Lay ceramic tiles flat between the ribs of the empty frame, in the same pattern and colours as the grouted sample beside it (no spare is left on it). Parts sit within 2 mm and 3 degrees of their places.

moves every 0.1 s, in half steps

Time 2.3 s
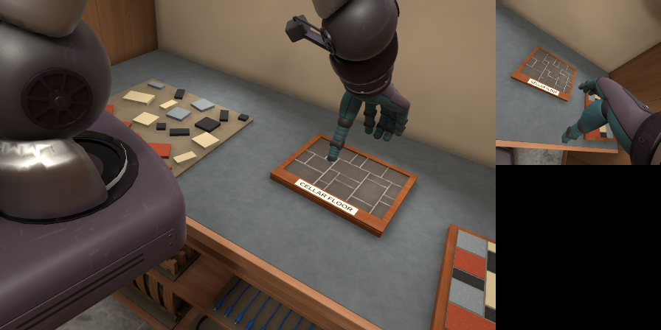C537 R549579374500600500572500569096t515488623i521606624m504606625r487607622l472604602e484454344

R499498497
Rm500498500
Ri498500500m500481499r500489501l500498501
Ri496500500m500456485r500458494l502476507
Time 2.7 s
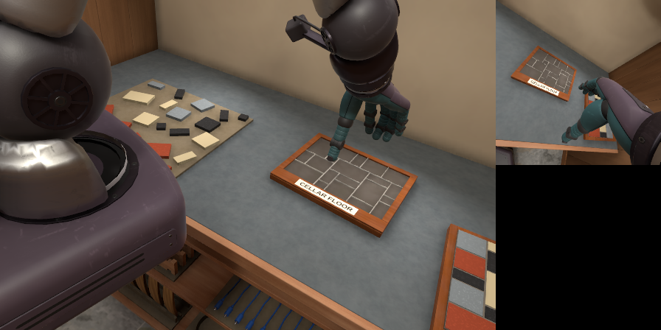C537 R549579374500600500572500569096t515488623i520606624m504595625r487600622l472603603e484454344

Ri495500500m502444462r502436467l506446496
Rm502457456r503448447l507438468
Ri498500500m502481468r502476454l504461454
Rm501495486r501496475l502487462
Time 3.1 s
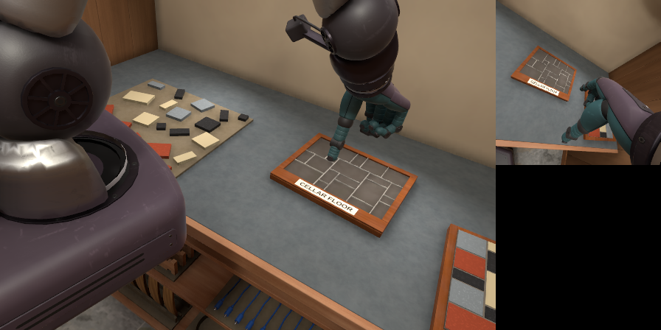C537 R549579374500600500572500569071t515488623i516604624m506544580r490540571l478538570e484454344

Rm500499493r500500493l500501483
Rm500500495
Rr500500498
Rl501500499
hold
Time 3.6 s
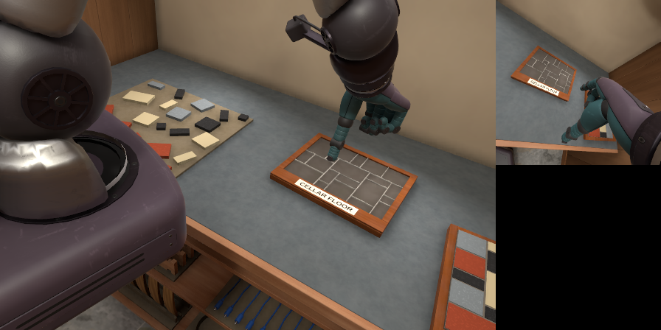C537 R549579374500600500572500569072t515488623i516605624m506544574r490540566l479539560e484454344

hold
hold
hold
hold
R497498496
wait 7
R499502497
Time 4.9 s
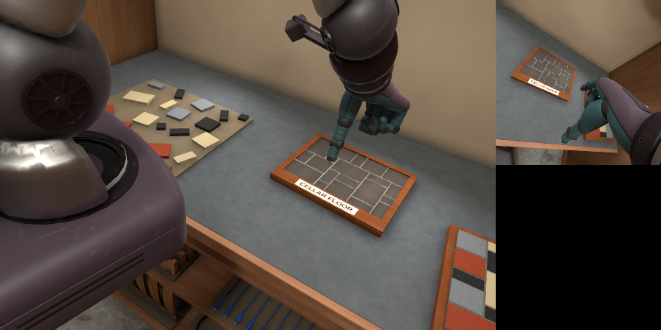C537 R548579373500600500572500569072t515488623i516605624m506544574r490540566l479539560e484454344

R499510497e500510500
R499522497e500522500
R499536497e498538499
R499548497e500550500
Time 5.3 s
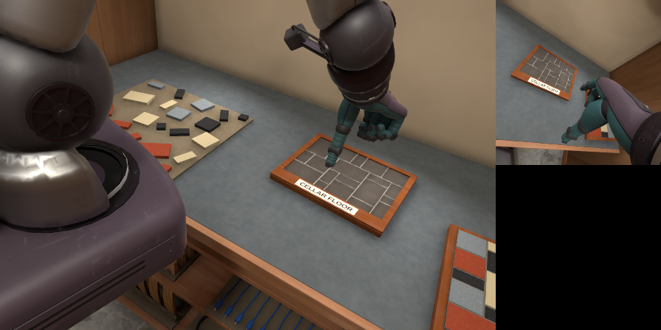C537 R548583373500600500572500569072t515488623i516605624m506544574r490540566l479539560e484457344

R499562497e504558504
R499570497e509564509
R499568497e508564506
R498562499e503560504
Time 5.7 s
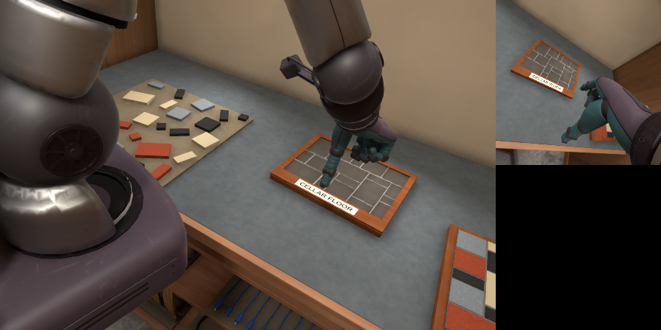C537 R549594373500600500572500569072t515488623i516605624m506544574r490540566l479539560e485466345

R498556499e500558500
R498556499e500558500
R499554497e498556499
R499556497e500558500
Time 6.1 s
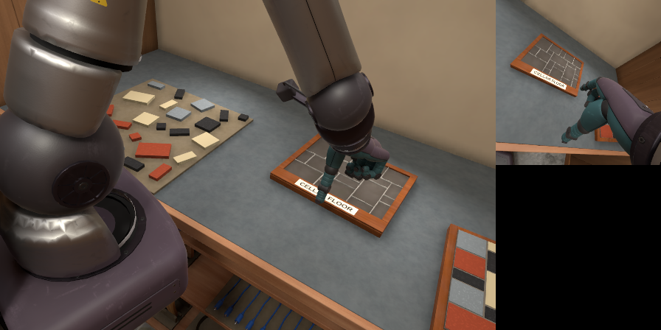C537 R548603373500600500572500569072t515488623i516605624m506544574r490540566l479539560e485475345

R499556497e500558500
R499558497e502558501
R498554499e498556499
R498554499e498556499
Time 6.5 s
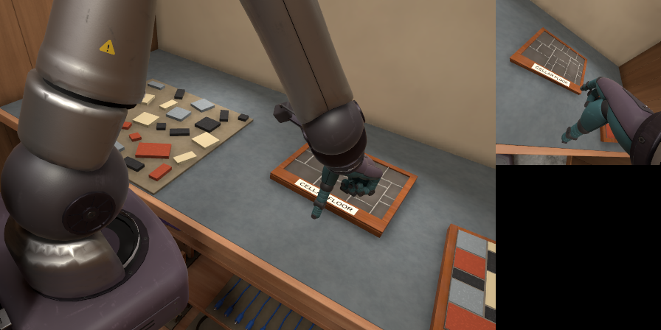C537 R548612373500600500572500569072t515488623i516605624m506544574r490540566l479539560e485484345

R498554499e498556499
R499556497e500558500
R499556497e500558500
R499556497e499556497
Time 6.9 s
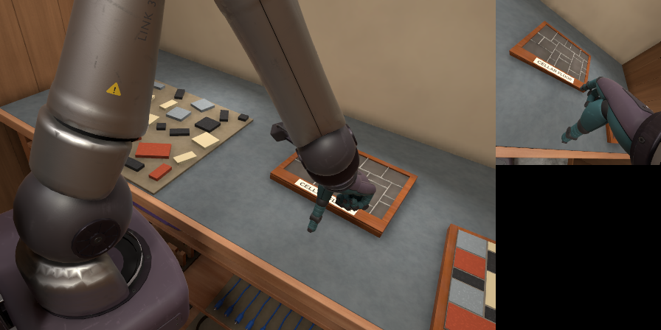C537 R548621373500600500572500569072t515488623i516605624m506544574r490540566l479539560e485493345

R499554497e497556496
R499548497e493554492
R499536497e491544491
R498522499e492530494
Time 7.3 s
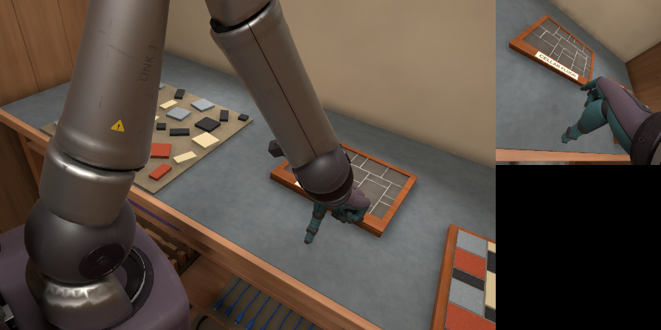C537 R548628373500600500572500569072t515488623i516605624m506544574r490540566l479539560e484502344

hold
hold
R499502497
hold
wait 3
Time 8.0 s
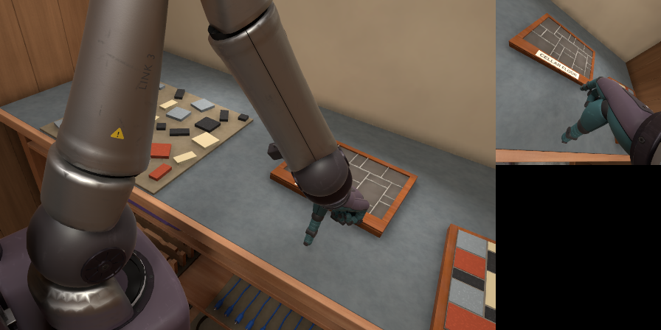C537 R548629373500600500572500569072t515488623i516605624m506544574r490540566l479539560e484504344

R499498497e496504496
Re489508490
Re484512483
Re477518479
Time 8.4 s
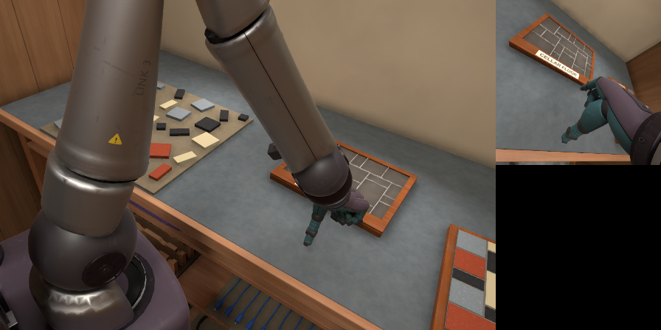C537 R548629373500600500572500569072t515488623i516605624m506544574r490540566l479539560e482504343

Re471522477
R500498500e467528477
Re461532474
Re459538475
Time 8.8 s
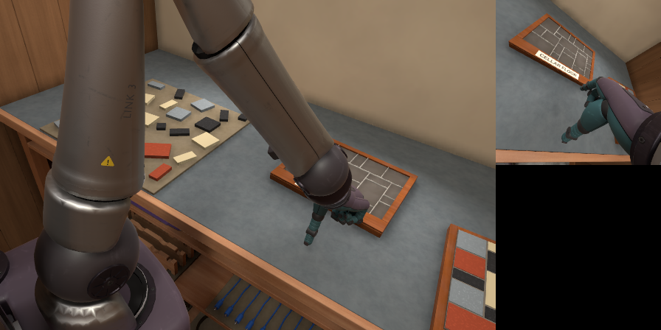C537 R549629373500600500572500569072t515488623i516605624m506544574r490540566l479539560e478508339

Re455542473
Re455546473
Re456548472
Re459550471
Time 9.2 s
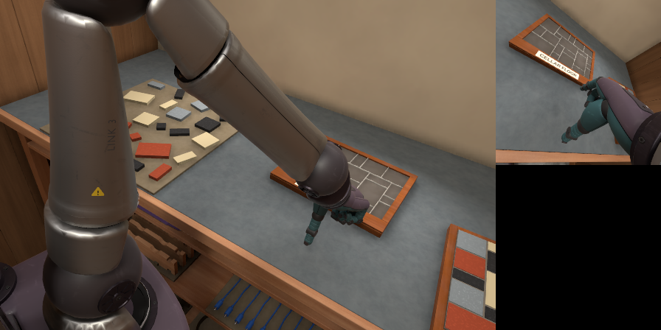C537 R549629373500600500572500569072t515488623i516605624m506544574r490540566l479539560e471515335

Re461550470
Re464550469
R499500497e468548471
Re471546472
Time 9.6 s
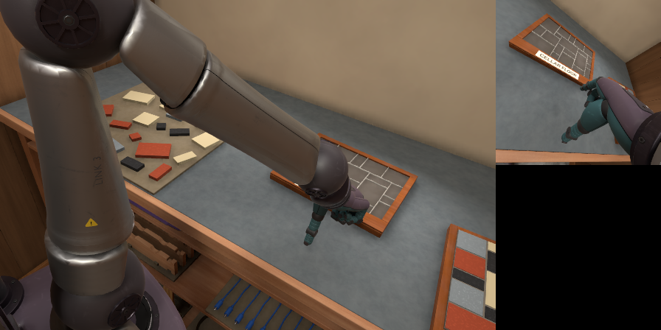C537 R548629373500600500572500569072t515488623i516605624m506544574r490540566l479539560e465523330

Re477542475
Re482536478
Re485530481
hold
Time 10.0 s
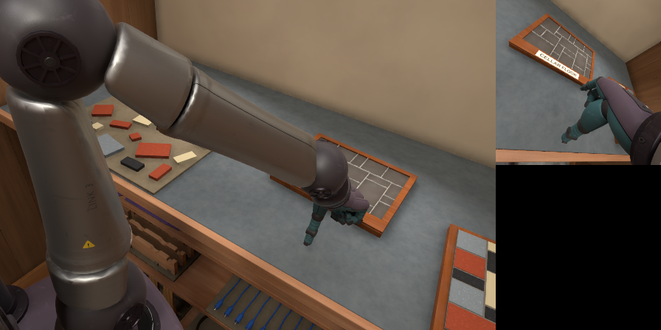C537 R548629373500600500572500569072t515488623i516605624m506544574r490540566l479539560e461529326

Re494516490
hold
hold
hold
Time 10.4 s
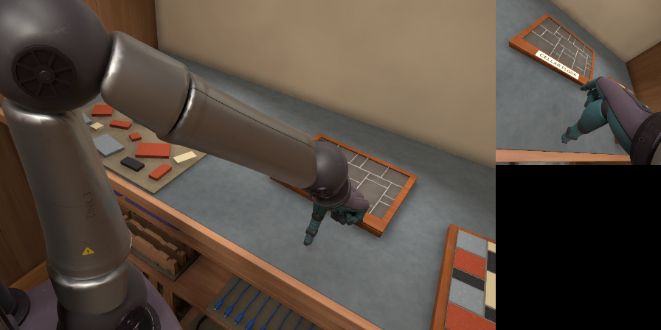C537 R548629373500600500572500569072t515488623i516605624m506544574r490540566l479539560e461531325

hold
R498490499
R498476499
R499458497
R499448497
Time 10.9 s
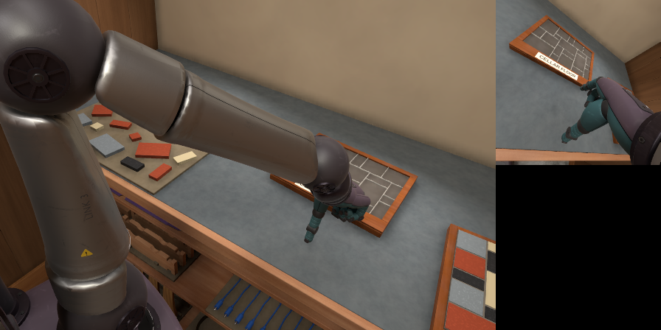C537 R548626373500600500572500569072t515488623i516605624m506544574r490540566l479539560e459531323

R499456497
hold
hold
R501496498
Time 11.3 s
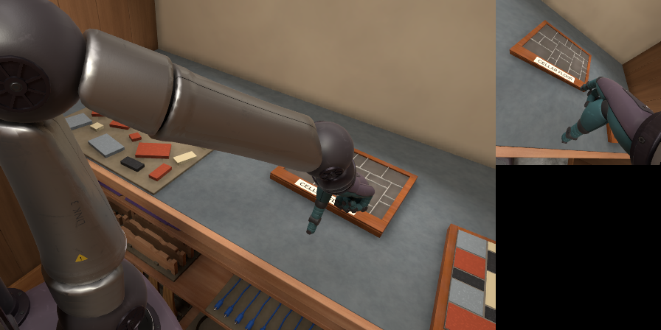C537 R548621373500600500572500569072t515488623i516605624m506544574r490540566l479539560e457531320

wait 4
R500500500
hold
hold
R499500502
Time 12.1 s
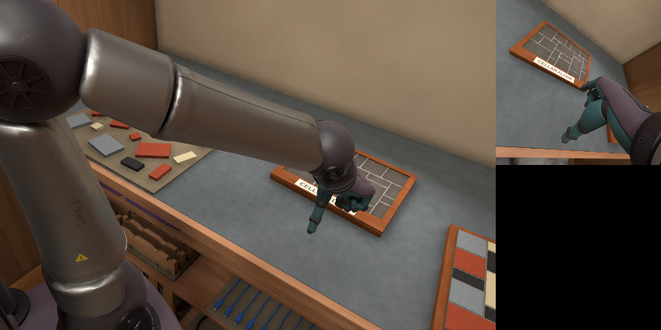C537 R548620373500600500572500569072t515488623i516605624m506544574r490540566l479539560e457531321

R500500509503500499500
R498500521506502496500
R497502541512504495500
R493502559519506494500
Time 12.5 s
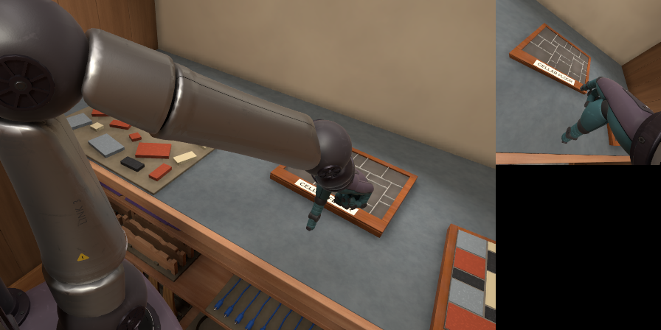C537 R548621376501600502573497569072t515488623i516605624m506544574r490540566l479539560e458531321

R491502576524510492500
R486500587529514490500
R482500594532518489500
R476502598534524490500
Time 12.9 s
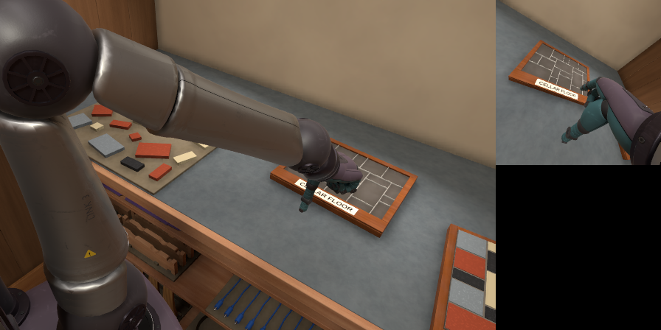C537 R547621390507598516576484563072t515488623i516605624m506544574r490540566l479539560e459531322

R470506592534530490500
R463510584534534490500
R452512574531538491500
R439510568527536491500
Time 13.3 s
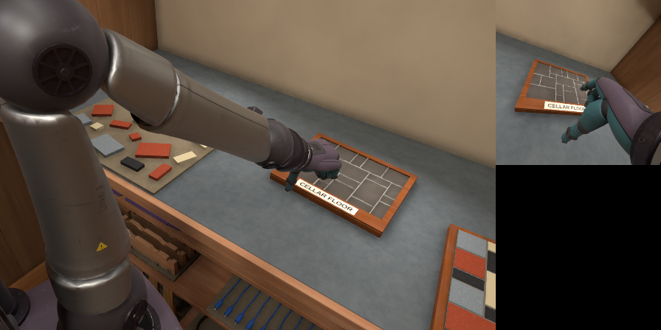C537 R542622405516593532584470545072t515488623i516605624m506544574r490540566l479539560e460531325

R421504573516528490500
R399496582504514491500
R374486596496498491500
R346482604487484496500
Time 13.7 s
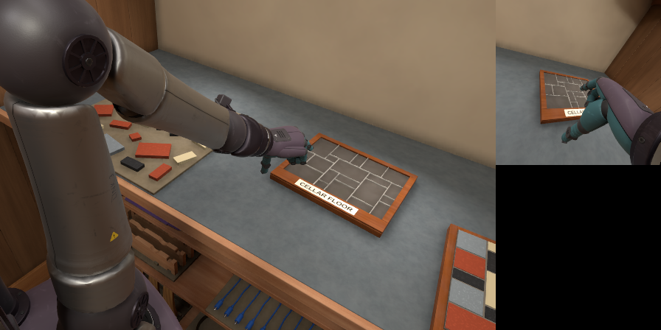C537 R529622418525590535587463534072t515488623i516605624m506544574r490540566l479539560e460531328

R322480602480472499500
R303486590476466504500
R290492572474462507500
R285498552471458510500e486502506
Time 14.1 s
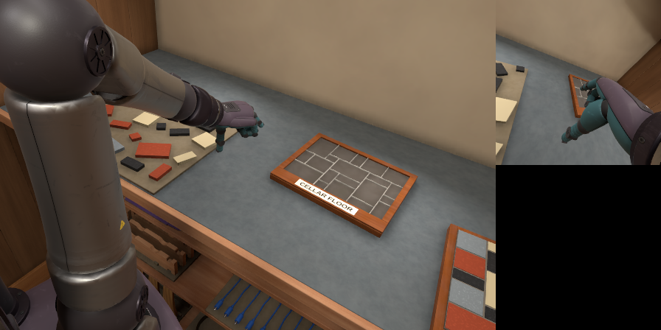C537 R500619434520594528580468551072t515488623i516605624m506544574r490540566l479539560e459531329

R285500529470456512500
R290502510467456513500
R301502493469456514500
R317504481471458513500
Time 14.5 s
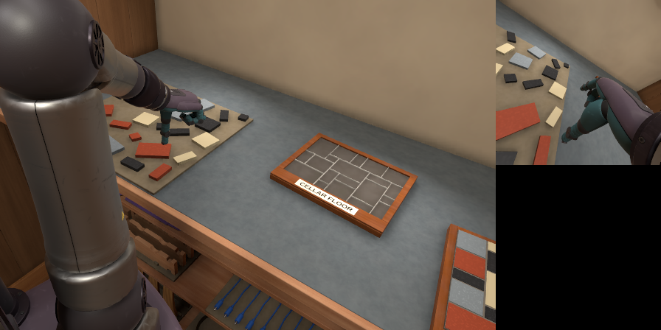C537 R466620437509598515567483572072t515488623i516605624m506544574r490540566l479539560e457532330

R341504475474462512500
R367502472478468509500
R397500473482474509500
R427500477486480506500
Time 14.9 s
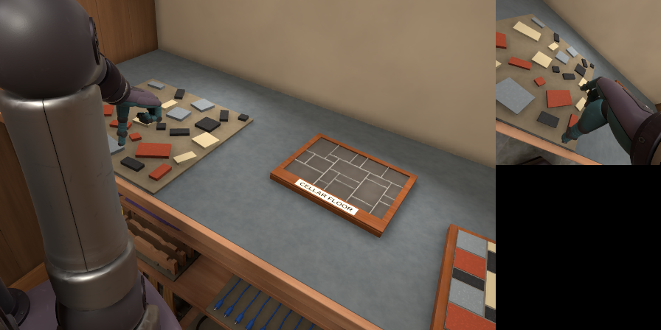C537 R443621433502600503553496585072t515488623i516605624m506544574r490540566l479539560e456532331

R459500484
hold
R493498496
hold
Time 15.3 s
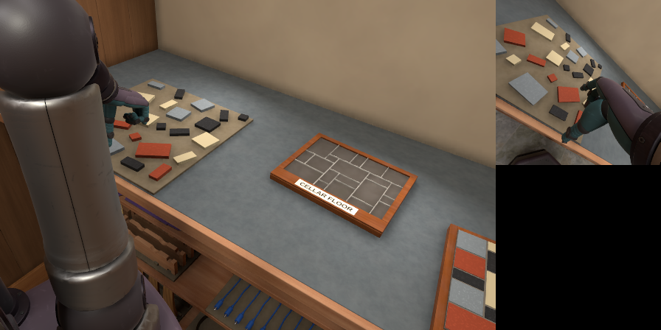C537 R437621431500600500548500588072t515488623i516605624m506544574r490540566l479539560e456532331

hold
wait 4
R504498497
hold
hold
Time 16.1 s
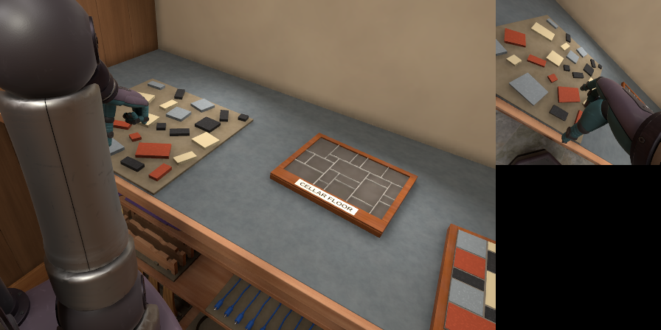C537 R437621431500600500548500588072t515488623i516605624m506544574r490540566l479539560e456532331

hold
hold
R501510498
R499526497t500505501i499495501
R499550497t500512501i499489501
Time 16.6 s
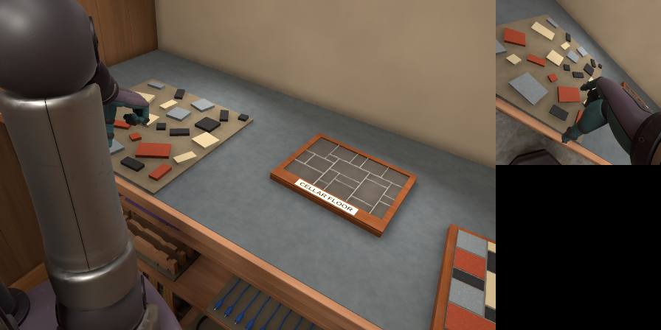C537 R437622431500600500548500587070t515489623i515604624m506544574r490540566l479539560e456532331

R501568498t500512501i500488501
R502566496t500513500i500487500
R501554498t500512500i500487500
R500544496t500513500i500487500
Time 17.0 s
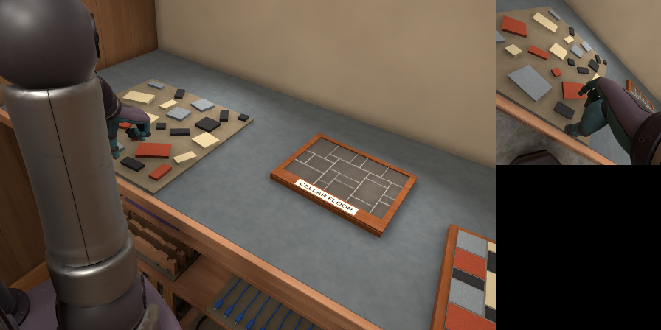C537 R437632431500600499548500588046t515505624i515587625m506544574r490540566l479539560e454533336

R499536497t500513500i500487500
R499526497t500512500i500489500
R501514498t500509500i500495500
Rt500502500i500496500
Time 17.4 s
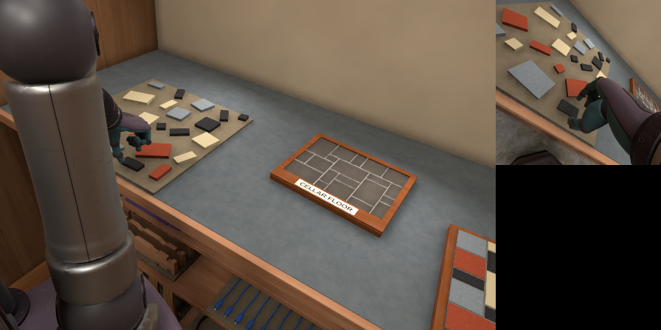C537 R437637431500600500548500588025t515519624i515574625m506544574r490540566l479539560e453533339

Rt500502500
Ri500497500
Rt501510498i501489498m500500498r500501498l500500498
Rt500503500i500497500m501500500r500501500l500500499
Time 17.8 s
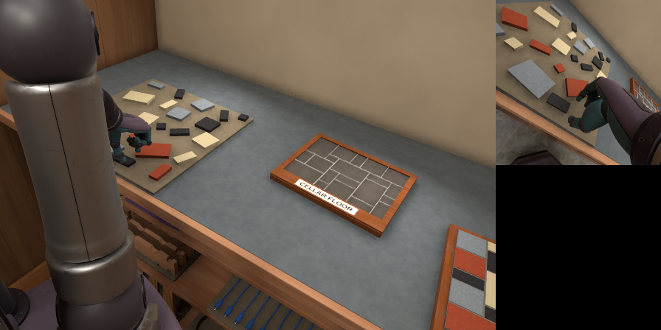C537 R437637431500600500548500588020t515522624i515570625m506544574r490540566l479539560e453533339

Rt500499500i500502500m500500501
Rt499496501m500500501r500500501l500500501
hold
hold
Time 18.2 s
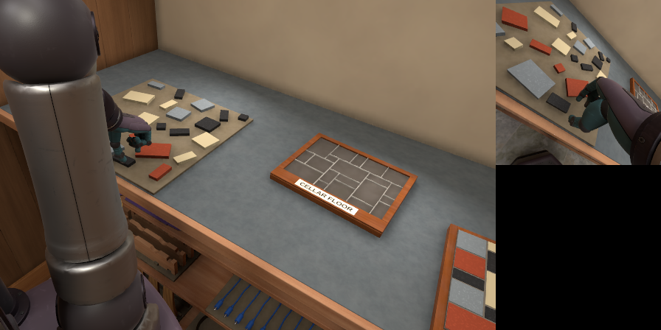C537 R437637431500600500548500588021t515522624i515572625m506543574r490540566l479539560e453533339

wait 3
R487504507e485502513
R474510516
R463516524
R463520526
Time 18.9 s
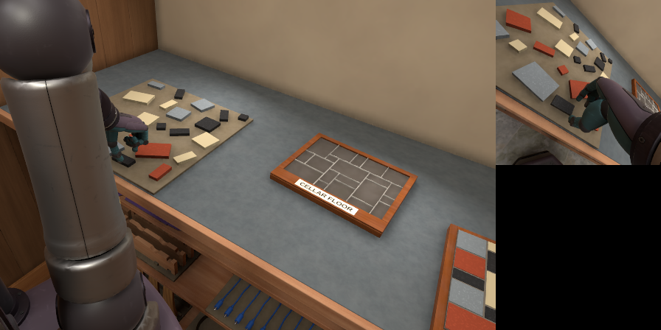C537 R434638433500600499548500588021t515522624i515572625m506543574r490540566l479539560e451534342

R473522518
R484524510502500501500
R494522504
R500522500
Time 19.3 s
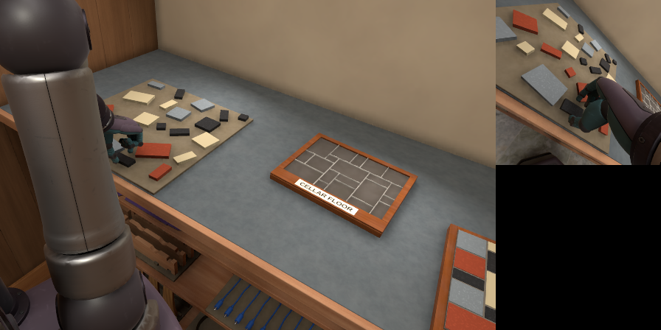C537 R431641436500600500548500588021t515522624i515572625m506543574r490540566l479539560e448535346

R501516498
R501512498
hold
hold
Rt500506500i499497500
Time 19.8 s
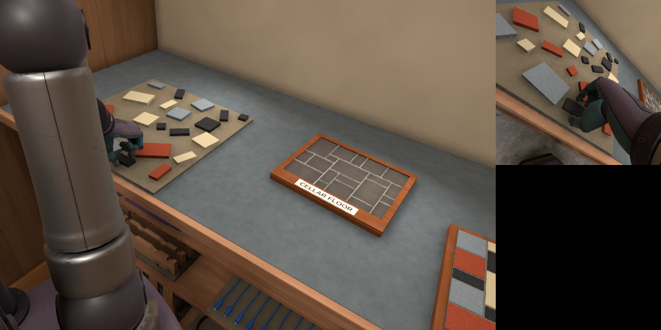C537 R431644436500600500548500587021t515522624i515572625m506543574r490540566l479539560e447536348

hold
hold
Rt500506499i500496500
Rt500506499i500496500
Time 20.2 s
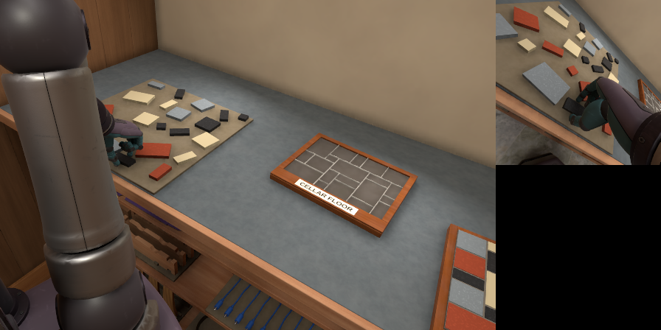C537 R430644436499600500548500588017t514525625i515569625m506543574r490540566l479539560e447536348

Ri500496500
Rt500504500i500496500
Rt501501500i501498500
Rt501505499i501494499m500500498r500500498l500500498
Rt502510497i502490497m500500497r500500497l501500497
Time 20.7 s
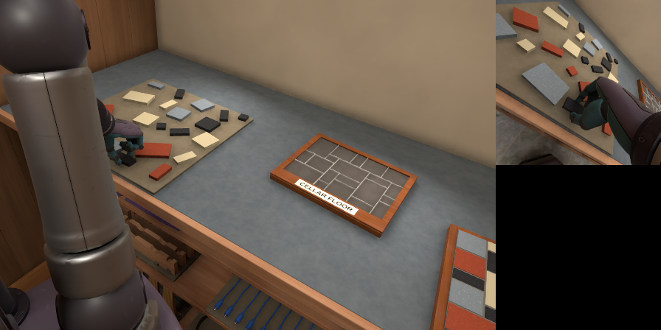C537 R431644436500600501548500587012t515529624i515567625m506543573r490540565l478539559e447536348

Rt501510497m500500497
Rt500511497i501488497m500500497r500500497l501501497
Rm500500497r500500497
Rm500500497l500500498
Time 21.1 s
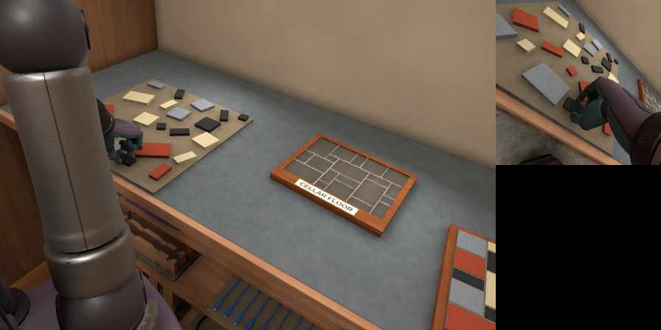C537 R431644436500600501548500587010t515530624i515566625m506543569r490540561l479540555e447536348

Rt501510498m500500497r500500497l500500498
hold
Rm500500497r500501497l500501498
hold
Rm500500497r500501498l500501498
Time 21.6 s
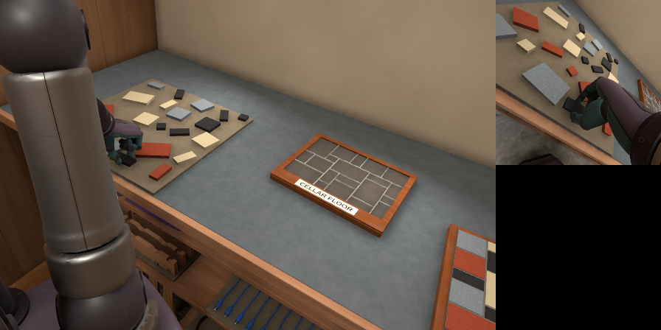C537 R431644436500600501548500588010t515529624i515566625m507544565r490541558l479541553e447536348

hold
hold
R502496496m500501499r499501499l500501499
R502484496
R511464496
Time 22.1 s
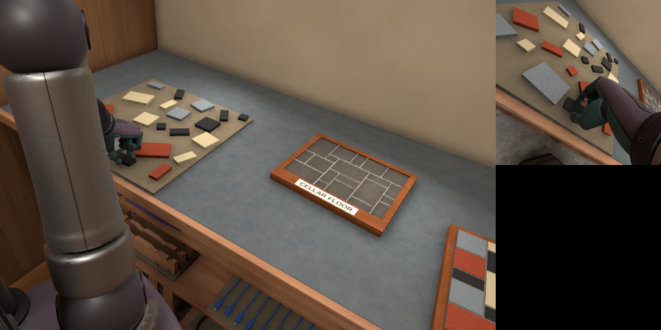C537 R431644436500600500548500588011t515529624i515566625m507544563r490542557l478542551e447536347

R524444496501502498500
R555438496
R589442495500504500500
R621456495500504500500
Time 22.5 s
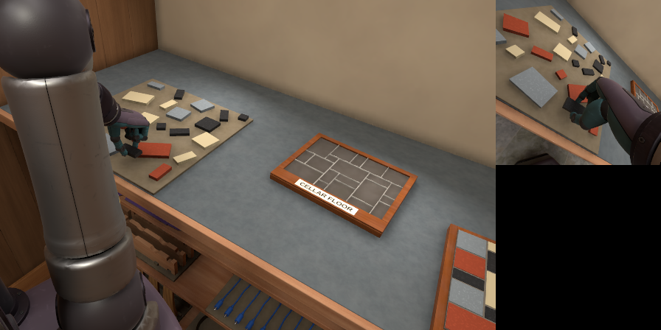C537 R437635436500600500549500587011t515529624i515566625m507544563r490542556l478542551e452534341

R639472495
R647486492500504500500
R648494493
R651496492503504499500
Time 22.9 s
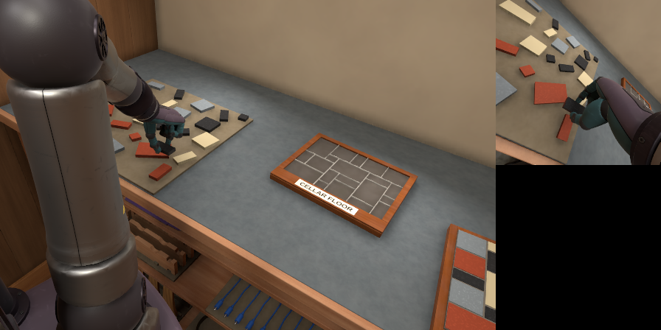C537 R459632435500600500551500586011t515529624i515566625m507544563r490542556l478542551e456532335

R651498492503504499500
R651498492
R651498492501504498500
R651498492501504498500
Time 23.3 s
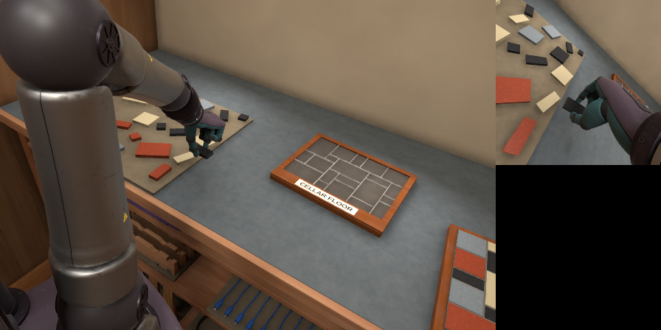C537 R480632434500600501552499585011t515529624i515566625m507544563r490542556l478542551e459532335

R651498492501504498500
R651498492
R651498492501504498500
R651498492
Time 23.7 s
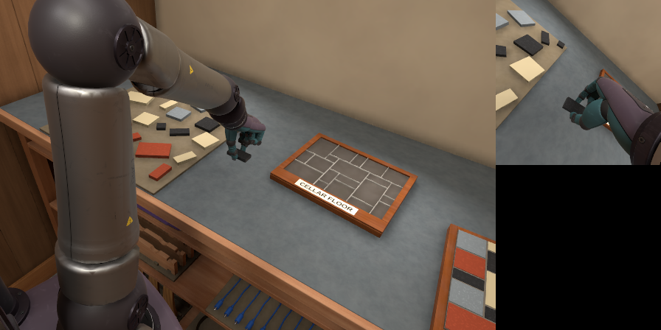C537 R507632433500600501554499584011t515529624i515566625m507544563r490542556l478542551e465533339

R651498492501504498500
R651498492
R649498492503504499500
R649498492
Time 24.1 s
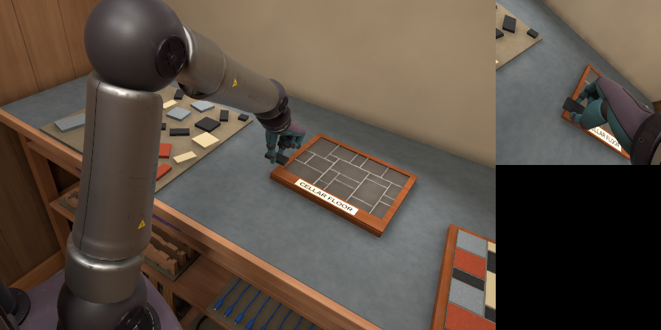C537 R530632433501600501556499583011t515529624i515566625m507544563r490542556l478542551e475536344

R649498492503504499500
R649498492
R649498492501504498500
R649498492
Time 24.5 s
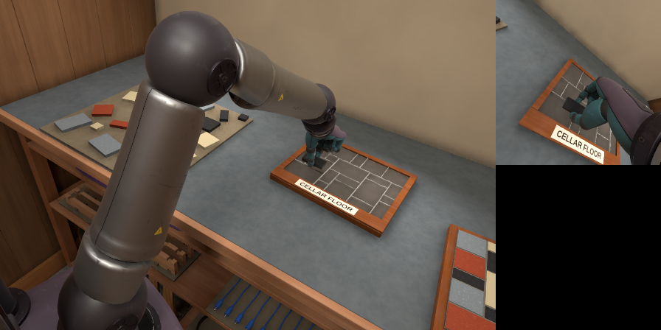C537 R554632432501600502557498582011t515529624i515566625m507544563r490542556l478542551e489540346

R649498492501504498500
R649500492
R648504493503504499500
R636512492
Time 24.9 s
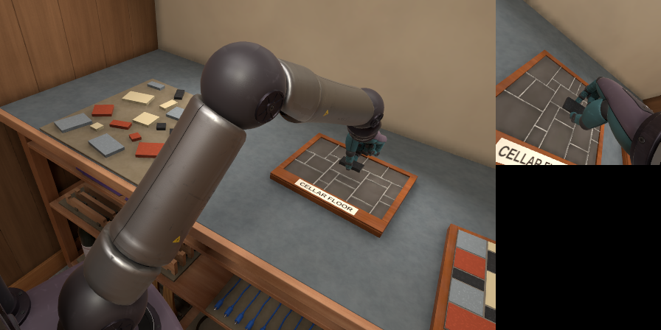C537 R577632431501600502559498581011t515529624i515566625m507544563r490542556l478542551e503549349

R617522493502504501500
R586528493
R554532495
R529526496501502498500
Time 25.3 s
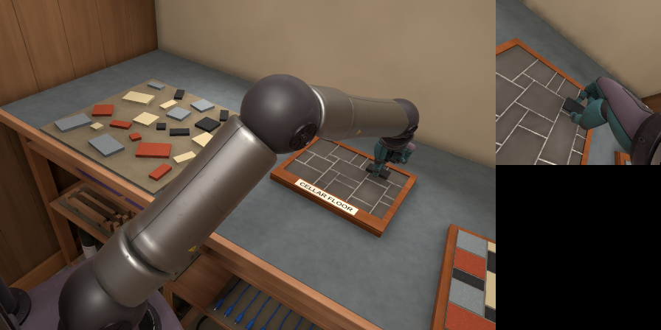C537 R593636430500600502560498580011t515529624i515566625m507544563r490542556l478542551e514558351

hold
hold
hold
hold
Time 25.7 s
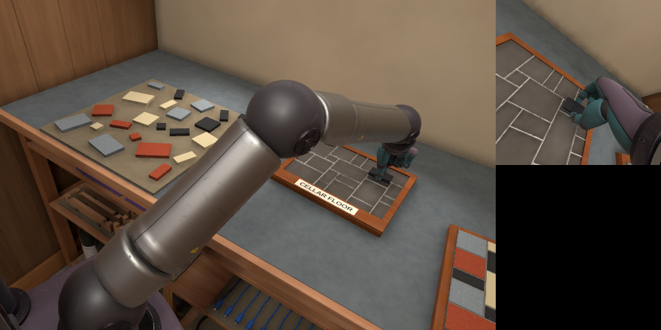C537 R595638430501600502561497580011t515529624i515566625m507544563r490542556l478542551e515559352

hold
hold
R497498501
R496498500
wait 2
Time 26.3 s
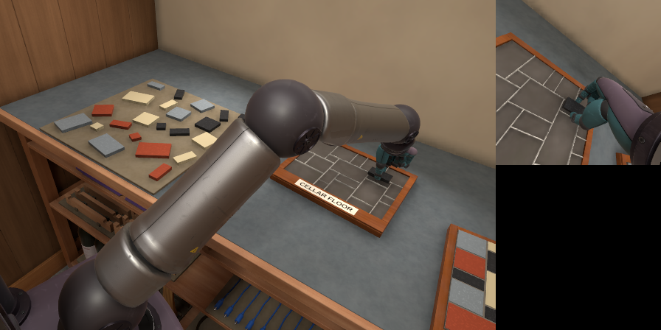C537 R595638430501600502561497580011t515529624i515566625m507544563r490542556l478542551e515559352

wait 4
R499500497
R500504496502498501500
R500506496
R500508496
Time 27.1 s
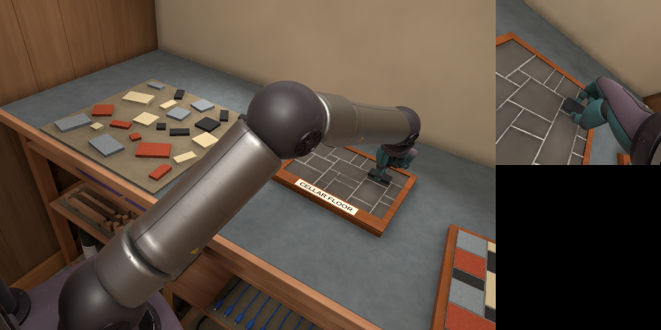C537 R595639430501600503560497580011t515529624i515566625m507544563r490542556l478542551e515559351

R499506497500500500500
hold
R498502499
hold
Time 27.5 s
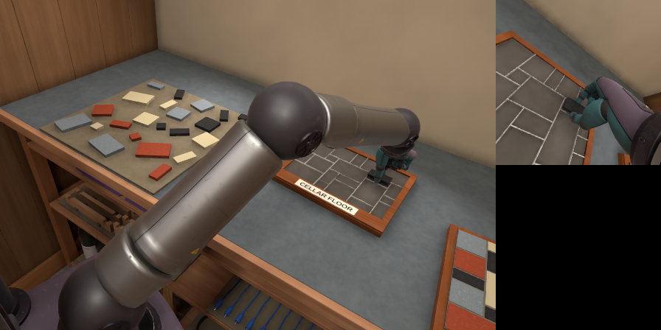C537 R595640430501600503560497580011t515529624i515566625m507544563r490542556l478542551e516559351

hold
hold
hold
hold
R499498497
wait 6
R498502499
R498504499498502499500
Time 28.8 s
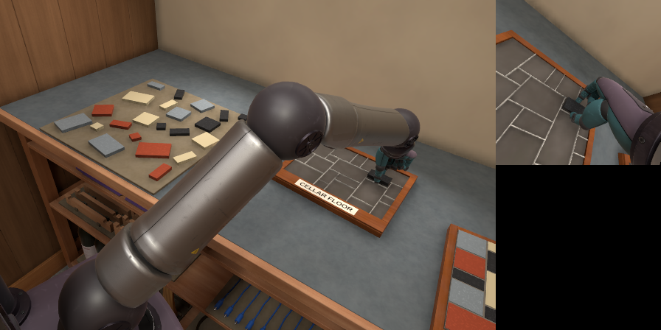C537 R595640430501600503560497580011t515529624i515566625m507544563r490542556l478542551e516559351

hold
R498504499
hold
Rt500509498i501492499r500501499
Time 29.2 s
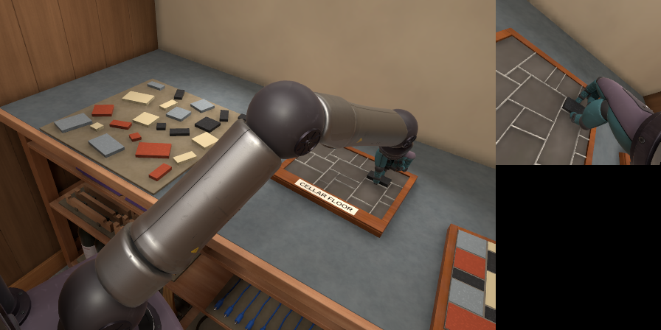C537 R595641430501600502561498579011t515529624i515566625m507544563r490542556l478542551e515559352

Rt500503499i500497499r500501500
Rt500499500i500501500r500499500
Rt500496500i500503500r500499500
Rt500495500i500505500
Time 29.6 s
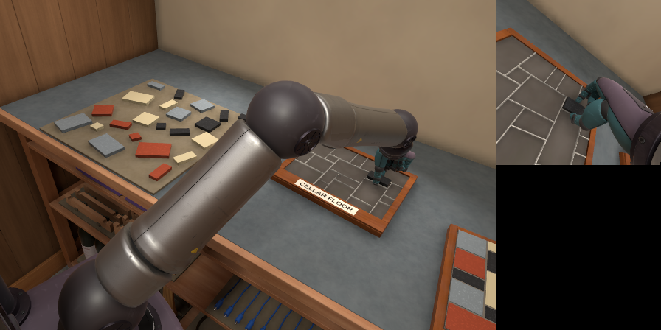C537 R595641430501600502561498579015t514526624i515568625m507544563r490542556l478542551e515559352

Rt500492500i500507500m500499505r500499504l500498503
Rm500500506l500499503
Rt501497500i500502500m500500506r500499508l501498505
Rm500500506l501499502
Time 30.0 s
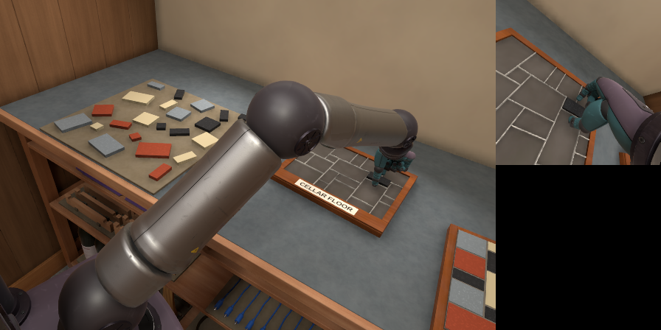C537 R595641430501600502561498579024t514520624i515574625m507544568r490540561l478541554e515559352

Rm500500505l500500502
Rm500500504r500500502l501499503
Rr500500502
Rl501499503
hold
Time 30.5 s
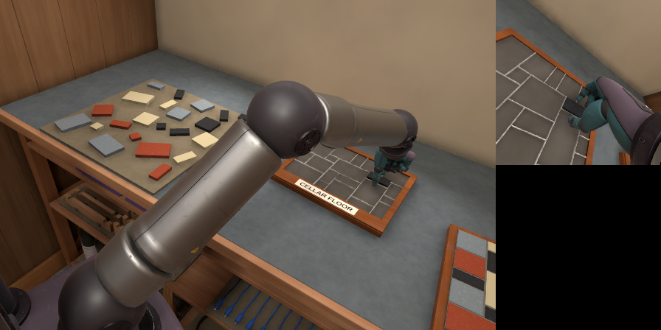C537 R595641430501600502561498579023t515520624i515574625m507544574r490540566l479539559e515559352

hold
R498486499
R496474500t500501500i500499500
R484456510500498500500t500505499i501495499r500500499
R466450523500496500500t500501500i500499500
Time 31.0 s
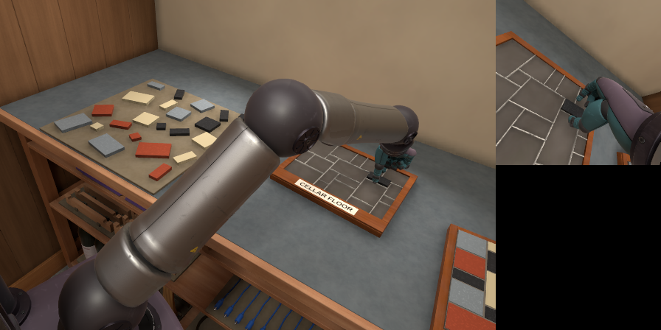C537 R594638430501600502561498579021t515522624i515572625m507544574r490540566l479539559e514558352

R439454546500494500500t500504500i500496500
R415468563500492500500t500498501i500501501
R397482576500492500500t500499500
R391490580498492499500
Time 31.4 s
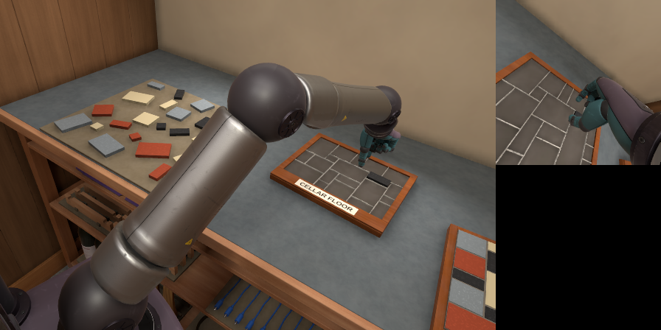C537 R583633439501600502558498582020t515523625i515571626m507544574r490540566l479539559e508555355

R389496583500492500500
R388498585500492500500
R388498583499492502500
R387498584499492502500
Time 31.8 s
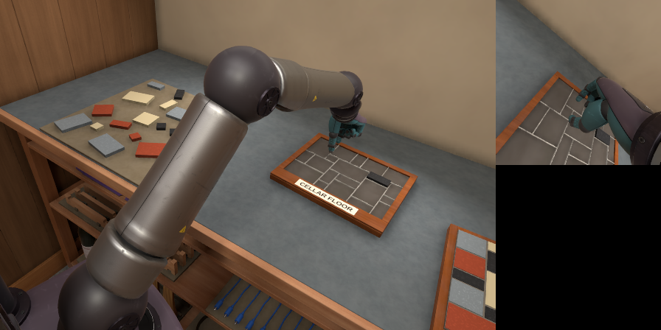C537 R566632452501600502554498584021t515522624i515572626m507544574r490540566l479539559e500553361

R388498583500492500500
R389498583500492500500
R389498583500492500500
R389498583500492500500
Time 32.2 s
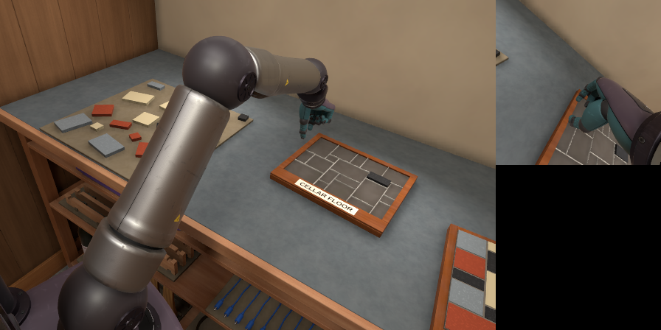C537 R548632466501600501551499586021t515522624i515572626m507544574r490540566l479539559e492553368

R387498584500492500500
R388498583500492500500
R389498583499492502500
R389500583499492502500
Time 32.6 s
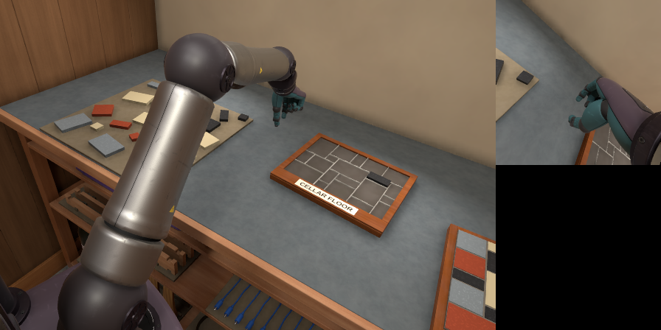C537 R531632480500600501547499588021t515522624i515572626m507544574r490540566l479539559e485555376

R389500583500492500500
R390506582500492500500
R402514572500492500500
R419524560500492500500
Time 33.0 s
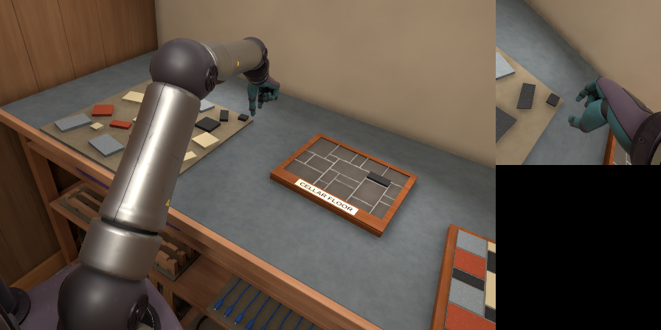C537 R514633493500600500543500590021t515522624i515572626m507544574r490540566l479539559e478561384

R442530540
R463530524500496500500
R481522511
hold
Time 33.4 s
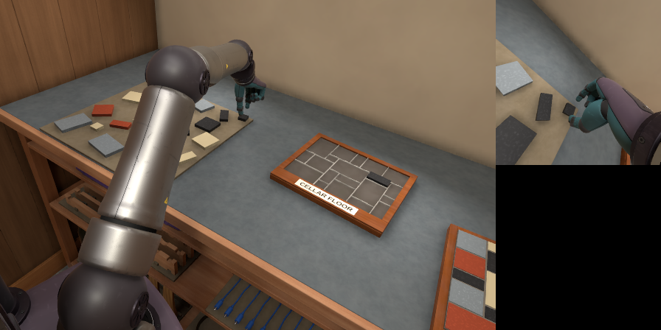C537 R507638499500600500540500591021t515522624i515572626m507544574r490540566l479539559e476565389

hold
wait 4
R502496496
hold
hold
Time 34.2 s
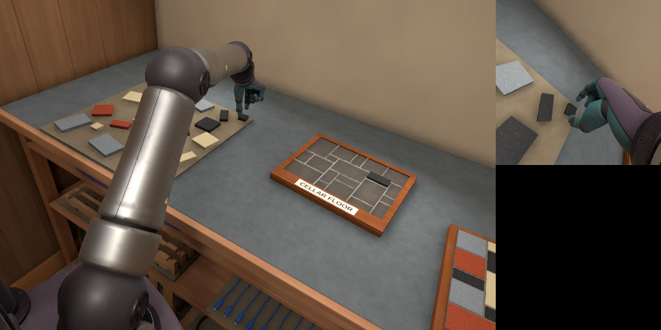C537 R506639499500600500540500592021t515522624i515572626m507544574r490540566l479539559e476565389

R502514496500498500500
R502528496
R502534496
R501528498
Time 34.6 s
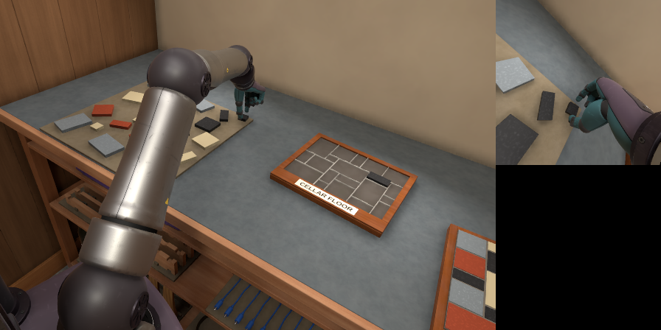C537 R507642499500600500540500592021t515522624i515572626m507544574r490540566l479539559e476566390

hold
hold
hold
Rt500504500i500493499
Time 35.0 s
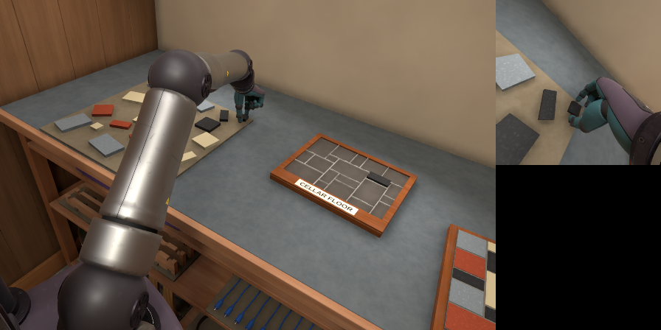C537 R507644499500600500539500592021t515522624i515572626m507544574r490540566l479539559e476567390

hold
Rt500504500
Rt500504500i499500500
Ri500501500
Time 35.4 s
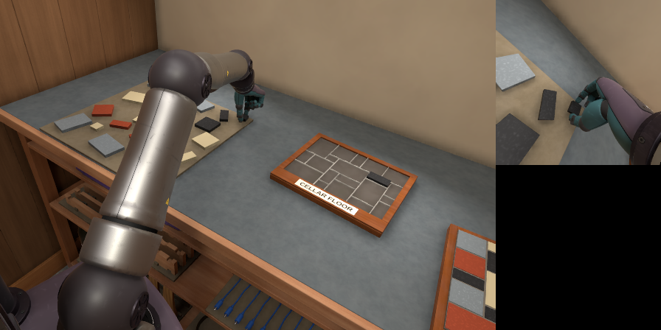C537 R507644499500600500540500592015t515526624i515567625m507544574r490540566l479539559e476567390

Rt500504500
Rt500504500
Rt500504500
Rt499500500
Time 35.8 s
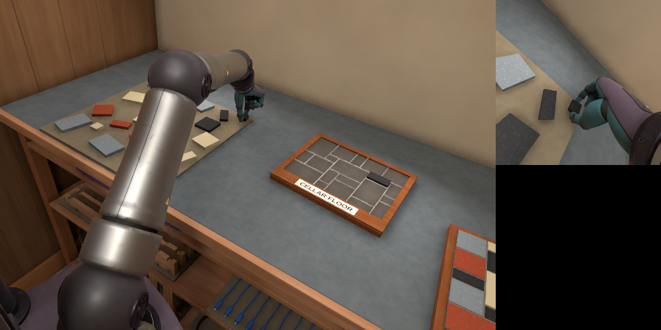C537 R507644499500600500539500592012t515529625i515569625m507544574r490540566l479539559e476567390

Rt500504499i500495499
Rt500508498i501490498m500500497r500500497l500501498
Rt501511497i501488497l501500497
R500500496m500500497r500500497
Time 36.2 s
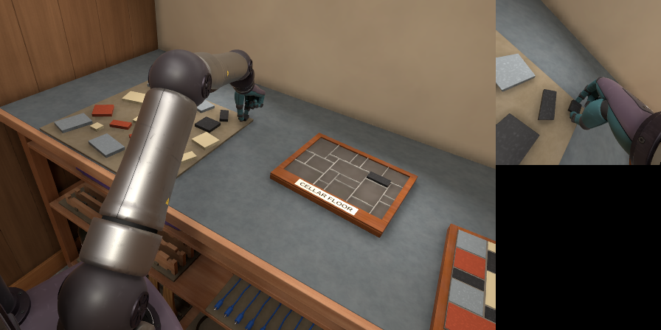C537 R507644499500600500540500592011t515530624i515567625m507544571r490540563l479539557e476567390

Rm500500497r500500497l501500498
Ri502489497m500500497l500500498
Rm500500497r500500497l500500498
Rm500500497r500500497l500500498
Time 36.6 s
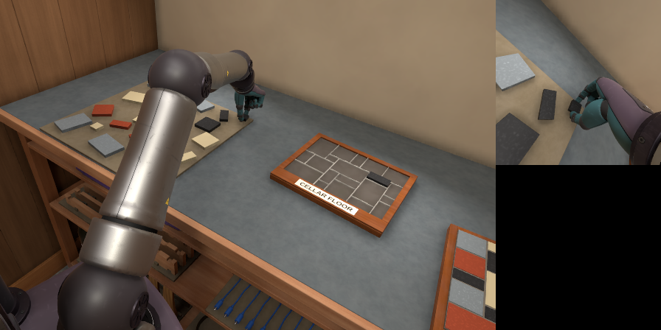C537 R507644499500600500540500592010t515530624i515567625m507544568r490540560l479539555e476567390

hold
Rm500500497r500501497l500501498
hold
Rm500500497l500501498
hold
Rm500501498r500501499l500501499
hold
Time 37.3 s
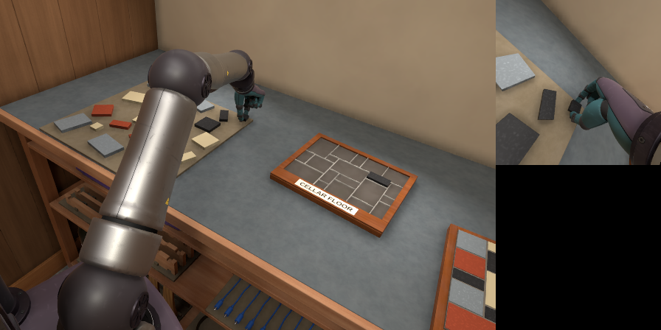C537 R507644499500600500540500592011t515530624i515567625m507545563r490541556l478541551e476567390

hold
Rr499502499
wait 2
R501488498
R502474496
R512452488502502501500
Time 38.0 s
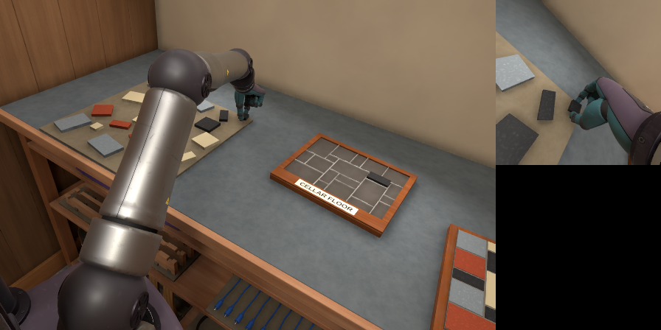C537 R507642499500600500540500592011t515530624i515566625m507545562r490543556l478541551e476567390

R526438475502504501500
R554440455500506500500
R579448436501508498500
R597466421500510500500
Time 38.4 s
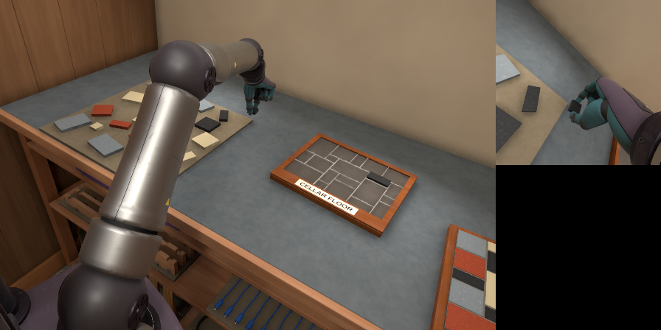C537 R515634492500600500543500590011t515530624i515566625m507545562r490543556l478541551e478561385

R606480412500512500500
R611490408500512500500
R611494408500512500500
R611496408500512500500
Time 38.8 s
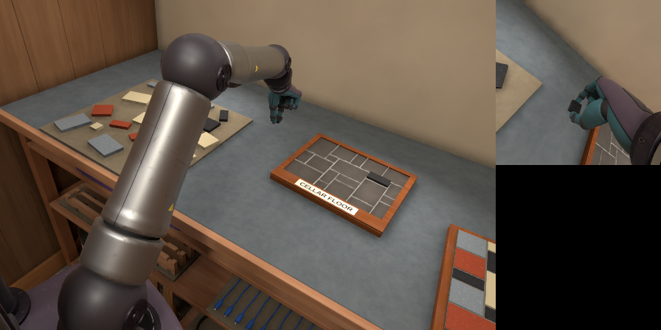C537 R532632478500600500548500588011t515530624i515566625m507545562r490543556l478541551e484555376

R611498408500510500500
R611498408500510500500
R611500408501512498500
R611500408501512498500
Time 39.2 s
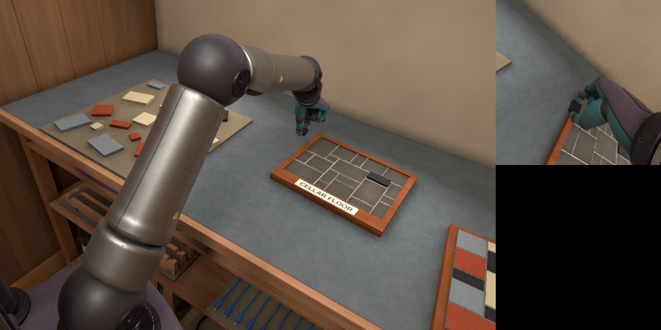C537 R550632464500600500554499584011t515530624i515566625m507545562r490543556l478541551e491552369

R609504411500512500500
R598514419500510500500
R583524432500510500500
R555532452
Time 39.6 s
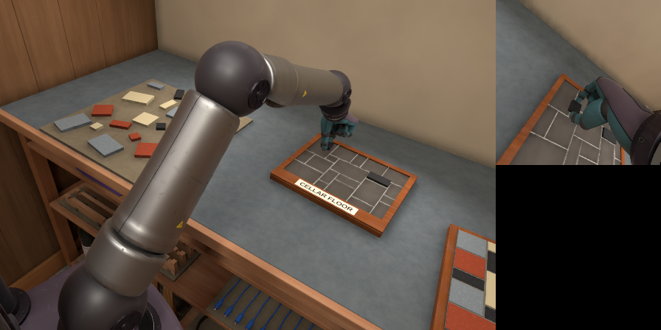C537 R565635452500600500558500581011t515530624i515566625m507545562r490543556l478541551e498552363

R533532469500506500500
R517522484
hold
hold
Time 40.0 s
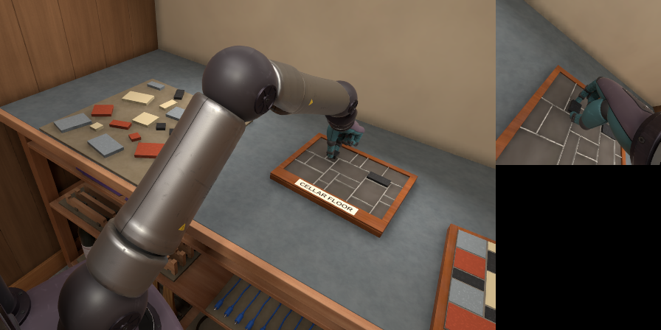C537 R568638449500600500560500580011t515530624i515566625m507545562r490543556l478541551e500553363

R499500497
hold
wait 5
R500502500
R499504502498502499500
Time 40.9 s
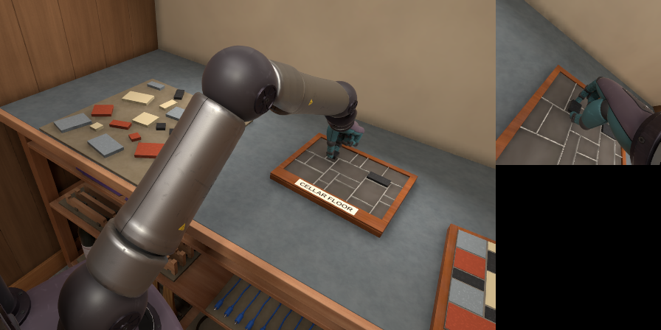C537 R568639449500600500560500580011t515530624i515566625m507545562r490543556l478541551e500554363

R501508503
R499508502
R500506500
hold
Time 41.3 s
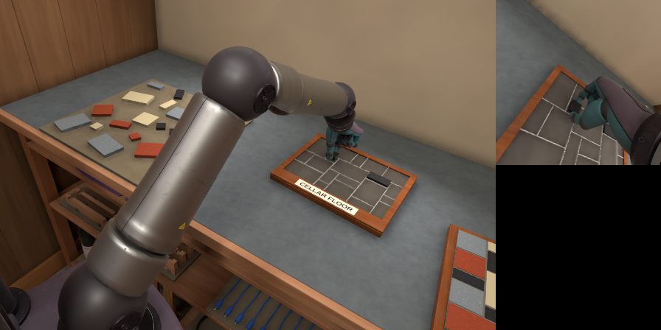C537 R568640450500600499561500579011t515530624i515566625m507545562r490543556l478541551e500554364

R499502497
R499500497
hold
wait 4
R499500497502500501500
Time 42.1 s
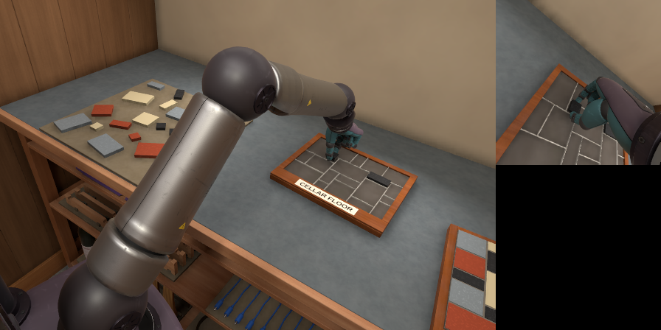C537 R568640450501600499561500580011t515530624i515566625m507545562r490543556l478541551e500554364

R499502497
R500504496
hold
hold
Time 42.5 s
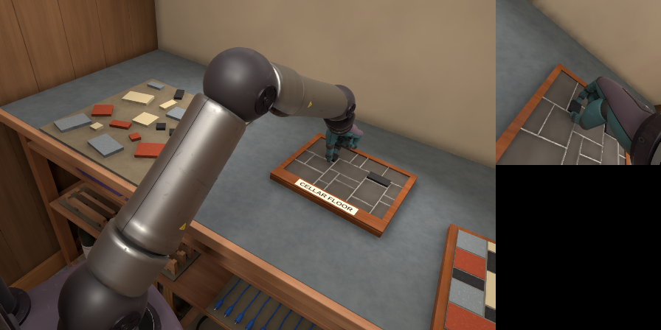C537 R568641450500600500561500580011t515530624i515566625m507545562r490543556l478541551e500554364

Rt501508498i501492498
Rt500503499i500497499
Rt500499500i500501500
Rt500497500i500503500
Rt500495500i500505500
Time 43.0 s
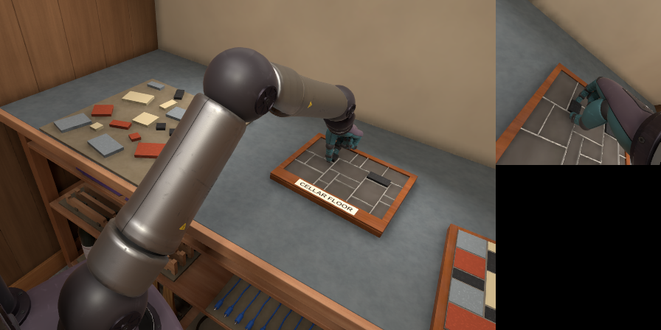C537 R568641450500600500561500580014t515528624i515568625m507545562r490543556l478541551e501554364

Rt500491500i500507500m500499505r500498504l500500503
Rt500493500i500505500m500498507r500499504l500499503
Ri500502500m500498508r500498507l501498506
Rm499500506r500500504
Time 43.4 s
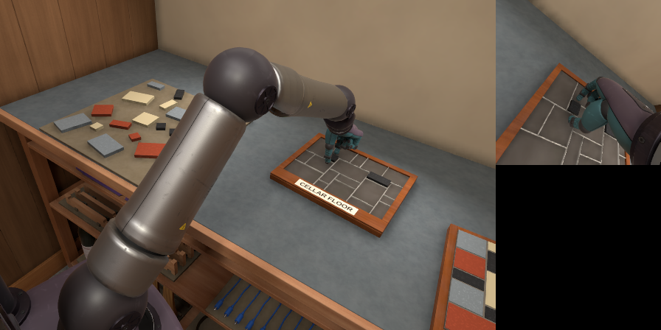C537 R568641450500600500561500580023t515520624i515574625m507543569r490541560l478540554e501554364

Rm499500505r500500504l500500503
Rr500500502l500500502
Rm500500502r500500502
hold
Rr500500502l501500501
Rr500499501
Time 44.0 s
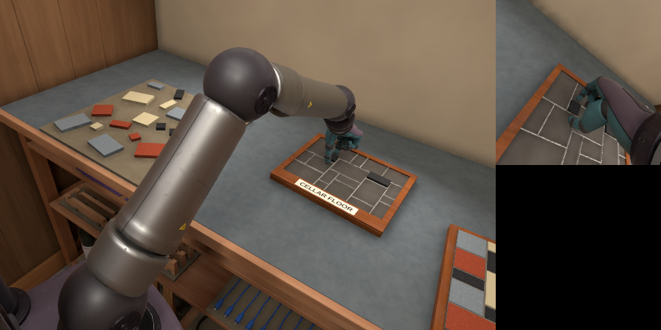C537 R568641450500600500561500580024t515520624i515574625m506543574r490541566l479539559e501554364

hold
R501488498r500499501
R496474498t500493500i500507500
R480458504500498500500t500487500i500512500
R458448508
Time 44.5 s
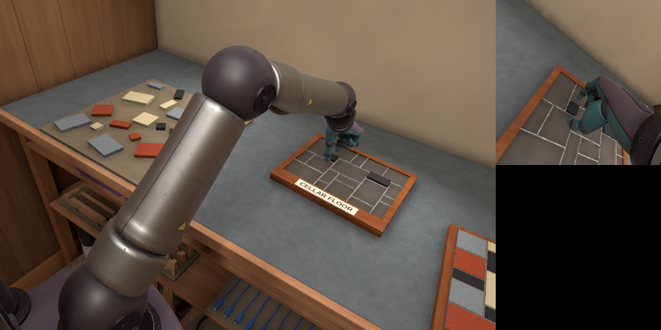C537 R567638450500600500561500580032t515514624i515580625m506543574r490540566l479539559e500553363

R424454518500496500500
R394466525500494500500
R373482531500494500500
R363490533500494500500
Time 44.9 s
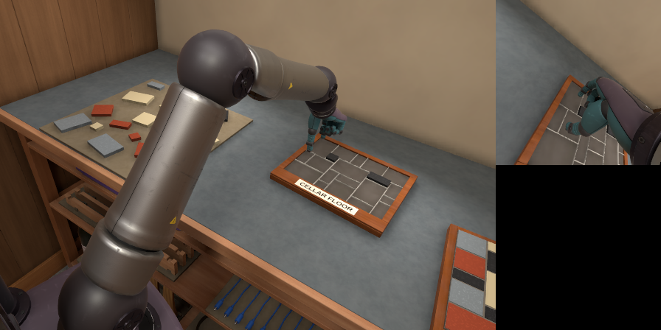C537 R553632454500600500558500581043t515507624i515586625m506543574r490540566l479539559e491548363

R361496533500494500500
R361498533500494500500
R358498534499494502500
R358498534499494502500
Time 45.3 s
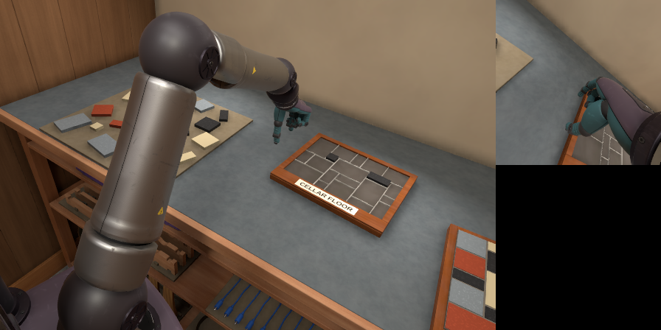C537 R531632460500600500556500583043t515507624i515586625m506543574r490540566l479539559e479545364

R359498533500494500500
R359498533500494500500
R359498533500494500500
R359498533500494500500
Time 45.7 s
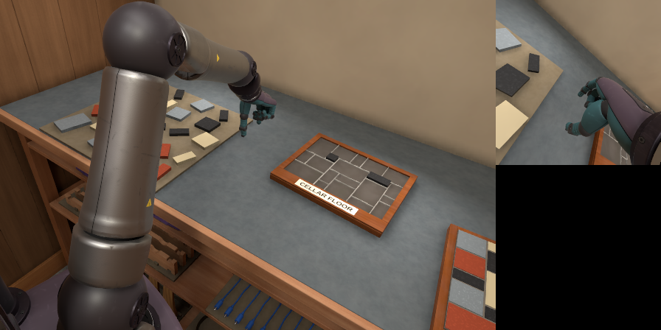C537 R509632465500600500553500585043t515507624i515586625m506543574r490540566l479539559e469543365

R358498534500492500500
R359498533
R359498533500494500500
R359498533502494501500
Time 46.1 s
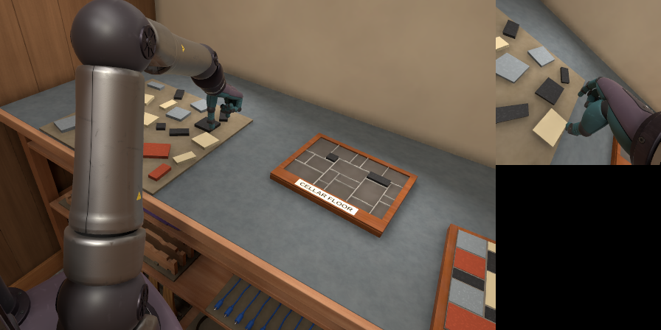C537 R487632471500600500550500587043t515507624i515586625m506543574r490540566l479539559e459544367

R358498534502494501500
R360498535500494500500
R358498534500494500500
R359498533500494500500
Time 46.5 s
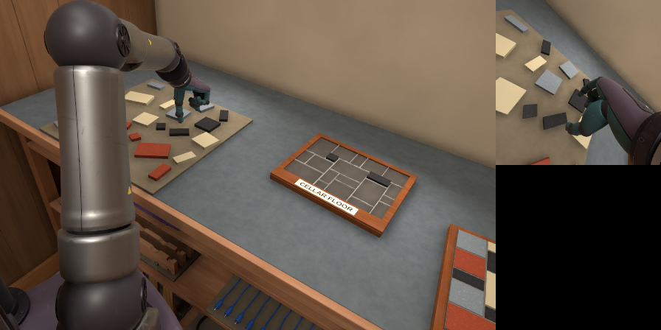C537 R465632477500600500547500588043t515507624i515586625m506543574r490540566l479539559e450546370

R359502533500494500500
R361506532500494500500
R377516528500494500500
R397524523502494501500
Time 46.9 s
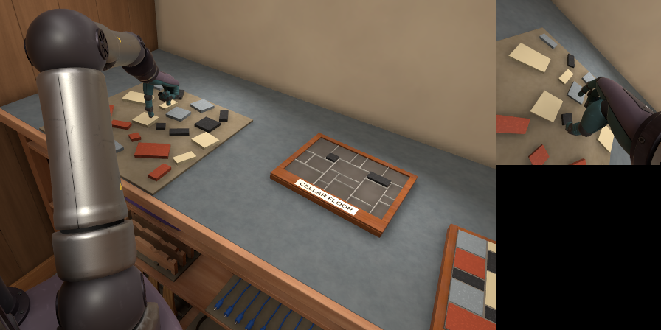C537 R443633483500600499544500590043t515507624i515586625m506543574r490540566l479539559e441550374

R428530515502494501500
R456530507
R479522503
hold
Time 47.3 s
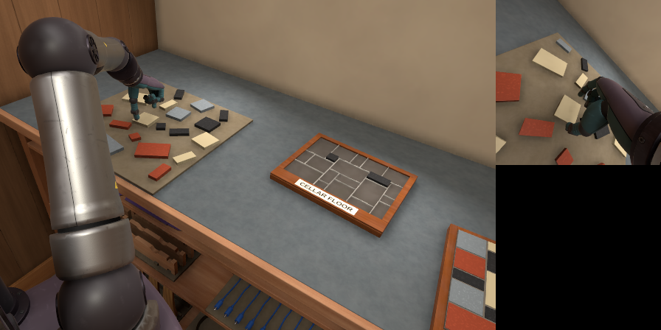C537 R434638485500600500542500591043t515507624i515586625m506543574r490540566l479539559e436554377

hold
hold
hold
R496504500
R493510501
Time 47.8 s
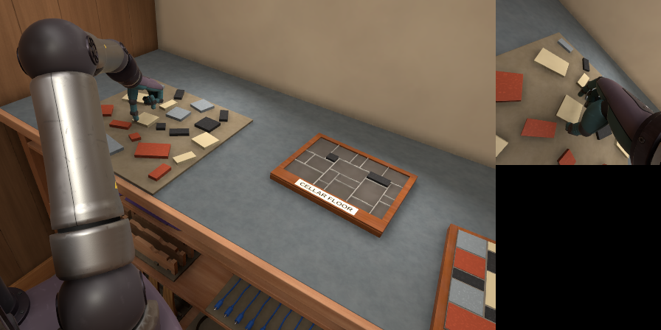C537 R433639486500600500542500591043t515507624i515586625m506543574r490540566l479539559e436554377

R493516501
R496520500
R498522499
R499522497
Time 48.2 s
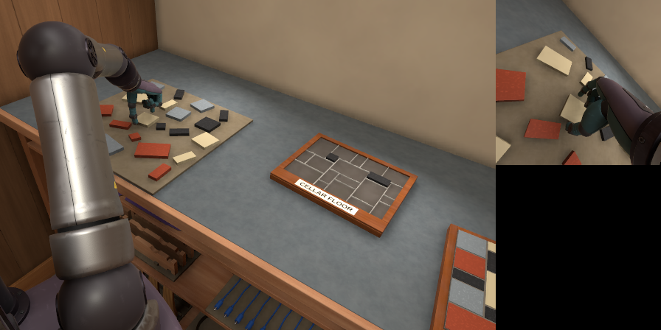C537 R432642486500600500542500591043t515507624i515586625m506543574r490540566l479539559e435556378

R499518497
hold
R501504498
hold
Rt500506500i500494500
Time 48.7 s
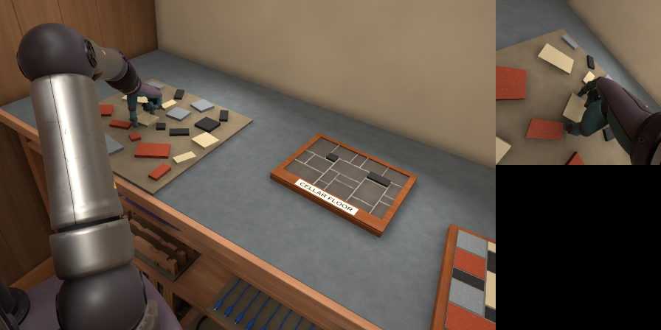C537 R432644486500600500542500591043t515507624i515586625m506543574r490540566l479539559e435557379

hold
Ri500494500
Rt500504500i500495500
Rt500504500i500495500
Rt500500501i500499500
Rt500504500i500495500m500500499r500500499
Rt501509500i501491500m500500497r500500497l500500498
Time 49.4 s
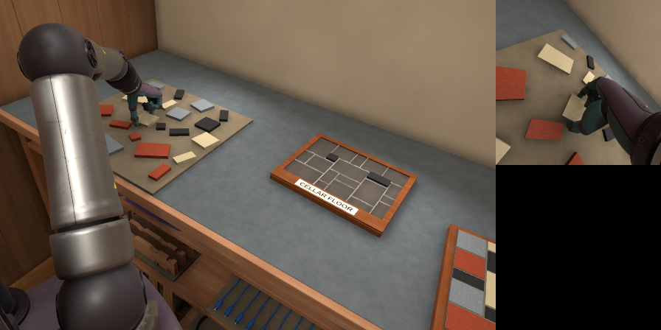C537 R432644486500600500542500591036t515511625i515581625m506543574r490540566l479539559e435557379

Rt500512499i501488499
Rm500500497r500500497l501500497
R500502496t500513499i501488499m500500497r500500497
Rm500500497r500500497l501501498
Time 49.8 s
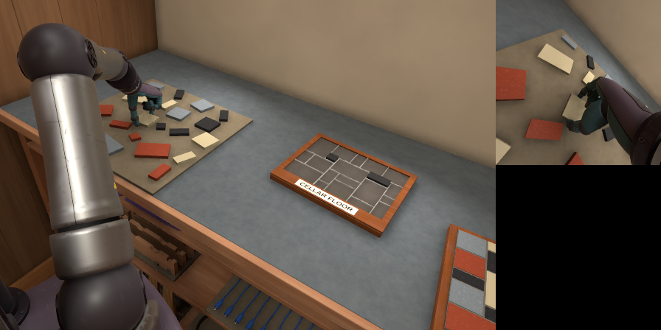C537 R432644486500600500542500591034t515512625i515579625m506543570r490540563l479540556e435557379

Rm500500497r500500497l500500498
Rm500500497r500500497l500500498
hold
Rm500500497r500501497l500501498
hold
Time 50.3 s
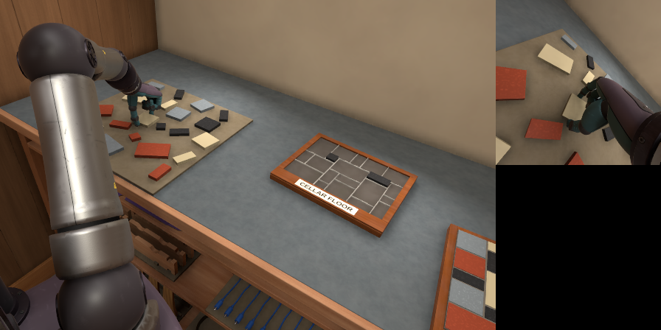C537 R432644486500600500542500591034t515513625i515579625m506544566r490540559l479540553e435556379

hold
Rm500501498r500501499l500501498
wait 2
R501494498r500501499
R501484498
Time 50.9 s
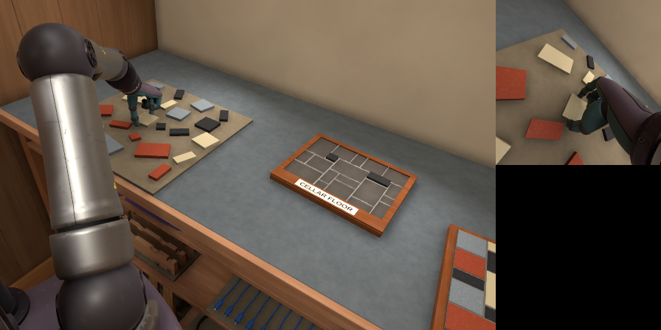C537 R432644486500600500542500591034t515513625i515579625m506545563r490542556l478542551e435556379

R509464496500494500500
R522442491500486500500r499501499
R553436479500476500500
R588442466500468500500
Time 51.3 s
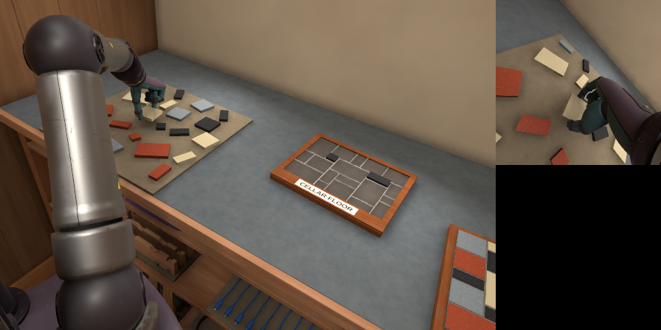C537 R437636484500600500535500594034t515513625i515579626m506545563r490542556l478542551e439553376

R618456456500462500500
R636472451500460500500
R641484450500458500500
R644492449501458498500
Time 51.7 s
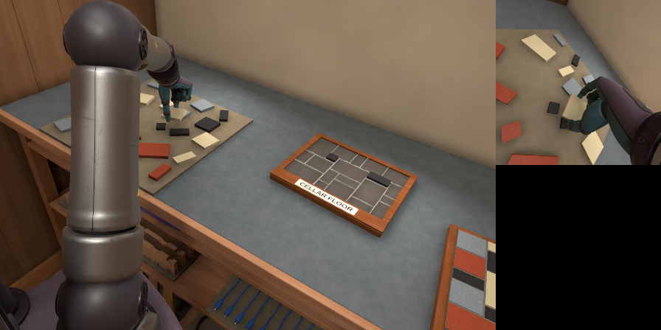C537 R458633477500600499514501599034t515513625i515579626m506545563r490543556l478542551e457545369

R645494447501458498500
R647494448501458498500
R647496448501458498500
R649496447501458498500
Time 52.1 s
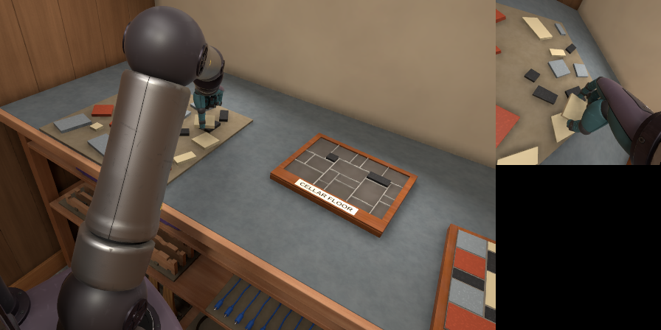C537 R480632469501600499491501600034t515513625i515579626m506545563r490543556l478542551e477543363

R649496447501458498500
R649496447501458498500
R649496447503458499500
R647498446502458501500
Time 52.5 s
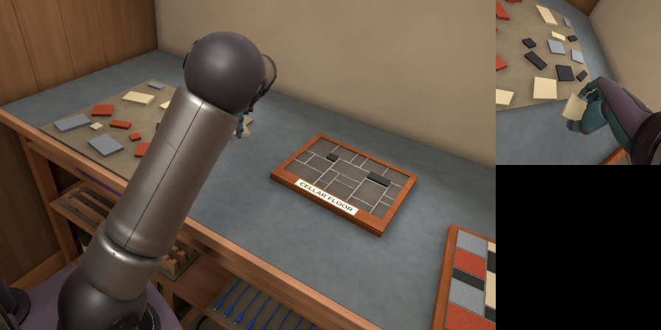C537 R504632461502600500469501595034t515513625i515579626m506545563r490543556l478542551e496547356

R647498446502458501500
R647498448500458500500
R647498448501458498500
R647498446501458498500
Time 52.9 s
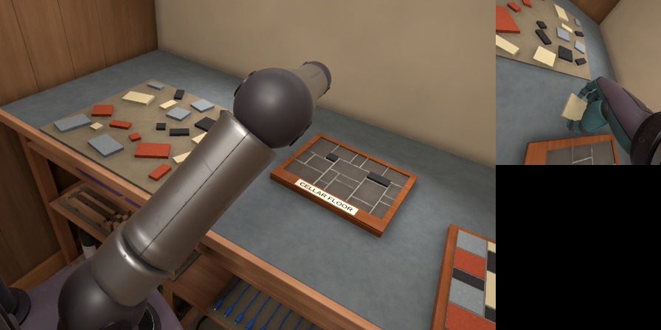C537 R526632453502600501448500585034t515513625i515579626m506545563r490543556l478542551e511555352

R647500446501458498500
R647504446501458498500
R634512450500460500500
R614522459500464500500
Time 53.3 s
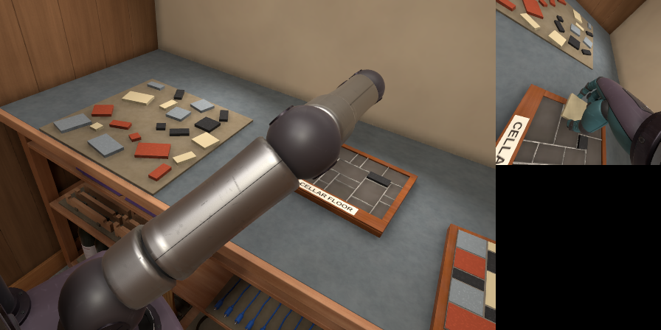C537 R549633446502600502430500572034t515513625i515579626m506545563r490543556l478542551e523568352

R583530468500470500500
R551534478500476500500
R526528488
hold
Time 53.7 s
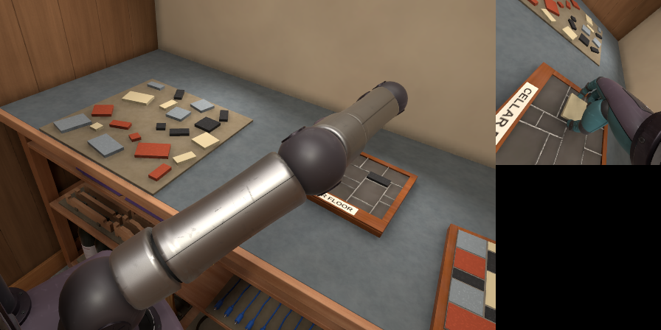C537 R558638442502600503422500562034t515513625i515579626m506545563r490543556l478542551e528578356

hold
R499500497501498498500
Rt502512498r500501500
hold
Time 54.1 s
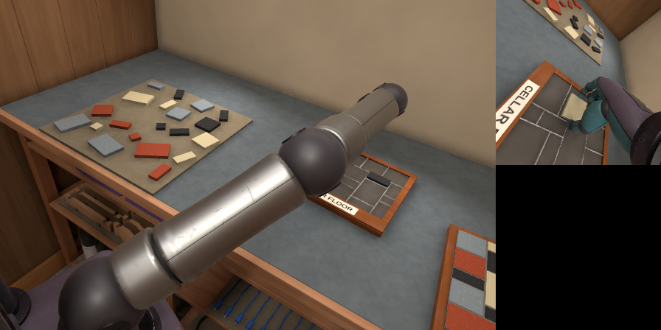C537 R558639442502600503421500562034t515513624i515579626m506545563r490543556l478542551e528579357

hold
hold
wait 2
R498500499498498499500
R497504501498494499500
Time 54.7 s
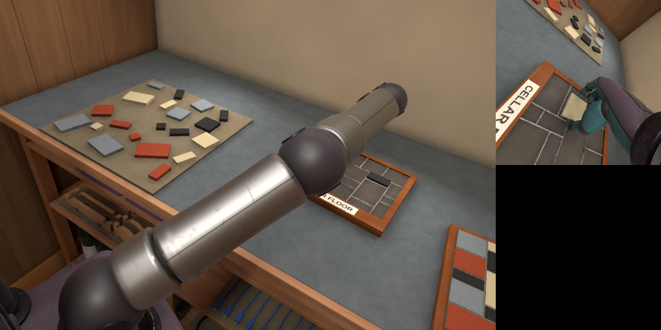C537 R558639442502600503421500561034t516513624i515579626m506545563r490543556l478542551e528579357

R497508501t499512499i501487498
R498508499
R498506499
R499504497
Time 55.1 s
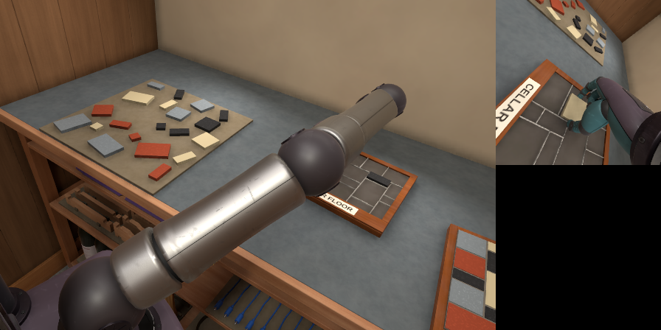C537 R558640443503600502420501560034t515512624i515579625m506545563r490543556l478542551e528580358

hold
hold
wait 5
R496498498499502502500
R495498497
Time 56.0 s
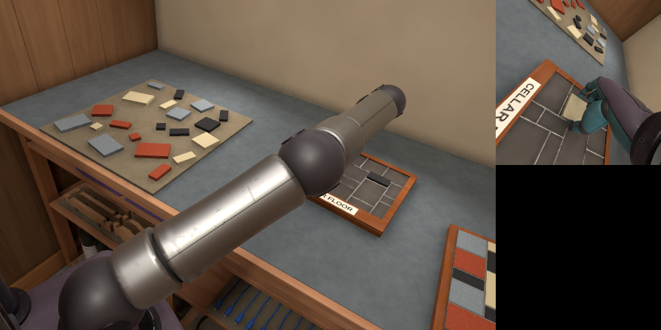C537 R558640443502600502420501560034t515512624i515579625m506545563r490543556l478542551e528580358

hold
R496498498500502500500
hold
hold
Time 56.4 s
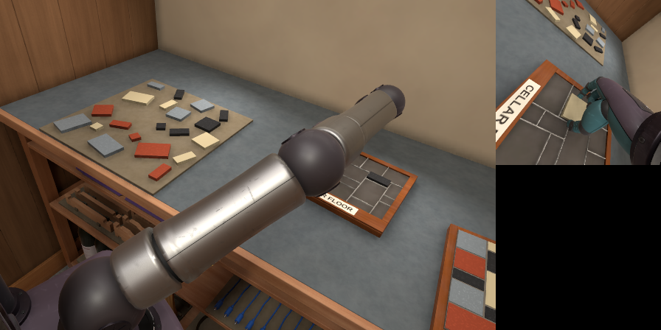C537 R557640443502600502420501561034t515512624i515579625m506545563r490543556l478542551e528580357

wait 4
R499500497
R501502498
R501504498
hold
R499502497t501512499i501489499
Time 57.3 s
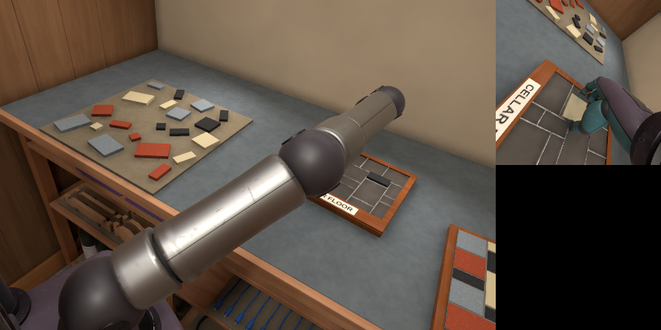C537 R558641443502600502420501561034t515512624i515579625m506545563r490543556l478542551e528580358

Rt501509499i501491499
Rt500503500i500497500
Rt500499500i500501500
Rt500497500i500503500
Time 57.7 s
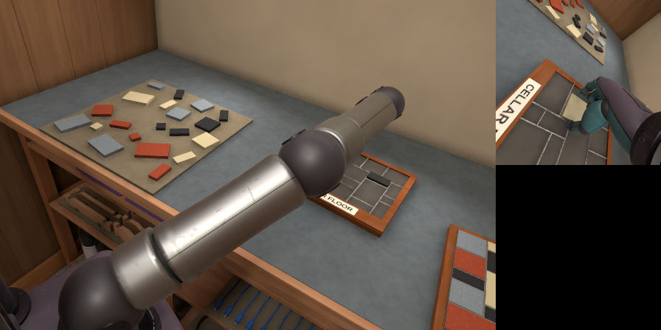C537 R557641442502600502420501561036t515511624i515580625m506545563r490543556l478542551e528580357

Rt500495500i500505500
Rt500494500i500507500m500499505r500498503l500499504
Rt500497500m500498507r500499503l500499503
Ri500503500m500499509r500498507l501498506
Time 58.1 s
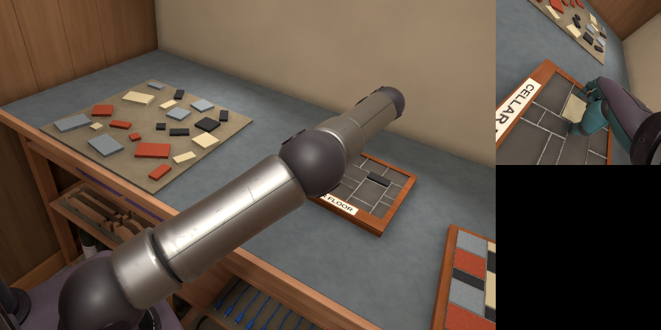C537 R557641442502600502420501561044t514506624i515587625m506543567r490542558l478541553e528580357

Rm500500506r500499503l501500503
Rm500501504r500500502l500500503
Rr500500502l500500502
hold
Rm500500501
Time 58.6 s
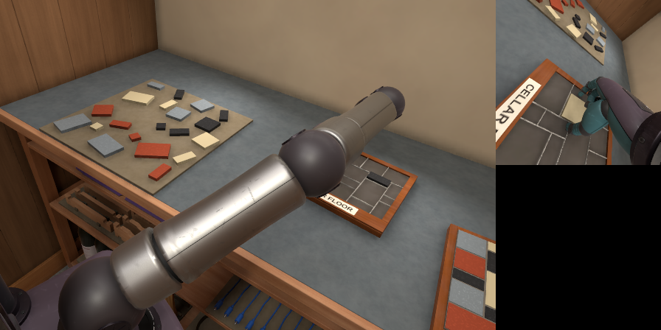C537 R557641442502600502420501561044t515506624i515587625m506544573r490541563l478540558e528580357

Rr500500502l501500501
hold
R499496497
R499486497r500499501l500499501
R496474498t500501500i500499500
R480458504499504502500t501506500i501495500m500500499r500499500l500500499
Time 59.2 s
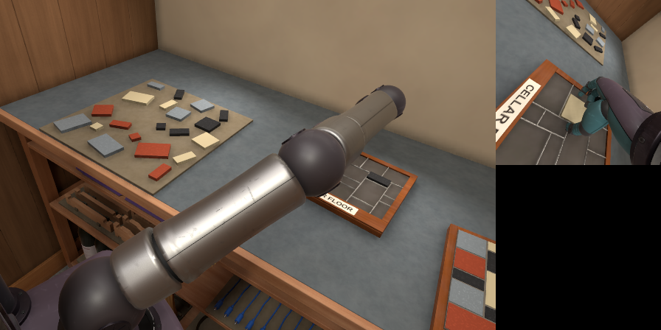C537 R558640442502600502421501561044t515506624i515587625m506543574r490540566l478539559e528580357

R458450513496508503500t500501500i500499500m500500501r500500501l501500500
R423454524496512504500m500500501
R394466534496516504500m500500501
R370480541495518506500i500501500
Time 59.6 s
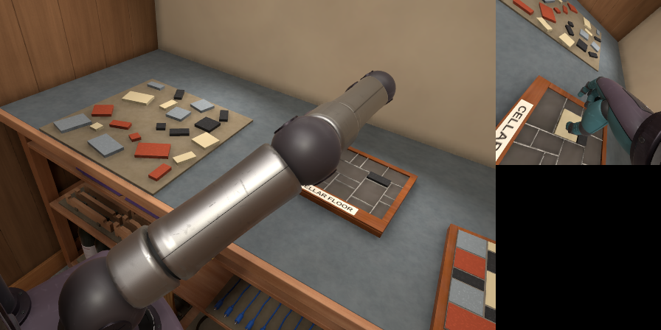C537 R548633446500600500424500565042t515508624i515586625m506543575r490540566l479539559e524573357

R361490542493518505500
R358496543492518507500
R358498543495518506500
R358498543495518506500
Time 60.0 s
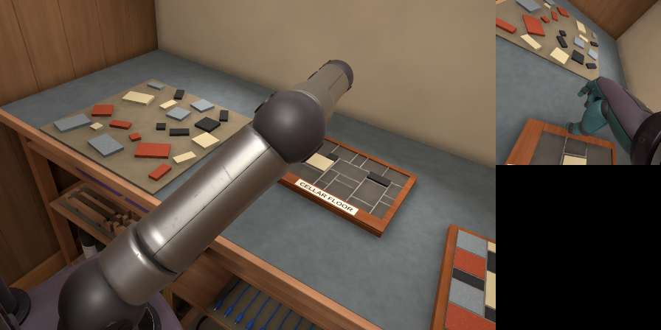C537 R526632453497600496431501572042t515507624i515586625m506543575r490540566l479539559e517564357

R358498543495520506500
R358498543494520508500
R358498543496520509500
R358498543496518509500
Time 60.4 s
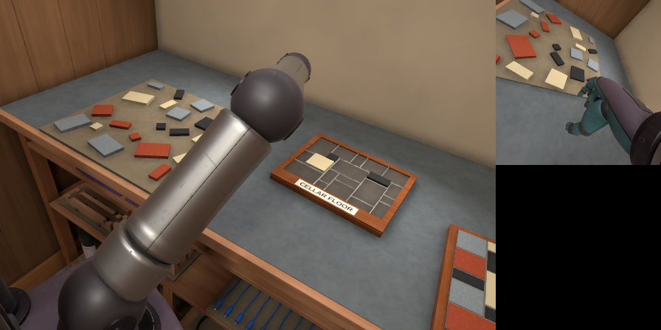C537 R504632460492599493439501579042t515507624i515586625m506543575r490540566l479539559e509559361

R358498543496518507500
R358498543496518507500
R359498542496518507500
R359498542496518507500
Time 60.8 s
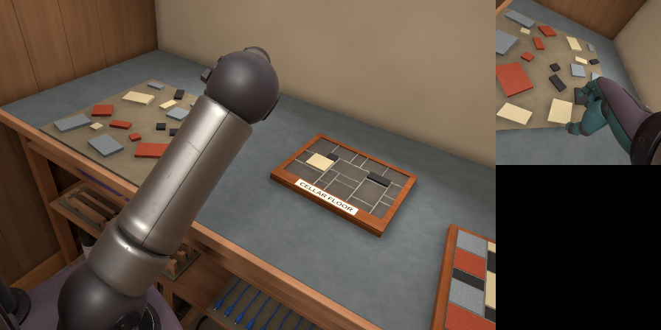C537 R484632467488599491446501584042t515507624i515586625m506543575r490540566l479539559e501556366

R357498541496518509500
R358498543497520510500
R358498543497520510500
R358498543498518508500
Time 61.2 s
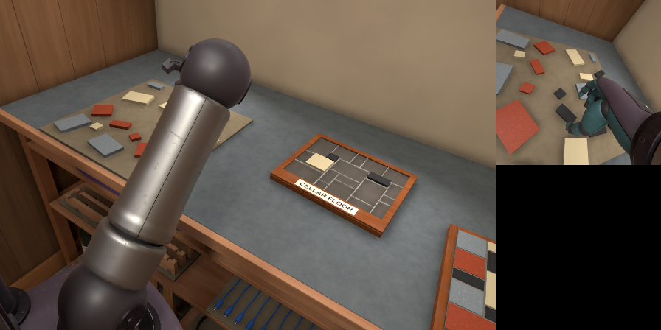C537 R459632475482598490456500590042t515507624i515586625m506543575r490540566l479539559e491555373

R359498542498518508500
R359498542498518508500
R359498542498518508500
R358498543497520510500
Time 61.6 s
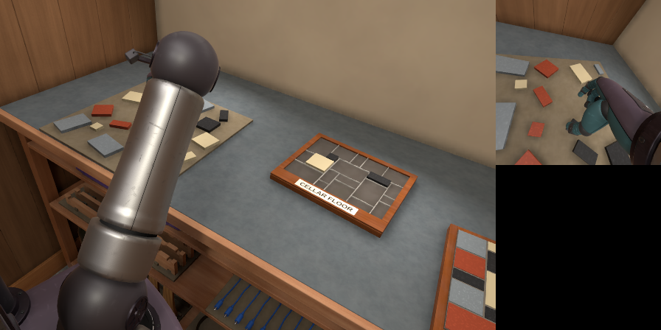C537 R436632482476597491465500594042t515507624i515586625m506543575r490540566l479539559e479556379

R356500542497520510500
R357502541498520508500
R361506541498518508500
R378514535498516508500
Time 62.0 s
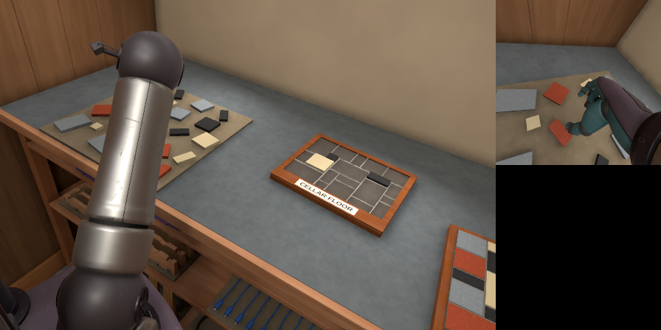C537 R414633490471595492475501597042t515507624i515586625m506543575r490540566l479539559e464560386

R399522528500516509500
R430530519501512507500
R457530510502510505500
R480522504
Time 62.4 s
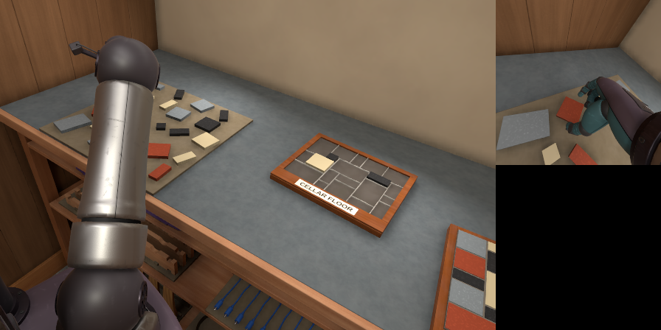C537 R400637494467594494482500598042t515507624i515586625m506543575r490540566l479539559e455564390

hold
hold
hold
hold
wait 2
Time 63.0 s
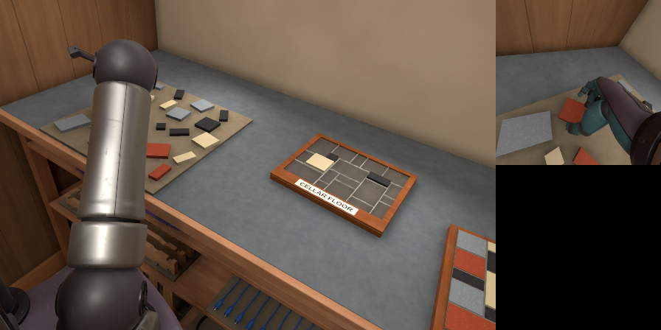C537 R399639494466594494483500599042t515507624i515586625m506543575r490540566l479539559e454565391

hold
R499512497
R500526500498502499500
R500532500
R501528498
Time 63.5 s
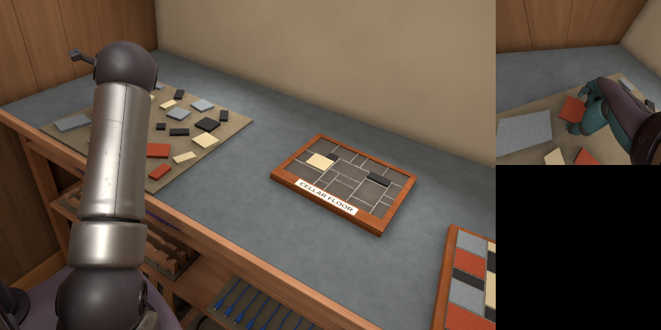C537 R399642495466594494484500599042t515507624i515586625m506543575r490540566l479539559e454566392

R499516497
hold
hold
Rt500505500i500496500
hold
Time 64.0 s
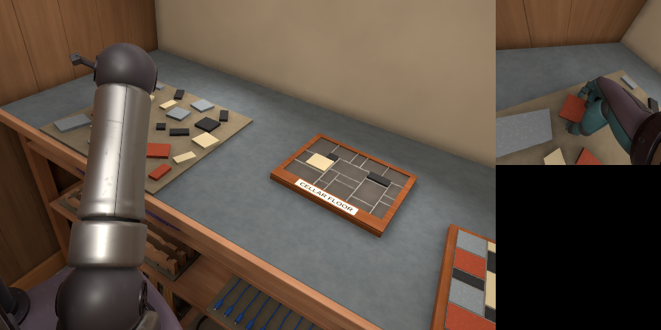C537 R399644495466594494484501599042t515508624i515586625m506543575r490540566l479539559e454567392

Ri500496500
Rt500504500i500495500
Ri500495500
Rt500504500
Rt500502500i500497500m500500499r500500499
Rt501507500i501493500m500500497r500500498l500500498
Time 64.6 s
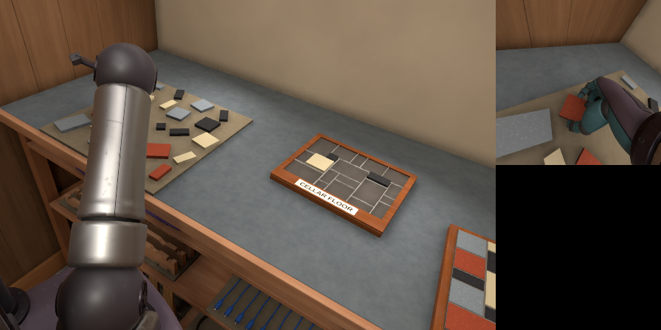C537 R399644495466594494484501599035t514512624i515581626m506544574r490540566l479539559e454567392

Rt501511499i501489499r500500497l500500497
Rm500500497r500500497
Rt501512499i501488499m500500497r500500497l501501497
Rm500500497r500500497
Rm500500497r500500497l501501498
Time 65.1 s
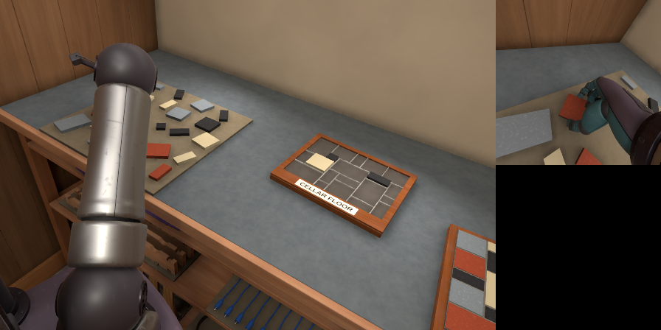C537 R399644495466594494484501599033t515514624i515580626m506544570r490540562l479540555e454567392

Rm500500497r500500497l500500498
hold
Rm500500497r500501497l500500498
hold
Rm500500497l500501498
R499488497
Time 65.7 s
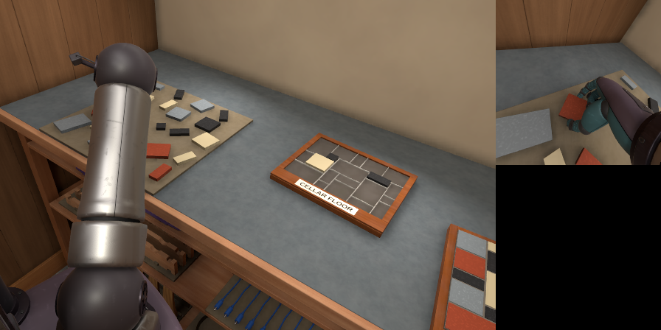C537 R399644495466594494484501599033t515514625i515580626m506544564r490541557l479541552e454567392

R502474496m500501498r500501499
R514452494502510501500
R535438488502522501500
R571440477500534500500i501488498r499501499l500501499
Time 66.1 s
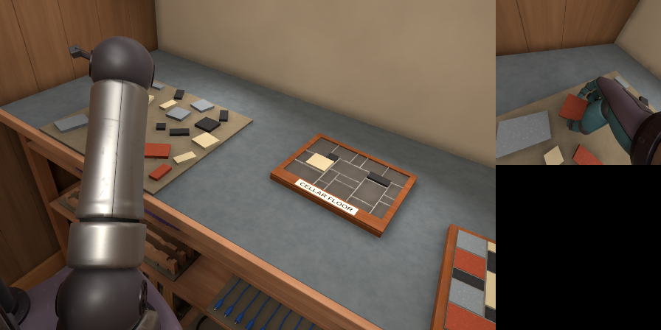C537 R402638494466594496491500600034t515514625i515580626m506545563r490542557l478541551e454563390

R605448469501542498500
R630466462501546498500
R641480458500548500500
R647490457500548500500
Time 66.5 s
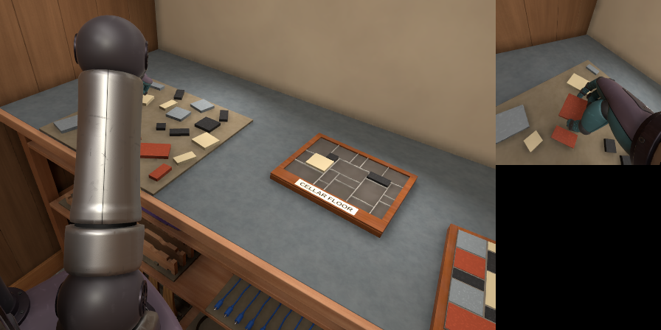C537 R421632489466594505515500599034t515513625i515580625m506545563r490542556l478542550e455552379

R647494457500548500500
R648496458500548500500
R648498458500548500500
R647498457498550499500
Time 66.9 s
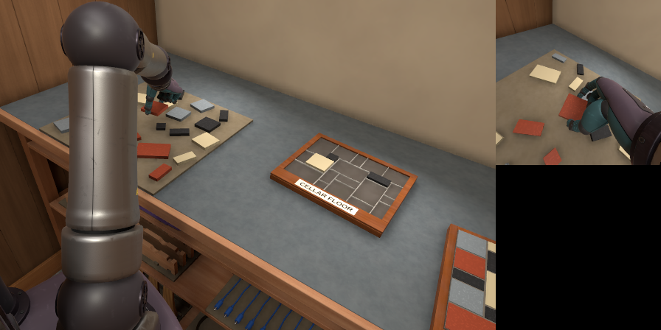C537 R445632483468594514540500591034t515513625i515580625m506545563r490542556l478542550e455546370

R647498457499550497500
R645498456499550497500
R647498457501548498500
R647496457500548500500
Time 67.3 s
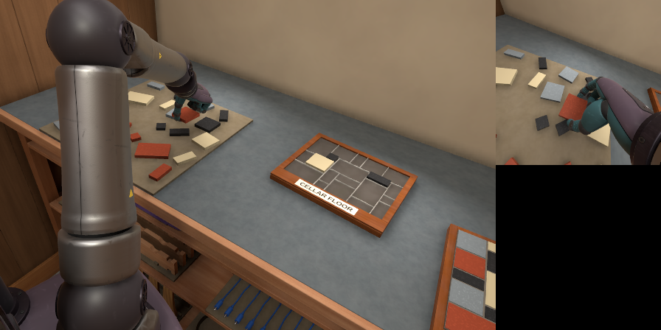C537 R468632476474594521563500577034t515513625i515580625m506545563r490542556l478542550e454543365

R646496458500548500500
R646498458500550500500
R646498458501550498500
R646498458501550498500
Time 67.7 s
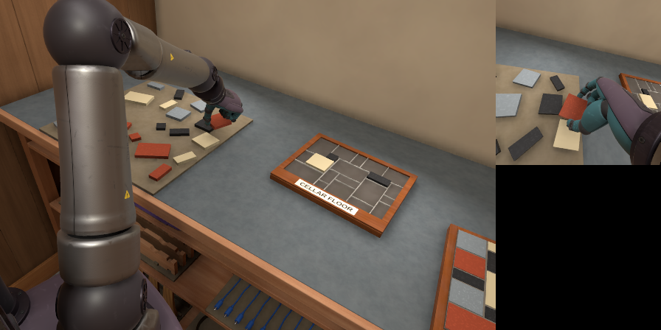C537 R491632470480594528582500558034t515513625i515580625m506545563r490542556l478542550e453542365

R644498458500548500500
R644498458498548499500
R646498458498548499500
R646496458501548498500
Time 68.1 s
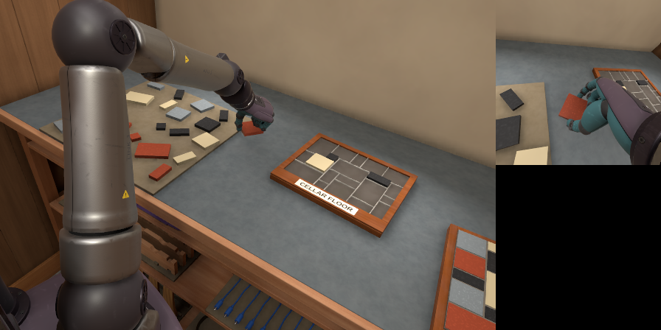C537 R514632464488594531594501535034t515513625i515580625m506545563r490542556l478542550e454544368

R646498458501550498500
R644496458501550498500
R646498458500550500500
R643498459500548500500
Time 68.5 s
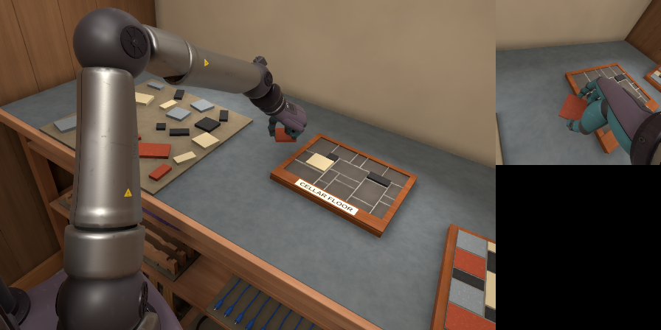C537 R538632458497594534600500508034t515513625i515580625m506545563r490542556l478542550e456549374

R645498460500548500500
R645498460500548500500
R645498460501548498500
R646498458501550498500
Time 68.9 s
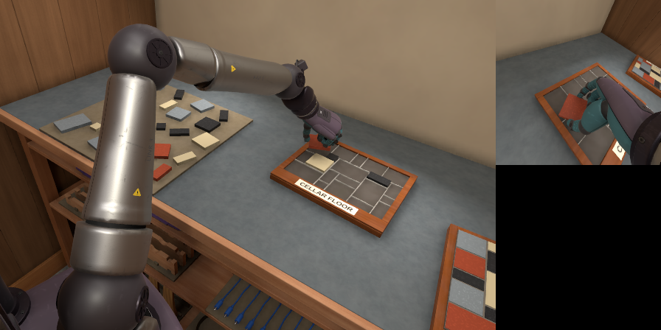C537 R561632452506594533598500482034t515513625i515580625m506545563r490542556l478542550e464556382

R643498459501550498500
R643500459500550500500
R639506462500548500500
R625514464500546500500
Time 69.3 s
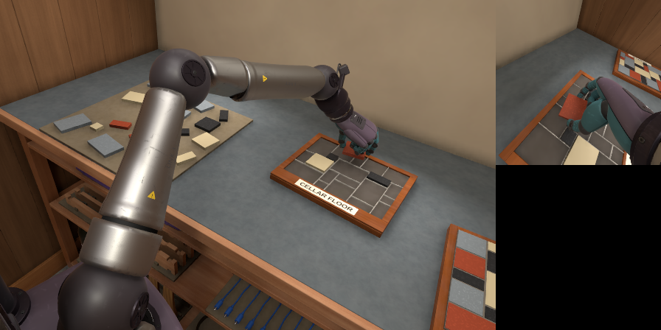C537 R584633446515594530590500456034t515513625i515580625m506545563r490542556l478542550e476566390

R604524471500540500500
R571530479500532500500
R543530486501524498500
R520522492
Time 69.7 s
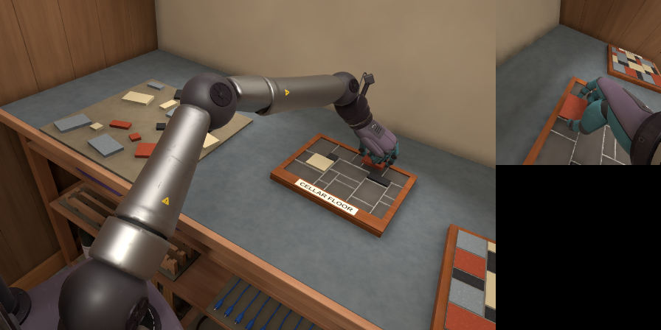C537 R595637443520594527581500441034t515513625i515580625m506545563r490542556l478542550e488577393

hold
hold
hold
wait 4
R501500498496502503500
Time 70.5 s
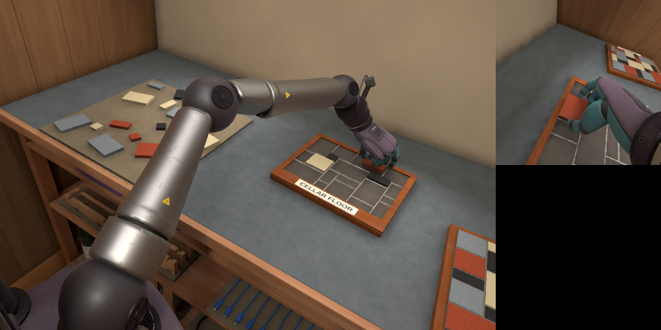C537 R596639443521594527580500440034t515513625i515580625m506545563r490542556l478542550e488579394

R501504498494504504500
R501508498
R500508500
hold
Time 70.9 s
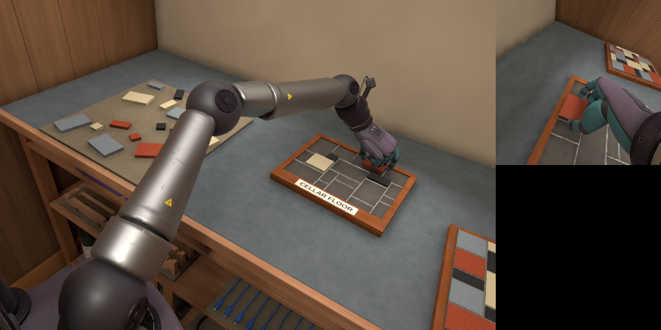C537 R596640443520595524579499438034t515513625i515580625m506545563r490542556l478542550e490581394

R501502498
hold
hold
hold
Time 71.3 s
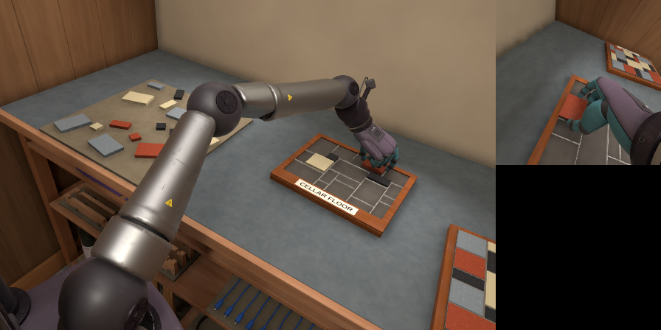C537 R596640443520595524579499438034t515513625i515580625m506545563r490542556l478542550e490582395

R499498497
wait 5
R498498495503498499500
R495498493
R495498493504498497500
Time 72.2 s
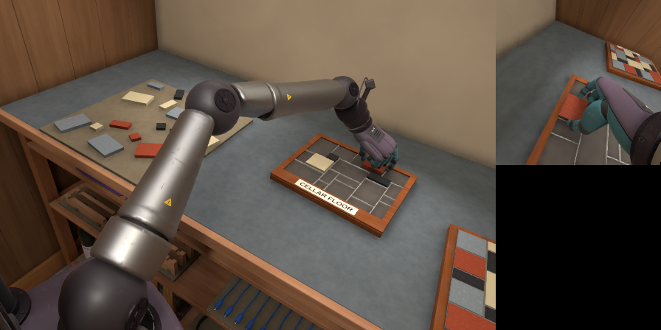C537 R596640443520595525579500439034t515513625i515580625m506545563r490542556l478542550e489581394

R496498496503498499500
hold
hold
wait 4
R502498496501500498500
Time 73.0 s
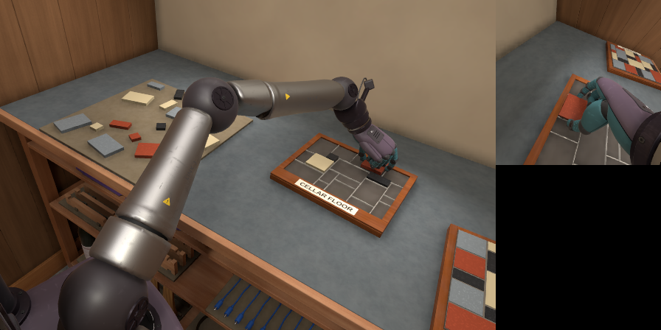C537 R595640443520594526580500440034t515513625i515580625m506545563r490542556l478542550e488580394

hold
R502498496
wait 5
R499500497
R499504497503500499500
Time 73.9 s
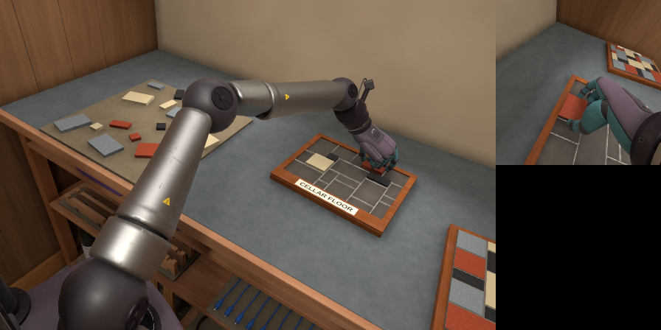C537 R596640443521594526580500440034t515513625i515580625m506545563r490542556l478542550e488580394

R499506497t500513498i501489499r500501500
hold
hold
Rt500509499i500491499
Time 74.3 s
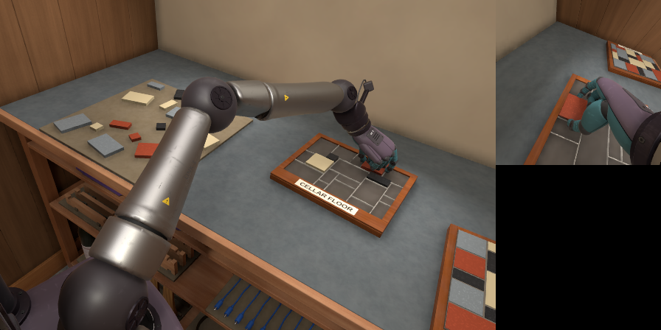C537 R596641443521594527580500440034t514514624i515580625m506545563r490543556l478542550e488580395

Rt500503500i500497500
Rt500499500i500501500
Rt500497500i500503500
Rt500495500i500505500
Rt501493500i500506500m500499505r500498503l500498504
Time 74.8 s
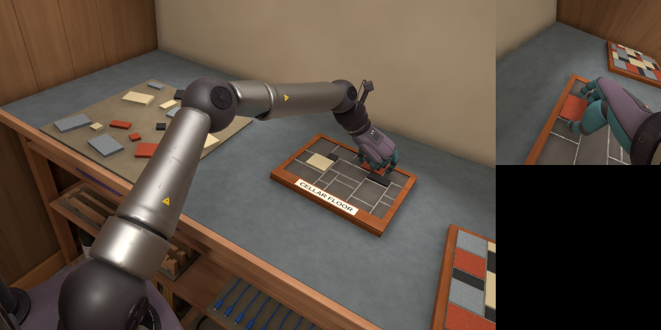C537 R596641443521594527580500440038t514511624i515584625m506545563r490543556l478542550e488580395

Rt501495500i500504500m500498507r500499503l500499503
Rt501498500m500498508r500498506l501498506
Rm500500506l501499502
Rm500501504l501498503
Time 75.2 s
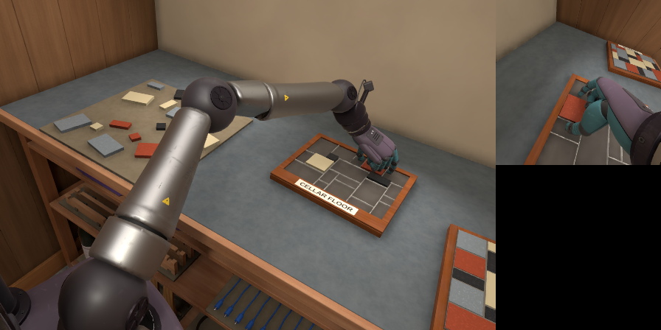C537 R596641443521594527580500440044t515506624i515587625m506543572r490541562l478539556e488580395

Rr500500502l501499503
Rm500500502r500500502
Rm500500501r500500502
Rr500500502l500500501
Rr500500502
Rl500501501
R499488497
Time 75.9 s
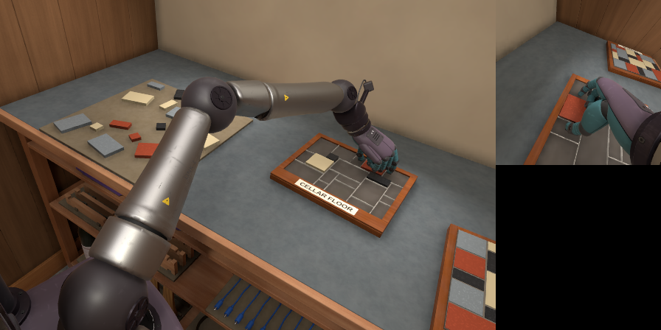C537 R596641443521594527580500440044t515506624i515587625m506543574r490541566l479539559e488580395

R498474499500498500500t500501500i500498500
R484458505500490500500i500499500
R465448516500482500500
R433454536500472500500
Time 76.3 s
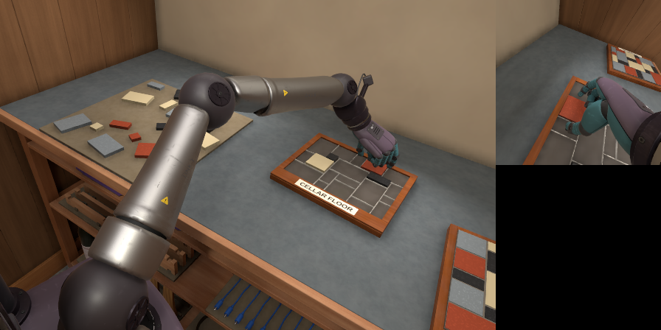C537 R594636444520594528582500443043t515507624i515586625m506543574r490541566l479539560e486576393

R405466551500466500500
R385482561500462500500
R378490567500460500500
R374496569500460500500
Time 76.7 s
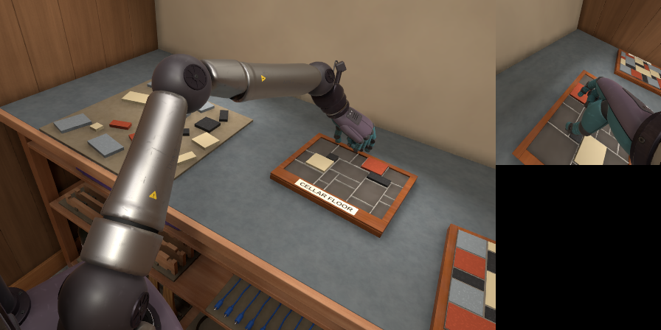C537 R578632453514594531592500460043t515507624i515586625m506543574r490541566l479539560e475568392

R373498571500458500500
R371498570500458500500
R371498570500458500500
R371498570500460500500
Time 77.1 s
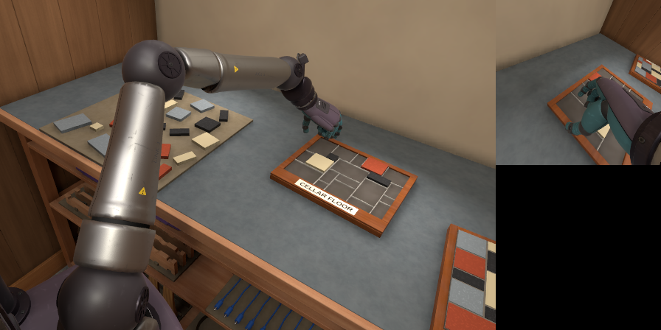C537 R557632465507594534598499481043t515507624i515586625m506543574r490541566l479539560e465563389

R372498568500460500500
R373498571500460500500
R373498571501458503500
R373498571501458503500
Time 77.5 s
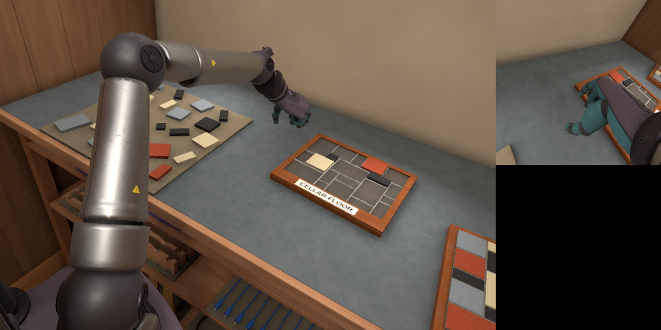C537 R537633476499594534600499503043t515507624i515586625m506543574r490541566l479539560e458560387

R373496571502458501500
R371498570500460500500
R371498570500460500500
R373498571500460500500
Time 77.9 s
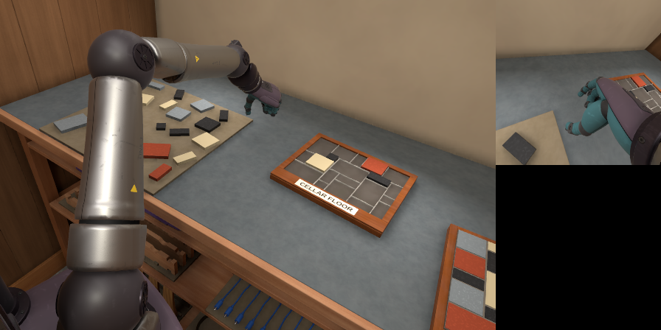C537 R517632488492594533597500525043t515507624i515586625m506543574r490541566l479539560e454560386

R373498571502458501500
R373498571502458501500
R373498571502458501500
R373500571500460500500
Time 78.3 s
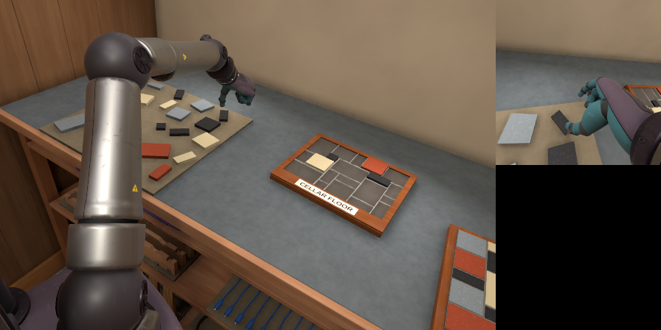C537 R497632500484594530589500546043t515507624i515586625m506543574r490541566l479539560e453562388

R376506570500460500500
R388514563500462500500
R408522550502464501500
R437528533502472501500
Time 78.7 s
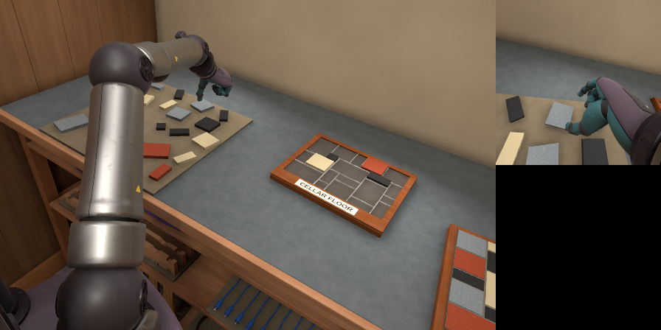C537 R478635511479594526577500564043t515507624i515586625m506543574r490541566l479539560e452567392

R463530520502480501500
R482520509502488501500
R493512501
hold
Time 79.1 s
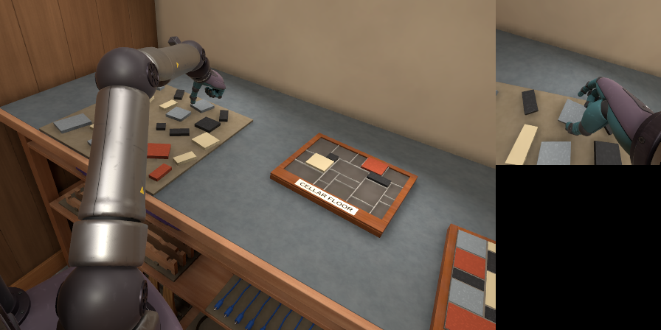C537 R474639513476594524571500571043t515507624i515586625m506543574r490541566l479539560e454569394

hold
hold
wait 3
R500510496
R499520493
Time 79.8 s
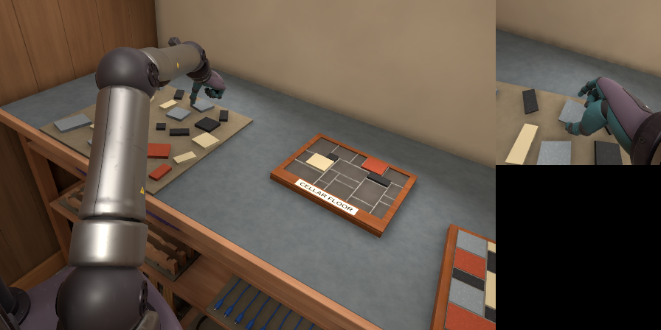C537 R474639513476594525571500571043t515507624i515586625m506543574r490541566l479539560e454569394

R499528493
R499524493
R500518496
hold
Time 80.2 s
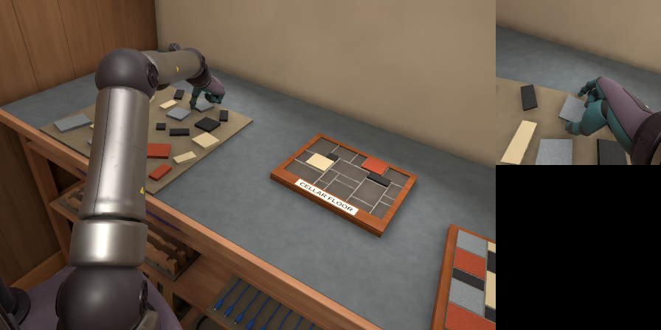C537 R473643513476594524571500571043t515507624i515586625m506543574r490541566l479539560e453570394

R499506497
hold
Rt500504500i500495500
hold
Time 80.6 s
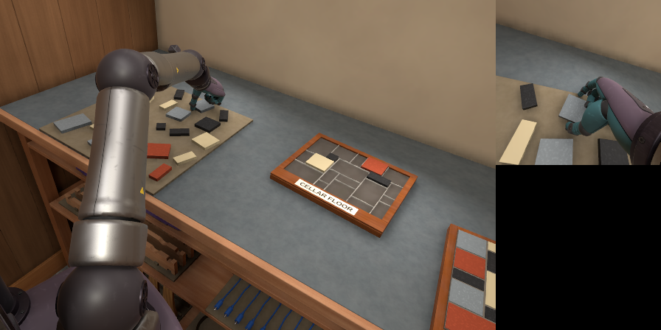C537 R473644513476594524571500571042t515507624i515586625m506543574r490541566l479539560e453570395

Rt500505500i500495500
Ri500495500
Rt499504500i500495500
R502498496500500500500t499504500i500495500
Rt499502500i500498500
Rt500507500i501494500m500500498r500500498l500500498
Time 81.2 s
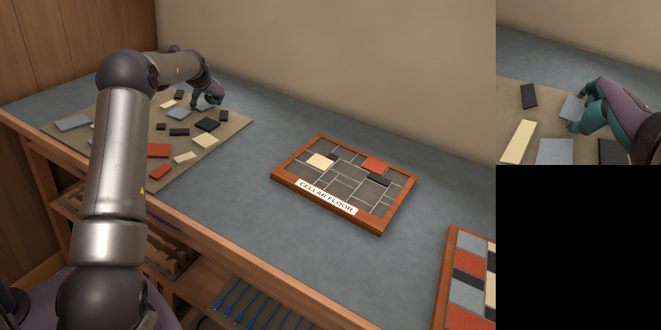C537 R473644513476594524571500571036t516510624i515579625m506543574r490541566l479539560e454570395

R499498497t500512499i501490499m500500497r500500497
Ri501489499m500500497l501500497
Rt500513499i501488498m500500497r500500497
Rm500500497r500500497l501501498
Rm500500497l501500498
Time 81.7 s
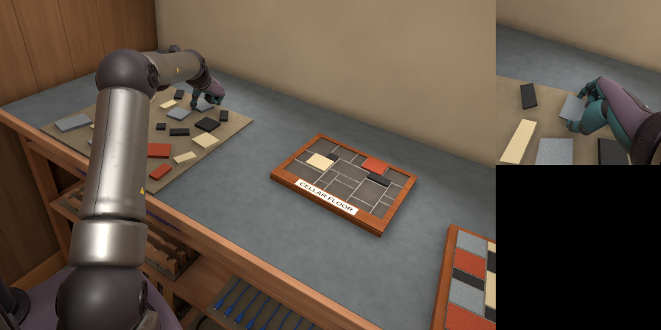C537 R473644512476594524571500571034t515512624i515578625m506544570r490541562l479540556e453570395

Rm500500497r500500497l500500498
hold
Rm500500497r500501497l500500498
R501498498500500500500
Rm500500497r500501497l500501498
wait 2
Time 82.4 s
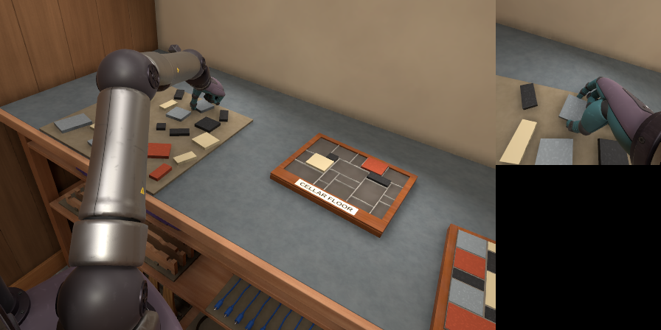C537 R473644513475594524571500571034t515512624i515578625m506544564r490541557l478541552e454570395

Rt501513499m500501499r500501499l500501499
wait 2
R499490497
R500478496
R509460491500506500500
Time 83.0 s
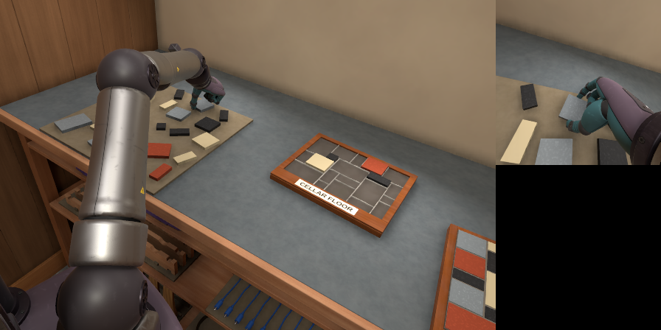C537 R473643512475594524571500571035t516512624i515578625m506545563r490542556l478541551e454570394

R523442485500518500500
R552438468500530500500
R583444450500540500500
R611462434500544500500
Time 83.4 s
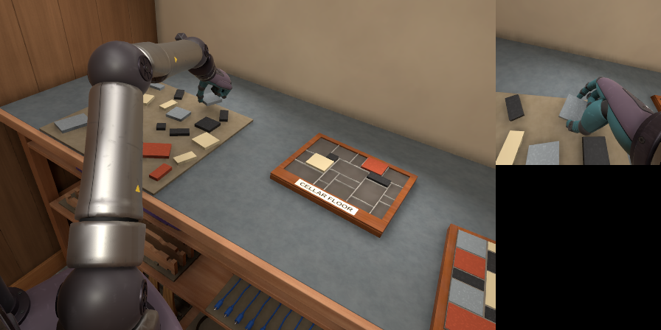C537 R482634508480594527581501559035t516512624i515578625m506545563r490542556l478541551e452566391

R624476430500548500500
R630488426500548500500e493486487
R631494424501550498500e495492493
R631496424501550498500e499498497
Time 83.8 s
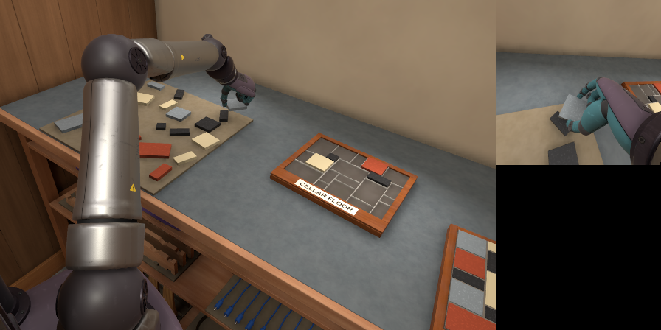C537 R503632497487594532593500536035t516512624i515578625m506545563r490542556l478541551e451562388

R631496424501550498500e506502501
R633498425500548500500e513506506
R633496425500548500500
R633498425500548500500
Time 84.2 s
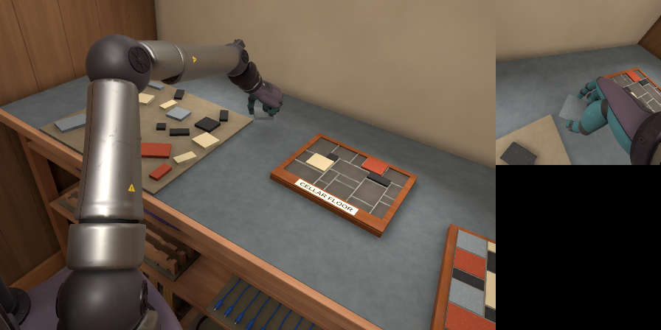C537 R521632487495594534599500513035t516512624i515578625m506545563r490542556l478541551e453562388

R633498425500550500500
R631498424500550500500
R630496426501550498500
R630498426501548498500
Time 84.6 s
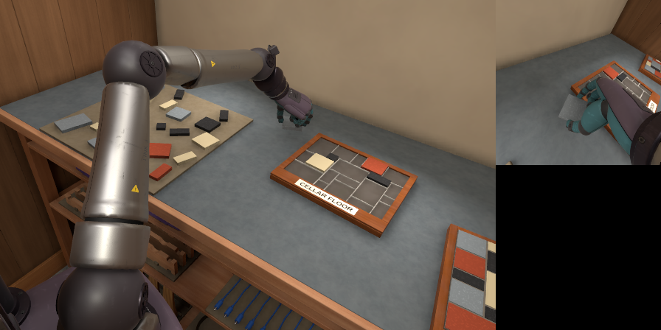C537 R545632474506594534599500483035t516512624i515578625m506545563r490542556l478541551e458565391

R630498426501548498500
R630500426500548500500
R630502426500548500500
R620510434498548499500
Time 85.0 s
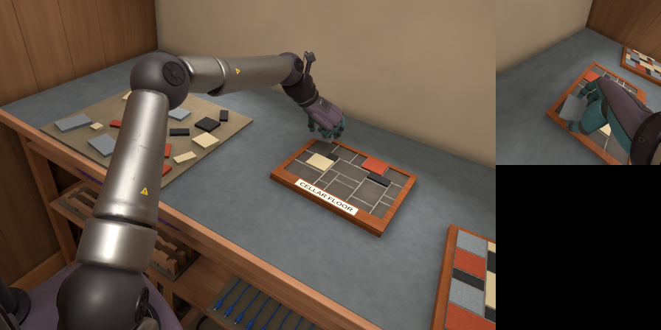C537 R566633463514594532591500458035t516512624i515578625m506545563r490542556l478541551e467570394

R602520443498544499500
R571528460500536500500
R546532471501526498500
R523524485501518498500t502513499i500488499r499501500
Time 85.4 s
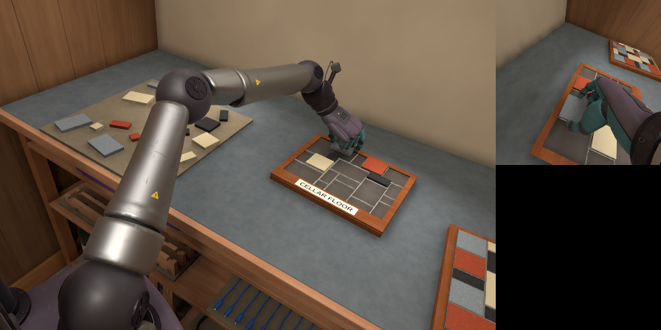C537 R577637456520594528581500441035t516512624i515578625m506545563r490542556l478541551e476578397

hold
R503504495500504500500
R500500496
hold
hold
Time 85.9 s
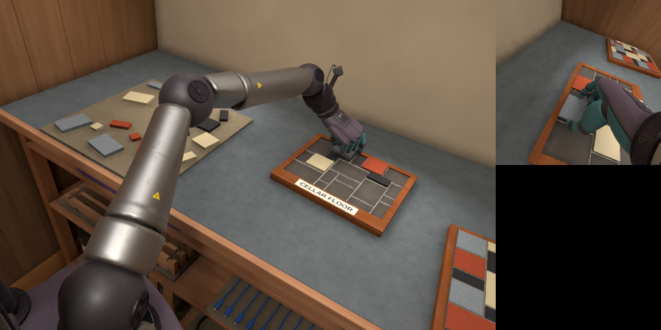C537 R578639456521594527579500439035t517512625i514578626m506545563r490543556l478541551e477580398

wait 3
R500502500500496500500t499513498
R500506500500492500500
R500508500
R498508499500494500500
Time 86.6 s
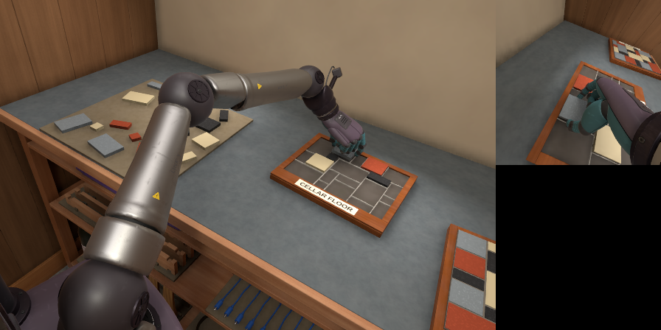C537 R578640456521594528581500442034t516512624i514579626m506545563r490543556l478541551e477580398

hold
R499504497
hold
hold
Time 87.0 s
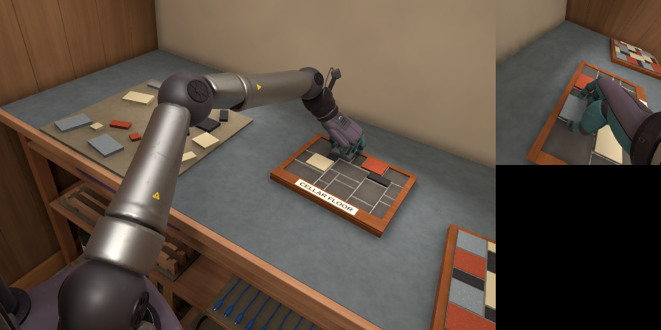C537 R578641456520594528582499442034t516512624i514579626m506545563r490543556l478541551e477580398

hold
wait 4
R499496497500502500500
R499496497499506497500
hold
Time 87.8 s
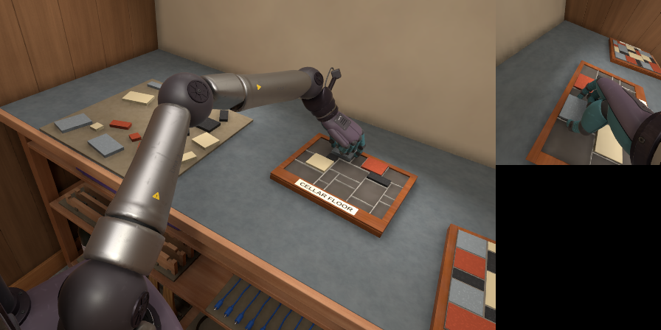C537 R578640456521594527581499441034t516512624i514579626m506545563r490543556l478541551e477580398

hold
hold
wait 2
Rt499512499i502487498
hold
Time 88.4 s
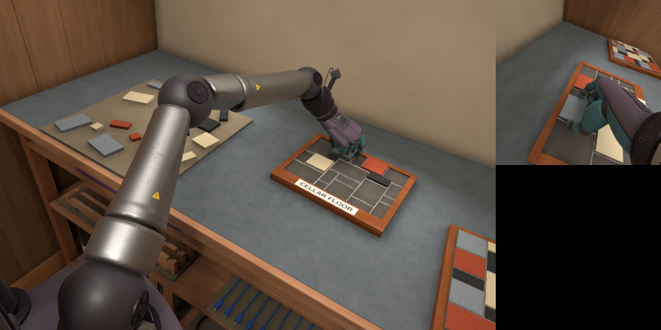C537 R578640456522594527580498440034t515512624i514579626m506545563r490543556l478541551e477581399

hold
R501502498
R501504498502500501500
hold
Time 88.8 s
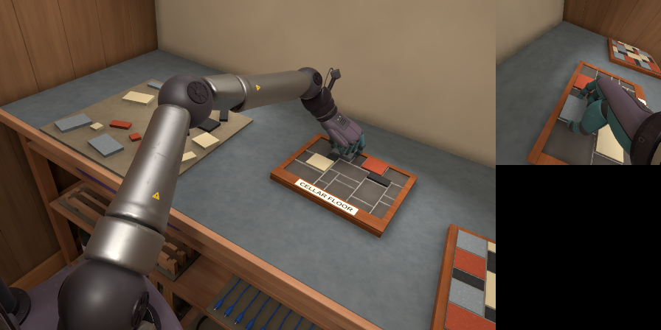C537 R578641456522594527580498440035t514512624i515578625m506545563r490543556l478541551e477581399

R499502497
Rt502513499
R499500497t501509500i501491499
Rt500503500i500497500
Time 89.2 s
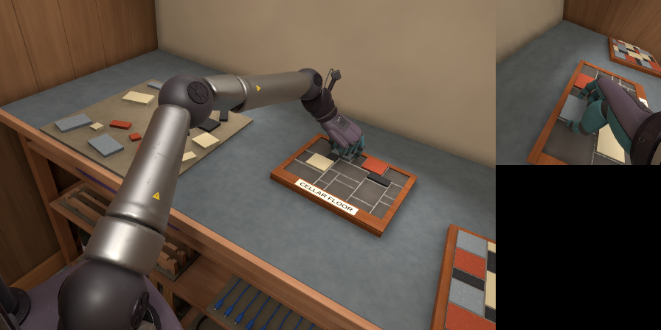C537 R578641456522594527580499440035t515511624i515578625m506545563r490543556l478541551e477581399

Rt499499500i500501500
Rt499497500i500503500
Rt500495500i500505500
Rt500493500i500508500m500499505r500498503l500499501
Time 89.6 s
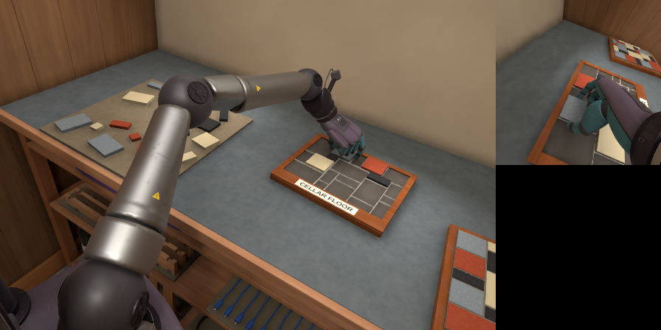C537 R578641456522594527580499440039t514509624i515581625m506545563r490543556l478541551e477581399

Rt501497500i500506500m500500506r500497504l501498505
Rm500500506r500498507l500499504
Rm500500506l500499503
Rt500501500m500499505r500500504l500500502
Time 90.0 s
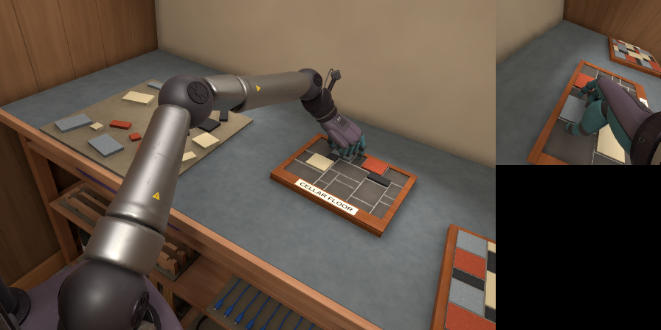C537 R578641456522594527580499440045t515505624i515587626m506544570r490540563l478540555e477581399

Rt500501500
Rm500500502r500500502l501500502
Rr500500502
Rl501500502
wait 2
R499488497l500500501
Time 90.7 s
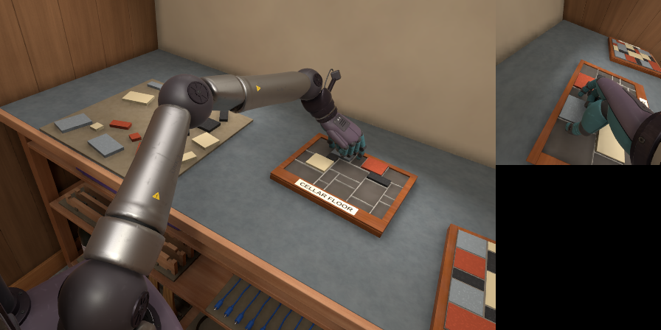C537 R578641456522594527580499440044t515506624i515587626m506544574r490540566l479539559e477581399

R496474498500498500500
R482456496497490501500t500505500i500495500m500500499r500500499
R462448492496478504500t501500500i501500500m500500501r501500500
R424454487493468505500t500505500i500496500m500500499r500500499
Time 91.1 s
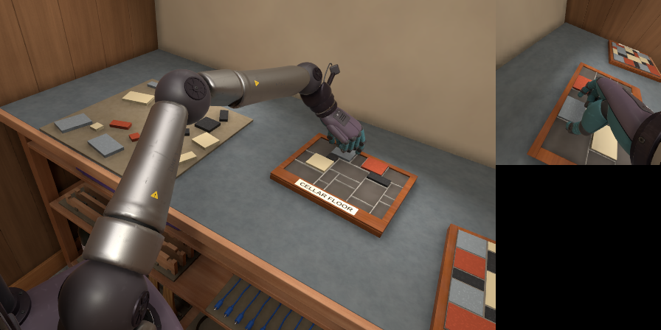C537 R576636456520594527583499444041t515508624i515585626m506544574r490540566l478539559e475577397

R389464481490460506500t500499500i500502500m500500501r500500501
R364480477488454505500
R353490476488452505500
R350496474487452505500
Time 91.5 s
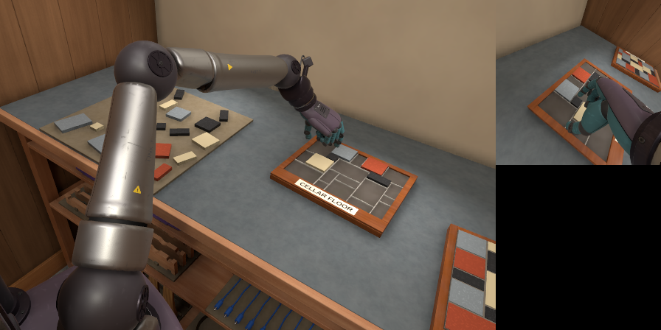C537 R557632454511596526593499464042t515508624i515586626m506543575r490540566l478539559e461563389

R350498474487452505500t500499500
R347498475487452505500
R349500476486452502500
R349500476486452502500
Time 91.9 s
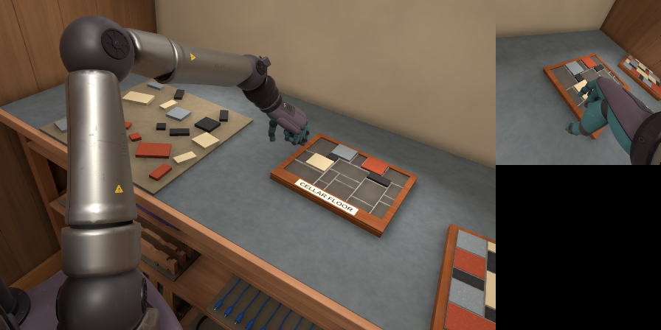C537 R536632451504598521599499487043t515507624i515586626m506544575r490540567l478539559e448552377

R349500476487452500500
R349498476487452500500
R347498475487454500500
R347498475487454500500
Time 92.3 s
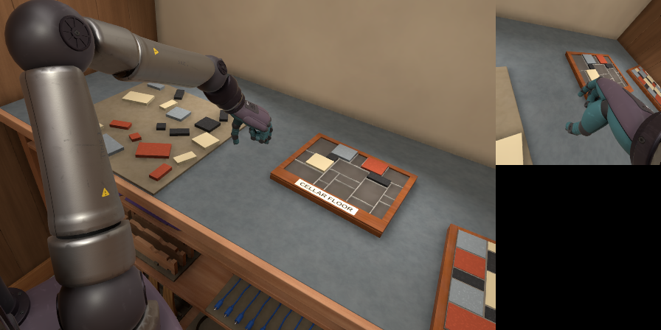C537 R509632447499599513599499516043t515507624i515587626m506544575r490540567l478539559e440544364

R347500475487452498500
R347502475487452498500
R351506477487452496500
R368516479488456496500
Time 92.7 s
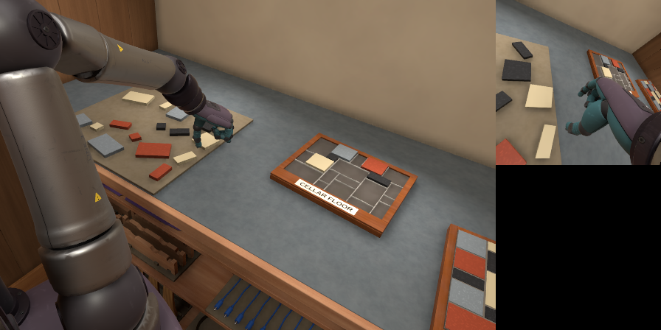C537 R484633443498600506591500541043t515507624i515587626m506544575r490540567l478539559e436540352

R392524484489460495500
R426530488493468496500
R455530491495476497500
R479522494496486498500
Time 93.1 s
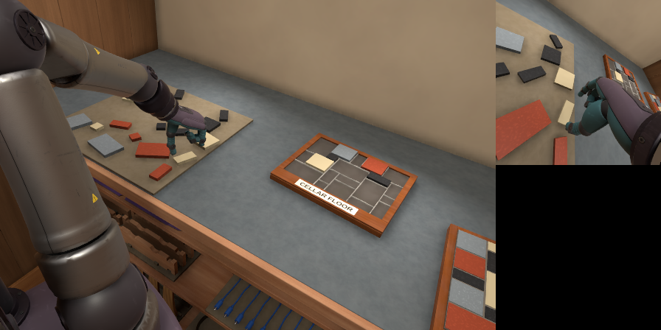C537 R470637441500600501582500558043t515507624i515587626m506544575r490540567l478539559e434539348

hold
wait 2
R501500498
hold
hold
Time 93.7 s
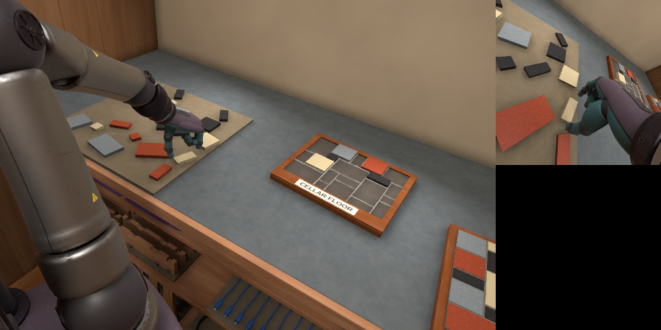C537 R469639441500600500580500560043t515507624i515587626m506544575r490540567l478539559e434539349

hold
hold
R500500500
hold
hold
R501498498
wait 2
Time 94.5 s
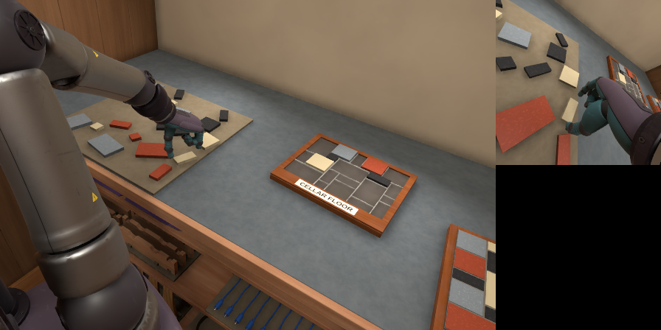C537 R469639441500600500580500560043t515507624i515587626m506544575r490540567l478539559e434539349

R498510499
R497522501502498501500
R497528501
R498524499
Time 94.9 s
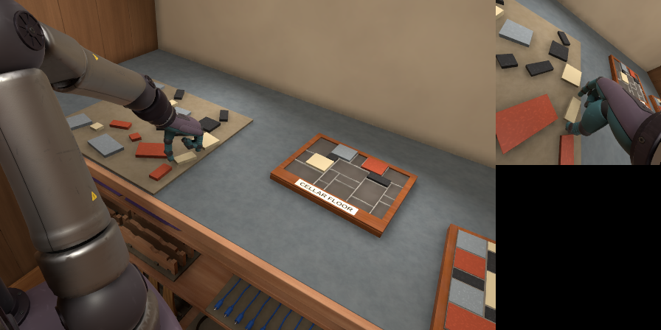C537 R469642442500600500580500561043t515507624i515587626m506544575r490540567l478539559e433540350

R499518497
hold
R499506497
hold
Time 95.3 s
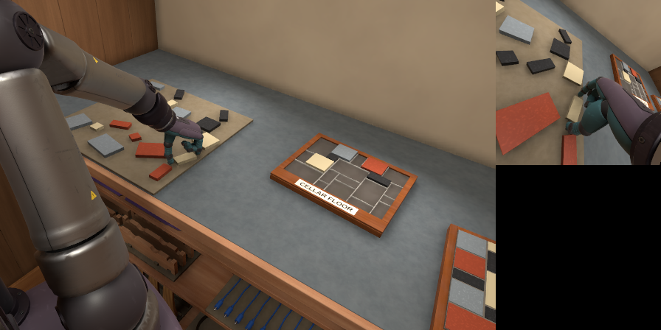C537 R469644442500600500579500561043t515507624i515587626m506544575r490540567l478539559e432541352

hold
Rt500504500i500496500
hold
Rt500504500i500496500
Rt500504500i500495500
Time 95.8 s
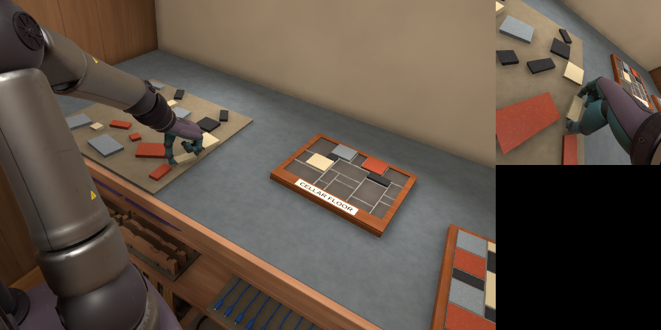C537 R468644442500600500579500561036t515511624i515582626m506544575r490540567l478539559e432541352

Rt500504500
Ri500495500
Rt500502500i500497500m500500499r500500499
Rt501506499i501493499m500500497r500500497l500500498
Rt500511499i501489499l501500497
Rm500500497r500500497
Rt500513499i501488499m500500497r500500497l501501498
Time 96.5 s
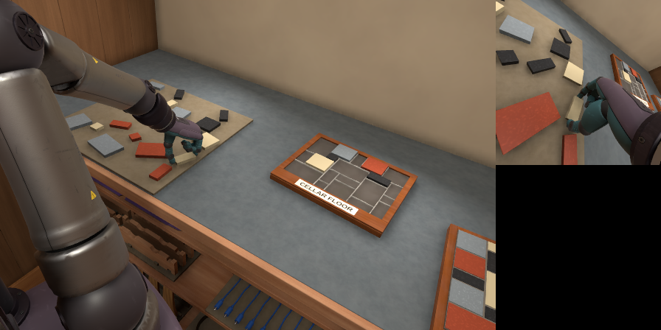C537 R468644442500600500579500561034t515512624i515579625m506544572r490540564l479540557e432541352

Rt501513499m500500497r500500497l501500498
Rm500500497r500500497l500500498
Rm500500497r500500497l500500498
hold
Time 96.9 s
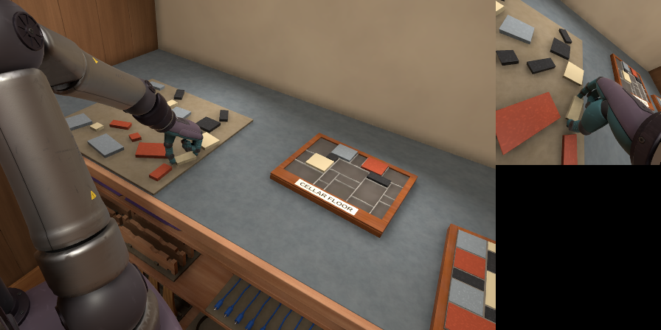C537 R468644442500600500579500561034t515513624i515580626m506544567r490540560l479540554e432541352

Rm500500497r500501497l500501498
hold
R501496498m500500497r500501498l500501498
R501486498
R504474497
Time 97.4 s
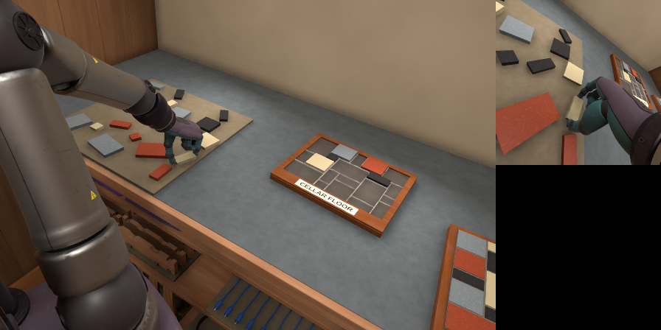C537 R469644442500600500579500561034t515513624i515580626m506544564r490541557l478541552e432541351

R515456496500498500500m500501499r500501499l500501499
R537442494
R575442488500494500500
R610452481500494500500r499501499
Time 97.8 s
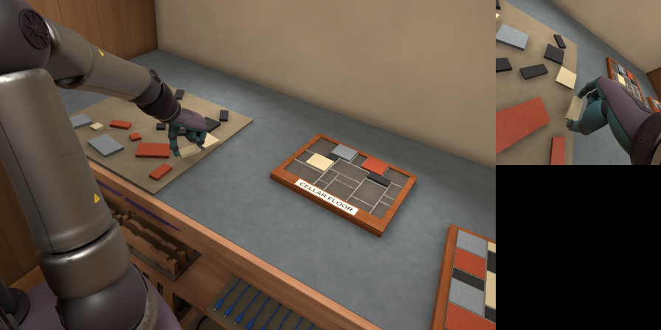C537 R473636441500600500579500562034t515513624i515580626m506545563r490542556l478542551e437538348

R637468476500492500500
R649482474500492500500
R654490474502492501500
R656496475502492501500
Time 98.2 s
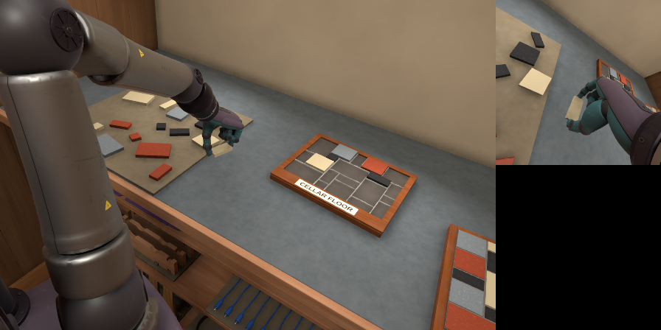C537 R495632437499600500576501565034t515513624i515580626m506545563r490542556l478542551e447536347

R656496473502492501500
R656496473500492500500
R656496473501492498500
R657498471501492498500
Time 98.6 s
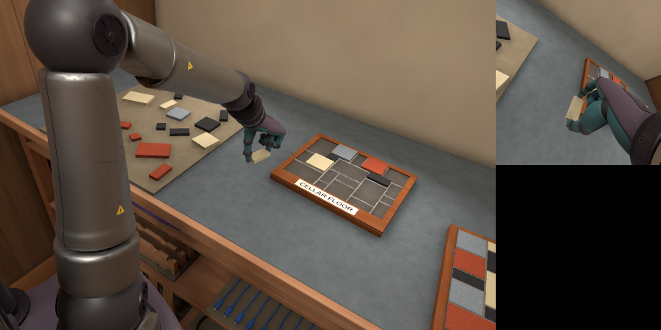C537 R519632434499600500573501568034t515513624i515580626m506545563r490542556l478542551e458536350

R657498471503492499500
R657498471502492501500
R657498471502492501500
R657498471500492500500
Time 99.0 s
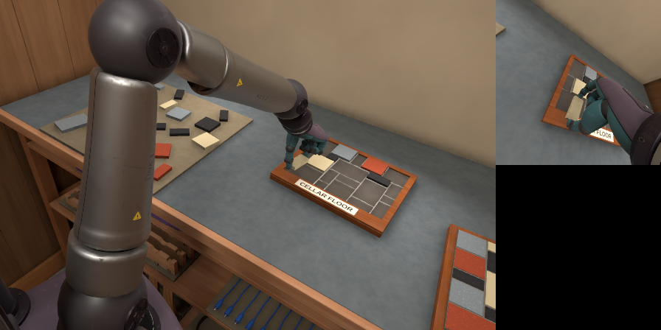C537 R544632430498600500570501572034t515513624i515580626m506545563r490542556l478542551e473538352

R657498471501492498500
R656498470501492498500
R656498470503492499500
R656498470502492501500e606552508
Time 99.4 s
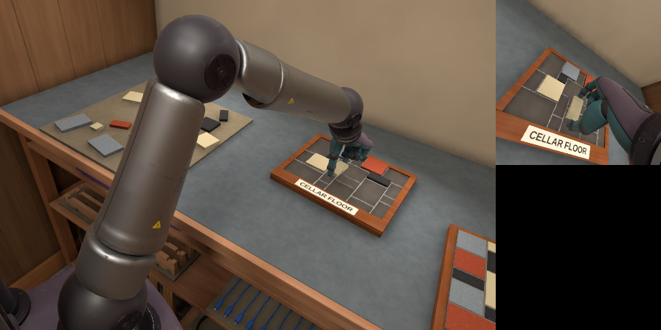C537 R568632426499600500566501575034t515513624i515580626m506545563r490542556l478542551e490543353

R655500472502492501500
R652506473502492501500
R632516476503492499500
R609524478501494498500
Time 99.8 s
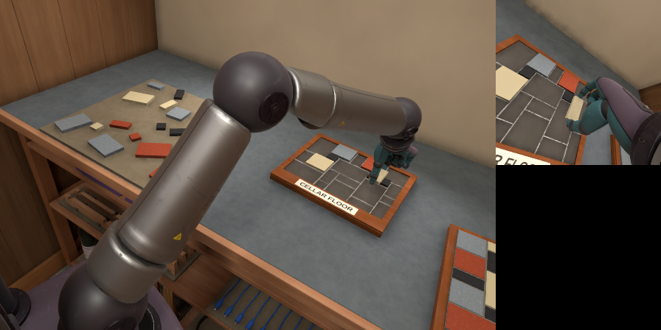C537 R592633422498600500563501578034t515513624i515580626m506545563r490542556l478542551e506553355

R572530485501494498500
R543530490
R521522495
hold
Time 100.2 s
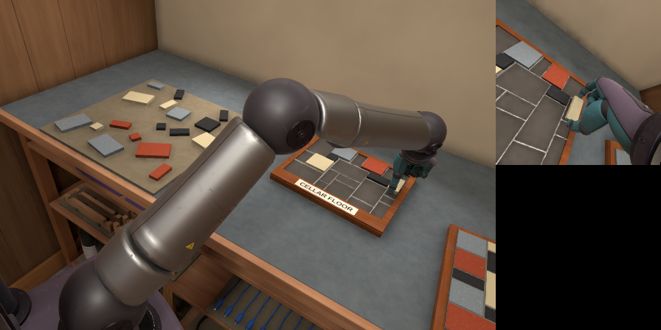C537 R602638420498600501561501579034t515513624i515580626m506545563r490542556l478542551e514560355

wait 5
R498498499
hold
hold
hold
hold
R496498498
hold
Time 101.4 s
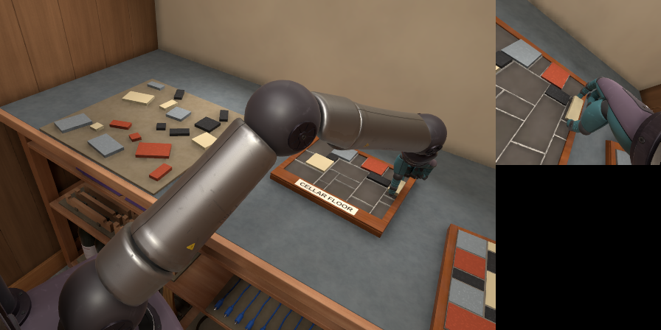C537 R602638420498600501561501579034t515513624i515580626m506545563r490542556l478542551e515560355

hold
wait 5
R498502499
R497504501
R496508500
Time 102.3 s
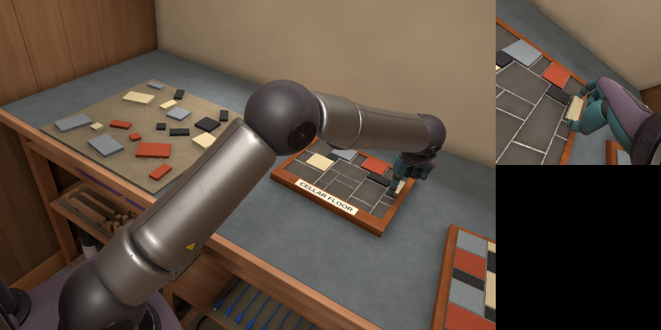C537 R602639420498600501561501579034t515513624i515580626m506545563r490542556l478542551e515560355

R497508501501498498500
R498506499
R498504499
Rt502512499r500501500
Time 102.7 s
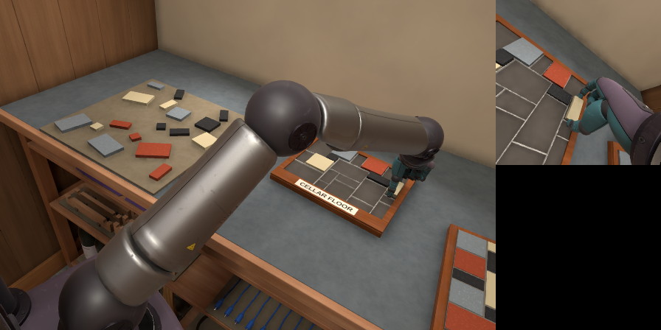C537 R602640420499600501560500580034t515513624i515580626m506545563r490542556l478542551e515560354

hold
hold
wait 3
R499500497
R499502497
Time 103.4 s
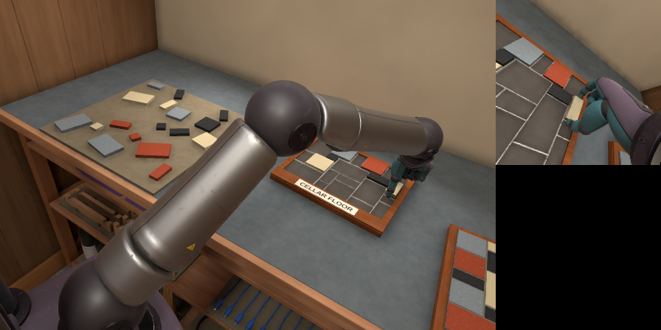C537 R602640420499600501560500580034t516513624i515579626m506545563r490543556l478542551e515560354

R499504497
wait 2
Rt500509499i501491499
Rt500503500i500497500
Rt500499500i500501500
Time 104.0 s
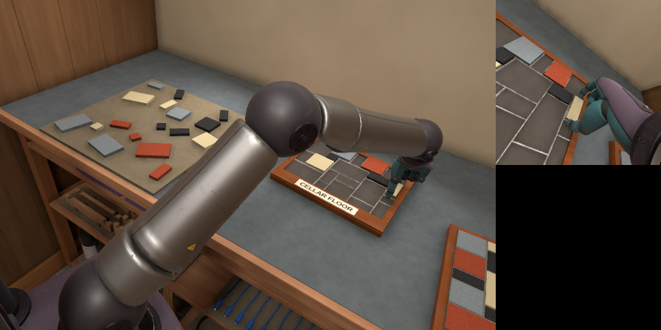C537 R602641420499600501560500580035t516512624i515580626m506545563r490543556l478542551e515561354

Rt500497500i500503500
Rt500495500i500505500
Rt500494500i500506500m500499505r500498503l501498503
Rt499497500m500498507r500497504l500499503
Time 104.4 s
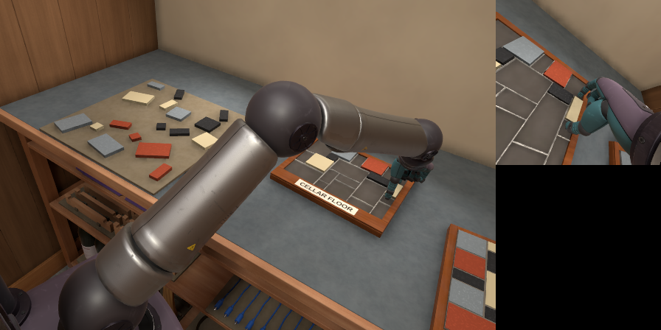C537 R602641420499600501560500580043t516507625i515586626m506544565r490542557l478541552e515561354

Ri500502500m500498508r500499505l500499504
Rm500500506r500499503l500499502
Rm500501504l501497504
Rm500501503r500500502l501498503
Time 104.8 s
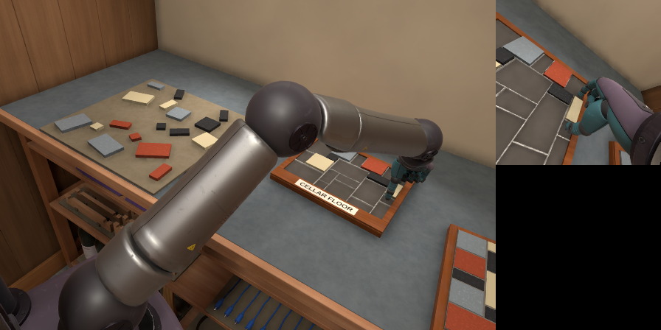C537 R602641420499600501560500580043t515507624i515587626m506543573r490540561l478539556e515561354

Rr500500502l501499503
Rr500500502
Rr500500502
Rr500500502l500501501
Rr500500502
R501488498
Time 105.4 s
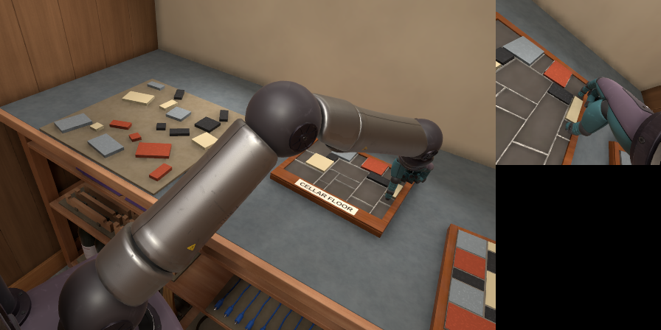C537 R602641420499600501560500580043t515507624i515587626m506543574r490540565l478539559e515561354

R496476498t500505500i500495500r500500501
R481458502500502500500t500511500i500489500
R458448508t500511500i500489500
R422454517500504500500t500510500i500490500
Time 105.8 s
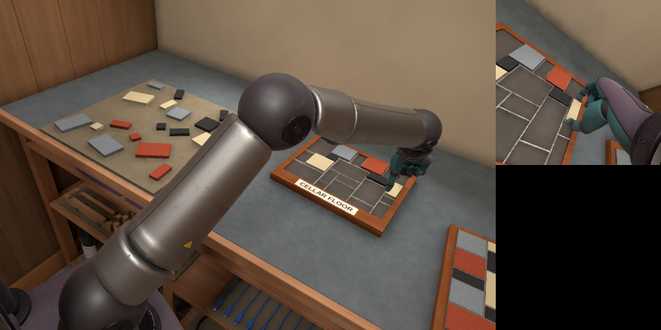C537 R598635421499600501561500579028t515517625i515577626m506543574r490540566l478539559e512558354

R392466524500506500500t500502500
R369480529500508500500t500502500
R360490531498508499500t500499500
R357496532498508499500t500504499i500494499m500500499r500500499
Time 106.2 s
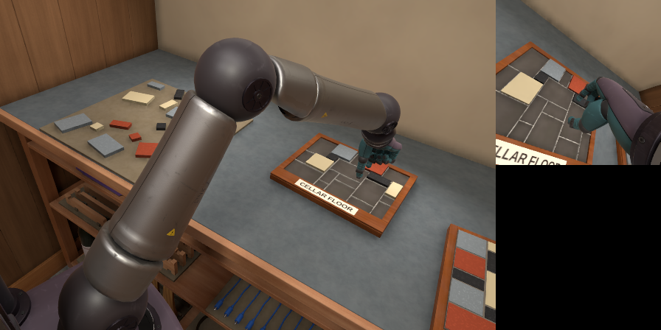C537 R579632426499600501564500577024t515519625i515573626m506543574r490540566l478539559e499548354

R355498531t500503500i500499500m500500501r500500501
R355498531500506500500t500504499i500496499m500500499r500500499
R355498531499506502500t500501500i500502500m500500501r500500501
R357500532499508502500
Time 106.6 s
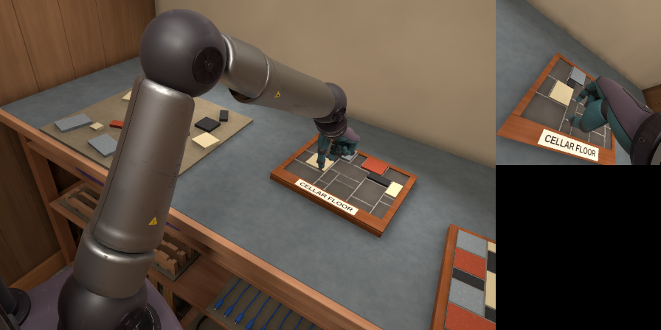C537 R556632431500600500567500574019t515523624i515570625m506543574r490540566l478539559e483542355

R357500532500508500500
R357500532500508500500
R357498532500506500500
R357498532500506500500
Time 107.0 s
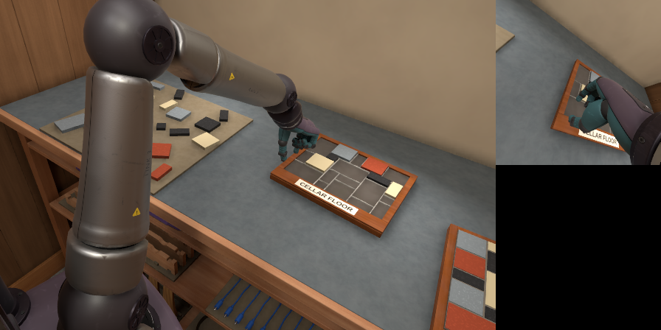C537 R534632437500600500570500572020t515522624i515572625m506543575r490540566l478539559e469538355

R357498532500508500500e407494498
R355498531500508500500e409498499
R355498531500508500500e411502498
R354498533500506500500
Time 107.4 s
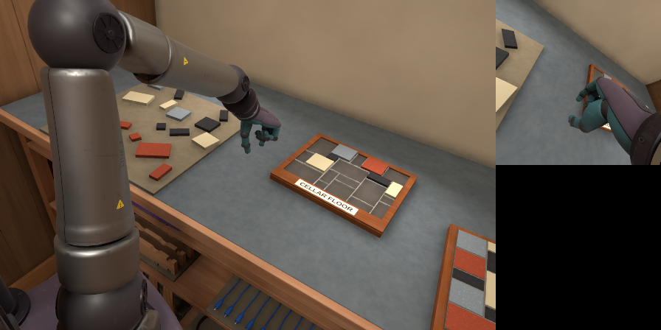C537 R511632442500600500573500569020t515522624i515572625m506543575r490540566l478539559e455538354

R355498531500506500500
R355498531500506500500
R355498531500508500500
R357498532500508500500
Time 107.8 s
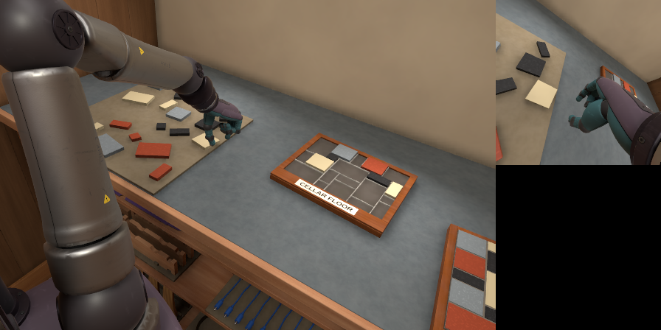C537 R488632448500600500575500566020t515522624i515572625m506543575r490540566l478539559e443539354

R357498532500508500500
R357500532500508500500
R355498531500506500500
R355498531500506500500
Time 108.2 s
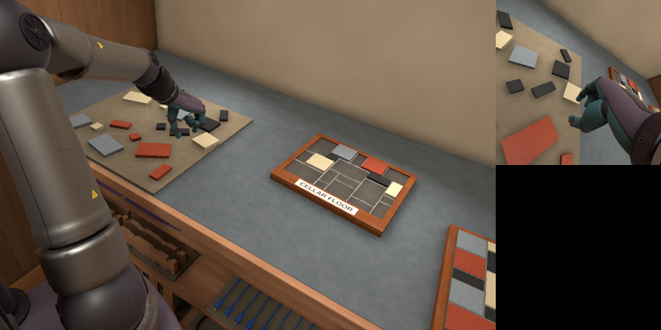C537 R466632453500600500578500563020t515522624i515572625m506543575r490540566l478539559e432542355

R355500531500506500500
R357502532500508500500
R360508531500508500500
R375516527
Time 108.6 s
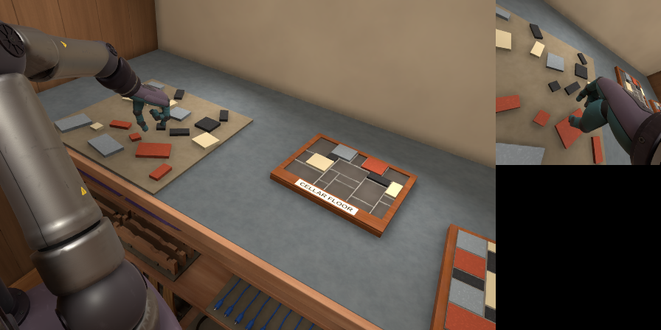C537 R443633459501600500580499559020t515522624i515572625m506543575r490540566l478539559e422547357

R395526522499506502500
R428530514
R458530508
R480522504
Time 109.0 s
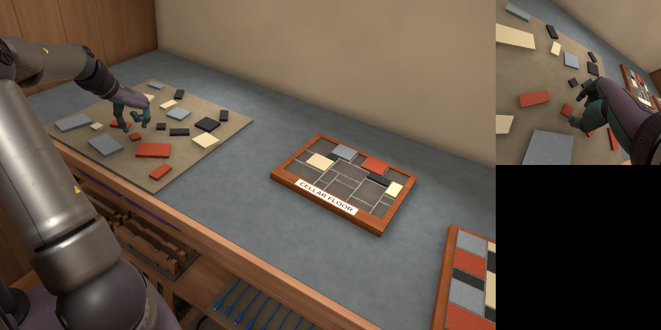C537 R432637461500600500582500558020t515522624i515572625m506543575r490540566l478539559e416553360

R493512501500502500500
R498504499
hold
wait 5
R504498497
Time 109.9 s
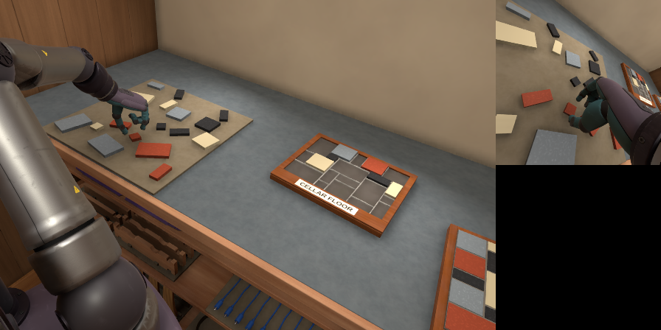C537 R431639462500600499582500557020t515522624i515572625m506543575r490540566l478539559e415554361

hold
hold
hold
hold
R500514500502500501500
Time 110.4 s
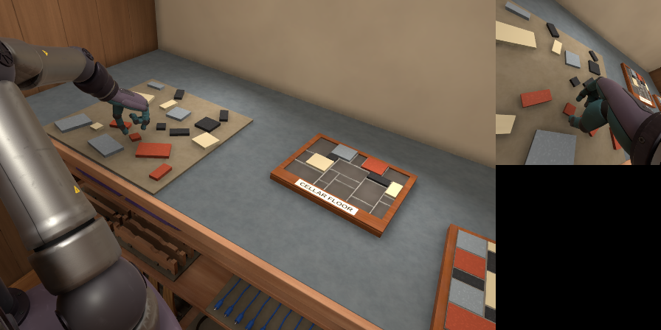C537 R432639462500600500582500557020t515522624i515572625m506543575r490540566l478539559e415554361

R498528499
R498534499
R498528499
hold
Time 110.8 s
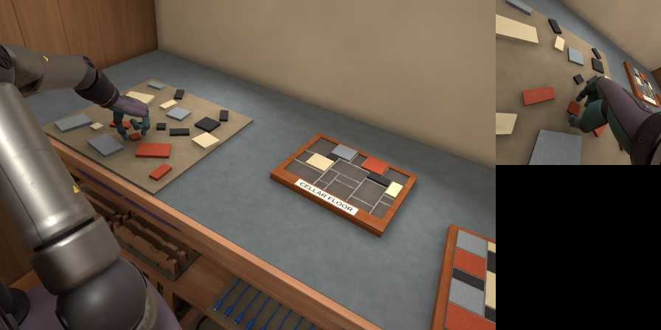C537 R431643462500600500582500557020t515522624i515572625m506543575r490540566l478539559e413555362

R501506498
hold
Rt500504500i500496500
hold
Ri500496500
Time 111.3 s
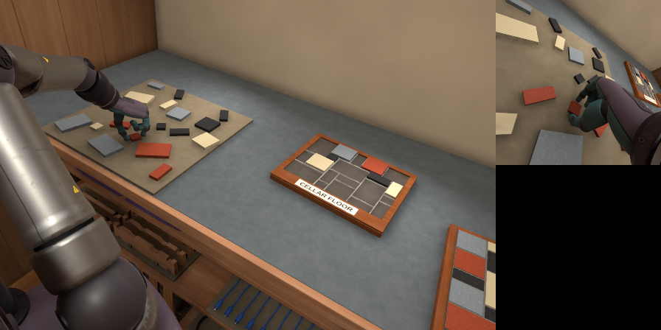C537 R431644462500600500582500557017t515525624i515569625m506543575r490540566l478539559e413556362

Rt500503500i500496500
Rt500503500i500496500
Rt500503500i500496500
Rt500499500i500499500
Rt500504499i500495499m500500499r500500499
Rt500508498i501491497m500500497r500500497l501500498
Rt501511497i501489497
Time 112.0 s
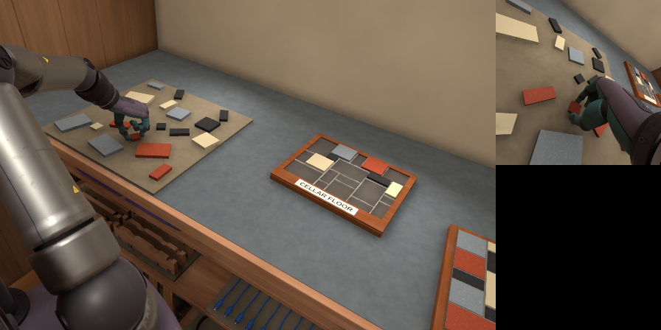C537 R431644462500600500582500557012t515527624i515565625m506543573r490540565l479539559e413556362

Rm500500497r500500497l501500497
Rt501512497m500500497r500500497
Rt501511498m500500497r500500497l501500498
Rm500500497r500500497l500500498
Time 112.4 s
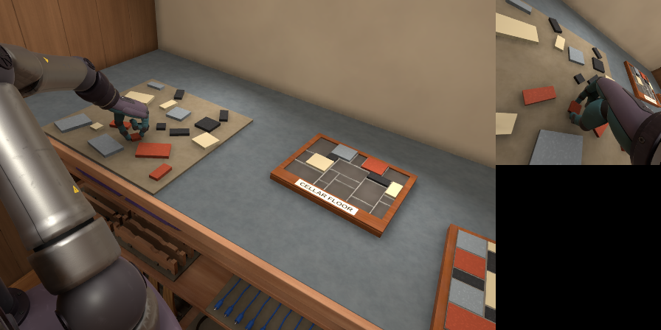C537 R431644462500600500582500557011t515528624i515565625m506544570r490540562l479540556e413556362

Ri502490497m500500497r500500497l500500498
hold
Rm500500497r500501497l500501498
R501496498
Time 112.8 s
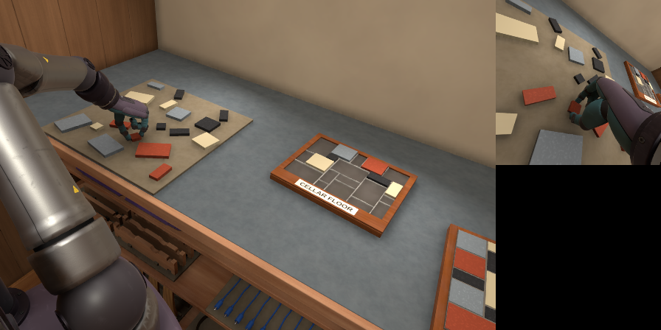C537 R431644462500600500582500557011t515528624i516565625m507544567r490540559l479540554e413556362

R501488498m500500497l500501498
R504474497500502500500
R516456495500508500500m500501498r500501499l500501499
R535442488502514501500
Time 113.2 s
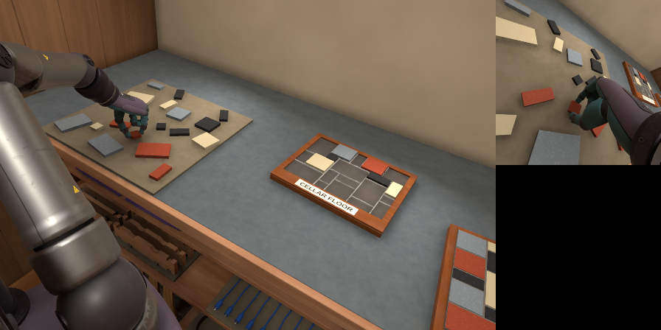C537 R432641462500600500583500556011t515528624i516565625m507544564r490541557l478541552e414555362

R571442477502520501500e520476483
R605452465500526500500r499501499
R630468458500528500500
R643482455501530498500
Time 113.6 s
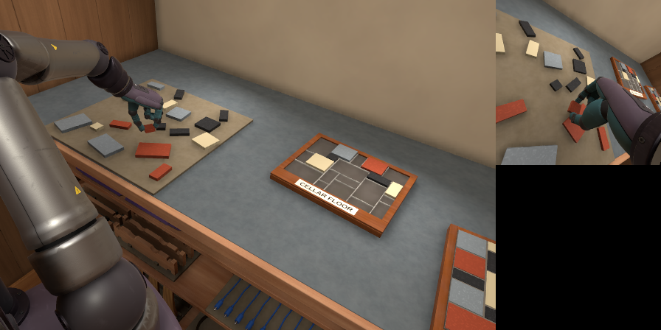C537 R445633458500600501589500546012t515528624i516565625m507545563r490542556l478542551e418550359

R648492453501530498500
R649496451501532498500
R649498451501532498500
R649498451501532498500
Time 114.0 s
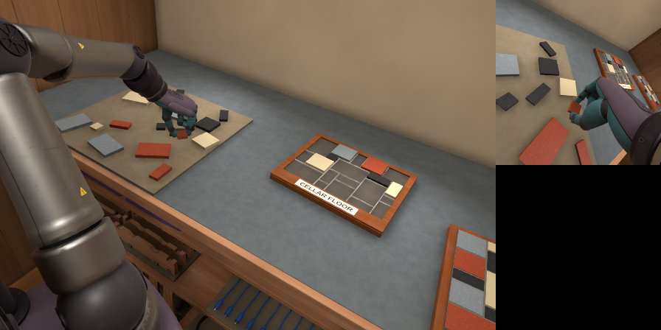C537 R469632450501600501595499530012t515528624i516565625m507545563r490542556l478542551e423547359

R649498451501530498500
R649498451499530497500
R649498451498530499500
R649498451500532500500
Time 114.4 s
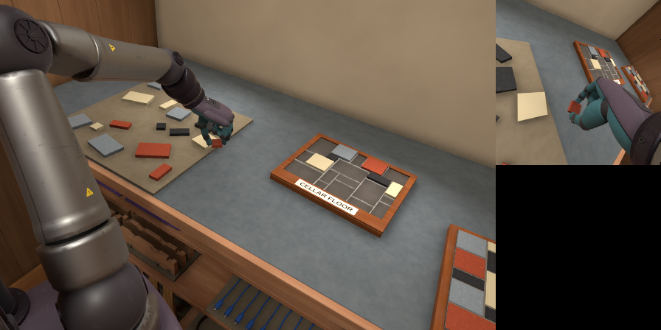C537 R492632443502600501599498514012t515528624i516565625m507545563r490542556l478542551e429546362

R649498451501532498500
R649498451501530498500
R649498451501530498500
R649498451501530498500
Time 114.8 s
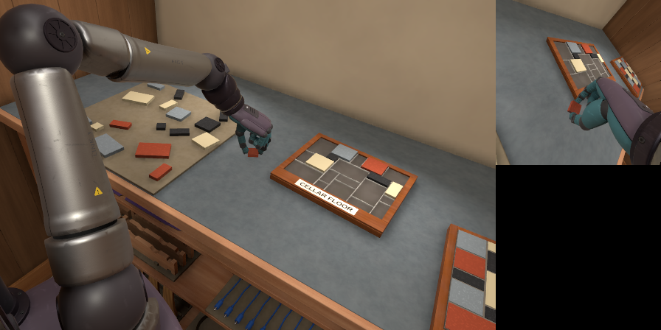C537 R516632436502600501600498497012t515528624i516565625m507545563r490542556l478542551e437547368

R649498451501532498500
R649498451499532497500
R649500451499530497500
R649498451499530497500
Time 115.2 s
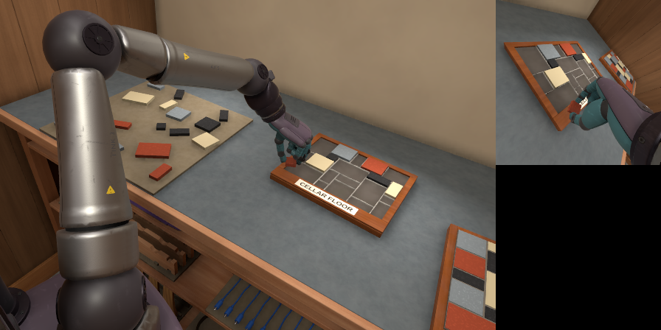C537 R539632428503600500598497480012t515528624i516565625m507545563r490542556l478542551e447551376

R649498451501530498500
R649498451501530498500
R647498450501530498500
R649500451501530498500
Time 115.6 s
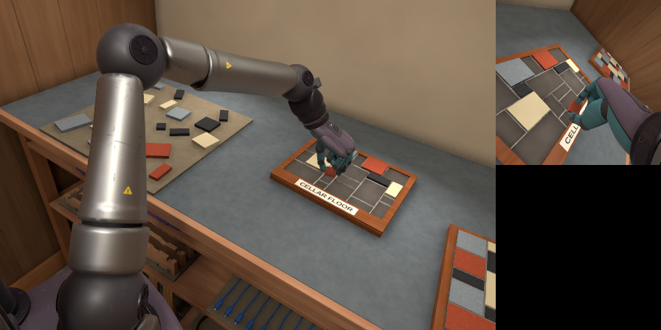C537 R563632421503600499593497464012t515528624i516565625m507545563r490542556l478542551e462557383

R647502450501532498500
R645506451501530498500
R629514457501530498500
R605522463501526498500
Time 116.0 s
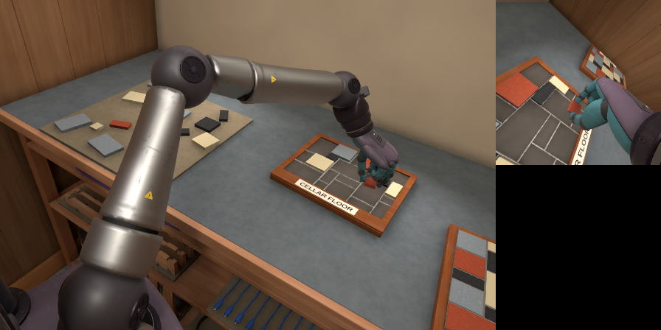C537 R586633414504600499586496449012t515528624i516565625m507545563r490542556l478542551e480565388

R572530476501520498500
R544530484499514497500
R521522490
hold
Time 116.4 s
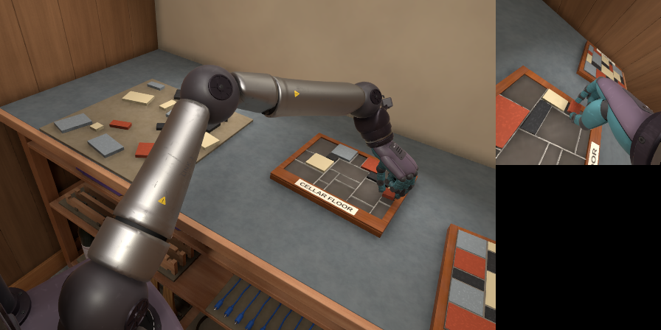C537 R595638411504600498581495441012t515528624i516565625m507545563r490542556l478542551e489572390

R502504496500502500500
hold
hold
hold
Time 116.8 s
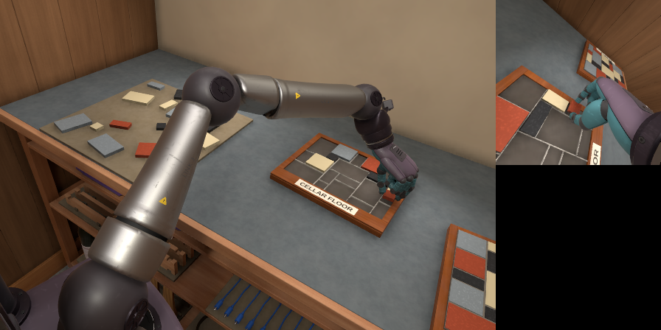C537 R595638411504600498580495440012t515528624i516565625m507545563r490542556l478542551e489573390

hold
Rt502511497r500501500
hold
hold
R499500497503502499500
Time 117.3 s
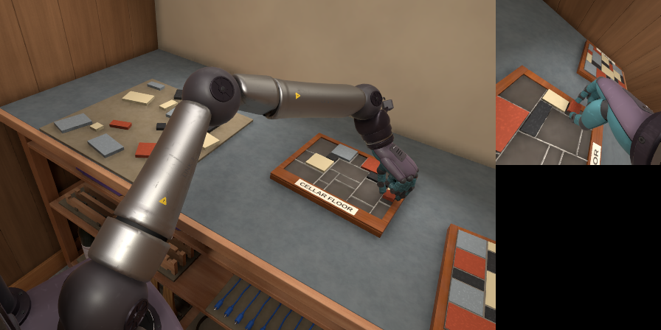C537 R595638411504600498580495440011t516528624i516565625m507545563r490543556l478542551e489573390

R496504498504504497500
R496506498
R498508499
hold
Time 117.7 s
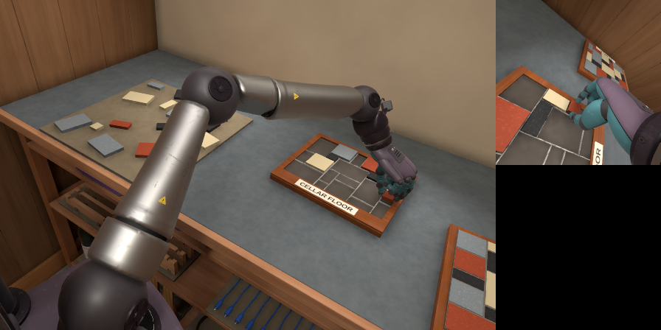C537 R595639411505600499579495439011t516528624i516565625m507545563r490543556l478542551e488573390

R499504497
hold
hold
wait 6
R499500497499496502500
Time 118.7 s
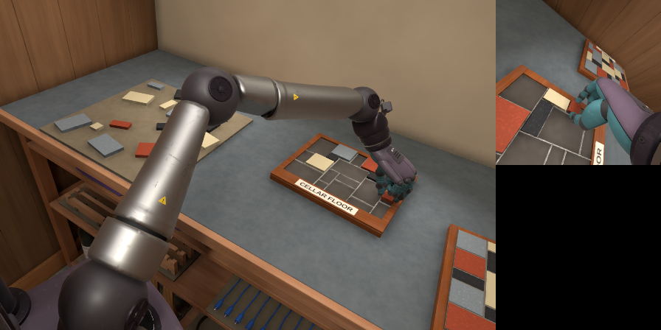C537 R595640411505600499579495439011t516528624i516565625m507545563r490543556l478542551e488573390

R499500497499494502500
R499500497
R499500497
hold
hold
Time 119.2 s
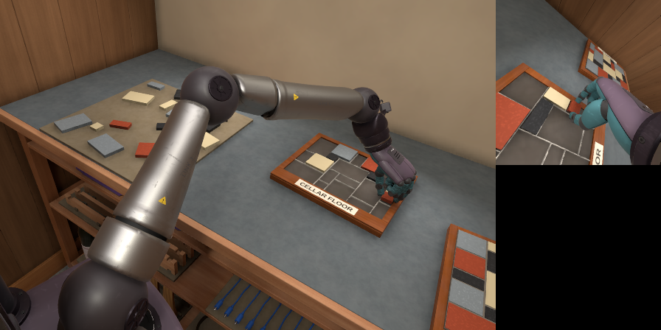C537 R595640411505600499581496441011t516528624i516565625m507545563r490543556l478542551e488573390

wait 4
R499500497t500511497i501490498
R499502497498500499500
R499504497
hold
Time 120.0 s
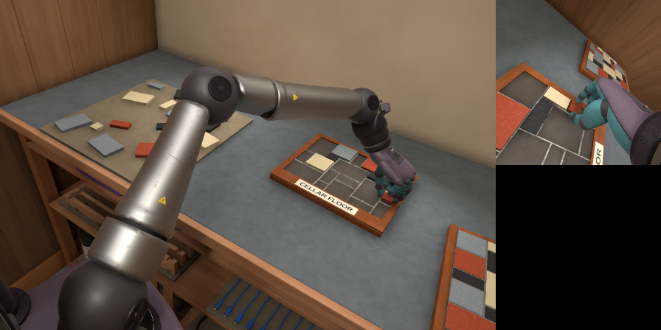C537 R595641411505600498581495441011t515529624i515566626m507545563r490543556l478542551e488573390

hold
Rt500508498i501492498
Rt500503499i500497499
Rt500499500i500501500
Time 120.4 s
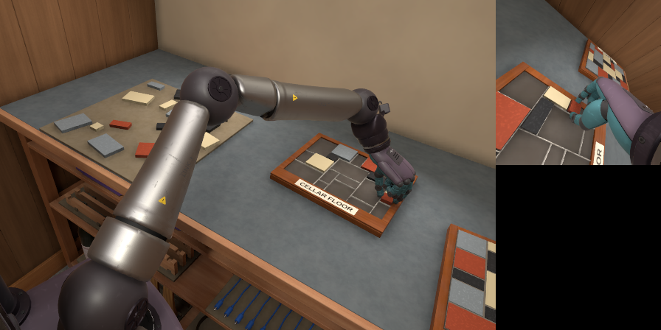C537 R595641411505600498581495441012t515528624i515566626m507545563r490543556l478542551e488573391

R501500498t500497500i500503500
Rt500495500i500505500
Rt500493500i500507500m500499505r500498503l500499501
Rt500495500i500507500m500498507r500497504l501498505
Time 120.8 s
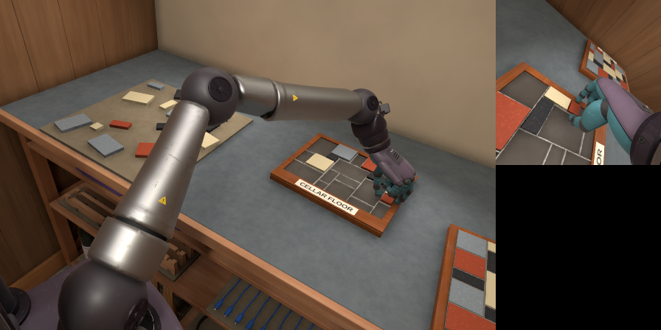C537 R595641411505600498581495441020t515522624i515572626m507544565r490542558l478541552e488574391

Rm500499509r500498507l500499504
Rl500499503
Ri500499500m500501504r500500504l500500502
hold
Ri500498500r500500502l501500502
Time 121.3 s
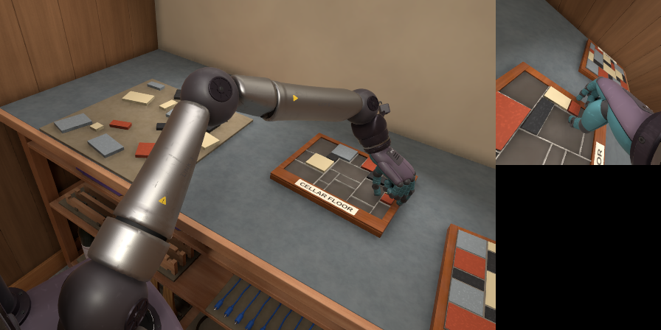C537 R595641411505600498581495441023t515521624i515574625m507544573r490540565l478540557e488574391

Ri500498500m500500501r500500502
Rl500500502
Ri500498500
R499498497l500500501
R499488497
R496474498500498500500t500494501i500506500l501499501
R480458499500488500500t500486501i500514500
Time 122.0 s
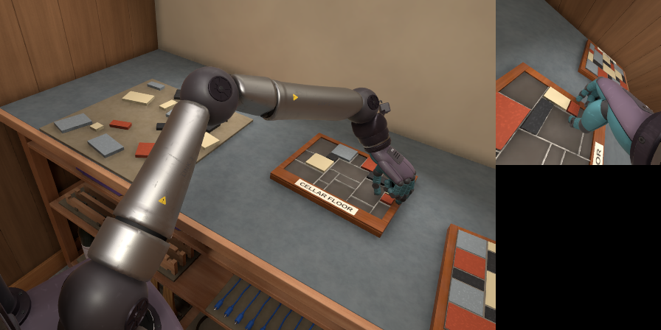C537 R595640411505600498581495441023t515520624i515573626m507543574r490540566l478539559e488573390

R457450501502478501500t500487500
R421454506502468501500i500509500
R391468508502460501500
R368482510499454502500
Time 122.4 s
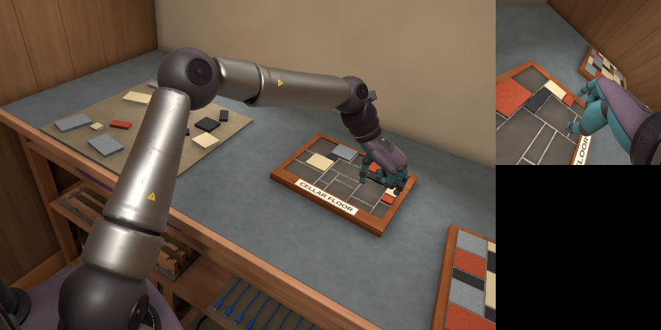C537 R585633412505600499588495454042t515507624i515586626m507544574r490540566l479539560e478563386

R359492510499452502500e384424447
R354498510499452502500e391430437
R354500510499452502500
R354500510501452503500
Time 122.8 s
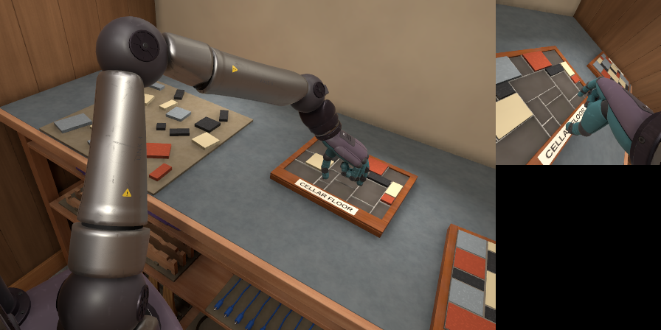C537 R563632414505600500597495478043t515507624i515587626m507544574r490540566l479539560e460551377

R356500511501452503500
R356500511501452503500
R356502511499452502500
R354500510498452504500
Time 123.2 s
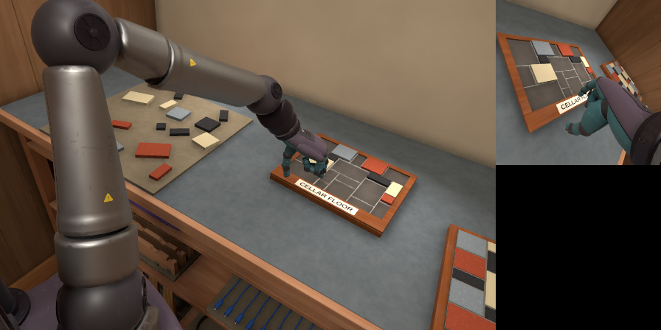C537 R540632417504600501600496504043t515507624i515587626m507544574r490540566l479539560e448542363

R354500510498452504500
R356500511498452504500
R356500511499452502500
R356500511499452502500
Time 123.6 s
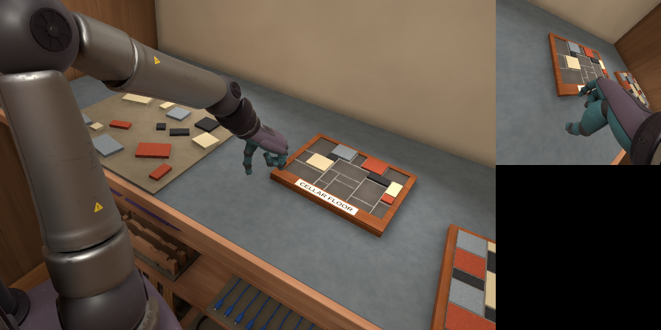C537 R517632419502600501595497530043t515507624i515587626m507544574r490540566l479539560e443536347

R354500510499452502500
R356500511499452502500
R356500511499452502500e537484429
R356500511499452502500e552486441
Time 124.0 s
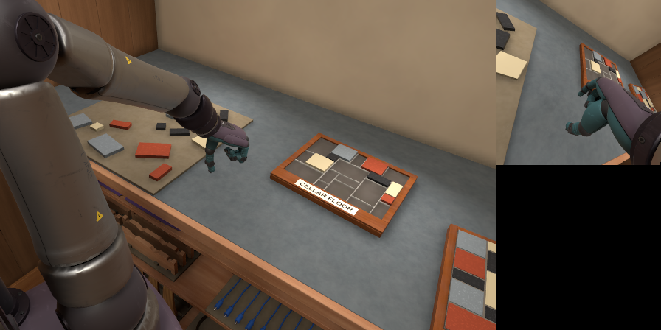C537 R494632422502600501584498554043t515507624i515587626m507544574r490540566l479539560e445533334

R356500511499452502500e554488453
R356502511499452502500e540494469
R358504512499452502500e524498483
R372514510499456502500e506500496
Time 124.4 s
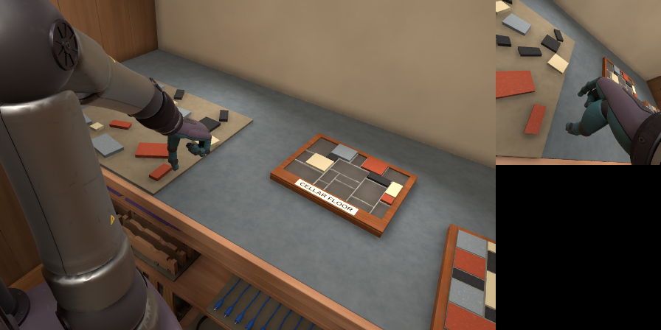C537 R471633424501600501567499574043t515507624i515587626m507544574r490540566l479539560e452532328

R394524507499458502500
R427530504499468502500
R457530501499476502500
R480522499499486502500
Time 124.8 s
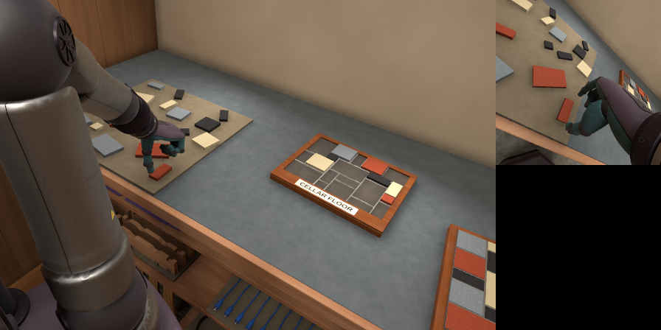C537 R457637425501600500552500586043t515507624i515587626m507544574r490540566l479539560e450532329

R492512498
hold
hold
hold
R497504501500498500500
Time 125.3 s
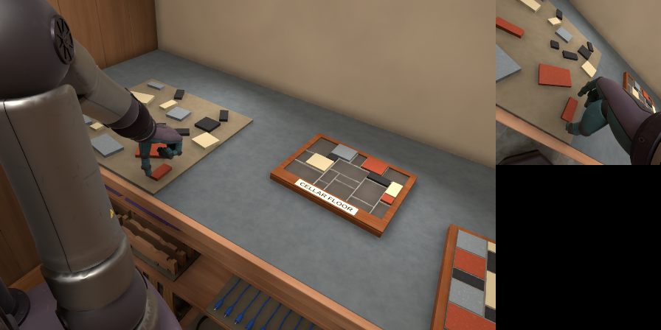C537 R456638425500600500549500587043t515507624i515587626m507544574r490540566l479539560e450532330

R495508502500496500500
R494514504
R497520501
R500522500
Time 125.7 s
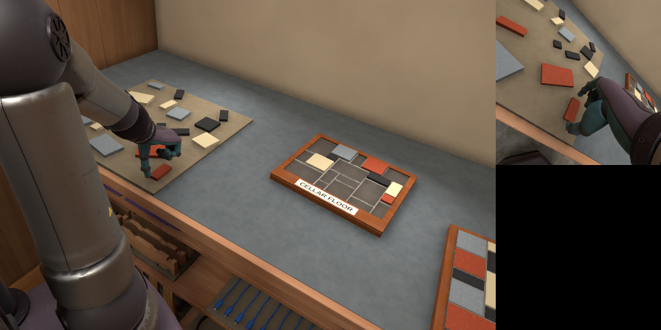C537 R455640426500600500548500588043t515507624i515587626m507544574r490540566l479539560e448533332

R501522498
R501518498
R501512498
hold
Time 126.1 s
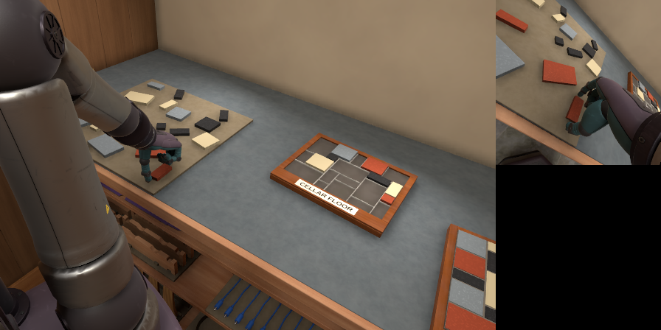C537 R455644426500600500548500588043t515507624i515587626m507544574r490540566l479539560e446533334

hold
hold
Rt500506500i500496500
hold
hold
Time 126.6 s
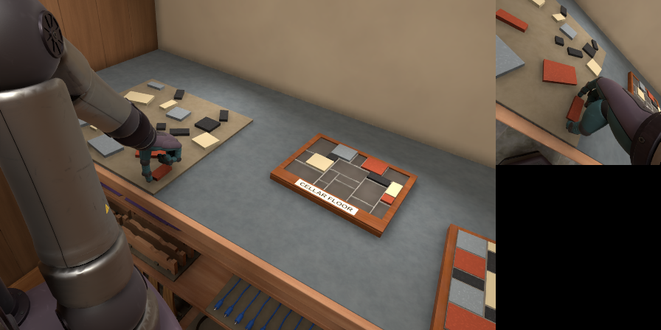C537 R455644426500600500548500588038t515511624i515585626m507544574r490540566l479539560e445533334

Rt500504500i500496500
Rt500503500i500496500
Rt500503500i500496500
Rt500501500i500498500
Rt501506500i501493500m500500498r500500498l500501498
Rt501510499i501489499m500500497r500500497l501500497
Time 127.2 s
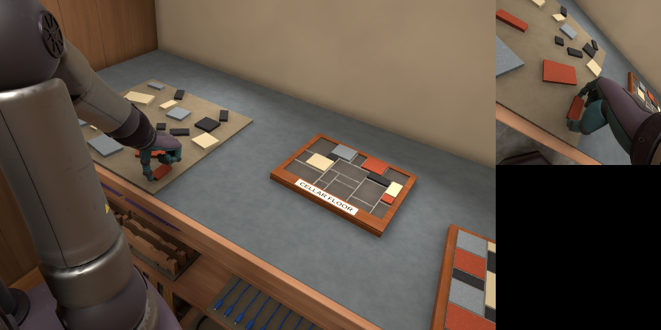C537 R455644426500600500548500588035t515513624i515582626m507544574r490540566l479539559e445533334

Rt501511499m500500497
Rt501511499i501488499m500500497r500500497l501500497
Rt501512499i501488499m500500497r500500497
Rm500500497l500500498
Rt500512499m500500497r500500497l500500498
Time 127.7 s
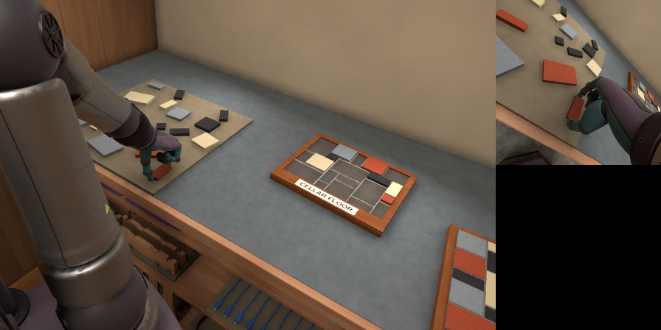C537 R455644426500600500548500588033t515515625i515581626m507544568r490540561l479539555e445533334

hold
Rm500500497r500501497l500501498
hold
R501498498m500500497r500501498l500501498
R501488498
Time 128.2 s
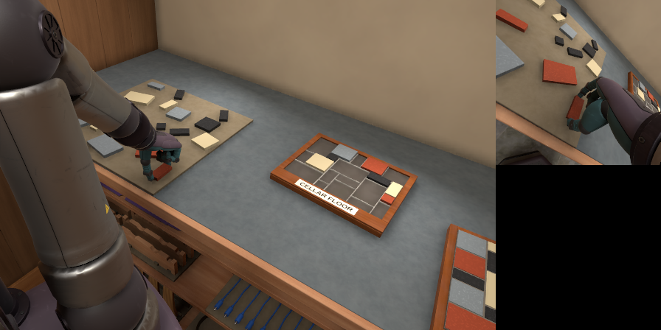C537 R455644426500600500548500588033t515515625i515581626m507544564r490541558l479540552e445533334

R503474499
R516456499m500501499r500501499l500501499
R536442500500502500500
R572442500500504500500
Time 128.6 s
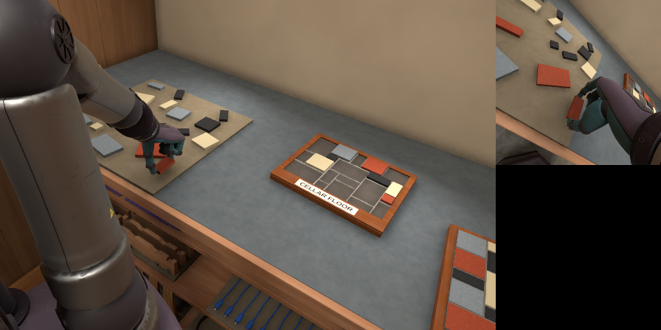C537 R458637426500600500548500588033t515515625i515581626m507545563r490542557l478541551e450532331

R606450503r499501499
R631468505500506500500
R645482505
R651490506502506501500
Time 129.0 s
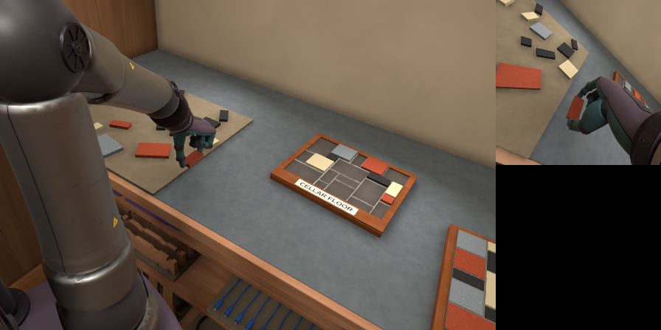C537 R478633427500600499550501586033t515515625i515581626m507545563r490542556l478542551e454532329

R654494505
R654496505501506498500
R655498503501506498500
R655498503
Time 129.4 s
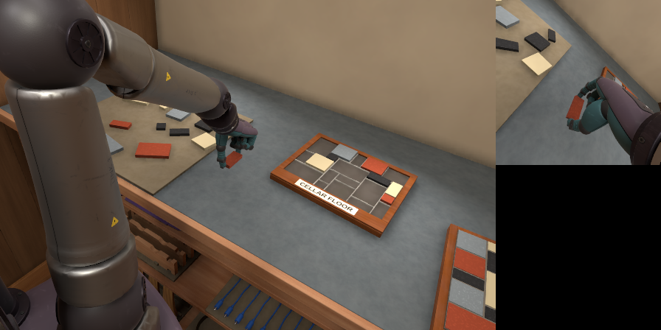C537 R502632428500600499553501585033t515515625i515581626m507545563r490542556l478542551e455532336

R655498503501504498500
R655498503501504498500
R655500503500506500500
R653500502502506501500
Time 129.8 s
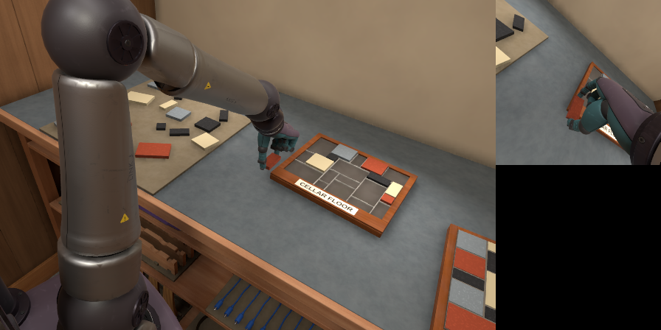C537 R526632429500600499555501583033t515515625i515581626m507545563r490542556l478542551e463535345

R653500502502506501500
R653500502503506499500
R648504502
R631514502501504498500e573538550
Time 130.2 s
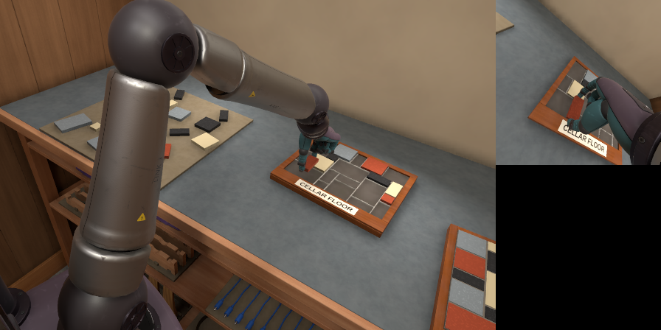C537 R550633430499600500558501582033t515515625i515581626m507545563r490542556l478542551e475539354

R608524502500504500500
R573530501500504500500
R546530498
R521522497
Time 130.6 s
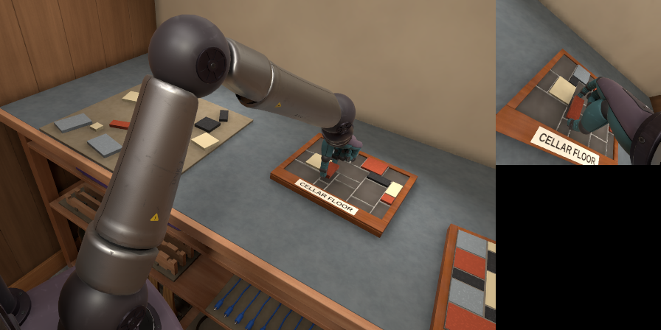C537 R562637430499600500559501581033t515515625i515581626m507545563r490542556l478542551e484544360

hold
hold
hold
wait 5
Rt502512499r500501500
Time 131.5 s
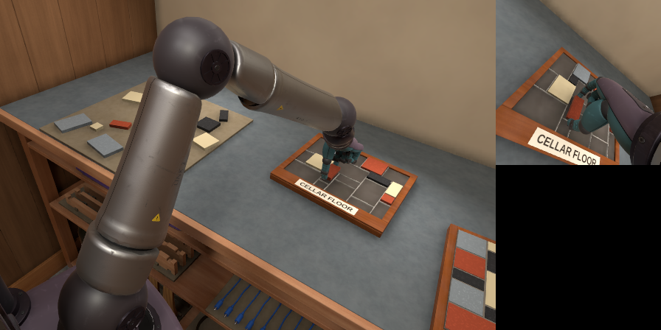C537 R562638430499600500559501581033t515515625i515581626m507545563r490542556l478542551e486545360

hold
hold
R497502501501502498500
R496506503
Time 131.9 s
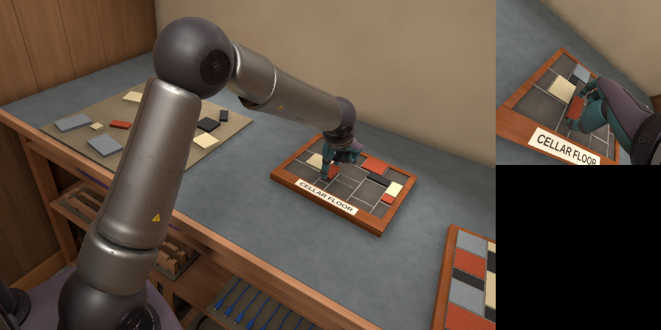C537 R562639430500600500559500580033t516515625i515581626m507545563r490543556l478542551e486545360

R496508503
R497508501
R498506499
R499504497
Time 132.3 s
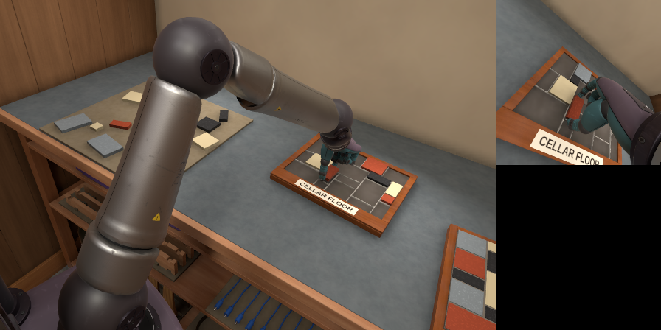C537 R562640431500600500560500580033t516515625i515581626m507545563r490543556l478542551e486545361

Rt500512498
hold
R501500498
hold
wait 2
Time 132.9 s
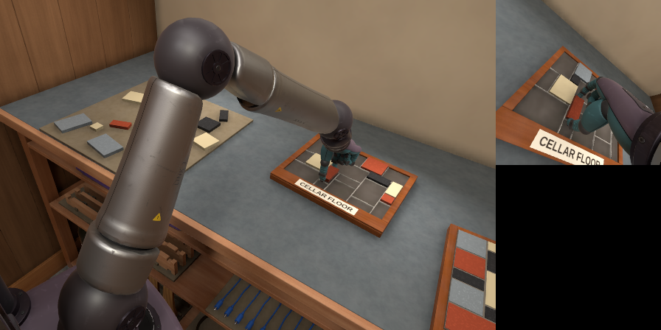C537 R562640431500600500560500580033t516515624i515581626m507545563r490543556l478542551e486546361

R499498497
hold
hold
hold
R502498496502498501500
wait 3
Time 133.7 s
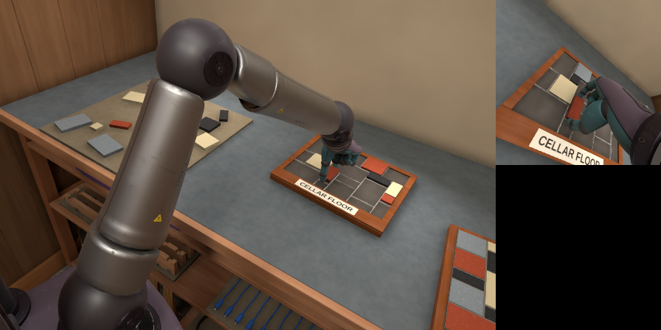C537 R562640431500600501559500581033t516515624i515581626m507545563r490543556l478542551e486545360

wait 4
R499502497
R499504497498500499500
R499506497
R498504499
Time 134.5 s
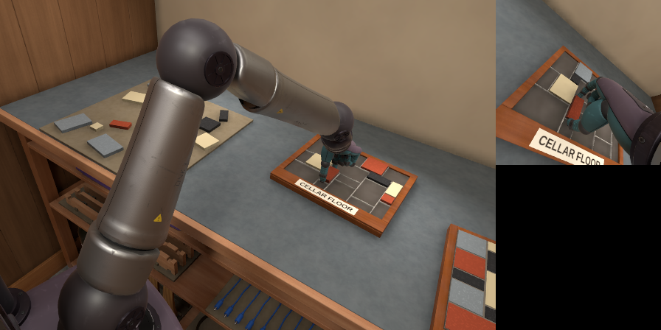C537 R562641431500600500559500581033t516515624i515581626m507545563r490543556l478542551e487546361

hold
Rt500509499i501491499
R499500497t500503500i500497500
Rt500499500i500501500
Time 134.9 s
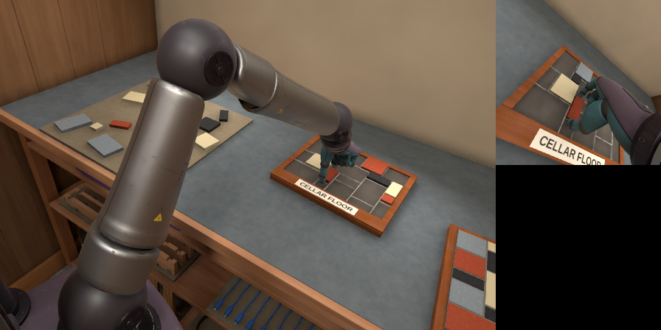C537 R562642431500600500559500581034t515515624i515582625m507545563r490543556l478542551e486546361

Rt500497500i500503500
Rt500495500i500505500
Rt500491500i500507500m500499505r500498503l500499504
Rt500493500i500504500m500498507r500497504l500499503
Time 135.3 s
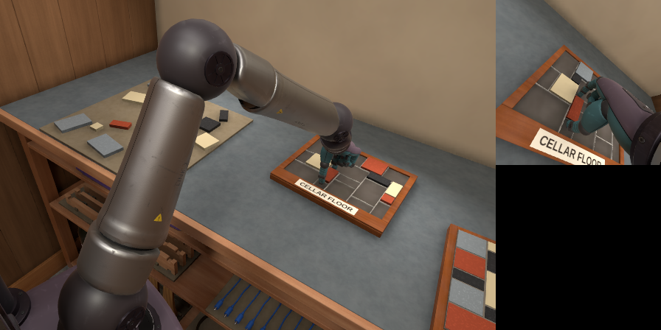C537 R562642431500600500559500581041t515509625i515587626m507544564r490543557l478541552e487546361

Rt500496500i500501500m500498508r500498507l501498506
Rm500500506l501500503
Rm500501504r500500504l500500503
Rl500500502
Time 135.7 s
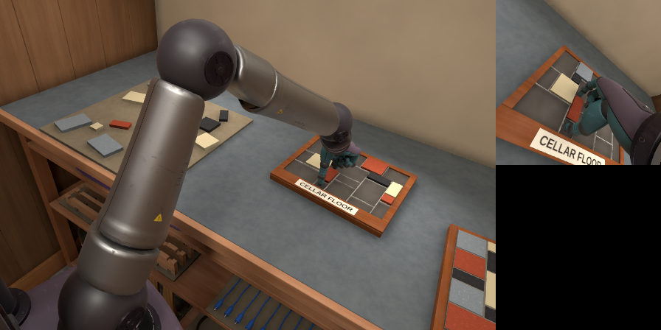C537 R562642431500600500559500581045t515505625i515588626m507543573r490540563l478540557e487546361

Rr500500502
Rm500500501r500500502
Rl501500501
hold
R501496498
R501486498l500499501
R498474499
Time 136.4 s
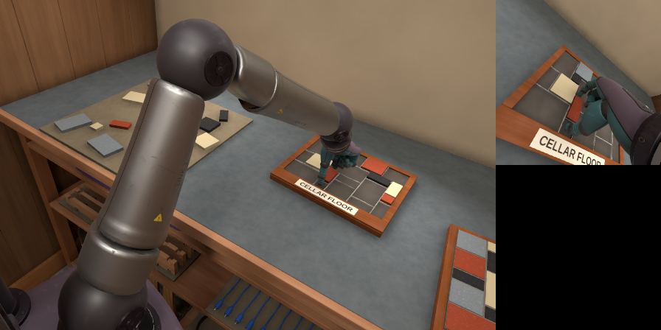C537 R562641431500600500559500581046t515505625i515588626m507543574r490540566l479539559e486546361

R483458507t500504500i500496500m500500499r500500499l500499500
R466448519500498500500t500502500i500498500m499500500r501500500
R437452538500496500500t500504500i500497500r500500499
R408464555t500499500i500501500m500500501r500500501
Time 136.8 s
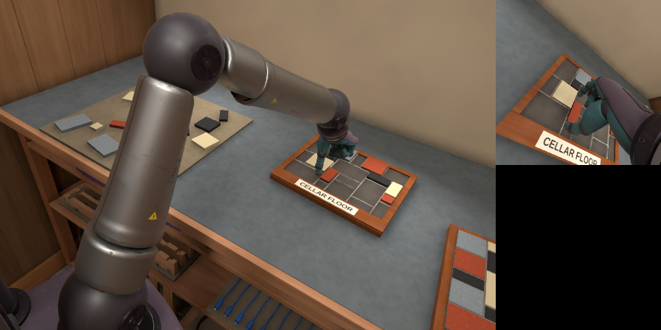C537 R558635433500600500559500581042t515508625i515586626m506543574r490540566l479538559e482544360

R389480566500496500500t500499500
R382488571500494500500
R379496572
R379498572500494500500
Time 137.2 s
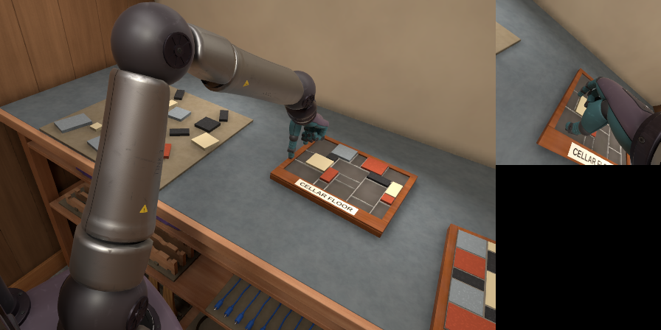C537 R540632445500600500556500583043t515507625i515587626m506543575r490540566l479538559e472542362

R377498573e433506527
R378498571500494500500e433508527
R377498573e432512529
R378500571500494500500e435516528
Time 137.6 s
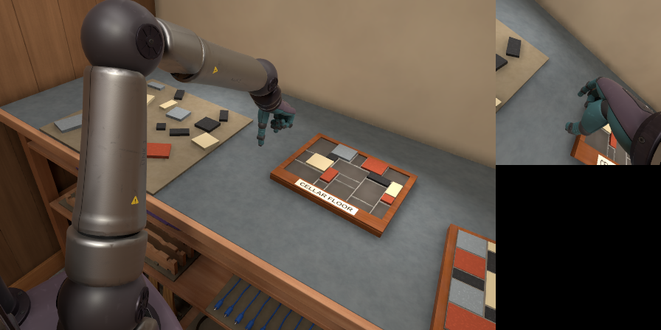C537 R521632456500600499554500584043t515507625i515587626m506543575r490540566l479538559e462543366

R378498571502494501500e437520529
R378498571502494501500e437522529
R378498571
R377498573500494500500
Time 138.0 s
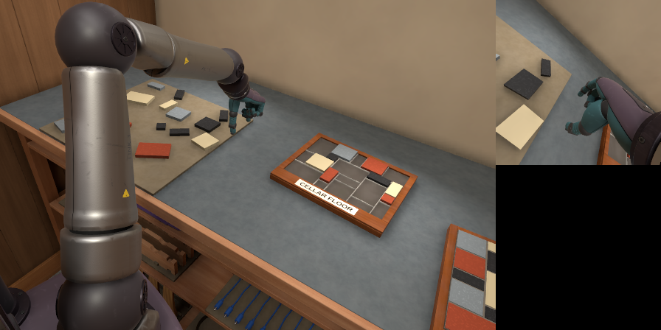C537 R502632468500600500552500586043t515507625i515587626m506543575r490540566l479538559e452547371

R377498573
R379498574500494500500
R378498571500494500500
R378500571
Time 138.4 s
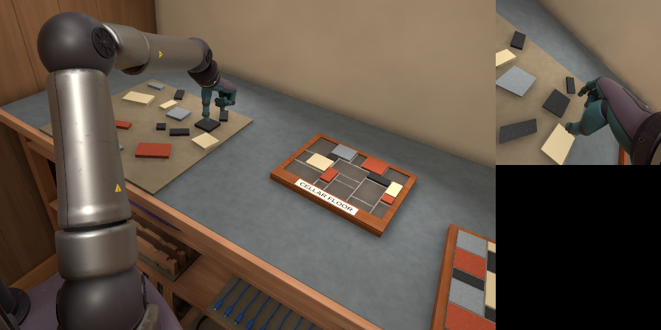C537 R483632480500600499549501587043t515507625i515587626m506543575r490540566l479538559e443552376

R379502572502494501500
R380506570
R393514563502494501500
R410524551
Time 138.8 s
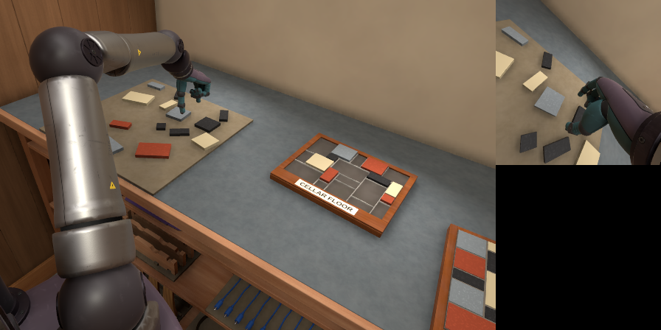C537 R464633492500600500547500588043t515507625i515587626m506543575r490540566l479538559e436559382

R437530536500496500500
R463530520
R482522509
hold
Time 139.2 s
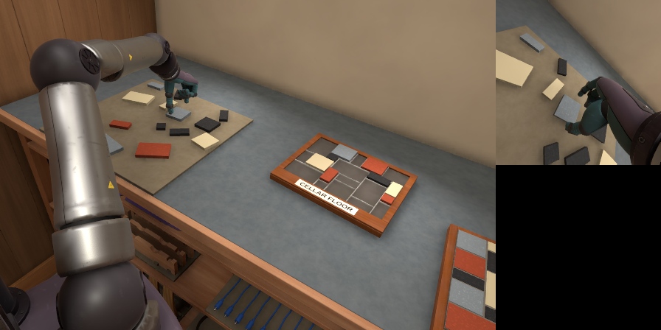C537 R456638497500600499545501589043t515507625i515587626m506543575r490540566l479538559e433565386

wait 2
R499498497
hold
R499500497
R498508499501498498500
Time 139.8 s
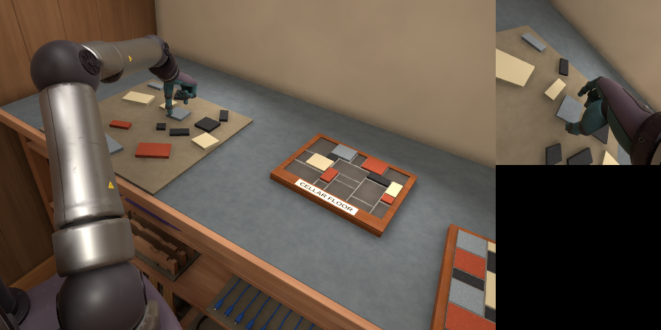C537 R456639497500600500545501589043t515507625i515587626m506543575r490540566l479538559e433565386

R496520500
R496524498
R496524498
R499518497502500501500
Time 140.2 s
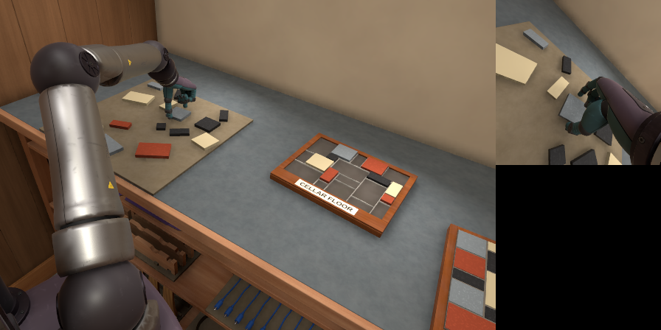C537 R455643497501600500544500590043t515507625i515587626m506543575r490540566l479538559e432566387

hold
R501504498
hold
R501500498
Rt500504500i500496500
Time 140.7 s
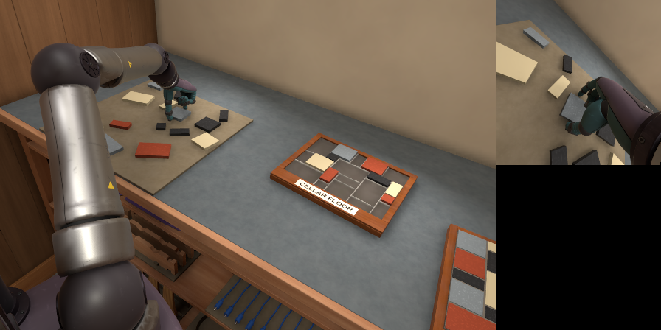C537 R456644498500600500545500590043t515507625i515587626m506543575r490540566l479538559e432567387

hold
Ri500496500
Rt500503500i500496500
Rt500503500i500495500
Rt500503500
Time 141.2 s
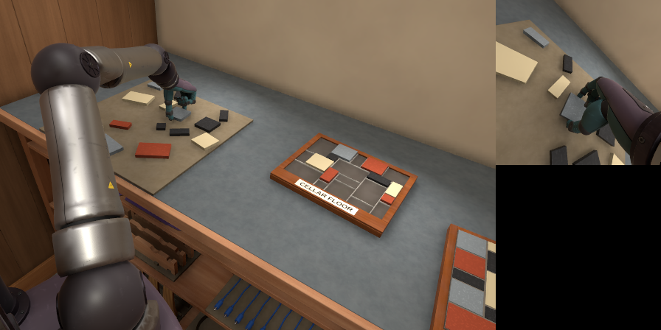C537 R456644498500600500545500590036t515511625i515581626m506543575r490540566l479538559e432567387

Rt500501500i500499500
Rt500505500i500495500m500500498r500500498l500501499
Rt501509499i501490499m500500497r500500497l501501498
Rt501511499i501489499m500500497l501501497
Rt501513498i501487498m500500497r500500497
Rm500500497r500500497l501500498
Rt500512499m500500497r500500497l500500498
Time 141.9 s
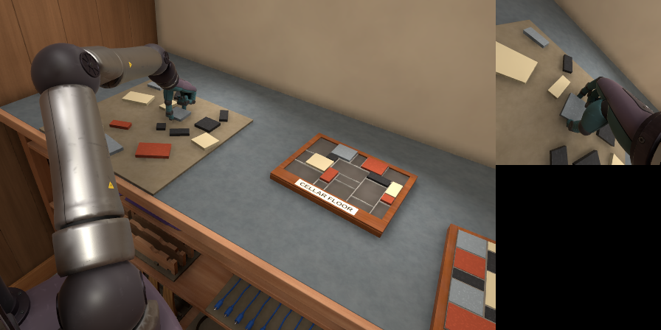C537 R456644498500600500545500590034t515512624i515579625m506544569r490540562l479540555e432567387

Rm500500497r500500497l500500498
hold
Rt500513499m500500497r500501497l500501498
hold
Rm500500497r500501497l500501498
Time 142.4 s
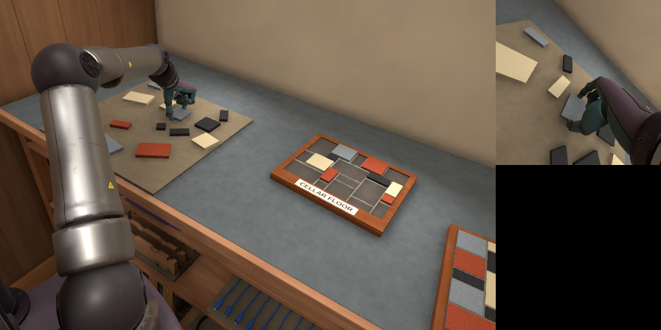C537 R456644498500600500545500590034t515512624i515579625m506544565r490541558l479541553e432567387

hold
R500496496
Rt501513499m500501498r499501499l500501499
hold
hold
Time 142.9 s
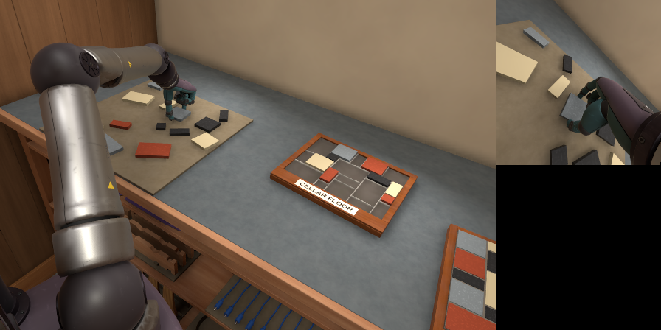C537 R456644497500600500545500590034t515512624i515579625m506545563r490542556l478542551e432567387

hold
R501486498
R504472497
R515452492
R533440483500502500500
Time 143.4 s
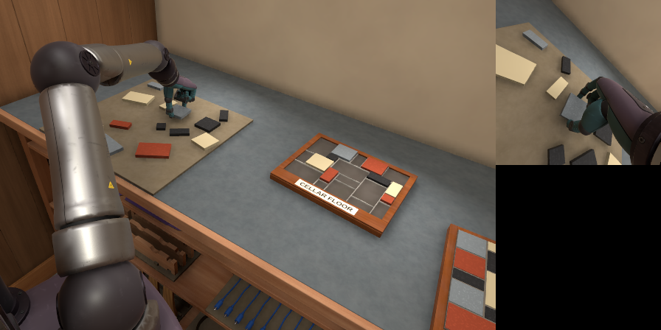C537 R456641497500600500545500590034t515512624i515579625m506545563r490542556l478542551e432565386

R566440470e525466481
R598450459497504501500
R623468450497504501500
R635480444497506501500
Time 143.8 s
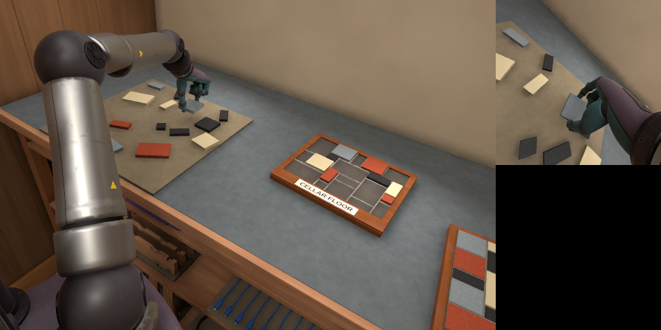C537 R469633492500600499546501589034t515512624i515579625m506545563r490542556l478542551e438559383

R637490441
R637494441499506502500
R637496441
R638498441499506502500
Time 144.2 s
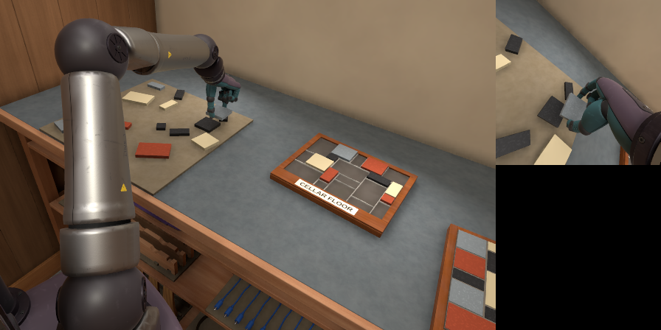C537 R490632483499600499549502587034t515512624i515579625m506545563r490542556l478542551e448554380

R638498441
R638498441497504501500
R638496441497504501500
R638496441497506501500
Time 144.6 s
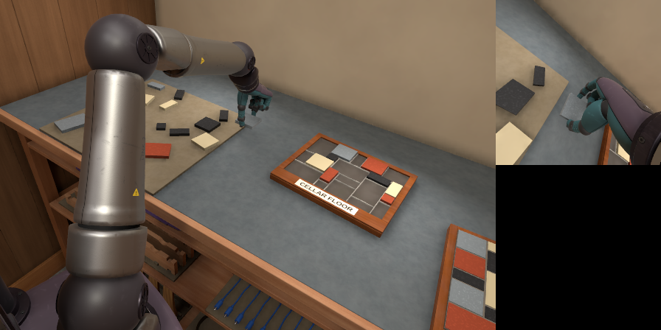C537 R509632475498600498550503586034t515512624i515579625m506545563r490542556l478542551e460551377

R639496440e568500494
R638498441500506500500
R638498441500504500500
R638498441500504500500
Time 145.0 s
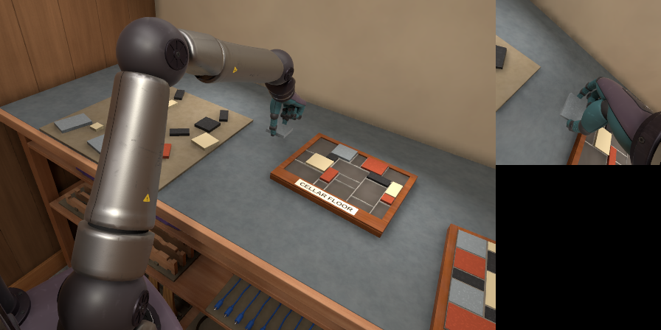C537 R534632465498600497553504585034t515512624i515579625m506545563r490542556l478542551e471551376

R638496441499504502500
R639498440499506502500
R638498441
R638498441497506501500
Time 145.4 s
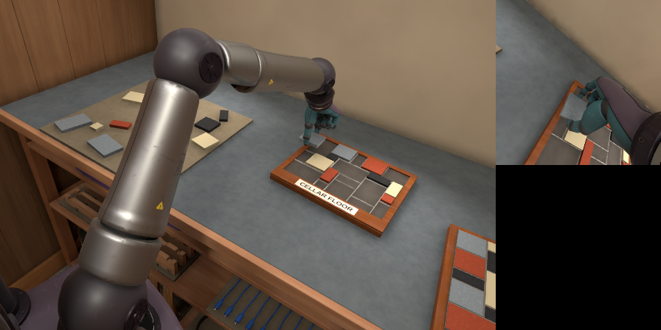C537 R556632456497600496555505583034t515512624i515579625m506545563r490542556l478542551e484554375

R638496441
R638498441499504502500
R638498439500504500500
R639498440500506500500
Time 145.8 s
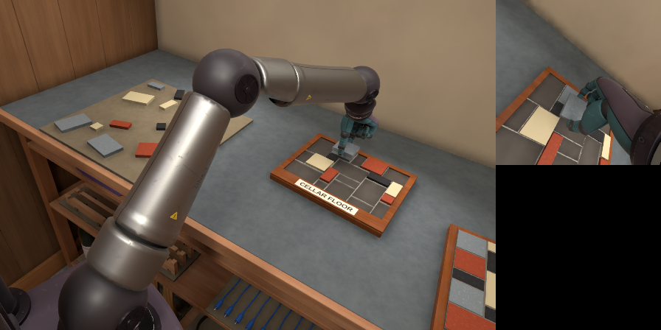C537 R578632448496600495557506582034t515512624i515579625m506545563r490542556l478542551e497560373

R637500441e591568496
R634504441499506502500e596582492
R620514448e591586492
R600522456499504502500
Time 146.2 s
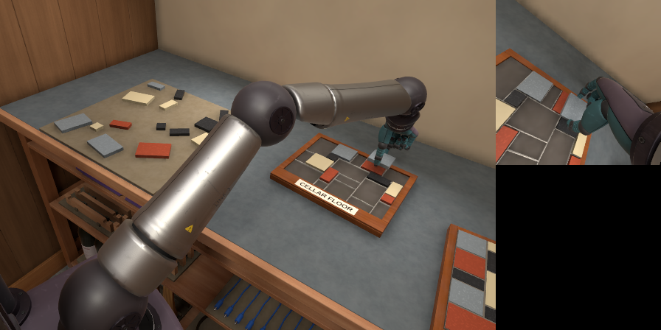C537 R599633439495600495559507580034t515512624i515579625m506545563r490542556l478542551e512571372

R569528469
R541528480
R519520489
hold
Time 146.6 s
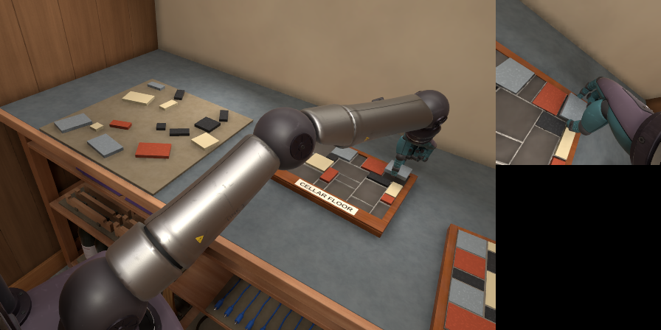C537 R608637435494600494560508580034t515512624i515579625m506545563r490542556l478542551e519579371

hold
hold
R498500499
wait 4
R496500498
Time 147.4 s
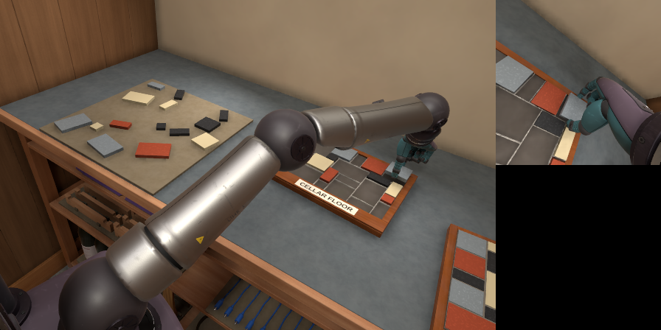C537 R608638435495600495560508580034t515512624i515579625m506545563r490542556l478542551e520579371

hold
hold
hold
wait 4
R498500499499502497500
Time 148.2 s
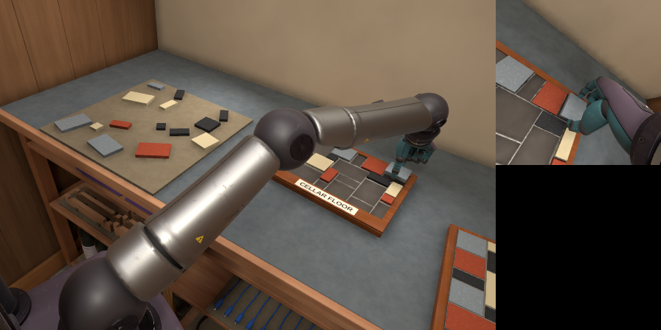C537 R608638435495600495560508580034t515512624i515579625m506545563r490542556l478542551e519579371

R498504499497502496500
R496508498
R499510497
R499508497
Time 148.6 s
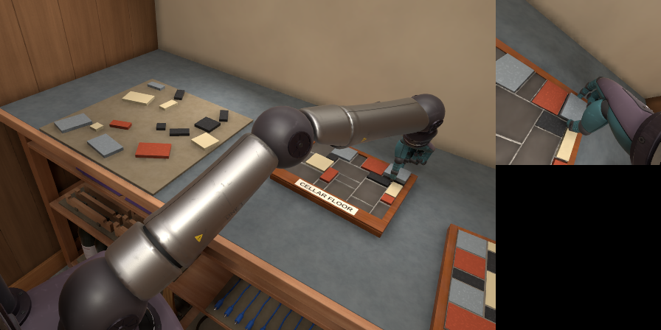C537 R608640435496600493561508579034t515512624i515579625m506545563r490542556l478542551e518579371

hold
R498502499
Rt501510499i501491499r500501500
Rt500503500i500497500
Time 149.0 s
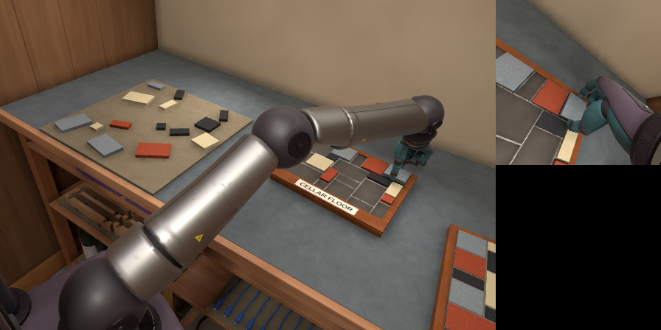C537 R608640435496600493561508579035t515512624i515579625m506545563r490542556l478542551e519579371

Rt500499500i500501500r500499500
Rt500497500i500503500r500499500
Rt500495500i500505500
Rt500494500i500508500m500499505r500500503l501498502
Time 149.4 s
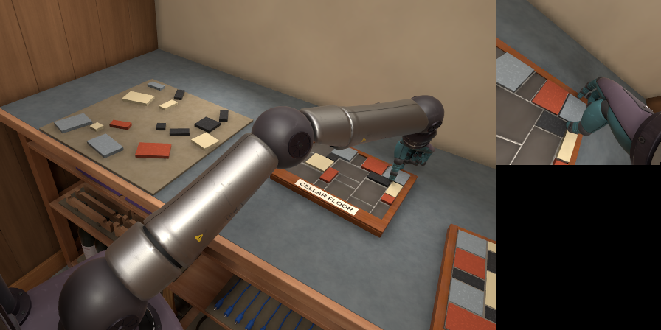C537 R608640435496600493561508579040t515508624i515582625m506545563r490541556l478542551e519579371

Rt500497500i500508500m500498507r500499504l500499503
Ri500507500m500499509r500499508l501498506
Rm500500506r500499506
Ri500500499m500501504l500500503
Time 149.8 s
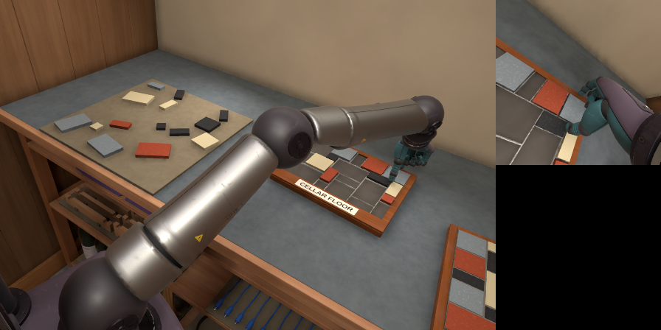C537 R608640435496600493561508579046t515506624i515590625m506543572r490540564l479539557e519579371

Ri500497500m500500503r500500502l500500502
Rm500500502r500500502l500500502
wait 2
R499486497
R496474498i500499500
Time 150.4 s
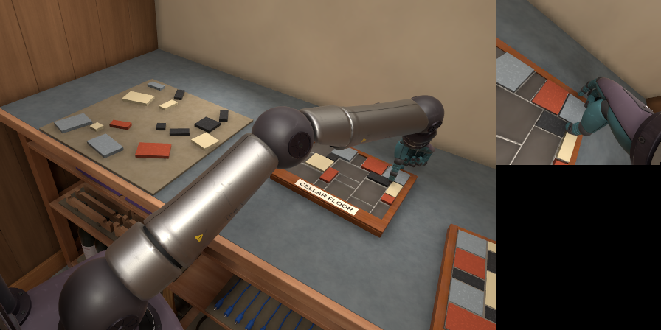C537 R608640435496600493561508579044t515506624i515588625m506543574r490540566l478539559e519579371

R481458506500496500500t500505500i500495500m500500499r500500499
R460452518501492498500t500509500i500490500m500500497r500500497l501500498
R425460539503486499500t500499500i500499500m499500500r500501500l501500500
R396472553503482499500t500497500i500504500m500500501r500500501
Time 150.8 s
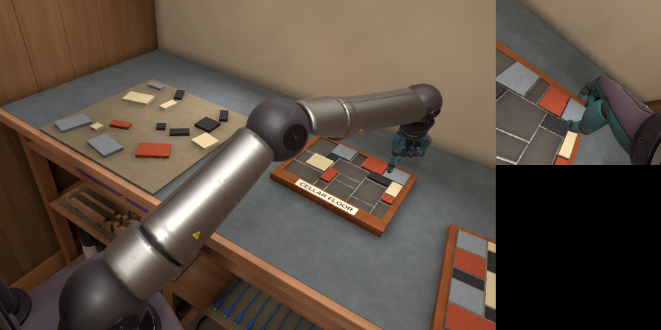C537 R603634437497600494558507581035t515512625i515580625m506543572r490540564l479539558e515574372

R377486564503480499500i500506500
R368492568503480499500
R364496571503480499500
R364498571500480500500
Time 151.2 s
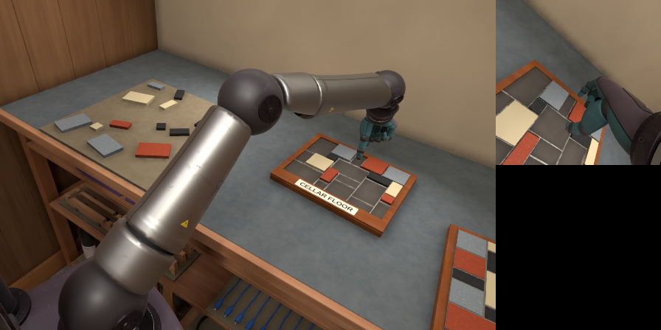C537 R584632448498600495549506587043t515507625i515586625m506543574r490540566l479539559e503564374

R364498571500478500500
R364500571502480501500
R365498569503480499500e437478518
R365498569503480499500e437482518
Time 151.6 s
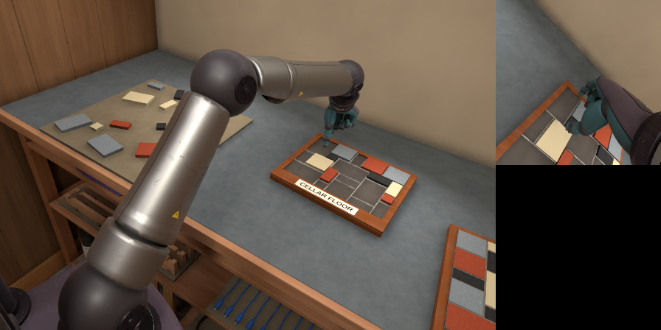C537 R562632460499600495539505592043t515507625i515586625m506543574r490540566l479539559e493559376

R365498569503478499500e442486518
R365498569503478499500
R365498569502480501500
R365500569502480501500
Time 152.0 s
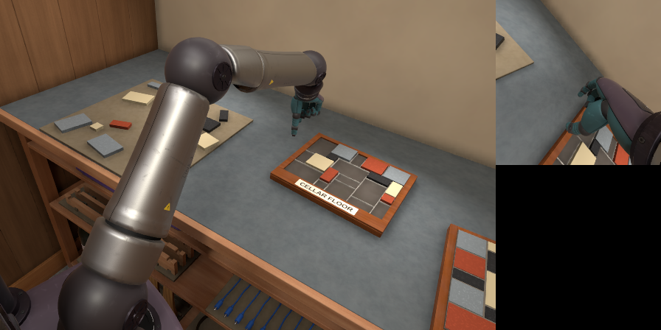C537 R544632470500600496530504595043t515507625i515586625m506543574r490540566l479539559e484557378

R366498572504480502500
R367498570504480500500
R367498570504480500500
R365498569503480499500
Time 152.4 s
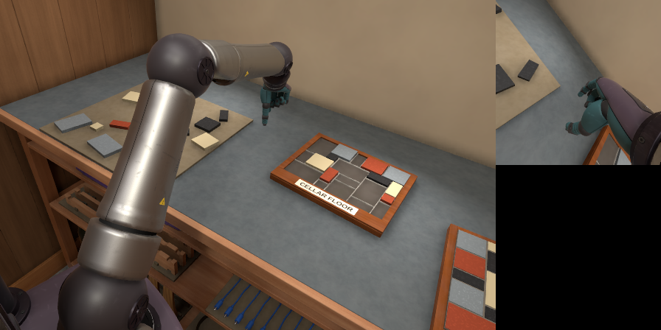C537 R520632484500600498518502598043t515507625i515586625m506543574r490540566l479539559e477558382

R365502569502478501500
R368506568502480501500e454530538
R384514558502480501500e461532534
R404524549503482499500
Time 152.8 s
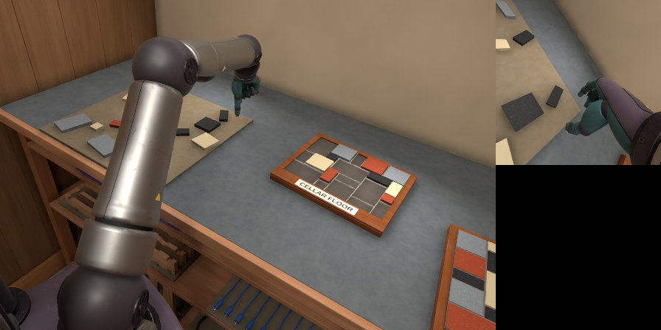C537 R500633495500600498507502600043t515507625i515586625m506543574r490540566l479539559e470561387

R435528532503486499500
R462530519502490501500
R481522506
R493512501
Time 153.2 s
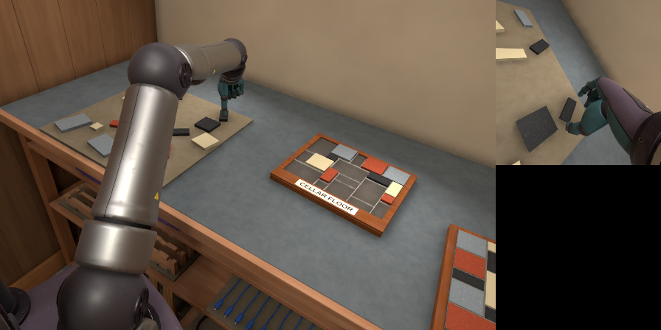C537 R492638499500600499500501600043t515507625i515586625m506543574r490540566l479539559e468565390

hold
hold
R499498497
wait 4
R502496496
hold
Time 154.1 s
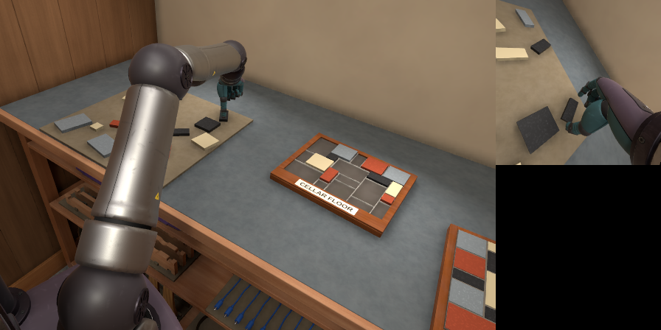C537 R491638500500600499500501600043t515507625i515586625m506543574r490540566l479539559e469565390

hold
R499510497503500499500
R498522499503498499500
R496528498
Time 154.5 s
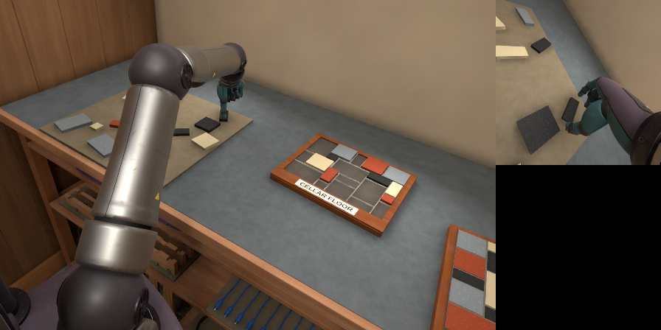C537 R491640500500600500499500600043t515507625i515586625m506543574r490540566l479539559e469565390

R498524499
R498518499
R499512497
hold
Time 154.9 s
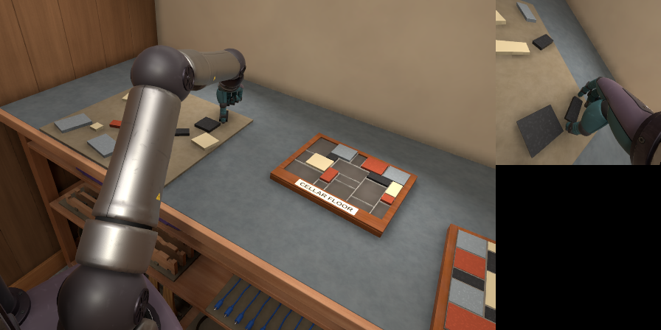C537 R491644500500600500499500600043t515507625i515586625m506543574r490540566l479539559e469566391

hold
hold
Rt500505500i500495500
hold
Rt500505500
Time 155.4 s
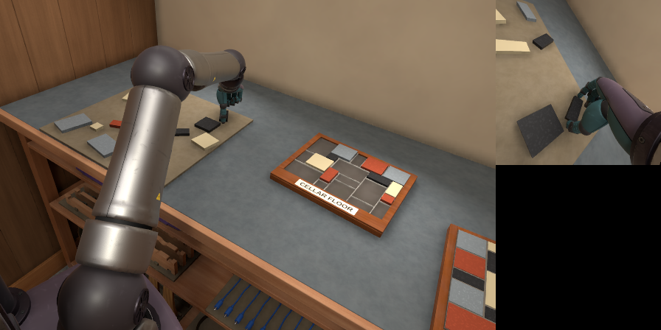C537 R491644500500600500499500600037t515511625i515582625m506543574r490540566l479539559e469566391

Rt500504500i500495500
Ri500495500
Rt501500500i500499500
Rt501505500i501495500m500500499r500500499
Rt501510499i501491499m500500497r500500497l500500497
Rt500511499i501489499
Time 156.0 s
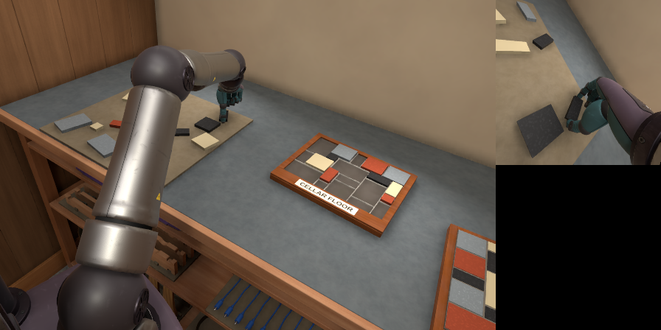C537 R491644500500600500499500600034t516512625i515580626m506543573r490540565l479539559e469566391

Rt500513499i501488499m500500497r500500497
Ri501487499m500500497r500500497l501500498
Rm500500497l501501498
Rm500500497r500500497l500501498
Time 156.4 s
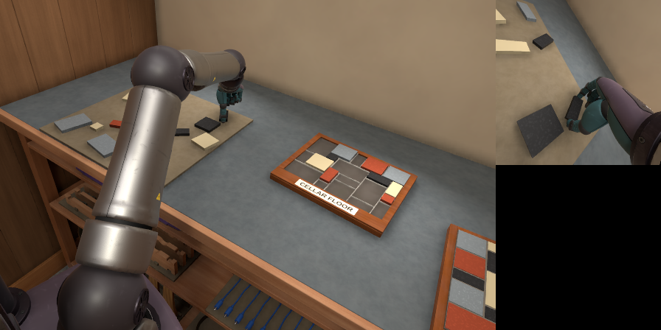C537 R491644500500600500499500600034t515513625i515579626m506543569r490540561l479540555e469566391

hold
Ri501488498m500500497r500501497l500500498
R501496498
R501486498m500500497r500501498l500501498
R502472496
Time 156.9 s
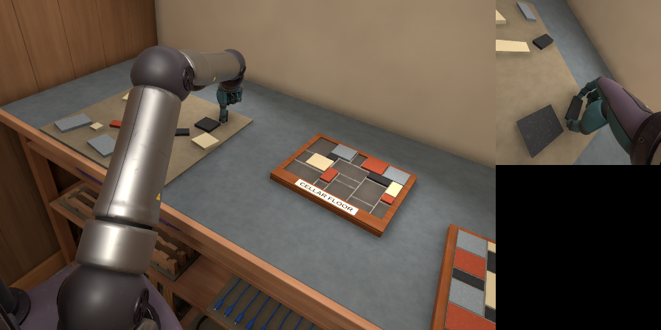C537 R491644500500600500499500600034t515513625i515579625m506544566r490541558l479540553e469566391

R513454491502506501500m500501498r500501498l500501498
R532440480500510500500
R565440463500516500500
R597450448500520500500m500501499r499502499
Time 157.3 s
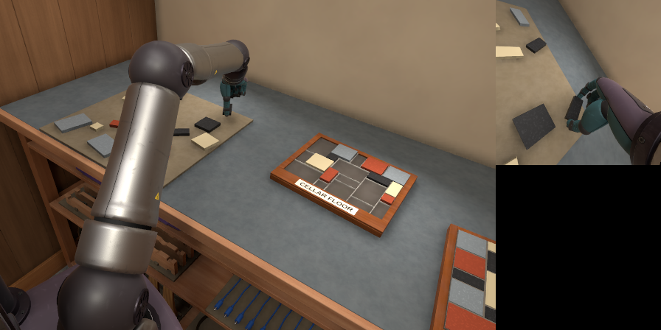C537 R495636498500600501503499600034t515513625i515579625m506544563r490542556l478542551e469563388

R619466436500524500500
R630480431500524500500
R634490428501524498500
R637496427501524498500e537484476
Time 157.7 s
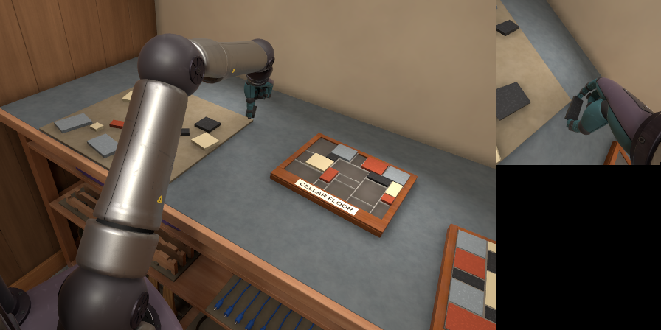C537 R514632488500600501516499599035t515513625i515579625m506545563r490543556l478542551e475558383

R637496427501524498500e536488478
R637498427500526500500e538494481
R635498426500524500500e543498481
R638498425501526498500e546502483
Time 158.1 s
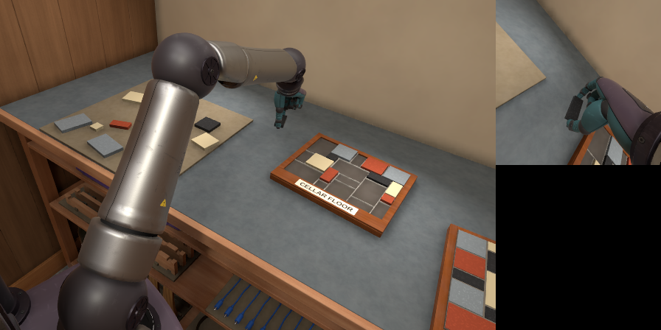C537 R536632477501600501529499596034t515513625i515579625m506545563r490543556l478542551e481556379

R635496426501524498500e548506484
R637496427501524498500e549510486
R637496427501524498500e553516488
R637498427501524498500e554520491
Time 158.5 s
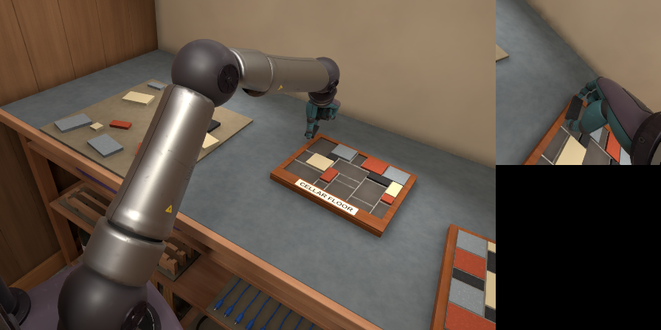C537 R557632465502600501541498591034t515513625i515579625m506545563r490543556l478542551e489557377

R637502427501524498500
R632506427501524498500
R617514435500524500500
R596522445500522500500
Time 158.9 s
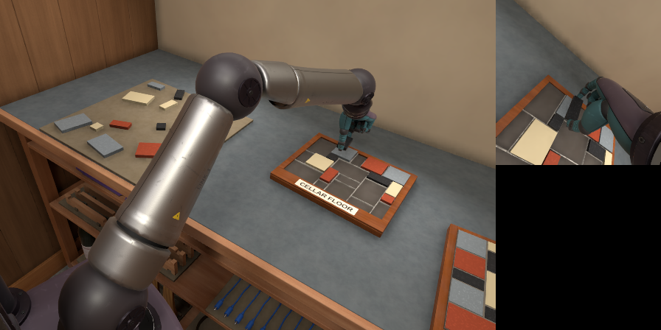C537 R578633454502600501553498585034t515513625i515579625m506545563r490543556l478542551e498561375

R565528463501518498500
R540530478501512498500
R520522487
R508512493
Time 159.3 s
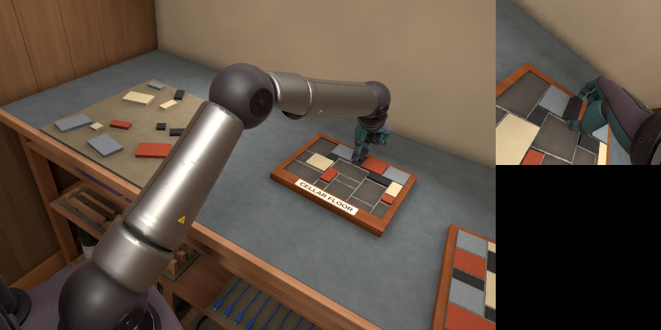C537 R587637450503600501560498580034t515513625i515579625m506545563r490543556l478542551e502565375

hold
hold
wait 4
R497498501502502501500
R496498503501502503500
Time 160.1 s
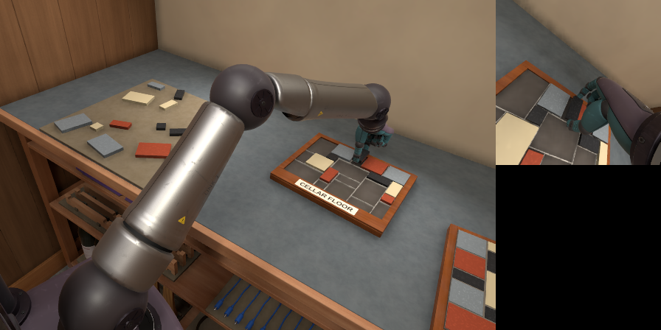C537 R587638450503600501560498580034t515513625i515579625m506545563r490543556l478542551e502565375

R496502503
R497506501
R498508499
R499510497
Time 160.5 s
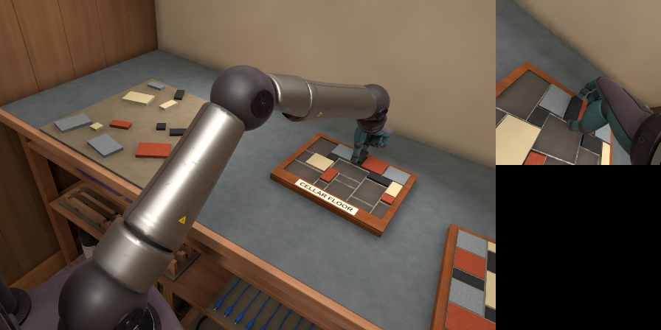C537 R587639450502600501561498580034t515513625i515579625m506545563r490543556l478542551e502565376

R499508497
hold
hold
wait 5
R501500498502500501500
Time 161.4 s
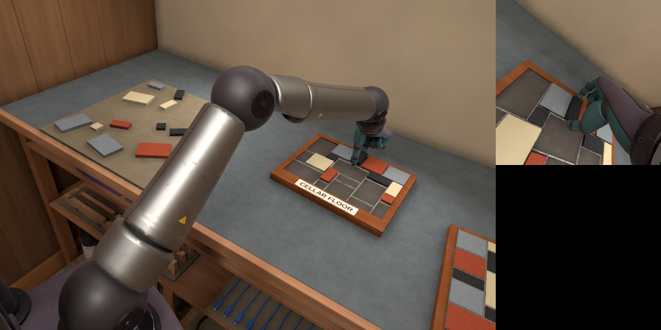C537 R587640450502600501561498580034t515513625i515579625m506545563r490543556l478542551e502566376

R502504496
R502506496
R500506496
R499504497
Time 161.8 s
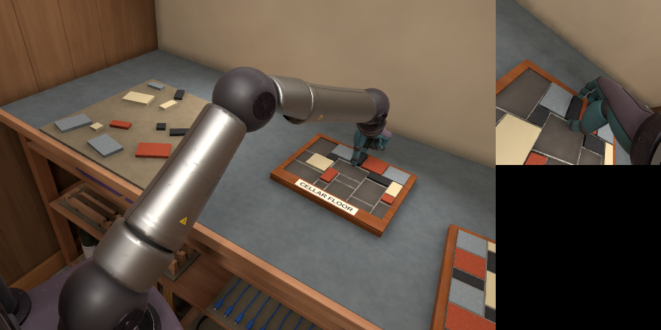C537 R587641450501600502561498580034t515513625i515579625m506545563r490543556l478542551e503566376

Rt502513499
hold
Rt501510499i500491499
Rt500503500i500497500
Rt500499500i500501500
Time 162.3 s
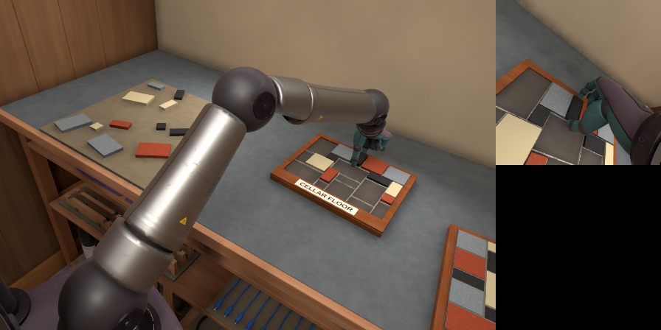C537 R587641450501600502561498580035t515512625i515579625m506545563r490543556l478542551e503566376

Rt500497500i501503500
Rt500495500i501506500
Rt500495500i500507500m500499505r500498504l500499504
Rt500497500i500508500m500498507r500499504l500499503
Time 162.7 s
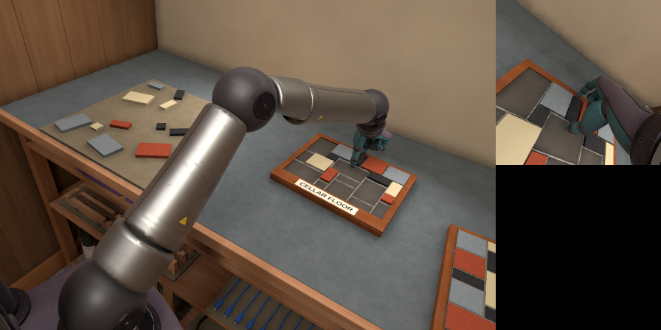C537 R587641450501600502561498580043t515507625i516585625m506544565r490542558l478541552e503566376

Ri499506500m500499508r500498507l501498506
Rm500500506r500500504l500499503
Rm500500505r500500504
Rt500501500i500499500r500500502l500500502
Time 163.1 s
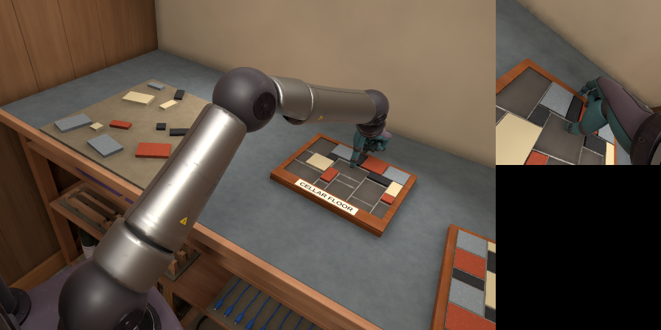C537 R587641450501600502561498580045t515506625i515589625m506544573r490541563l478540556e503566376

Ri500498500r500500502
hold
Ri500497500r500500501l501500502
Rr500499501
hold
R499488497r500499501
R499474497i500497501
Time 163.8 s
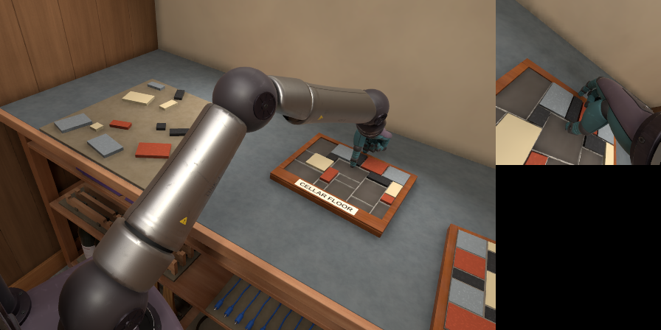C537 R587641450501600502561498580043t515507625i515587625m506543574r490540566l479539560e503566376

R499452497
R499438497i500499500
R499448497i500501500
hold
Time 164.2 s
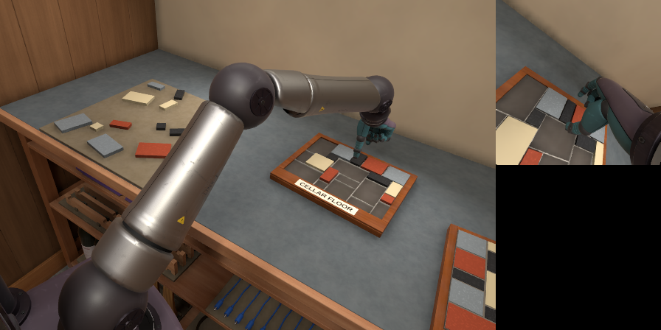C537 R587633450501600502561498580042t515507625i515586626m506543574r490540566l479539560e502564375

Ri500501500
hold
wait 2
B500501500
B498507500
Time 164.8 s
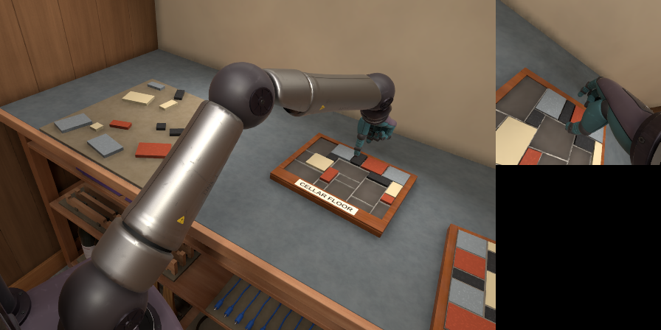C537 R587632450501600502561498580043t515507625i515586626m506543574r490540566l479539560e501564375

B495519500
B492533500
B489545499
B487553499
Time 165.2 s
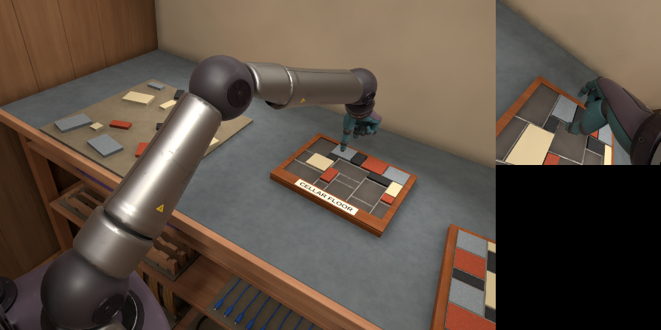C537 R576632457501600502561498580043t515507625i515586626m506543574r490540566l479539560e491564381

B485558499
B485560499
B485559499
R501498498 B487553500
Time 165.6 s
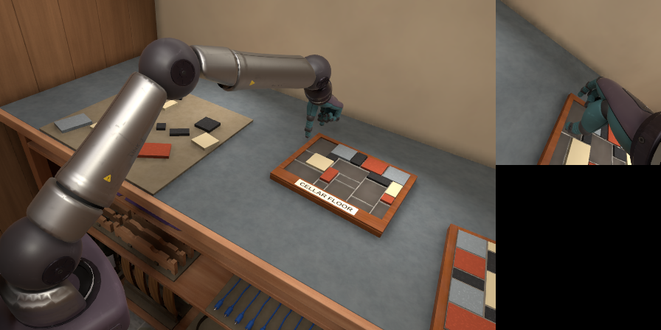C537 R554632470501600502561498579043t515507625i515586626m506543574r490540566l479539560e469564395

B489545500
B492534500
B495521499
hold
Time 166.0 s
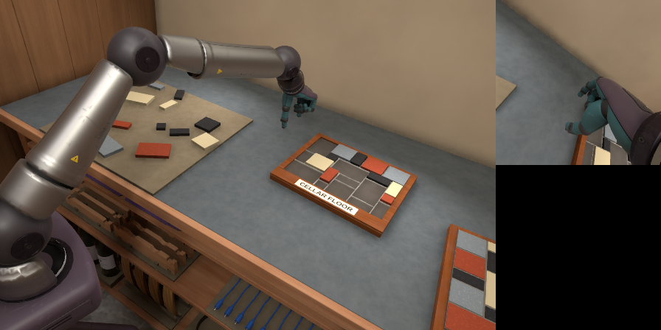C537 R541632479501600502561498579043t515507625i515586626m506543574r490540566l479539560e456564404

hold
hold
hold
hold
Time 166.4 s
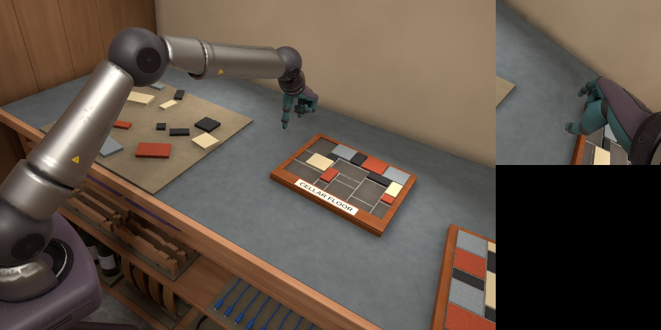C537 R542632479501600502561498579043t515507625i515586626m506543574r490540566l479539560e456564404

hold
hold
R498498499
R489498504
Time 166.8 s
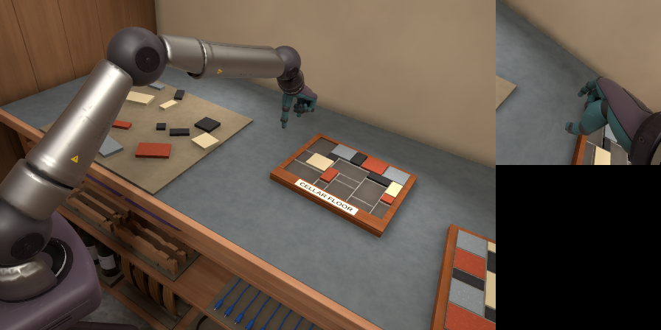C537 R541632479501600502561498579043t515507625i515586626m506543574r490540566l479539560e455564404

R477498511
R455498522500494500500
R437498533500488500500
R411498549500482500500
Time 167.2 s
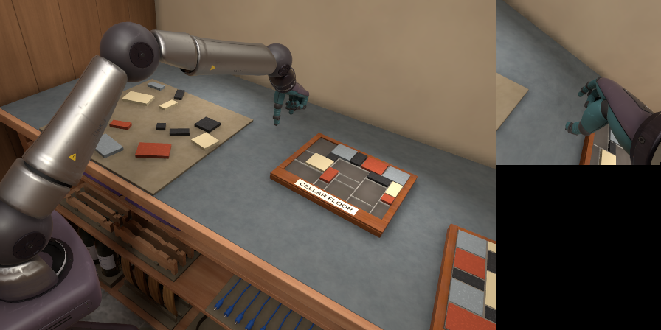C537 R534632483501600502558498581043t515507625i515586626m506543574r490540566l479539560e453562404

R389498561500478500500
R374498569500476500500
R369498571500476500500
R366498572499474502500
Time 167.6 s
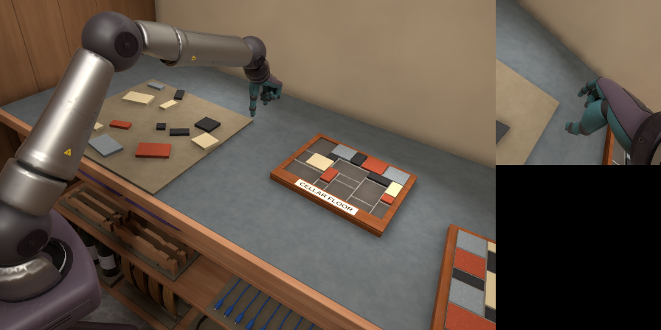C537 R515632494501600502547498588043t515507625i515586626m506543574r490540566l479539560e445559406

R367498575499474502500
R366498572499474502500
R366498572500474500500e451504527
R366498572500474500500e450508529
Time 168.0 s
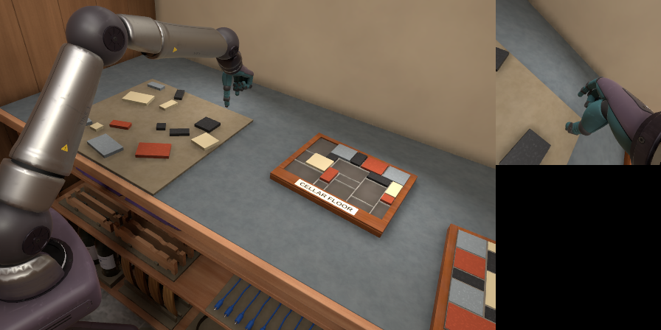C537 R494632506500600501534499594043t515507625i515586626m506543574r490540566l479539560e438558409

R368498573500474500500e454512531
R367498575499474502500
R368498573500476500500
R366500572500476500500
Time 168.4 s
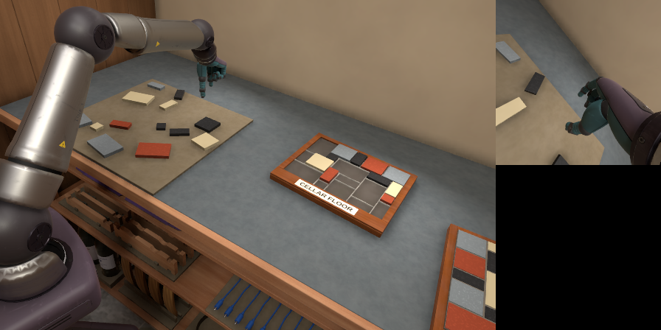C537 R474632518500600501521499598043t515507625i515586626m506543574r490540566l479539560e431560413

R369506571500474500500
R384516563500476500500
R405524551499478502500
R434530534499482502500
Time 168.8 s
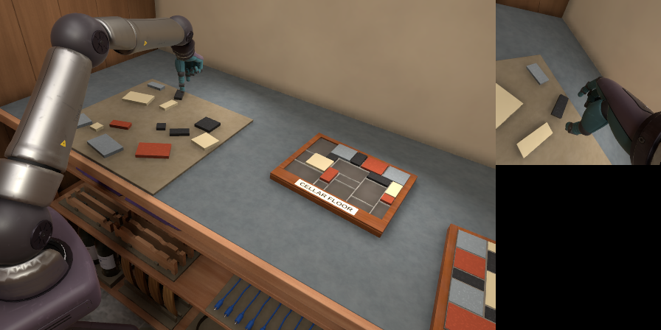C537 R456635528500600500508500600043t515507625i515586626m506543574r490540566l479539560e426565419

R462530519500488500500
R482522509
R493512501500496500500
hold
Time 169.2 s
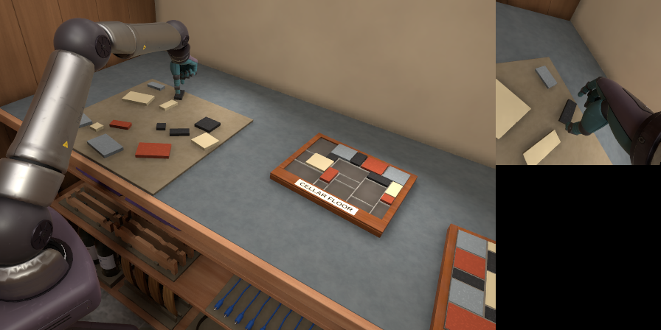C537 R452639530500600500504500600043t515507625i515586626m506543574r490540566l479539560e426568421

hold
hold
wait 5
R496502494
R494506490502500501500
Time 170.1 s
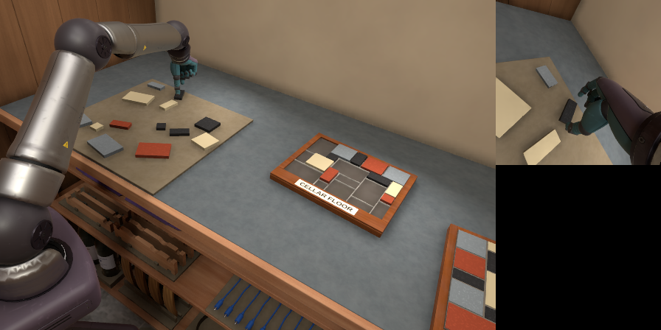C537 R452639530500600500504500600043t515507625i515586626m506543574r490540566l479539560e426568421

R494512490
R495518493
R498520495
R499522497
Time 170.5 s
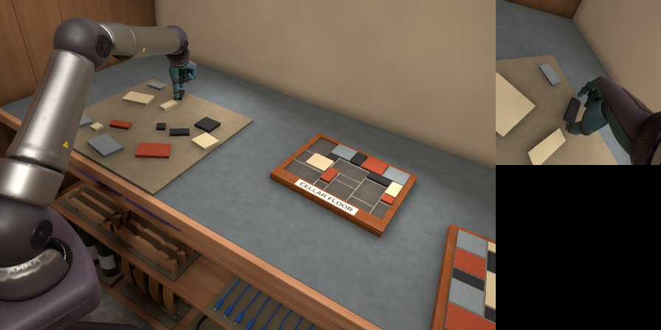C537 R452642529500600500504500600043t515507625i515586626m506543574r490540566l479539560e426567420

R501516498
R501510498
hold
hold
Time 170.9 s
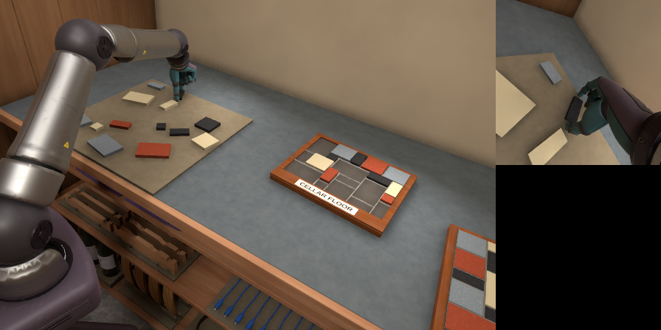C537 R452644529500600500504500600043t515507625i515586626m506543574r490540566l479539560e426568421

hold
Rt500503500i500497500
hold
R499498497t500503500i500496500
Rt500503500i500496500
Rt500503500i500496500
Rt500503500i500496500
Rt500499500i500500499
Rt500503500i500496500r500500499
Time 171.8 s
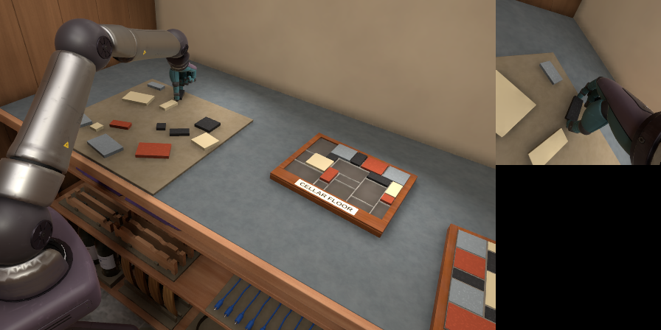C537 R452644529500600500504500600036t515511625i515581626m506543574r490540566l479539560e426568421

Rt500508499i501492499m500500497r500500497l500500497
Rt500512499i501489499
Rm500500497r500500497l501500497
Rt501513499i501488499m500500497r500500497l501501498
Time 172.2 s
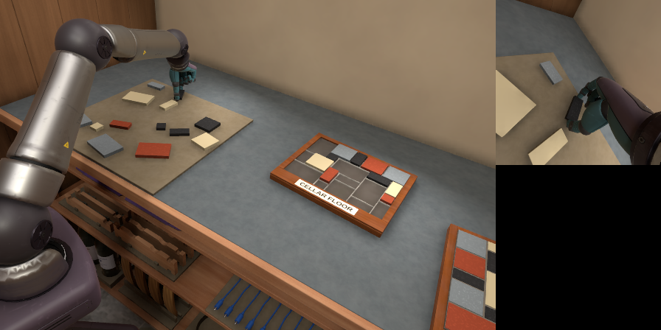C537 R452644529500600500504500600034t515512624i515579625m506543571r490540563l479539557e426568421

Rm500500497l501501498
Rm500500497r500500497l500500498
Rm500500497l500500498
Rm500500497r500501497l500500498
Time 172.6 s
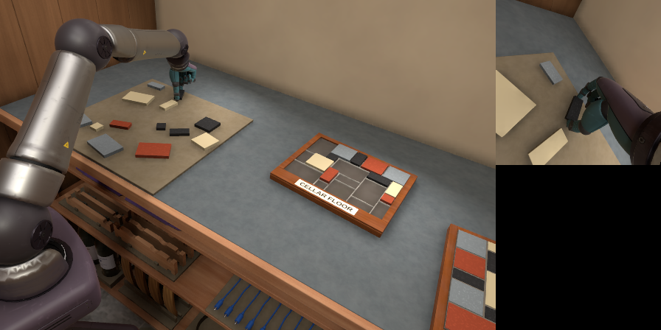C537 R452644529500600500504500600034t515512625i515579626m506544568r490540560l479540555e426568421

hold
R499492497m500500497r500501498l500501498
R499480497
R506464492501502498500
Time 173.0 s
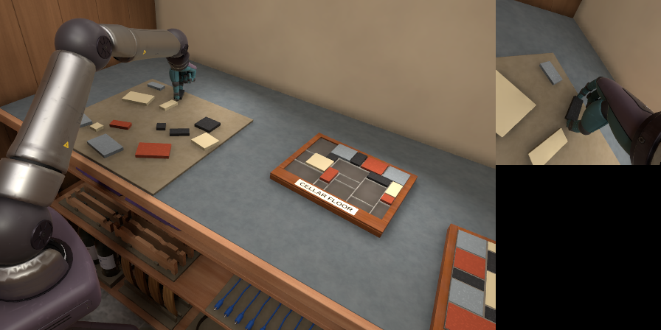C537 R452643529500600500504500600034t515512625i515579626m507544564r490541557l478541552e426568421

R518446482501506498500m500501499r500501499l500501499
R540438464500510500500
R569444443500514500500
R594458424500518500500r499501499
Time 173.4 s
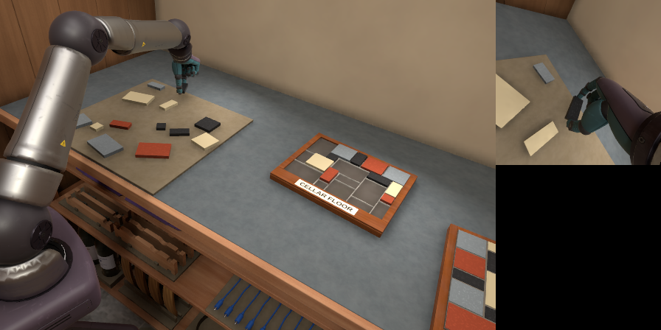C537 R456635525500600500508500600034t515512625i515579626m506545563r490542557l478542551e426563417

R606474412500518500500e523458453
R611486408500518500500
R612494406500518500500
R614496405498520499500
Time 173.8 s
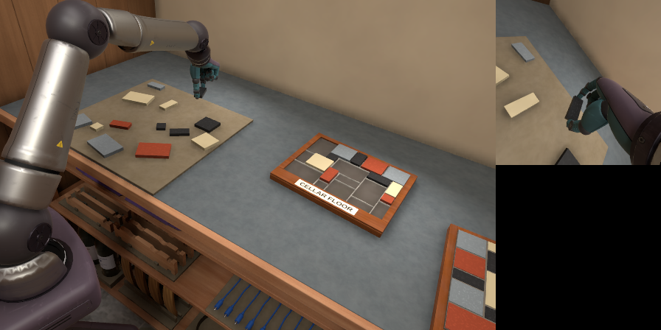C537 R473632512500600501518499598034t515512625i515579626m506545563r489542556l478542551e431556409

R614498405498520499500
R614498405498520499500
R614498405500520500500
R614498405500518500500
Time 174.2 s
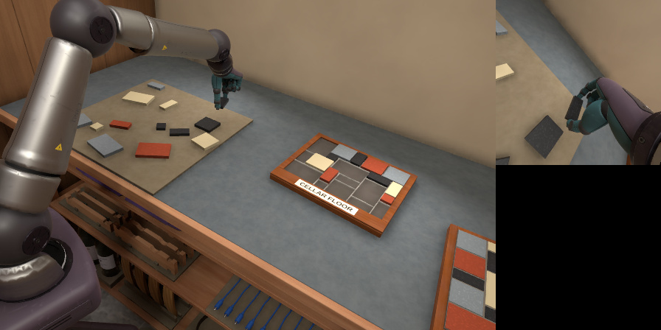C537 R491632497500600500529500596034t515512625i515579626m506545563r489542556l478542551e436552402

R613498407500518500500
R613498407498518499500
R613498407498520499500e536498478
R614498405500520500500e538500478
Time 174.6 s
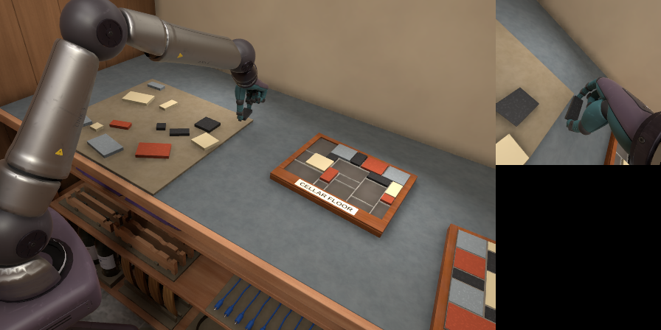C537 R509632483500600499538500592034t515512625i515579626m506545563r489542556l478542551e442551397

R614498405500520500500
R614498405500520500500
R613498407500518500500
R613500407500518500500
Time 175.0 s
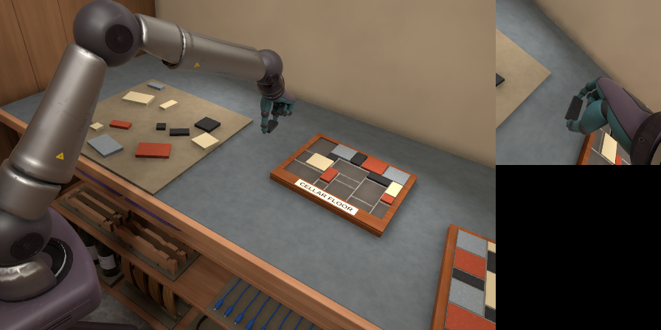C537 R527632468500600499548501588034t515512625i515579626m506545563r489542556l478542551e449552394

R613502407501518498500
R606510412501520498500
R592520423500518500500
R570528441498516499500
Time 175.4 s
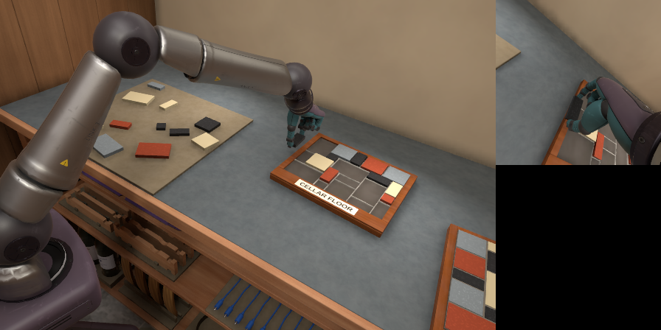C537 R544633454500600500557500582034t515512625i515579626m506545563r489542556l478542551e457554390

R544532461
R522526478499508497500
R508518488500504500500
R503508495
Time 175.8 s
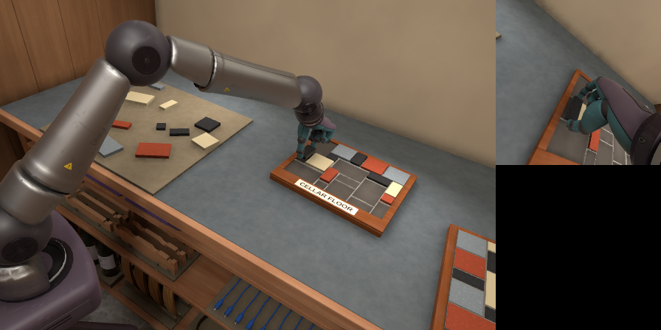C537 R550638449500600499561501579034t515512625i515579626m506545563r489542556l478542551e460557390

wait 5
R498498499
hold
hold
R498498499
hold
hold
R496498503503500499500
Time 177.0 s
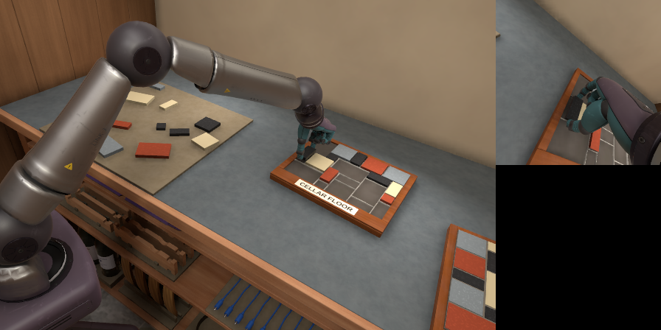C537 R550639449500600499561501579034t515512625i515579626m506545563r489542556l478542551e461557390

R495498506
R495500506502498501500
R497504505502498501500
R499508502
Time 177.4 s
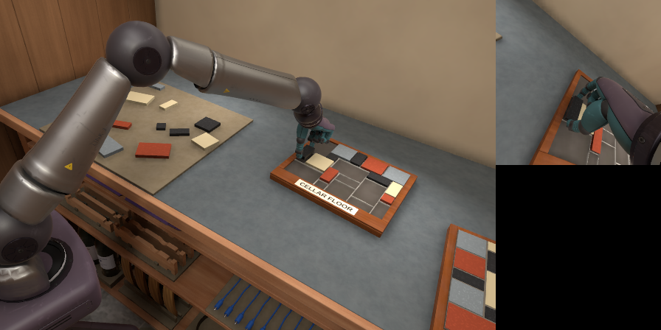C537 R549639451500600500560500580034t515512625i515579626m506545563r489542556l478542551e461557390

R498508499
R499506497
hold
hold
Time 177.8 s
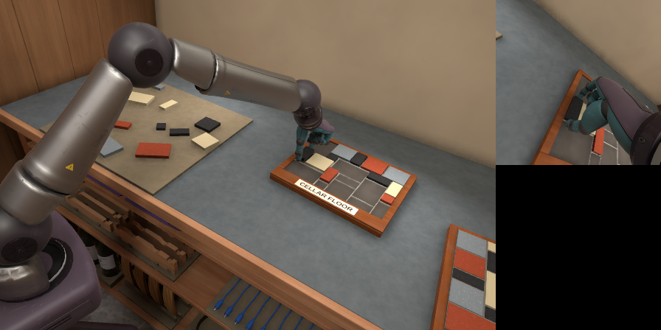C537 R549640451500600500560500580034t515512625i515579626m506545563r489542556l478542551e461557390

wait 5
R499500497
R499502497
R499504497502500501500
R499506497
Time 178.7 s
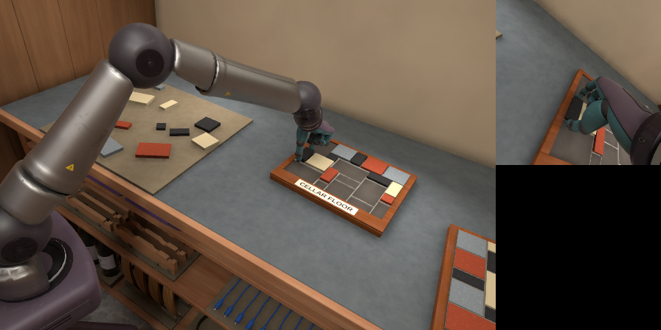C537 R549641451500600501560500580034t515512625i515579626m506545563r489542556l478542551e461557390

hold
hold
R498502499
Rt501509499i500491499
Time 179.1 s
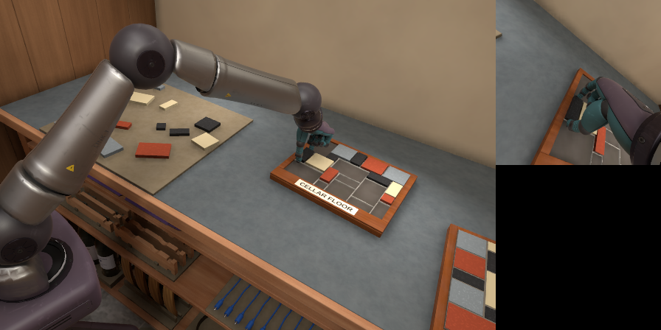C537 R549641450499600501560499580034t515513625i515579626m506545563r489542556l478542551e462558389

Rt500503500i500497500
Rt500499500i500501500
Rt500497500i500503500
Rt500495500i500505500
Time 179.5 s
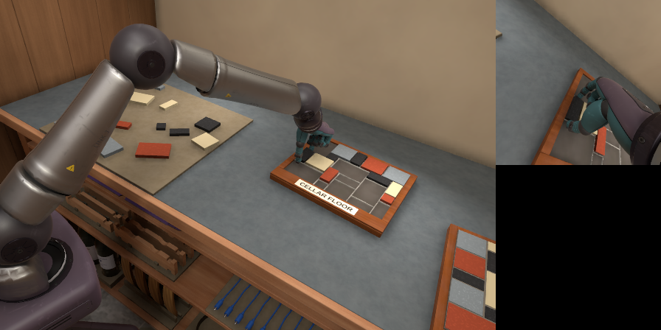C537 R549642451499600501560500580038t515510625i515581626m506545563r489542556l478542551e462558389

Rt500494500i500507500m500499505r500500503l501498503
Rt500497500i500505500m500500506r500499504l500499503
Rm500500506r500498507l500499504
Rm500500506r500500504l500499502
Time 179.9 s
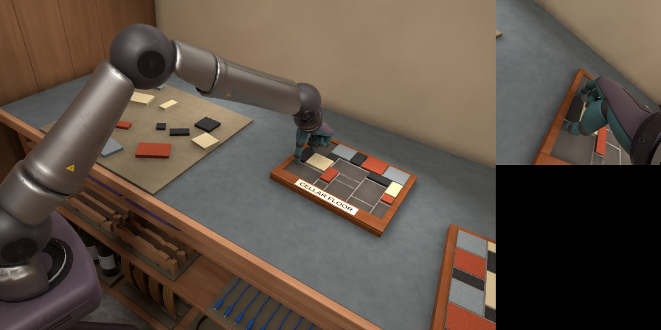C537 R549642451499600501560500580044t515506625i515587626m506544569r490541560l478541554e462558389

Rm500499505r500500504l501498504
Rr500500502
Rm500500502r500500502l501499503
Rr500500502
Rl501500502
Rr500499501
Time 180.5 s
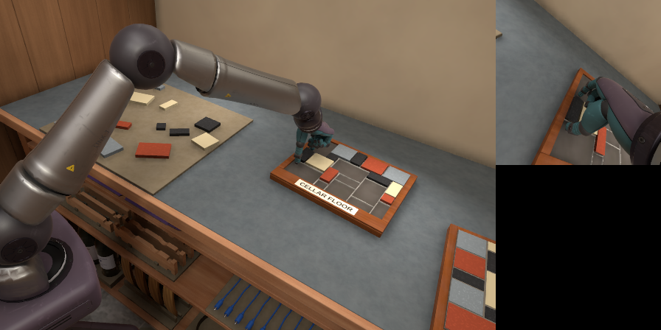C537 R549642451499600501560500580044t515506625i515587626m506544574r490541566l479539560e462558389

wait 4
R499490497
R499480497e492498507
R497472496e487494507
R489468495e483488503
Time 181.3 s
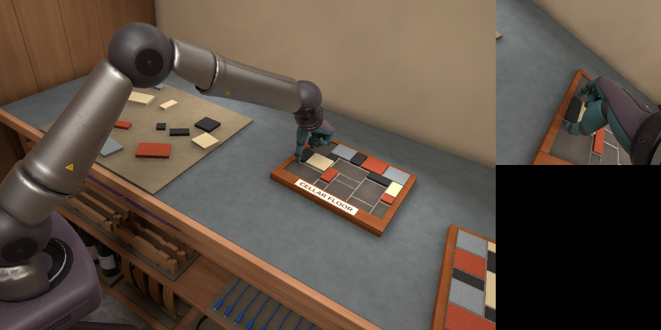C537 R549640450499600501560500580044t515506625i515587626m506544574r490540566l479539560e461557390

R470474485498500499500e471474490
R450482475
R444492470
R446500473
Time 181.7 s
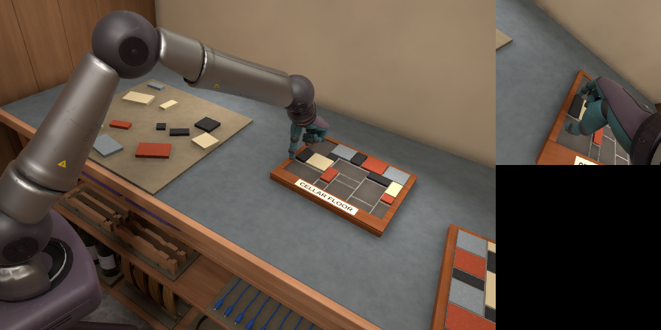C537 R545636448500600500560500580044t515506625i515587626m506544574r490540566l479539560e456552388

R459508480
R471514486
R482516491
R492512494
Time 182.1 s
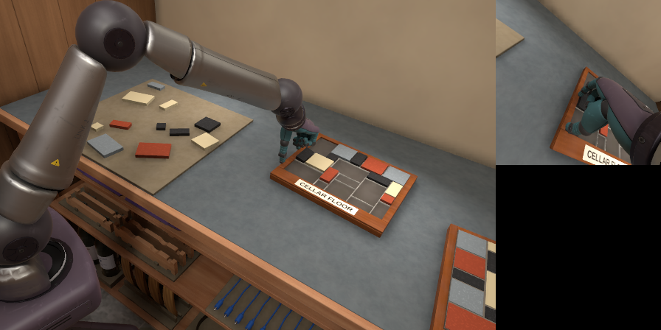C537 R538638445500600500560500580044t515506625i515587626m506544574r490540566l479539560e453549385

R502508492
R507504490
R510500489
R509498491
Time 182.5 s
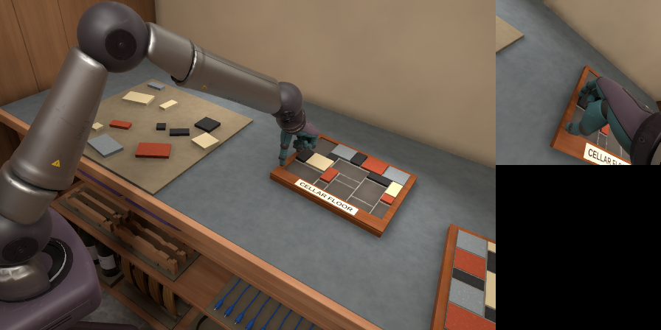C537 R539639444500600500560500580044t515506625i515587626m506544574r490540566l479539560e453549385

hold
hold
R497492501
R495488502
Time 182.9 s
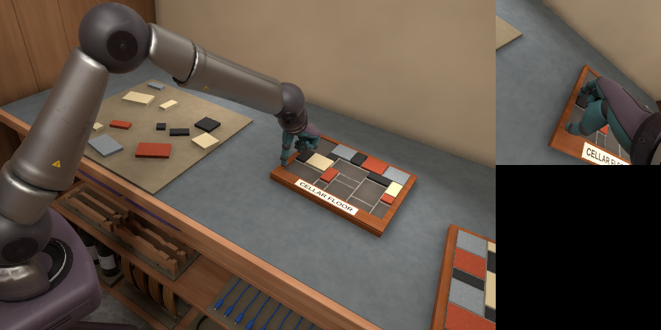C537 R539639444500600500560500580044t515506625i515587626m506544574r490540566l479539560e454550385

R494488504
hold
R498496499
hold
hold
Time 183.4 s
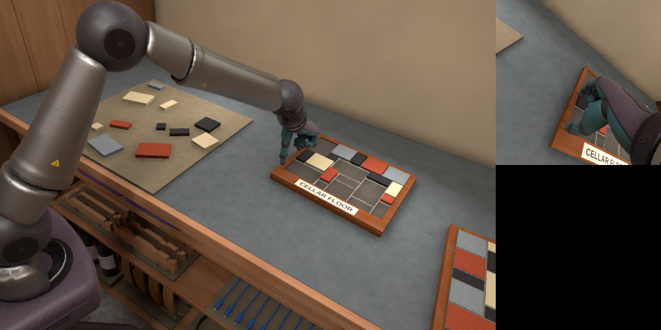C537 R539638444500600500560500580044t515506625i515587626m506544574r490540566l479539560e453549385

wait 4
R500492500
R504486502
R513486506
R521492511
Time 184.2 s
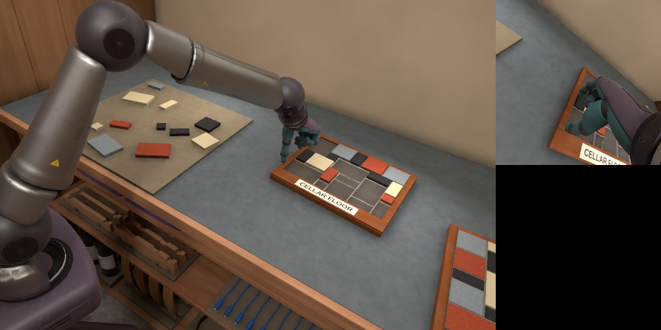C537 R540636445500600500560500580044t515506625i515587626m506544574r490540566l479539560e453549385

R528498516
R533498519
R537500520
R538504519
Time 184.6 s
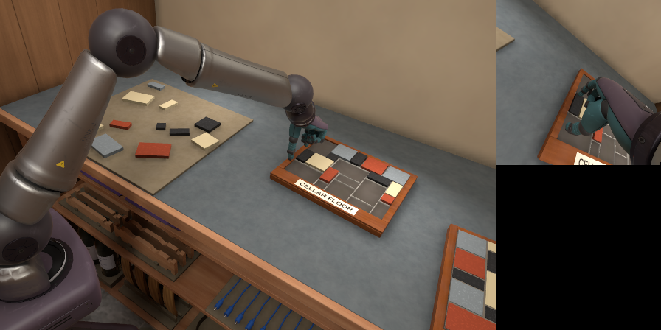C537 R545636448500600500560500580044t515506625i515587626m506544574r490540566l479539560e456553387

R532510516
R523516512
R513514506
R505512503
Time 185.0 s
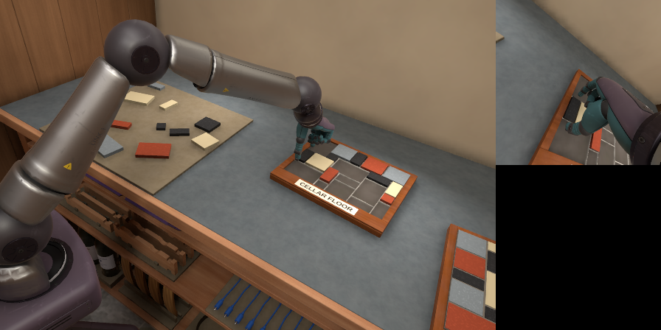C537 R549638450500600500560500580044t515506625i515587626m506544574r490540566l479539560e460557390

R506506505
R508502511
R509500513
R508500511
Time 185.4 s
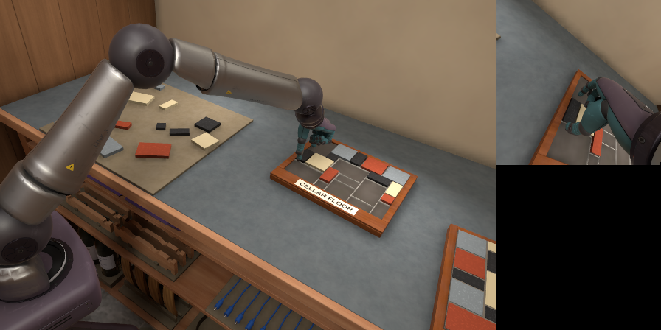C537 R550639451500600500560500580044t515506625i515587626m506544574r490540566l479539560e462558390

hold
hold
R497492496
R495488493
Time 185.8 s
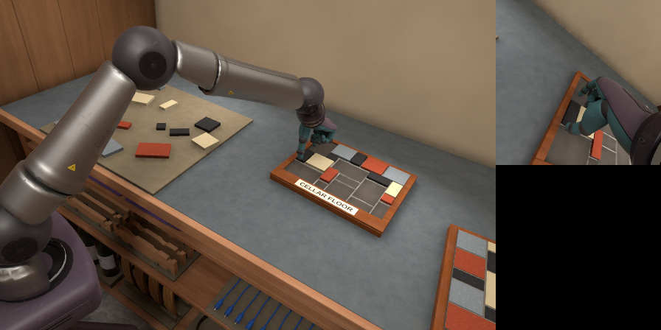C537 R551639452500600500560500580044t515506625i515587626m506544574r490540566l479539560e462559391

R495488493
hold
hold
hold
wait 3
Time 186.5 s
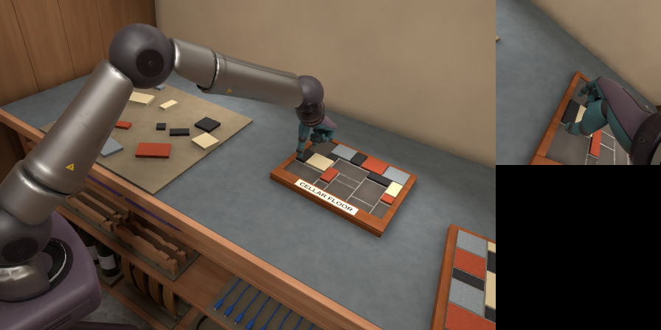C537 R550638452500600500560500580044t515506625i515587626m506544574r490540566l479539560e461558390

R498486499
R496474500500502500500t500505500i500495500
R476464504500506500500t500511500i500489500
R450464511500514500500i500489500
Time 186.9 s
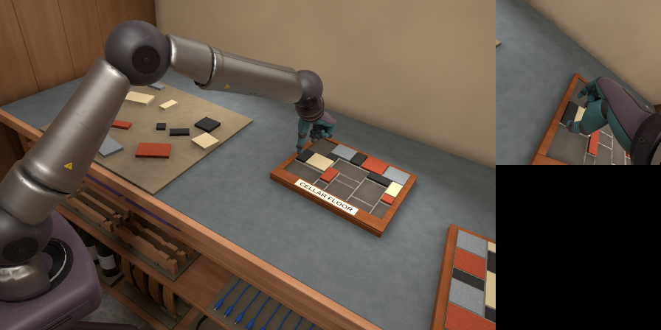C537 R549635452500600500562500579034t515513625i515580626m506544574r490540566l479539560e460557390

R412474519500520500500t500510500i500489500
R385484525500526500500t500503500i500494500e391452522
R367492530500528500500t500502500
R360496531500530500500t500503500
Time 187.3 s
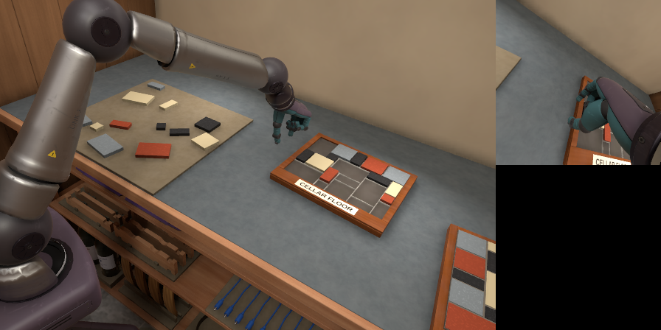C537 R531632457500600500572500570024t515519625i515573626m507544574r490540566l479539560e445549393

R357498532500530500500t500502499i500496499l500501499
R355498531500530500500t500507499i501492499m500500498r500500498l500501498
R355498531500530500500t500501500i501500500m499500500r501500500l500501500
R355498531500530500500i500503500m500500501r500500501l500500501
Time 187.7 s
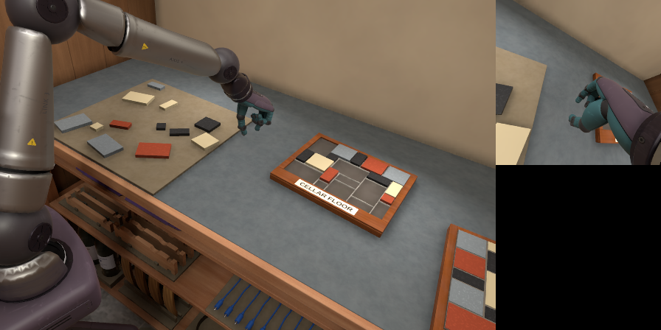C537 R509632462500600500582500557018t515523624i516569625m506543573r490540565l479540559e425545396

R357498532500530500500
R356498534500530500500e361516523
R356498534500530500500
R353498534500530500500
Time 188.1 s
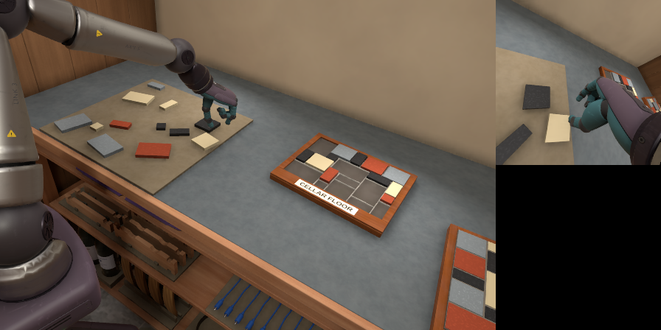C537 R487632467500600500590500543021t515522624i515572625m507543575r490540566l478539560e403546399

R354498533500530500500
R354498533500530500500
R355500531500530500500
R359506533500530500500
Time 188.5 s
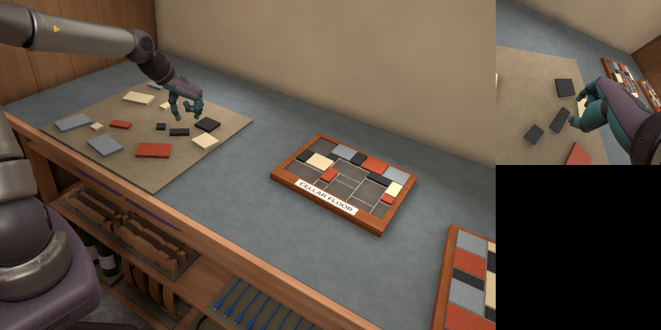C537 R464632473500600500596500527021t515522624i515572625m507543575r490540566l478539560e383552400

R375514527500528500500
R395524522499526502500
R428530514499520502500
R456532507499514502500
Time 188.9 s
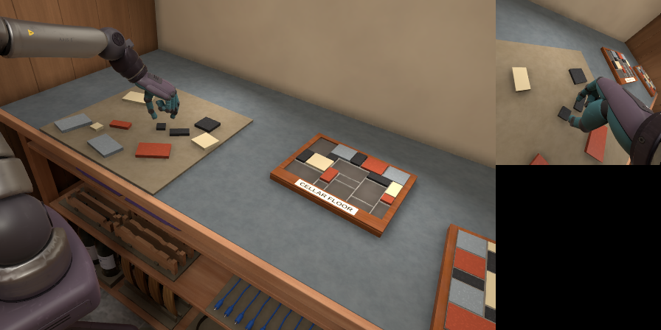C537 R448636477500600500599500514021t515522624i515572625m507543575r490540566l478539560e371559401

R479524503500508500500
R491514500500504500500
hold
hold
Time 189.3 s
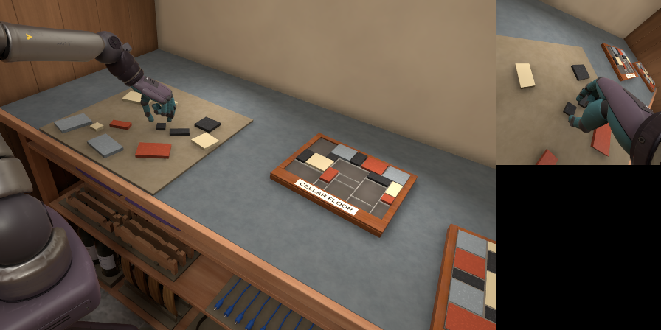C537 R446639477500600500599500511021t515522624i515572625m507543575r490540566l478539560e369562402

R501498498
hold
R501500498
R500510500500502500500
R500520500
R500526500
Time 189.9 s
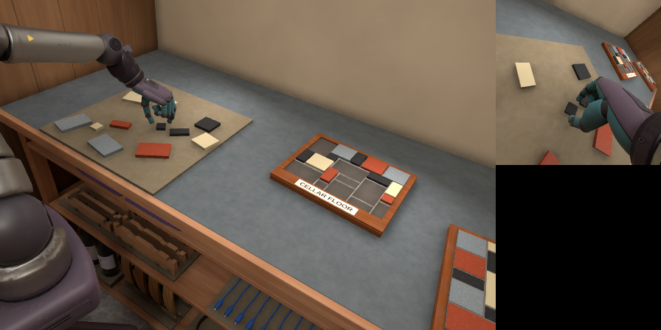C537 R446641478500600500599500511021t515522624i515572625m507543575r490540566l478539560e369563403

R498524499
R498518499
hold
R499506497
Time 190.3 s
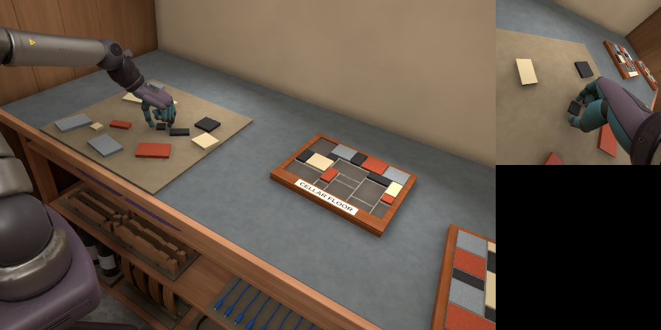C537 R446643478500600500599500511021t515522624i515572625m507543575r490540566l478539560e369564404

hold
hold
R501498498t500505500i500496500
R501498498
Rt500505500
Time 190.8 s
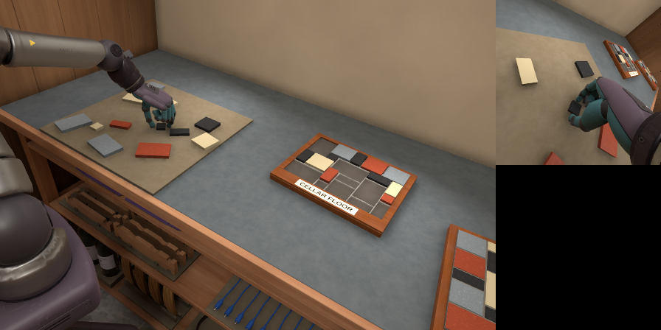C537 R446644478500600500599500511017t515525624i515570625m507543575r490540566l478539560e369564404

Rt500505500i500496500
Rt500504500
Rt500504500i500496500
Rt500502499i500498499
Rt501506498i501494498m500500498r500500498l501500498
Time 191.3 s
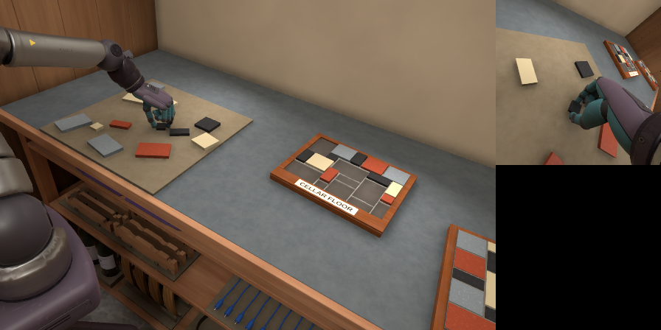C537 R446644478500600500599500511012t515528625i515567625m507543574r490540566l478539560e369564404

Rt501511497i502490498m500500497r500500497
Ri501490498l501500497
Rm500500497r500500497l501500497
Ri501489497m500500497r500500497
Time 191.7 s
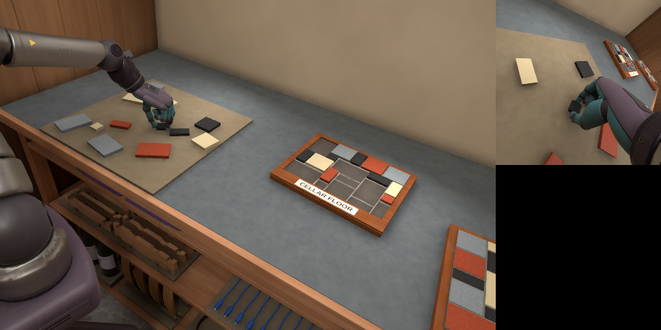C537 R446644478500600500599500511010t515530624i515566625m507544571r490540563l479539556e369564404

Rm500500497r500500497l500500498
Rt501511497m500500497r500500497l500500498
hold
Rm500500497r500501497l500501498
hold
Rm500500497r500501498l500501498
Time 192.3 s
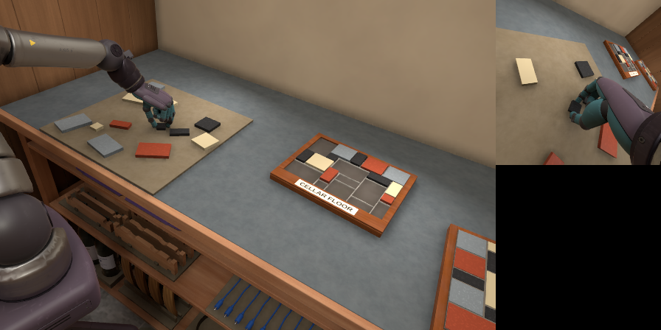C537 R446644478500600500599500511010t515530624i515566625m507544566r490541558l478540553e369564404

hold
hold
R502498496m500501498r500501499l500501499
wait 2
R499486497r499501499
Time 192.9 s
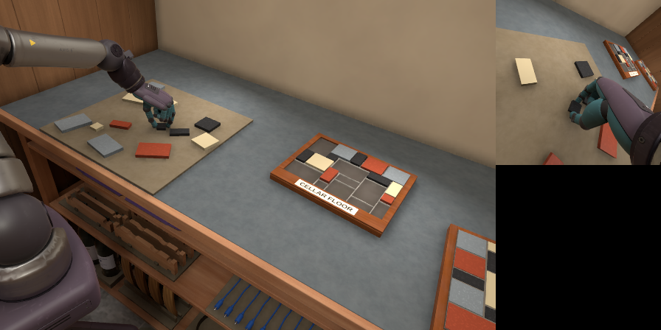C537 R446644478500600500599500511011t515530624i515566625m507545563r490542557l478542551e369564404

R502474496500502500500
R513454491500506500500
R531442482500510500500
R562442466500516500500e522482500
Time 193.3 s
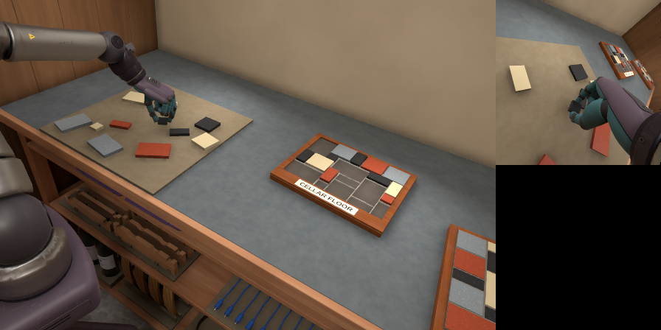C537 R449637476500600500600500507011t515530624i515566625m507545563r490542556l478542551e370562403

R591452451500520500500e532484507
R612468442500522500500e541488516
R622482438500522500500e549490522
R626492435500522500500e553494528
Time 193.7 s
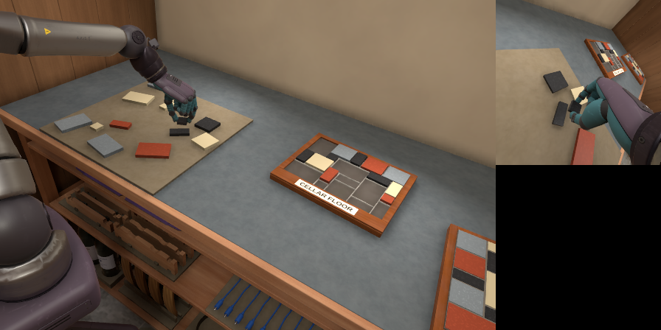C537 R466632468500600500600500496011t515530624i515566625m507545563r490542556l478542551e376560405

R627496433501522498500
R627496433501524498500
R625498433501524498500
R627498433500524500500
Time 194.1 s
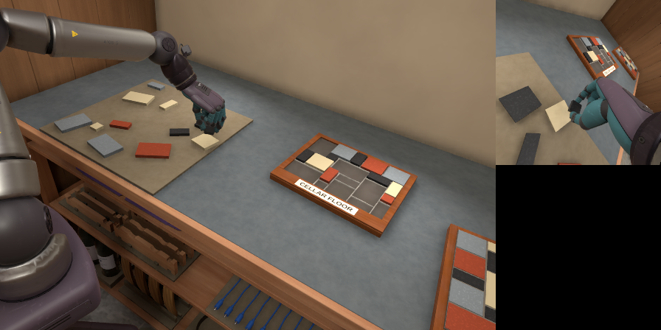C537 R486632458500600500599500483011t515530624i515566625m507545563r490542556l478542551e385559410

R627498433500522500500
R627498433500522500500
R625498433501522498500
R624498434501524498500
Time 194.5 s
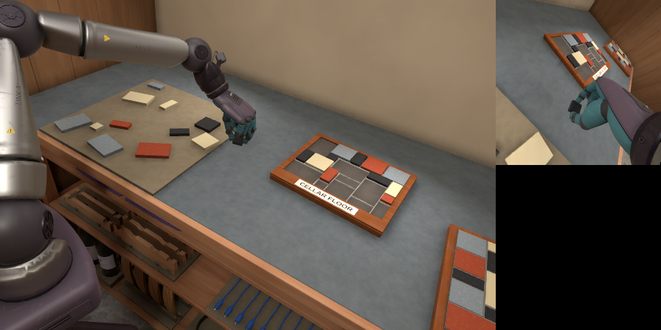C537 R506632448500600500596500471011t515530624i515566625m507545563r490542556l478542551e399560415

R625498433501524498500
R627498433501524498500
R627498433500522500500
R627500433500522500500e606534521
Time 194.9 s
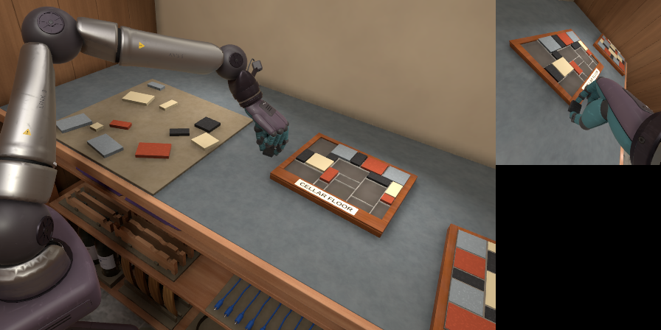C537 R525632437500600500591500459011t515530624i515566625m507545563r490542556l478542551e414563419

R627500433500522500500
R625502433501522498500
R623506436501524498500
R610514441501522498500
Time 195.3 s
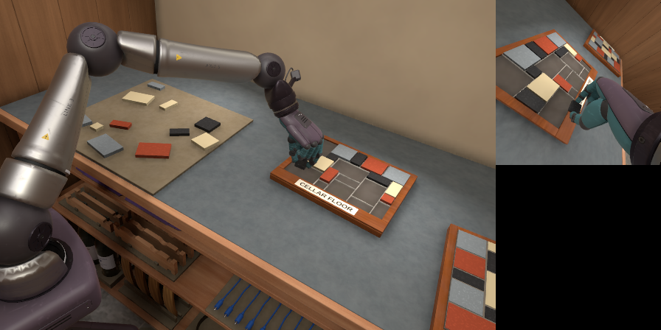C537 R545633427500600500585499448011t515530624i515566625m507545563r490542556l478542551e431569420

R592524450501520498500
R564530465500516500500
R538530477
R520522487500506500500
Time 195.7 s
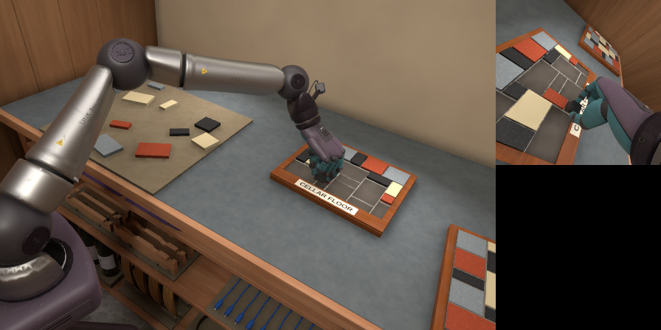C537 R555637422500600499581500441011t515530624i515566625m507545563r490542556l478542551e444575420

hold
R502504496501502498500
hold
hold
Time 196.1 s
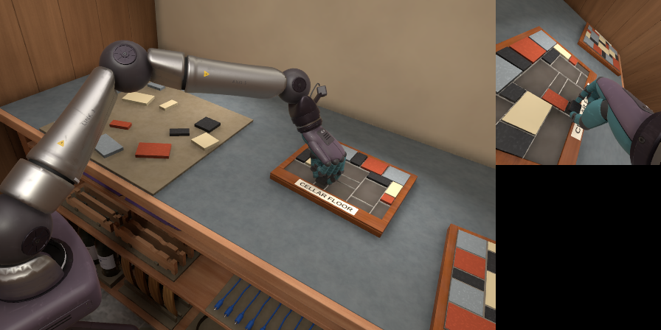C537 R556638422501600500580499440011t515530624i515566625m507545563r490542556l478542551e445576420

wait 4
R500502500
R499506502502498501500
R499508502t500510497r500501500
R498508499
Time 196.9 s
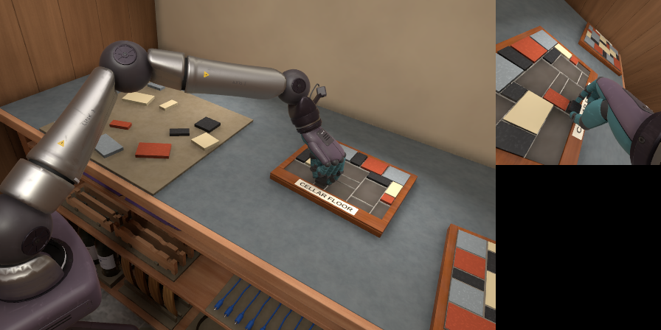C537 R556639422501600500580500441011t515530624i515566625m507545563r490542556l478542551e445576420

R498506499
hold
hold
hold
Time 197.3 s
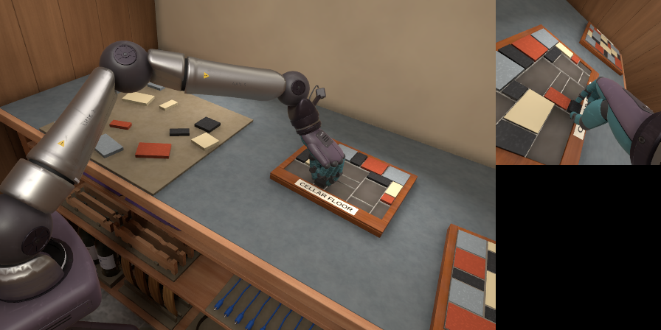C537 R556640422500600500581500441011t515529624i515566625m507545563r490543556l478542551e445576420

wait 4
R500498496501504498500
R500498496502506496500
hold
hold
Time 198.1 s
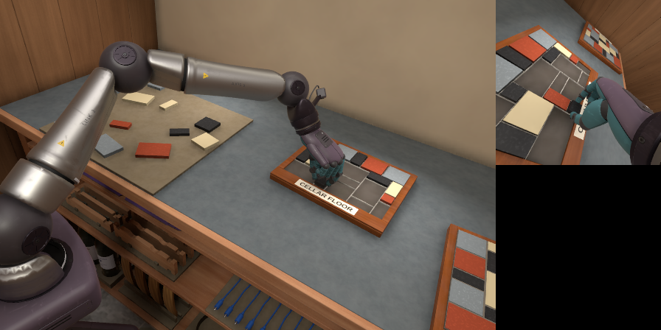C537 R556640422502600501579499439011t515529624i515566625m507545563r490543556l478542551e445577421

R501500498
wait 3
R499498497
hold
hold
R498500499499500502500
R498502499
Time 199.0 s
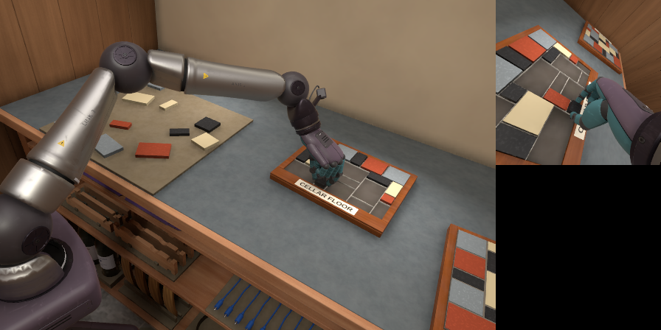C537 R556640422502600501579499439011t515529624i515566625m507545563r490543556l478542551e445577421

R498504499
R499506497
hold
R499504497t502510498
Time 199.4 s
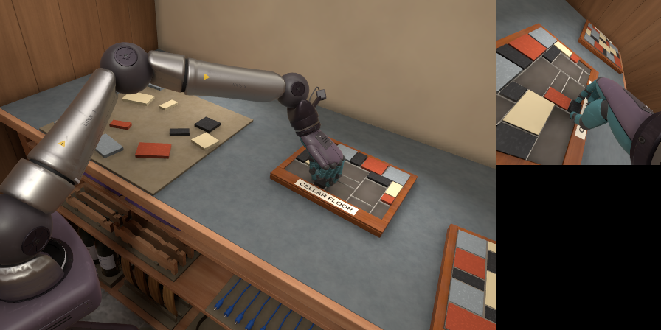C537 R556641422501600500579499439011t515529624i515566625m507545563r490543556l478542551e445577421

hold
Rt501508498i501492498
Rt500503499i500497499
Rt499499500i500501500
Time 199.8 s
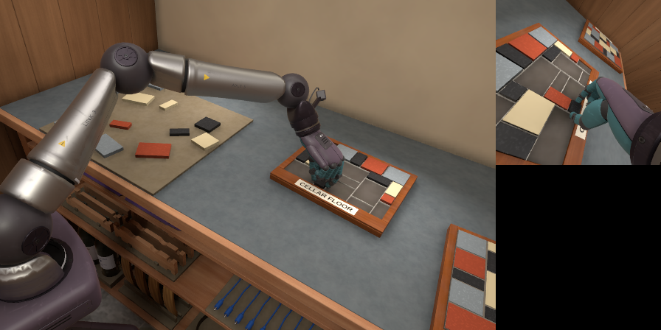C537 R556641422501600500579499439012t515529624i515566625m507545563r490543556l478542551e445577421

Rt499497500i500503500
Rt499495500i500505500
Rt500492500i500507500m500499505r500499502l501498502
Ri500504500m500498507r500498506l500499503
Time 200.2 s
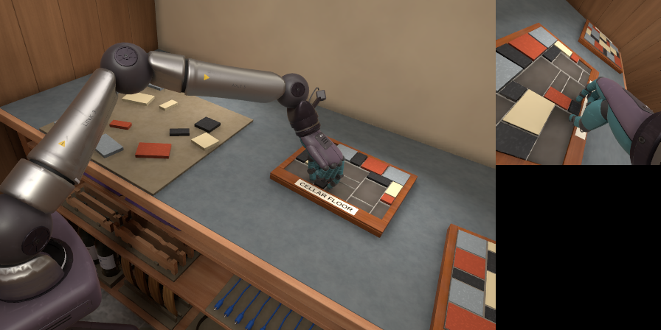C537 R556641422501600500579499439021t514522624i515573625m507544565r490542557l478541552e445577421

Rt501496500m500498508r500499504l501498506
Rm499500506r500499503
Rm499501505r500500502l500500503
Rl500500502
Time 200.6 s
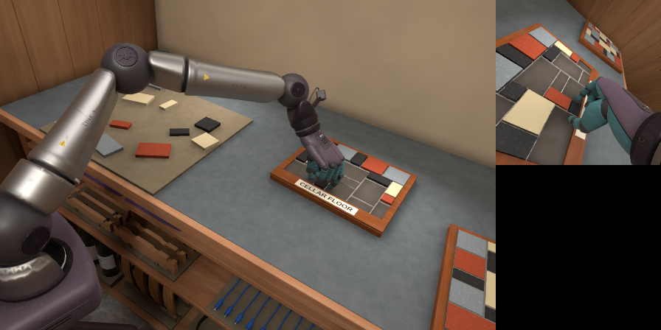C537 R556641422501600500579499439023t515520624i515574625m506543573r490541562l478540557e445577421

Rr500500502l500500502
Rr500500502
Rr500500502
Rr500500502
R499496497
R499488497
R499478497r500499501
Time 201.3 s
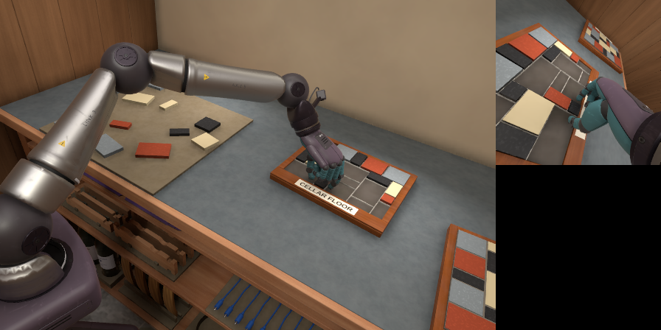C537 R556641422501600500579499439024t515520624i515574625m506544574r490541565l478539559e445577421

R499478497e507482486
Re512470475
Re518460464
Re520456459
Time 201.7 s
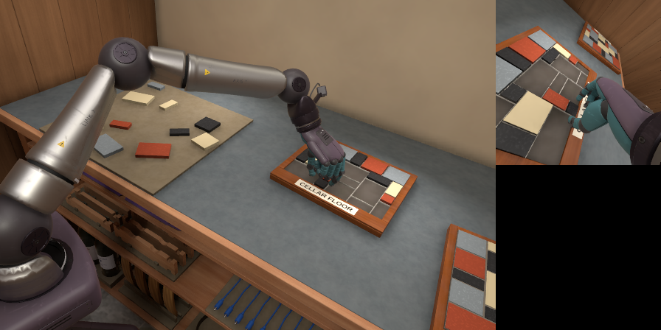C537 R556639422501600500579499439024t515520624i515574625m506544574r490540566l478539559e446573418

Re524456456
Re525460454
R498496499t500495500i500505500e523462453
R483480503500492500500t500487500i500513500e505452453
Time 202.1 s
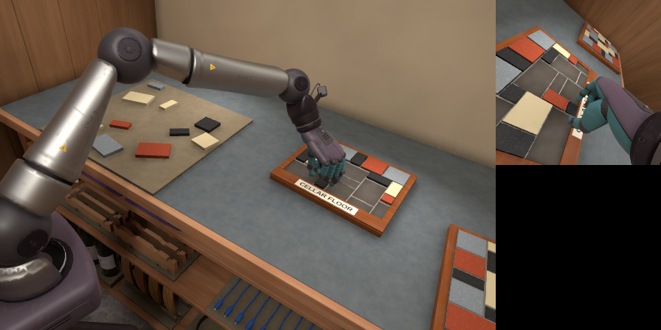C537 R556638422501600500579499439025t515519624i515574625m506544574r490540566l478539559e449566411

R463462506500482500500e477440457
R426458515500472500500
R392466520500464500500
R366480523500460500500
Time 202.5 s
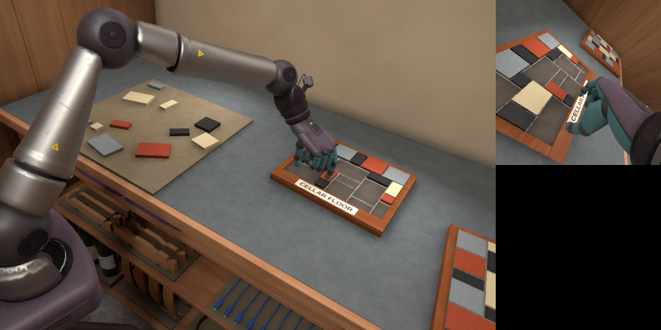C537 R547633424501600500586499449042t515507624i515586625m506544574r490540566l478539559e442556404

R356490525500458500500
R352496525499458502500
R352500525499456502500
R352500525499456502500
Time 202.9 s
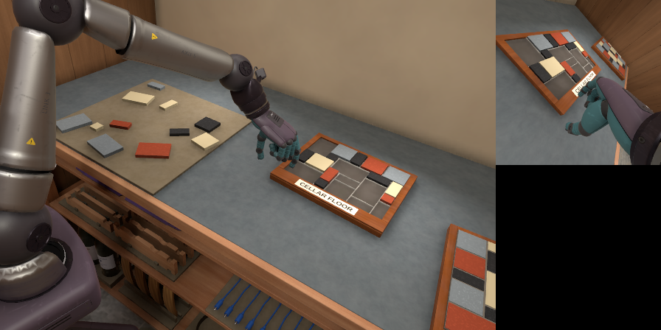C537 R524632428501600500595499470043t515507624i515586625m506544574r490540566l478539559e425544396

R350500524499456502500
R352500525499458502500
R352500525501458503500
R352500525501458503500
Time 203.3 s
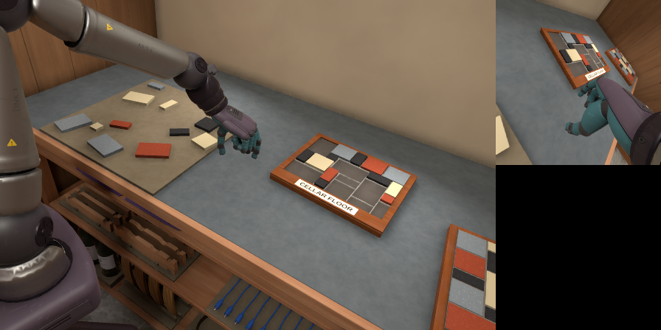C537 R501632433501600500600499493043t515507624i515586625m506544574r490540566l478539559e413537383

R352500525502458501500
R352500525500456500500
R352500525500456500500
R352500525499456502500
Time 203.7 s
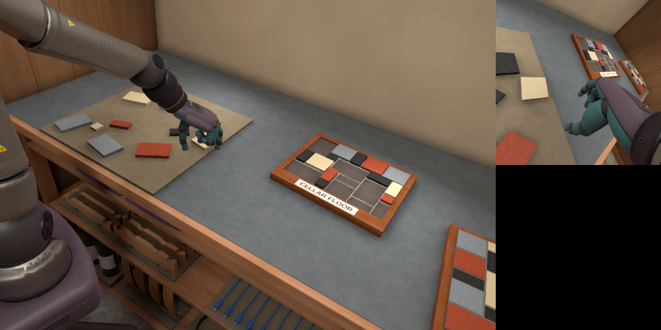C537 R477632438501600501599499516043t515507624i515586625m506544574r490540566l478539559e408533368

R352500525499458502500
R352498525499458502500
R352498523499458502500
R352498523500456500500
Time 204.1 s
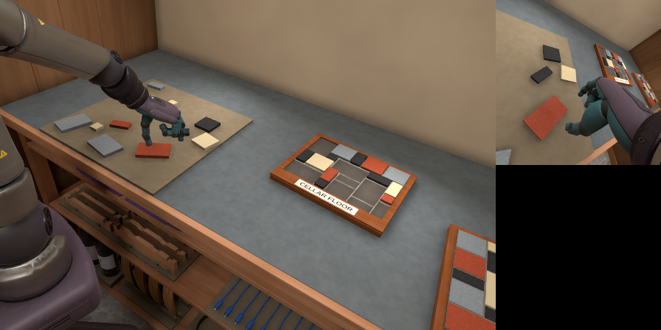C537 R454632442500600500592500539043t515507624i515586625m506544574r490540566l478539559e410531357

R352500525500456500500
R352502525500456500500
R354506524499458502500
R371516521499460502500
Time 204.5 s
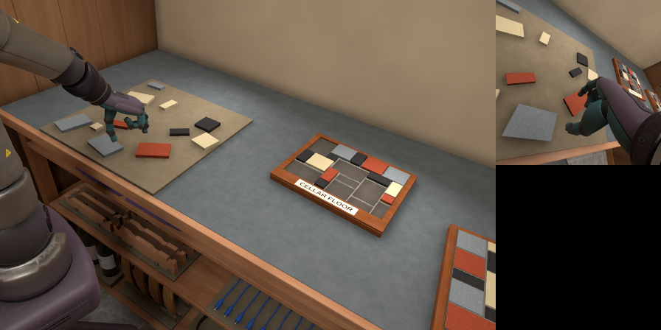C537 R431632446501600500581499559043t515507624i515586625m506544574r490540566l478539559e410531354

R391524517499462502500
R425532512499470502500
R454532506499478502500
R478524500
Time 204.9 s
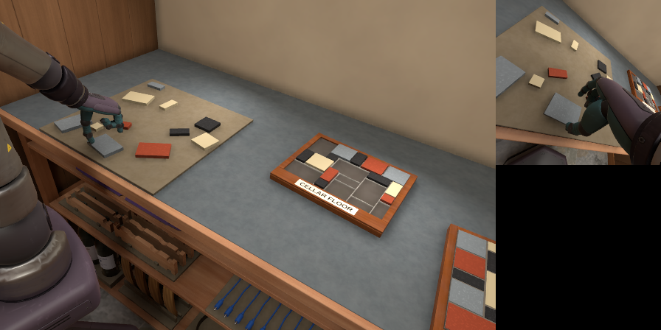C537 R416637449500600499569500573043t515507624i515586625m506544574r490540566l478539559e408531357

R491514500502494501500
R496504498
R498500499502498501500
hold
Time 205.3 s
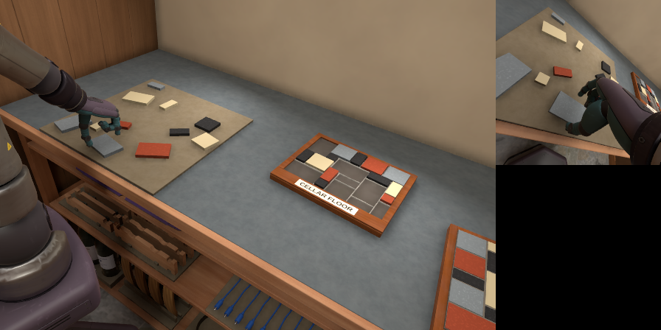C537 R415639449500600500567500574043t515507624i515586625m506544574r490540566l478539559e408531358

hold
R499502502
R496508504
R496514504
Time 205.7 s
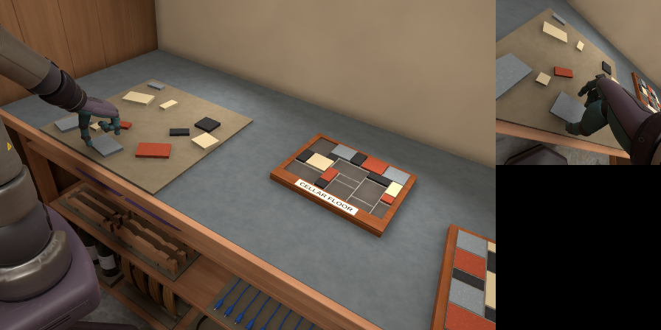C537 R415639450500600500566500575043t515507624i515586625m506544574r490540566l478539559e407532359

R496520503
R498522499
R499522497
R501518498
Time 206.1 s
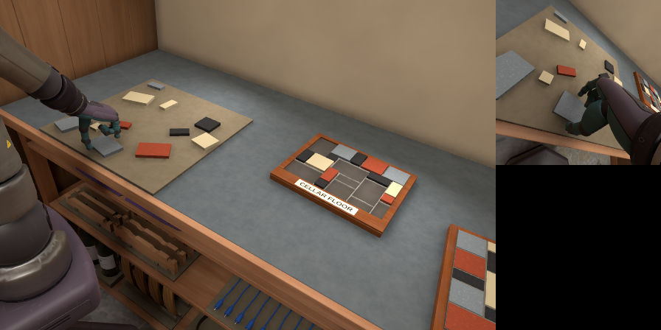C537 R414642450500600500567500575043t515507624i515586625m506544574r490540566l478539559e406532361

R501512498
hold
R501502498
hold
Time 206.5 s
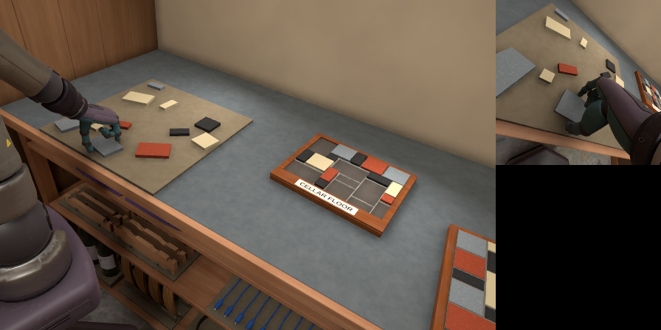C537 R414644450500600500566500575043t515507624i515586625m506544574r490540566l478539559e405532363

Rt500506500i500494500
hold
Ri500494500
Rt500504500i500495500
Rt500501500i500498500
Rt500505500i500494500m500500499r500500499l501500499
Rt501510499i501490499m500500497r500500497l501500497
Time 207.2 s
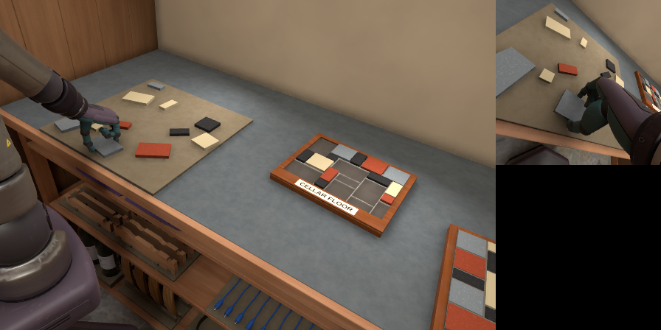C537 R414644450500600500566500575035t515512624i515581625m506544574r490540566l478539559e405532363

Rt501511499i501489499
Rt501513499i501488499m501500497r500500497
Ri501488499m501500497r500500497l501500498
Rm500500497l501501498
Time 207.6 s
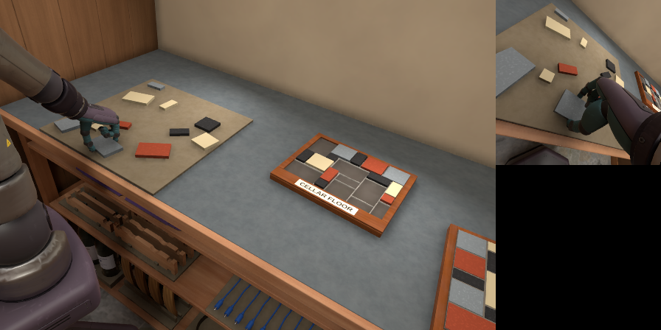C537 R414644450500600500566500575034t515513624i515580625m507544570r490540562l479539556e405532363

Rm500500497r500500497l500500498
Rm500500497r500500497l500500498
hold
Rm500500497r500501497l500501498
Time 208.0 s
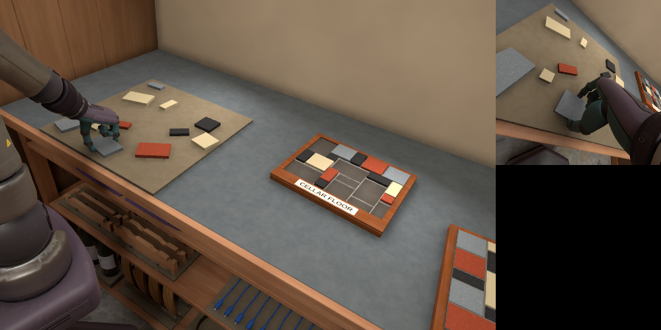C537 R414644450500600500566500575034t515513624i515580625m507544566r490540559l479540553e405532363

R501498498
R501488498
R504474497m500501498r500501499l500501499
R515454496
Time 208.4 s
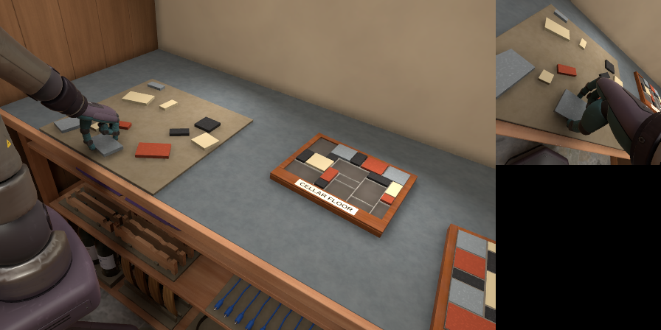C537 R414642450500600500566500575034t515513624i515579625m506544564r490541557l478541552e406532362

R534442495
R572440489501498498500r500502499
R607450486
R634466482501496498500
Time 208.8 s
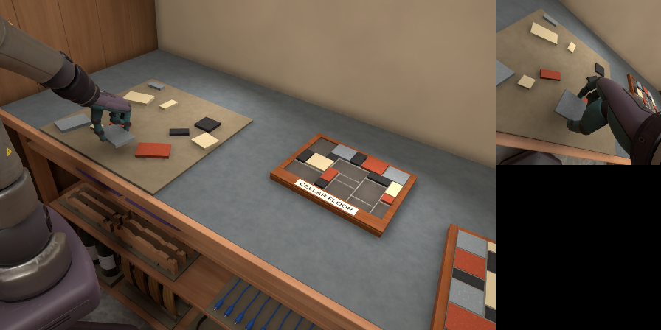C537 R426633449500600500566500575034t515513624i515579625m506545563r490543556l478541551e411531354

R646482481
R651492479503498499500
R654496478503498499500
R654496478
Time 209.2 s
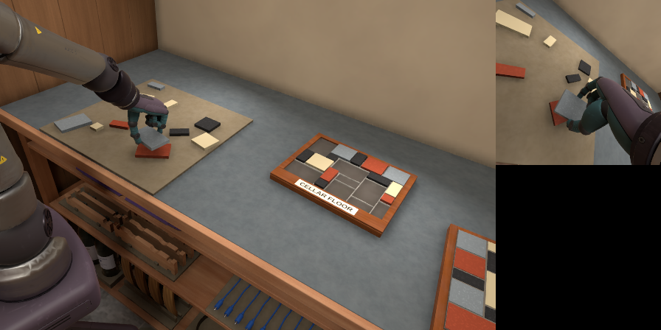C537 R449632446500600501565500576034t515513624i515579625m506545563r490543556l478541551e412531352

R656496479502496496500
R656496479
R657496480
R657496480504498497500
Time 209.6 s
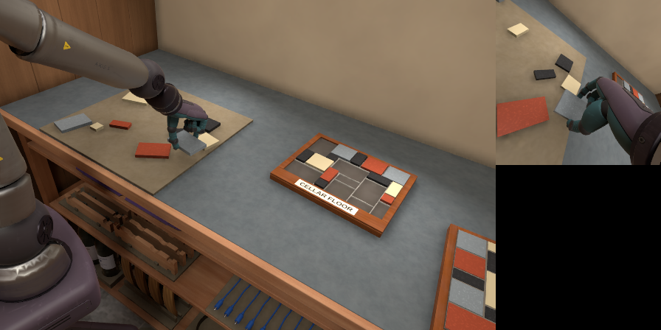C537 R473632443501600501564499577034t515513624i515579625m506545563r490543556l478541551e412531359

R655498481504496497500
R656498479504496497500
R656498479e572520558
R654498478504496497500e578524554
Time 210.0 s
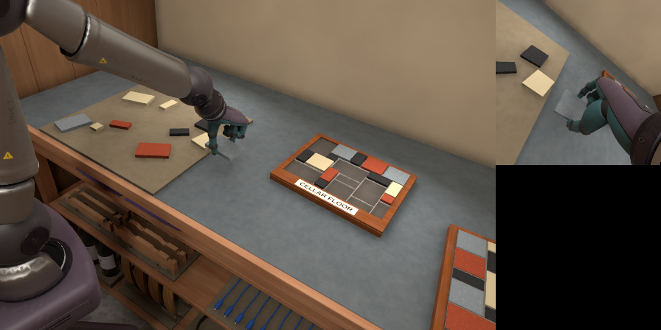C537 R497632440501600502563498578034t515513624i515579625m506545563r490543556l478541551e421533369

R654498478
R652498477
R652498477504498497500
R651500479
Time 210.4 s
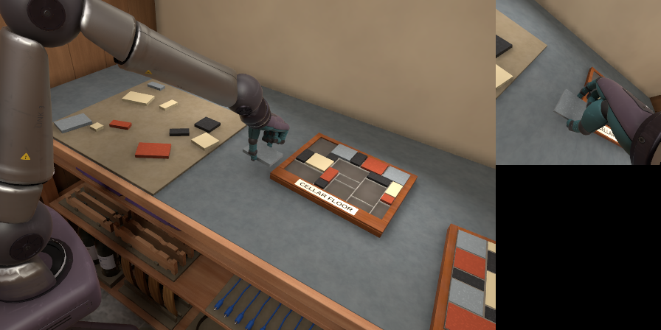C537 R521632437502600503561496579034t515513624i515579625m506545563r490543556l478541551e434538377

R648504480504496497500
R632514481
R609522483
R573528487
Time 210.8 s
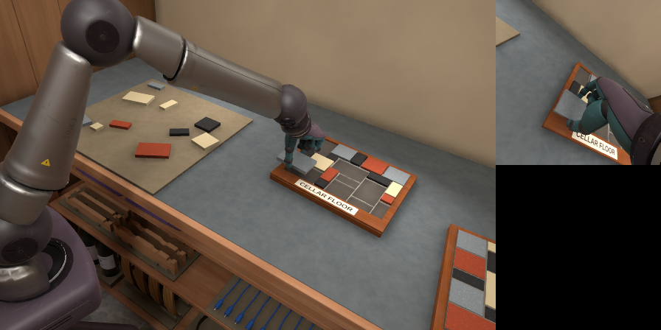C537 R540634435503600504560495580034t515513624i515579625m506545563r490543556l478541551e450546381

R544528493
R521520495
hold
hold
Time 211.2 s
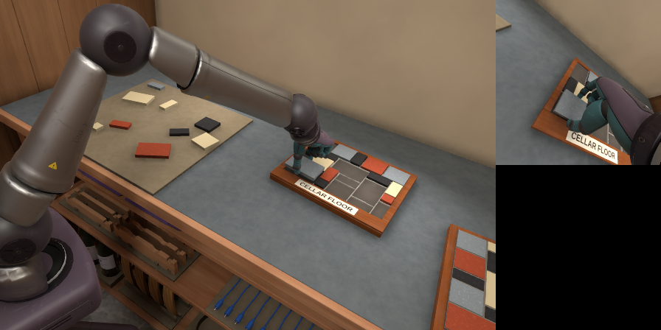C537 R546638434503600505560495580034t515513624i515579625m506545563r490543556l478541551e455549382

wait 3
R498498499
R497498501
hold
hold
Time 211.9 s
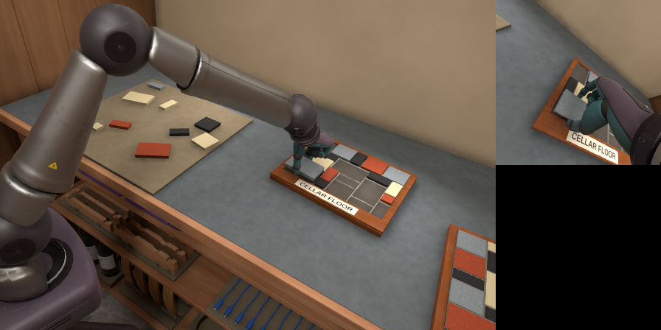C537 R546638434503600505560495580034t515513624i515579625m506545563r490543556l478541551e455549382

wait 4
R498502499499498497500
R497504501498498495500
R497506501
R497506501
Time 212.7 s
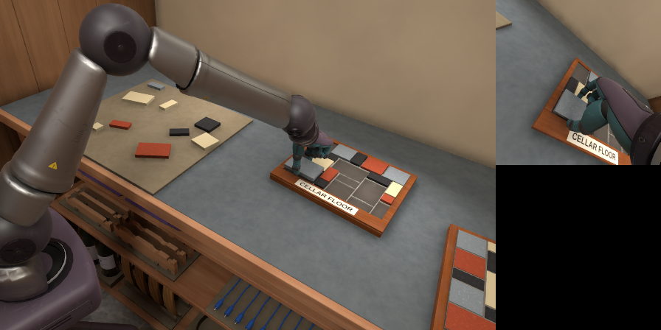C537 R546639434505600504559494580034t515513624i515579625m506545563r490543556l478541551e455549382

hold
hold
R499500497
hold
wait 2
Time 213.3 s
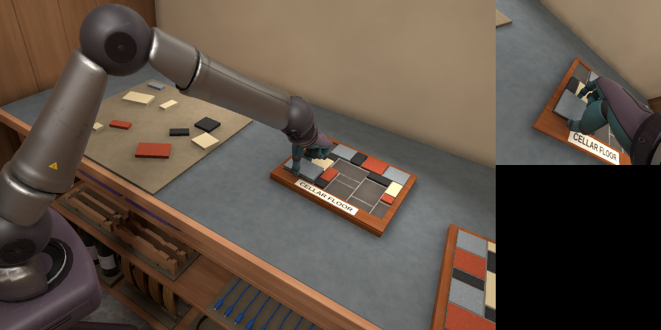C537 R546640434505600504559494580034t515513624i515579625m506545563r490543556l478541551e455549382

hold
hold
hold
R500500500
R501502498499500502500
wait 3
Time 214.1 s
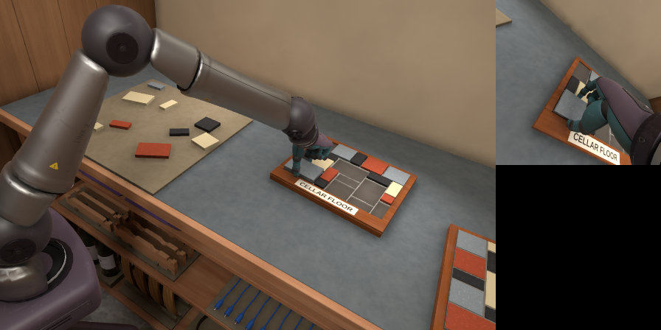C537 R546640434504600503559495580034t515513624i515580625m506545563r490543556l478541551e456550382

R498500499t500509499i500491499
Rt500503500i500497500
Rt500499500i500501500
Rt500497500i500503500
Rt500495500i500505500
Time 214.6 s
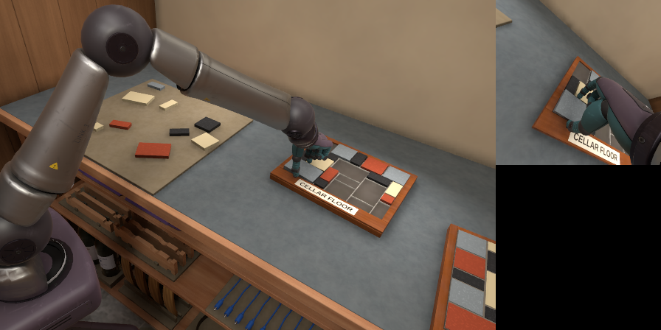C537 R546640434504600503559495580037t515510624i515581625m506545563r490543556l478541551e456550382

Rt500495500i500507500m500499505r500500503l500499501
Rt500497500i500507500m500498507r500499504l501498505
Ri500505500m500499509r500498507l500499504
Rr499499504l500499503
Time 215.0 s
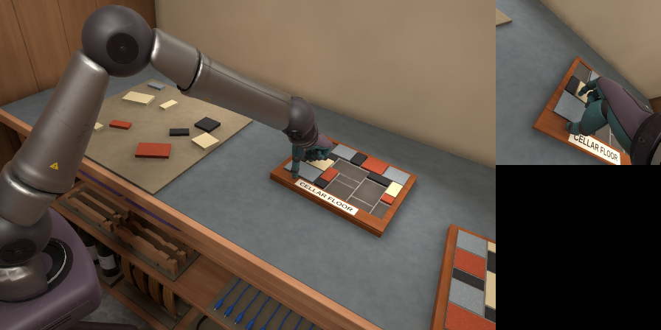C537 R546640434504600503559495580044t515507624i515589625m506543571r490541561l478540555e456550382

Ri500499500m500501504r499501503l500500502
Ri500498500m500500502r500500502
Rr500500502l500500502
hold
Rr500500501l500500502
Rr500499501
R501496498l501500501
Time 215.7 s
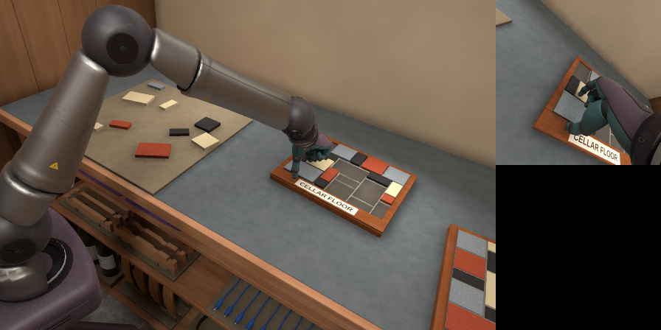C537 R546640434504600503559495580044t515507624i515587625m506543574r490541565l478540559e456550382

R501488498r500499501l501500501
R496474500
R481460506500502500500
R458452517500504500500
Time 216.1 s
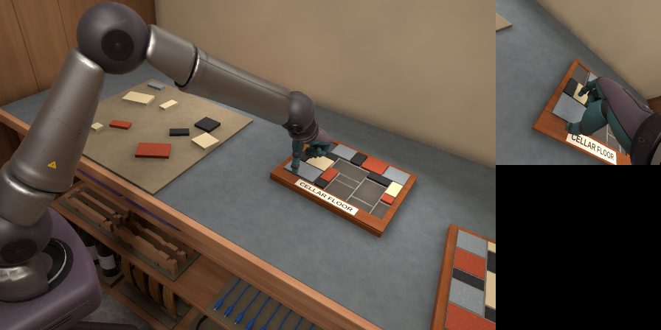C537 R545636435504600503560495580044t515507624i515587625m506543574r490540566l479540559e454549382

R424460532499504502500
R395472544499506502500e417464510
R376484552499506502500
R366492554496506503500
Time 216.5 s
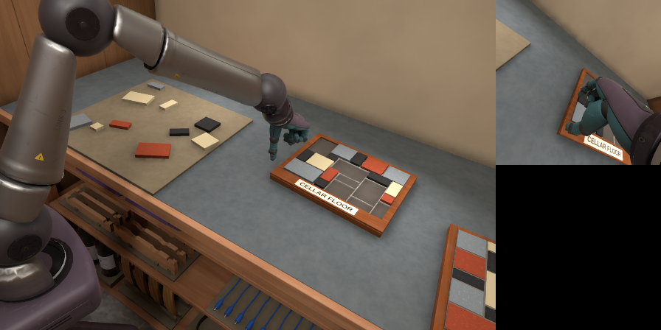C537 R529632442504600503562496578044t515507624i515587625m506543574r490540566l479540559e443543383

R363496555498506504500
R362498557498506504500
R362500557
R362500557498506504500
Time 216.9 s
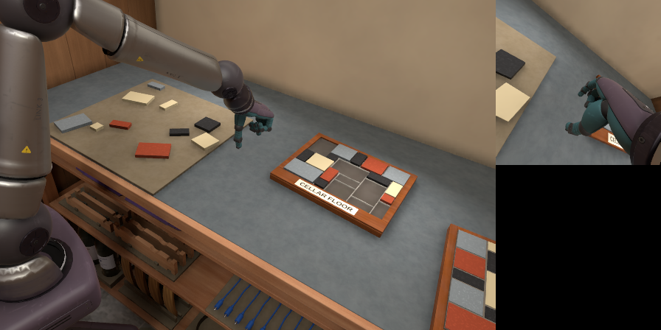C537 R507632451502600502564497576044t515507624i515587625m506543574r490540566l479540559e429539383

R362502557
R367506557498506504500
R382516549
R402526541499506502500e437508523
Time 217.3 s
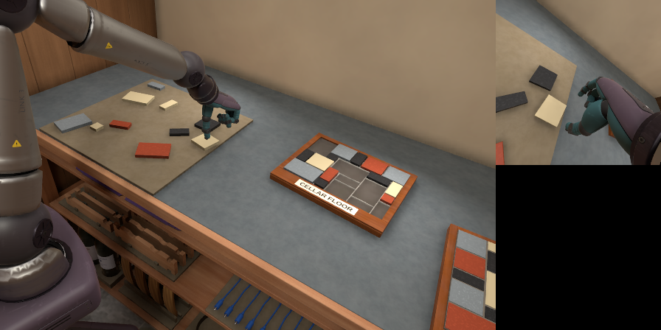C537 R489633459501600501566499575044t515507624i515587625m506543574r490540566l479540559e416538384

R433532527499504502500e456510525
R459532515
R479522505
hold
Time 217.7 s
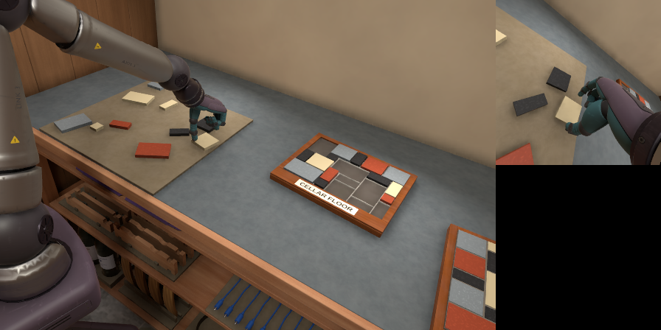C537 R480638463500600500568500573044t515507624i515587625m506543574r490540566l479540559e411539388

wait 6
R502498496
hold
hold
hold
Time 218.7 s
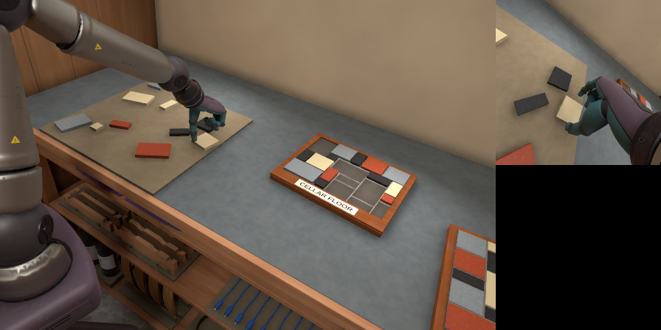C537 R480639463500600500568500574044t515507624i515587625m506543574r490540566l479540559e411539388

R500510496
R498522495
R498528495
R500526496
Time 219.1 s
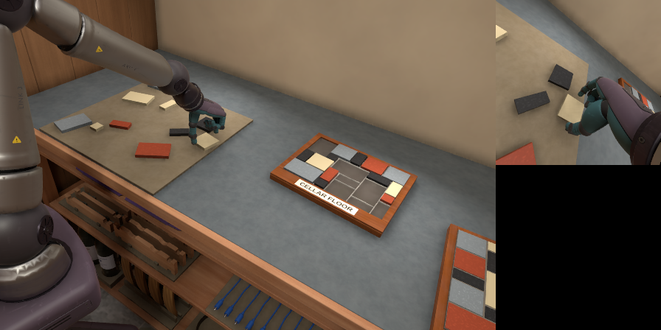C537 R480641463500600500568500574044t515507624i515587625m506543574r490540566l479540559e412540389

R499518497
R499512497
R499506497
hold
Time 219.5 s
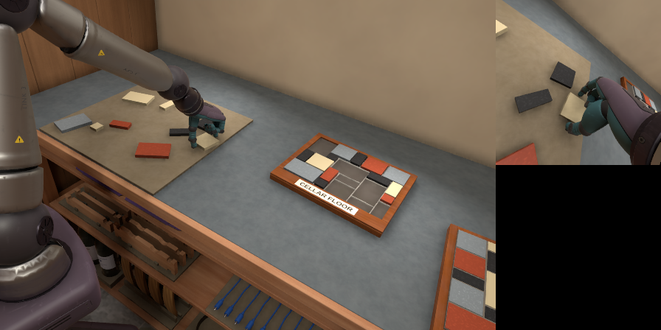C537 R480644463500600500568500574044t515507624i515587625m506543574r490540566l479540559e413540390

hold
Rt500504500i500495500
hold
Rt500504500i500495500
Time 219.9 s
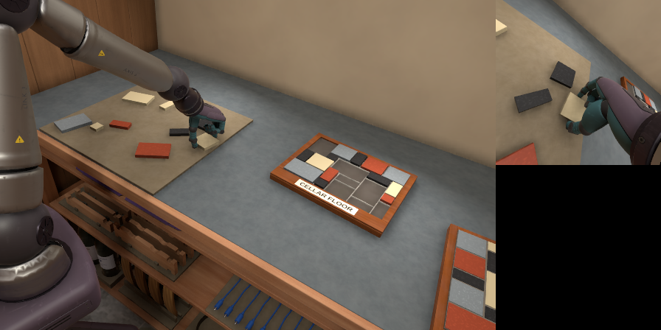C537 R480644463500600500568500574038t515510624i515583625m506543574r490540566l479540559e413540390

Rt500504500i500495500
Ri500495500
Rt500503500i500495500
Rt500502500i500497500
Rt501507499i501493499m500500498r500500498l500500498
Rt501512499i501489499m500500497r500500497
Rm500500497l501500497
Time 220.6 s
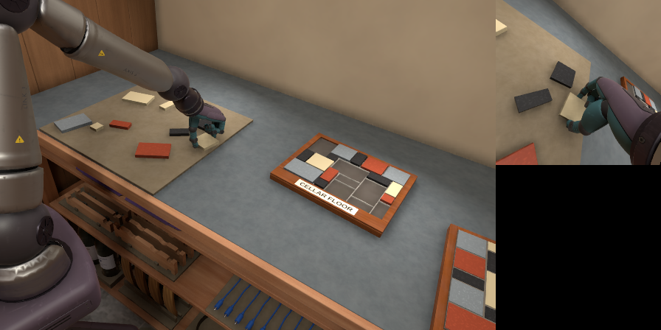C537 R480644463500600500568500574034t515512624i515579625m506543572r490540564l479540558e413540390

Rt500513499i501488499m500500497r500500497
Rm500500497r500500497l501501498
Rm500500497l500500498
Rm500500497r500500497l500500498
hold
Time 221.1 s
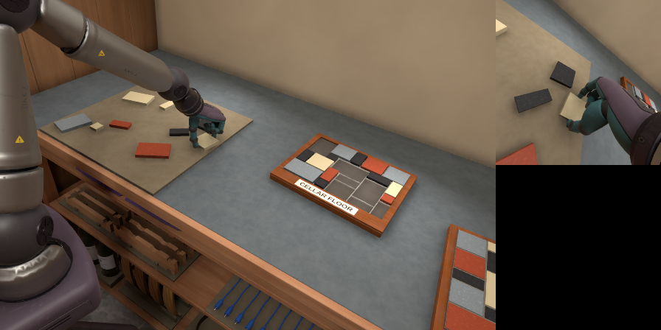C537 R480644463500600500568500574034t515512624i515579626m507543567r490540560l479540554e413540390

Rm500500497r500501497l500501498
hold
R499496497
R499486497m500501498r500501498l500501498
R502474496
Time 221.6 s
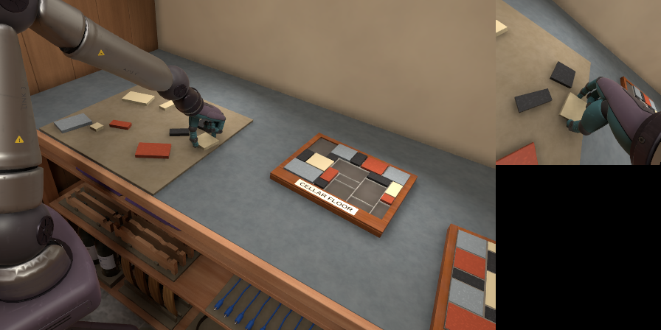C537 R480643462500600500568500574034t515512624i515579626m507544564r490541557l478541552e413540390

R513454491499500502500
R531440482m500501499r499502499
R566438466499498502500
R599448449
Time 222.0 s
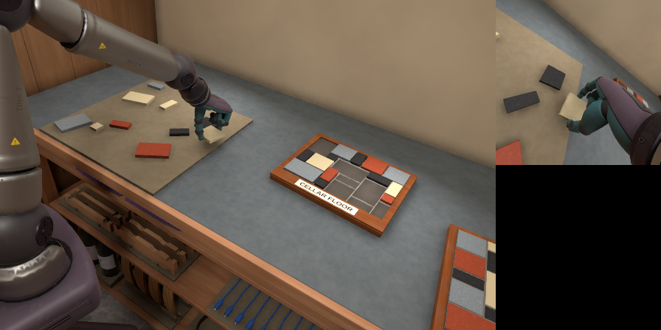C537 R486635460499600499567501574035t515512624i515579626m506545563r490543556l478542551e413538386

R623466436500496500500
R635480431500496500500
R638490428500496500500
R639494426499496502500e582518505
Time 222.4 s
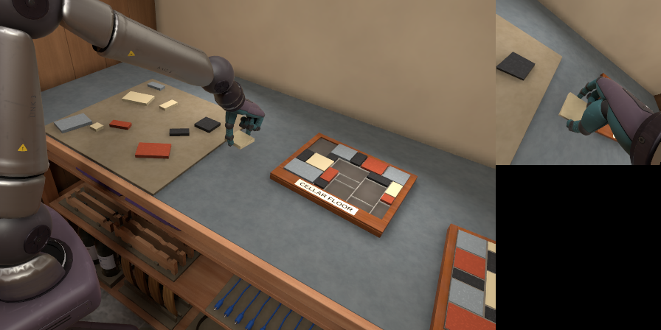C537 R507632449499600499566502575035t515512624i515579626m506545563r490543556l478542551e425538383

R639496426499496502500e586522507
R639498426500496500500e589528509
R641498427500496500500e593532506
R641498427500496500500e597538503
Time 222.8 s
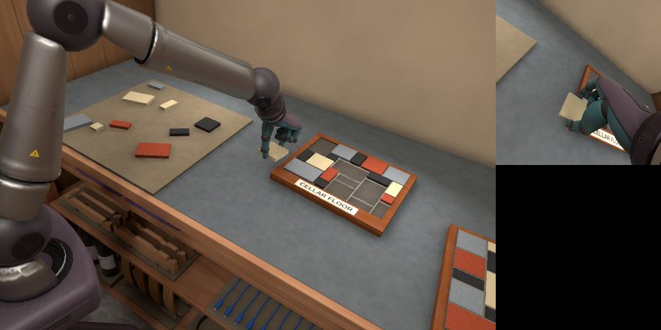C537 R529632438498600498564503577035t515512624i515579626m506545563r490543556l478542551e438542384

R641498427500496500500e600544501
R639500426500496500500e602550497
R639502426500496500500e606558493
R637506427500496500500e608566489
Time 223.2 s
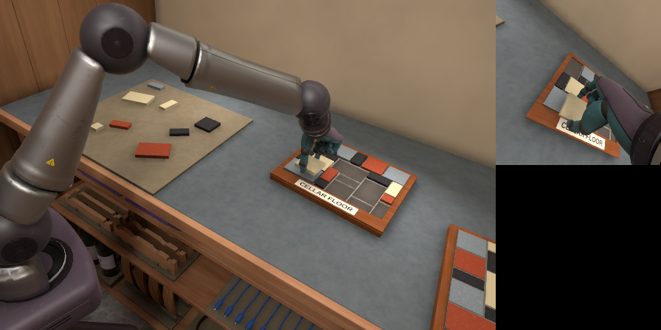C537 R551632427498600498562503578035t515512624i515579626m506545563r490543556l478542551e454550384

R619516436
R597524448
R564530465500498500500
R538530478
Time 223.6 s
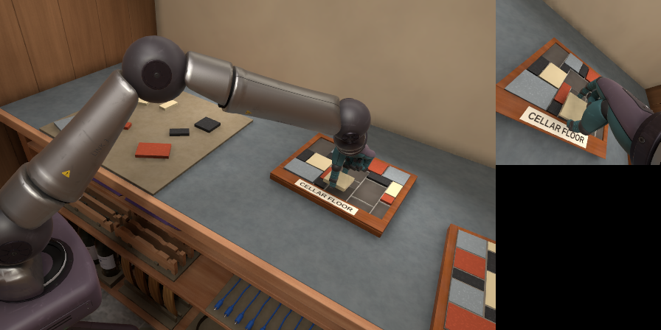C537 R566636419497600497561504579035t515512624i515579626m506545563r490543556l478542551e468559382

R517522488
hold
hold
hold
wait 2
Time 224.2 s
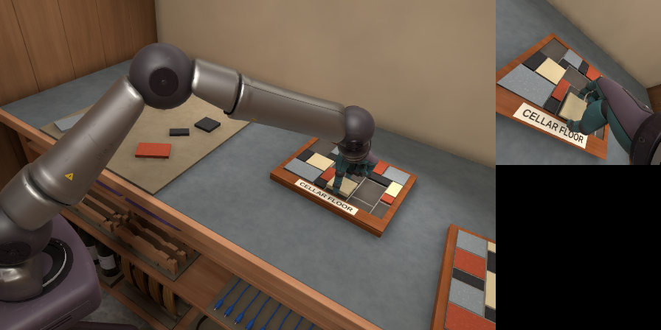C537 R568638418497600498561504579035t515512624i515579626m506545563r490543556l478542551e471561382

Rt502512499
R497498501
hold
R497498501
hold
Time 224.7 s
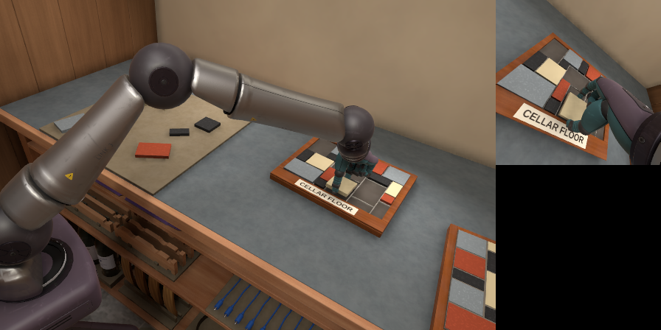C537 R567638418497600497561504579035t516512624i515579626m506545563r490543556l478542551e471561382

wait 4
R498502499501496498500
R497504501501494498500
R498508499
R498508499t500513499
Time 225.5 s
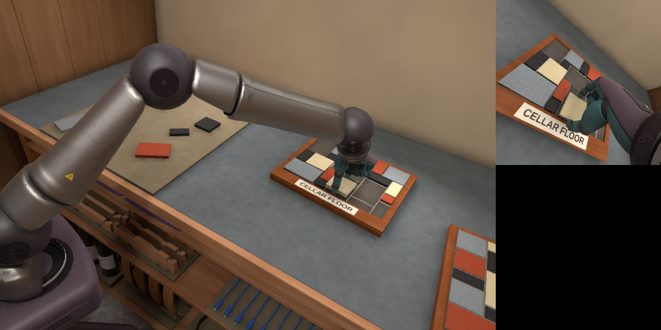C537 R567639418498600498559503580035t516512624i515579626m506545563r490543556l478542551e471562381

R498508499
hold
hold
hold
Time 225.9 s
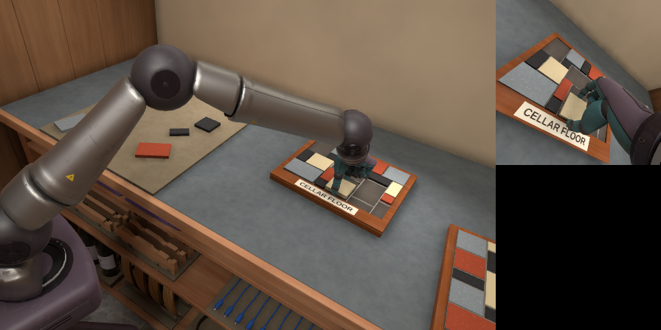C537 R567640418498600498559503581035t516512625i515579626m506545563r490543556l478542551e471562381

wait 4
R499502497
R499504497500502500500
hold
R499502497
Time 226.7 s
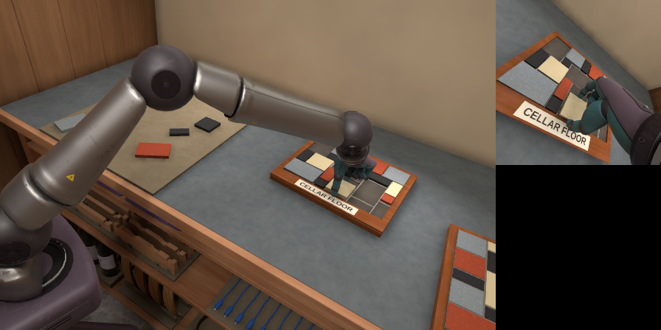C537 R567641418498600498559503580035t516512625i515579626m506545563r490543556l478542551e472562381

hold
R496500498t500509499i501490499
Rt500503500i500497500
R498500499t500499500i500501500
Rt500497500i500503500
Rt500495500i500505500
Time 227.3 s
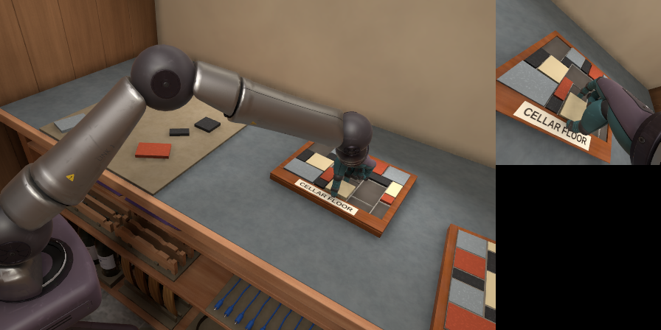C537 R567641418498600498560503580037t516511625i515581626m506545563r490543556l478542551e472562381

Rt500493500i500507500m500499505r500498504l501498502
Rt500493500i500505500m500498507r500499504l501497503
Rm500499508r500498507l500499504
Rm500500506r500500504l500499503
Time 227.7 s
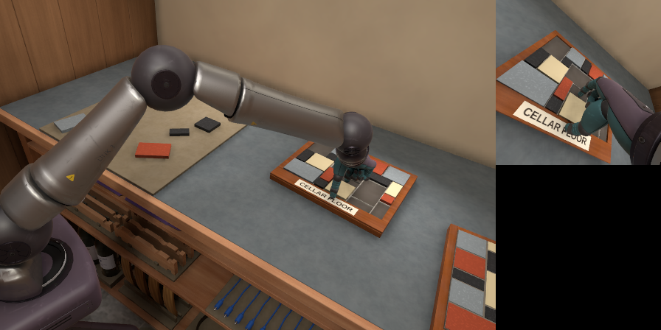C537 R567641418498600498560503580046t515504625i515587626m506543569r490541560l478539554e472562381

Rt499500500m500500505r500500504
Rt499502500r500500502l501500502
Rr500500502l501500502
Rt500502500r500500502
Rt500502500l500500502
Rr500499501
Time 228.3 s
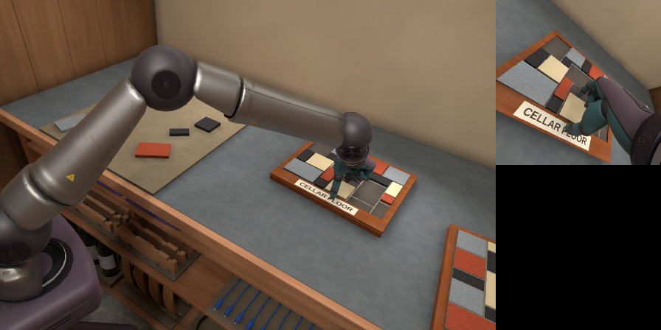C537 R567641418498600498560503580045t515505624i515587626m506543574r490541565l478539558e472562381

R498496499r500499501l500500502
R498486499
R496474500i500501500
R482458509501498498500t500505500i500496500m500500499r500500499l501500499
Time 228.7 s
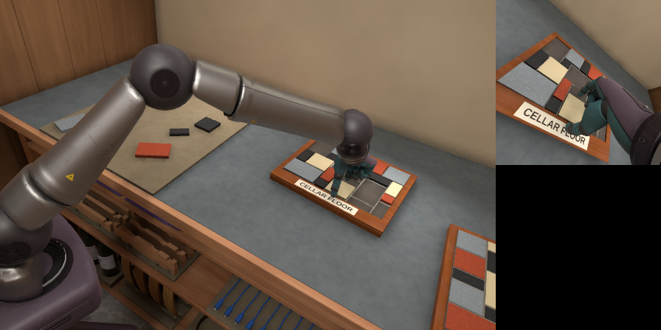C537 R567639418498600498560503580044t515506624i515587626m506543574r490540566l478539560e471562381

R464450522501496498500t500499500i500501500m499500500r501500500l501500500
R432454542501494498500t500504500i500496500r500500499
R405464560500492500500t500499500i500501500m500500501r500500501
R386480573500492500500e420450523
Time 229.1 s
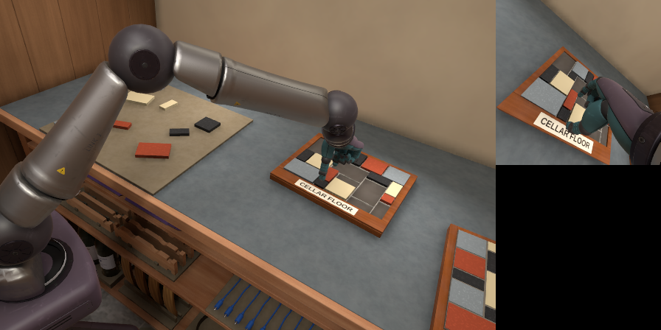C537 R559633424499600498558502582041t515509625i515585626m506543574r490540566l479539559e464555382

R378490580500490500500
R374496583500490500500
R374498583500490500500
R372498582500492500500
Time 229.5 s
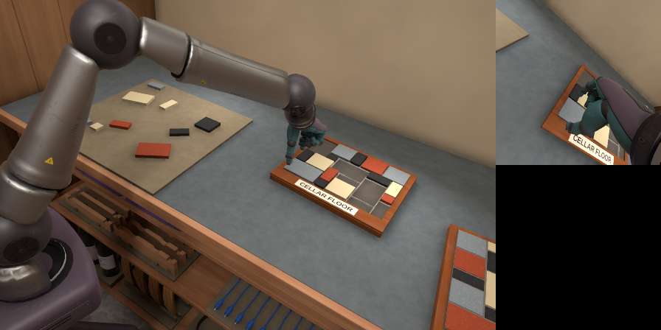C537 R538632438499600498553502585042t515508625i515586626m506543574r490540566l479539560e451548385

R372498582500492500500
R372498582500492500500
R375498581502490501500
R375498581502490501500
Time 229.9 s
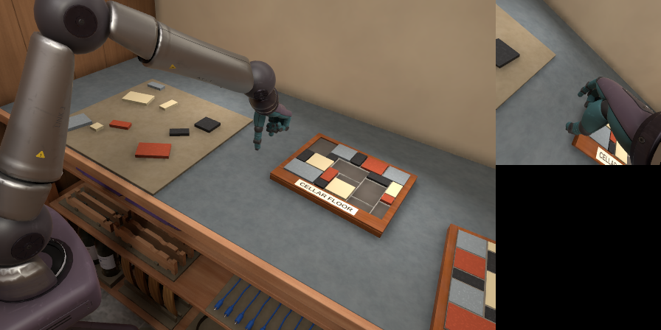C537 R518632452499600498549502587042t515508625i515586626m506543574r490540566l479539560e440543386

R375498581502490501500e438486512
R372500582500490500500
R373500580500490500500
R375498581500490500500
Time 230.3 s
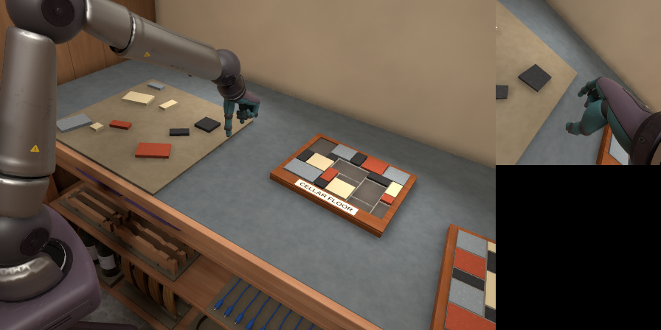C537 R498632465500600498544502590042t515508625i515586626m506543574r490540566l479539560e430541387

R375498581502492501500
R375498581502492501500
R375498581502492501500
R375498581500490500500
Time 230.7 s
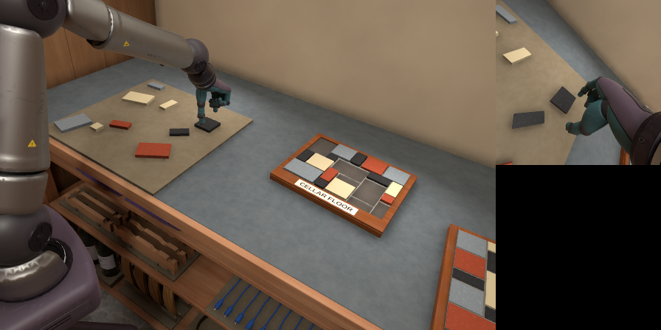C537 R481632477499600499541501591042t515508625i515586626m506543574r490540566l479539560e422541390

R375498581501490498500e443510530
R375498581501490498500e441514533
R373498580502492501500e440518535
R375498581502492501500
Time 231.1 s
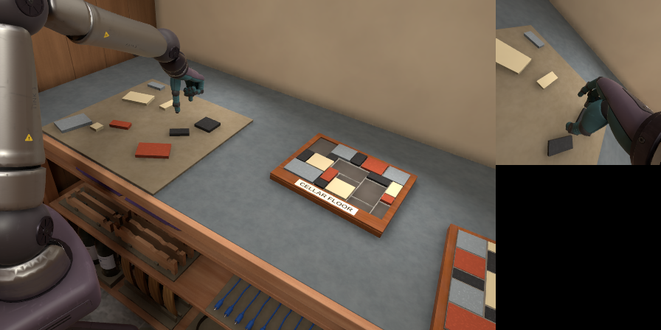C537 R459632492500600499535501594042t515508625i515586626m506543574r490540566l479539560e413543395

R373498580502492501500
R375498581503490499500
R373500580502490501500
R375502581500490500500
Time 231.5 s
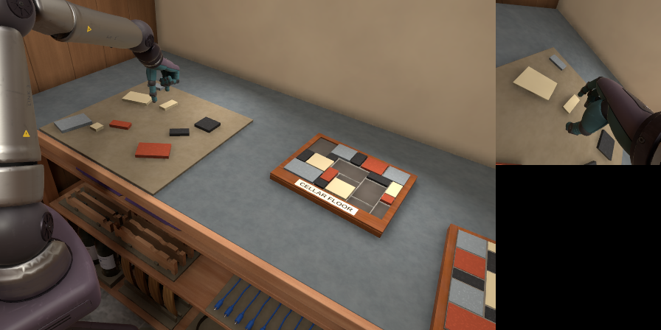C537 R440632505500600499530501595042t515508625i515586626m506543574r490540566l479539560e405547401

R379506578502490501500
R390516568
R410524556502492501500
R437530538
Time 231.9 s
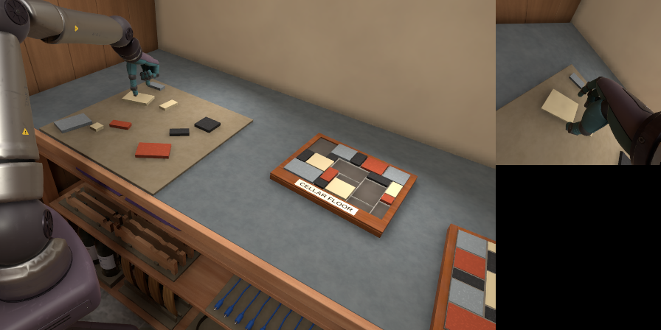C537 R423635516500600500526500597042t515508625i515586626m506543574r490540566l479539560e398553407

R462530522500494500500
R482522509
hold
hold
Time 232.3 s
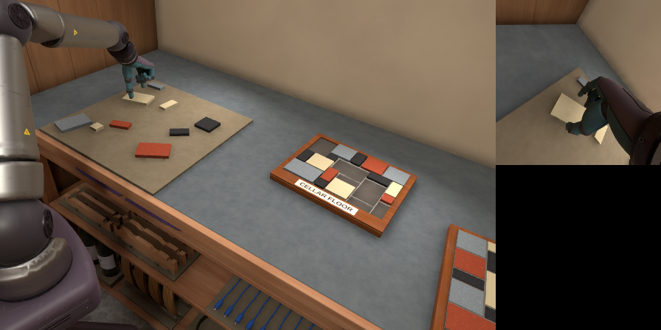C537 R420638518500600499524501597042t515508625i515586626m506543574r490540566l479539560e396556410

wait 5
R502498496
hold
hold
hold
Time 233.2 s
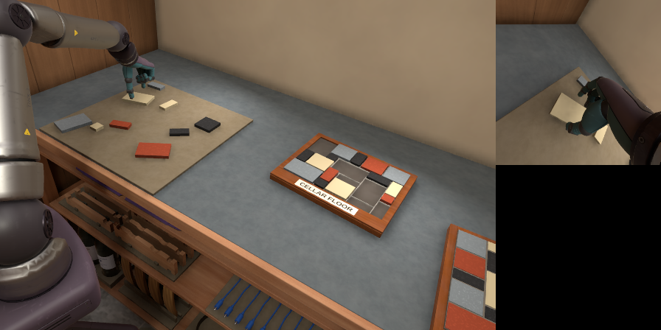C537 R420639518500600500524500597042t515508625i515586626m506543574r490540566l479539560e397556410

R498510495
R499520493503502499500
R499526493e488508505
R499526493e490508506
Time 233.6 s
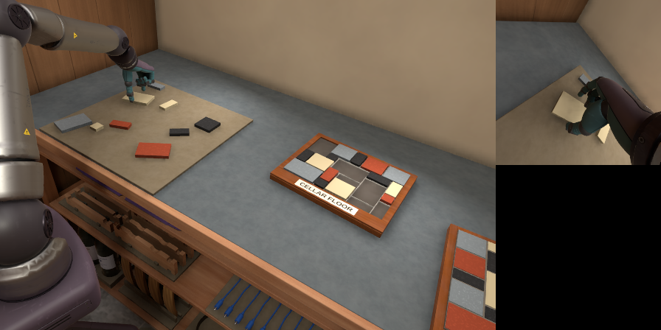C537 R420642518500600500525500597042t515508625i515586626m506543574r490540566l479539560e396556410

R500518496e494508508
R502512496e497506505
Re500504504
hold
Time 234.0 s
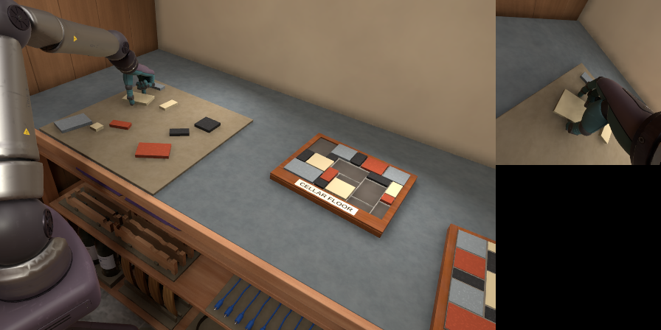C537 R420644518500600501525499597042t515508625i515586626m506543574r490540566l479539560e395557411

hold
Rt500504500i500497500
hold
Ri500497500
Rt500504500i500496500
hold
Rt500503500i500496500
Rt500501500i500499500
Rt501505499i501494499m500500498r500500498l500500499
Rt501510499i501490499m500500497r500500497l500500497
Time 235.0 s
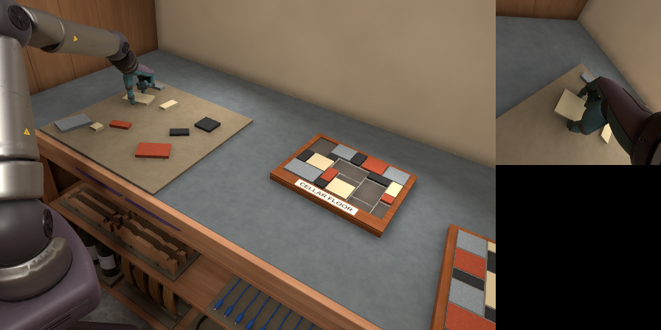C537 R420644518500600500525499597035t515512624i515581626m506543574r490540566l479539559e396557411

Rt501511499i501489499m500500497
Rt501513499i501488499m500500497r500500497
Rm500500497r500500497l501501497
Rm500500497
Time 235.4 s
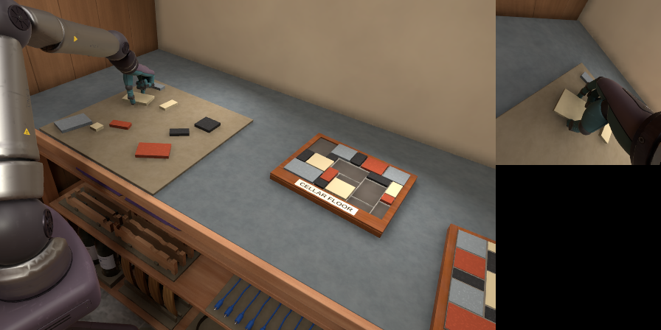C537 R420644518500600500525499597033t515513624i515580625m506544570r490540562l479540555e395557411

Rm500500497r500500497
Rm500500497r500500497l500500498
hold
Rm500500497r500501497l500500498
R499496497
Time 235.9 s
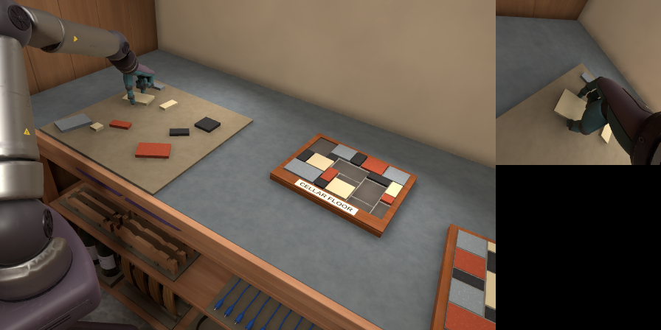C537 R420644518500600500525499597033t515513624i515580625m506544565r490541558l479540553e395557411

R499486497
R502472496m500501498r499501499l500501499
R513452491
R531440482502504501500
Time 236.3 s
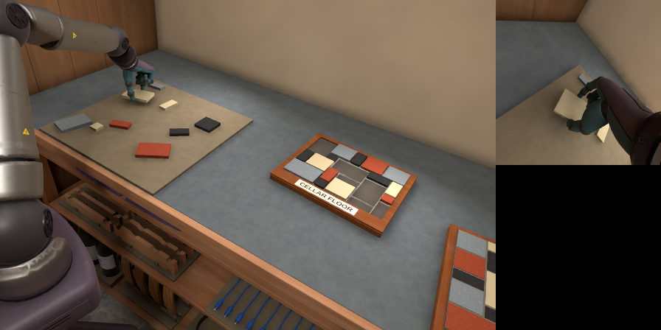C537 R421640517500600501525499597034t515513624i515580625m506545563r490542557l478541551e396556410

R564440465502506501500r500501499l500501499
R594450451502508501500
R618466438501508498500
R627480433501510498500e552468468
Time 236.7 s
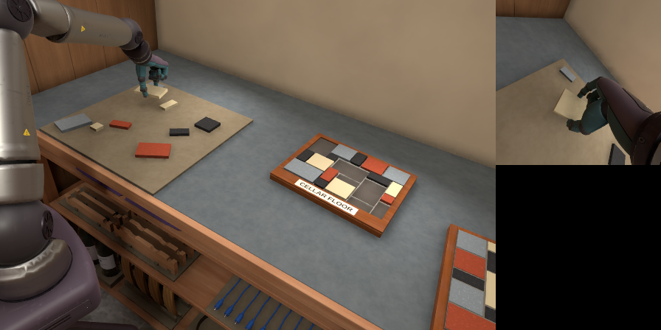C537 R435633510500600501529498596034t515513624i515580625m506545563r490542556l478542551e401550404

R630488431503510499500e553472470
R633494430503510499500e556476472
R633496430503508499500e560480474
R633498430501508498500
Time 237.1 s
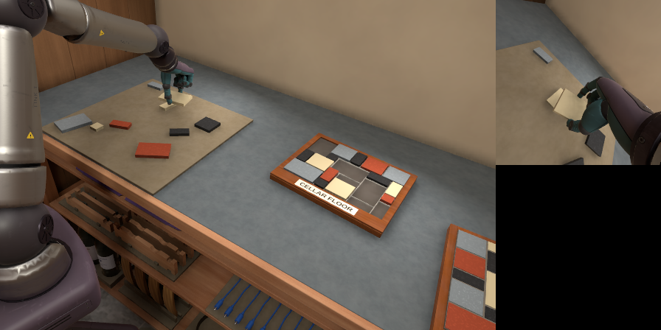C537 R453632501501600503533497594034t515513624i515580625m506545563r490542556l478542551e410546400

R633498430501510498500
R633498430503510499500
R633496430503510499500
R633496430503510499500
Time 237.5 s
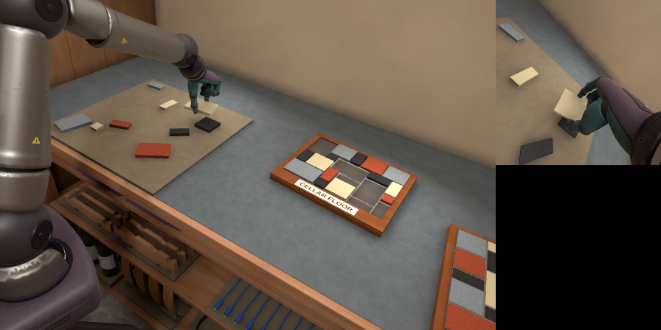C537 R477632489502600504539496592034t515513624i515580625m506545563r490542556l478542551e420544396

R633498430503510499500
R634498428503510499500
R633496430503510499500e562508488
R633496430503508499500e563510491
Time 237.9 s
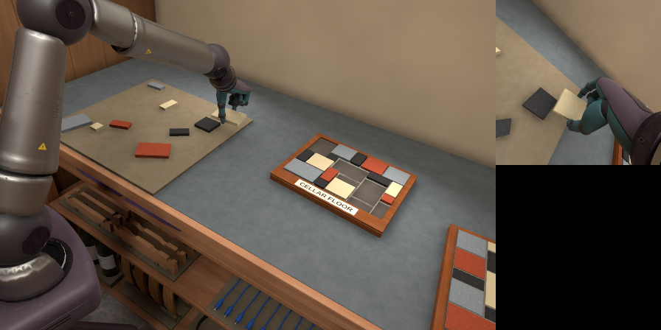C537 R498632478502600505544495590034t515513624i515580625m506545563r490542556l478542551e431544392

R633498430501508498500
R633498430501508498500
R633498430503510499500
R633498430503510499500
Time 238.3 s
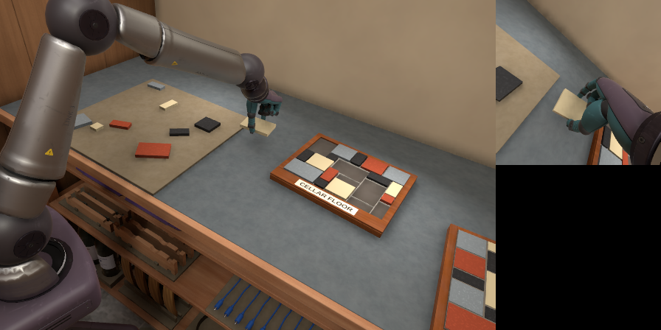C537 R519632467503600505548494588034t515513624i515580625m506545563r490542556l478542551e441546391

R634498428503510499500
R633498430503510499500
R633498430503510499500
R633498430501510498500
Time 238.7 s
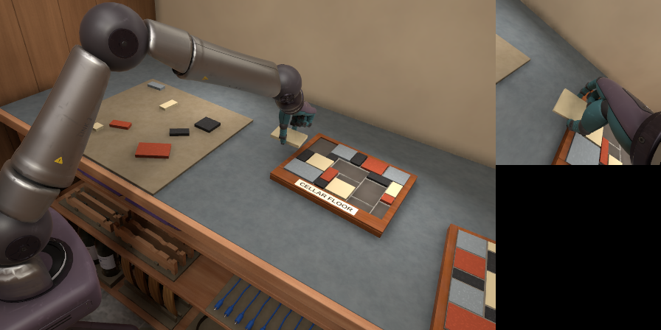C537 R540632457503600506552493585034t515513624i515580625m506545563r490542556l478542551e452551389

R633498430502510496500e577550494
R633498430502510496500e579556494
R633500430504510497500e585564491
R630502431503508499500
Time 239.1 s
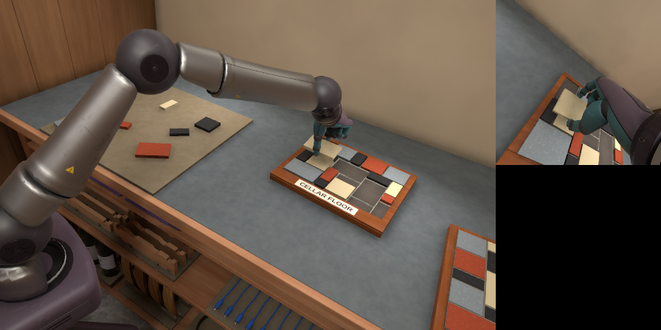C537 R561632446505600507557492582034t515513624i515580625m506545563r490542556l478542551e464559388

R615512439503508499500
R595520449501508498500
R564528465
R538528477501506498500
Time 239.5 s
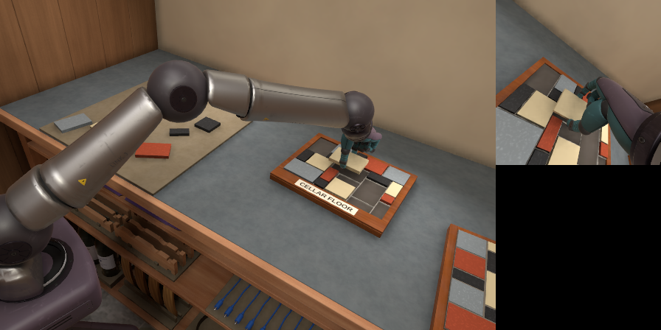C537 R576635438505600507560491580034t515513624i515580625m506545563r490542556l478542551e476569385

R517520488
R507510495
hold
hold
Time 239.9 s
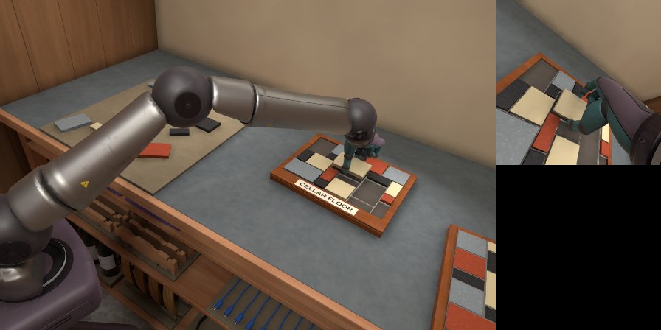C537 R578638437506600507561491579034t515513624i515580625m506545563r490542556l478542551e478572385

R498498499
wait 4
R496498500
hold
hold
hold
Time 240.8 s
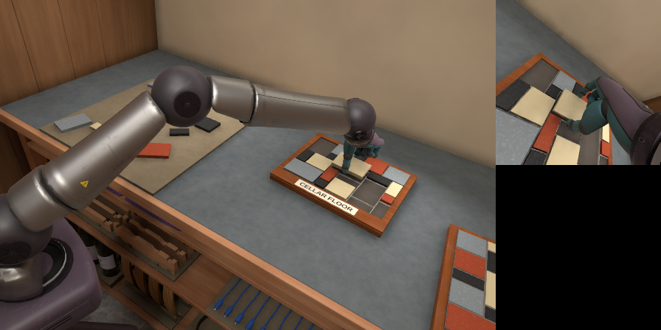C537 R577638438506600507561491579034t515513624i515580625m506545563r490542556l478542551e477571385

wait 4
R500500500500498500500
R500504500
R500508500
R498508499
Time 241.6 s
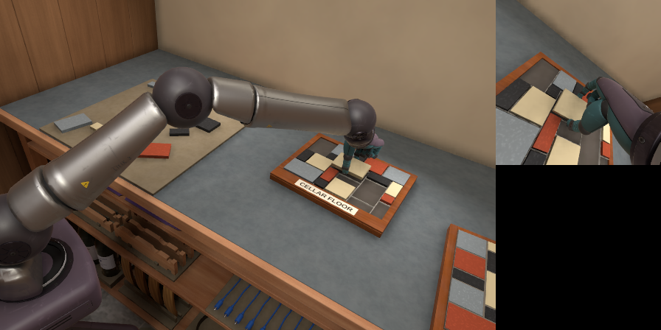C537 R578639438506600507560491579034t515513624i515580625m506545563r490542556l478542551e478572385

R498506499
hold
hold
hold
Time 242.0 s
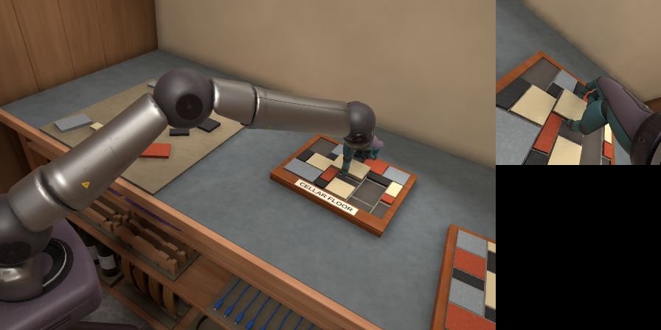C537 R578640438506600507560491579034t515513624i515580625m506545563r490542556l478542551e478572385

hold
hold
R498498499
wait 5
R498500499501500498500
R496502498
R496504498
hold
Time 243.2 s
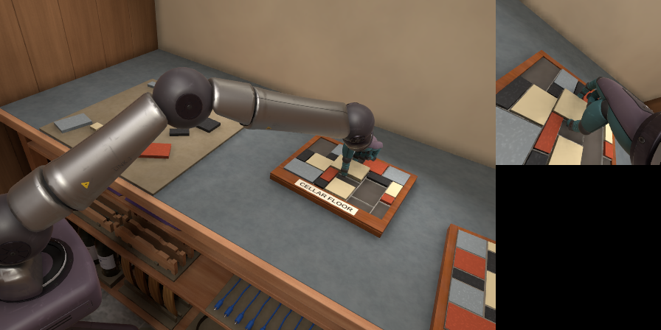C537 R577640438506600508560490579034t515513624i515580625m506545563r490542556l478542551e478572385

hold
R498500499t500509499i501491499r500501500
Rt500503500i500497500r500501500
Rt500499500i500501500r500499500
Rt500497500i500503500r500499500
Rt500495500i500505500
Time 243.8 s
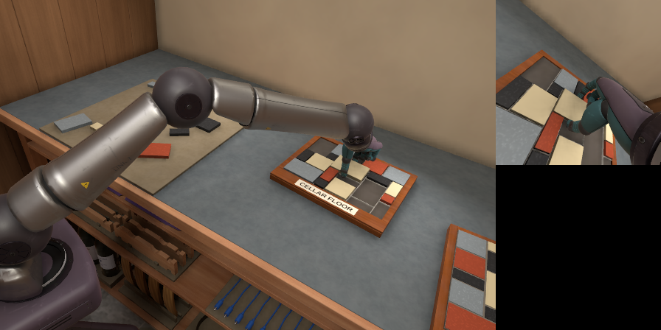C537 R577641438506599508560490579037t515511624i515581625m506545563r490542556l478542551e478572385

Rt500494500i500507500m500499505r500499504l500499504
Rt500496500i500506500m500498507l500499503
Rm500498508r500499507l501498506
Ri499500500m500500506l500500503
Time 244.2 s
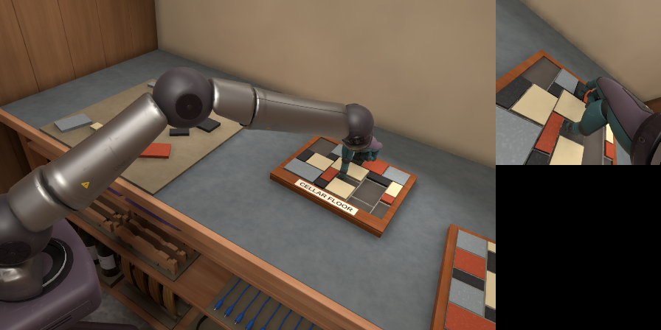C537 R577641438506600508560490579044t515506624i515588626m506543570r490541560l478540554e478572385

Ri500499500m500501504r500500504l500500503
Rm500501503r500500502l500500502
Ri500499500r500500502
Rr500500502
Rl501500501
hold
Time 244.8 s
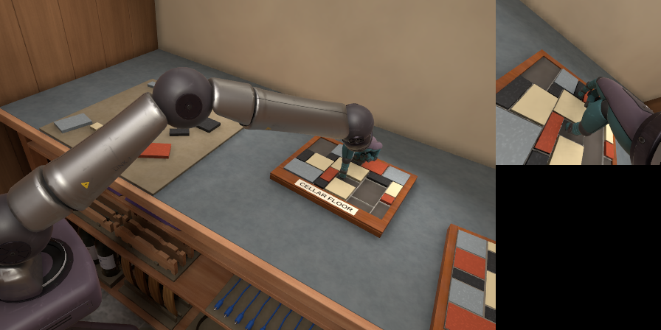C537 R577641438506600508560490579044t515506624i515587625m506543574r490541566l479540559e478572385

R498496499
R498486499l500499501
R496474500
R480458504500506500500t500505500i500495500m500500499r500500499l500499500
R457450510500510500500t500499500i501500500m499500500r500499500l500500501
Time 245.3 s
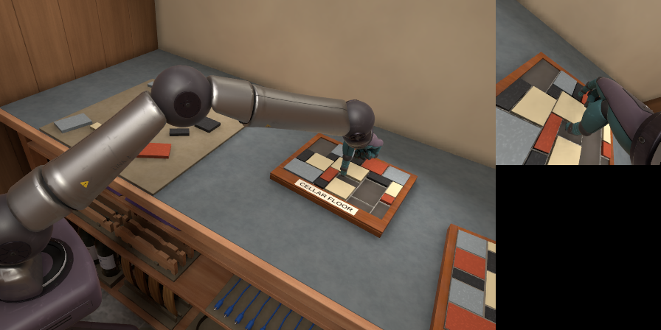C537 R577638438506599508561490579043t515507624i515586626m506543574r490541566l479539559e477570385

R420456521499518502500t500504500i500496500m500500499r500500499l500500499
R389468530497522501500t500499500i500502500m500500501r500500501l500500501
R365484538496524503500e379416536
R353492539496524503500e372426537
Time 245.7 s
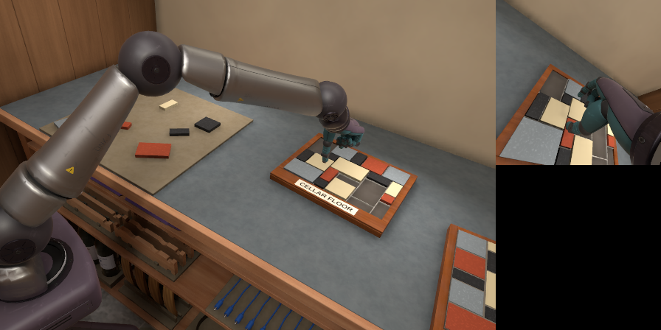C537 R562632443506600506569491572041t515508624i515585626m506543574r490540566l478539560e463558388

R352496538498526504500t500499500
R352498538498526504500
R352498538498526504500l500500499
R352498538496524503500
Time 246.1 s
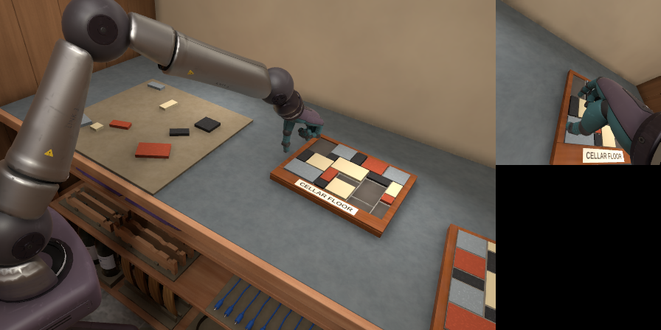C537 R539632449505600505578493562042t515507624i515586626m506543575r490540567l478539560e442548394

R351498540496524503500
R353498539496526503500
R353498541498526504500e355502535
R353498541498526504500e353512534
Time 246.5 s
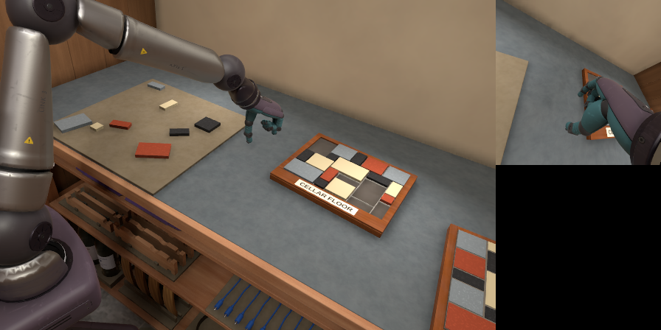C537 R516632455505600502586495551042t515507625i515586626m506543575r490540567l478539559e421546398

R351498540498526504500e353522530
R350498542498526504500e354530524
R351496540498526504500e358536517
R351498540498526504500e363544510
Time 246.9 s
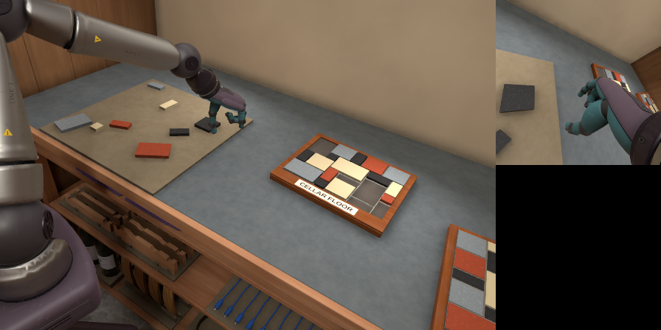C537 R493632462503600501592497538042t515507625i515586626m506543575r490540567l478539559e398549403

R353500541500524504500e369548507
R355506540500524504500e380554503
R371514534500524504500e398554503
R395524528499522502500e420552505
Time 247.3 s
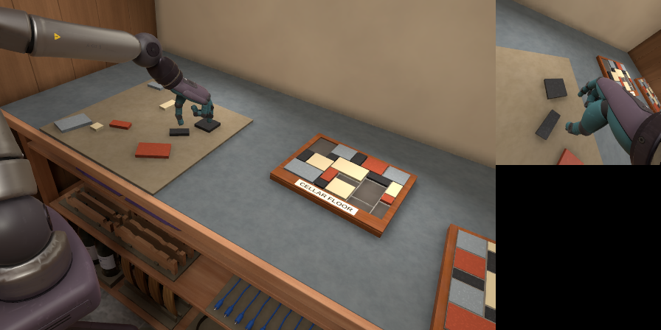C537 R470633469501600501597499525042t515507625i515586626m506543575r490540567l478539559e378557404

R428530518499518502500e446542509
R457532510499512502500
R479524503
hold
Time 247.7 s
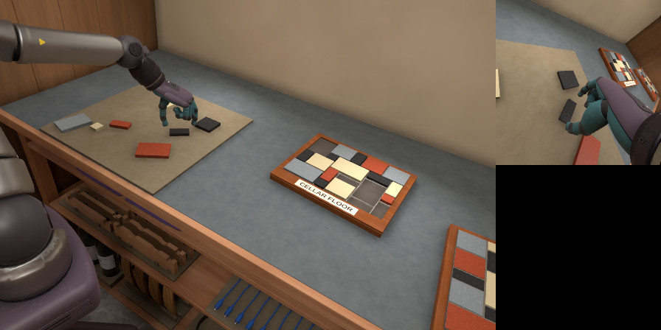C537 R461638472500600500599500517042t515507625i515586626m506543575r490540567l478539559e372563405

hold
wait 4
R502498496
hold
hold
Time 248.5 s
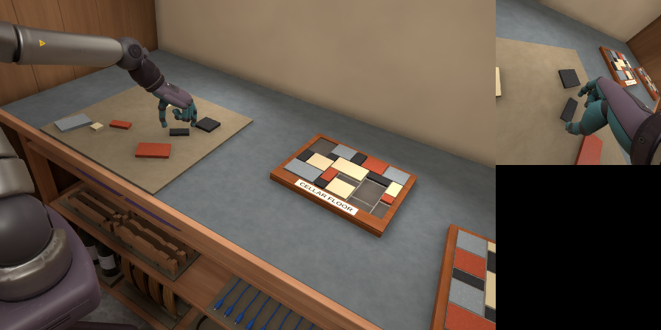C537 R461638471500600500599500517042t515507625i515586626m506543575r490540567l478539559e372563405

R501510498500502500500
R502524501500504500500
R502530501
R500526500
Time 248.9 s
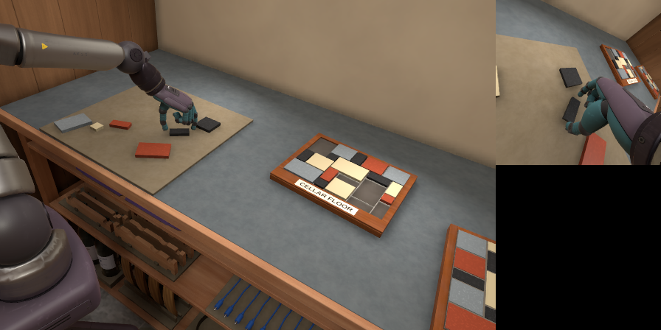C537 R461642472500600500599500515042t515507625i515586626m506543575r490540567l478539559e371565407

R499518497
R499512497
hold
hold
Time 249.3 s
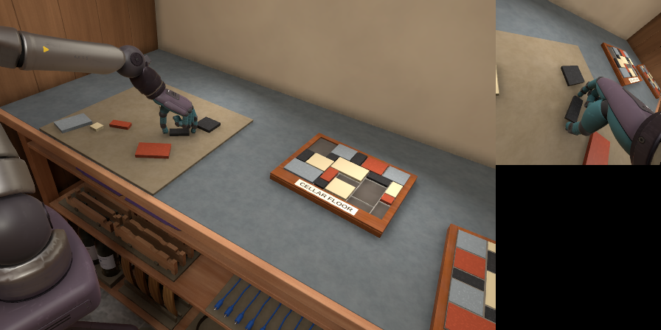C537 R461644472500600500599500515042t515507625i515586626m506543575r490540567l478539559e371566408

hold
Rt500504500i500496500
hold
Rt500504500i500496500
Rt500504500i500495500
Ri500495500
Rt500499500i500499500
Rt500503500i500497500m500500499r500500499
Rt501508499i501492499m500500497r500500497l501501498
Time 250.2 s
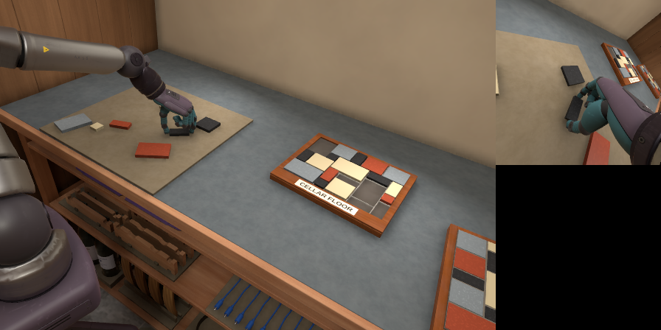C537 R461644472500600500599500515036t515511625i515581626m506543575r490540566l478539559e371566408

Rt501512499i501489499
Rm500500497r500500497l501501497
Rt500513499i501488499m500500497r500500497
Rm500500497r500500497l500500498
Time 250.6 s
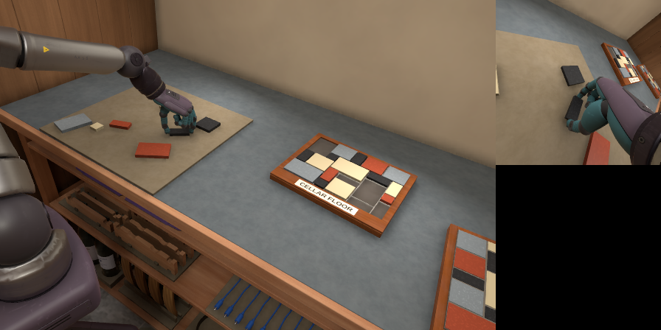C537 R461644472500600500599500515034t515513624i515579625m506544570r490540562l479540556e371566408

Rm500500497r500500497l500500498
Rm500500497r500500497l500500498
hold
R499496497t501512499m500500497r500501497l500501498
R499486497
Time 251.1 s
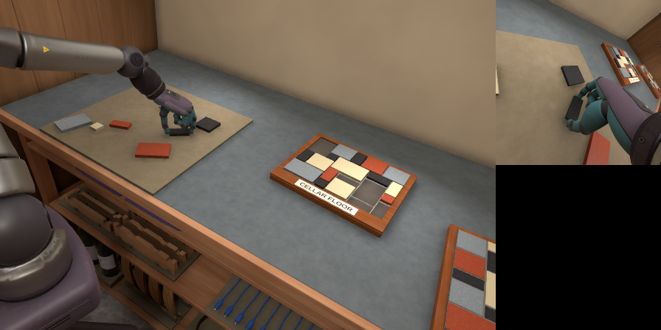C537 R461644472500600500599500515034t515513624i515580626m506544566r490540559l479540553e371566408

R502474496500502500500m500500497l500501498
R515454492500506500500m500501498r499501498l500501498
R533442483501512503500
R569442469501518503500
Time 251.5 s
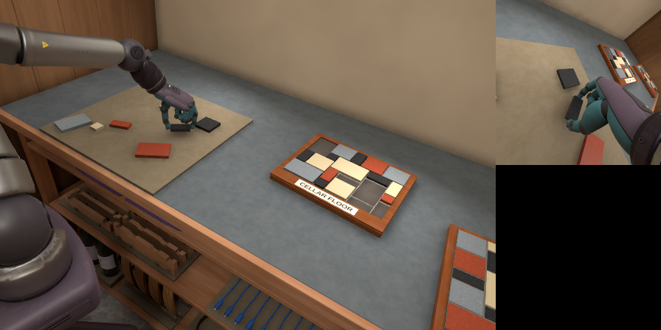C537 R462638471500600500599500513034t515513625i515579626m506544564r490542556l478542551e372564407

R604452458500522504500
R629468448500526504500
R640480442500526504500e582502545
R644492440501528503500e588508548
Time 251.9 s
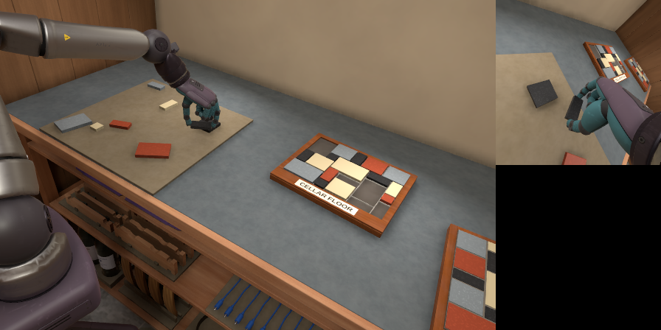C537 R480632464497600500600503500034t515513625i515579626m506545563r490542556l478542551e383562411

R646496441499526502500e595512547
R646498441501528503500e603514544
R647498439501526503500
R645498438501528503500
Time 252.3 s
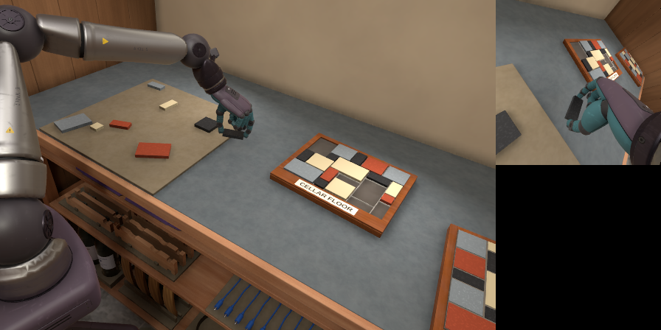C537 R500632456496600500599504487034t515513625i515579626m506545563r490542556l478542551e399564418

R645498438501526503500
R647498439501526503500
R647498439501526503500
R647498439501528503500
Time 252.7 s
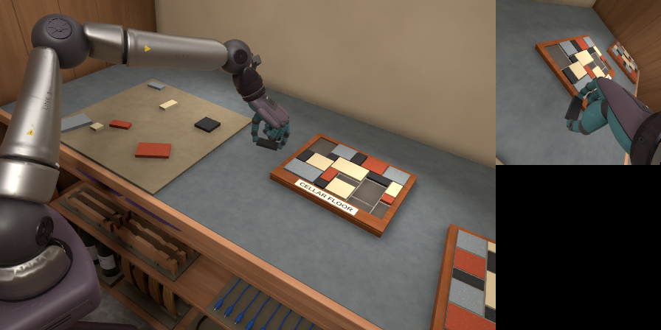C537 R523632447494600501596506473034t515513625i515579626m506545563r490542556l478542551e418567422

R644498440503528504500e639548504
R645498438504528502500
R645500438504526502500
R645502438502526501500
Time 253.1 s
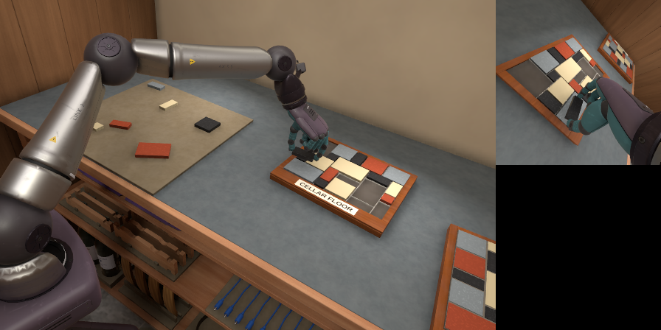C537 R549632437492600503590508457034t515513625i515579626m506545563r490542556l478542551e441575421

R641504441501526503500
R625512446501526503500
R603520455504522502500
R570528468504518502500
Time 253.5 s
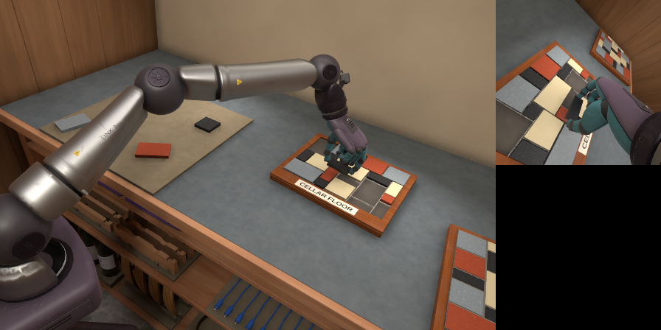C537 R569634428491600505583510445034t515513625i515579626m506545563r490542556l478542551e464585413

R541528480502512501500
R519522489502508501500
hold
hold
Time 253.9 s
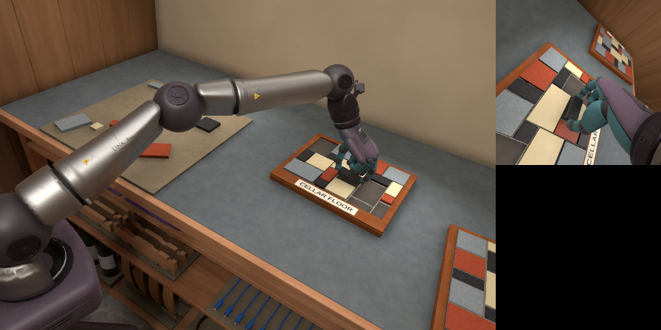C537 R574638426491599506579511440034t515513625i515579626m506545563r490542556l478542551e471590409

hold
hold
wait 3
R498502499502500496500
R497504501504500496500
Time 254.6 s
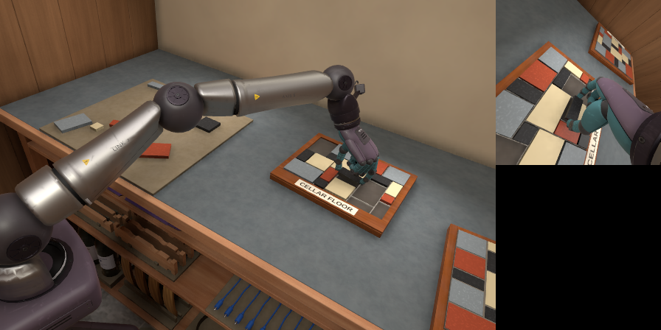C537 R575638426491599506579511440034t515513625i515579626m506545563r490542556l478542551e471590409

R497506501
R497508501
R498506499501500498500
Rt502512499m500501499r500501500
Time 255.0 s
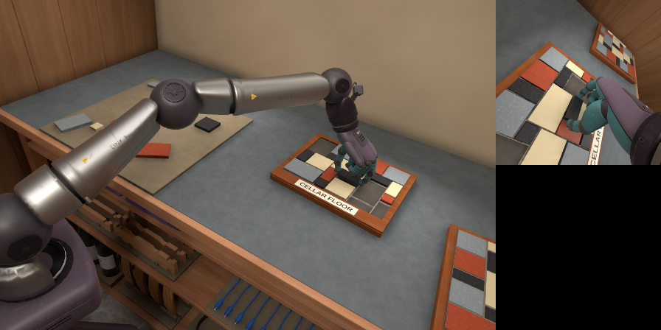C537 R574639427493599508579511440034t515513625i515579626m506545563r490542556l478542551e469589411

hold
hold
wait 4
R498500499
hold
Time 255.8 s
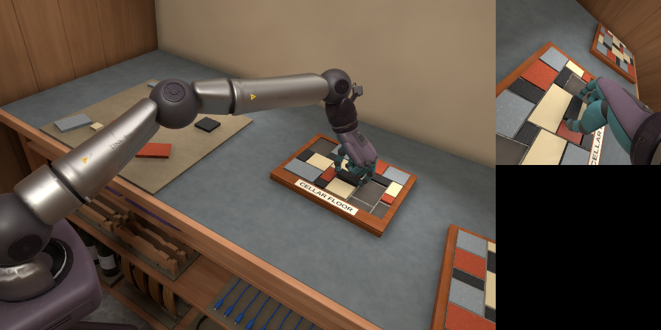C537 R575640427493599508579510440035t516513625i515579626m506546562r490542556l478542551e469589411

R496500498
hold
hold
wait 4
R499498497499500502500t500513498
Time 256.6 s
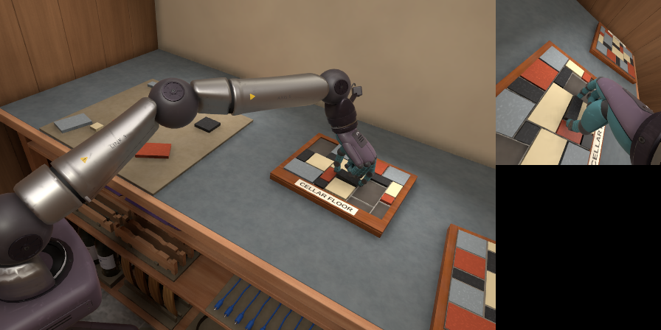C537 R574640427493599508579510440035t516513625i515579626m506546562r490542556l478542551e469589411

R499498497496498503500
hold
hold
hold
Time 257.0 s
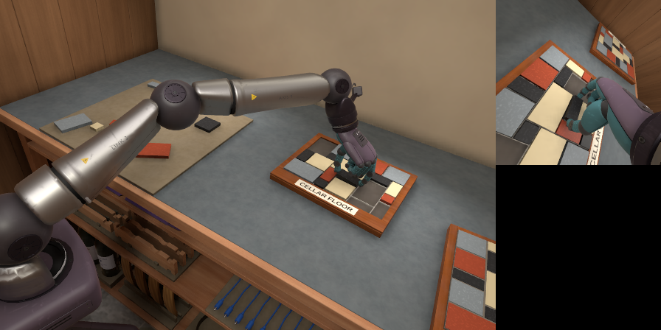C537 R574640426492599506580510441034t516513624i515580626m506546562r490542556l478542551e470590410

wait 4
R500502500t500512499i501487498
R500504500
hold
R498504499
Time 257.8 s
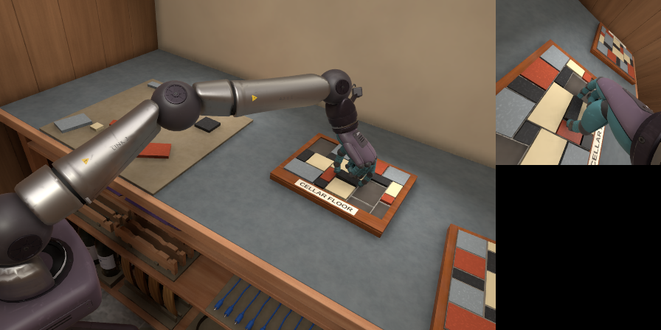C537 R574640427492599506580510441035t516513624i515579625m506546562r490542556l478542551e470590410

hold
Rt500509499i501491499
Rt500503500i500497500
Rt500499500i500501500
Rt500497500i500503500
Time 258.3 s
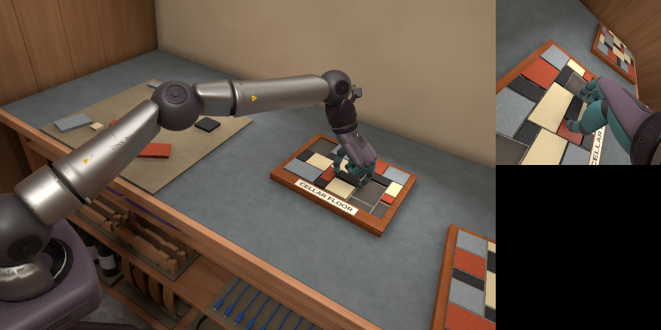C537 R574641427492599506580510441037t515511624i515581625m506546562r490542556l478542551e470590411

Rt500495500i500505500
Rt500494500i500507500m500499505r500500503l500498504
Ri500505500m500499506r500499504l500499503
Rt500499500m500500506r500498507l501498506
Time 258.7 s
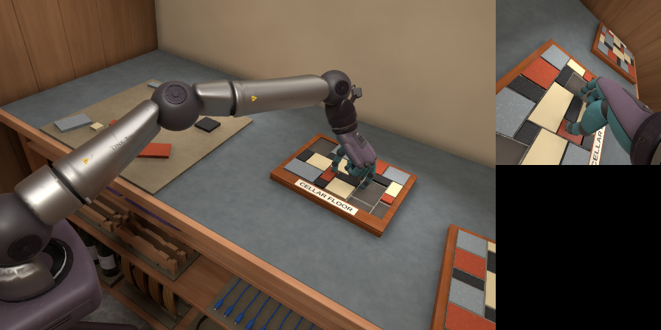C537 R574641427492599506580510441045t515506624i515587625m506544567r490542559l478540554e470590411

R499498497m500500506r500499504l501500503
Rm500499505r500501504l500500503
Rm500499504r500500502l500500502
Rm500499503r500500502
hold
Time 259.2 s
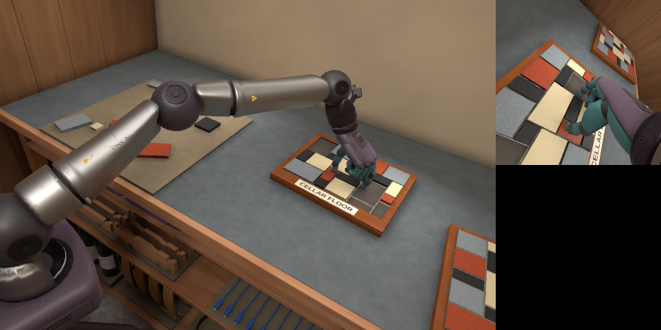C537 R574641427492599506580510441044t515506624i515587625m506543574r490541564l478540558e470590411

Rm500500501r500499501l501500501
Rr500499501
R499496497
R499486497r500500501l500499501
R496474498500498500500t500494500i500506500
R479460503500494500500t500485500i500515500
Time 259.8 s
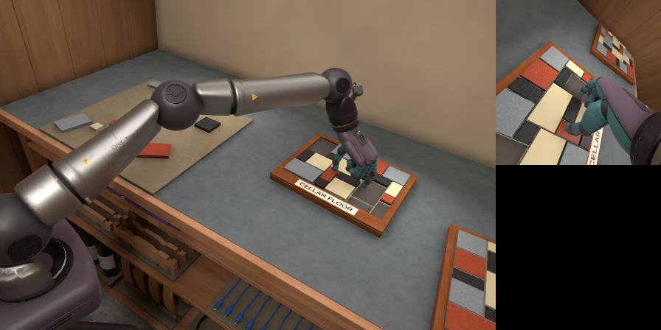C537 R574639426492599506580510441048t515504624i515591626m506544574r490540566l479539560e470590410

R456452507500490500500e448460523
R420456514498486499500e404442546
R389470516499482497500e370432556
R366484518499480497500
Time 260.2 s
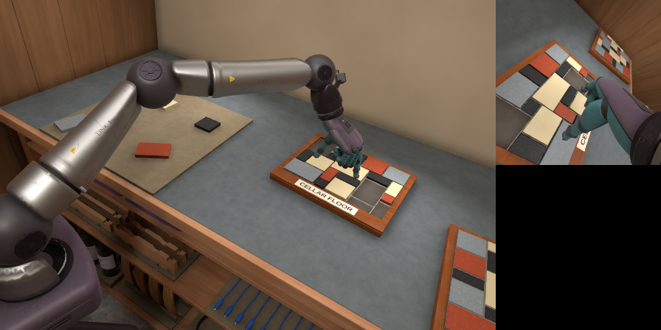C537 R562633429492600505585509448065t515492624i515600625m506544574r490540566l478539560e458582416

R355494517499478497500
R352498518496478498500
R352500518496480498500
R352502518496480498500
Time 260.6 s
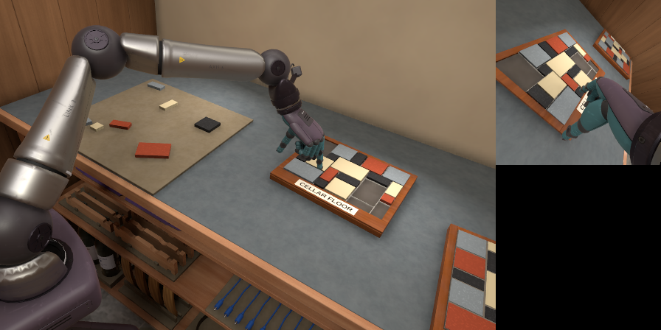C537 R539632433494600504590507458065t515491624i515600625m506544574r490540566l478539560e433570421

R352500518496480498500e357454491
R352500518498478499500e360460482
R354500519499478497500e364464473
R354500519499478497500
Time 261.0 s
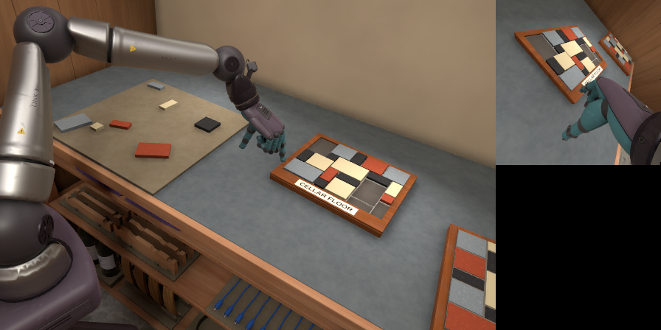C537 R516632436495600502595505469065t515491624i515600625m506544574r490540566l478539560e410563419

R354500519499480497500
R354500519498480499500
R354500519498480499500
R355500517499478497500
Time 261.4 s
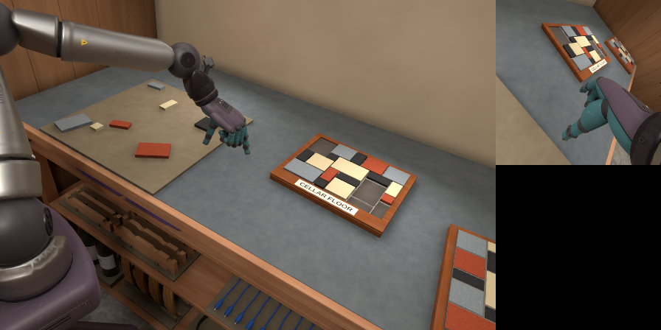C537 R493632440496600501598504479065t515491624i515600625m506544574r490540566l478539560e390559411

R354500519499478497500
R354500519499478497500
R354500519499480497500e394506425
R356502520499480497500e399512425
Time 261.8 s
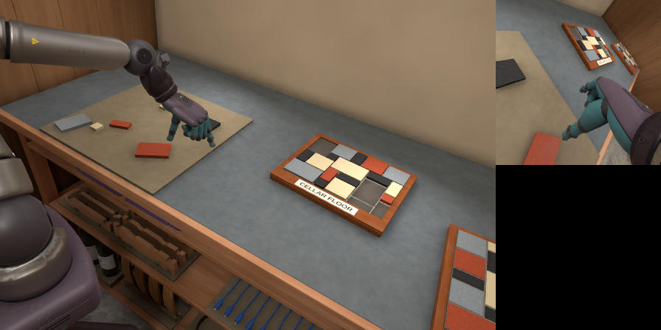C537 R470632443498600500600502491065t515491624i515600625m506544574r490540566l478539560e372558400

R359506519499480497500e406518424
R374516516500480500500e422518432
R395524513500482500500e439516443
R428530506500486500500e463510462
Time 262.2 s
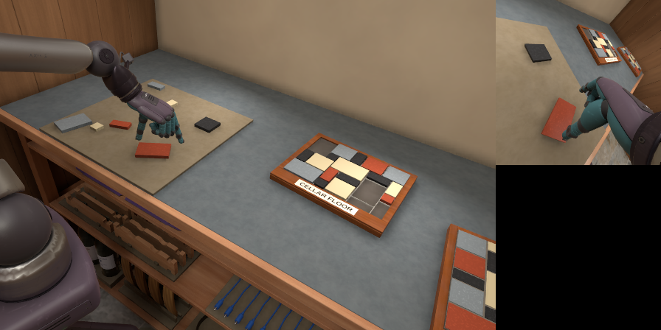C537 R451635446500600500600500501065t515491624i515600625m506544574r490540566l478539560e359560389

R455530505500490500500e483502476
R479524501500494500500e495496488
R491512500500496500500
hold
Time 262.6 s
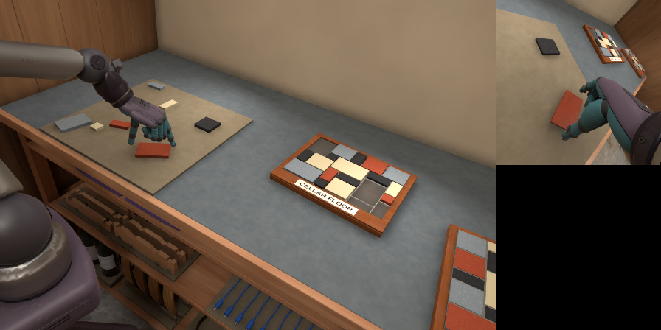C537 R447638447500600500600500505065t515491624i515600625m506544574r490540566l478539560e357560386

hold
R501500498
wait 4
R503500499
hold
hold
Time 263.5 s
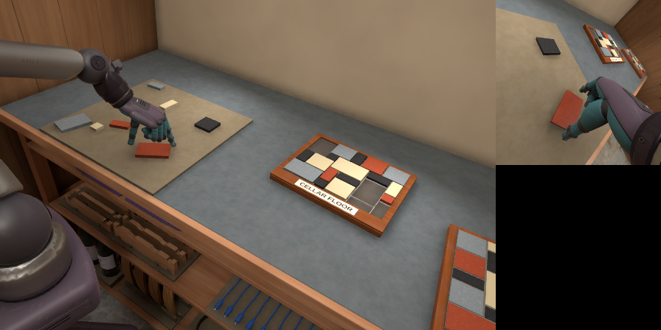C537 R447639447500600500600500505065t515491624i515600625m506544574r490540566l478539560e357560386

hold
R499512502
R500522504
R500528504500502500500
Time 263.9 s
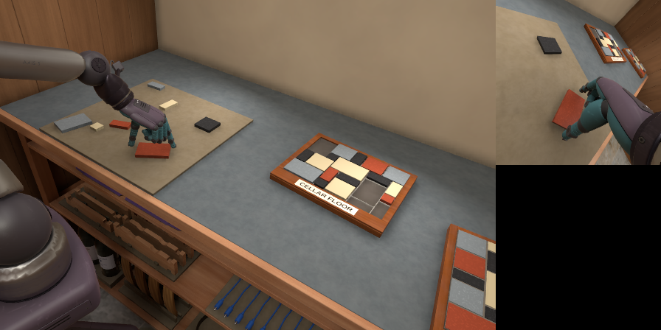C537 R447641448500600500600500505065t515491624i515600625m506544574r490540566l478539560e357561387

R501526503
R500518500
R501512498
hold
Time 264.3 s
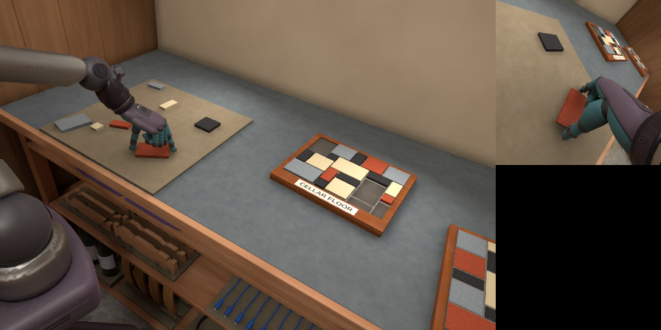C537 R447644448500600500600500504065t515491624i515600625m506544574r490540566l478539560e357562389

hold
hold
Rt500505500i500497500
Ri500497500
Rt500505500i500498500
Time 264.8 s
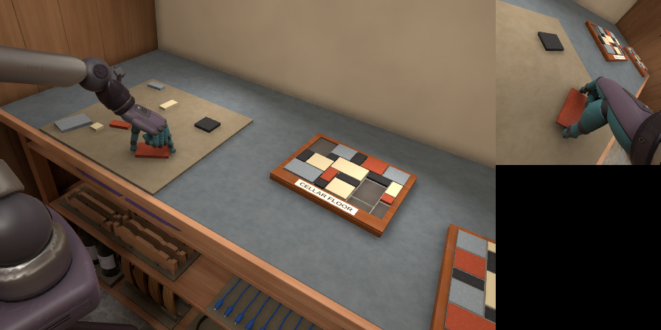C537 R447644448500600500600500504060t515495624i515596627m506544574r490540566l478539560e357562389

Rt500501500i500505499
Rt500506502i500502500m500500499r500500499l500501499
Rt500510502i500496501m500500497r500500497l501500497
Rt500512502i500491502
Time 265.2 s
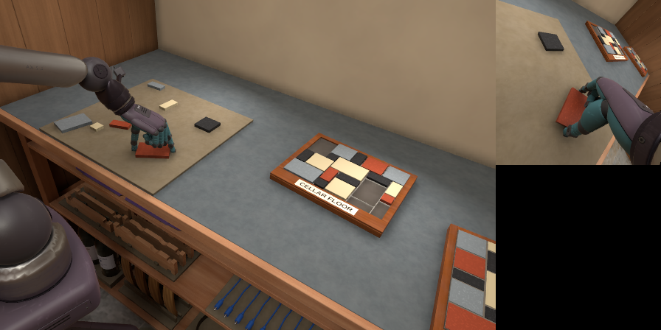C537 R447644448500600500600500504058t515498625i515598626m506544573r490540565l478539559e357562389

Rm500500497r500500497l501501497
Rm500500497r500500497l501501497
Rm500500497
Rm500500497r500500497l500500498
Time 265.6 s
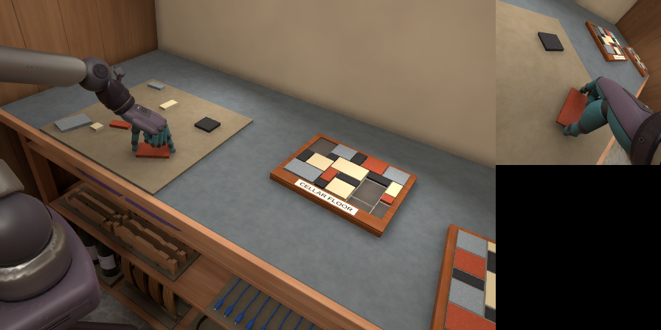C537 R447644448500600500600500504056t515499625i515597626m506544569r490540561l479540555e357562389

Rm500500497r500500497l500500498
hold
R501498498m500500497r500501497l500501498
R501488498
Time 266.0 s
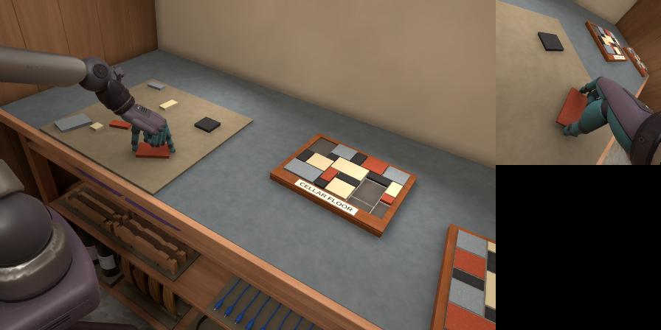C537 R447644448500600500600500504056t515499625i515597626m506544566r490540558l479540553e357562389

R503474499500498500500m500500497
R515456501500494500500
R534442503500486500500m500501498r499501499l500501499
R572442507502480501500
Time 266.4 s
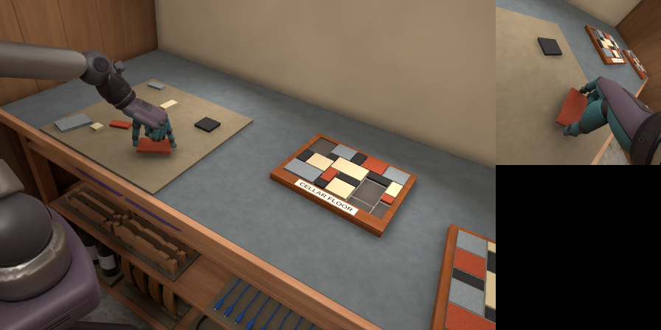C537 R449639448500600500600500507056t515499625i515597626m506544563r490541557l478541552e359560387

R606452512501474503500
R632468514501472503500r500502499
R644482516499472502500
R648490517502472501500
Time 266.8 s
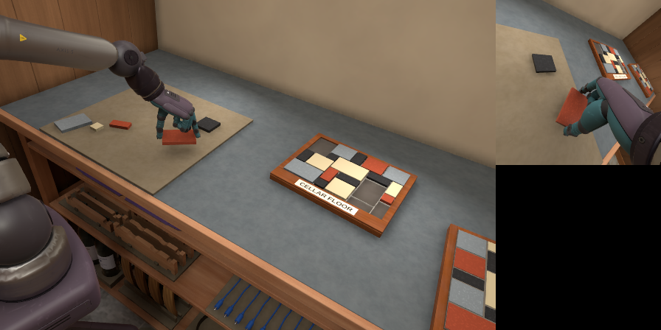C537 R464633450498600499598502520057t515499625i515597626m506545563r490543556l478542551e376550391

R649494516502470501500
R649496516502470501500
R650496517502470501500
R650496517503470499500
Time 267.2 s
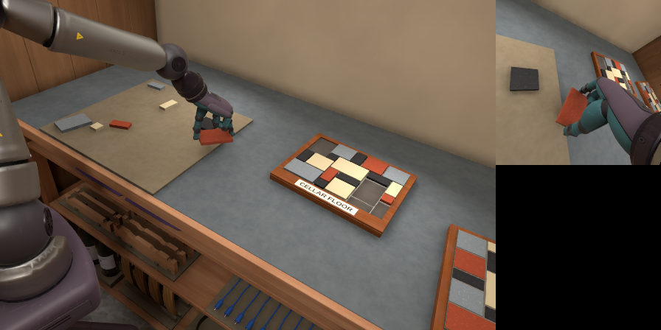C537 R490633453497600499593503537057t515499625i515597626m506545563r490543556l478542551e399545396

R650496517503470499500
R649496516502470501500e640518523
R648496517500470500500e639528522
R648498517500470500500e640538520
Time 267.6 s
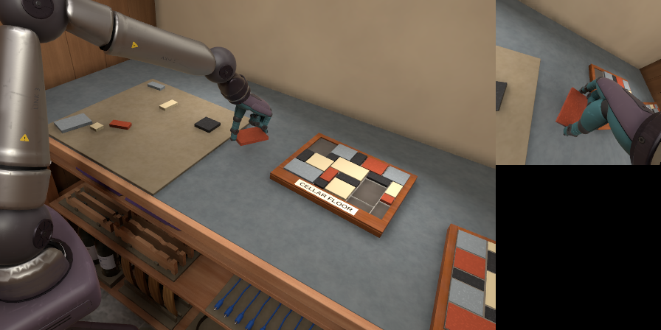C537 R513632456497600498586504551057t515499625i515597626m506545563r490543556l478542551e421547400

R648500517502470501500e641548517
R649500516502470501500e643560513
R648502517501470503500
R648502517501470503500
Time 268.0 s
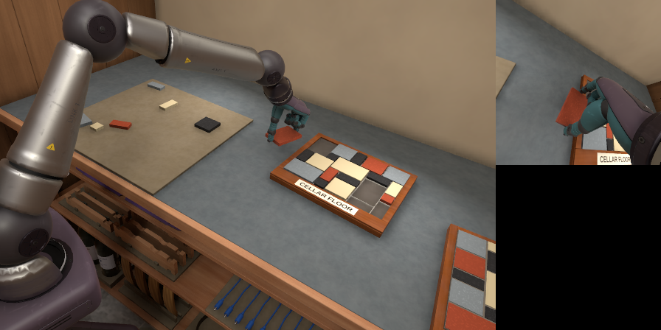C537 R537632459497600497576504565057t515499625i515597626m506545563r490543556l478542551e443555402

R646506517502472501500
R629514515502472501500
R606524510502476501500
R572530507502480501500
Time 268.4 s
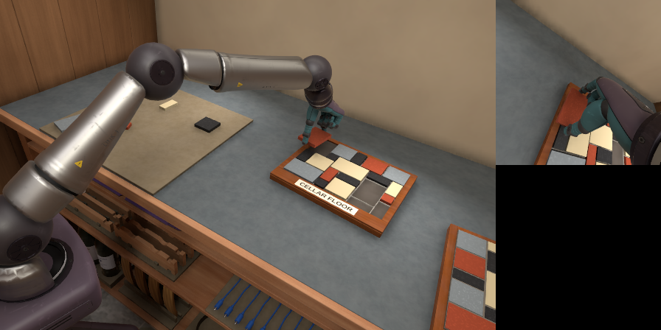C537 R558634462496600496565505576057t515499625i515597626m506545563r490543556l478542551e465571402

R544532502502486501500
R520522501
R507512499
hold
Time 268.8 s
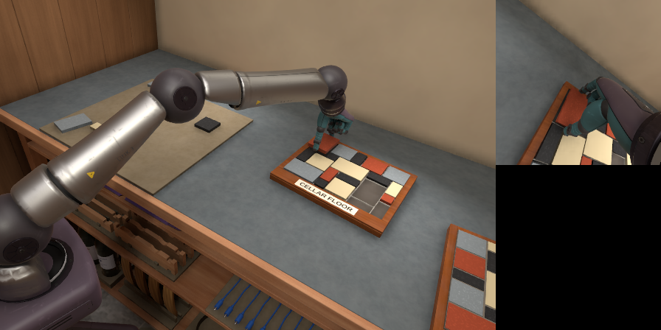C537 R564638463496600497561505579057t515499625i515597626m506545563r490543556l478542551e473579400

hold
hold
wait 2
R496498498
hold
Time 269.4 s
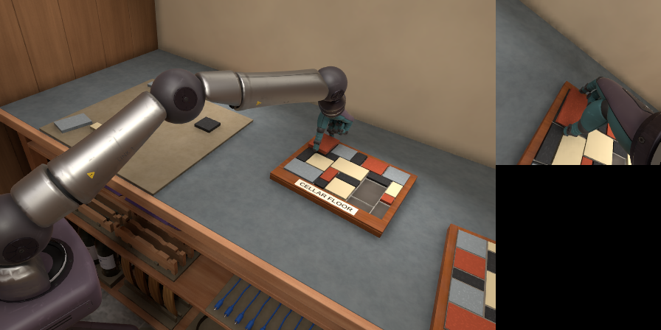C537 R564638463496600497561505579057t515499625i515597626m506545563r490543556l478542551e473580400

hold
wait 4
R497498501496500498500
R499502502
R498504504497498496500
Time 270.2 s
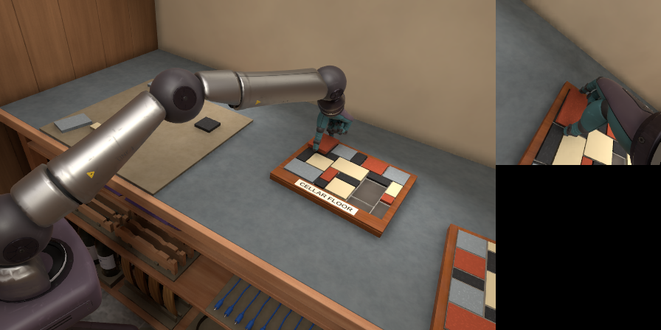C537 R564638463497600496561505579057t515499625i515597626m506545563r490543556l478542551e472580401

R497506501
hold
hold
hold
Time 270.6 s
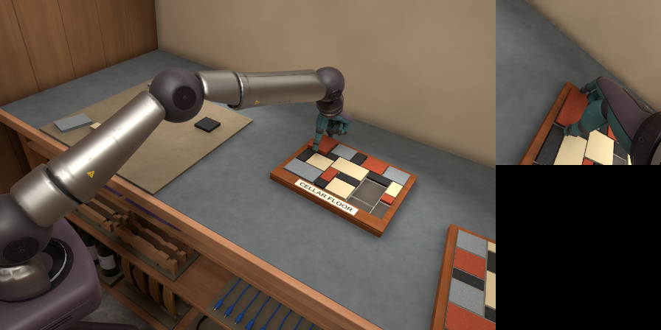C537 R564640463498600495560505580057t515499625i515597626m506545563r490543556l478542551e472580401

R499498497
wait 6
R498500499500502500500
R498502499
hold
R499502497
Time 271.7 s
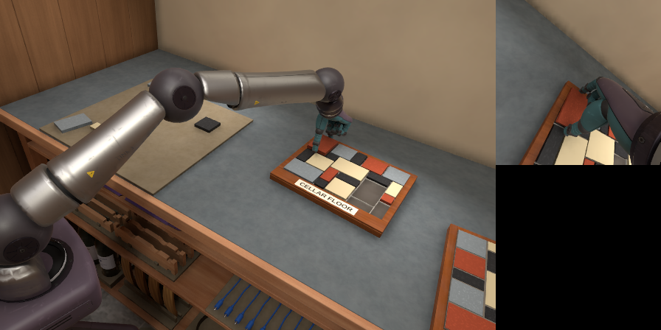C537 R564640463498600495561505579057t515499625i515597626m506545563r490543556l478542551e472580401

hold
Rt500507501i500494501
Rt500502500i500498500
Rt500499500i500501500
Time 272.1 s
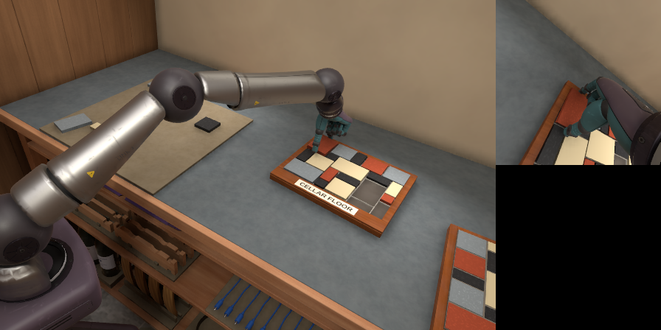C537 R564640463498600495561505579058t515497625i515595627m506545563r490543556l478542551e472580401

Rt500498500i500504499
Rt500497500i500505499
hold
Rt500496499i500504499m500499502r500499502l500499501
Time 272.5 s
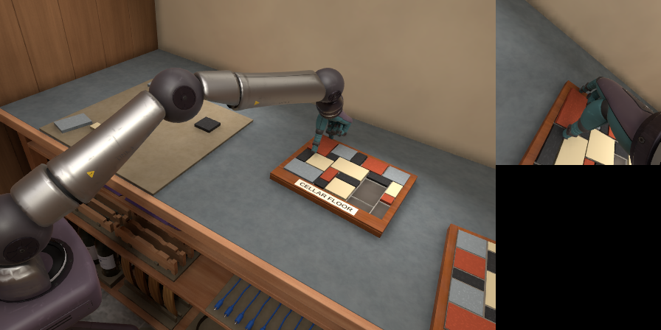C537 R564640463498600495561505579064t515493625i515600626m506545563r490543556l478542551e472580401

Rt500496499i500504499m500499506r500498504l500498504
Rt500496499i500504499m500499509r500496505l501497504
Rt500496499i500504499m500499507r500498506l501499505
Rm500500505r500500504
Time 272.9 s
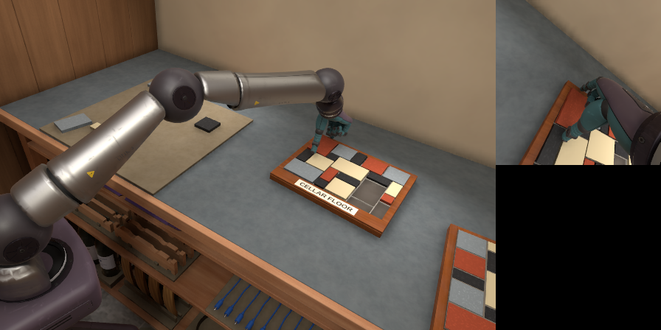C537 R564640463498600495561505579069t515490624i515604624m506543571r490540561l479539555e472580401

Rm500500503r500501503l500500503
Rr500500502
Rr500500502l500500502
Rr500500502
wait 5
R498490499
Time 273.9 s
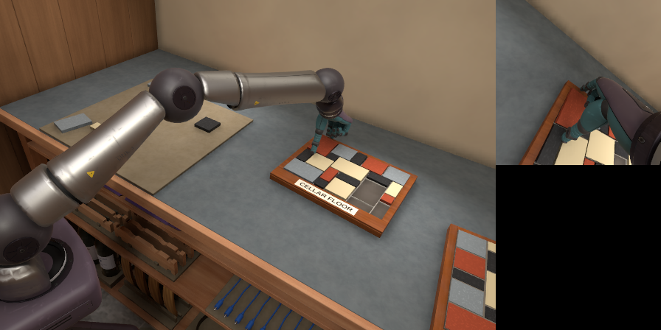C537 R564640463498600495561505579071t515488623i515604624m506543574r490541566l478539559e472580401

R498482499
R494474499
R486474497503500499500
R468480497505500498500
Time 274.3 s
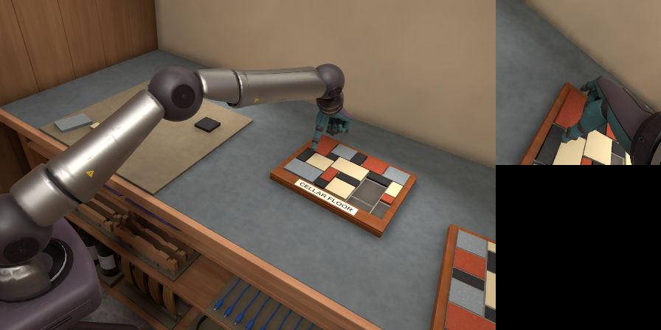C537 R563637463498600495561505579071t515488623i515604624m506543574r490541566l478539559e471578401

R450488497
R442498496505500498500
R444504497505500498500
R457512497
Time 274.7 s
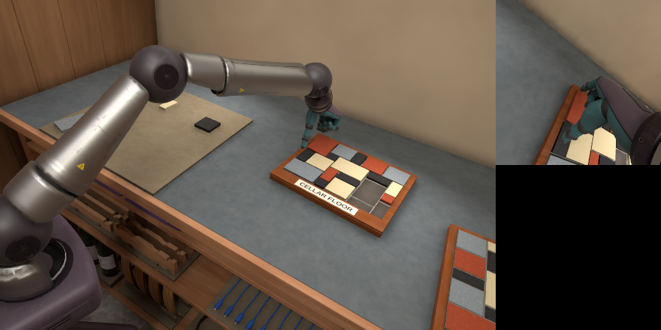C537 R556636463499600498561502579071t515488623i515604624m506543574r490541566l478539559e464569401

R470514498504500497500
R483514498
R493512496
R501506494
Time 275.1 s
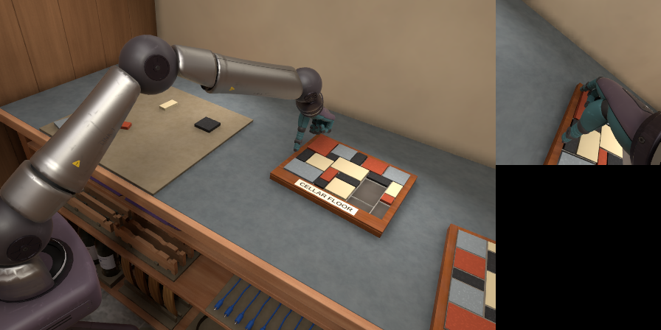C537 R552639463500600500561500579071t515488623i515604624m506543574r490541566l478539559e461565400

R507504490
R510500489
R509500491
R505498494
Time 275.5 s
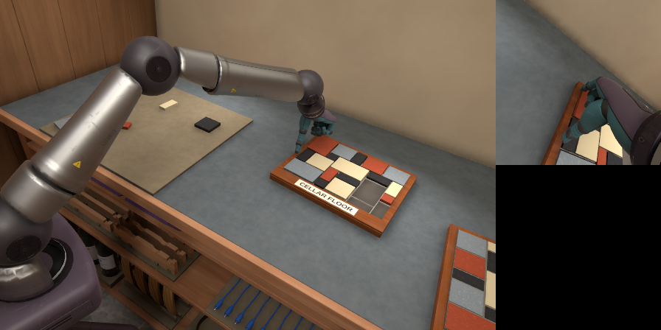C537 R553639462500600500561500579071t515488623i515604624m506543574r490541566l478539559e462566400

hold
R496492498
R493488501
R492488503
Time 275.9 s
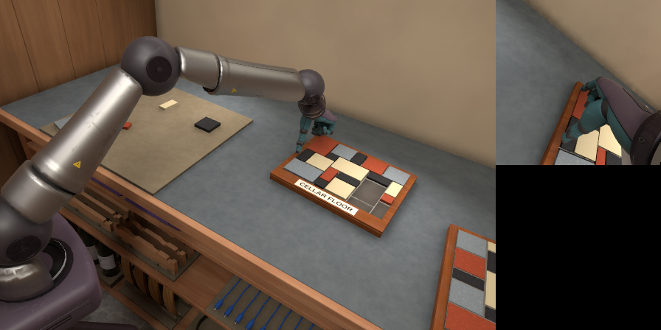C537 R553639462500600500561500579071t515488623i515604624m506543574r490541566l478539559e462566399

hold
hold
hold
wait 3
R501486498
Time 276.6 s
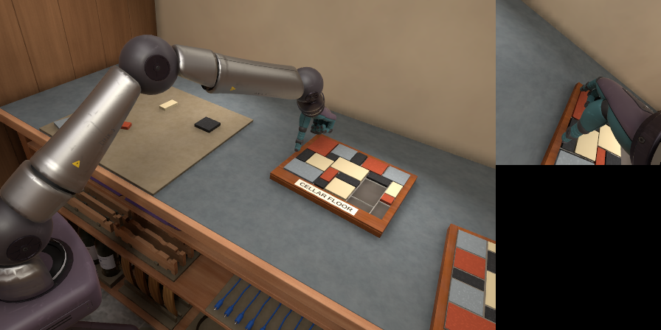C537 R552638462500600500561500579071t515488623i515604624m506543574r490541566l478539559e461565400

R496474500t500505501i500495501
R479466510t500511501i500488501
R455466527500498500500t500514501i500488501e464482514
R423476547500496500500t500513500e446474523
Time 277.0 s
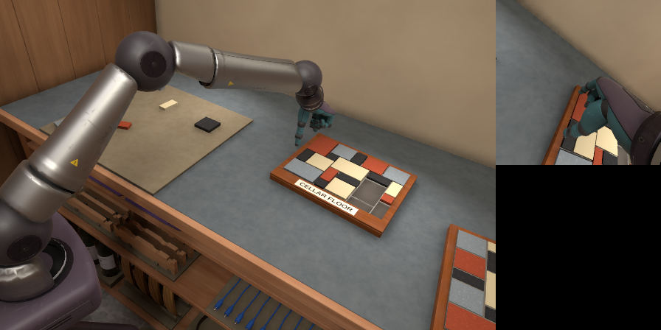C537 R551635463500600500561500579058t515495624i515594627m506543574r490541566l478539559e459563400

R396486565t500512500i500492499
R380492575500494500500t500513500i500490499
R371496579t500513500i500490500
R371498579500494500500t500512500i500488500
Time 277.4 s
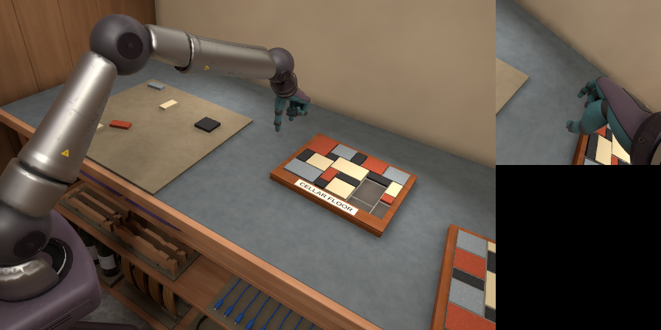C537 R533632475500600500559500581034t515513624i515582625m506543574r490541566l478539559e448558404

R371498581500494500500t500499500i500499500
R369498580500494500500t500503500i500494500m500500499r500500499
R369498580500494500500i500496500m500500501r500499500e423496529
R369498580i500495500
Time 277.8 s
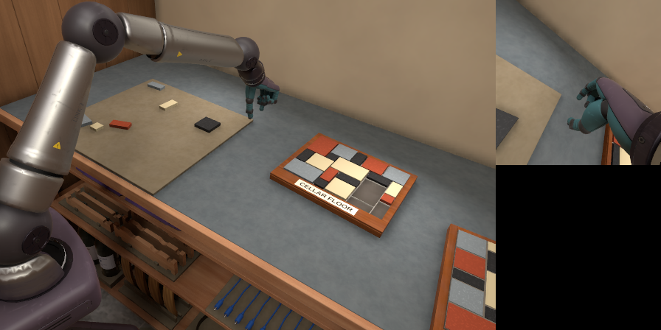C537 R513632488500600500556500583026t515518624i515575626m506543573r490540565l478539559e436556407

R371498581500496500500t500504500i500497500r500500501
R371500581502494501500t500504499i500495499m500501500
R371498579t500502500i500499500
R371498579502494501500t500503499i500496499r500500499
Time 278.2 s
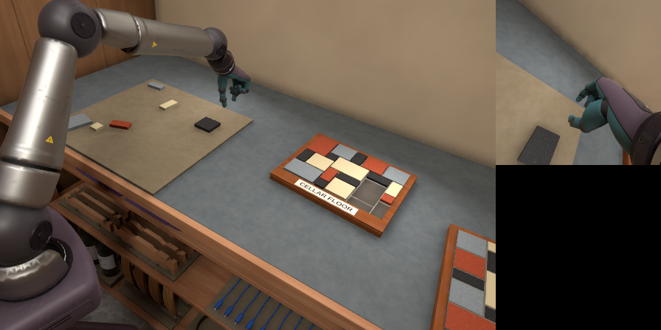C537 R495632500500600500554500584020t515522624i515571625m506543574r490540566l478540559e425557412

R371498579500494500500t500499500i500502500r499500500
R369498580500494500500r500499500
R369498580500494500500r500500501e433536536
R369496580
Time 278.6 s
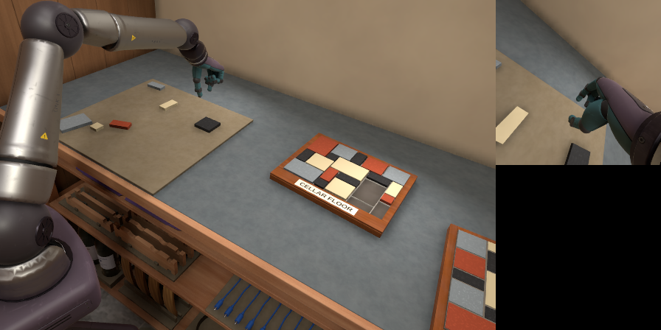C537 R472632515500600500551500586021t515522624i515572625m506544574r490540566l478540559e415560416

R369498580500494500500
R371498581
R371498579500494500500
R370502578
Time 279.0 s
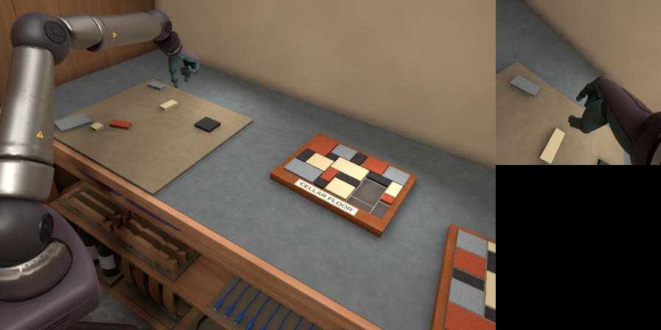C537 R452632528500600500549500587022t515521624i515572625m506544574r490540567l478540559e406568422

R372506577500494500500
R386516568
R408526555502494501500
R437530536
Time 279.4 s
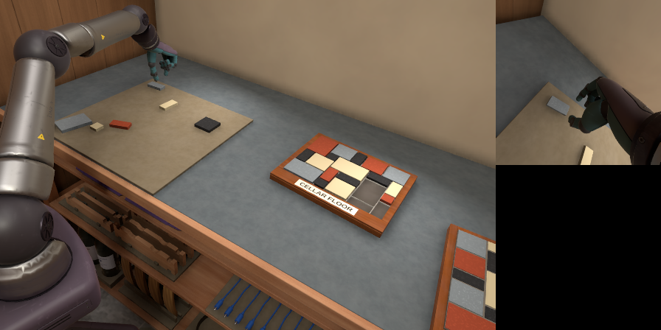C537 R434635540500600499546500589022t515521624i515572625m506544574r490540567l478540559e402578428

R462530522
R482520509
R492512503
hold
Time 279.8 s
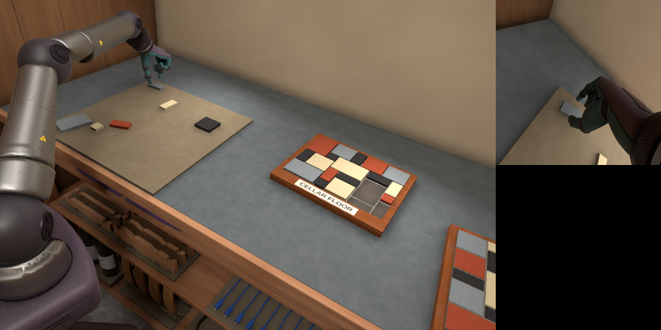C537 R429639543500600500545500589022t515521624i515572625m506544574r490540567l478540559e401582430

hold
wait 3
R502496496
R503496495
hold
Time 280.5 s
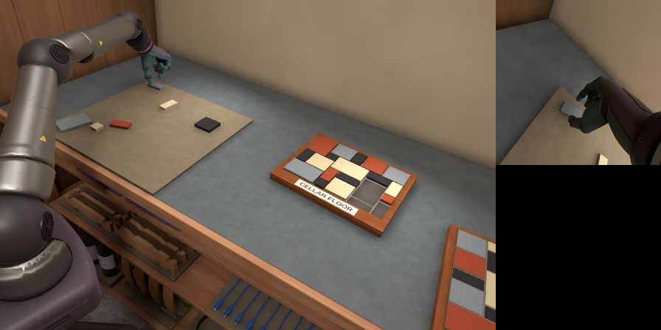C537 R429639543500600500545500589022t515521624i515572625m506544574r490540567l478540559e401582430

hold
hold
R500508496
R504518493
R504524493500502500500
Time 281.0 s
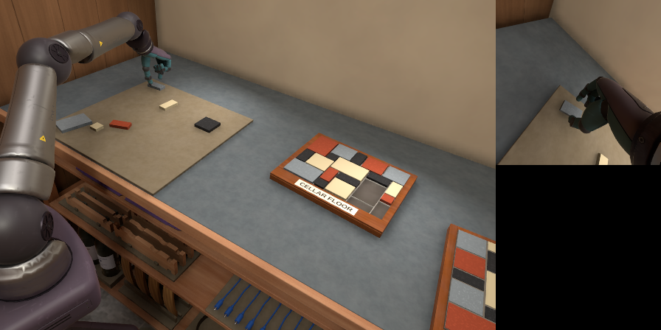C537 R429640542500600500545500589022t515521624i515572625m506544574r490540567l478540559e400582430

R503524495
R500518496
R499510497
R499504497
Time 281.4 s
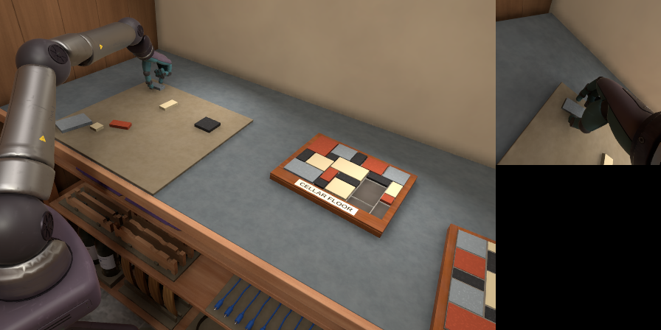C537 R430643542500600500546500589022t515521624i515572625m506544574r490540567l478540559e400582430

hold
Rt500504500i500497500
hold
Ri500497500
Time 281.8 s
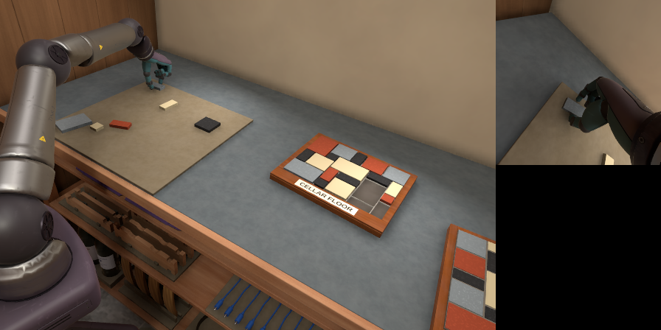C537 R430644542500600500546500589018t515524624i516570625m506544574r490540567l478540559e400582430

Rt500503500i500497500
Rt500503500i500497500
Ri500497500
Rt499503500i499497500
Ri499496500
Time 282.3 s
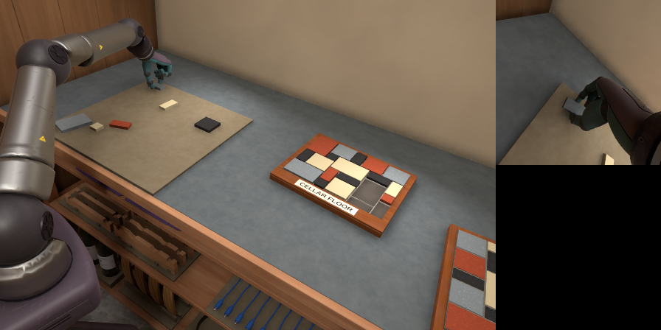C537 R430644542500600500546500589013t515527624i515567625m506544574r490540567l478540559e400582430

Rt500501500i500499500r500500499
Rt501504499i501495499m500500499r500500498l501500499
Rt502509498i502491498m500500497r500500497l501500497
Rt501510497i501490497r500500497
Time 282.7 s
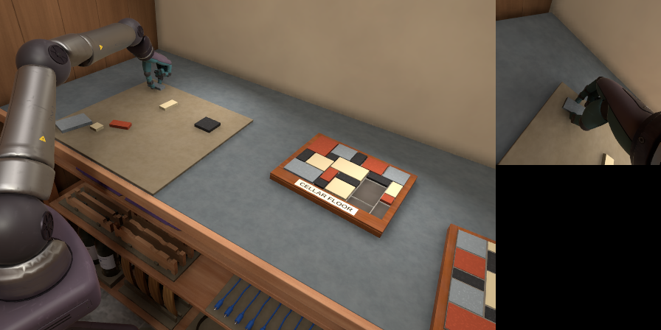C537 R430644542500600500546500589012t515528624i516566625m506544572r490540564l479540557e400582430

Rt501511497i501489497m500500497r500500497
Rm500500497r500500497l500500498
Rm500500497r500500497l501500498
Rm500500497r500500497l501501498
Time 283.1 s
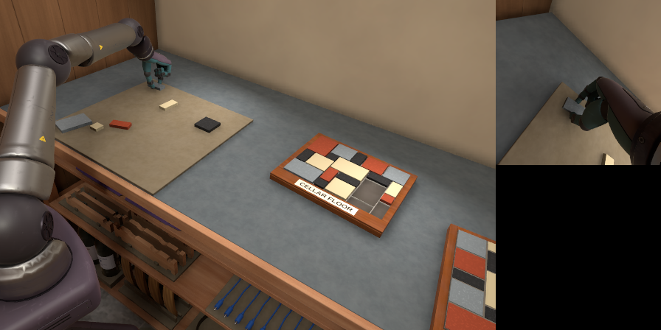C537 R430644542500600500546500589011t515529624i515565625m506544569r490540561l479540555e400582430

Rm500500497r500500497l500501498
hold
Rm500500497r500501497l500500498
hold
R500486496m500500497l500501498
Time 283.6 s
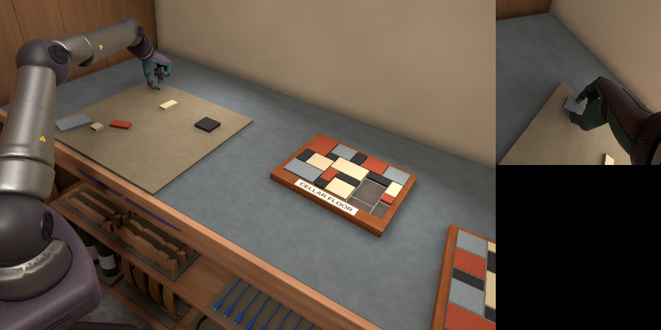C537 R430644542500600500546500589011t515529624i515565625m507544565r490541557l479540552e400582430

R503472495
R512454486500506500500m500501498r499501499
R527440473500514500500
R554442451500522500500e487458476
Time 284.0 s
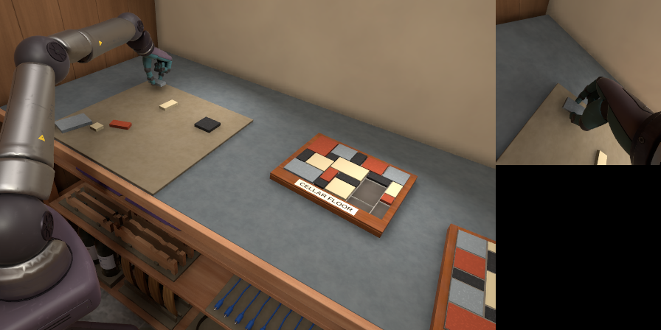C537 R431638541500600500548500588011t515529624i515565625m507545563r490541556l478542551e400580429

R579452427500528500500r500502499
R600468411500532500500
R609480402500534500500
R612490400500534500500
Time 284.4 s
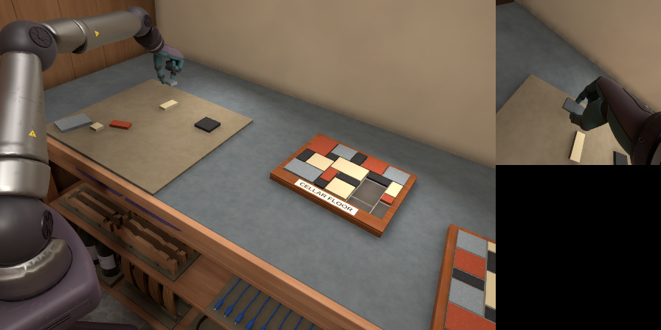C537 R442633531500600500560500580012t515529624i515565625m507545562r490543556l478542551e398570423

R612496400500534500500
R612496400498534499500
R612498400498534499500
R613498398498534499500e509478482
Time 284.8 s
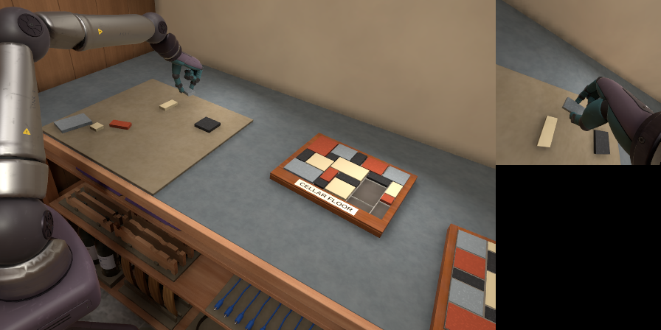C537 R460632515499600500574500568012t515529624i515565625m507545562r490543556l478542551e399564418

R613498398500534500500e512482486
R612498400500534500500
R611498399500534500500t500511497
R611498399500534500500
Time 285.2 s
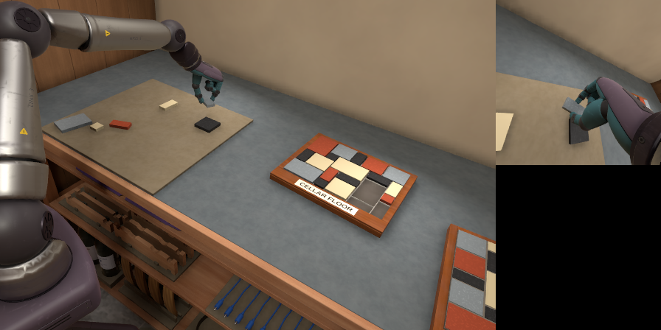C537 R480632498499600500586501551012t515529624i515565625m507545562r490543556l478542551e401561416

R613496398500534500500
R612498400500532500500
R613498398500532500500
R612498400500534500500e539504506
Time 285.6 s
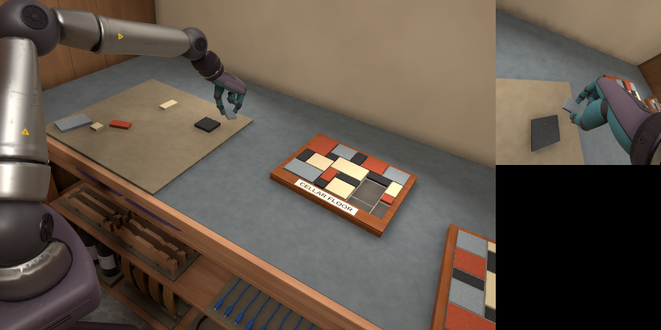C537 R498632482499600500594501535011t515529624i515565625m507545562r490543556l478542551e407559415

R612498400500534500500e542508510
R612498400498534499500
R612498400498534499500
R613498398500534500500
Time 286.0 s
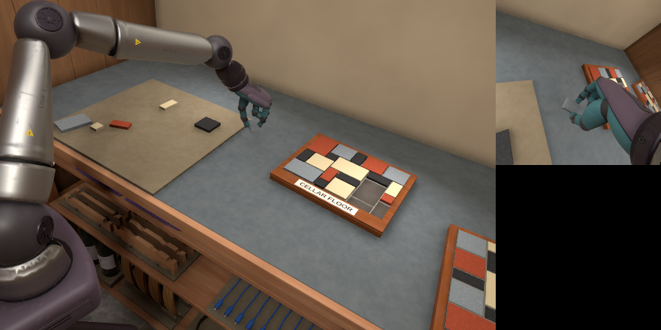C537 R515632467499600500599501517011t515529624i515565625m507545562r490543556l478542551e414560416

R611498399500534500500
R611498399500534500500
R612498400500534500500
R613498398500534500500
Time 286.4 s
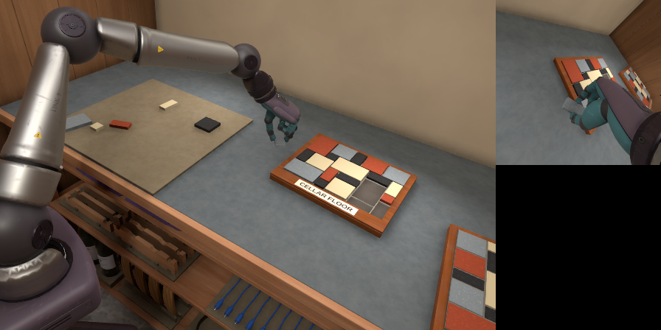C537 R531632453499600500600501500011t515529624i515565625m507545562r490543556l478542551e425562417

R613498398501532498500e582532505
R612498397501532498500
R611500399501534498500
R612498400500534500500
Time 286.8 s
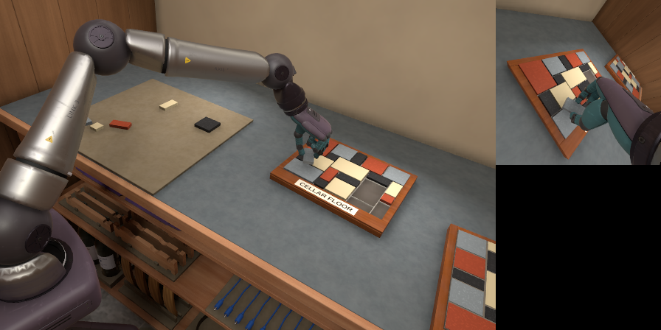C537 R551632435499600501598501480011t515529624i515565625m507545562r490543556l478542551e438567417

R612500400500534500500
R612498400500534500500
R611500399500534500500
R611502399500532500500
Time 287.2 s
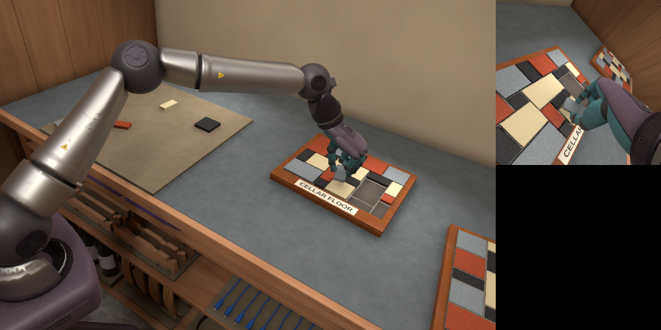C537 R569632420499600500593501462011t515529624i515565625m507545562r490543556l478542551e455574413

R610508400501532498500
R597516412501532498500
R579524426501528498500
R553530448500522500500
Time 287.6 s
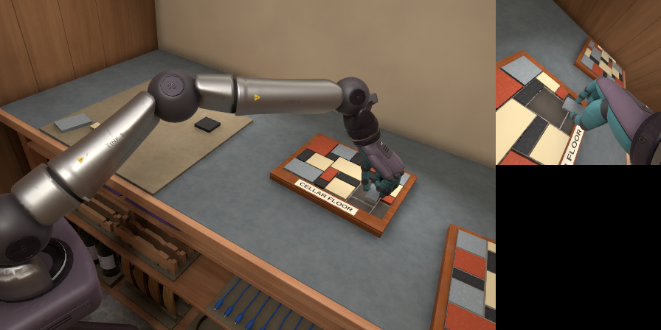C537 R585634406499600501585501447011t515529624i515565625m507545562r490543556l478542551e472583405

R531530469500516500500
R514522485
hold
hold
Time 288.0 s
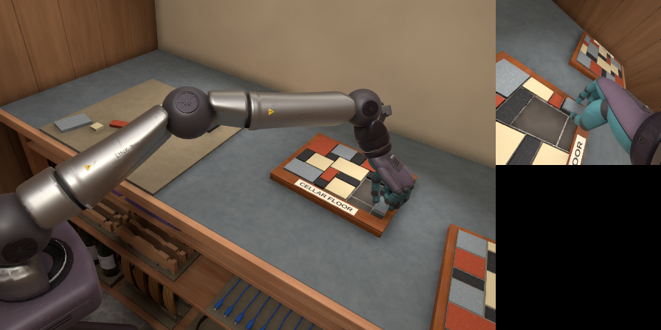C537 R589638402499600501581501441011t515529624i515565625m507545562r490543556l478542551e477588401

hold
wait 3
R496498500
hold
hold
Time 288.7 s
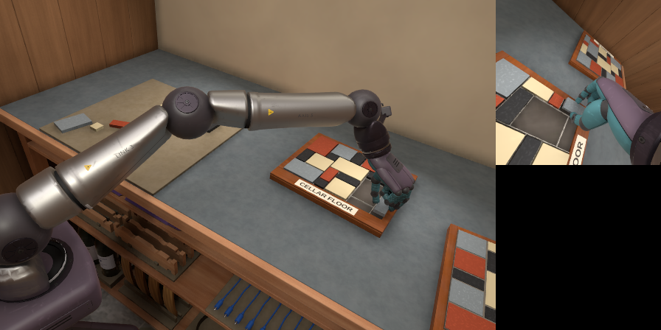C537 R589638402499600501581501441011t515529624i515565625m507545562r490543556l478542551e477588402

R497498501
hold
hold
R498500499
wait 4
R496500498501504498500
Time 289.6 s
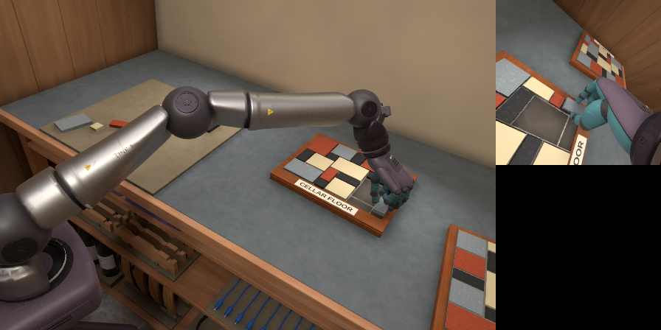C537 R588639402499600501581501441011t515529624i515565625m507545562r490543556l478542551e477588402

R494504499500506496500
R494506499500506496500
R496508500
hold
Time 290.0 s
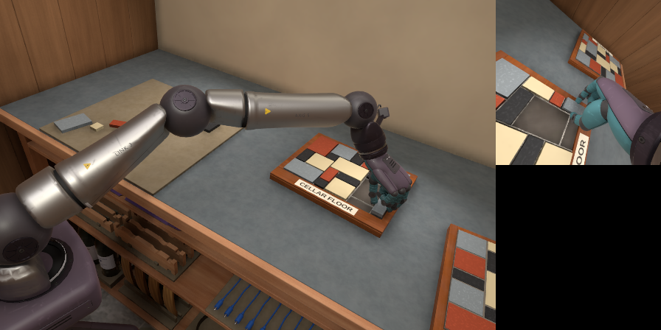C537 R588640402501600501579500439011t515529624i515565625m507545562r490543556l478542551e476589403

R499504497
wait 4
R498498499
hold
hold
R498500499
R498502499501500503500
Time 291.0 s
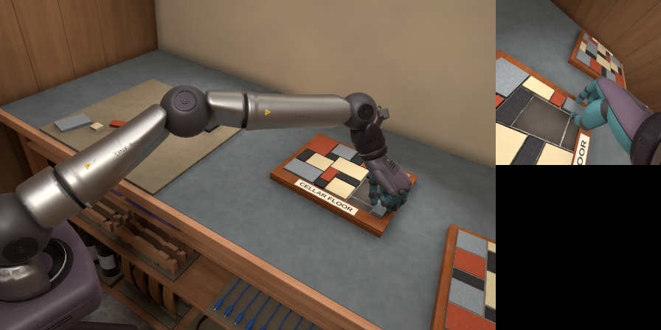C537 R588640402501600501579499439011t515529624i515565625m507545562r490543556l478542551e476589403

hold
R498502499
hold
Rt500508498i501492498
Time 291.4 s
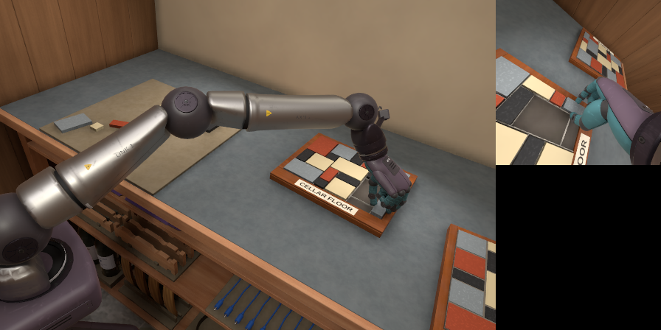C537 R588641402500600501579501439011t515529624i515565625m507545562r490543556l478542551e476589403

Rt500503500i500497500
Rt500499500i500501500
Rt500497500i500503500
Rt500495500i500505500
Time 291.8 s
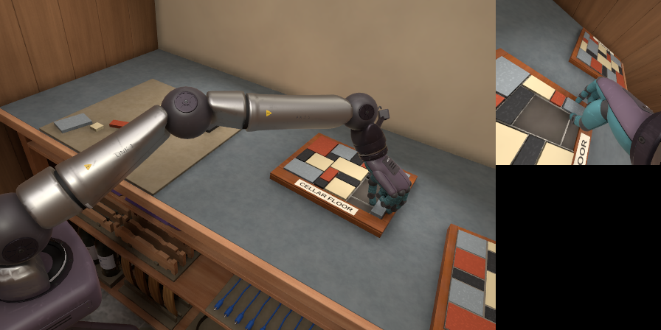C537 R588641402500600501579501439015t514526624i515567625m507545562r490543556l478542551e476589403

Rt500494500i500507500m500499505r500498504l500499504
Ri500507500m500498507l500499503
Rt501498500i500506500m500498508r500498507l501498506
Ri500505500m500500506l500499503
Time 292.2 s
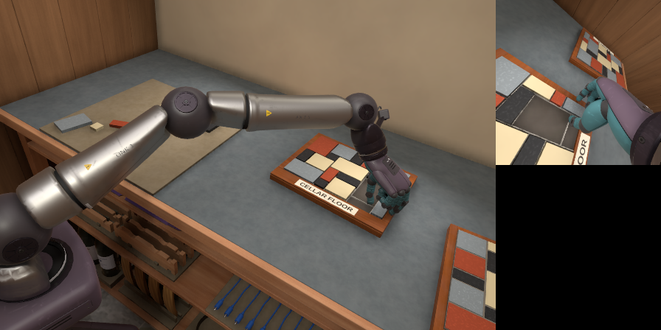C537 R588641402500600501579501439022t515521624i515573625m507543570r490541561l478540556e476589403

Rm500500505r500500504l500500503
Rr500500502l500500502
Ri500501501r500500502
Ri500500501r500500502
Ri500499501l501500501
hold
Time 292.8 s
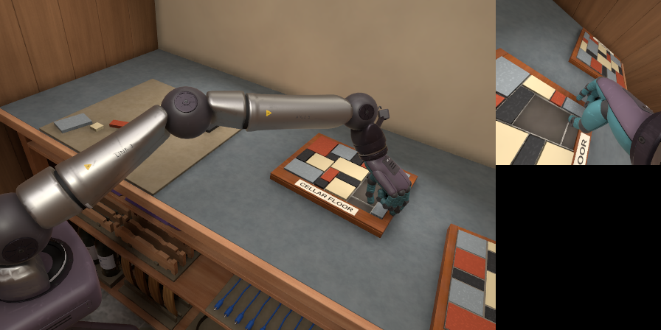C537 R588641402500600501579500439022t515521624i515575626m507543574r490541566l479540559e476589403

Ri500499500
Ri500499500
Ri500498500l500499501
R498492499
R498480499
R498478499i500498499
Ri500499499e504486487
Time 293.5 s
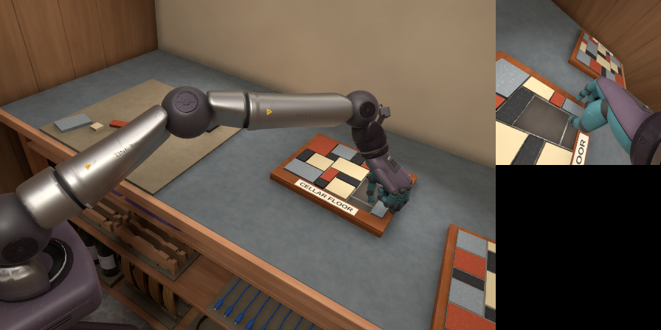C537 R588639402500600501579501439021t515521624i515573626m507543574r490541566l479539560e476589402

Re505480480
Ri500501500e505474476
Re507474472
Re508474470
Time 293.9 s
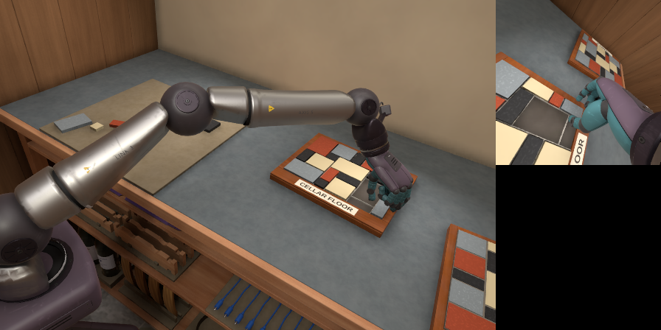C537 R588638402500600501579501439021t515521624i515572625m507543574r490541566l479539560e477585399

Re509478469
R493490501500498500500t500489500i500510500e501470471
R474474507500492500500t500477500i500522500e479448483
R446462518500486500500t500473500i500527500
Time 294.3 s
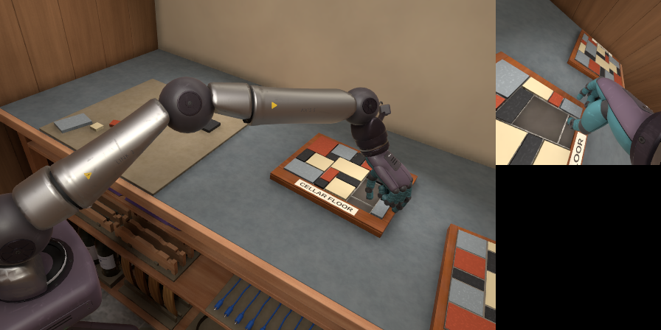C537 R587637402500600501580501439035t515512624i515582626m507543574r490541566l479539560e477579395

R411464532500480500500t500479500
R381476541500474500500i500509499
R363488546500472500500
R357496545500472500500
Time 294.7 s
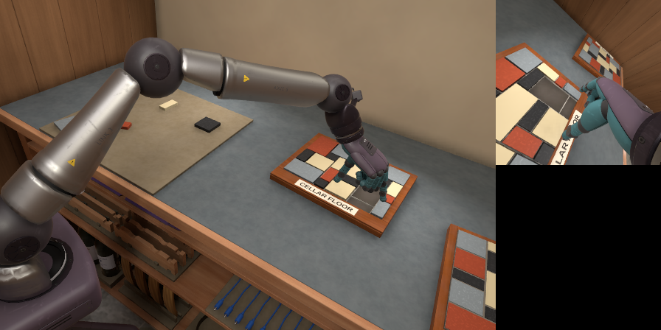C537 R572632408500600501586500450065t515492624i515601625m507543574r490541566l479539560e462563397

R354500546500472500500
R354500546500472500500
R354500546499472502500
R354500546499472502500
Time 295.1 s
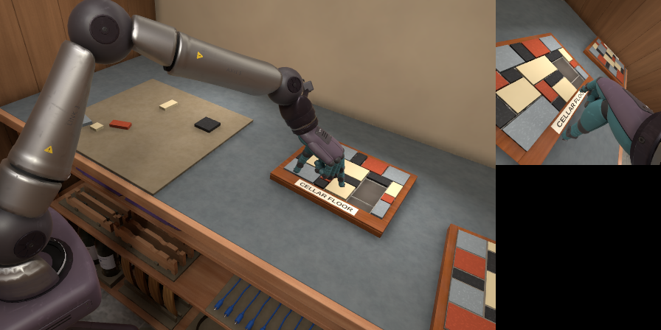C537 R549632416501600501593500464065t515491624i515600625m507543574r490541566l479539560e443550397

R354500546499472502500
R354500546499472502500
R354500546499472502500
R356500547500472500500
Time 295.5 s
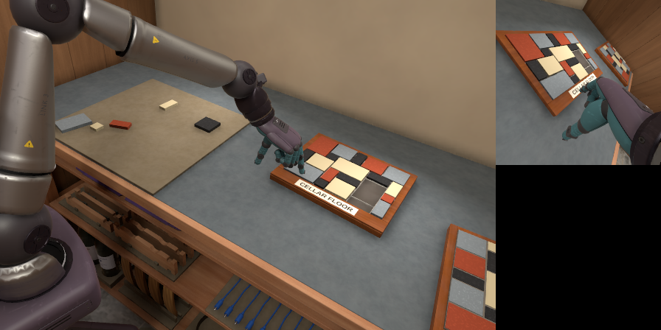C537 R526632424500600501598500478065t515491624i515600625m507543574r490541566l479539560e427542392

R356500547500472500500
R356500547500472500500
R357500545499474502500
R356500547499472502500
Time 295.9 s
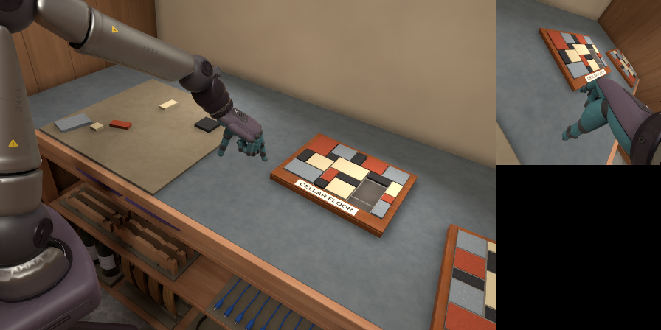C537 R504632432500600501600500493065t515491624i515600625m507543574r490541566l479539560e415537383

R357500545499472502500
R356500547499472502500
R357498545500472500500
R357498545500472500500
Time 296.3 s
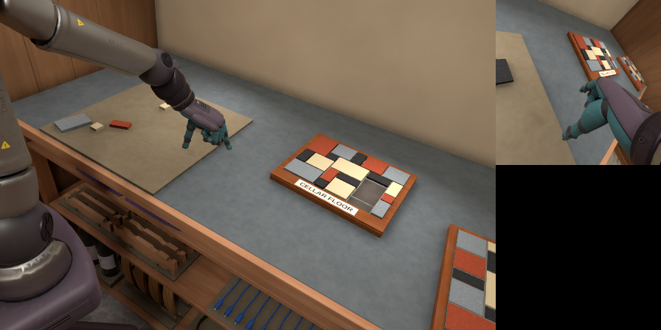C537 R481633440500600500600500508065t515491624i515600625m507543574r490541566l479539560e408534375

R357498545502472501500
R356500547501472503500
R356500547499472502500
R356498547499472502500
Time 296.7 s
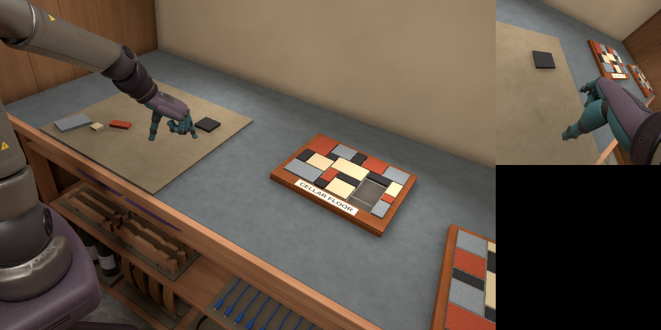C537 R459633448500600500597500523065t515491624i515600625m507543574r490541566l479539560e406533369

R357498545500472500500
R357498545500472500500
R356500547500472500500
R356500547500472500500
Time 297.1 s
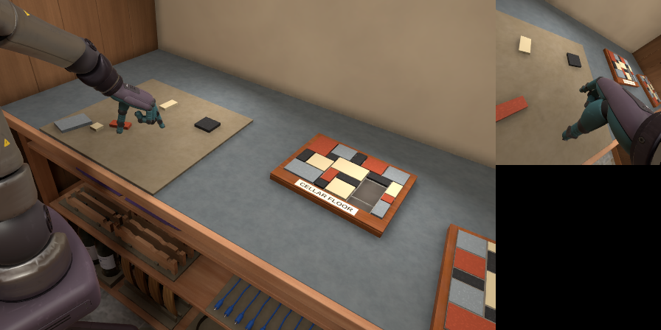C537 R436632456500600500593500538065t515491624i515600625m507543574r490541566l479539560e403533368

R356498547501472503500
R357498545501472503500
R357498545501472503500
R356500547500472500500
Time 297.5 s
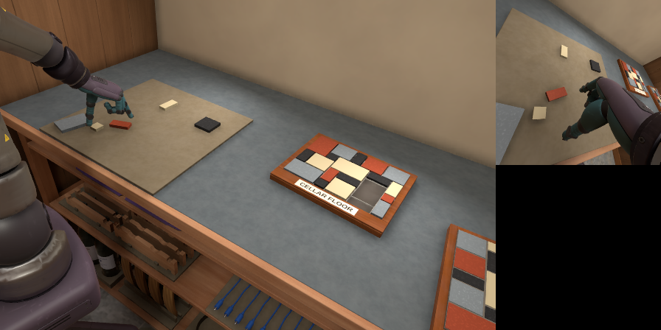C537 R413632464500600500586500552065t515491624i515600625m507543574r490541566l479539560e399534371

R356504547500472500500
R362508543500472500500
R380518539500474500500
R407524530500478500500
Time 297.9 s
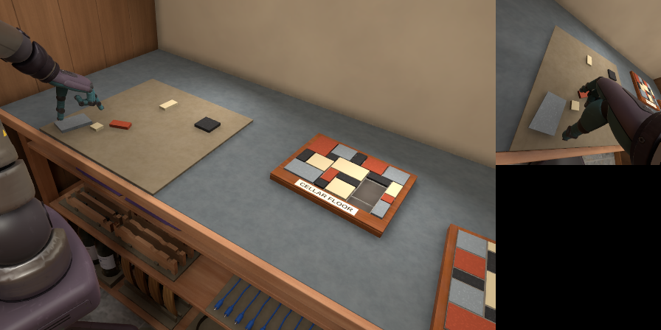C537 R392634471500600500577500564065t515491624i515600625m507543574r490541566l479539560e392537377

R439530519502482501500
R464528509501488503500
hold
R496510500
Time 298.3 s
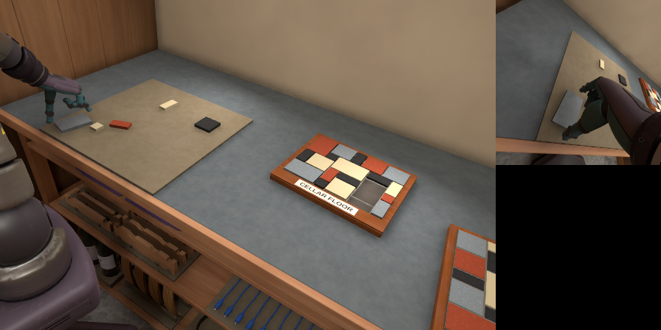C537 R384638474500600500572500570065t515491624i515600625m507543574r490541566l479539560e389539380

hold
R501500498
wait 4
R503498499
R504498497
hold
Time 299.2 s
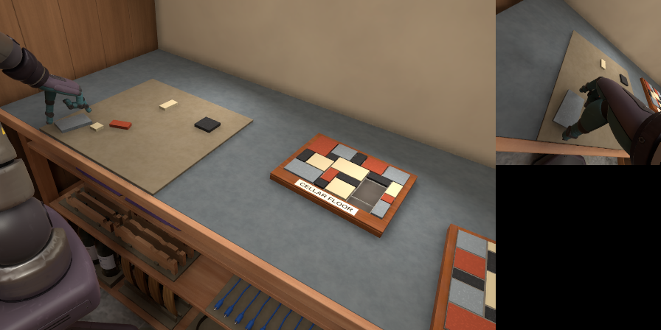C537 R384639474500600500571500570065t515491624i515600625m507543574r490541566l479539560e389540381

hold
hold
R502512501501500498500
R502524505
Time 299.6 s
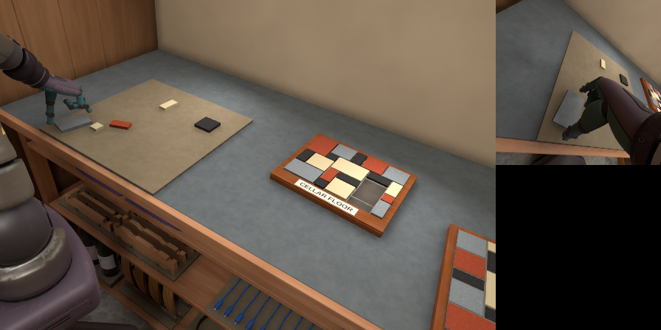C537 R384639474500600500571500570065t515491624i515600625m507543574r490541566l479539560e389540381

R502530505
R501526503
R503518499
R501512498
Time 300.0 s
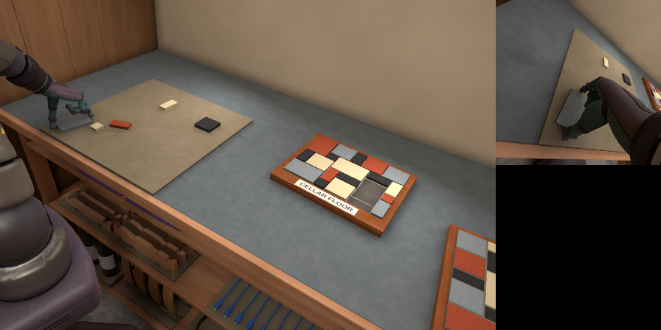C537 R384643475500600500571500570065t515491624i515600625m507543574r490541566l479539560e387541383

hold
hold
hold
Rt500506500i500497500
Ri500497500
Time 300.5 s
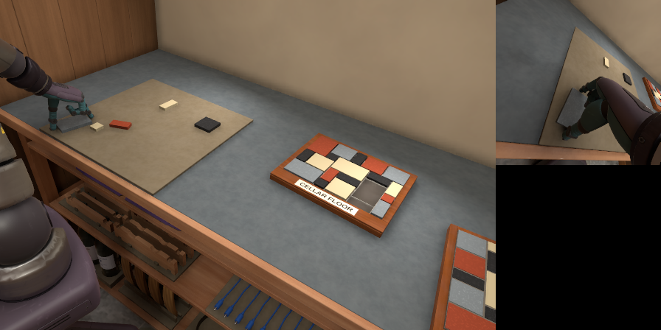C537 R384644475500600500571500570064t515493624i515599626m507543574r490541566l479539560e386541383

Rt500505500i500498500
Rt500501500i500504499
Rt500506502i500501500m500500499l500501499
Rt500511502i500496501m500500497r500500497l501500497
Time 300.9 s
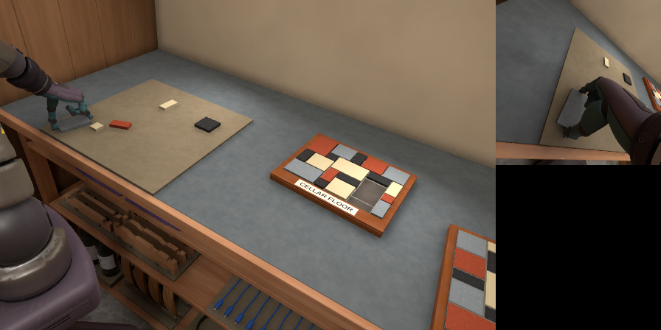C537 R384644475500600500571500570059t515496624i515597626m507543574r490541566l478539560e386541383

Rt500512502i500492502
Ri500491502m500500497r500500497l501501497
Rt500509501m500500497r500500497l501501497
Rm500500497
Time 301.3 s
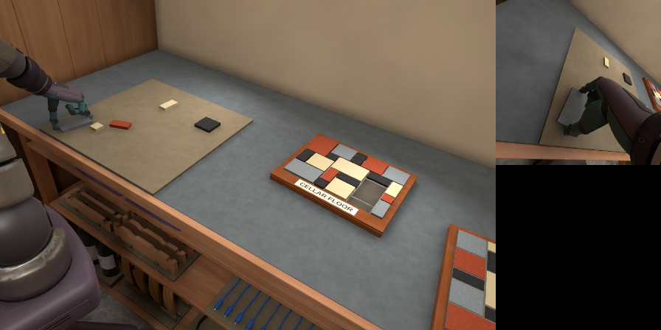C537 R384644475500600500571500570056t515499625i515597626m507543570r490541562l479540556e386541383

Rm500500497r500500497l500500498
Rm500500497r500500497l500500498
hold
R501498498m500500497r500501497l500501498
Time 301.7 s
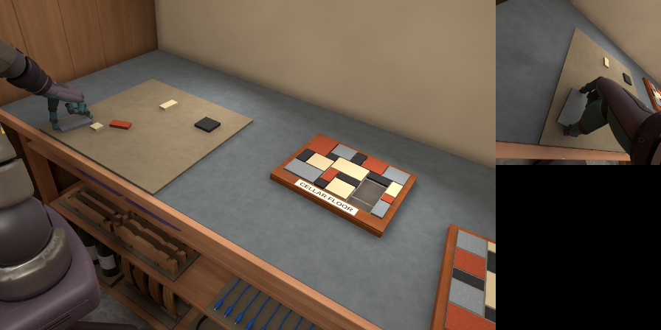C537 R384644475500600500571500570056t515499625i515597626m507543567r490540559l479540554e386541383

R501488498
R504474497
R516454495m500501498r499501499l500501499
R535442488
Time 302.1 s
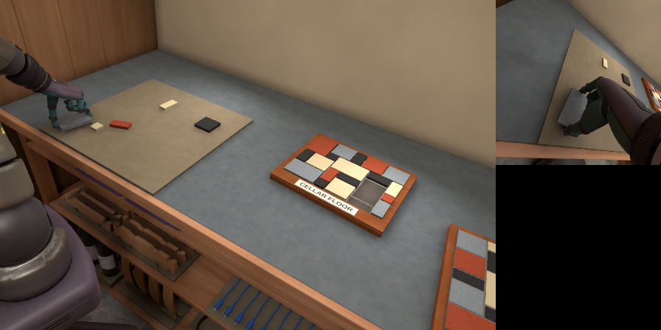C537 R385641475500600500571500570056t515499625i515597626m507543564r490542557l478541552e388540382

R573442478
R607452468501498498500
R633468461501496498500
R644482458
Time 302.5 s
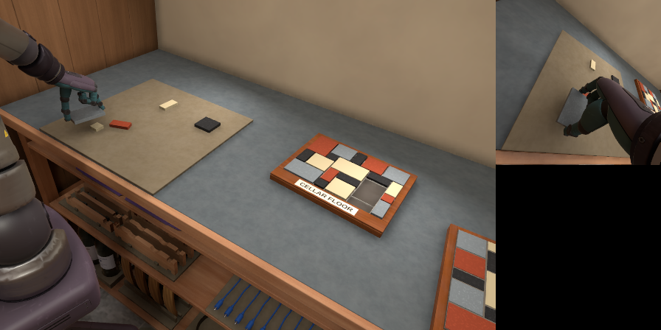C537 R398633471501600500571499571057t515499625i515596626m507544563r490542556l478542551e396536374

R649492456
R652496455501498498500
R652498455501496498500
R650498454
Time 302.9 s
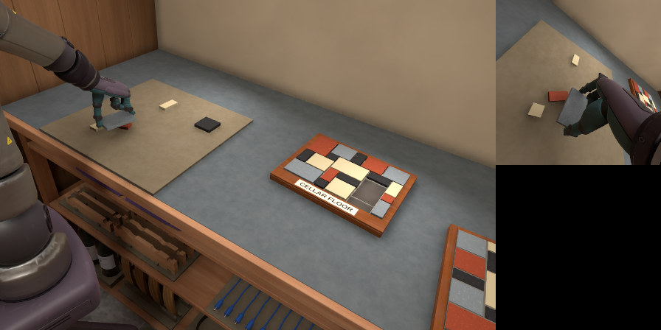C537 R422633464501600501570499572057t515499625i515596626m507544563r490542556l478542551e404533367

R650498454501496498500
R650498454
R652498455503498499500
R652496455503498499500
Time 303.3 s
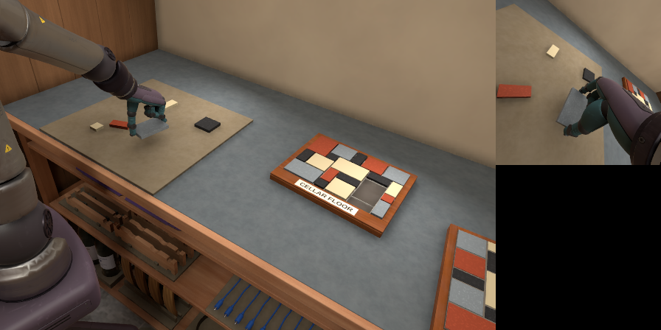C537 R446633457501600501568498573057t515499625i515596626m507544563r490542556l478542551e409532363

R652498455503496499500
R652498455
R654498456502496496500
R654496456
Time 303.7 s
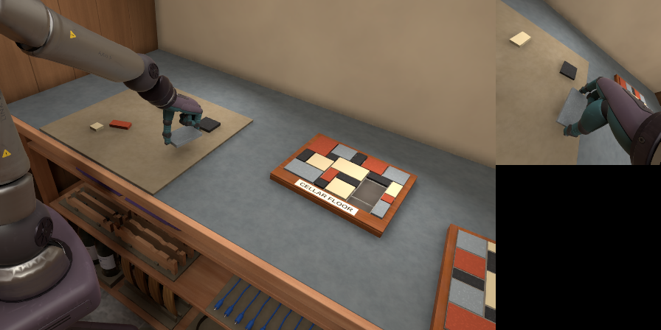C537 R469633451501600502567498574057t515499625i515596626m507544563r490542556l478542551e414532365

R655496454502496496500
R653496453
R655498452502496496500
R653498453
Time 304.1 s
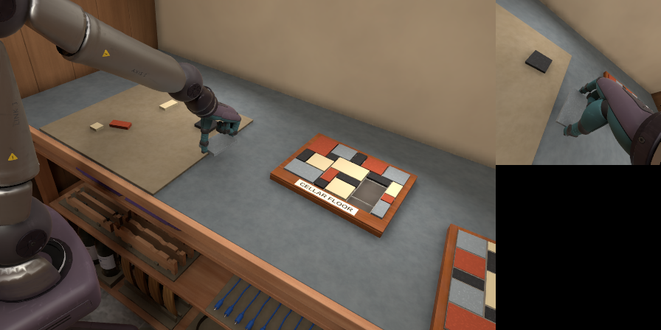C537 R493633444502600502566497575057t515499625i515596626m507544563r490542556l478542551e424533368

R653498453503496499500
R653496453503496499500e589526509
R653496453
R651498452502496496500
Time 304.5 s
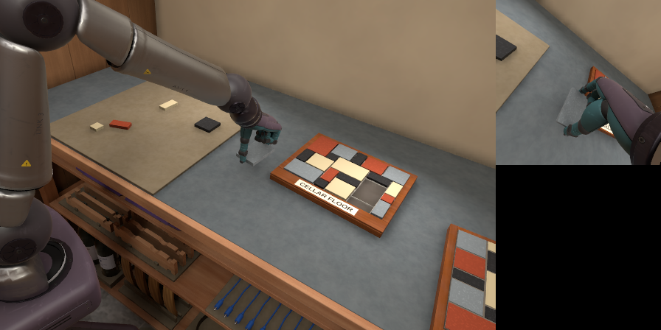C537 R517633437502600503564496577057t515499625i515596626m507544563r490542556l478542551e438537369

R650498454
R650498454501496498500
R650498454
R650498454503496499500
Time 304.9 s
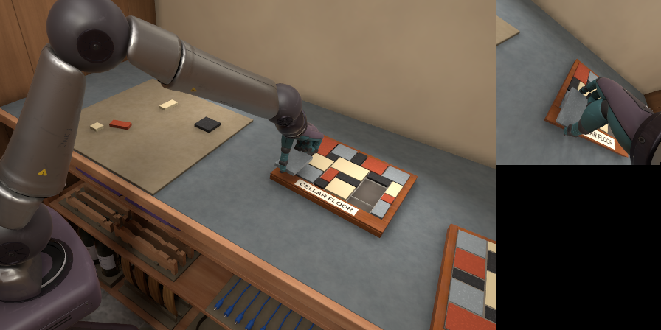C537 R541632430503600503563496578057t515499625i515596626m507544563r490542556l478542551e453544370

R650498454
R650498454
R649502456502498496500
R645504456502498496500
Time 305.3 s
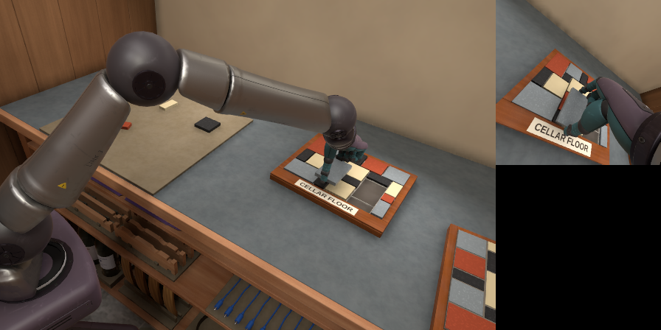C537 R565633423503600504561495579057t515499625i515596626m507544563r490542556l478542551e470555369

R629512461502496496500
R605520467
R571526477
R542528487
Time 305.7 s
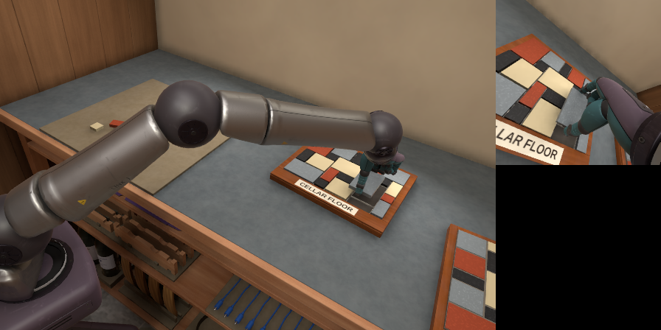C537 R583636418504600505560494580057t515499625i515596626m507544563r490542556l478542551e483571368

R520520492
hold
hold
hold
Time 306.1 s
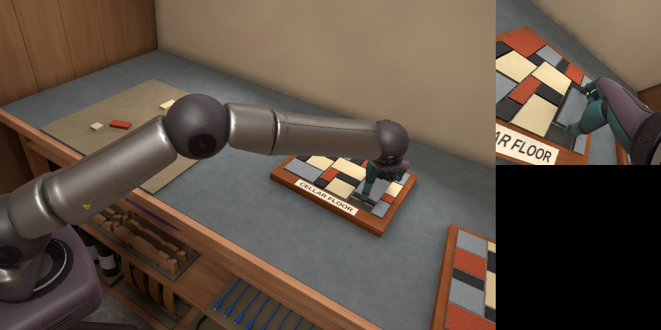C537 R586639417505600505560493580057t515499625i515596626m507544563r490542556l478542551e485574368

hold
hold
R497496501
R495496502
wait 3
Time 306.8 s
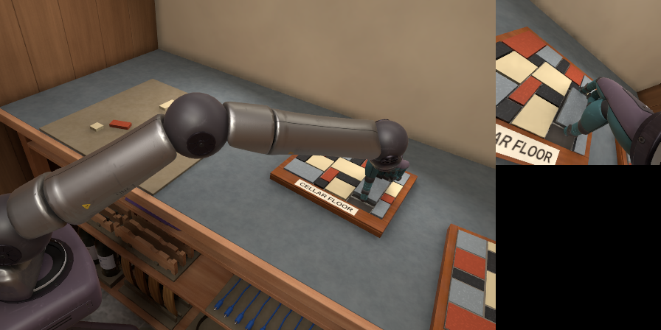C537 R586638417505600505560493580057t515499625i515596626m507544563r490542556l478542551e485574368

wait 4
R497500501500498500500
R496502503
R496504503
R497504501
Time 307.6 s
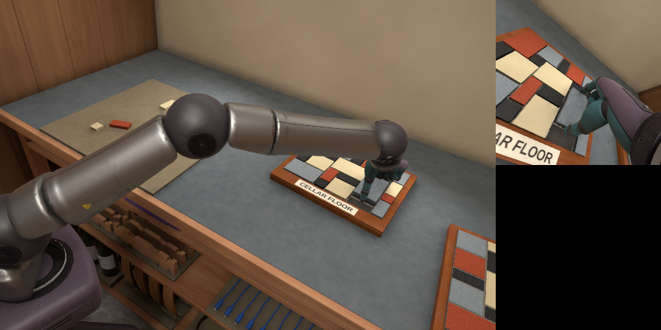C537 R586639418504600505559493580057t515499625i515596626m507544563r490542556l478542551e485574368

R497504501
hold
hold
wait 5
R496500498499500497500
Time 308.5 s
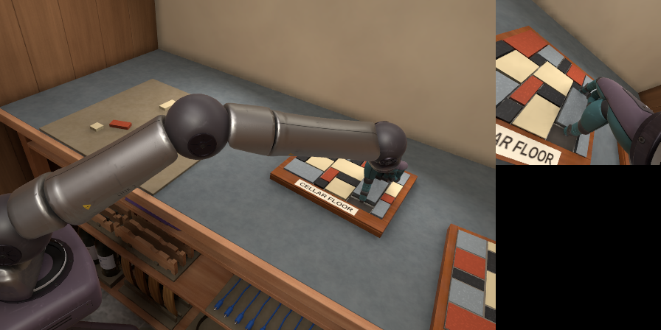C537 R586640418504600505559493580057t515499625i515596626m507544563r490542556l478542551e486575368

R496502498499502497500
R496502498
R498502499
hold
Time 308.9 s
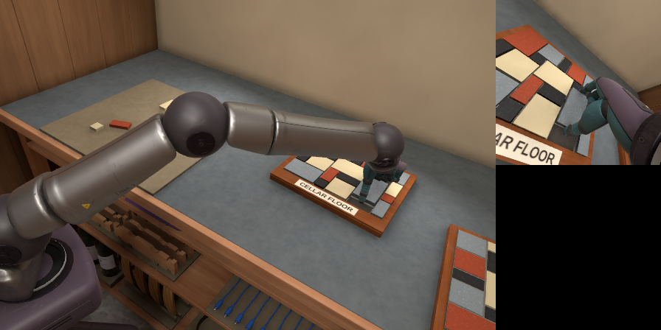C537 R585640418505600505560493580057t515499625i515596626m507544563r490542556l478542551e485574368

Rt500506501i500493502m500501500r500501499
Rt500502500i500498500m500501500r500501500
Rt500499500i500501500m500499500r500499500
Rt500498500i500504499m500499500r500499500
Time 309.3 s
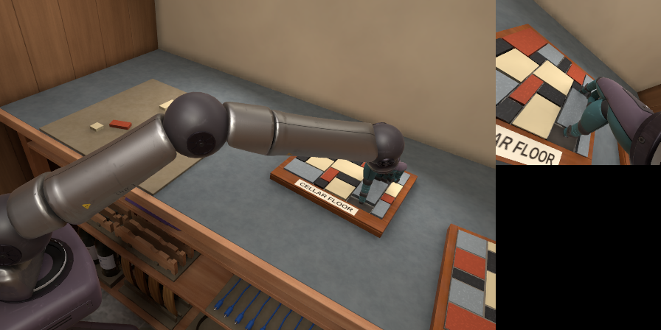C537 R586641418506600505560493580059t515496625i515596627m507544563r490542556l478542551e485574368

Rt500496500
hold
hold
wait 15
R498486499
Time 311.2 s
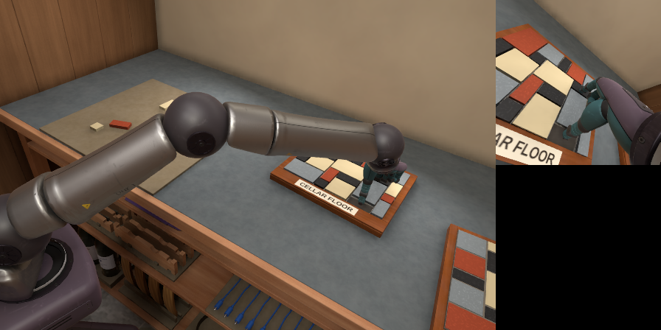C537 R586641418505600505560493580064t515493624i515599626m507544563r490542556l478542551e485574368

R494474499t500505500i500498500m500500512r500499510l501497508
R479458505500498500500t500511500i500491500
R455452514500494500500t500511500
R420458525500492500500t500510500
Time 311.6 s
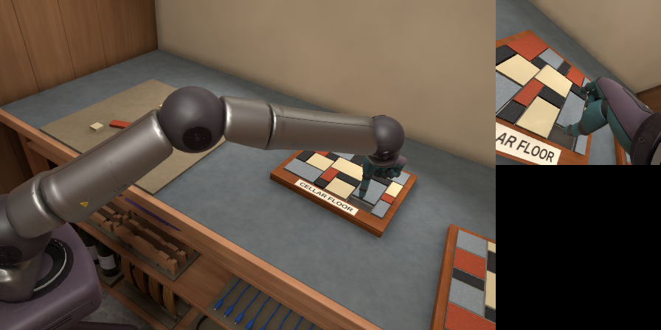C537 R583636418505600505559493580050t515502625i515590627m507544574r490540566l479539559e483571368

R391470535498490499500t500510500i500495499
R370484542497490501500t500510499i500492499e417408506
R361492547499488502500t500509500i500491500e414416507
R356496547499488502500t500510500i500489500e415424505
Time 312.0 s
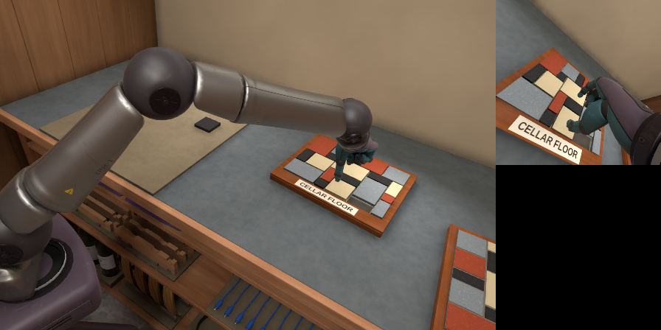C537 R565632425505600504555494584035t515513624i515583625m507544575r490540566l479539559e471556369

R356498547499488502500t500499500i500498500e418434499
R356498547499488502500t500504499i500494499m500500498r500500499l500501499
R356498547499488502500t500502500i500495500m499500500r500499500l500500501
R356498547499488502500i500495500l500500501
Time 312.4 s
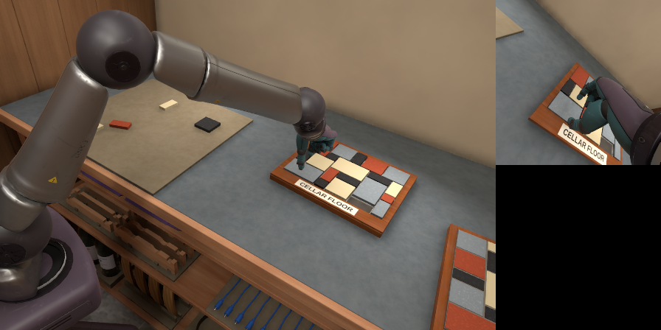C537 R543632432504600504549494587026t515518624i515575625m506544573r490540566l479539559e458546368

R356498547497490501500t500503500i500497500m500500501r500500501
R356498547497490501500t500503500i500496500r500501500
R357500545496488503500t501507499i501492499m500500498r500501498l500501498
R357500545498488504500t500501500i500498500m500499500r500500499l500500499
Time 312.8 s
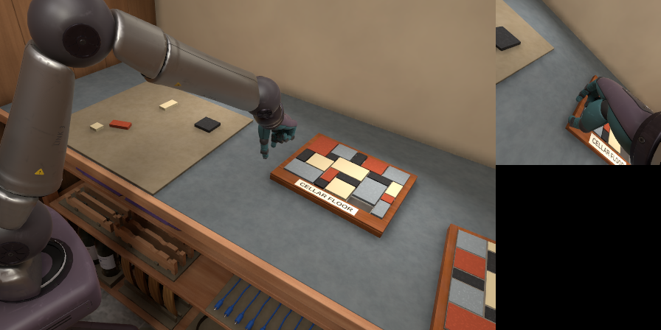C537 R521632440504600503544495590020t515522624i516570625m506544574r490541566l478539560e446540368

R357500545498488504500i500502500m500500501r500499500
R356498547499488502500m500500501r500500501l501500501
R357498545499488502500i499502500
R359498546499488502500
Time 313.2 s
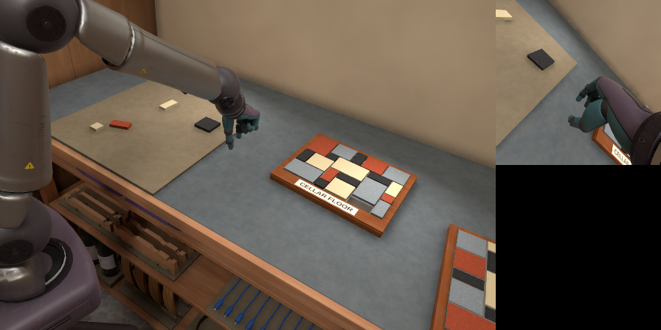C537 R498632448502600503538497592021t515522624i515572625m506544574r490540566l479539559e435536367

R359498546499490502500
R359498546499488502500
R357498545499488502500
R357500545499488502500
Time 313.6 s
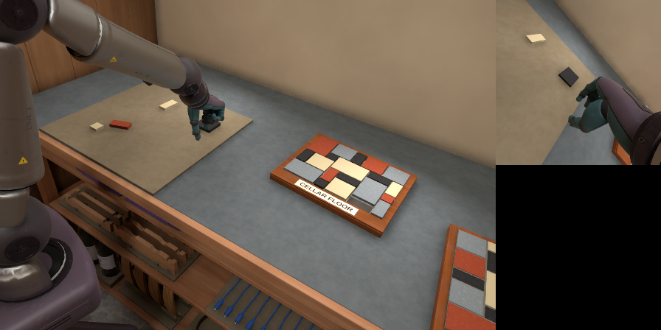C537 R476632456501600502532498595021t515522624i515572625m506544574r490540566l479539560e427534366

R357498545499490502500
R357498545499490502500
R359498546499488502500
R359498546499488502500
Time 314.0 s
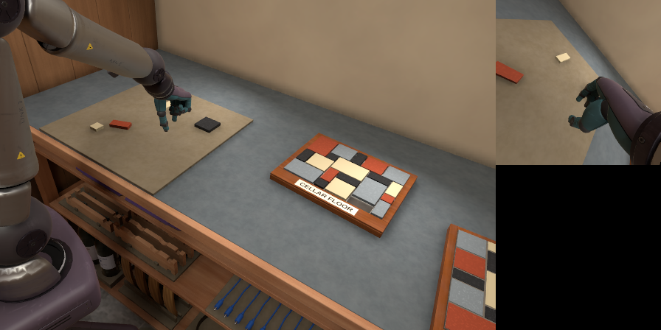C537 R456632462501600501528498596021t515522624i515572625m506544574r490540566l479539560e421533366

R357500545499488502500
R357502545500490500500
R360506544500490500500
R376514539499490502500
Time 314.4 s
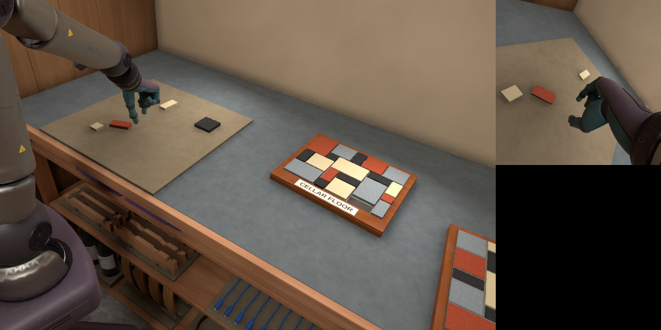C537 R431633471501600501521499598021t515522624i515572625m506544574r490540566l479539560e416533370

R399522532499490502500
R429530521499492502500
R458530513
R478522505500496500500
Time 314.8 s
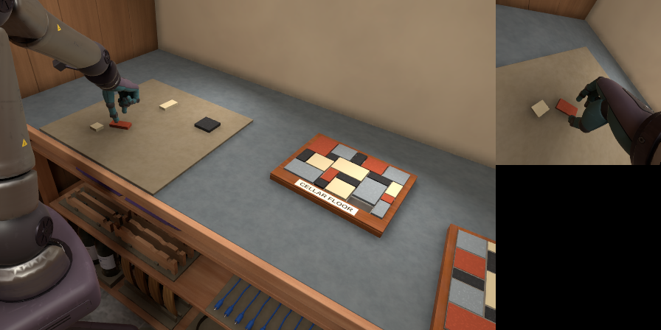C537 R418637476500600500516500599021t515522624i515572625m506544574r490540566l479539560e413535375

hold
hold
hold
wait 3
R504498497
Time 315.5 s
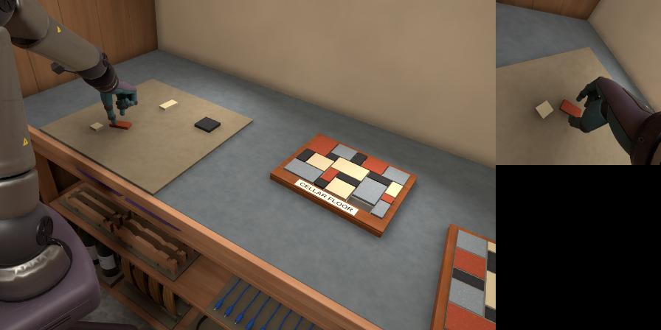C537 R417639476500600500515500599021t515522624i515572625m506544574r490540566l479539560e413535376

hold
hold
hold
hold
R500512500500502500500
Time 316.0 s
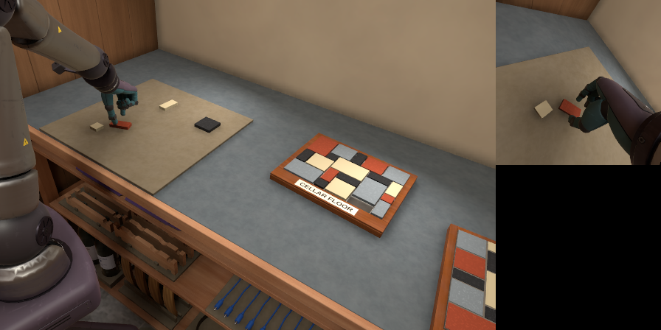C537 R417639476500600500515500599021t515522624i515572625m506544574r490540566l479539560e413535376

R502522501
R502528501
R502526501502502501500
R501518498
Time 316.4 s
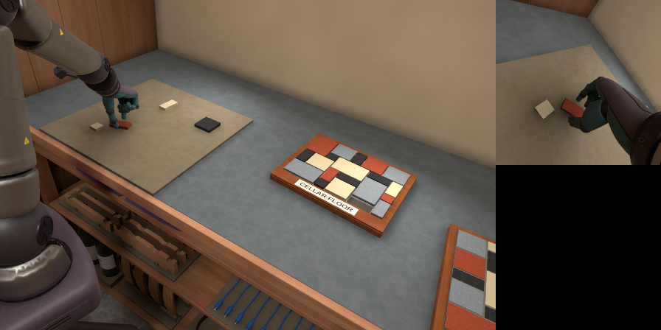C537 R417642476500600500516500599021t515522624i515572625m506544574r490540566l479539560e412536379

R501512498
R499506497500500500500
hold
hold
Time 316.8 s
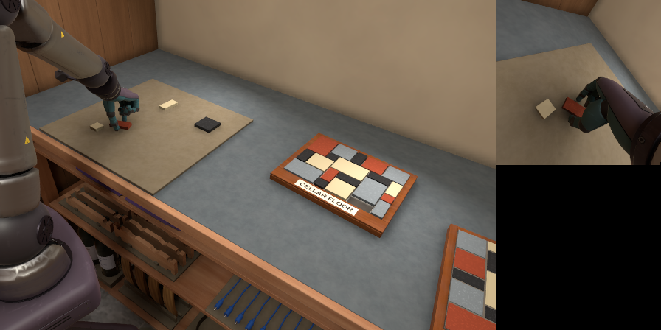C537 R417644476500600500517500599021t515522624i515572625m506544574r490540566l479539560e412536380

Rt500505500i500495500
hold
Rt500505500
Rt500504500i500495500
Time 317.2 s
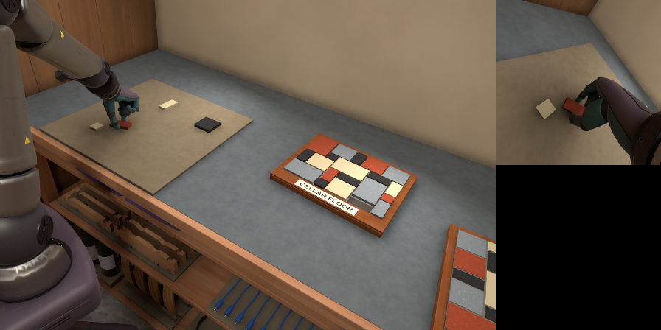C537 R417644476500600500517500599014t515526624i515567625m506543574r490540566l479539560e412536380

Rt500504500i500495500
Rt500504500i500495500
Rt500503499i501497499
Rt500507498i501493498m500500498r500500498l500500498
Rt501511497i502489497m500500497r500500497
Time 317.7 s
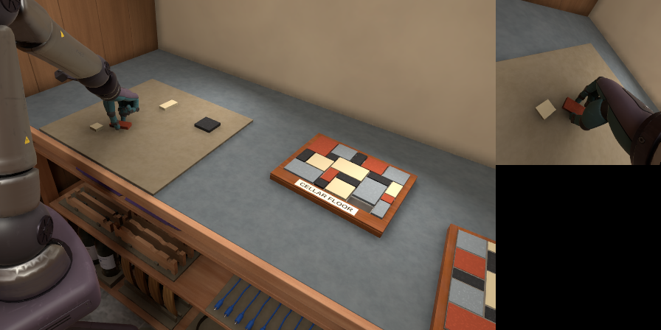C537 R417644476500600500517500599012t515528624i515566625m506544573r490540565l479539559e412536380

Rm500500497l501500497
Rt501512497i502488497m500500497r500500497
Rm500500497r500500497l501500498
Ri501489497m500500497l500500498
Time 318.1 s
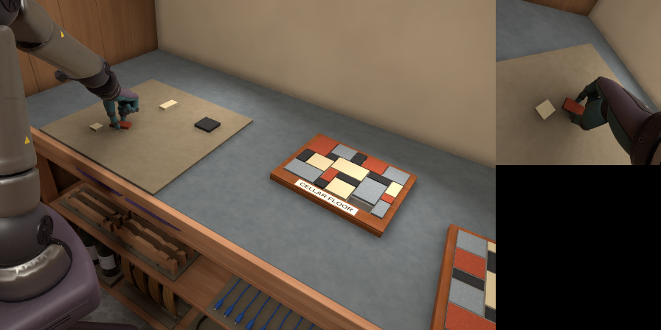C537 R417644476500600500517500599011t515528624i516565625m506544569r490540562l479539556e412536380

Rm500500497r500500497l500500498
hold
Rm500500497r500501497l500501498
hold
R501496498m500500497r500501498l500501498
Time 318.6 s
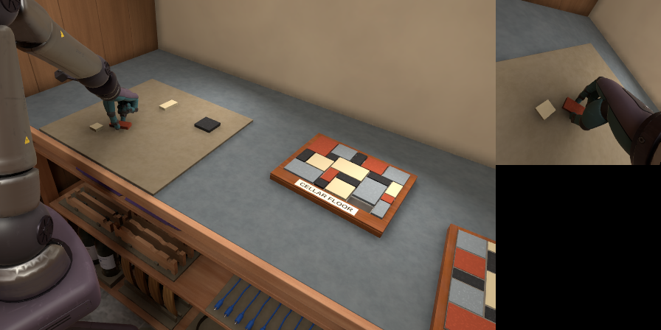C537 R417644476500600500517500599011t515528624i515565625m506544566r490541558l479540553e412536380

R501488498
R504474497m500501498r500501498l500501498
R515454492500502500500
R533442483502506501500
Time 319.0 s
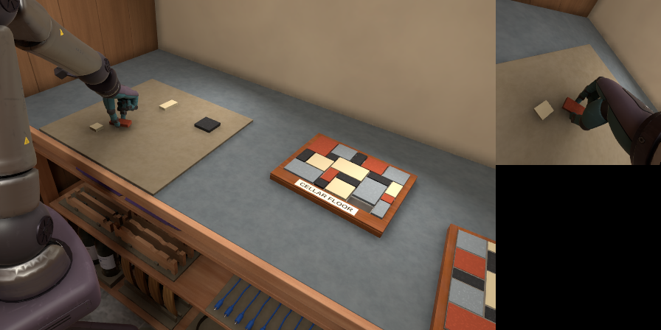C537 R418641476500600500517500599011t515528624i515565625m506545563r490542556l478541551e412536378

R567442469503508499500r499501499
R596452456503510499500
R619468445503510499500
R630480441503512499500
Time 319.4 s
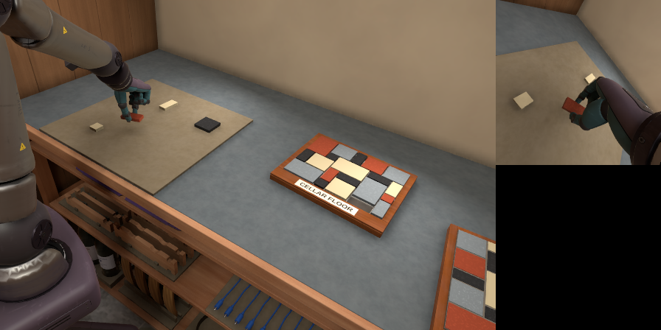C537 R430633471500600501522499598012t515528624i515565625m506545563r490542556l478541551e416533369

R633490439503512499500
R634496437503512499500
R636498438503512499500
R637500436501512498500
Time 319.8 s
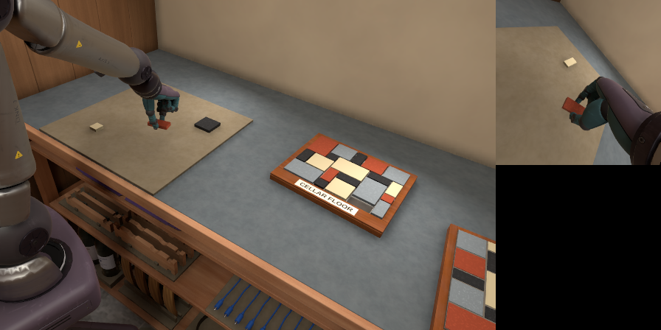C537 R451632462500600503528497596012t515528624i515565625m506545563r490542556l478541551e419533364

R637498436501510498500
R636498438501510498500
R636498438503512499500
R634500437503512499500e534506503
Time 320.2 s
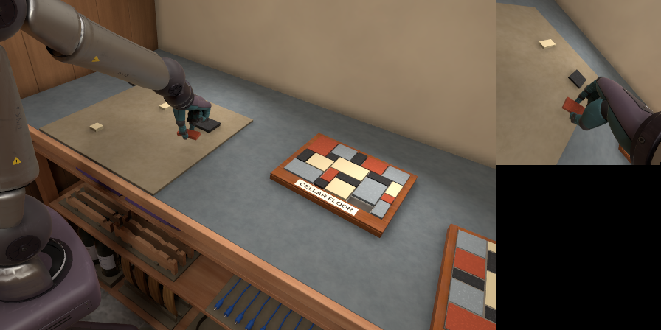C537 R473632452501600503534497594012t515528624i515565625m506545563r490542556l478541551e424533363

R636498438503512499500
R634498437503512499500
R636498438503512499500
R635500435502512496500
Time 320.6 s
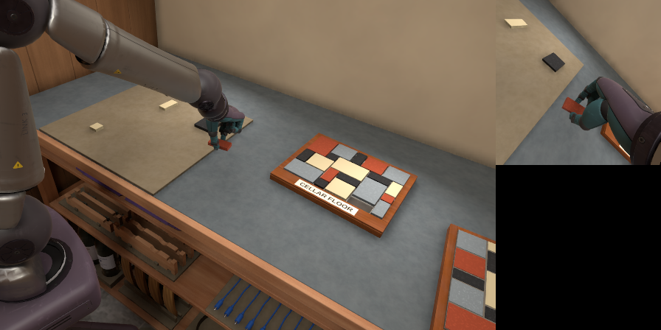C537 R494632443501600505540495592011t515528624i515565625m506545563r490542556l478541551e431534363

R635498435502512496500
R634498437504512497500
R636498438503512499500
R636500438503512499500
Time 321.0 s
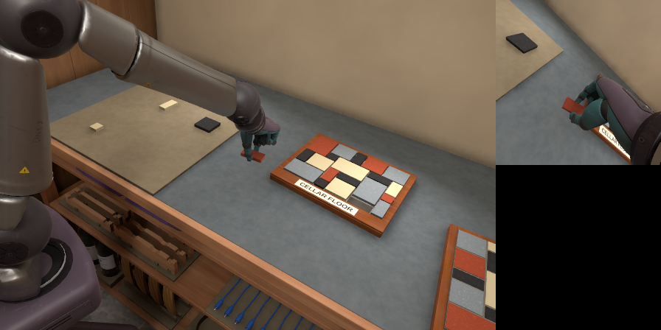C537 R515632433502600506546494589011t515528624i515565625m506545563r490542556l478542551e440537364

R636500438501512498500
R634500437501512498500
R634498437504512497500
R634498437504512497500
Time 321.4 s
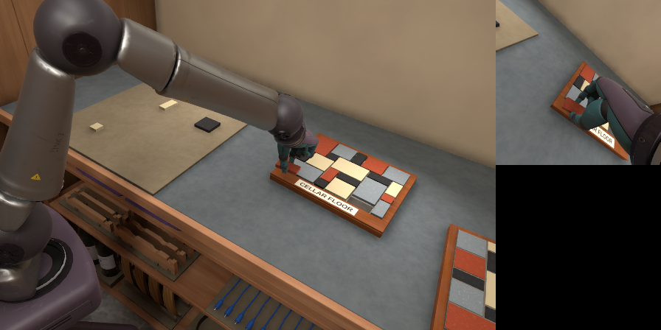C537 R537632423503600506551493586011t515528624i515565625m506545563r490542556l478541551e452542364

R634498437504512497500
R633500439501510498500
R633502439501510498500
R630506440501512498500e581566502
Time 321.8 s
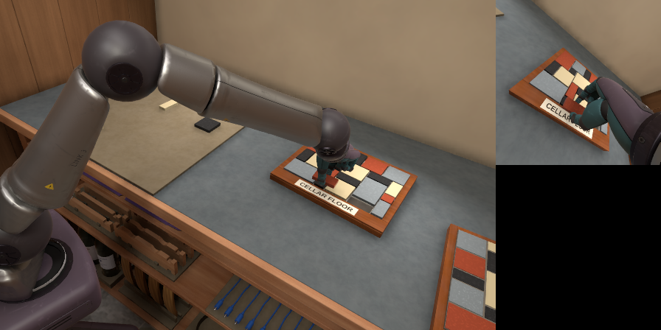C537 R558632414504600507556492582011t515528624i515565625m506545563r490542556l478541551e465550363

R616514446504512497500e575566502
R596524456504510497500
R564530469502508496500
R538530481501506498500
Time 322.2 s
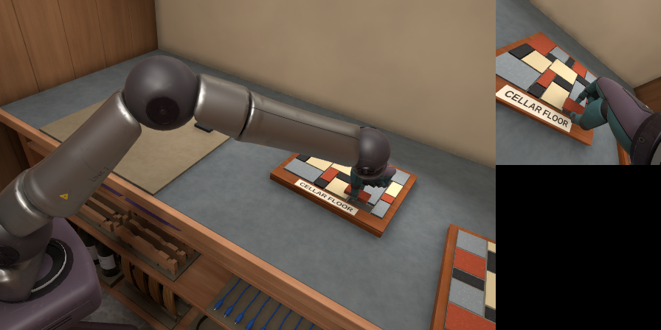C537 R575636406505600508560490579011t515528624i515565625m506545563r490542556l478542551e475560363

R518520491
R507510495
hold
R498500499
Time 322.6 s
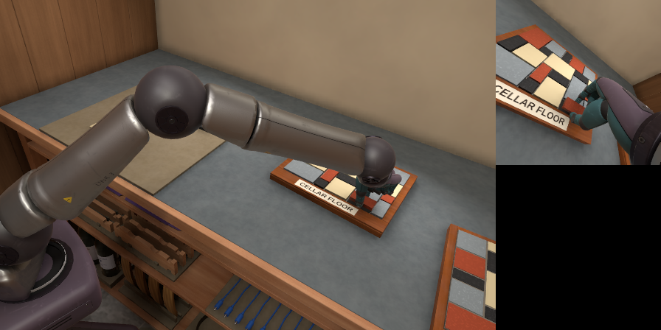C537 R577638405506599508562490578011t515528624i515565625m506545563r490542556l478541551e477562362

hold
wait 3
R496498500
R495498502
hold
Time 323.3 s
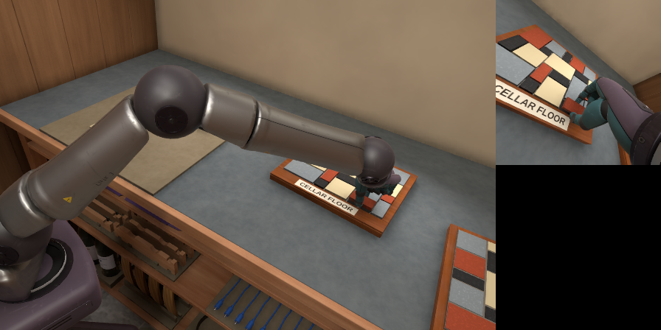C537 R577639405506599508562490578011t515528624i515565625m506545563r490542556l478541551e477562363

hold
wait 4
Rt502512497r500501500
hold
hold
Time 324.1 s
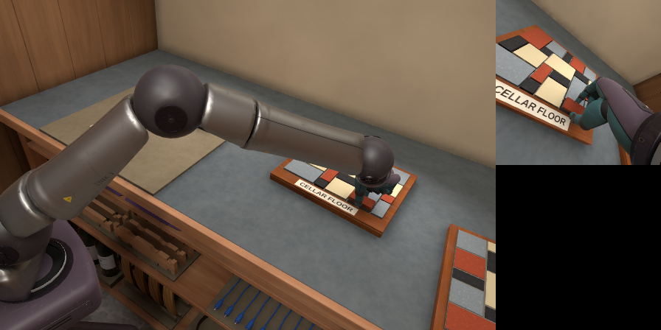C537 R577639405506599508562490578011t516528624i515565625m506545563r490543556l478542551e477562363

hold
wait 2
R496500498500496500500
R496502498498494499500
R496504498499494497500
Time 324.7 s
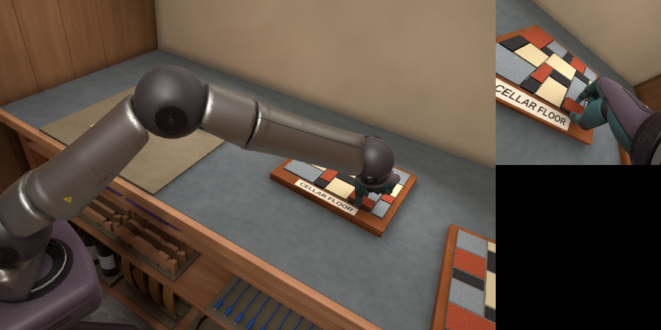C537 R577639405506599508561490579011t516528624i515565625m506545563r490543556l478542551e477562362

hold
R497502501500498500500
hold
R497500501
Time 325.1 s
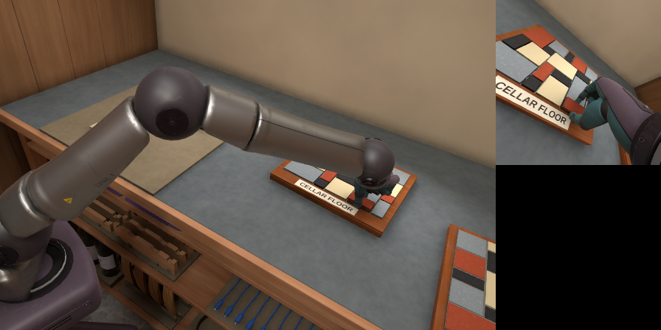C537 R577639405506599508559490580011t516528624i515565625m506545563r490543556l478542551e478562362

hold
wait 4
R498500499501498498500
R498502499
hold
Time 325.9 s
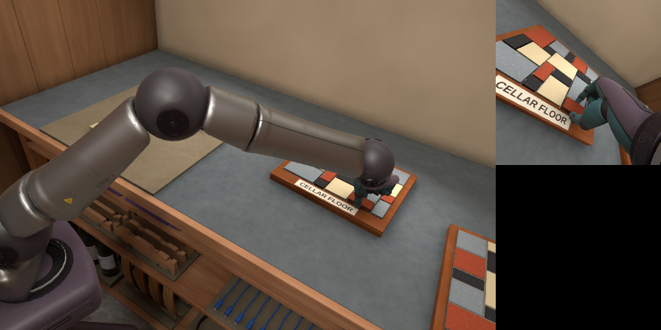C537 R577640405506599508559490580011t516528624i515565625m506545563r490543556l478542551e478562362

hold
R497500501498498499500
Rt500509498i501492498
Rt500503499i500497499
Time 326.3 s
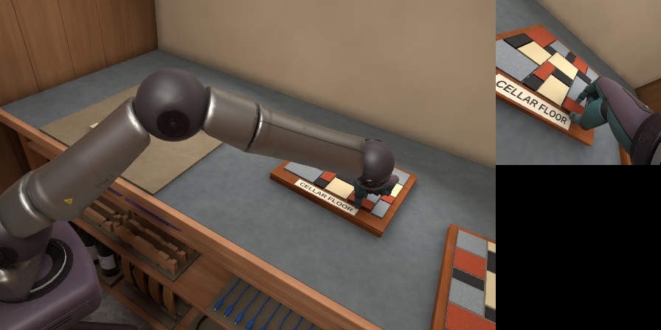C537 R577640405507599508558490581012t516528624i515565625m506545563r490543556l478542551e478562362

R498500499500500500500t500499500i500501500
Rt500497500i500503500
Rt500495500i500505500
Rt500494500i500507500m500499505r500498503l500499504
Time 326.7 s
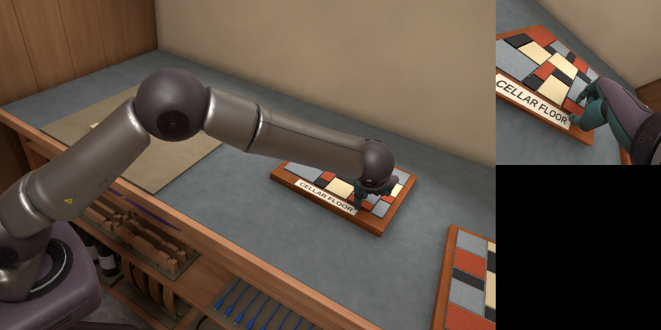C537 R577640405507599508558490581017t516524624i515568625m506545563r490543556l478541551e478562362

Ri500508500m500498507r500497504l500499503
Rt499496500i500504500m500498508r500498506l501498506
Ri500501500m500500506r500499503l500499503
Ri500499500m500501504r500500502l500500503
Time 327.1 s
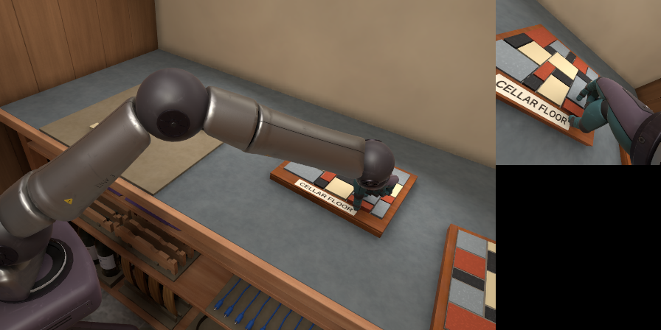C537 R577640405507599508558490581022t515522624i515574625m507543572r490540562l478539556e478562362

Rm500501503r500500502l500500502
Ri500499500
Rr500500502l501500502
Rr500500502
Rr500500502l501500501
Rt499498501r500500502
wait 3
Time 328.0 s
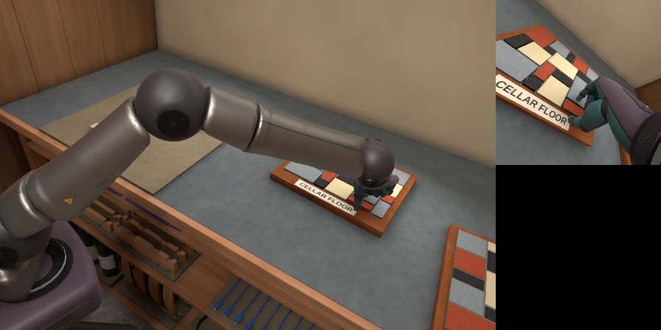C537 R577640405507599508558490581022t515521625i515573625m507544574r490540566l479539559e478562362

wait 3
Rt499499500
hold
hold
R500498500492500507500
R502494501484500514500
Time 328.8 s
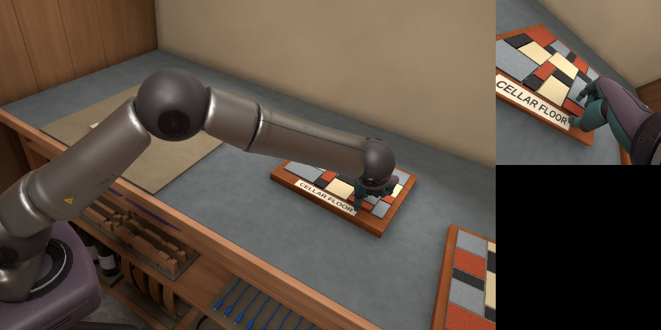C537 R577640405505600506558492581022t515521625i515573625m507544574r490540566l479539559e478563362

R502494501485500513500
R500496500489500508500t500500499
R503498504
R504498509t501501500
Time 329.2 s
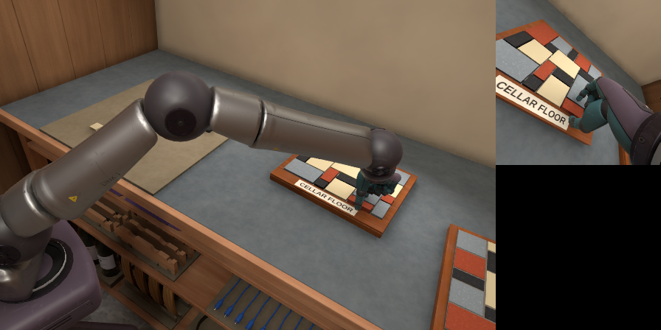C537 R577640405500600500558500581022t514521624i515573625m507544574r490540566l479539559e480565366

R507498513i500499500
R505498512
hold
hold
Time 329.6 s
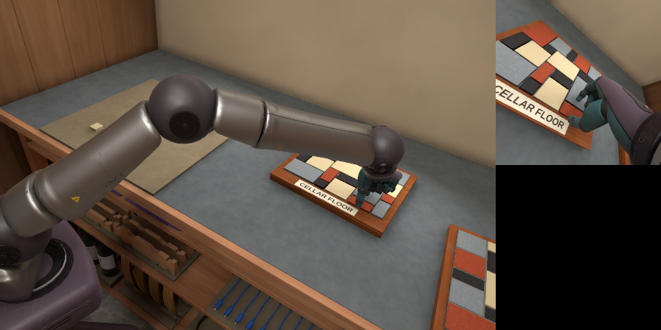C537 R578640407500600500558500581021t515521625i515572625m507544574r490540566l479539559e480567367

R497494496
R495488493
hold
hold
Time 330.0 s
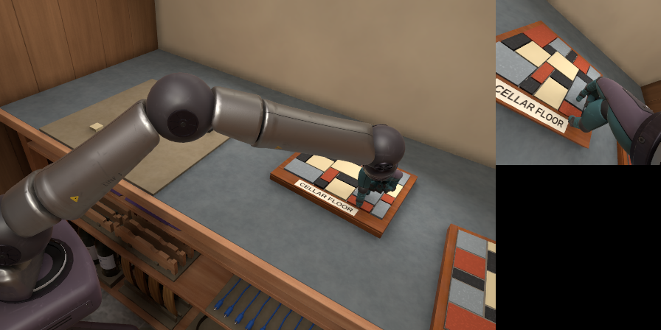C537 R578638406500600500558500581021t515521625i515572625m507544574r490540566l479539559e480566367

hold
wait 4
R498486499
R498472499500502500500t500494500i500506500
R498446499500512500500t500482500i500518500
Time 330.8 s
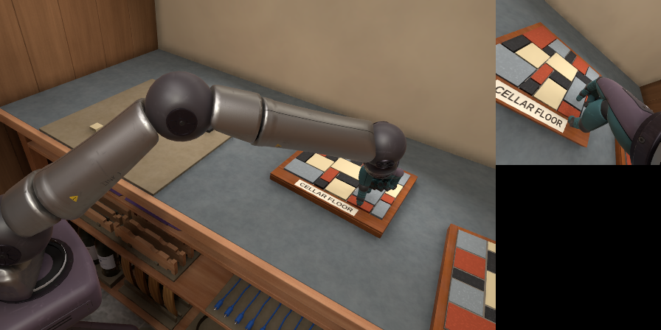C537 R578636406500600500559500581025t515519625i515575625m507544574r490540566l479539559e480566367

R496426500500522500500t500475500i500525500
R494412499500534500500
R488408496500544500500
R482406496500550500500
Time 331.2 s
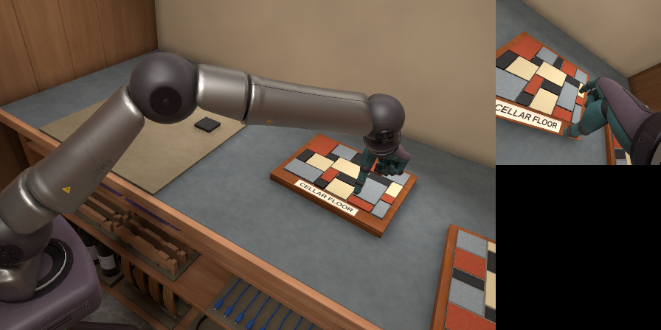C537 R577623406500600500573500569060t515496625i515598625m507544574r490540566l479539559e474560369

R475408492500552500500
R462414486501552498500
R449426481500552500500
R434446476500552500500
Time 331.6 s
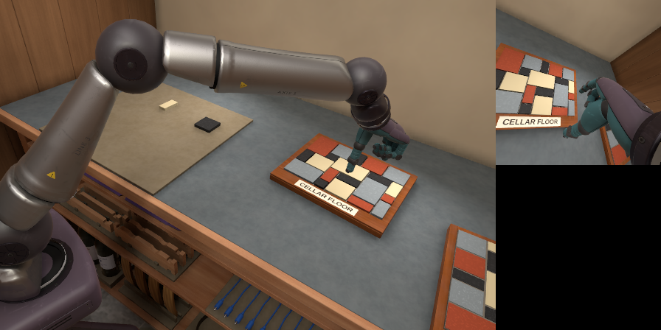C537 R571610404500600500589500545060t515495625i515598625m507544574r490540566l479539559e463551374

R422464472500552500500
R412480470500550500500
R410490469500546500500
R420496472500536500500
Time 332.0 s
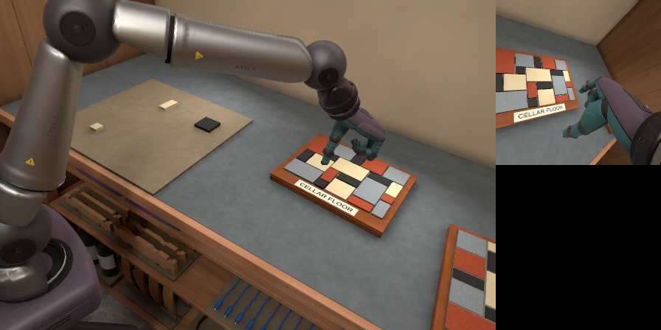C537 R558607400500600501598500520060t515495625i515598625m507544574r490540566l479539559e447543377

R438498476500526500500
R461500485
hold
hold
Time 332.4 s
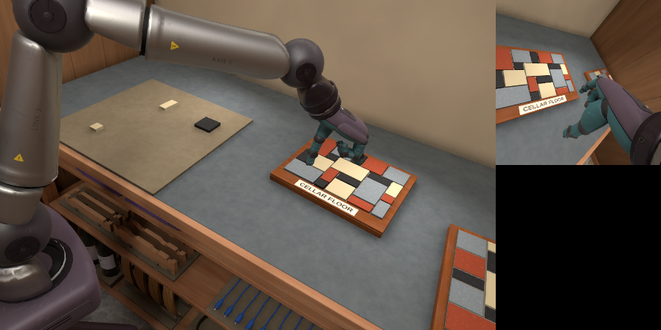C537 R552607398500600501599500512060t515495625i515598625m507544574r490540566l479539559e439539376

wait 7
R499498497
hold
hold
R499500497500502500500
hold
hold
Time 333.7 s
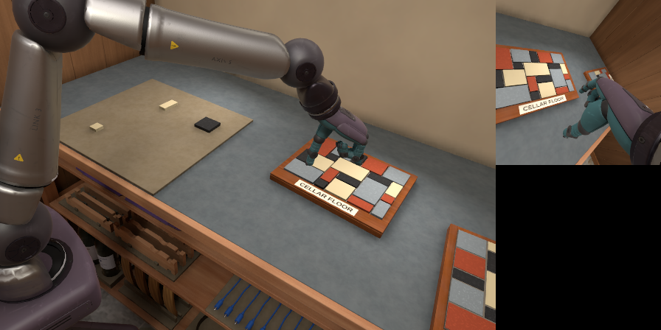C537 R552607398500600500599500511060t515495625i515598625m507544574r490540566l479539559e439539376

hold
hold
hold
hold
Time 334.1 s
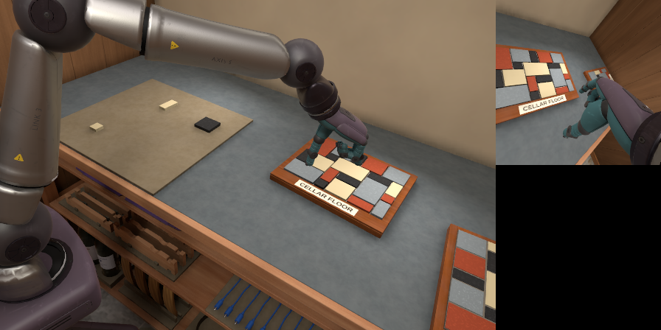C537 R552607398500600500599500511060t515495625i515598625m507544574r490540566l479539559e439539377

hold
hold
hold
hold
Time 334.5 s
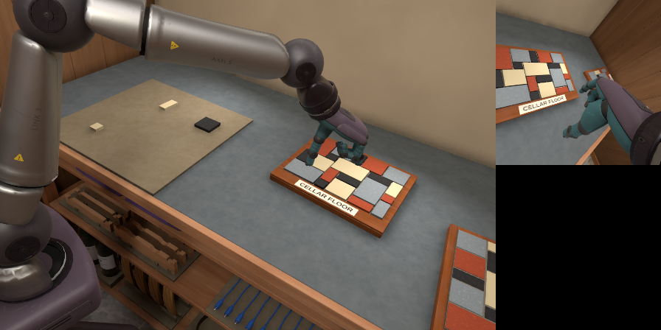C537 R552607398500600500599500511060t515495625i515598625m507544574r490540566l479539559e439539377

done
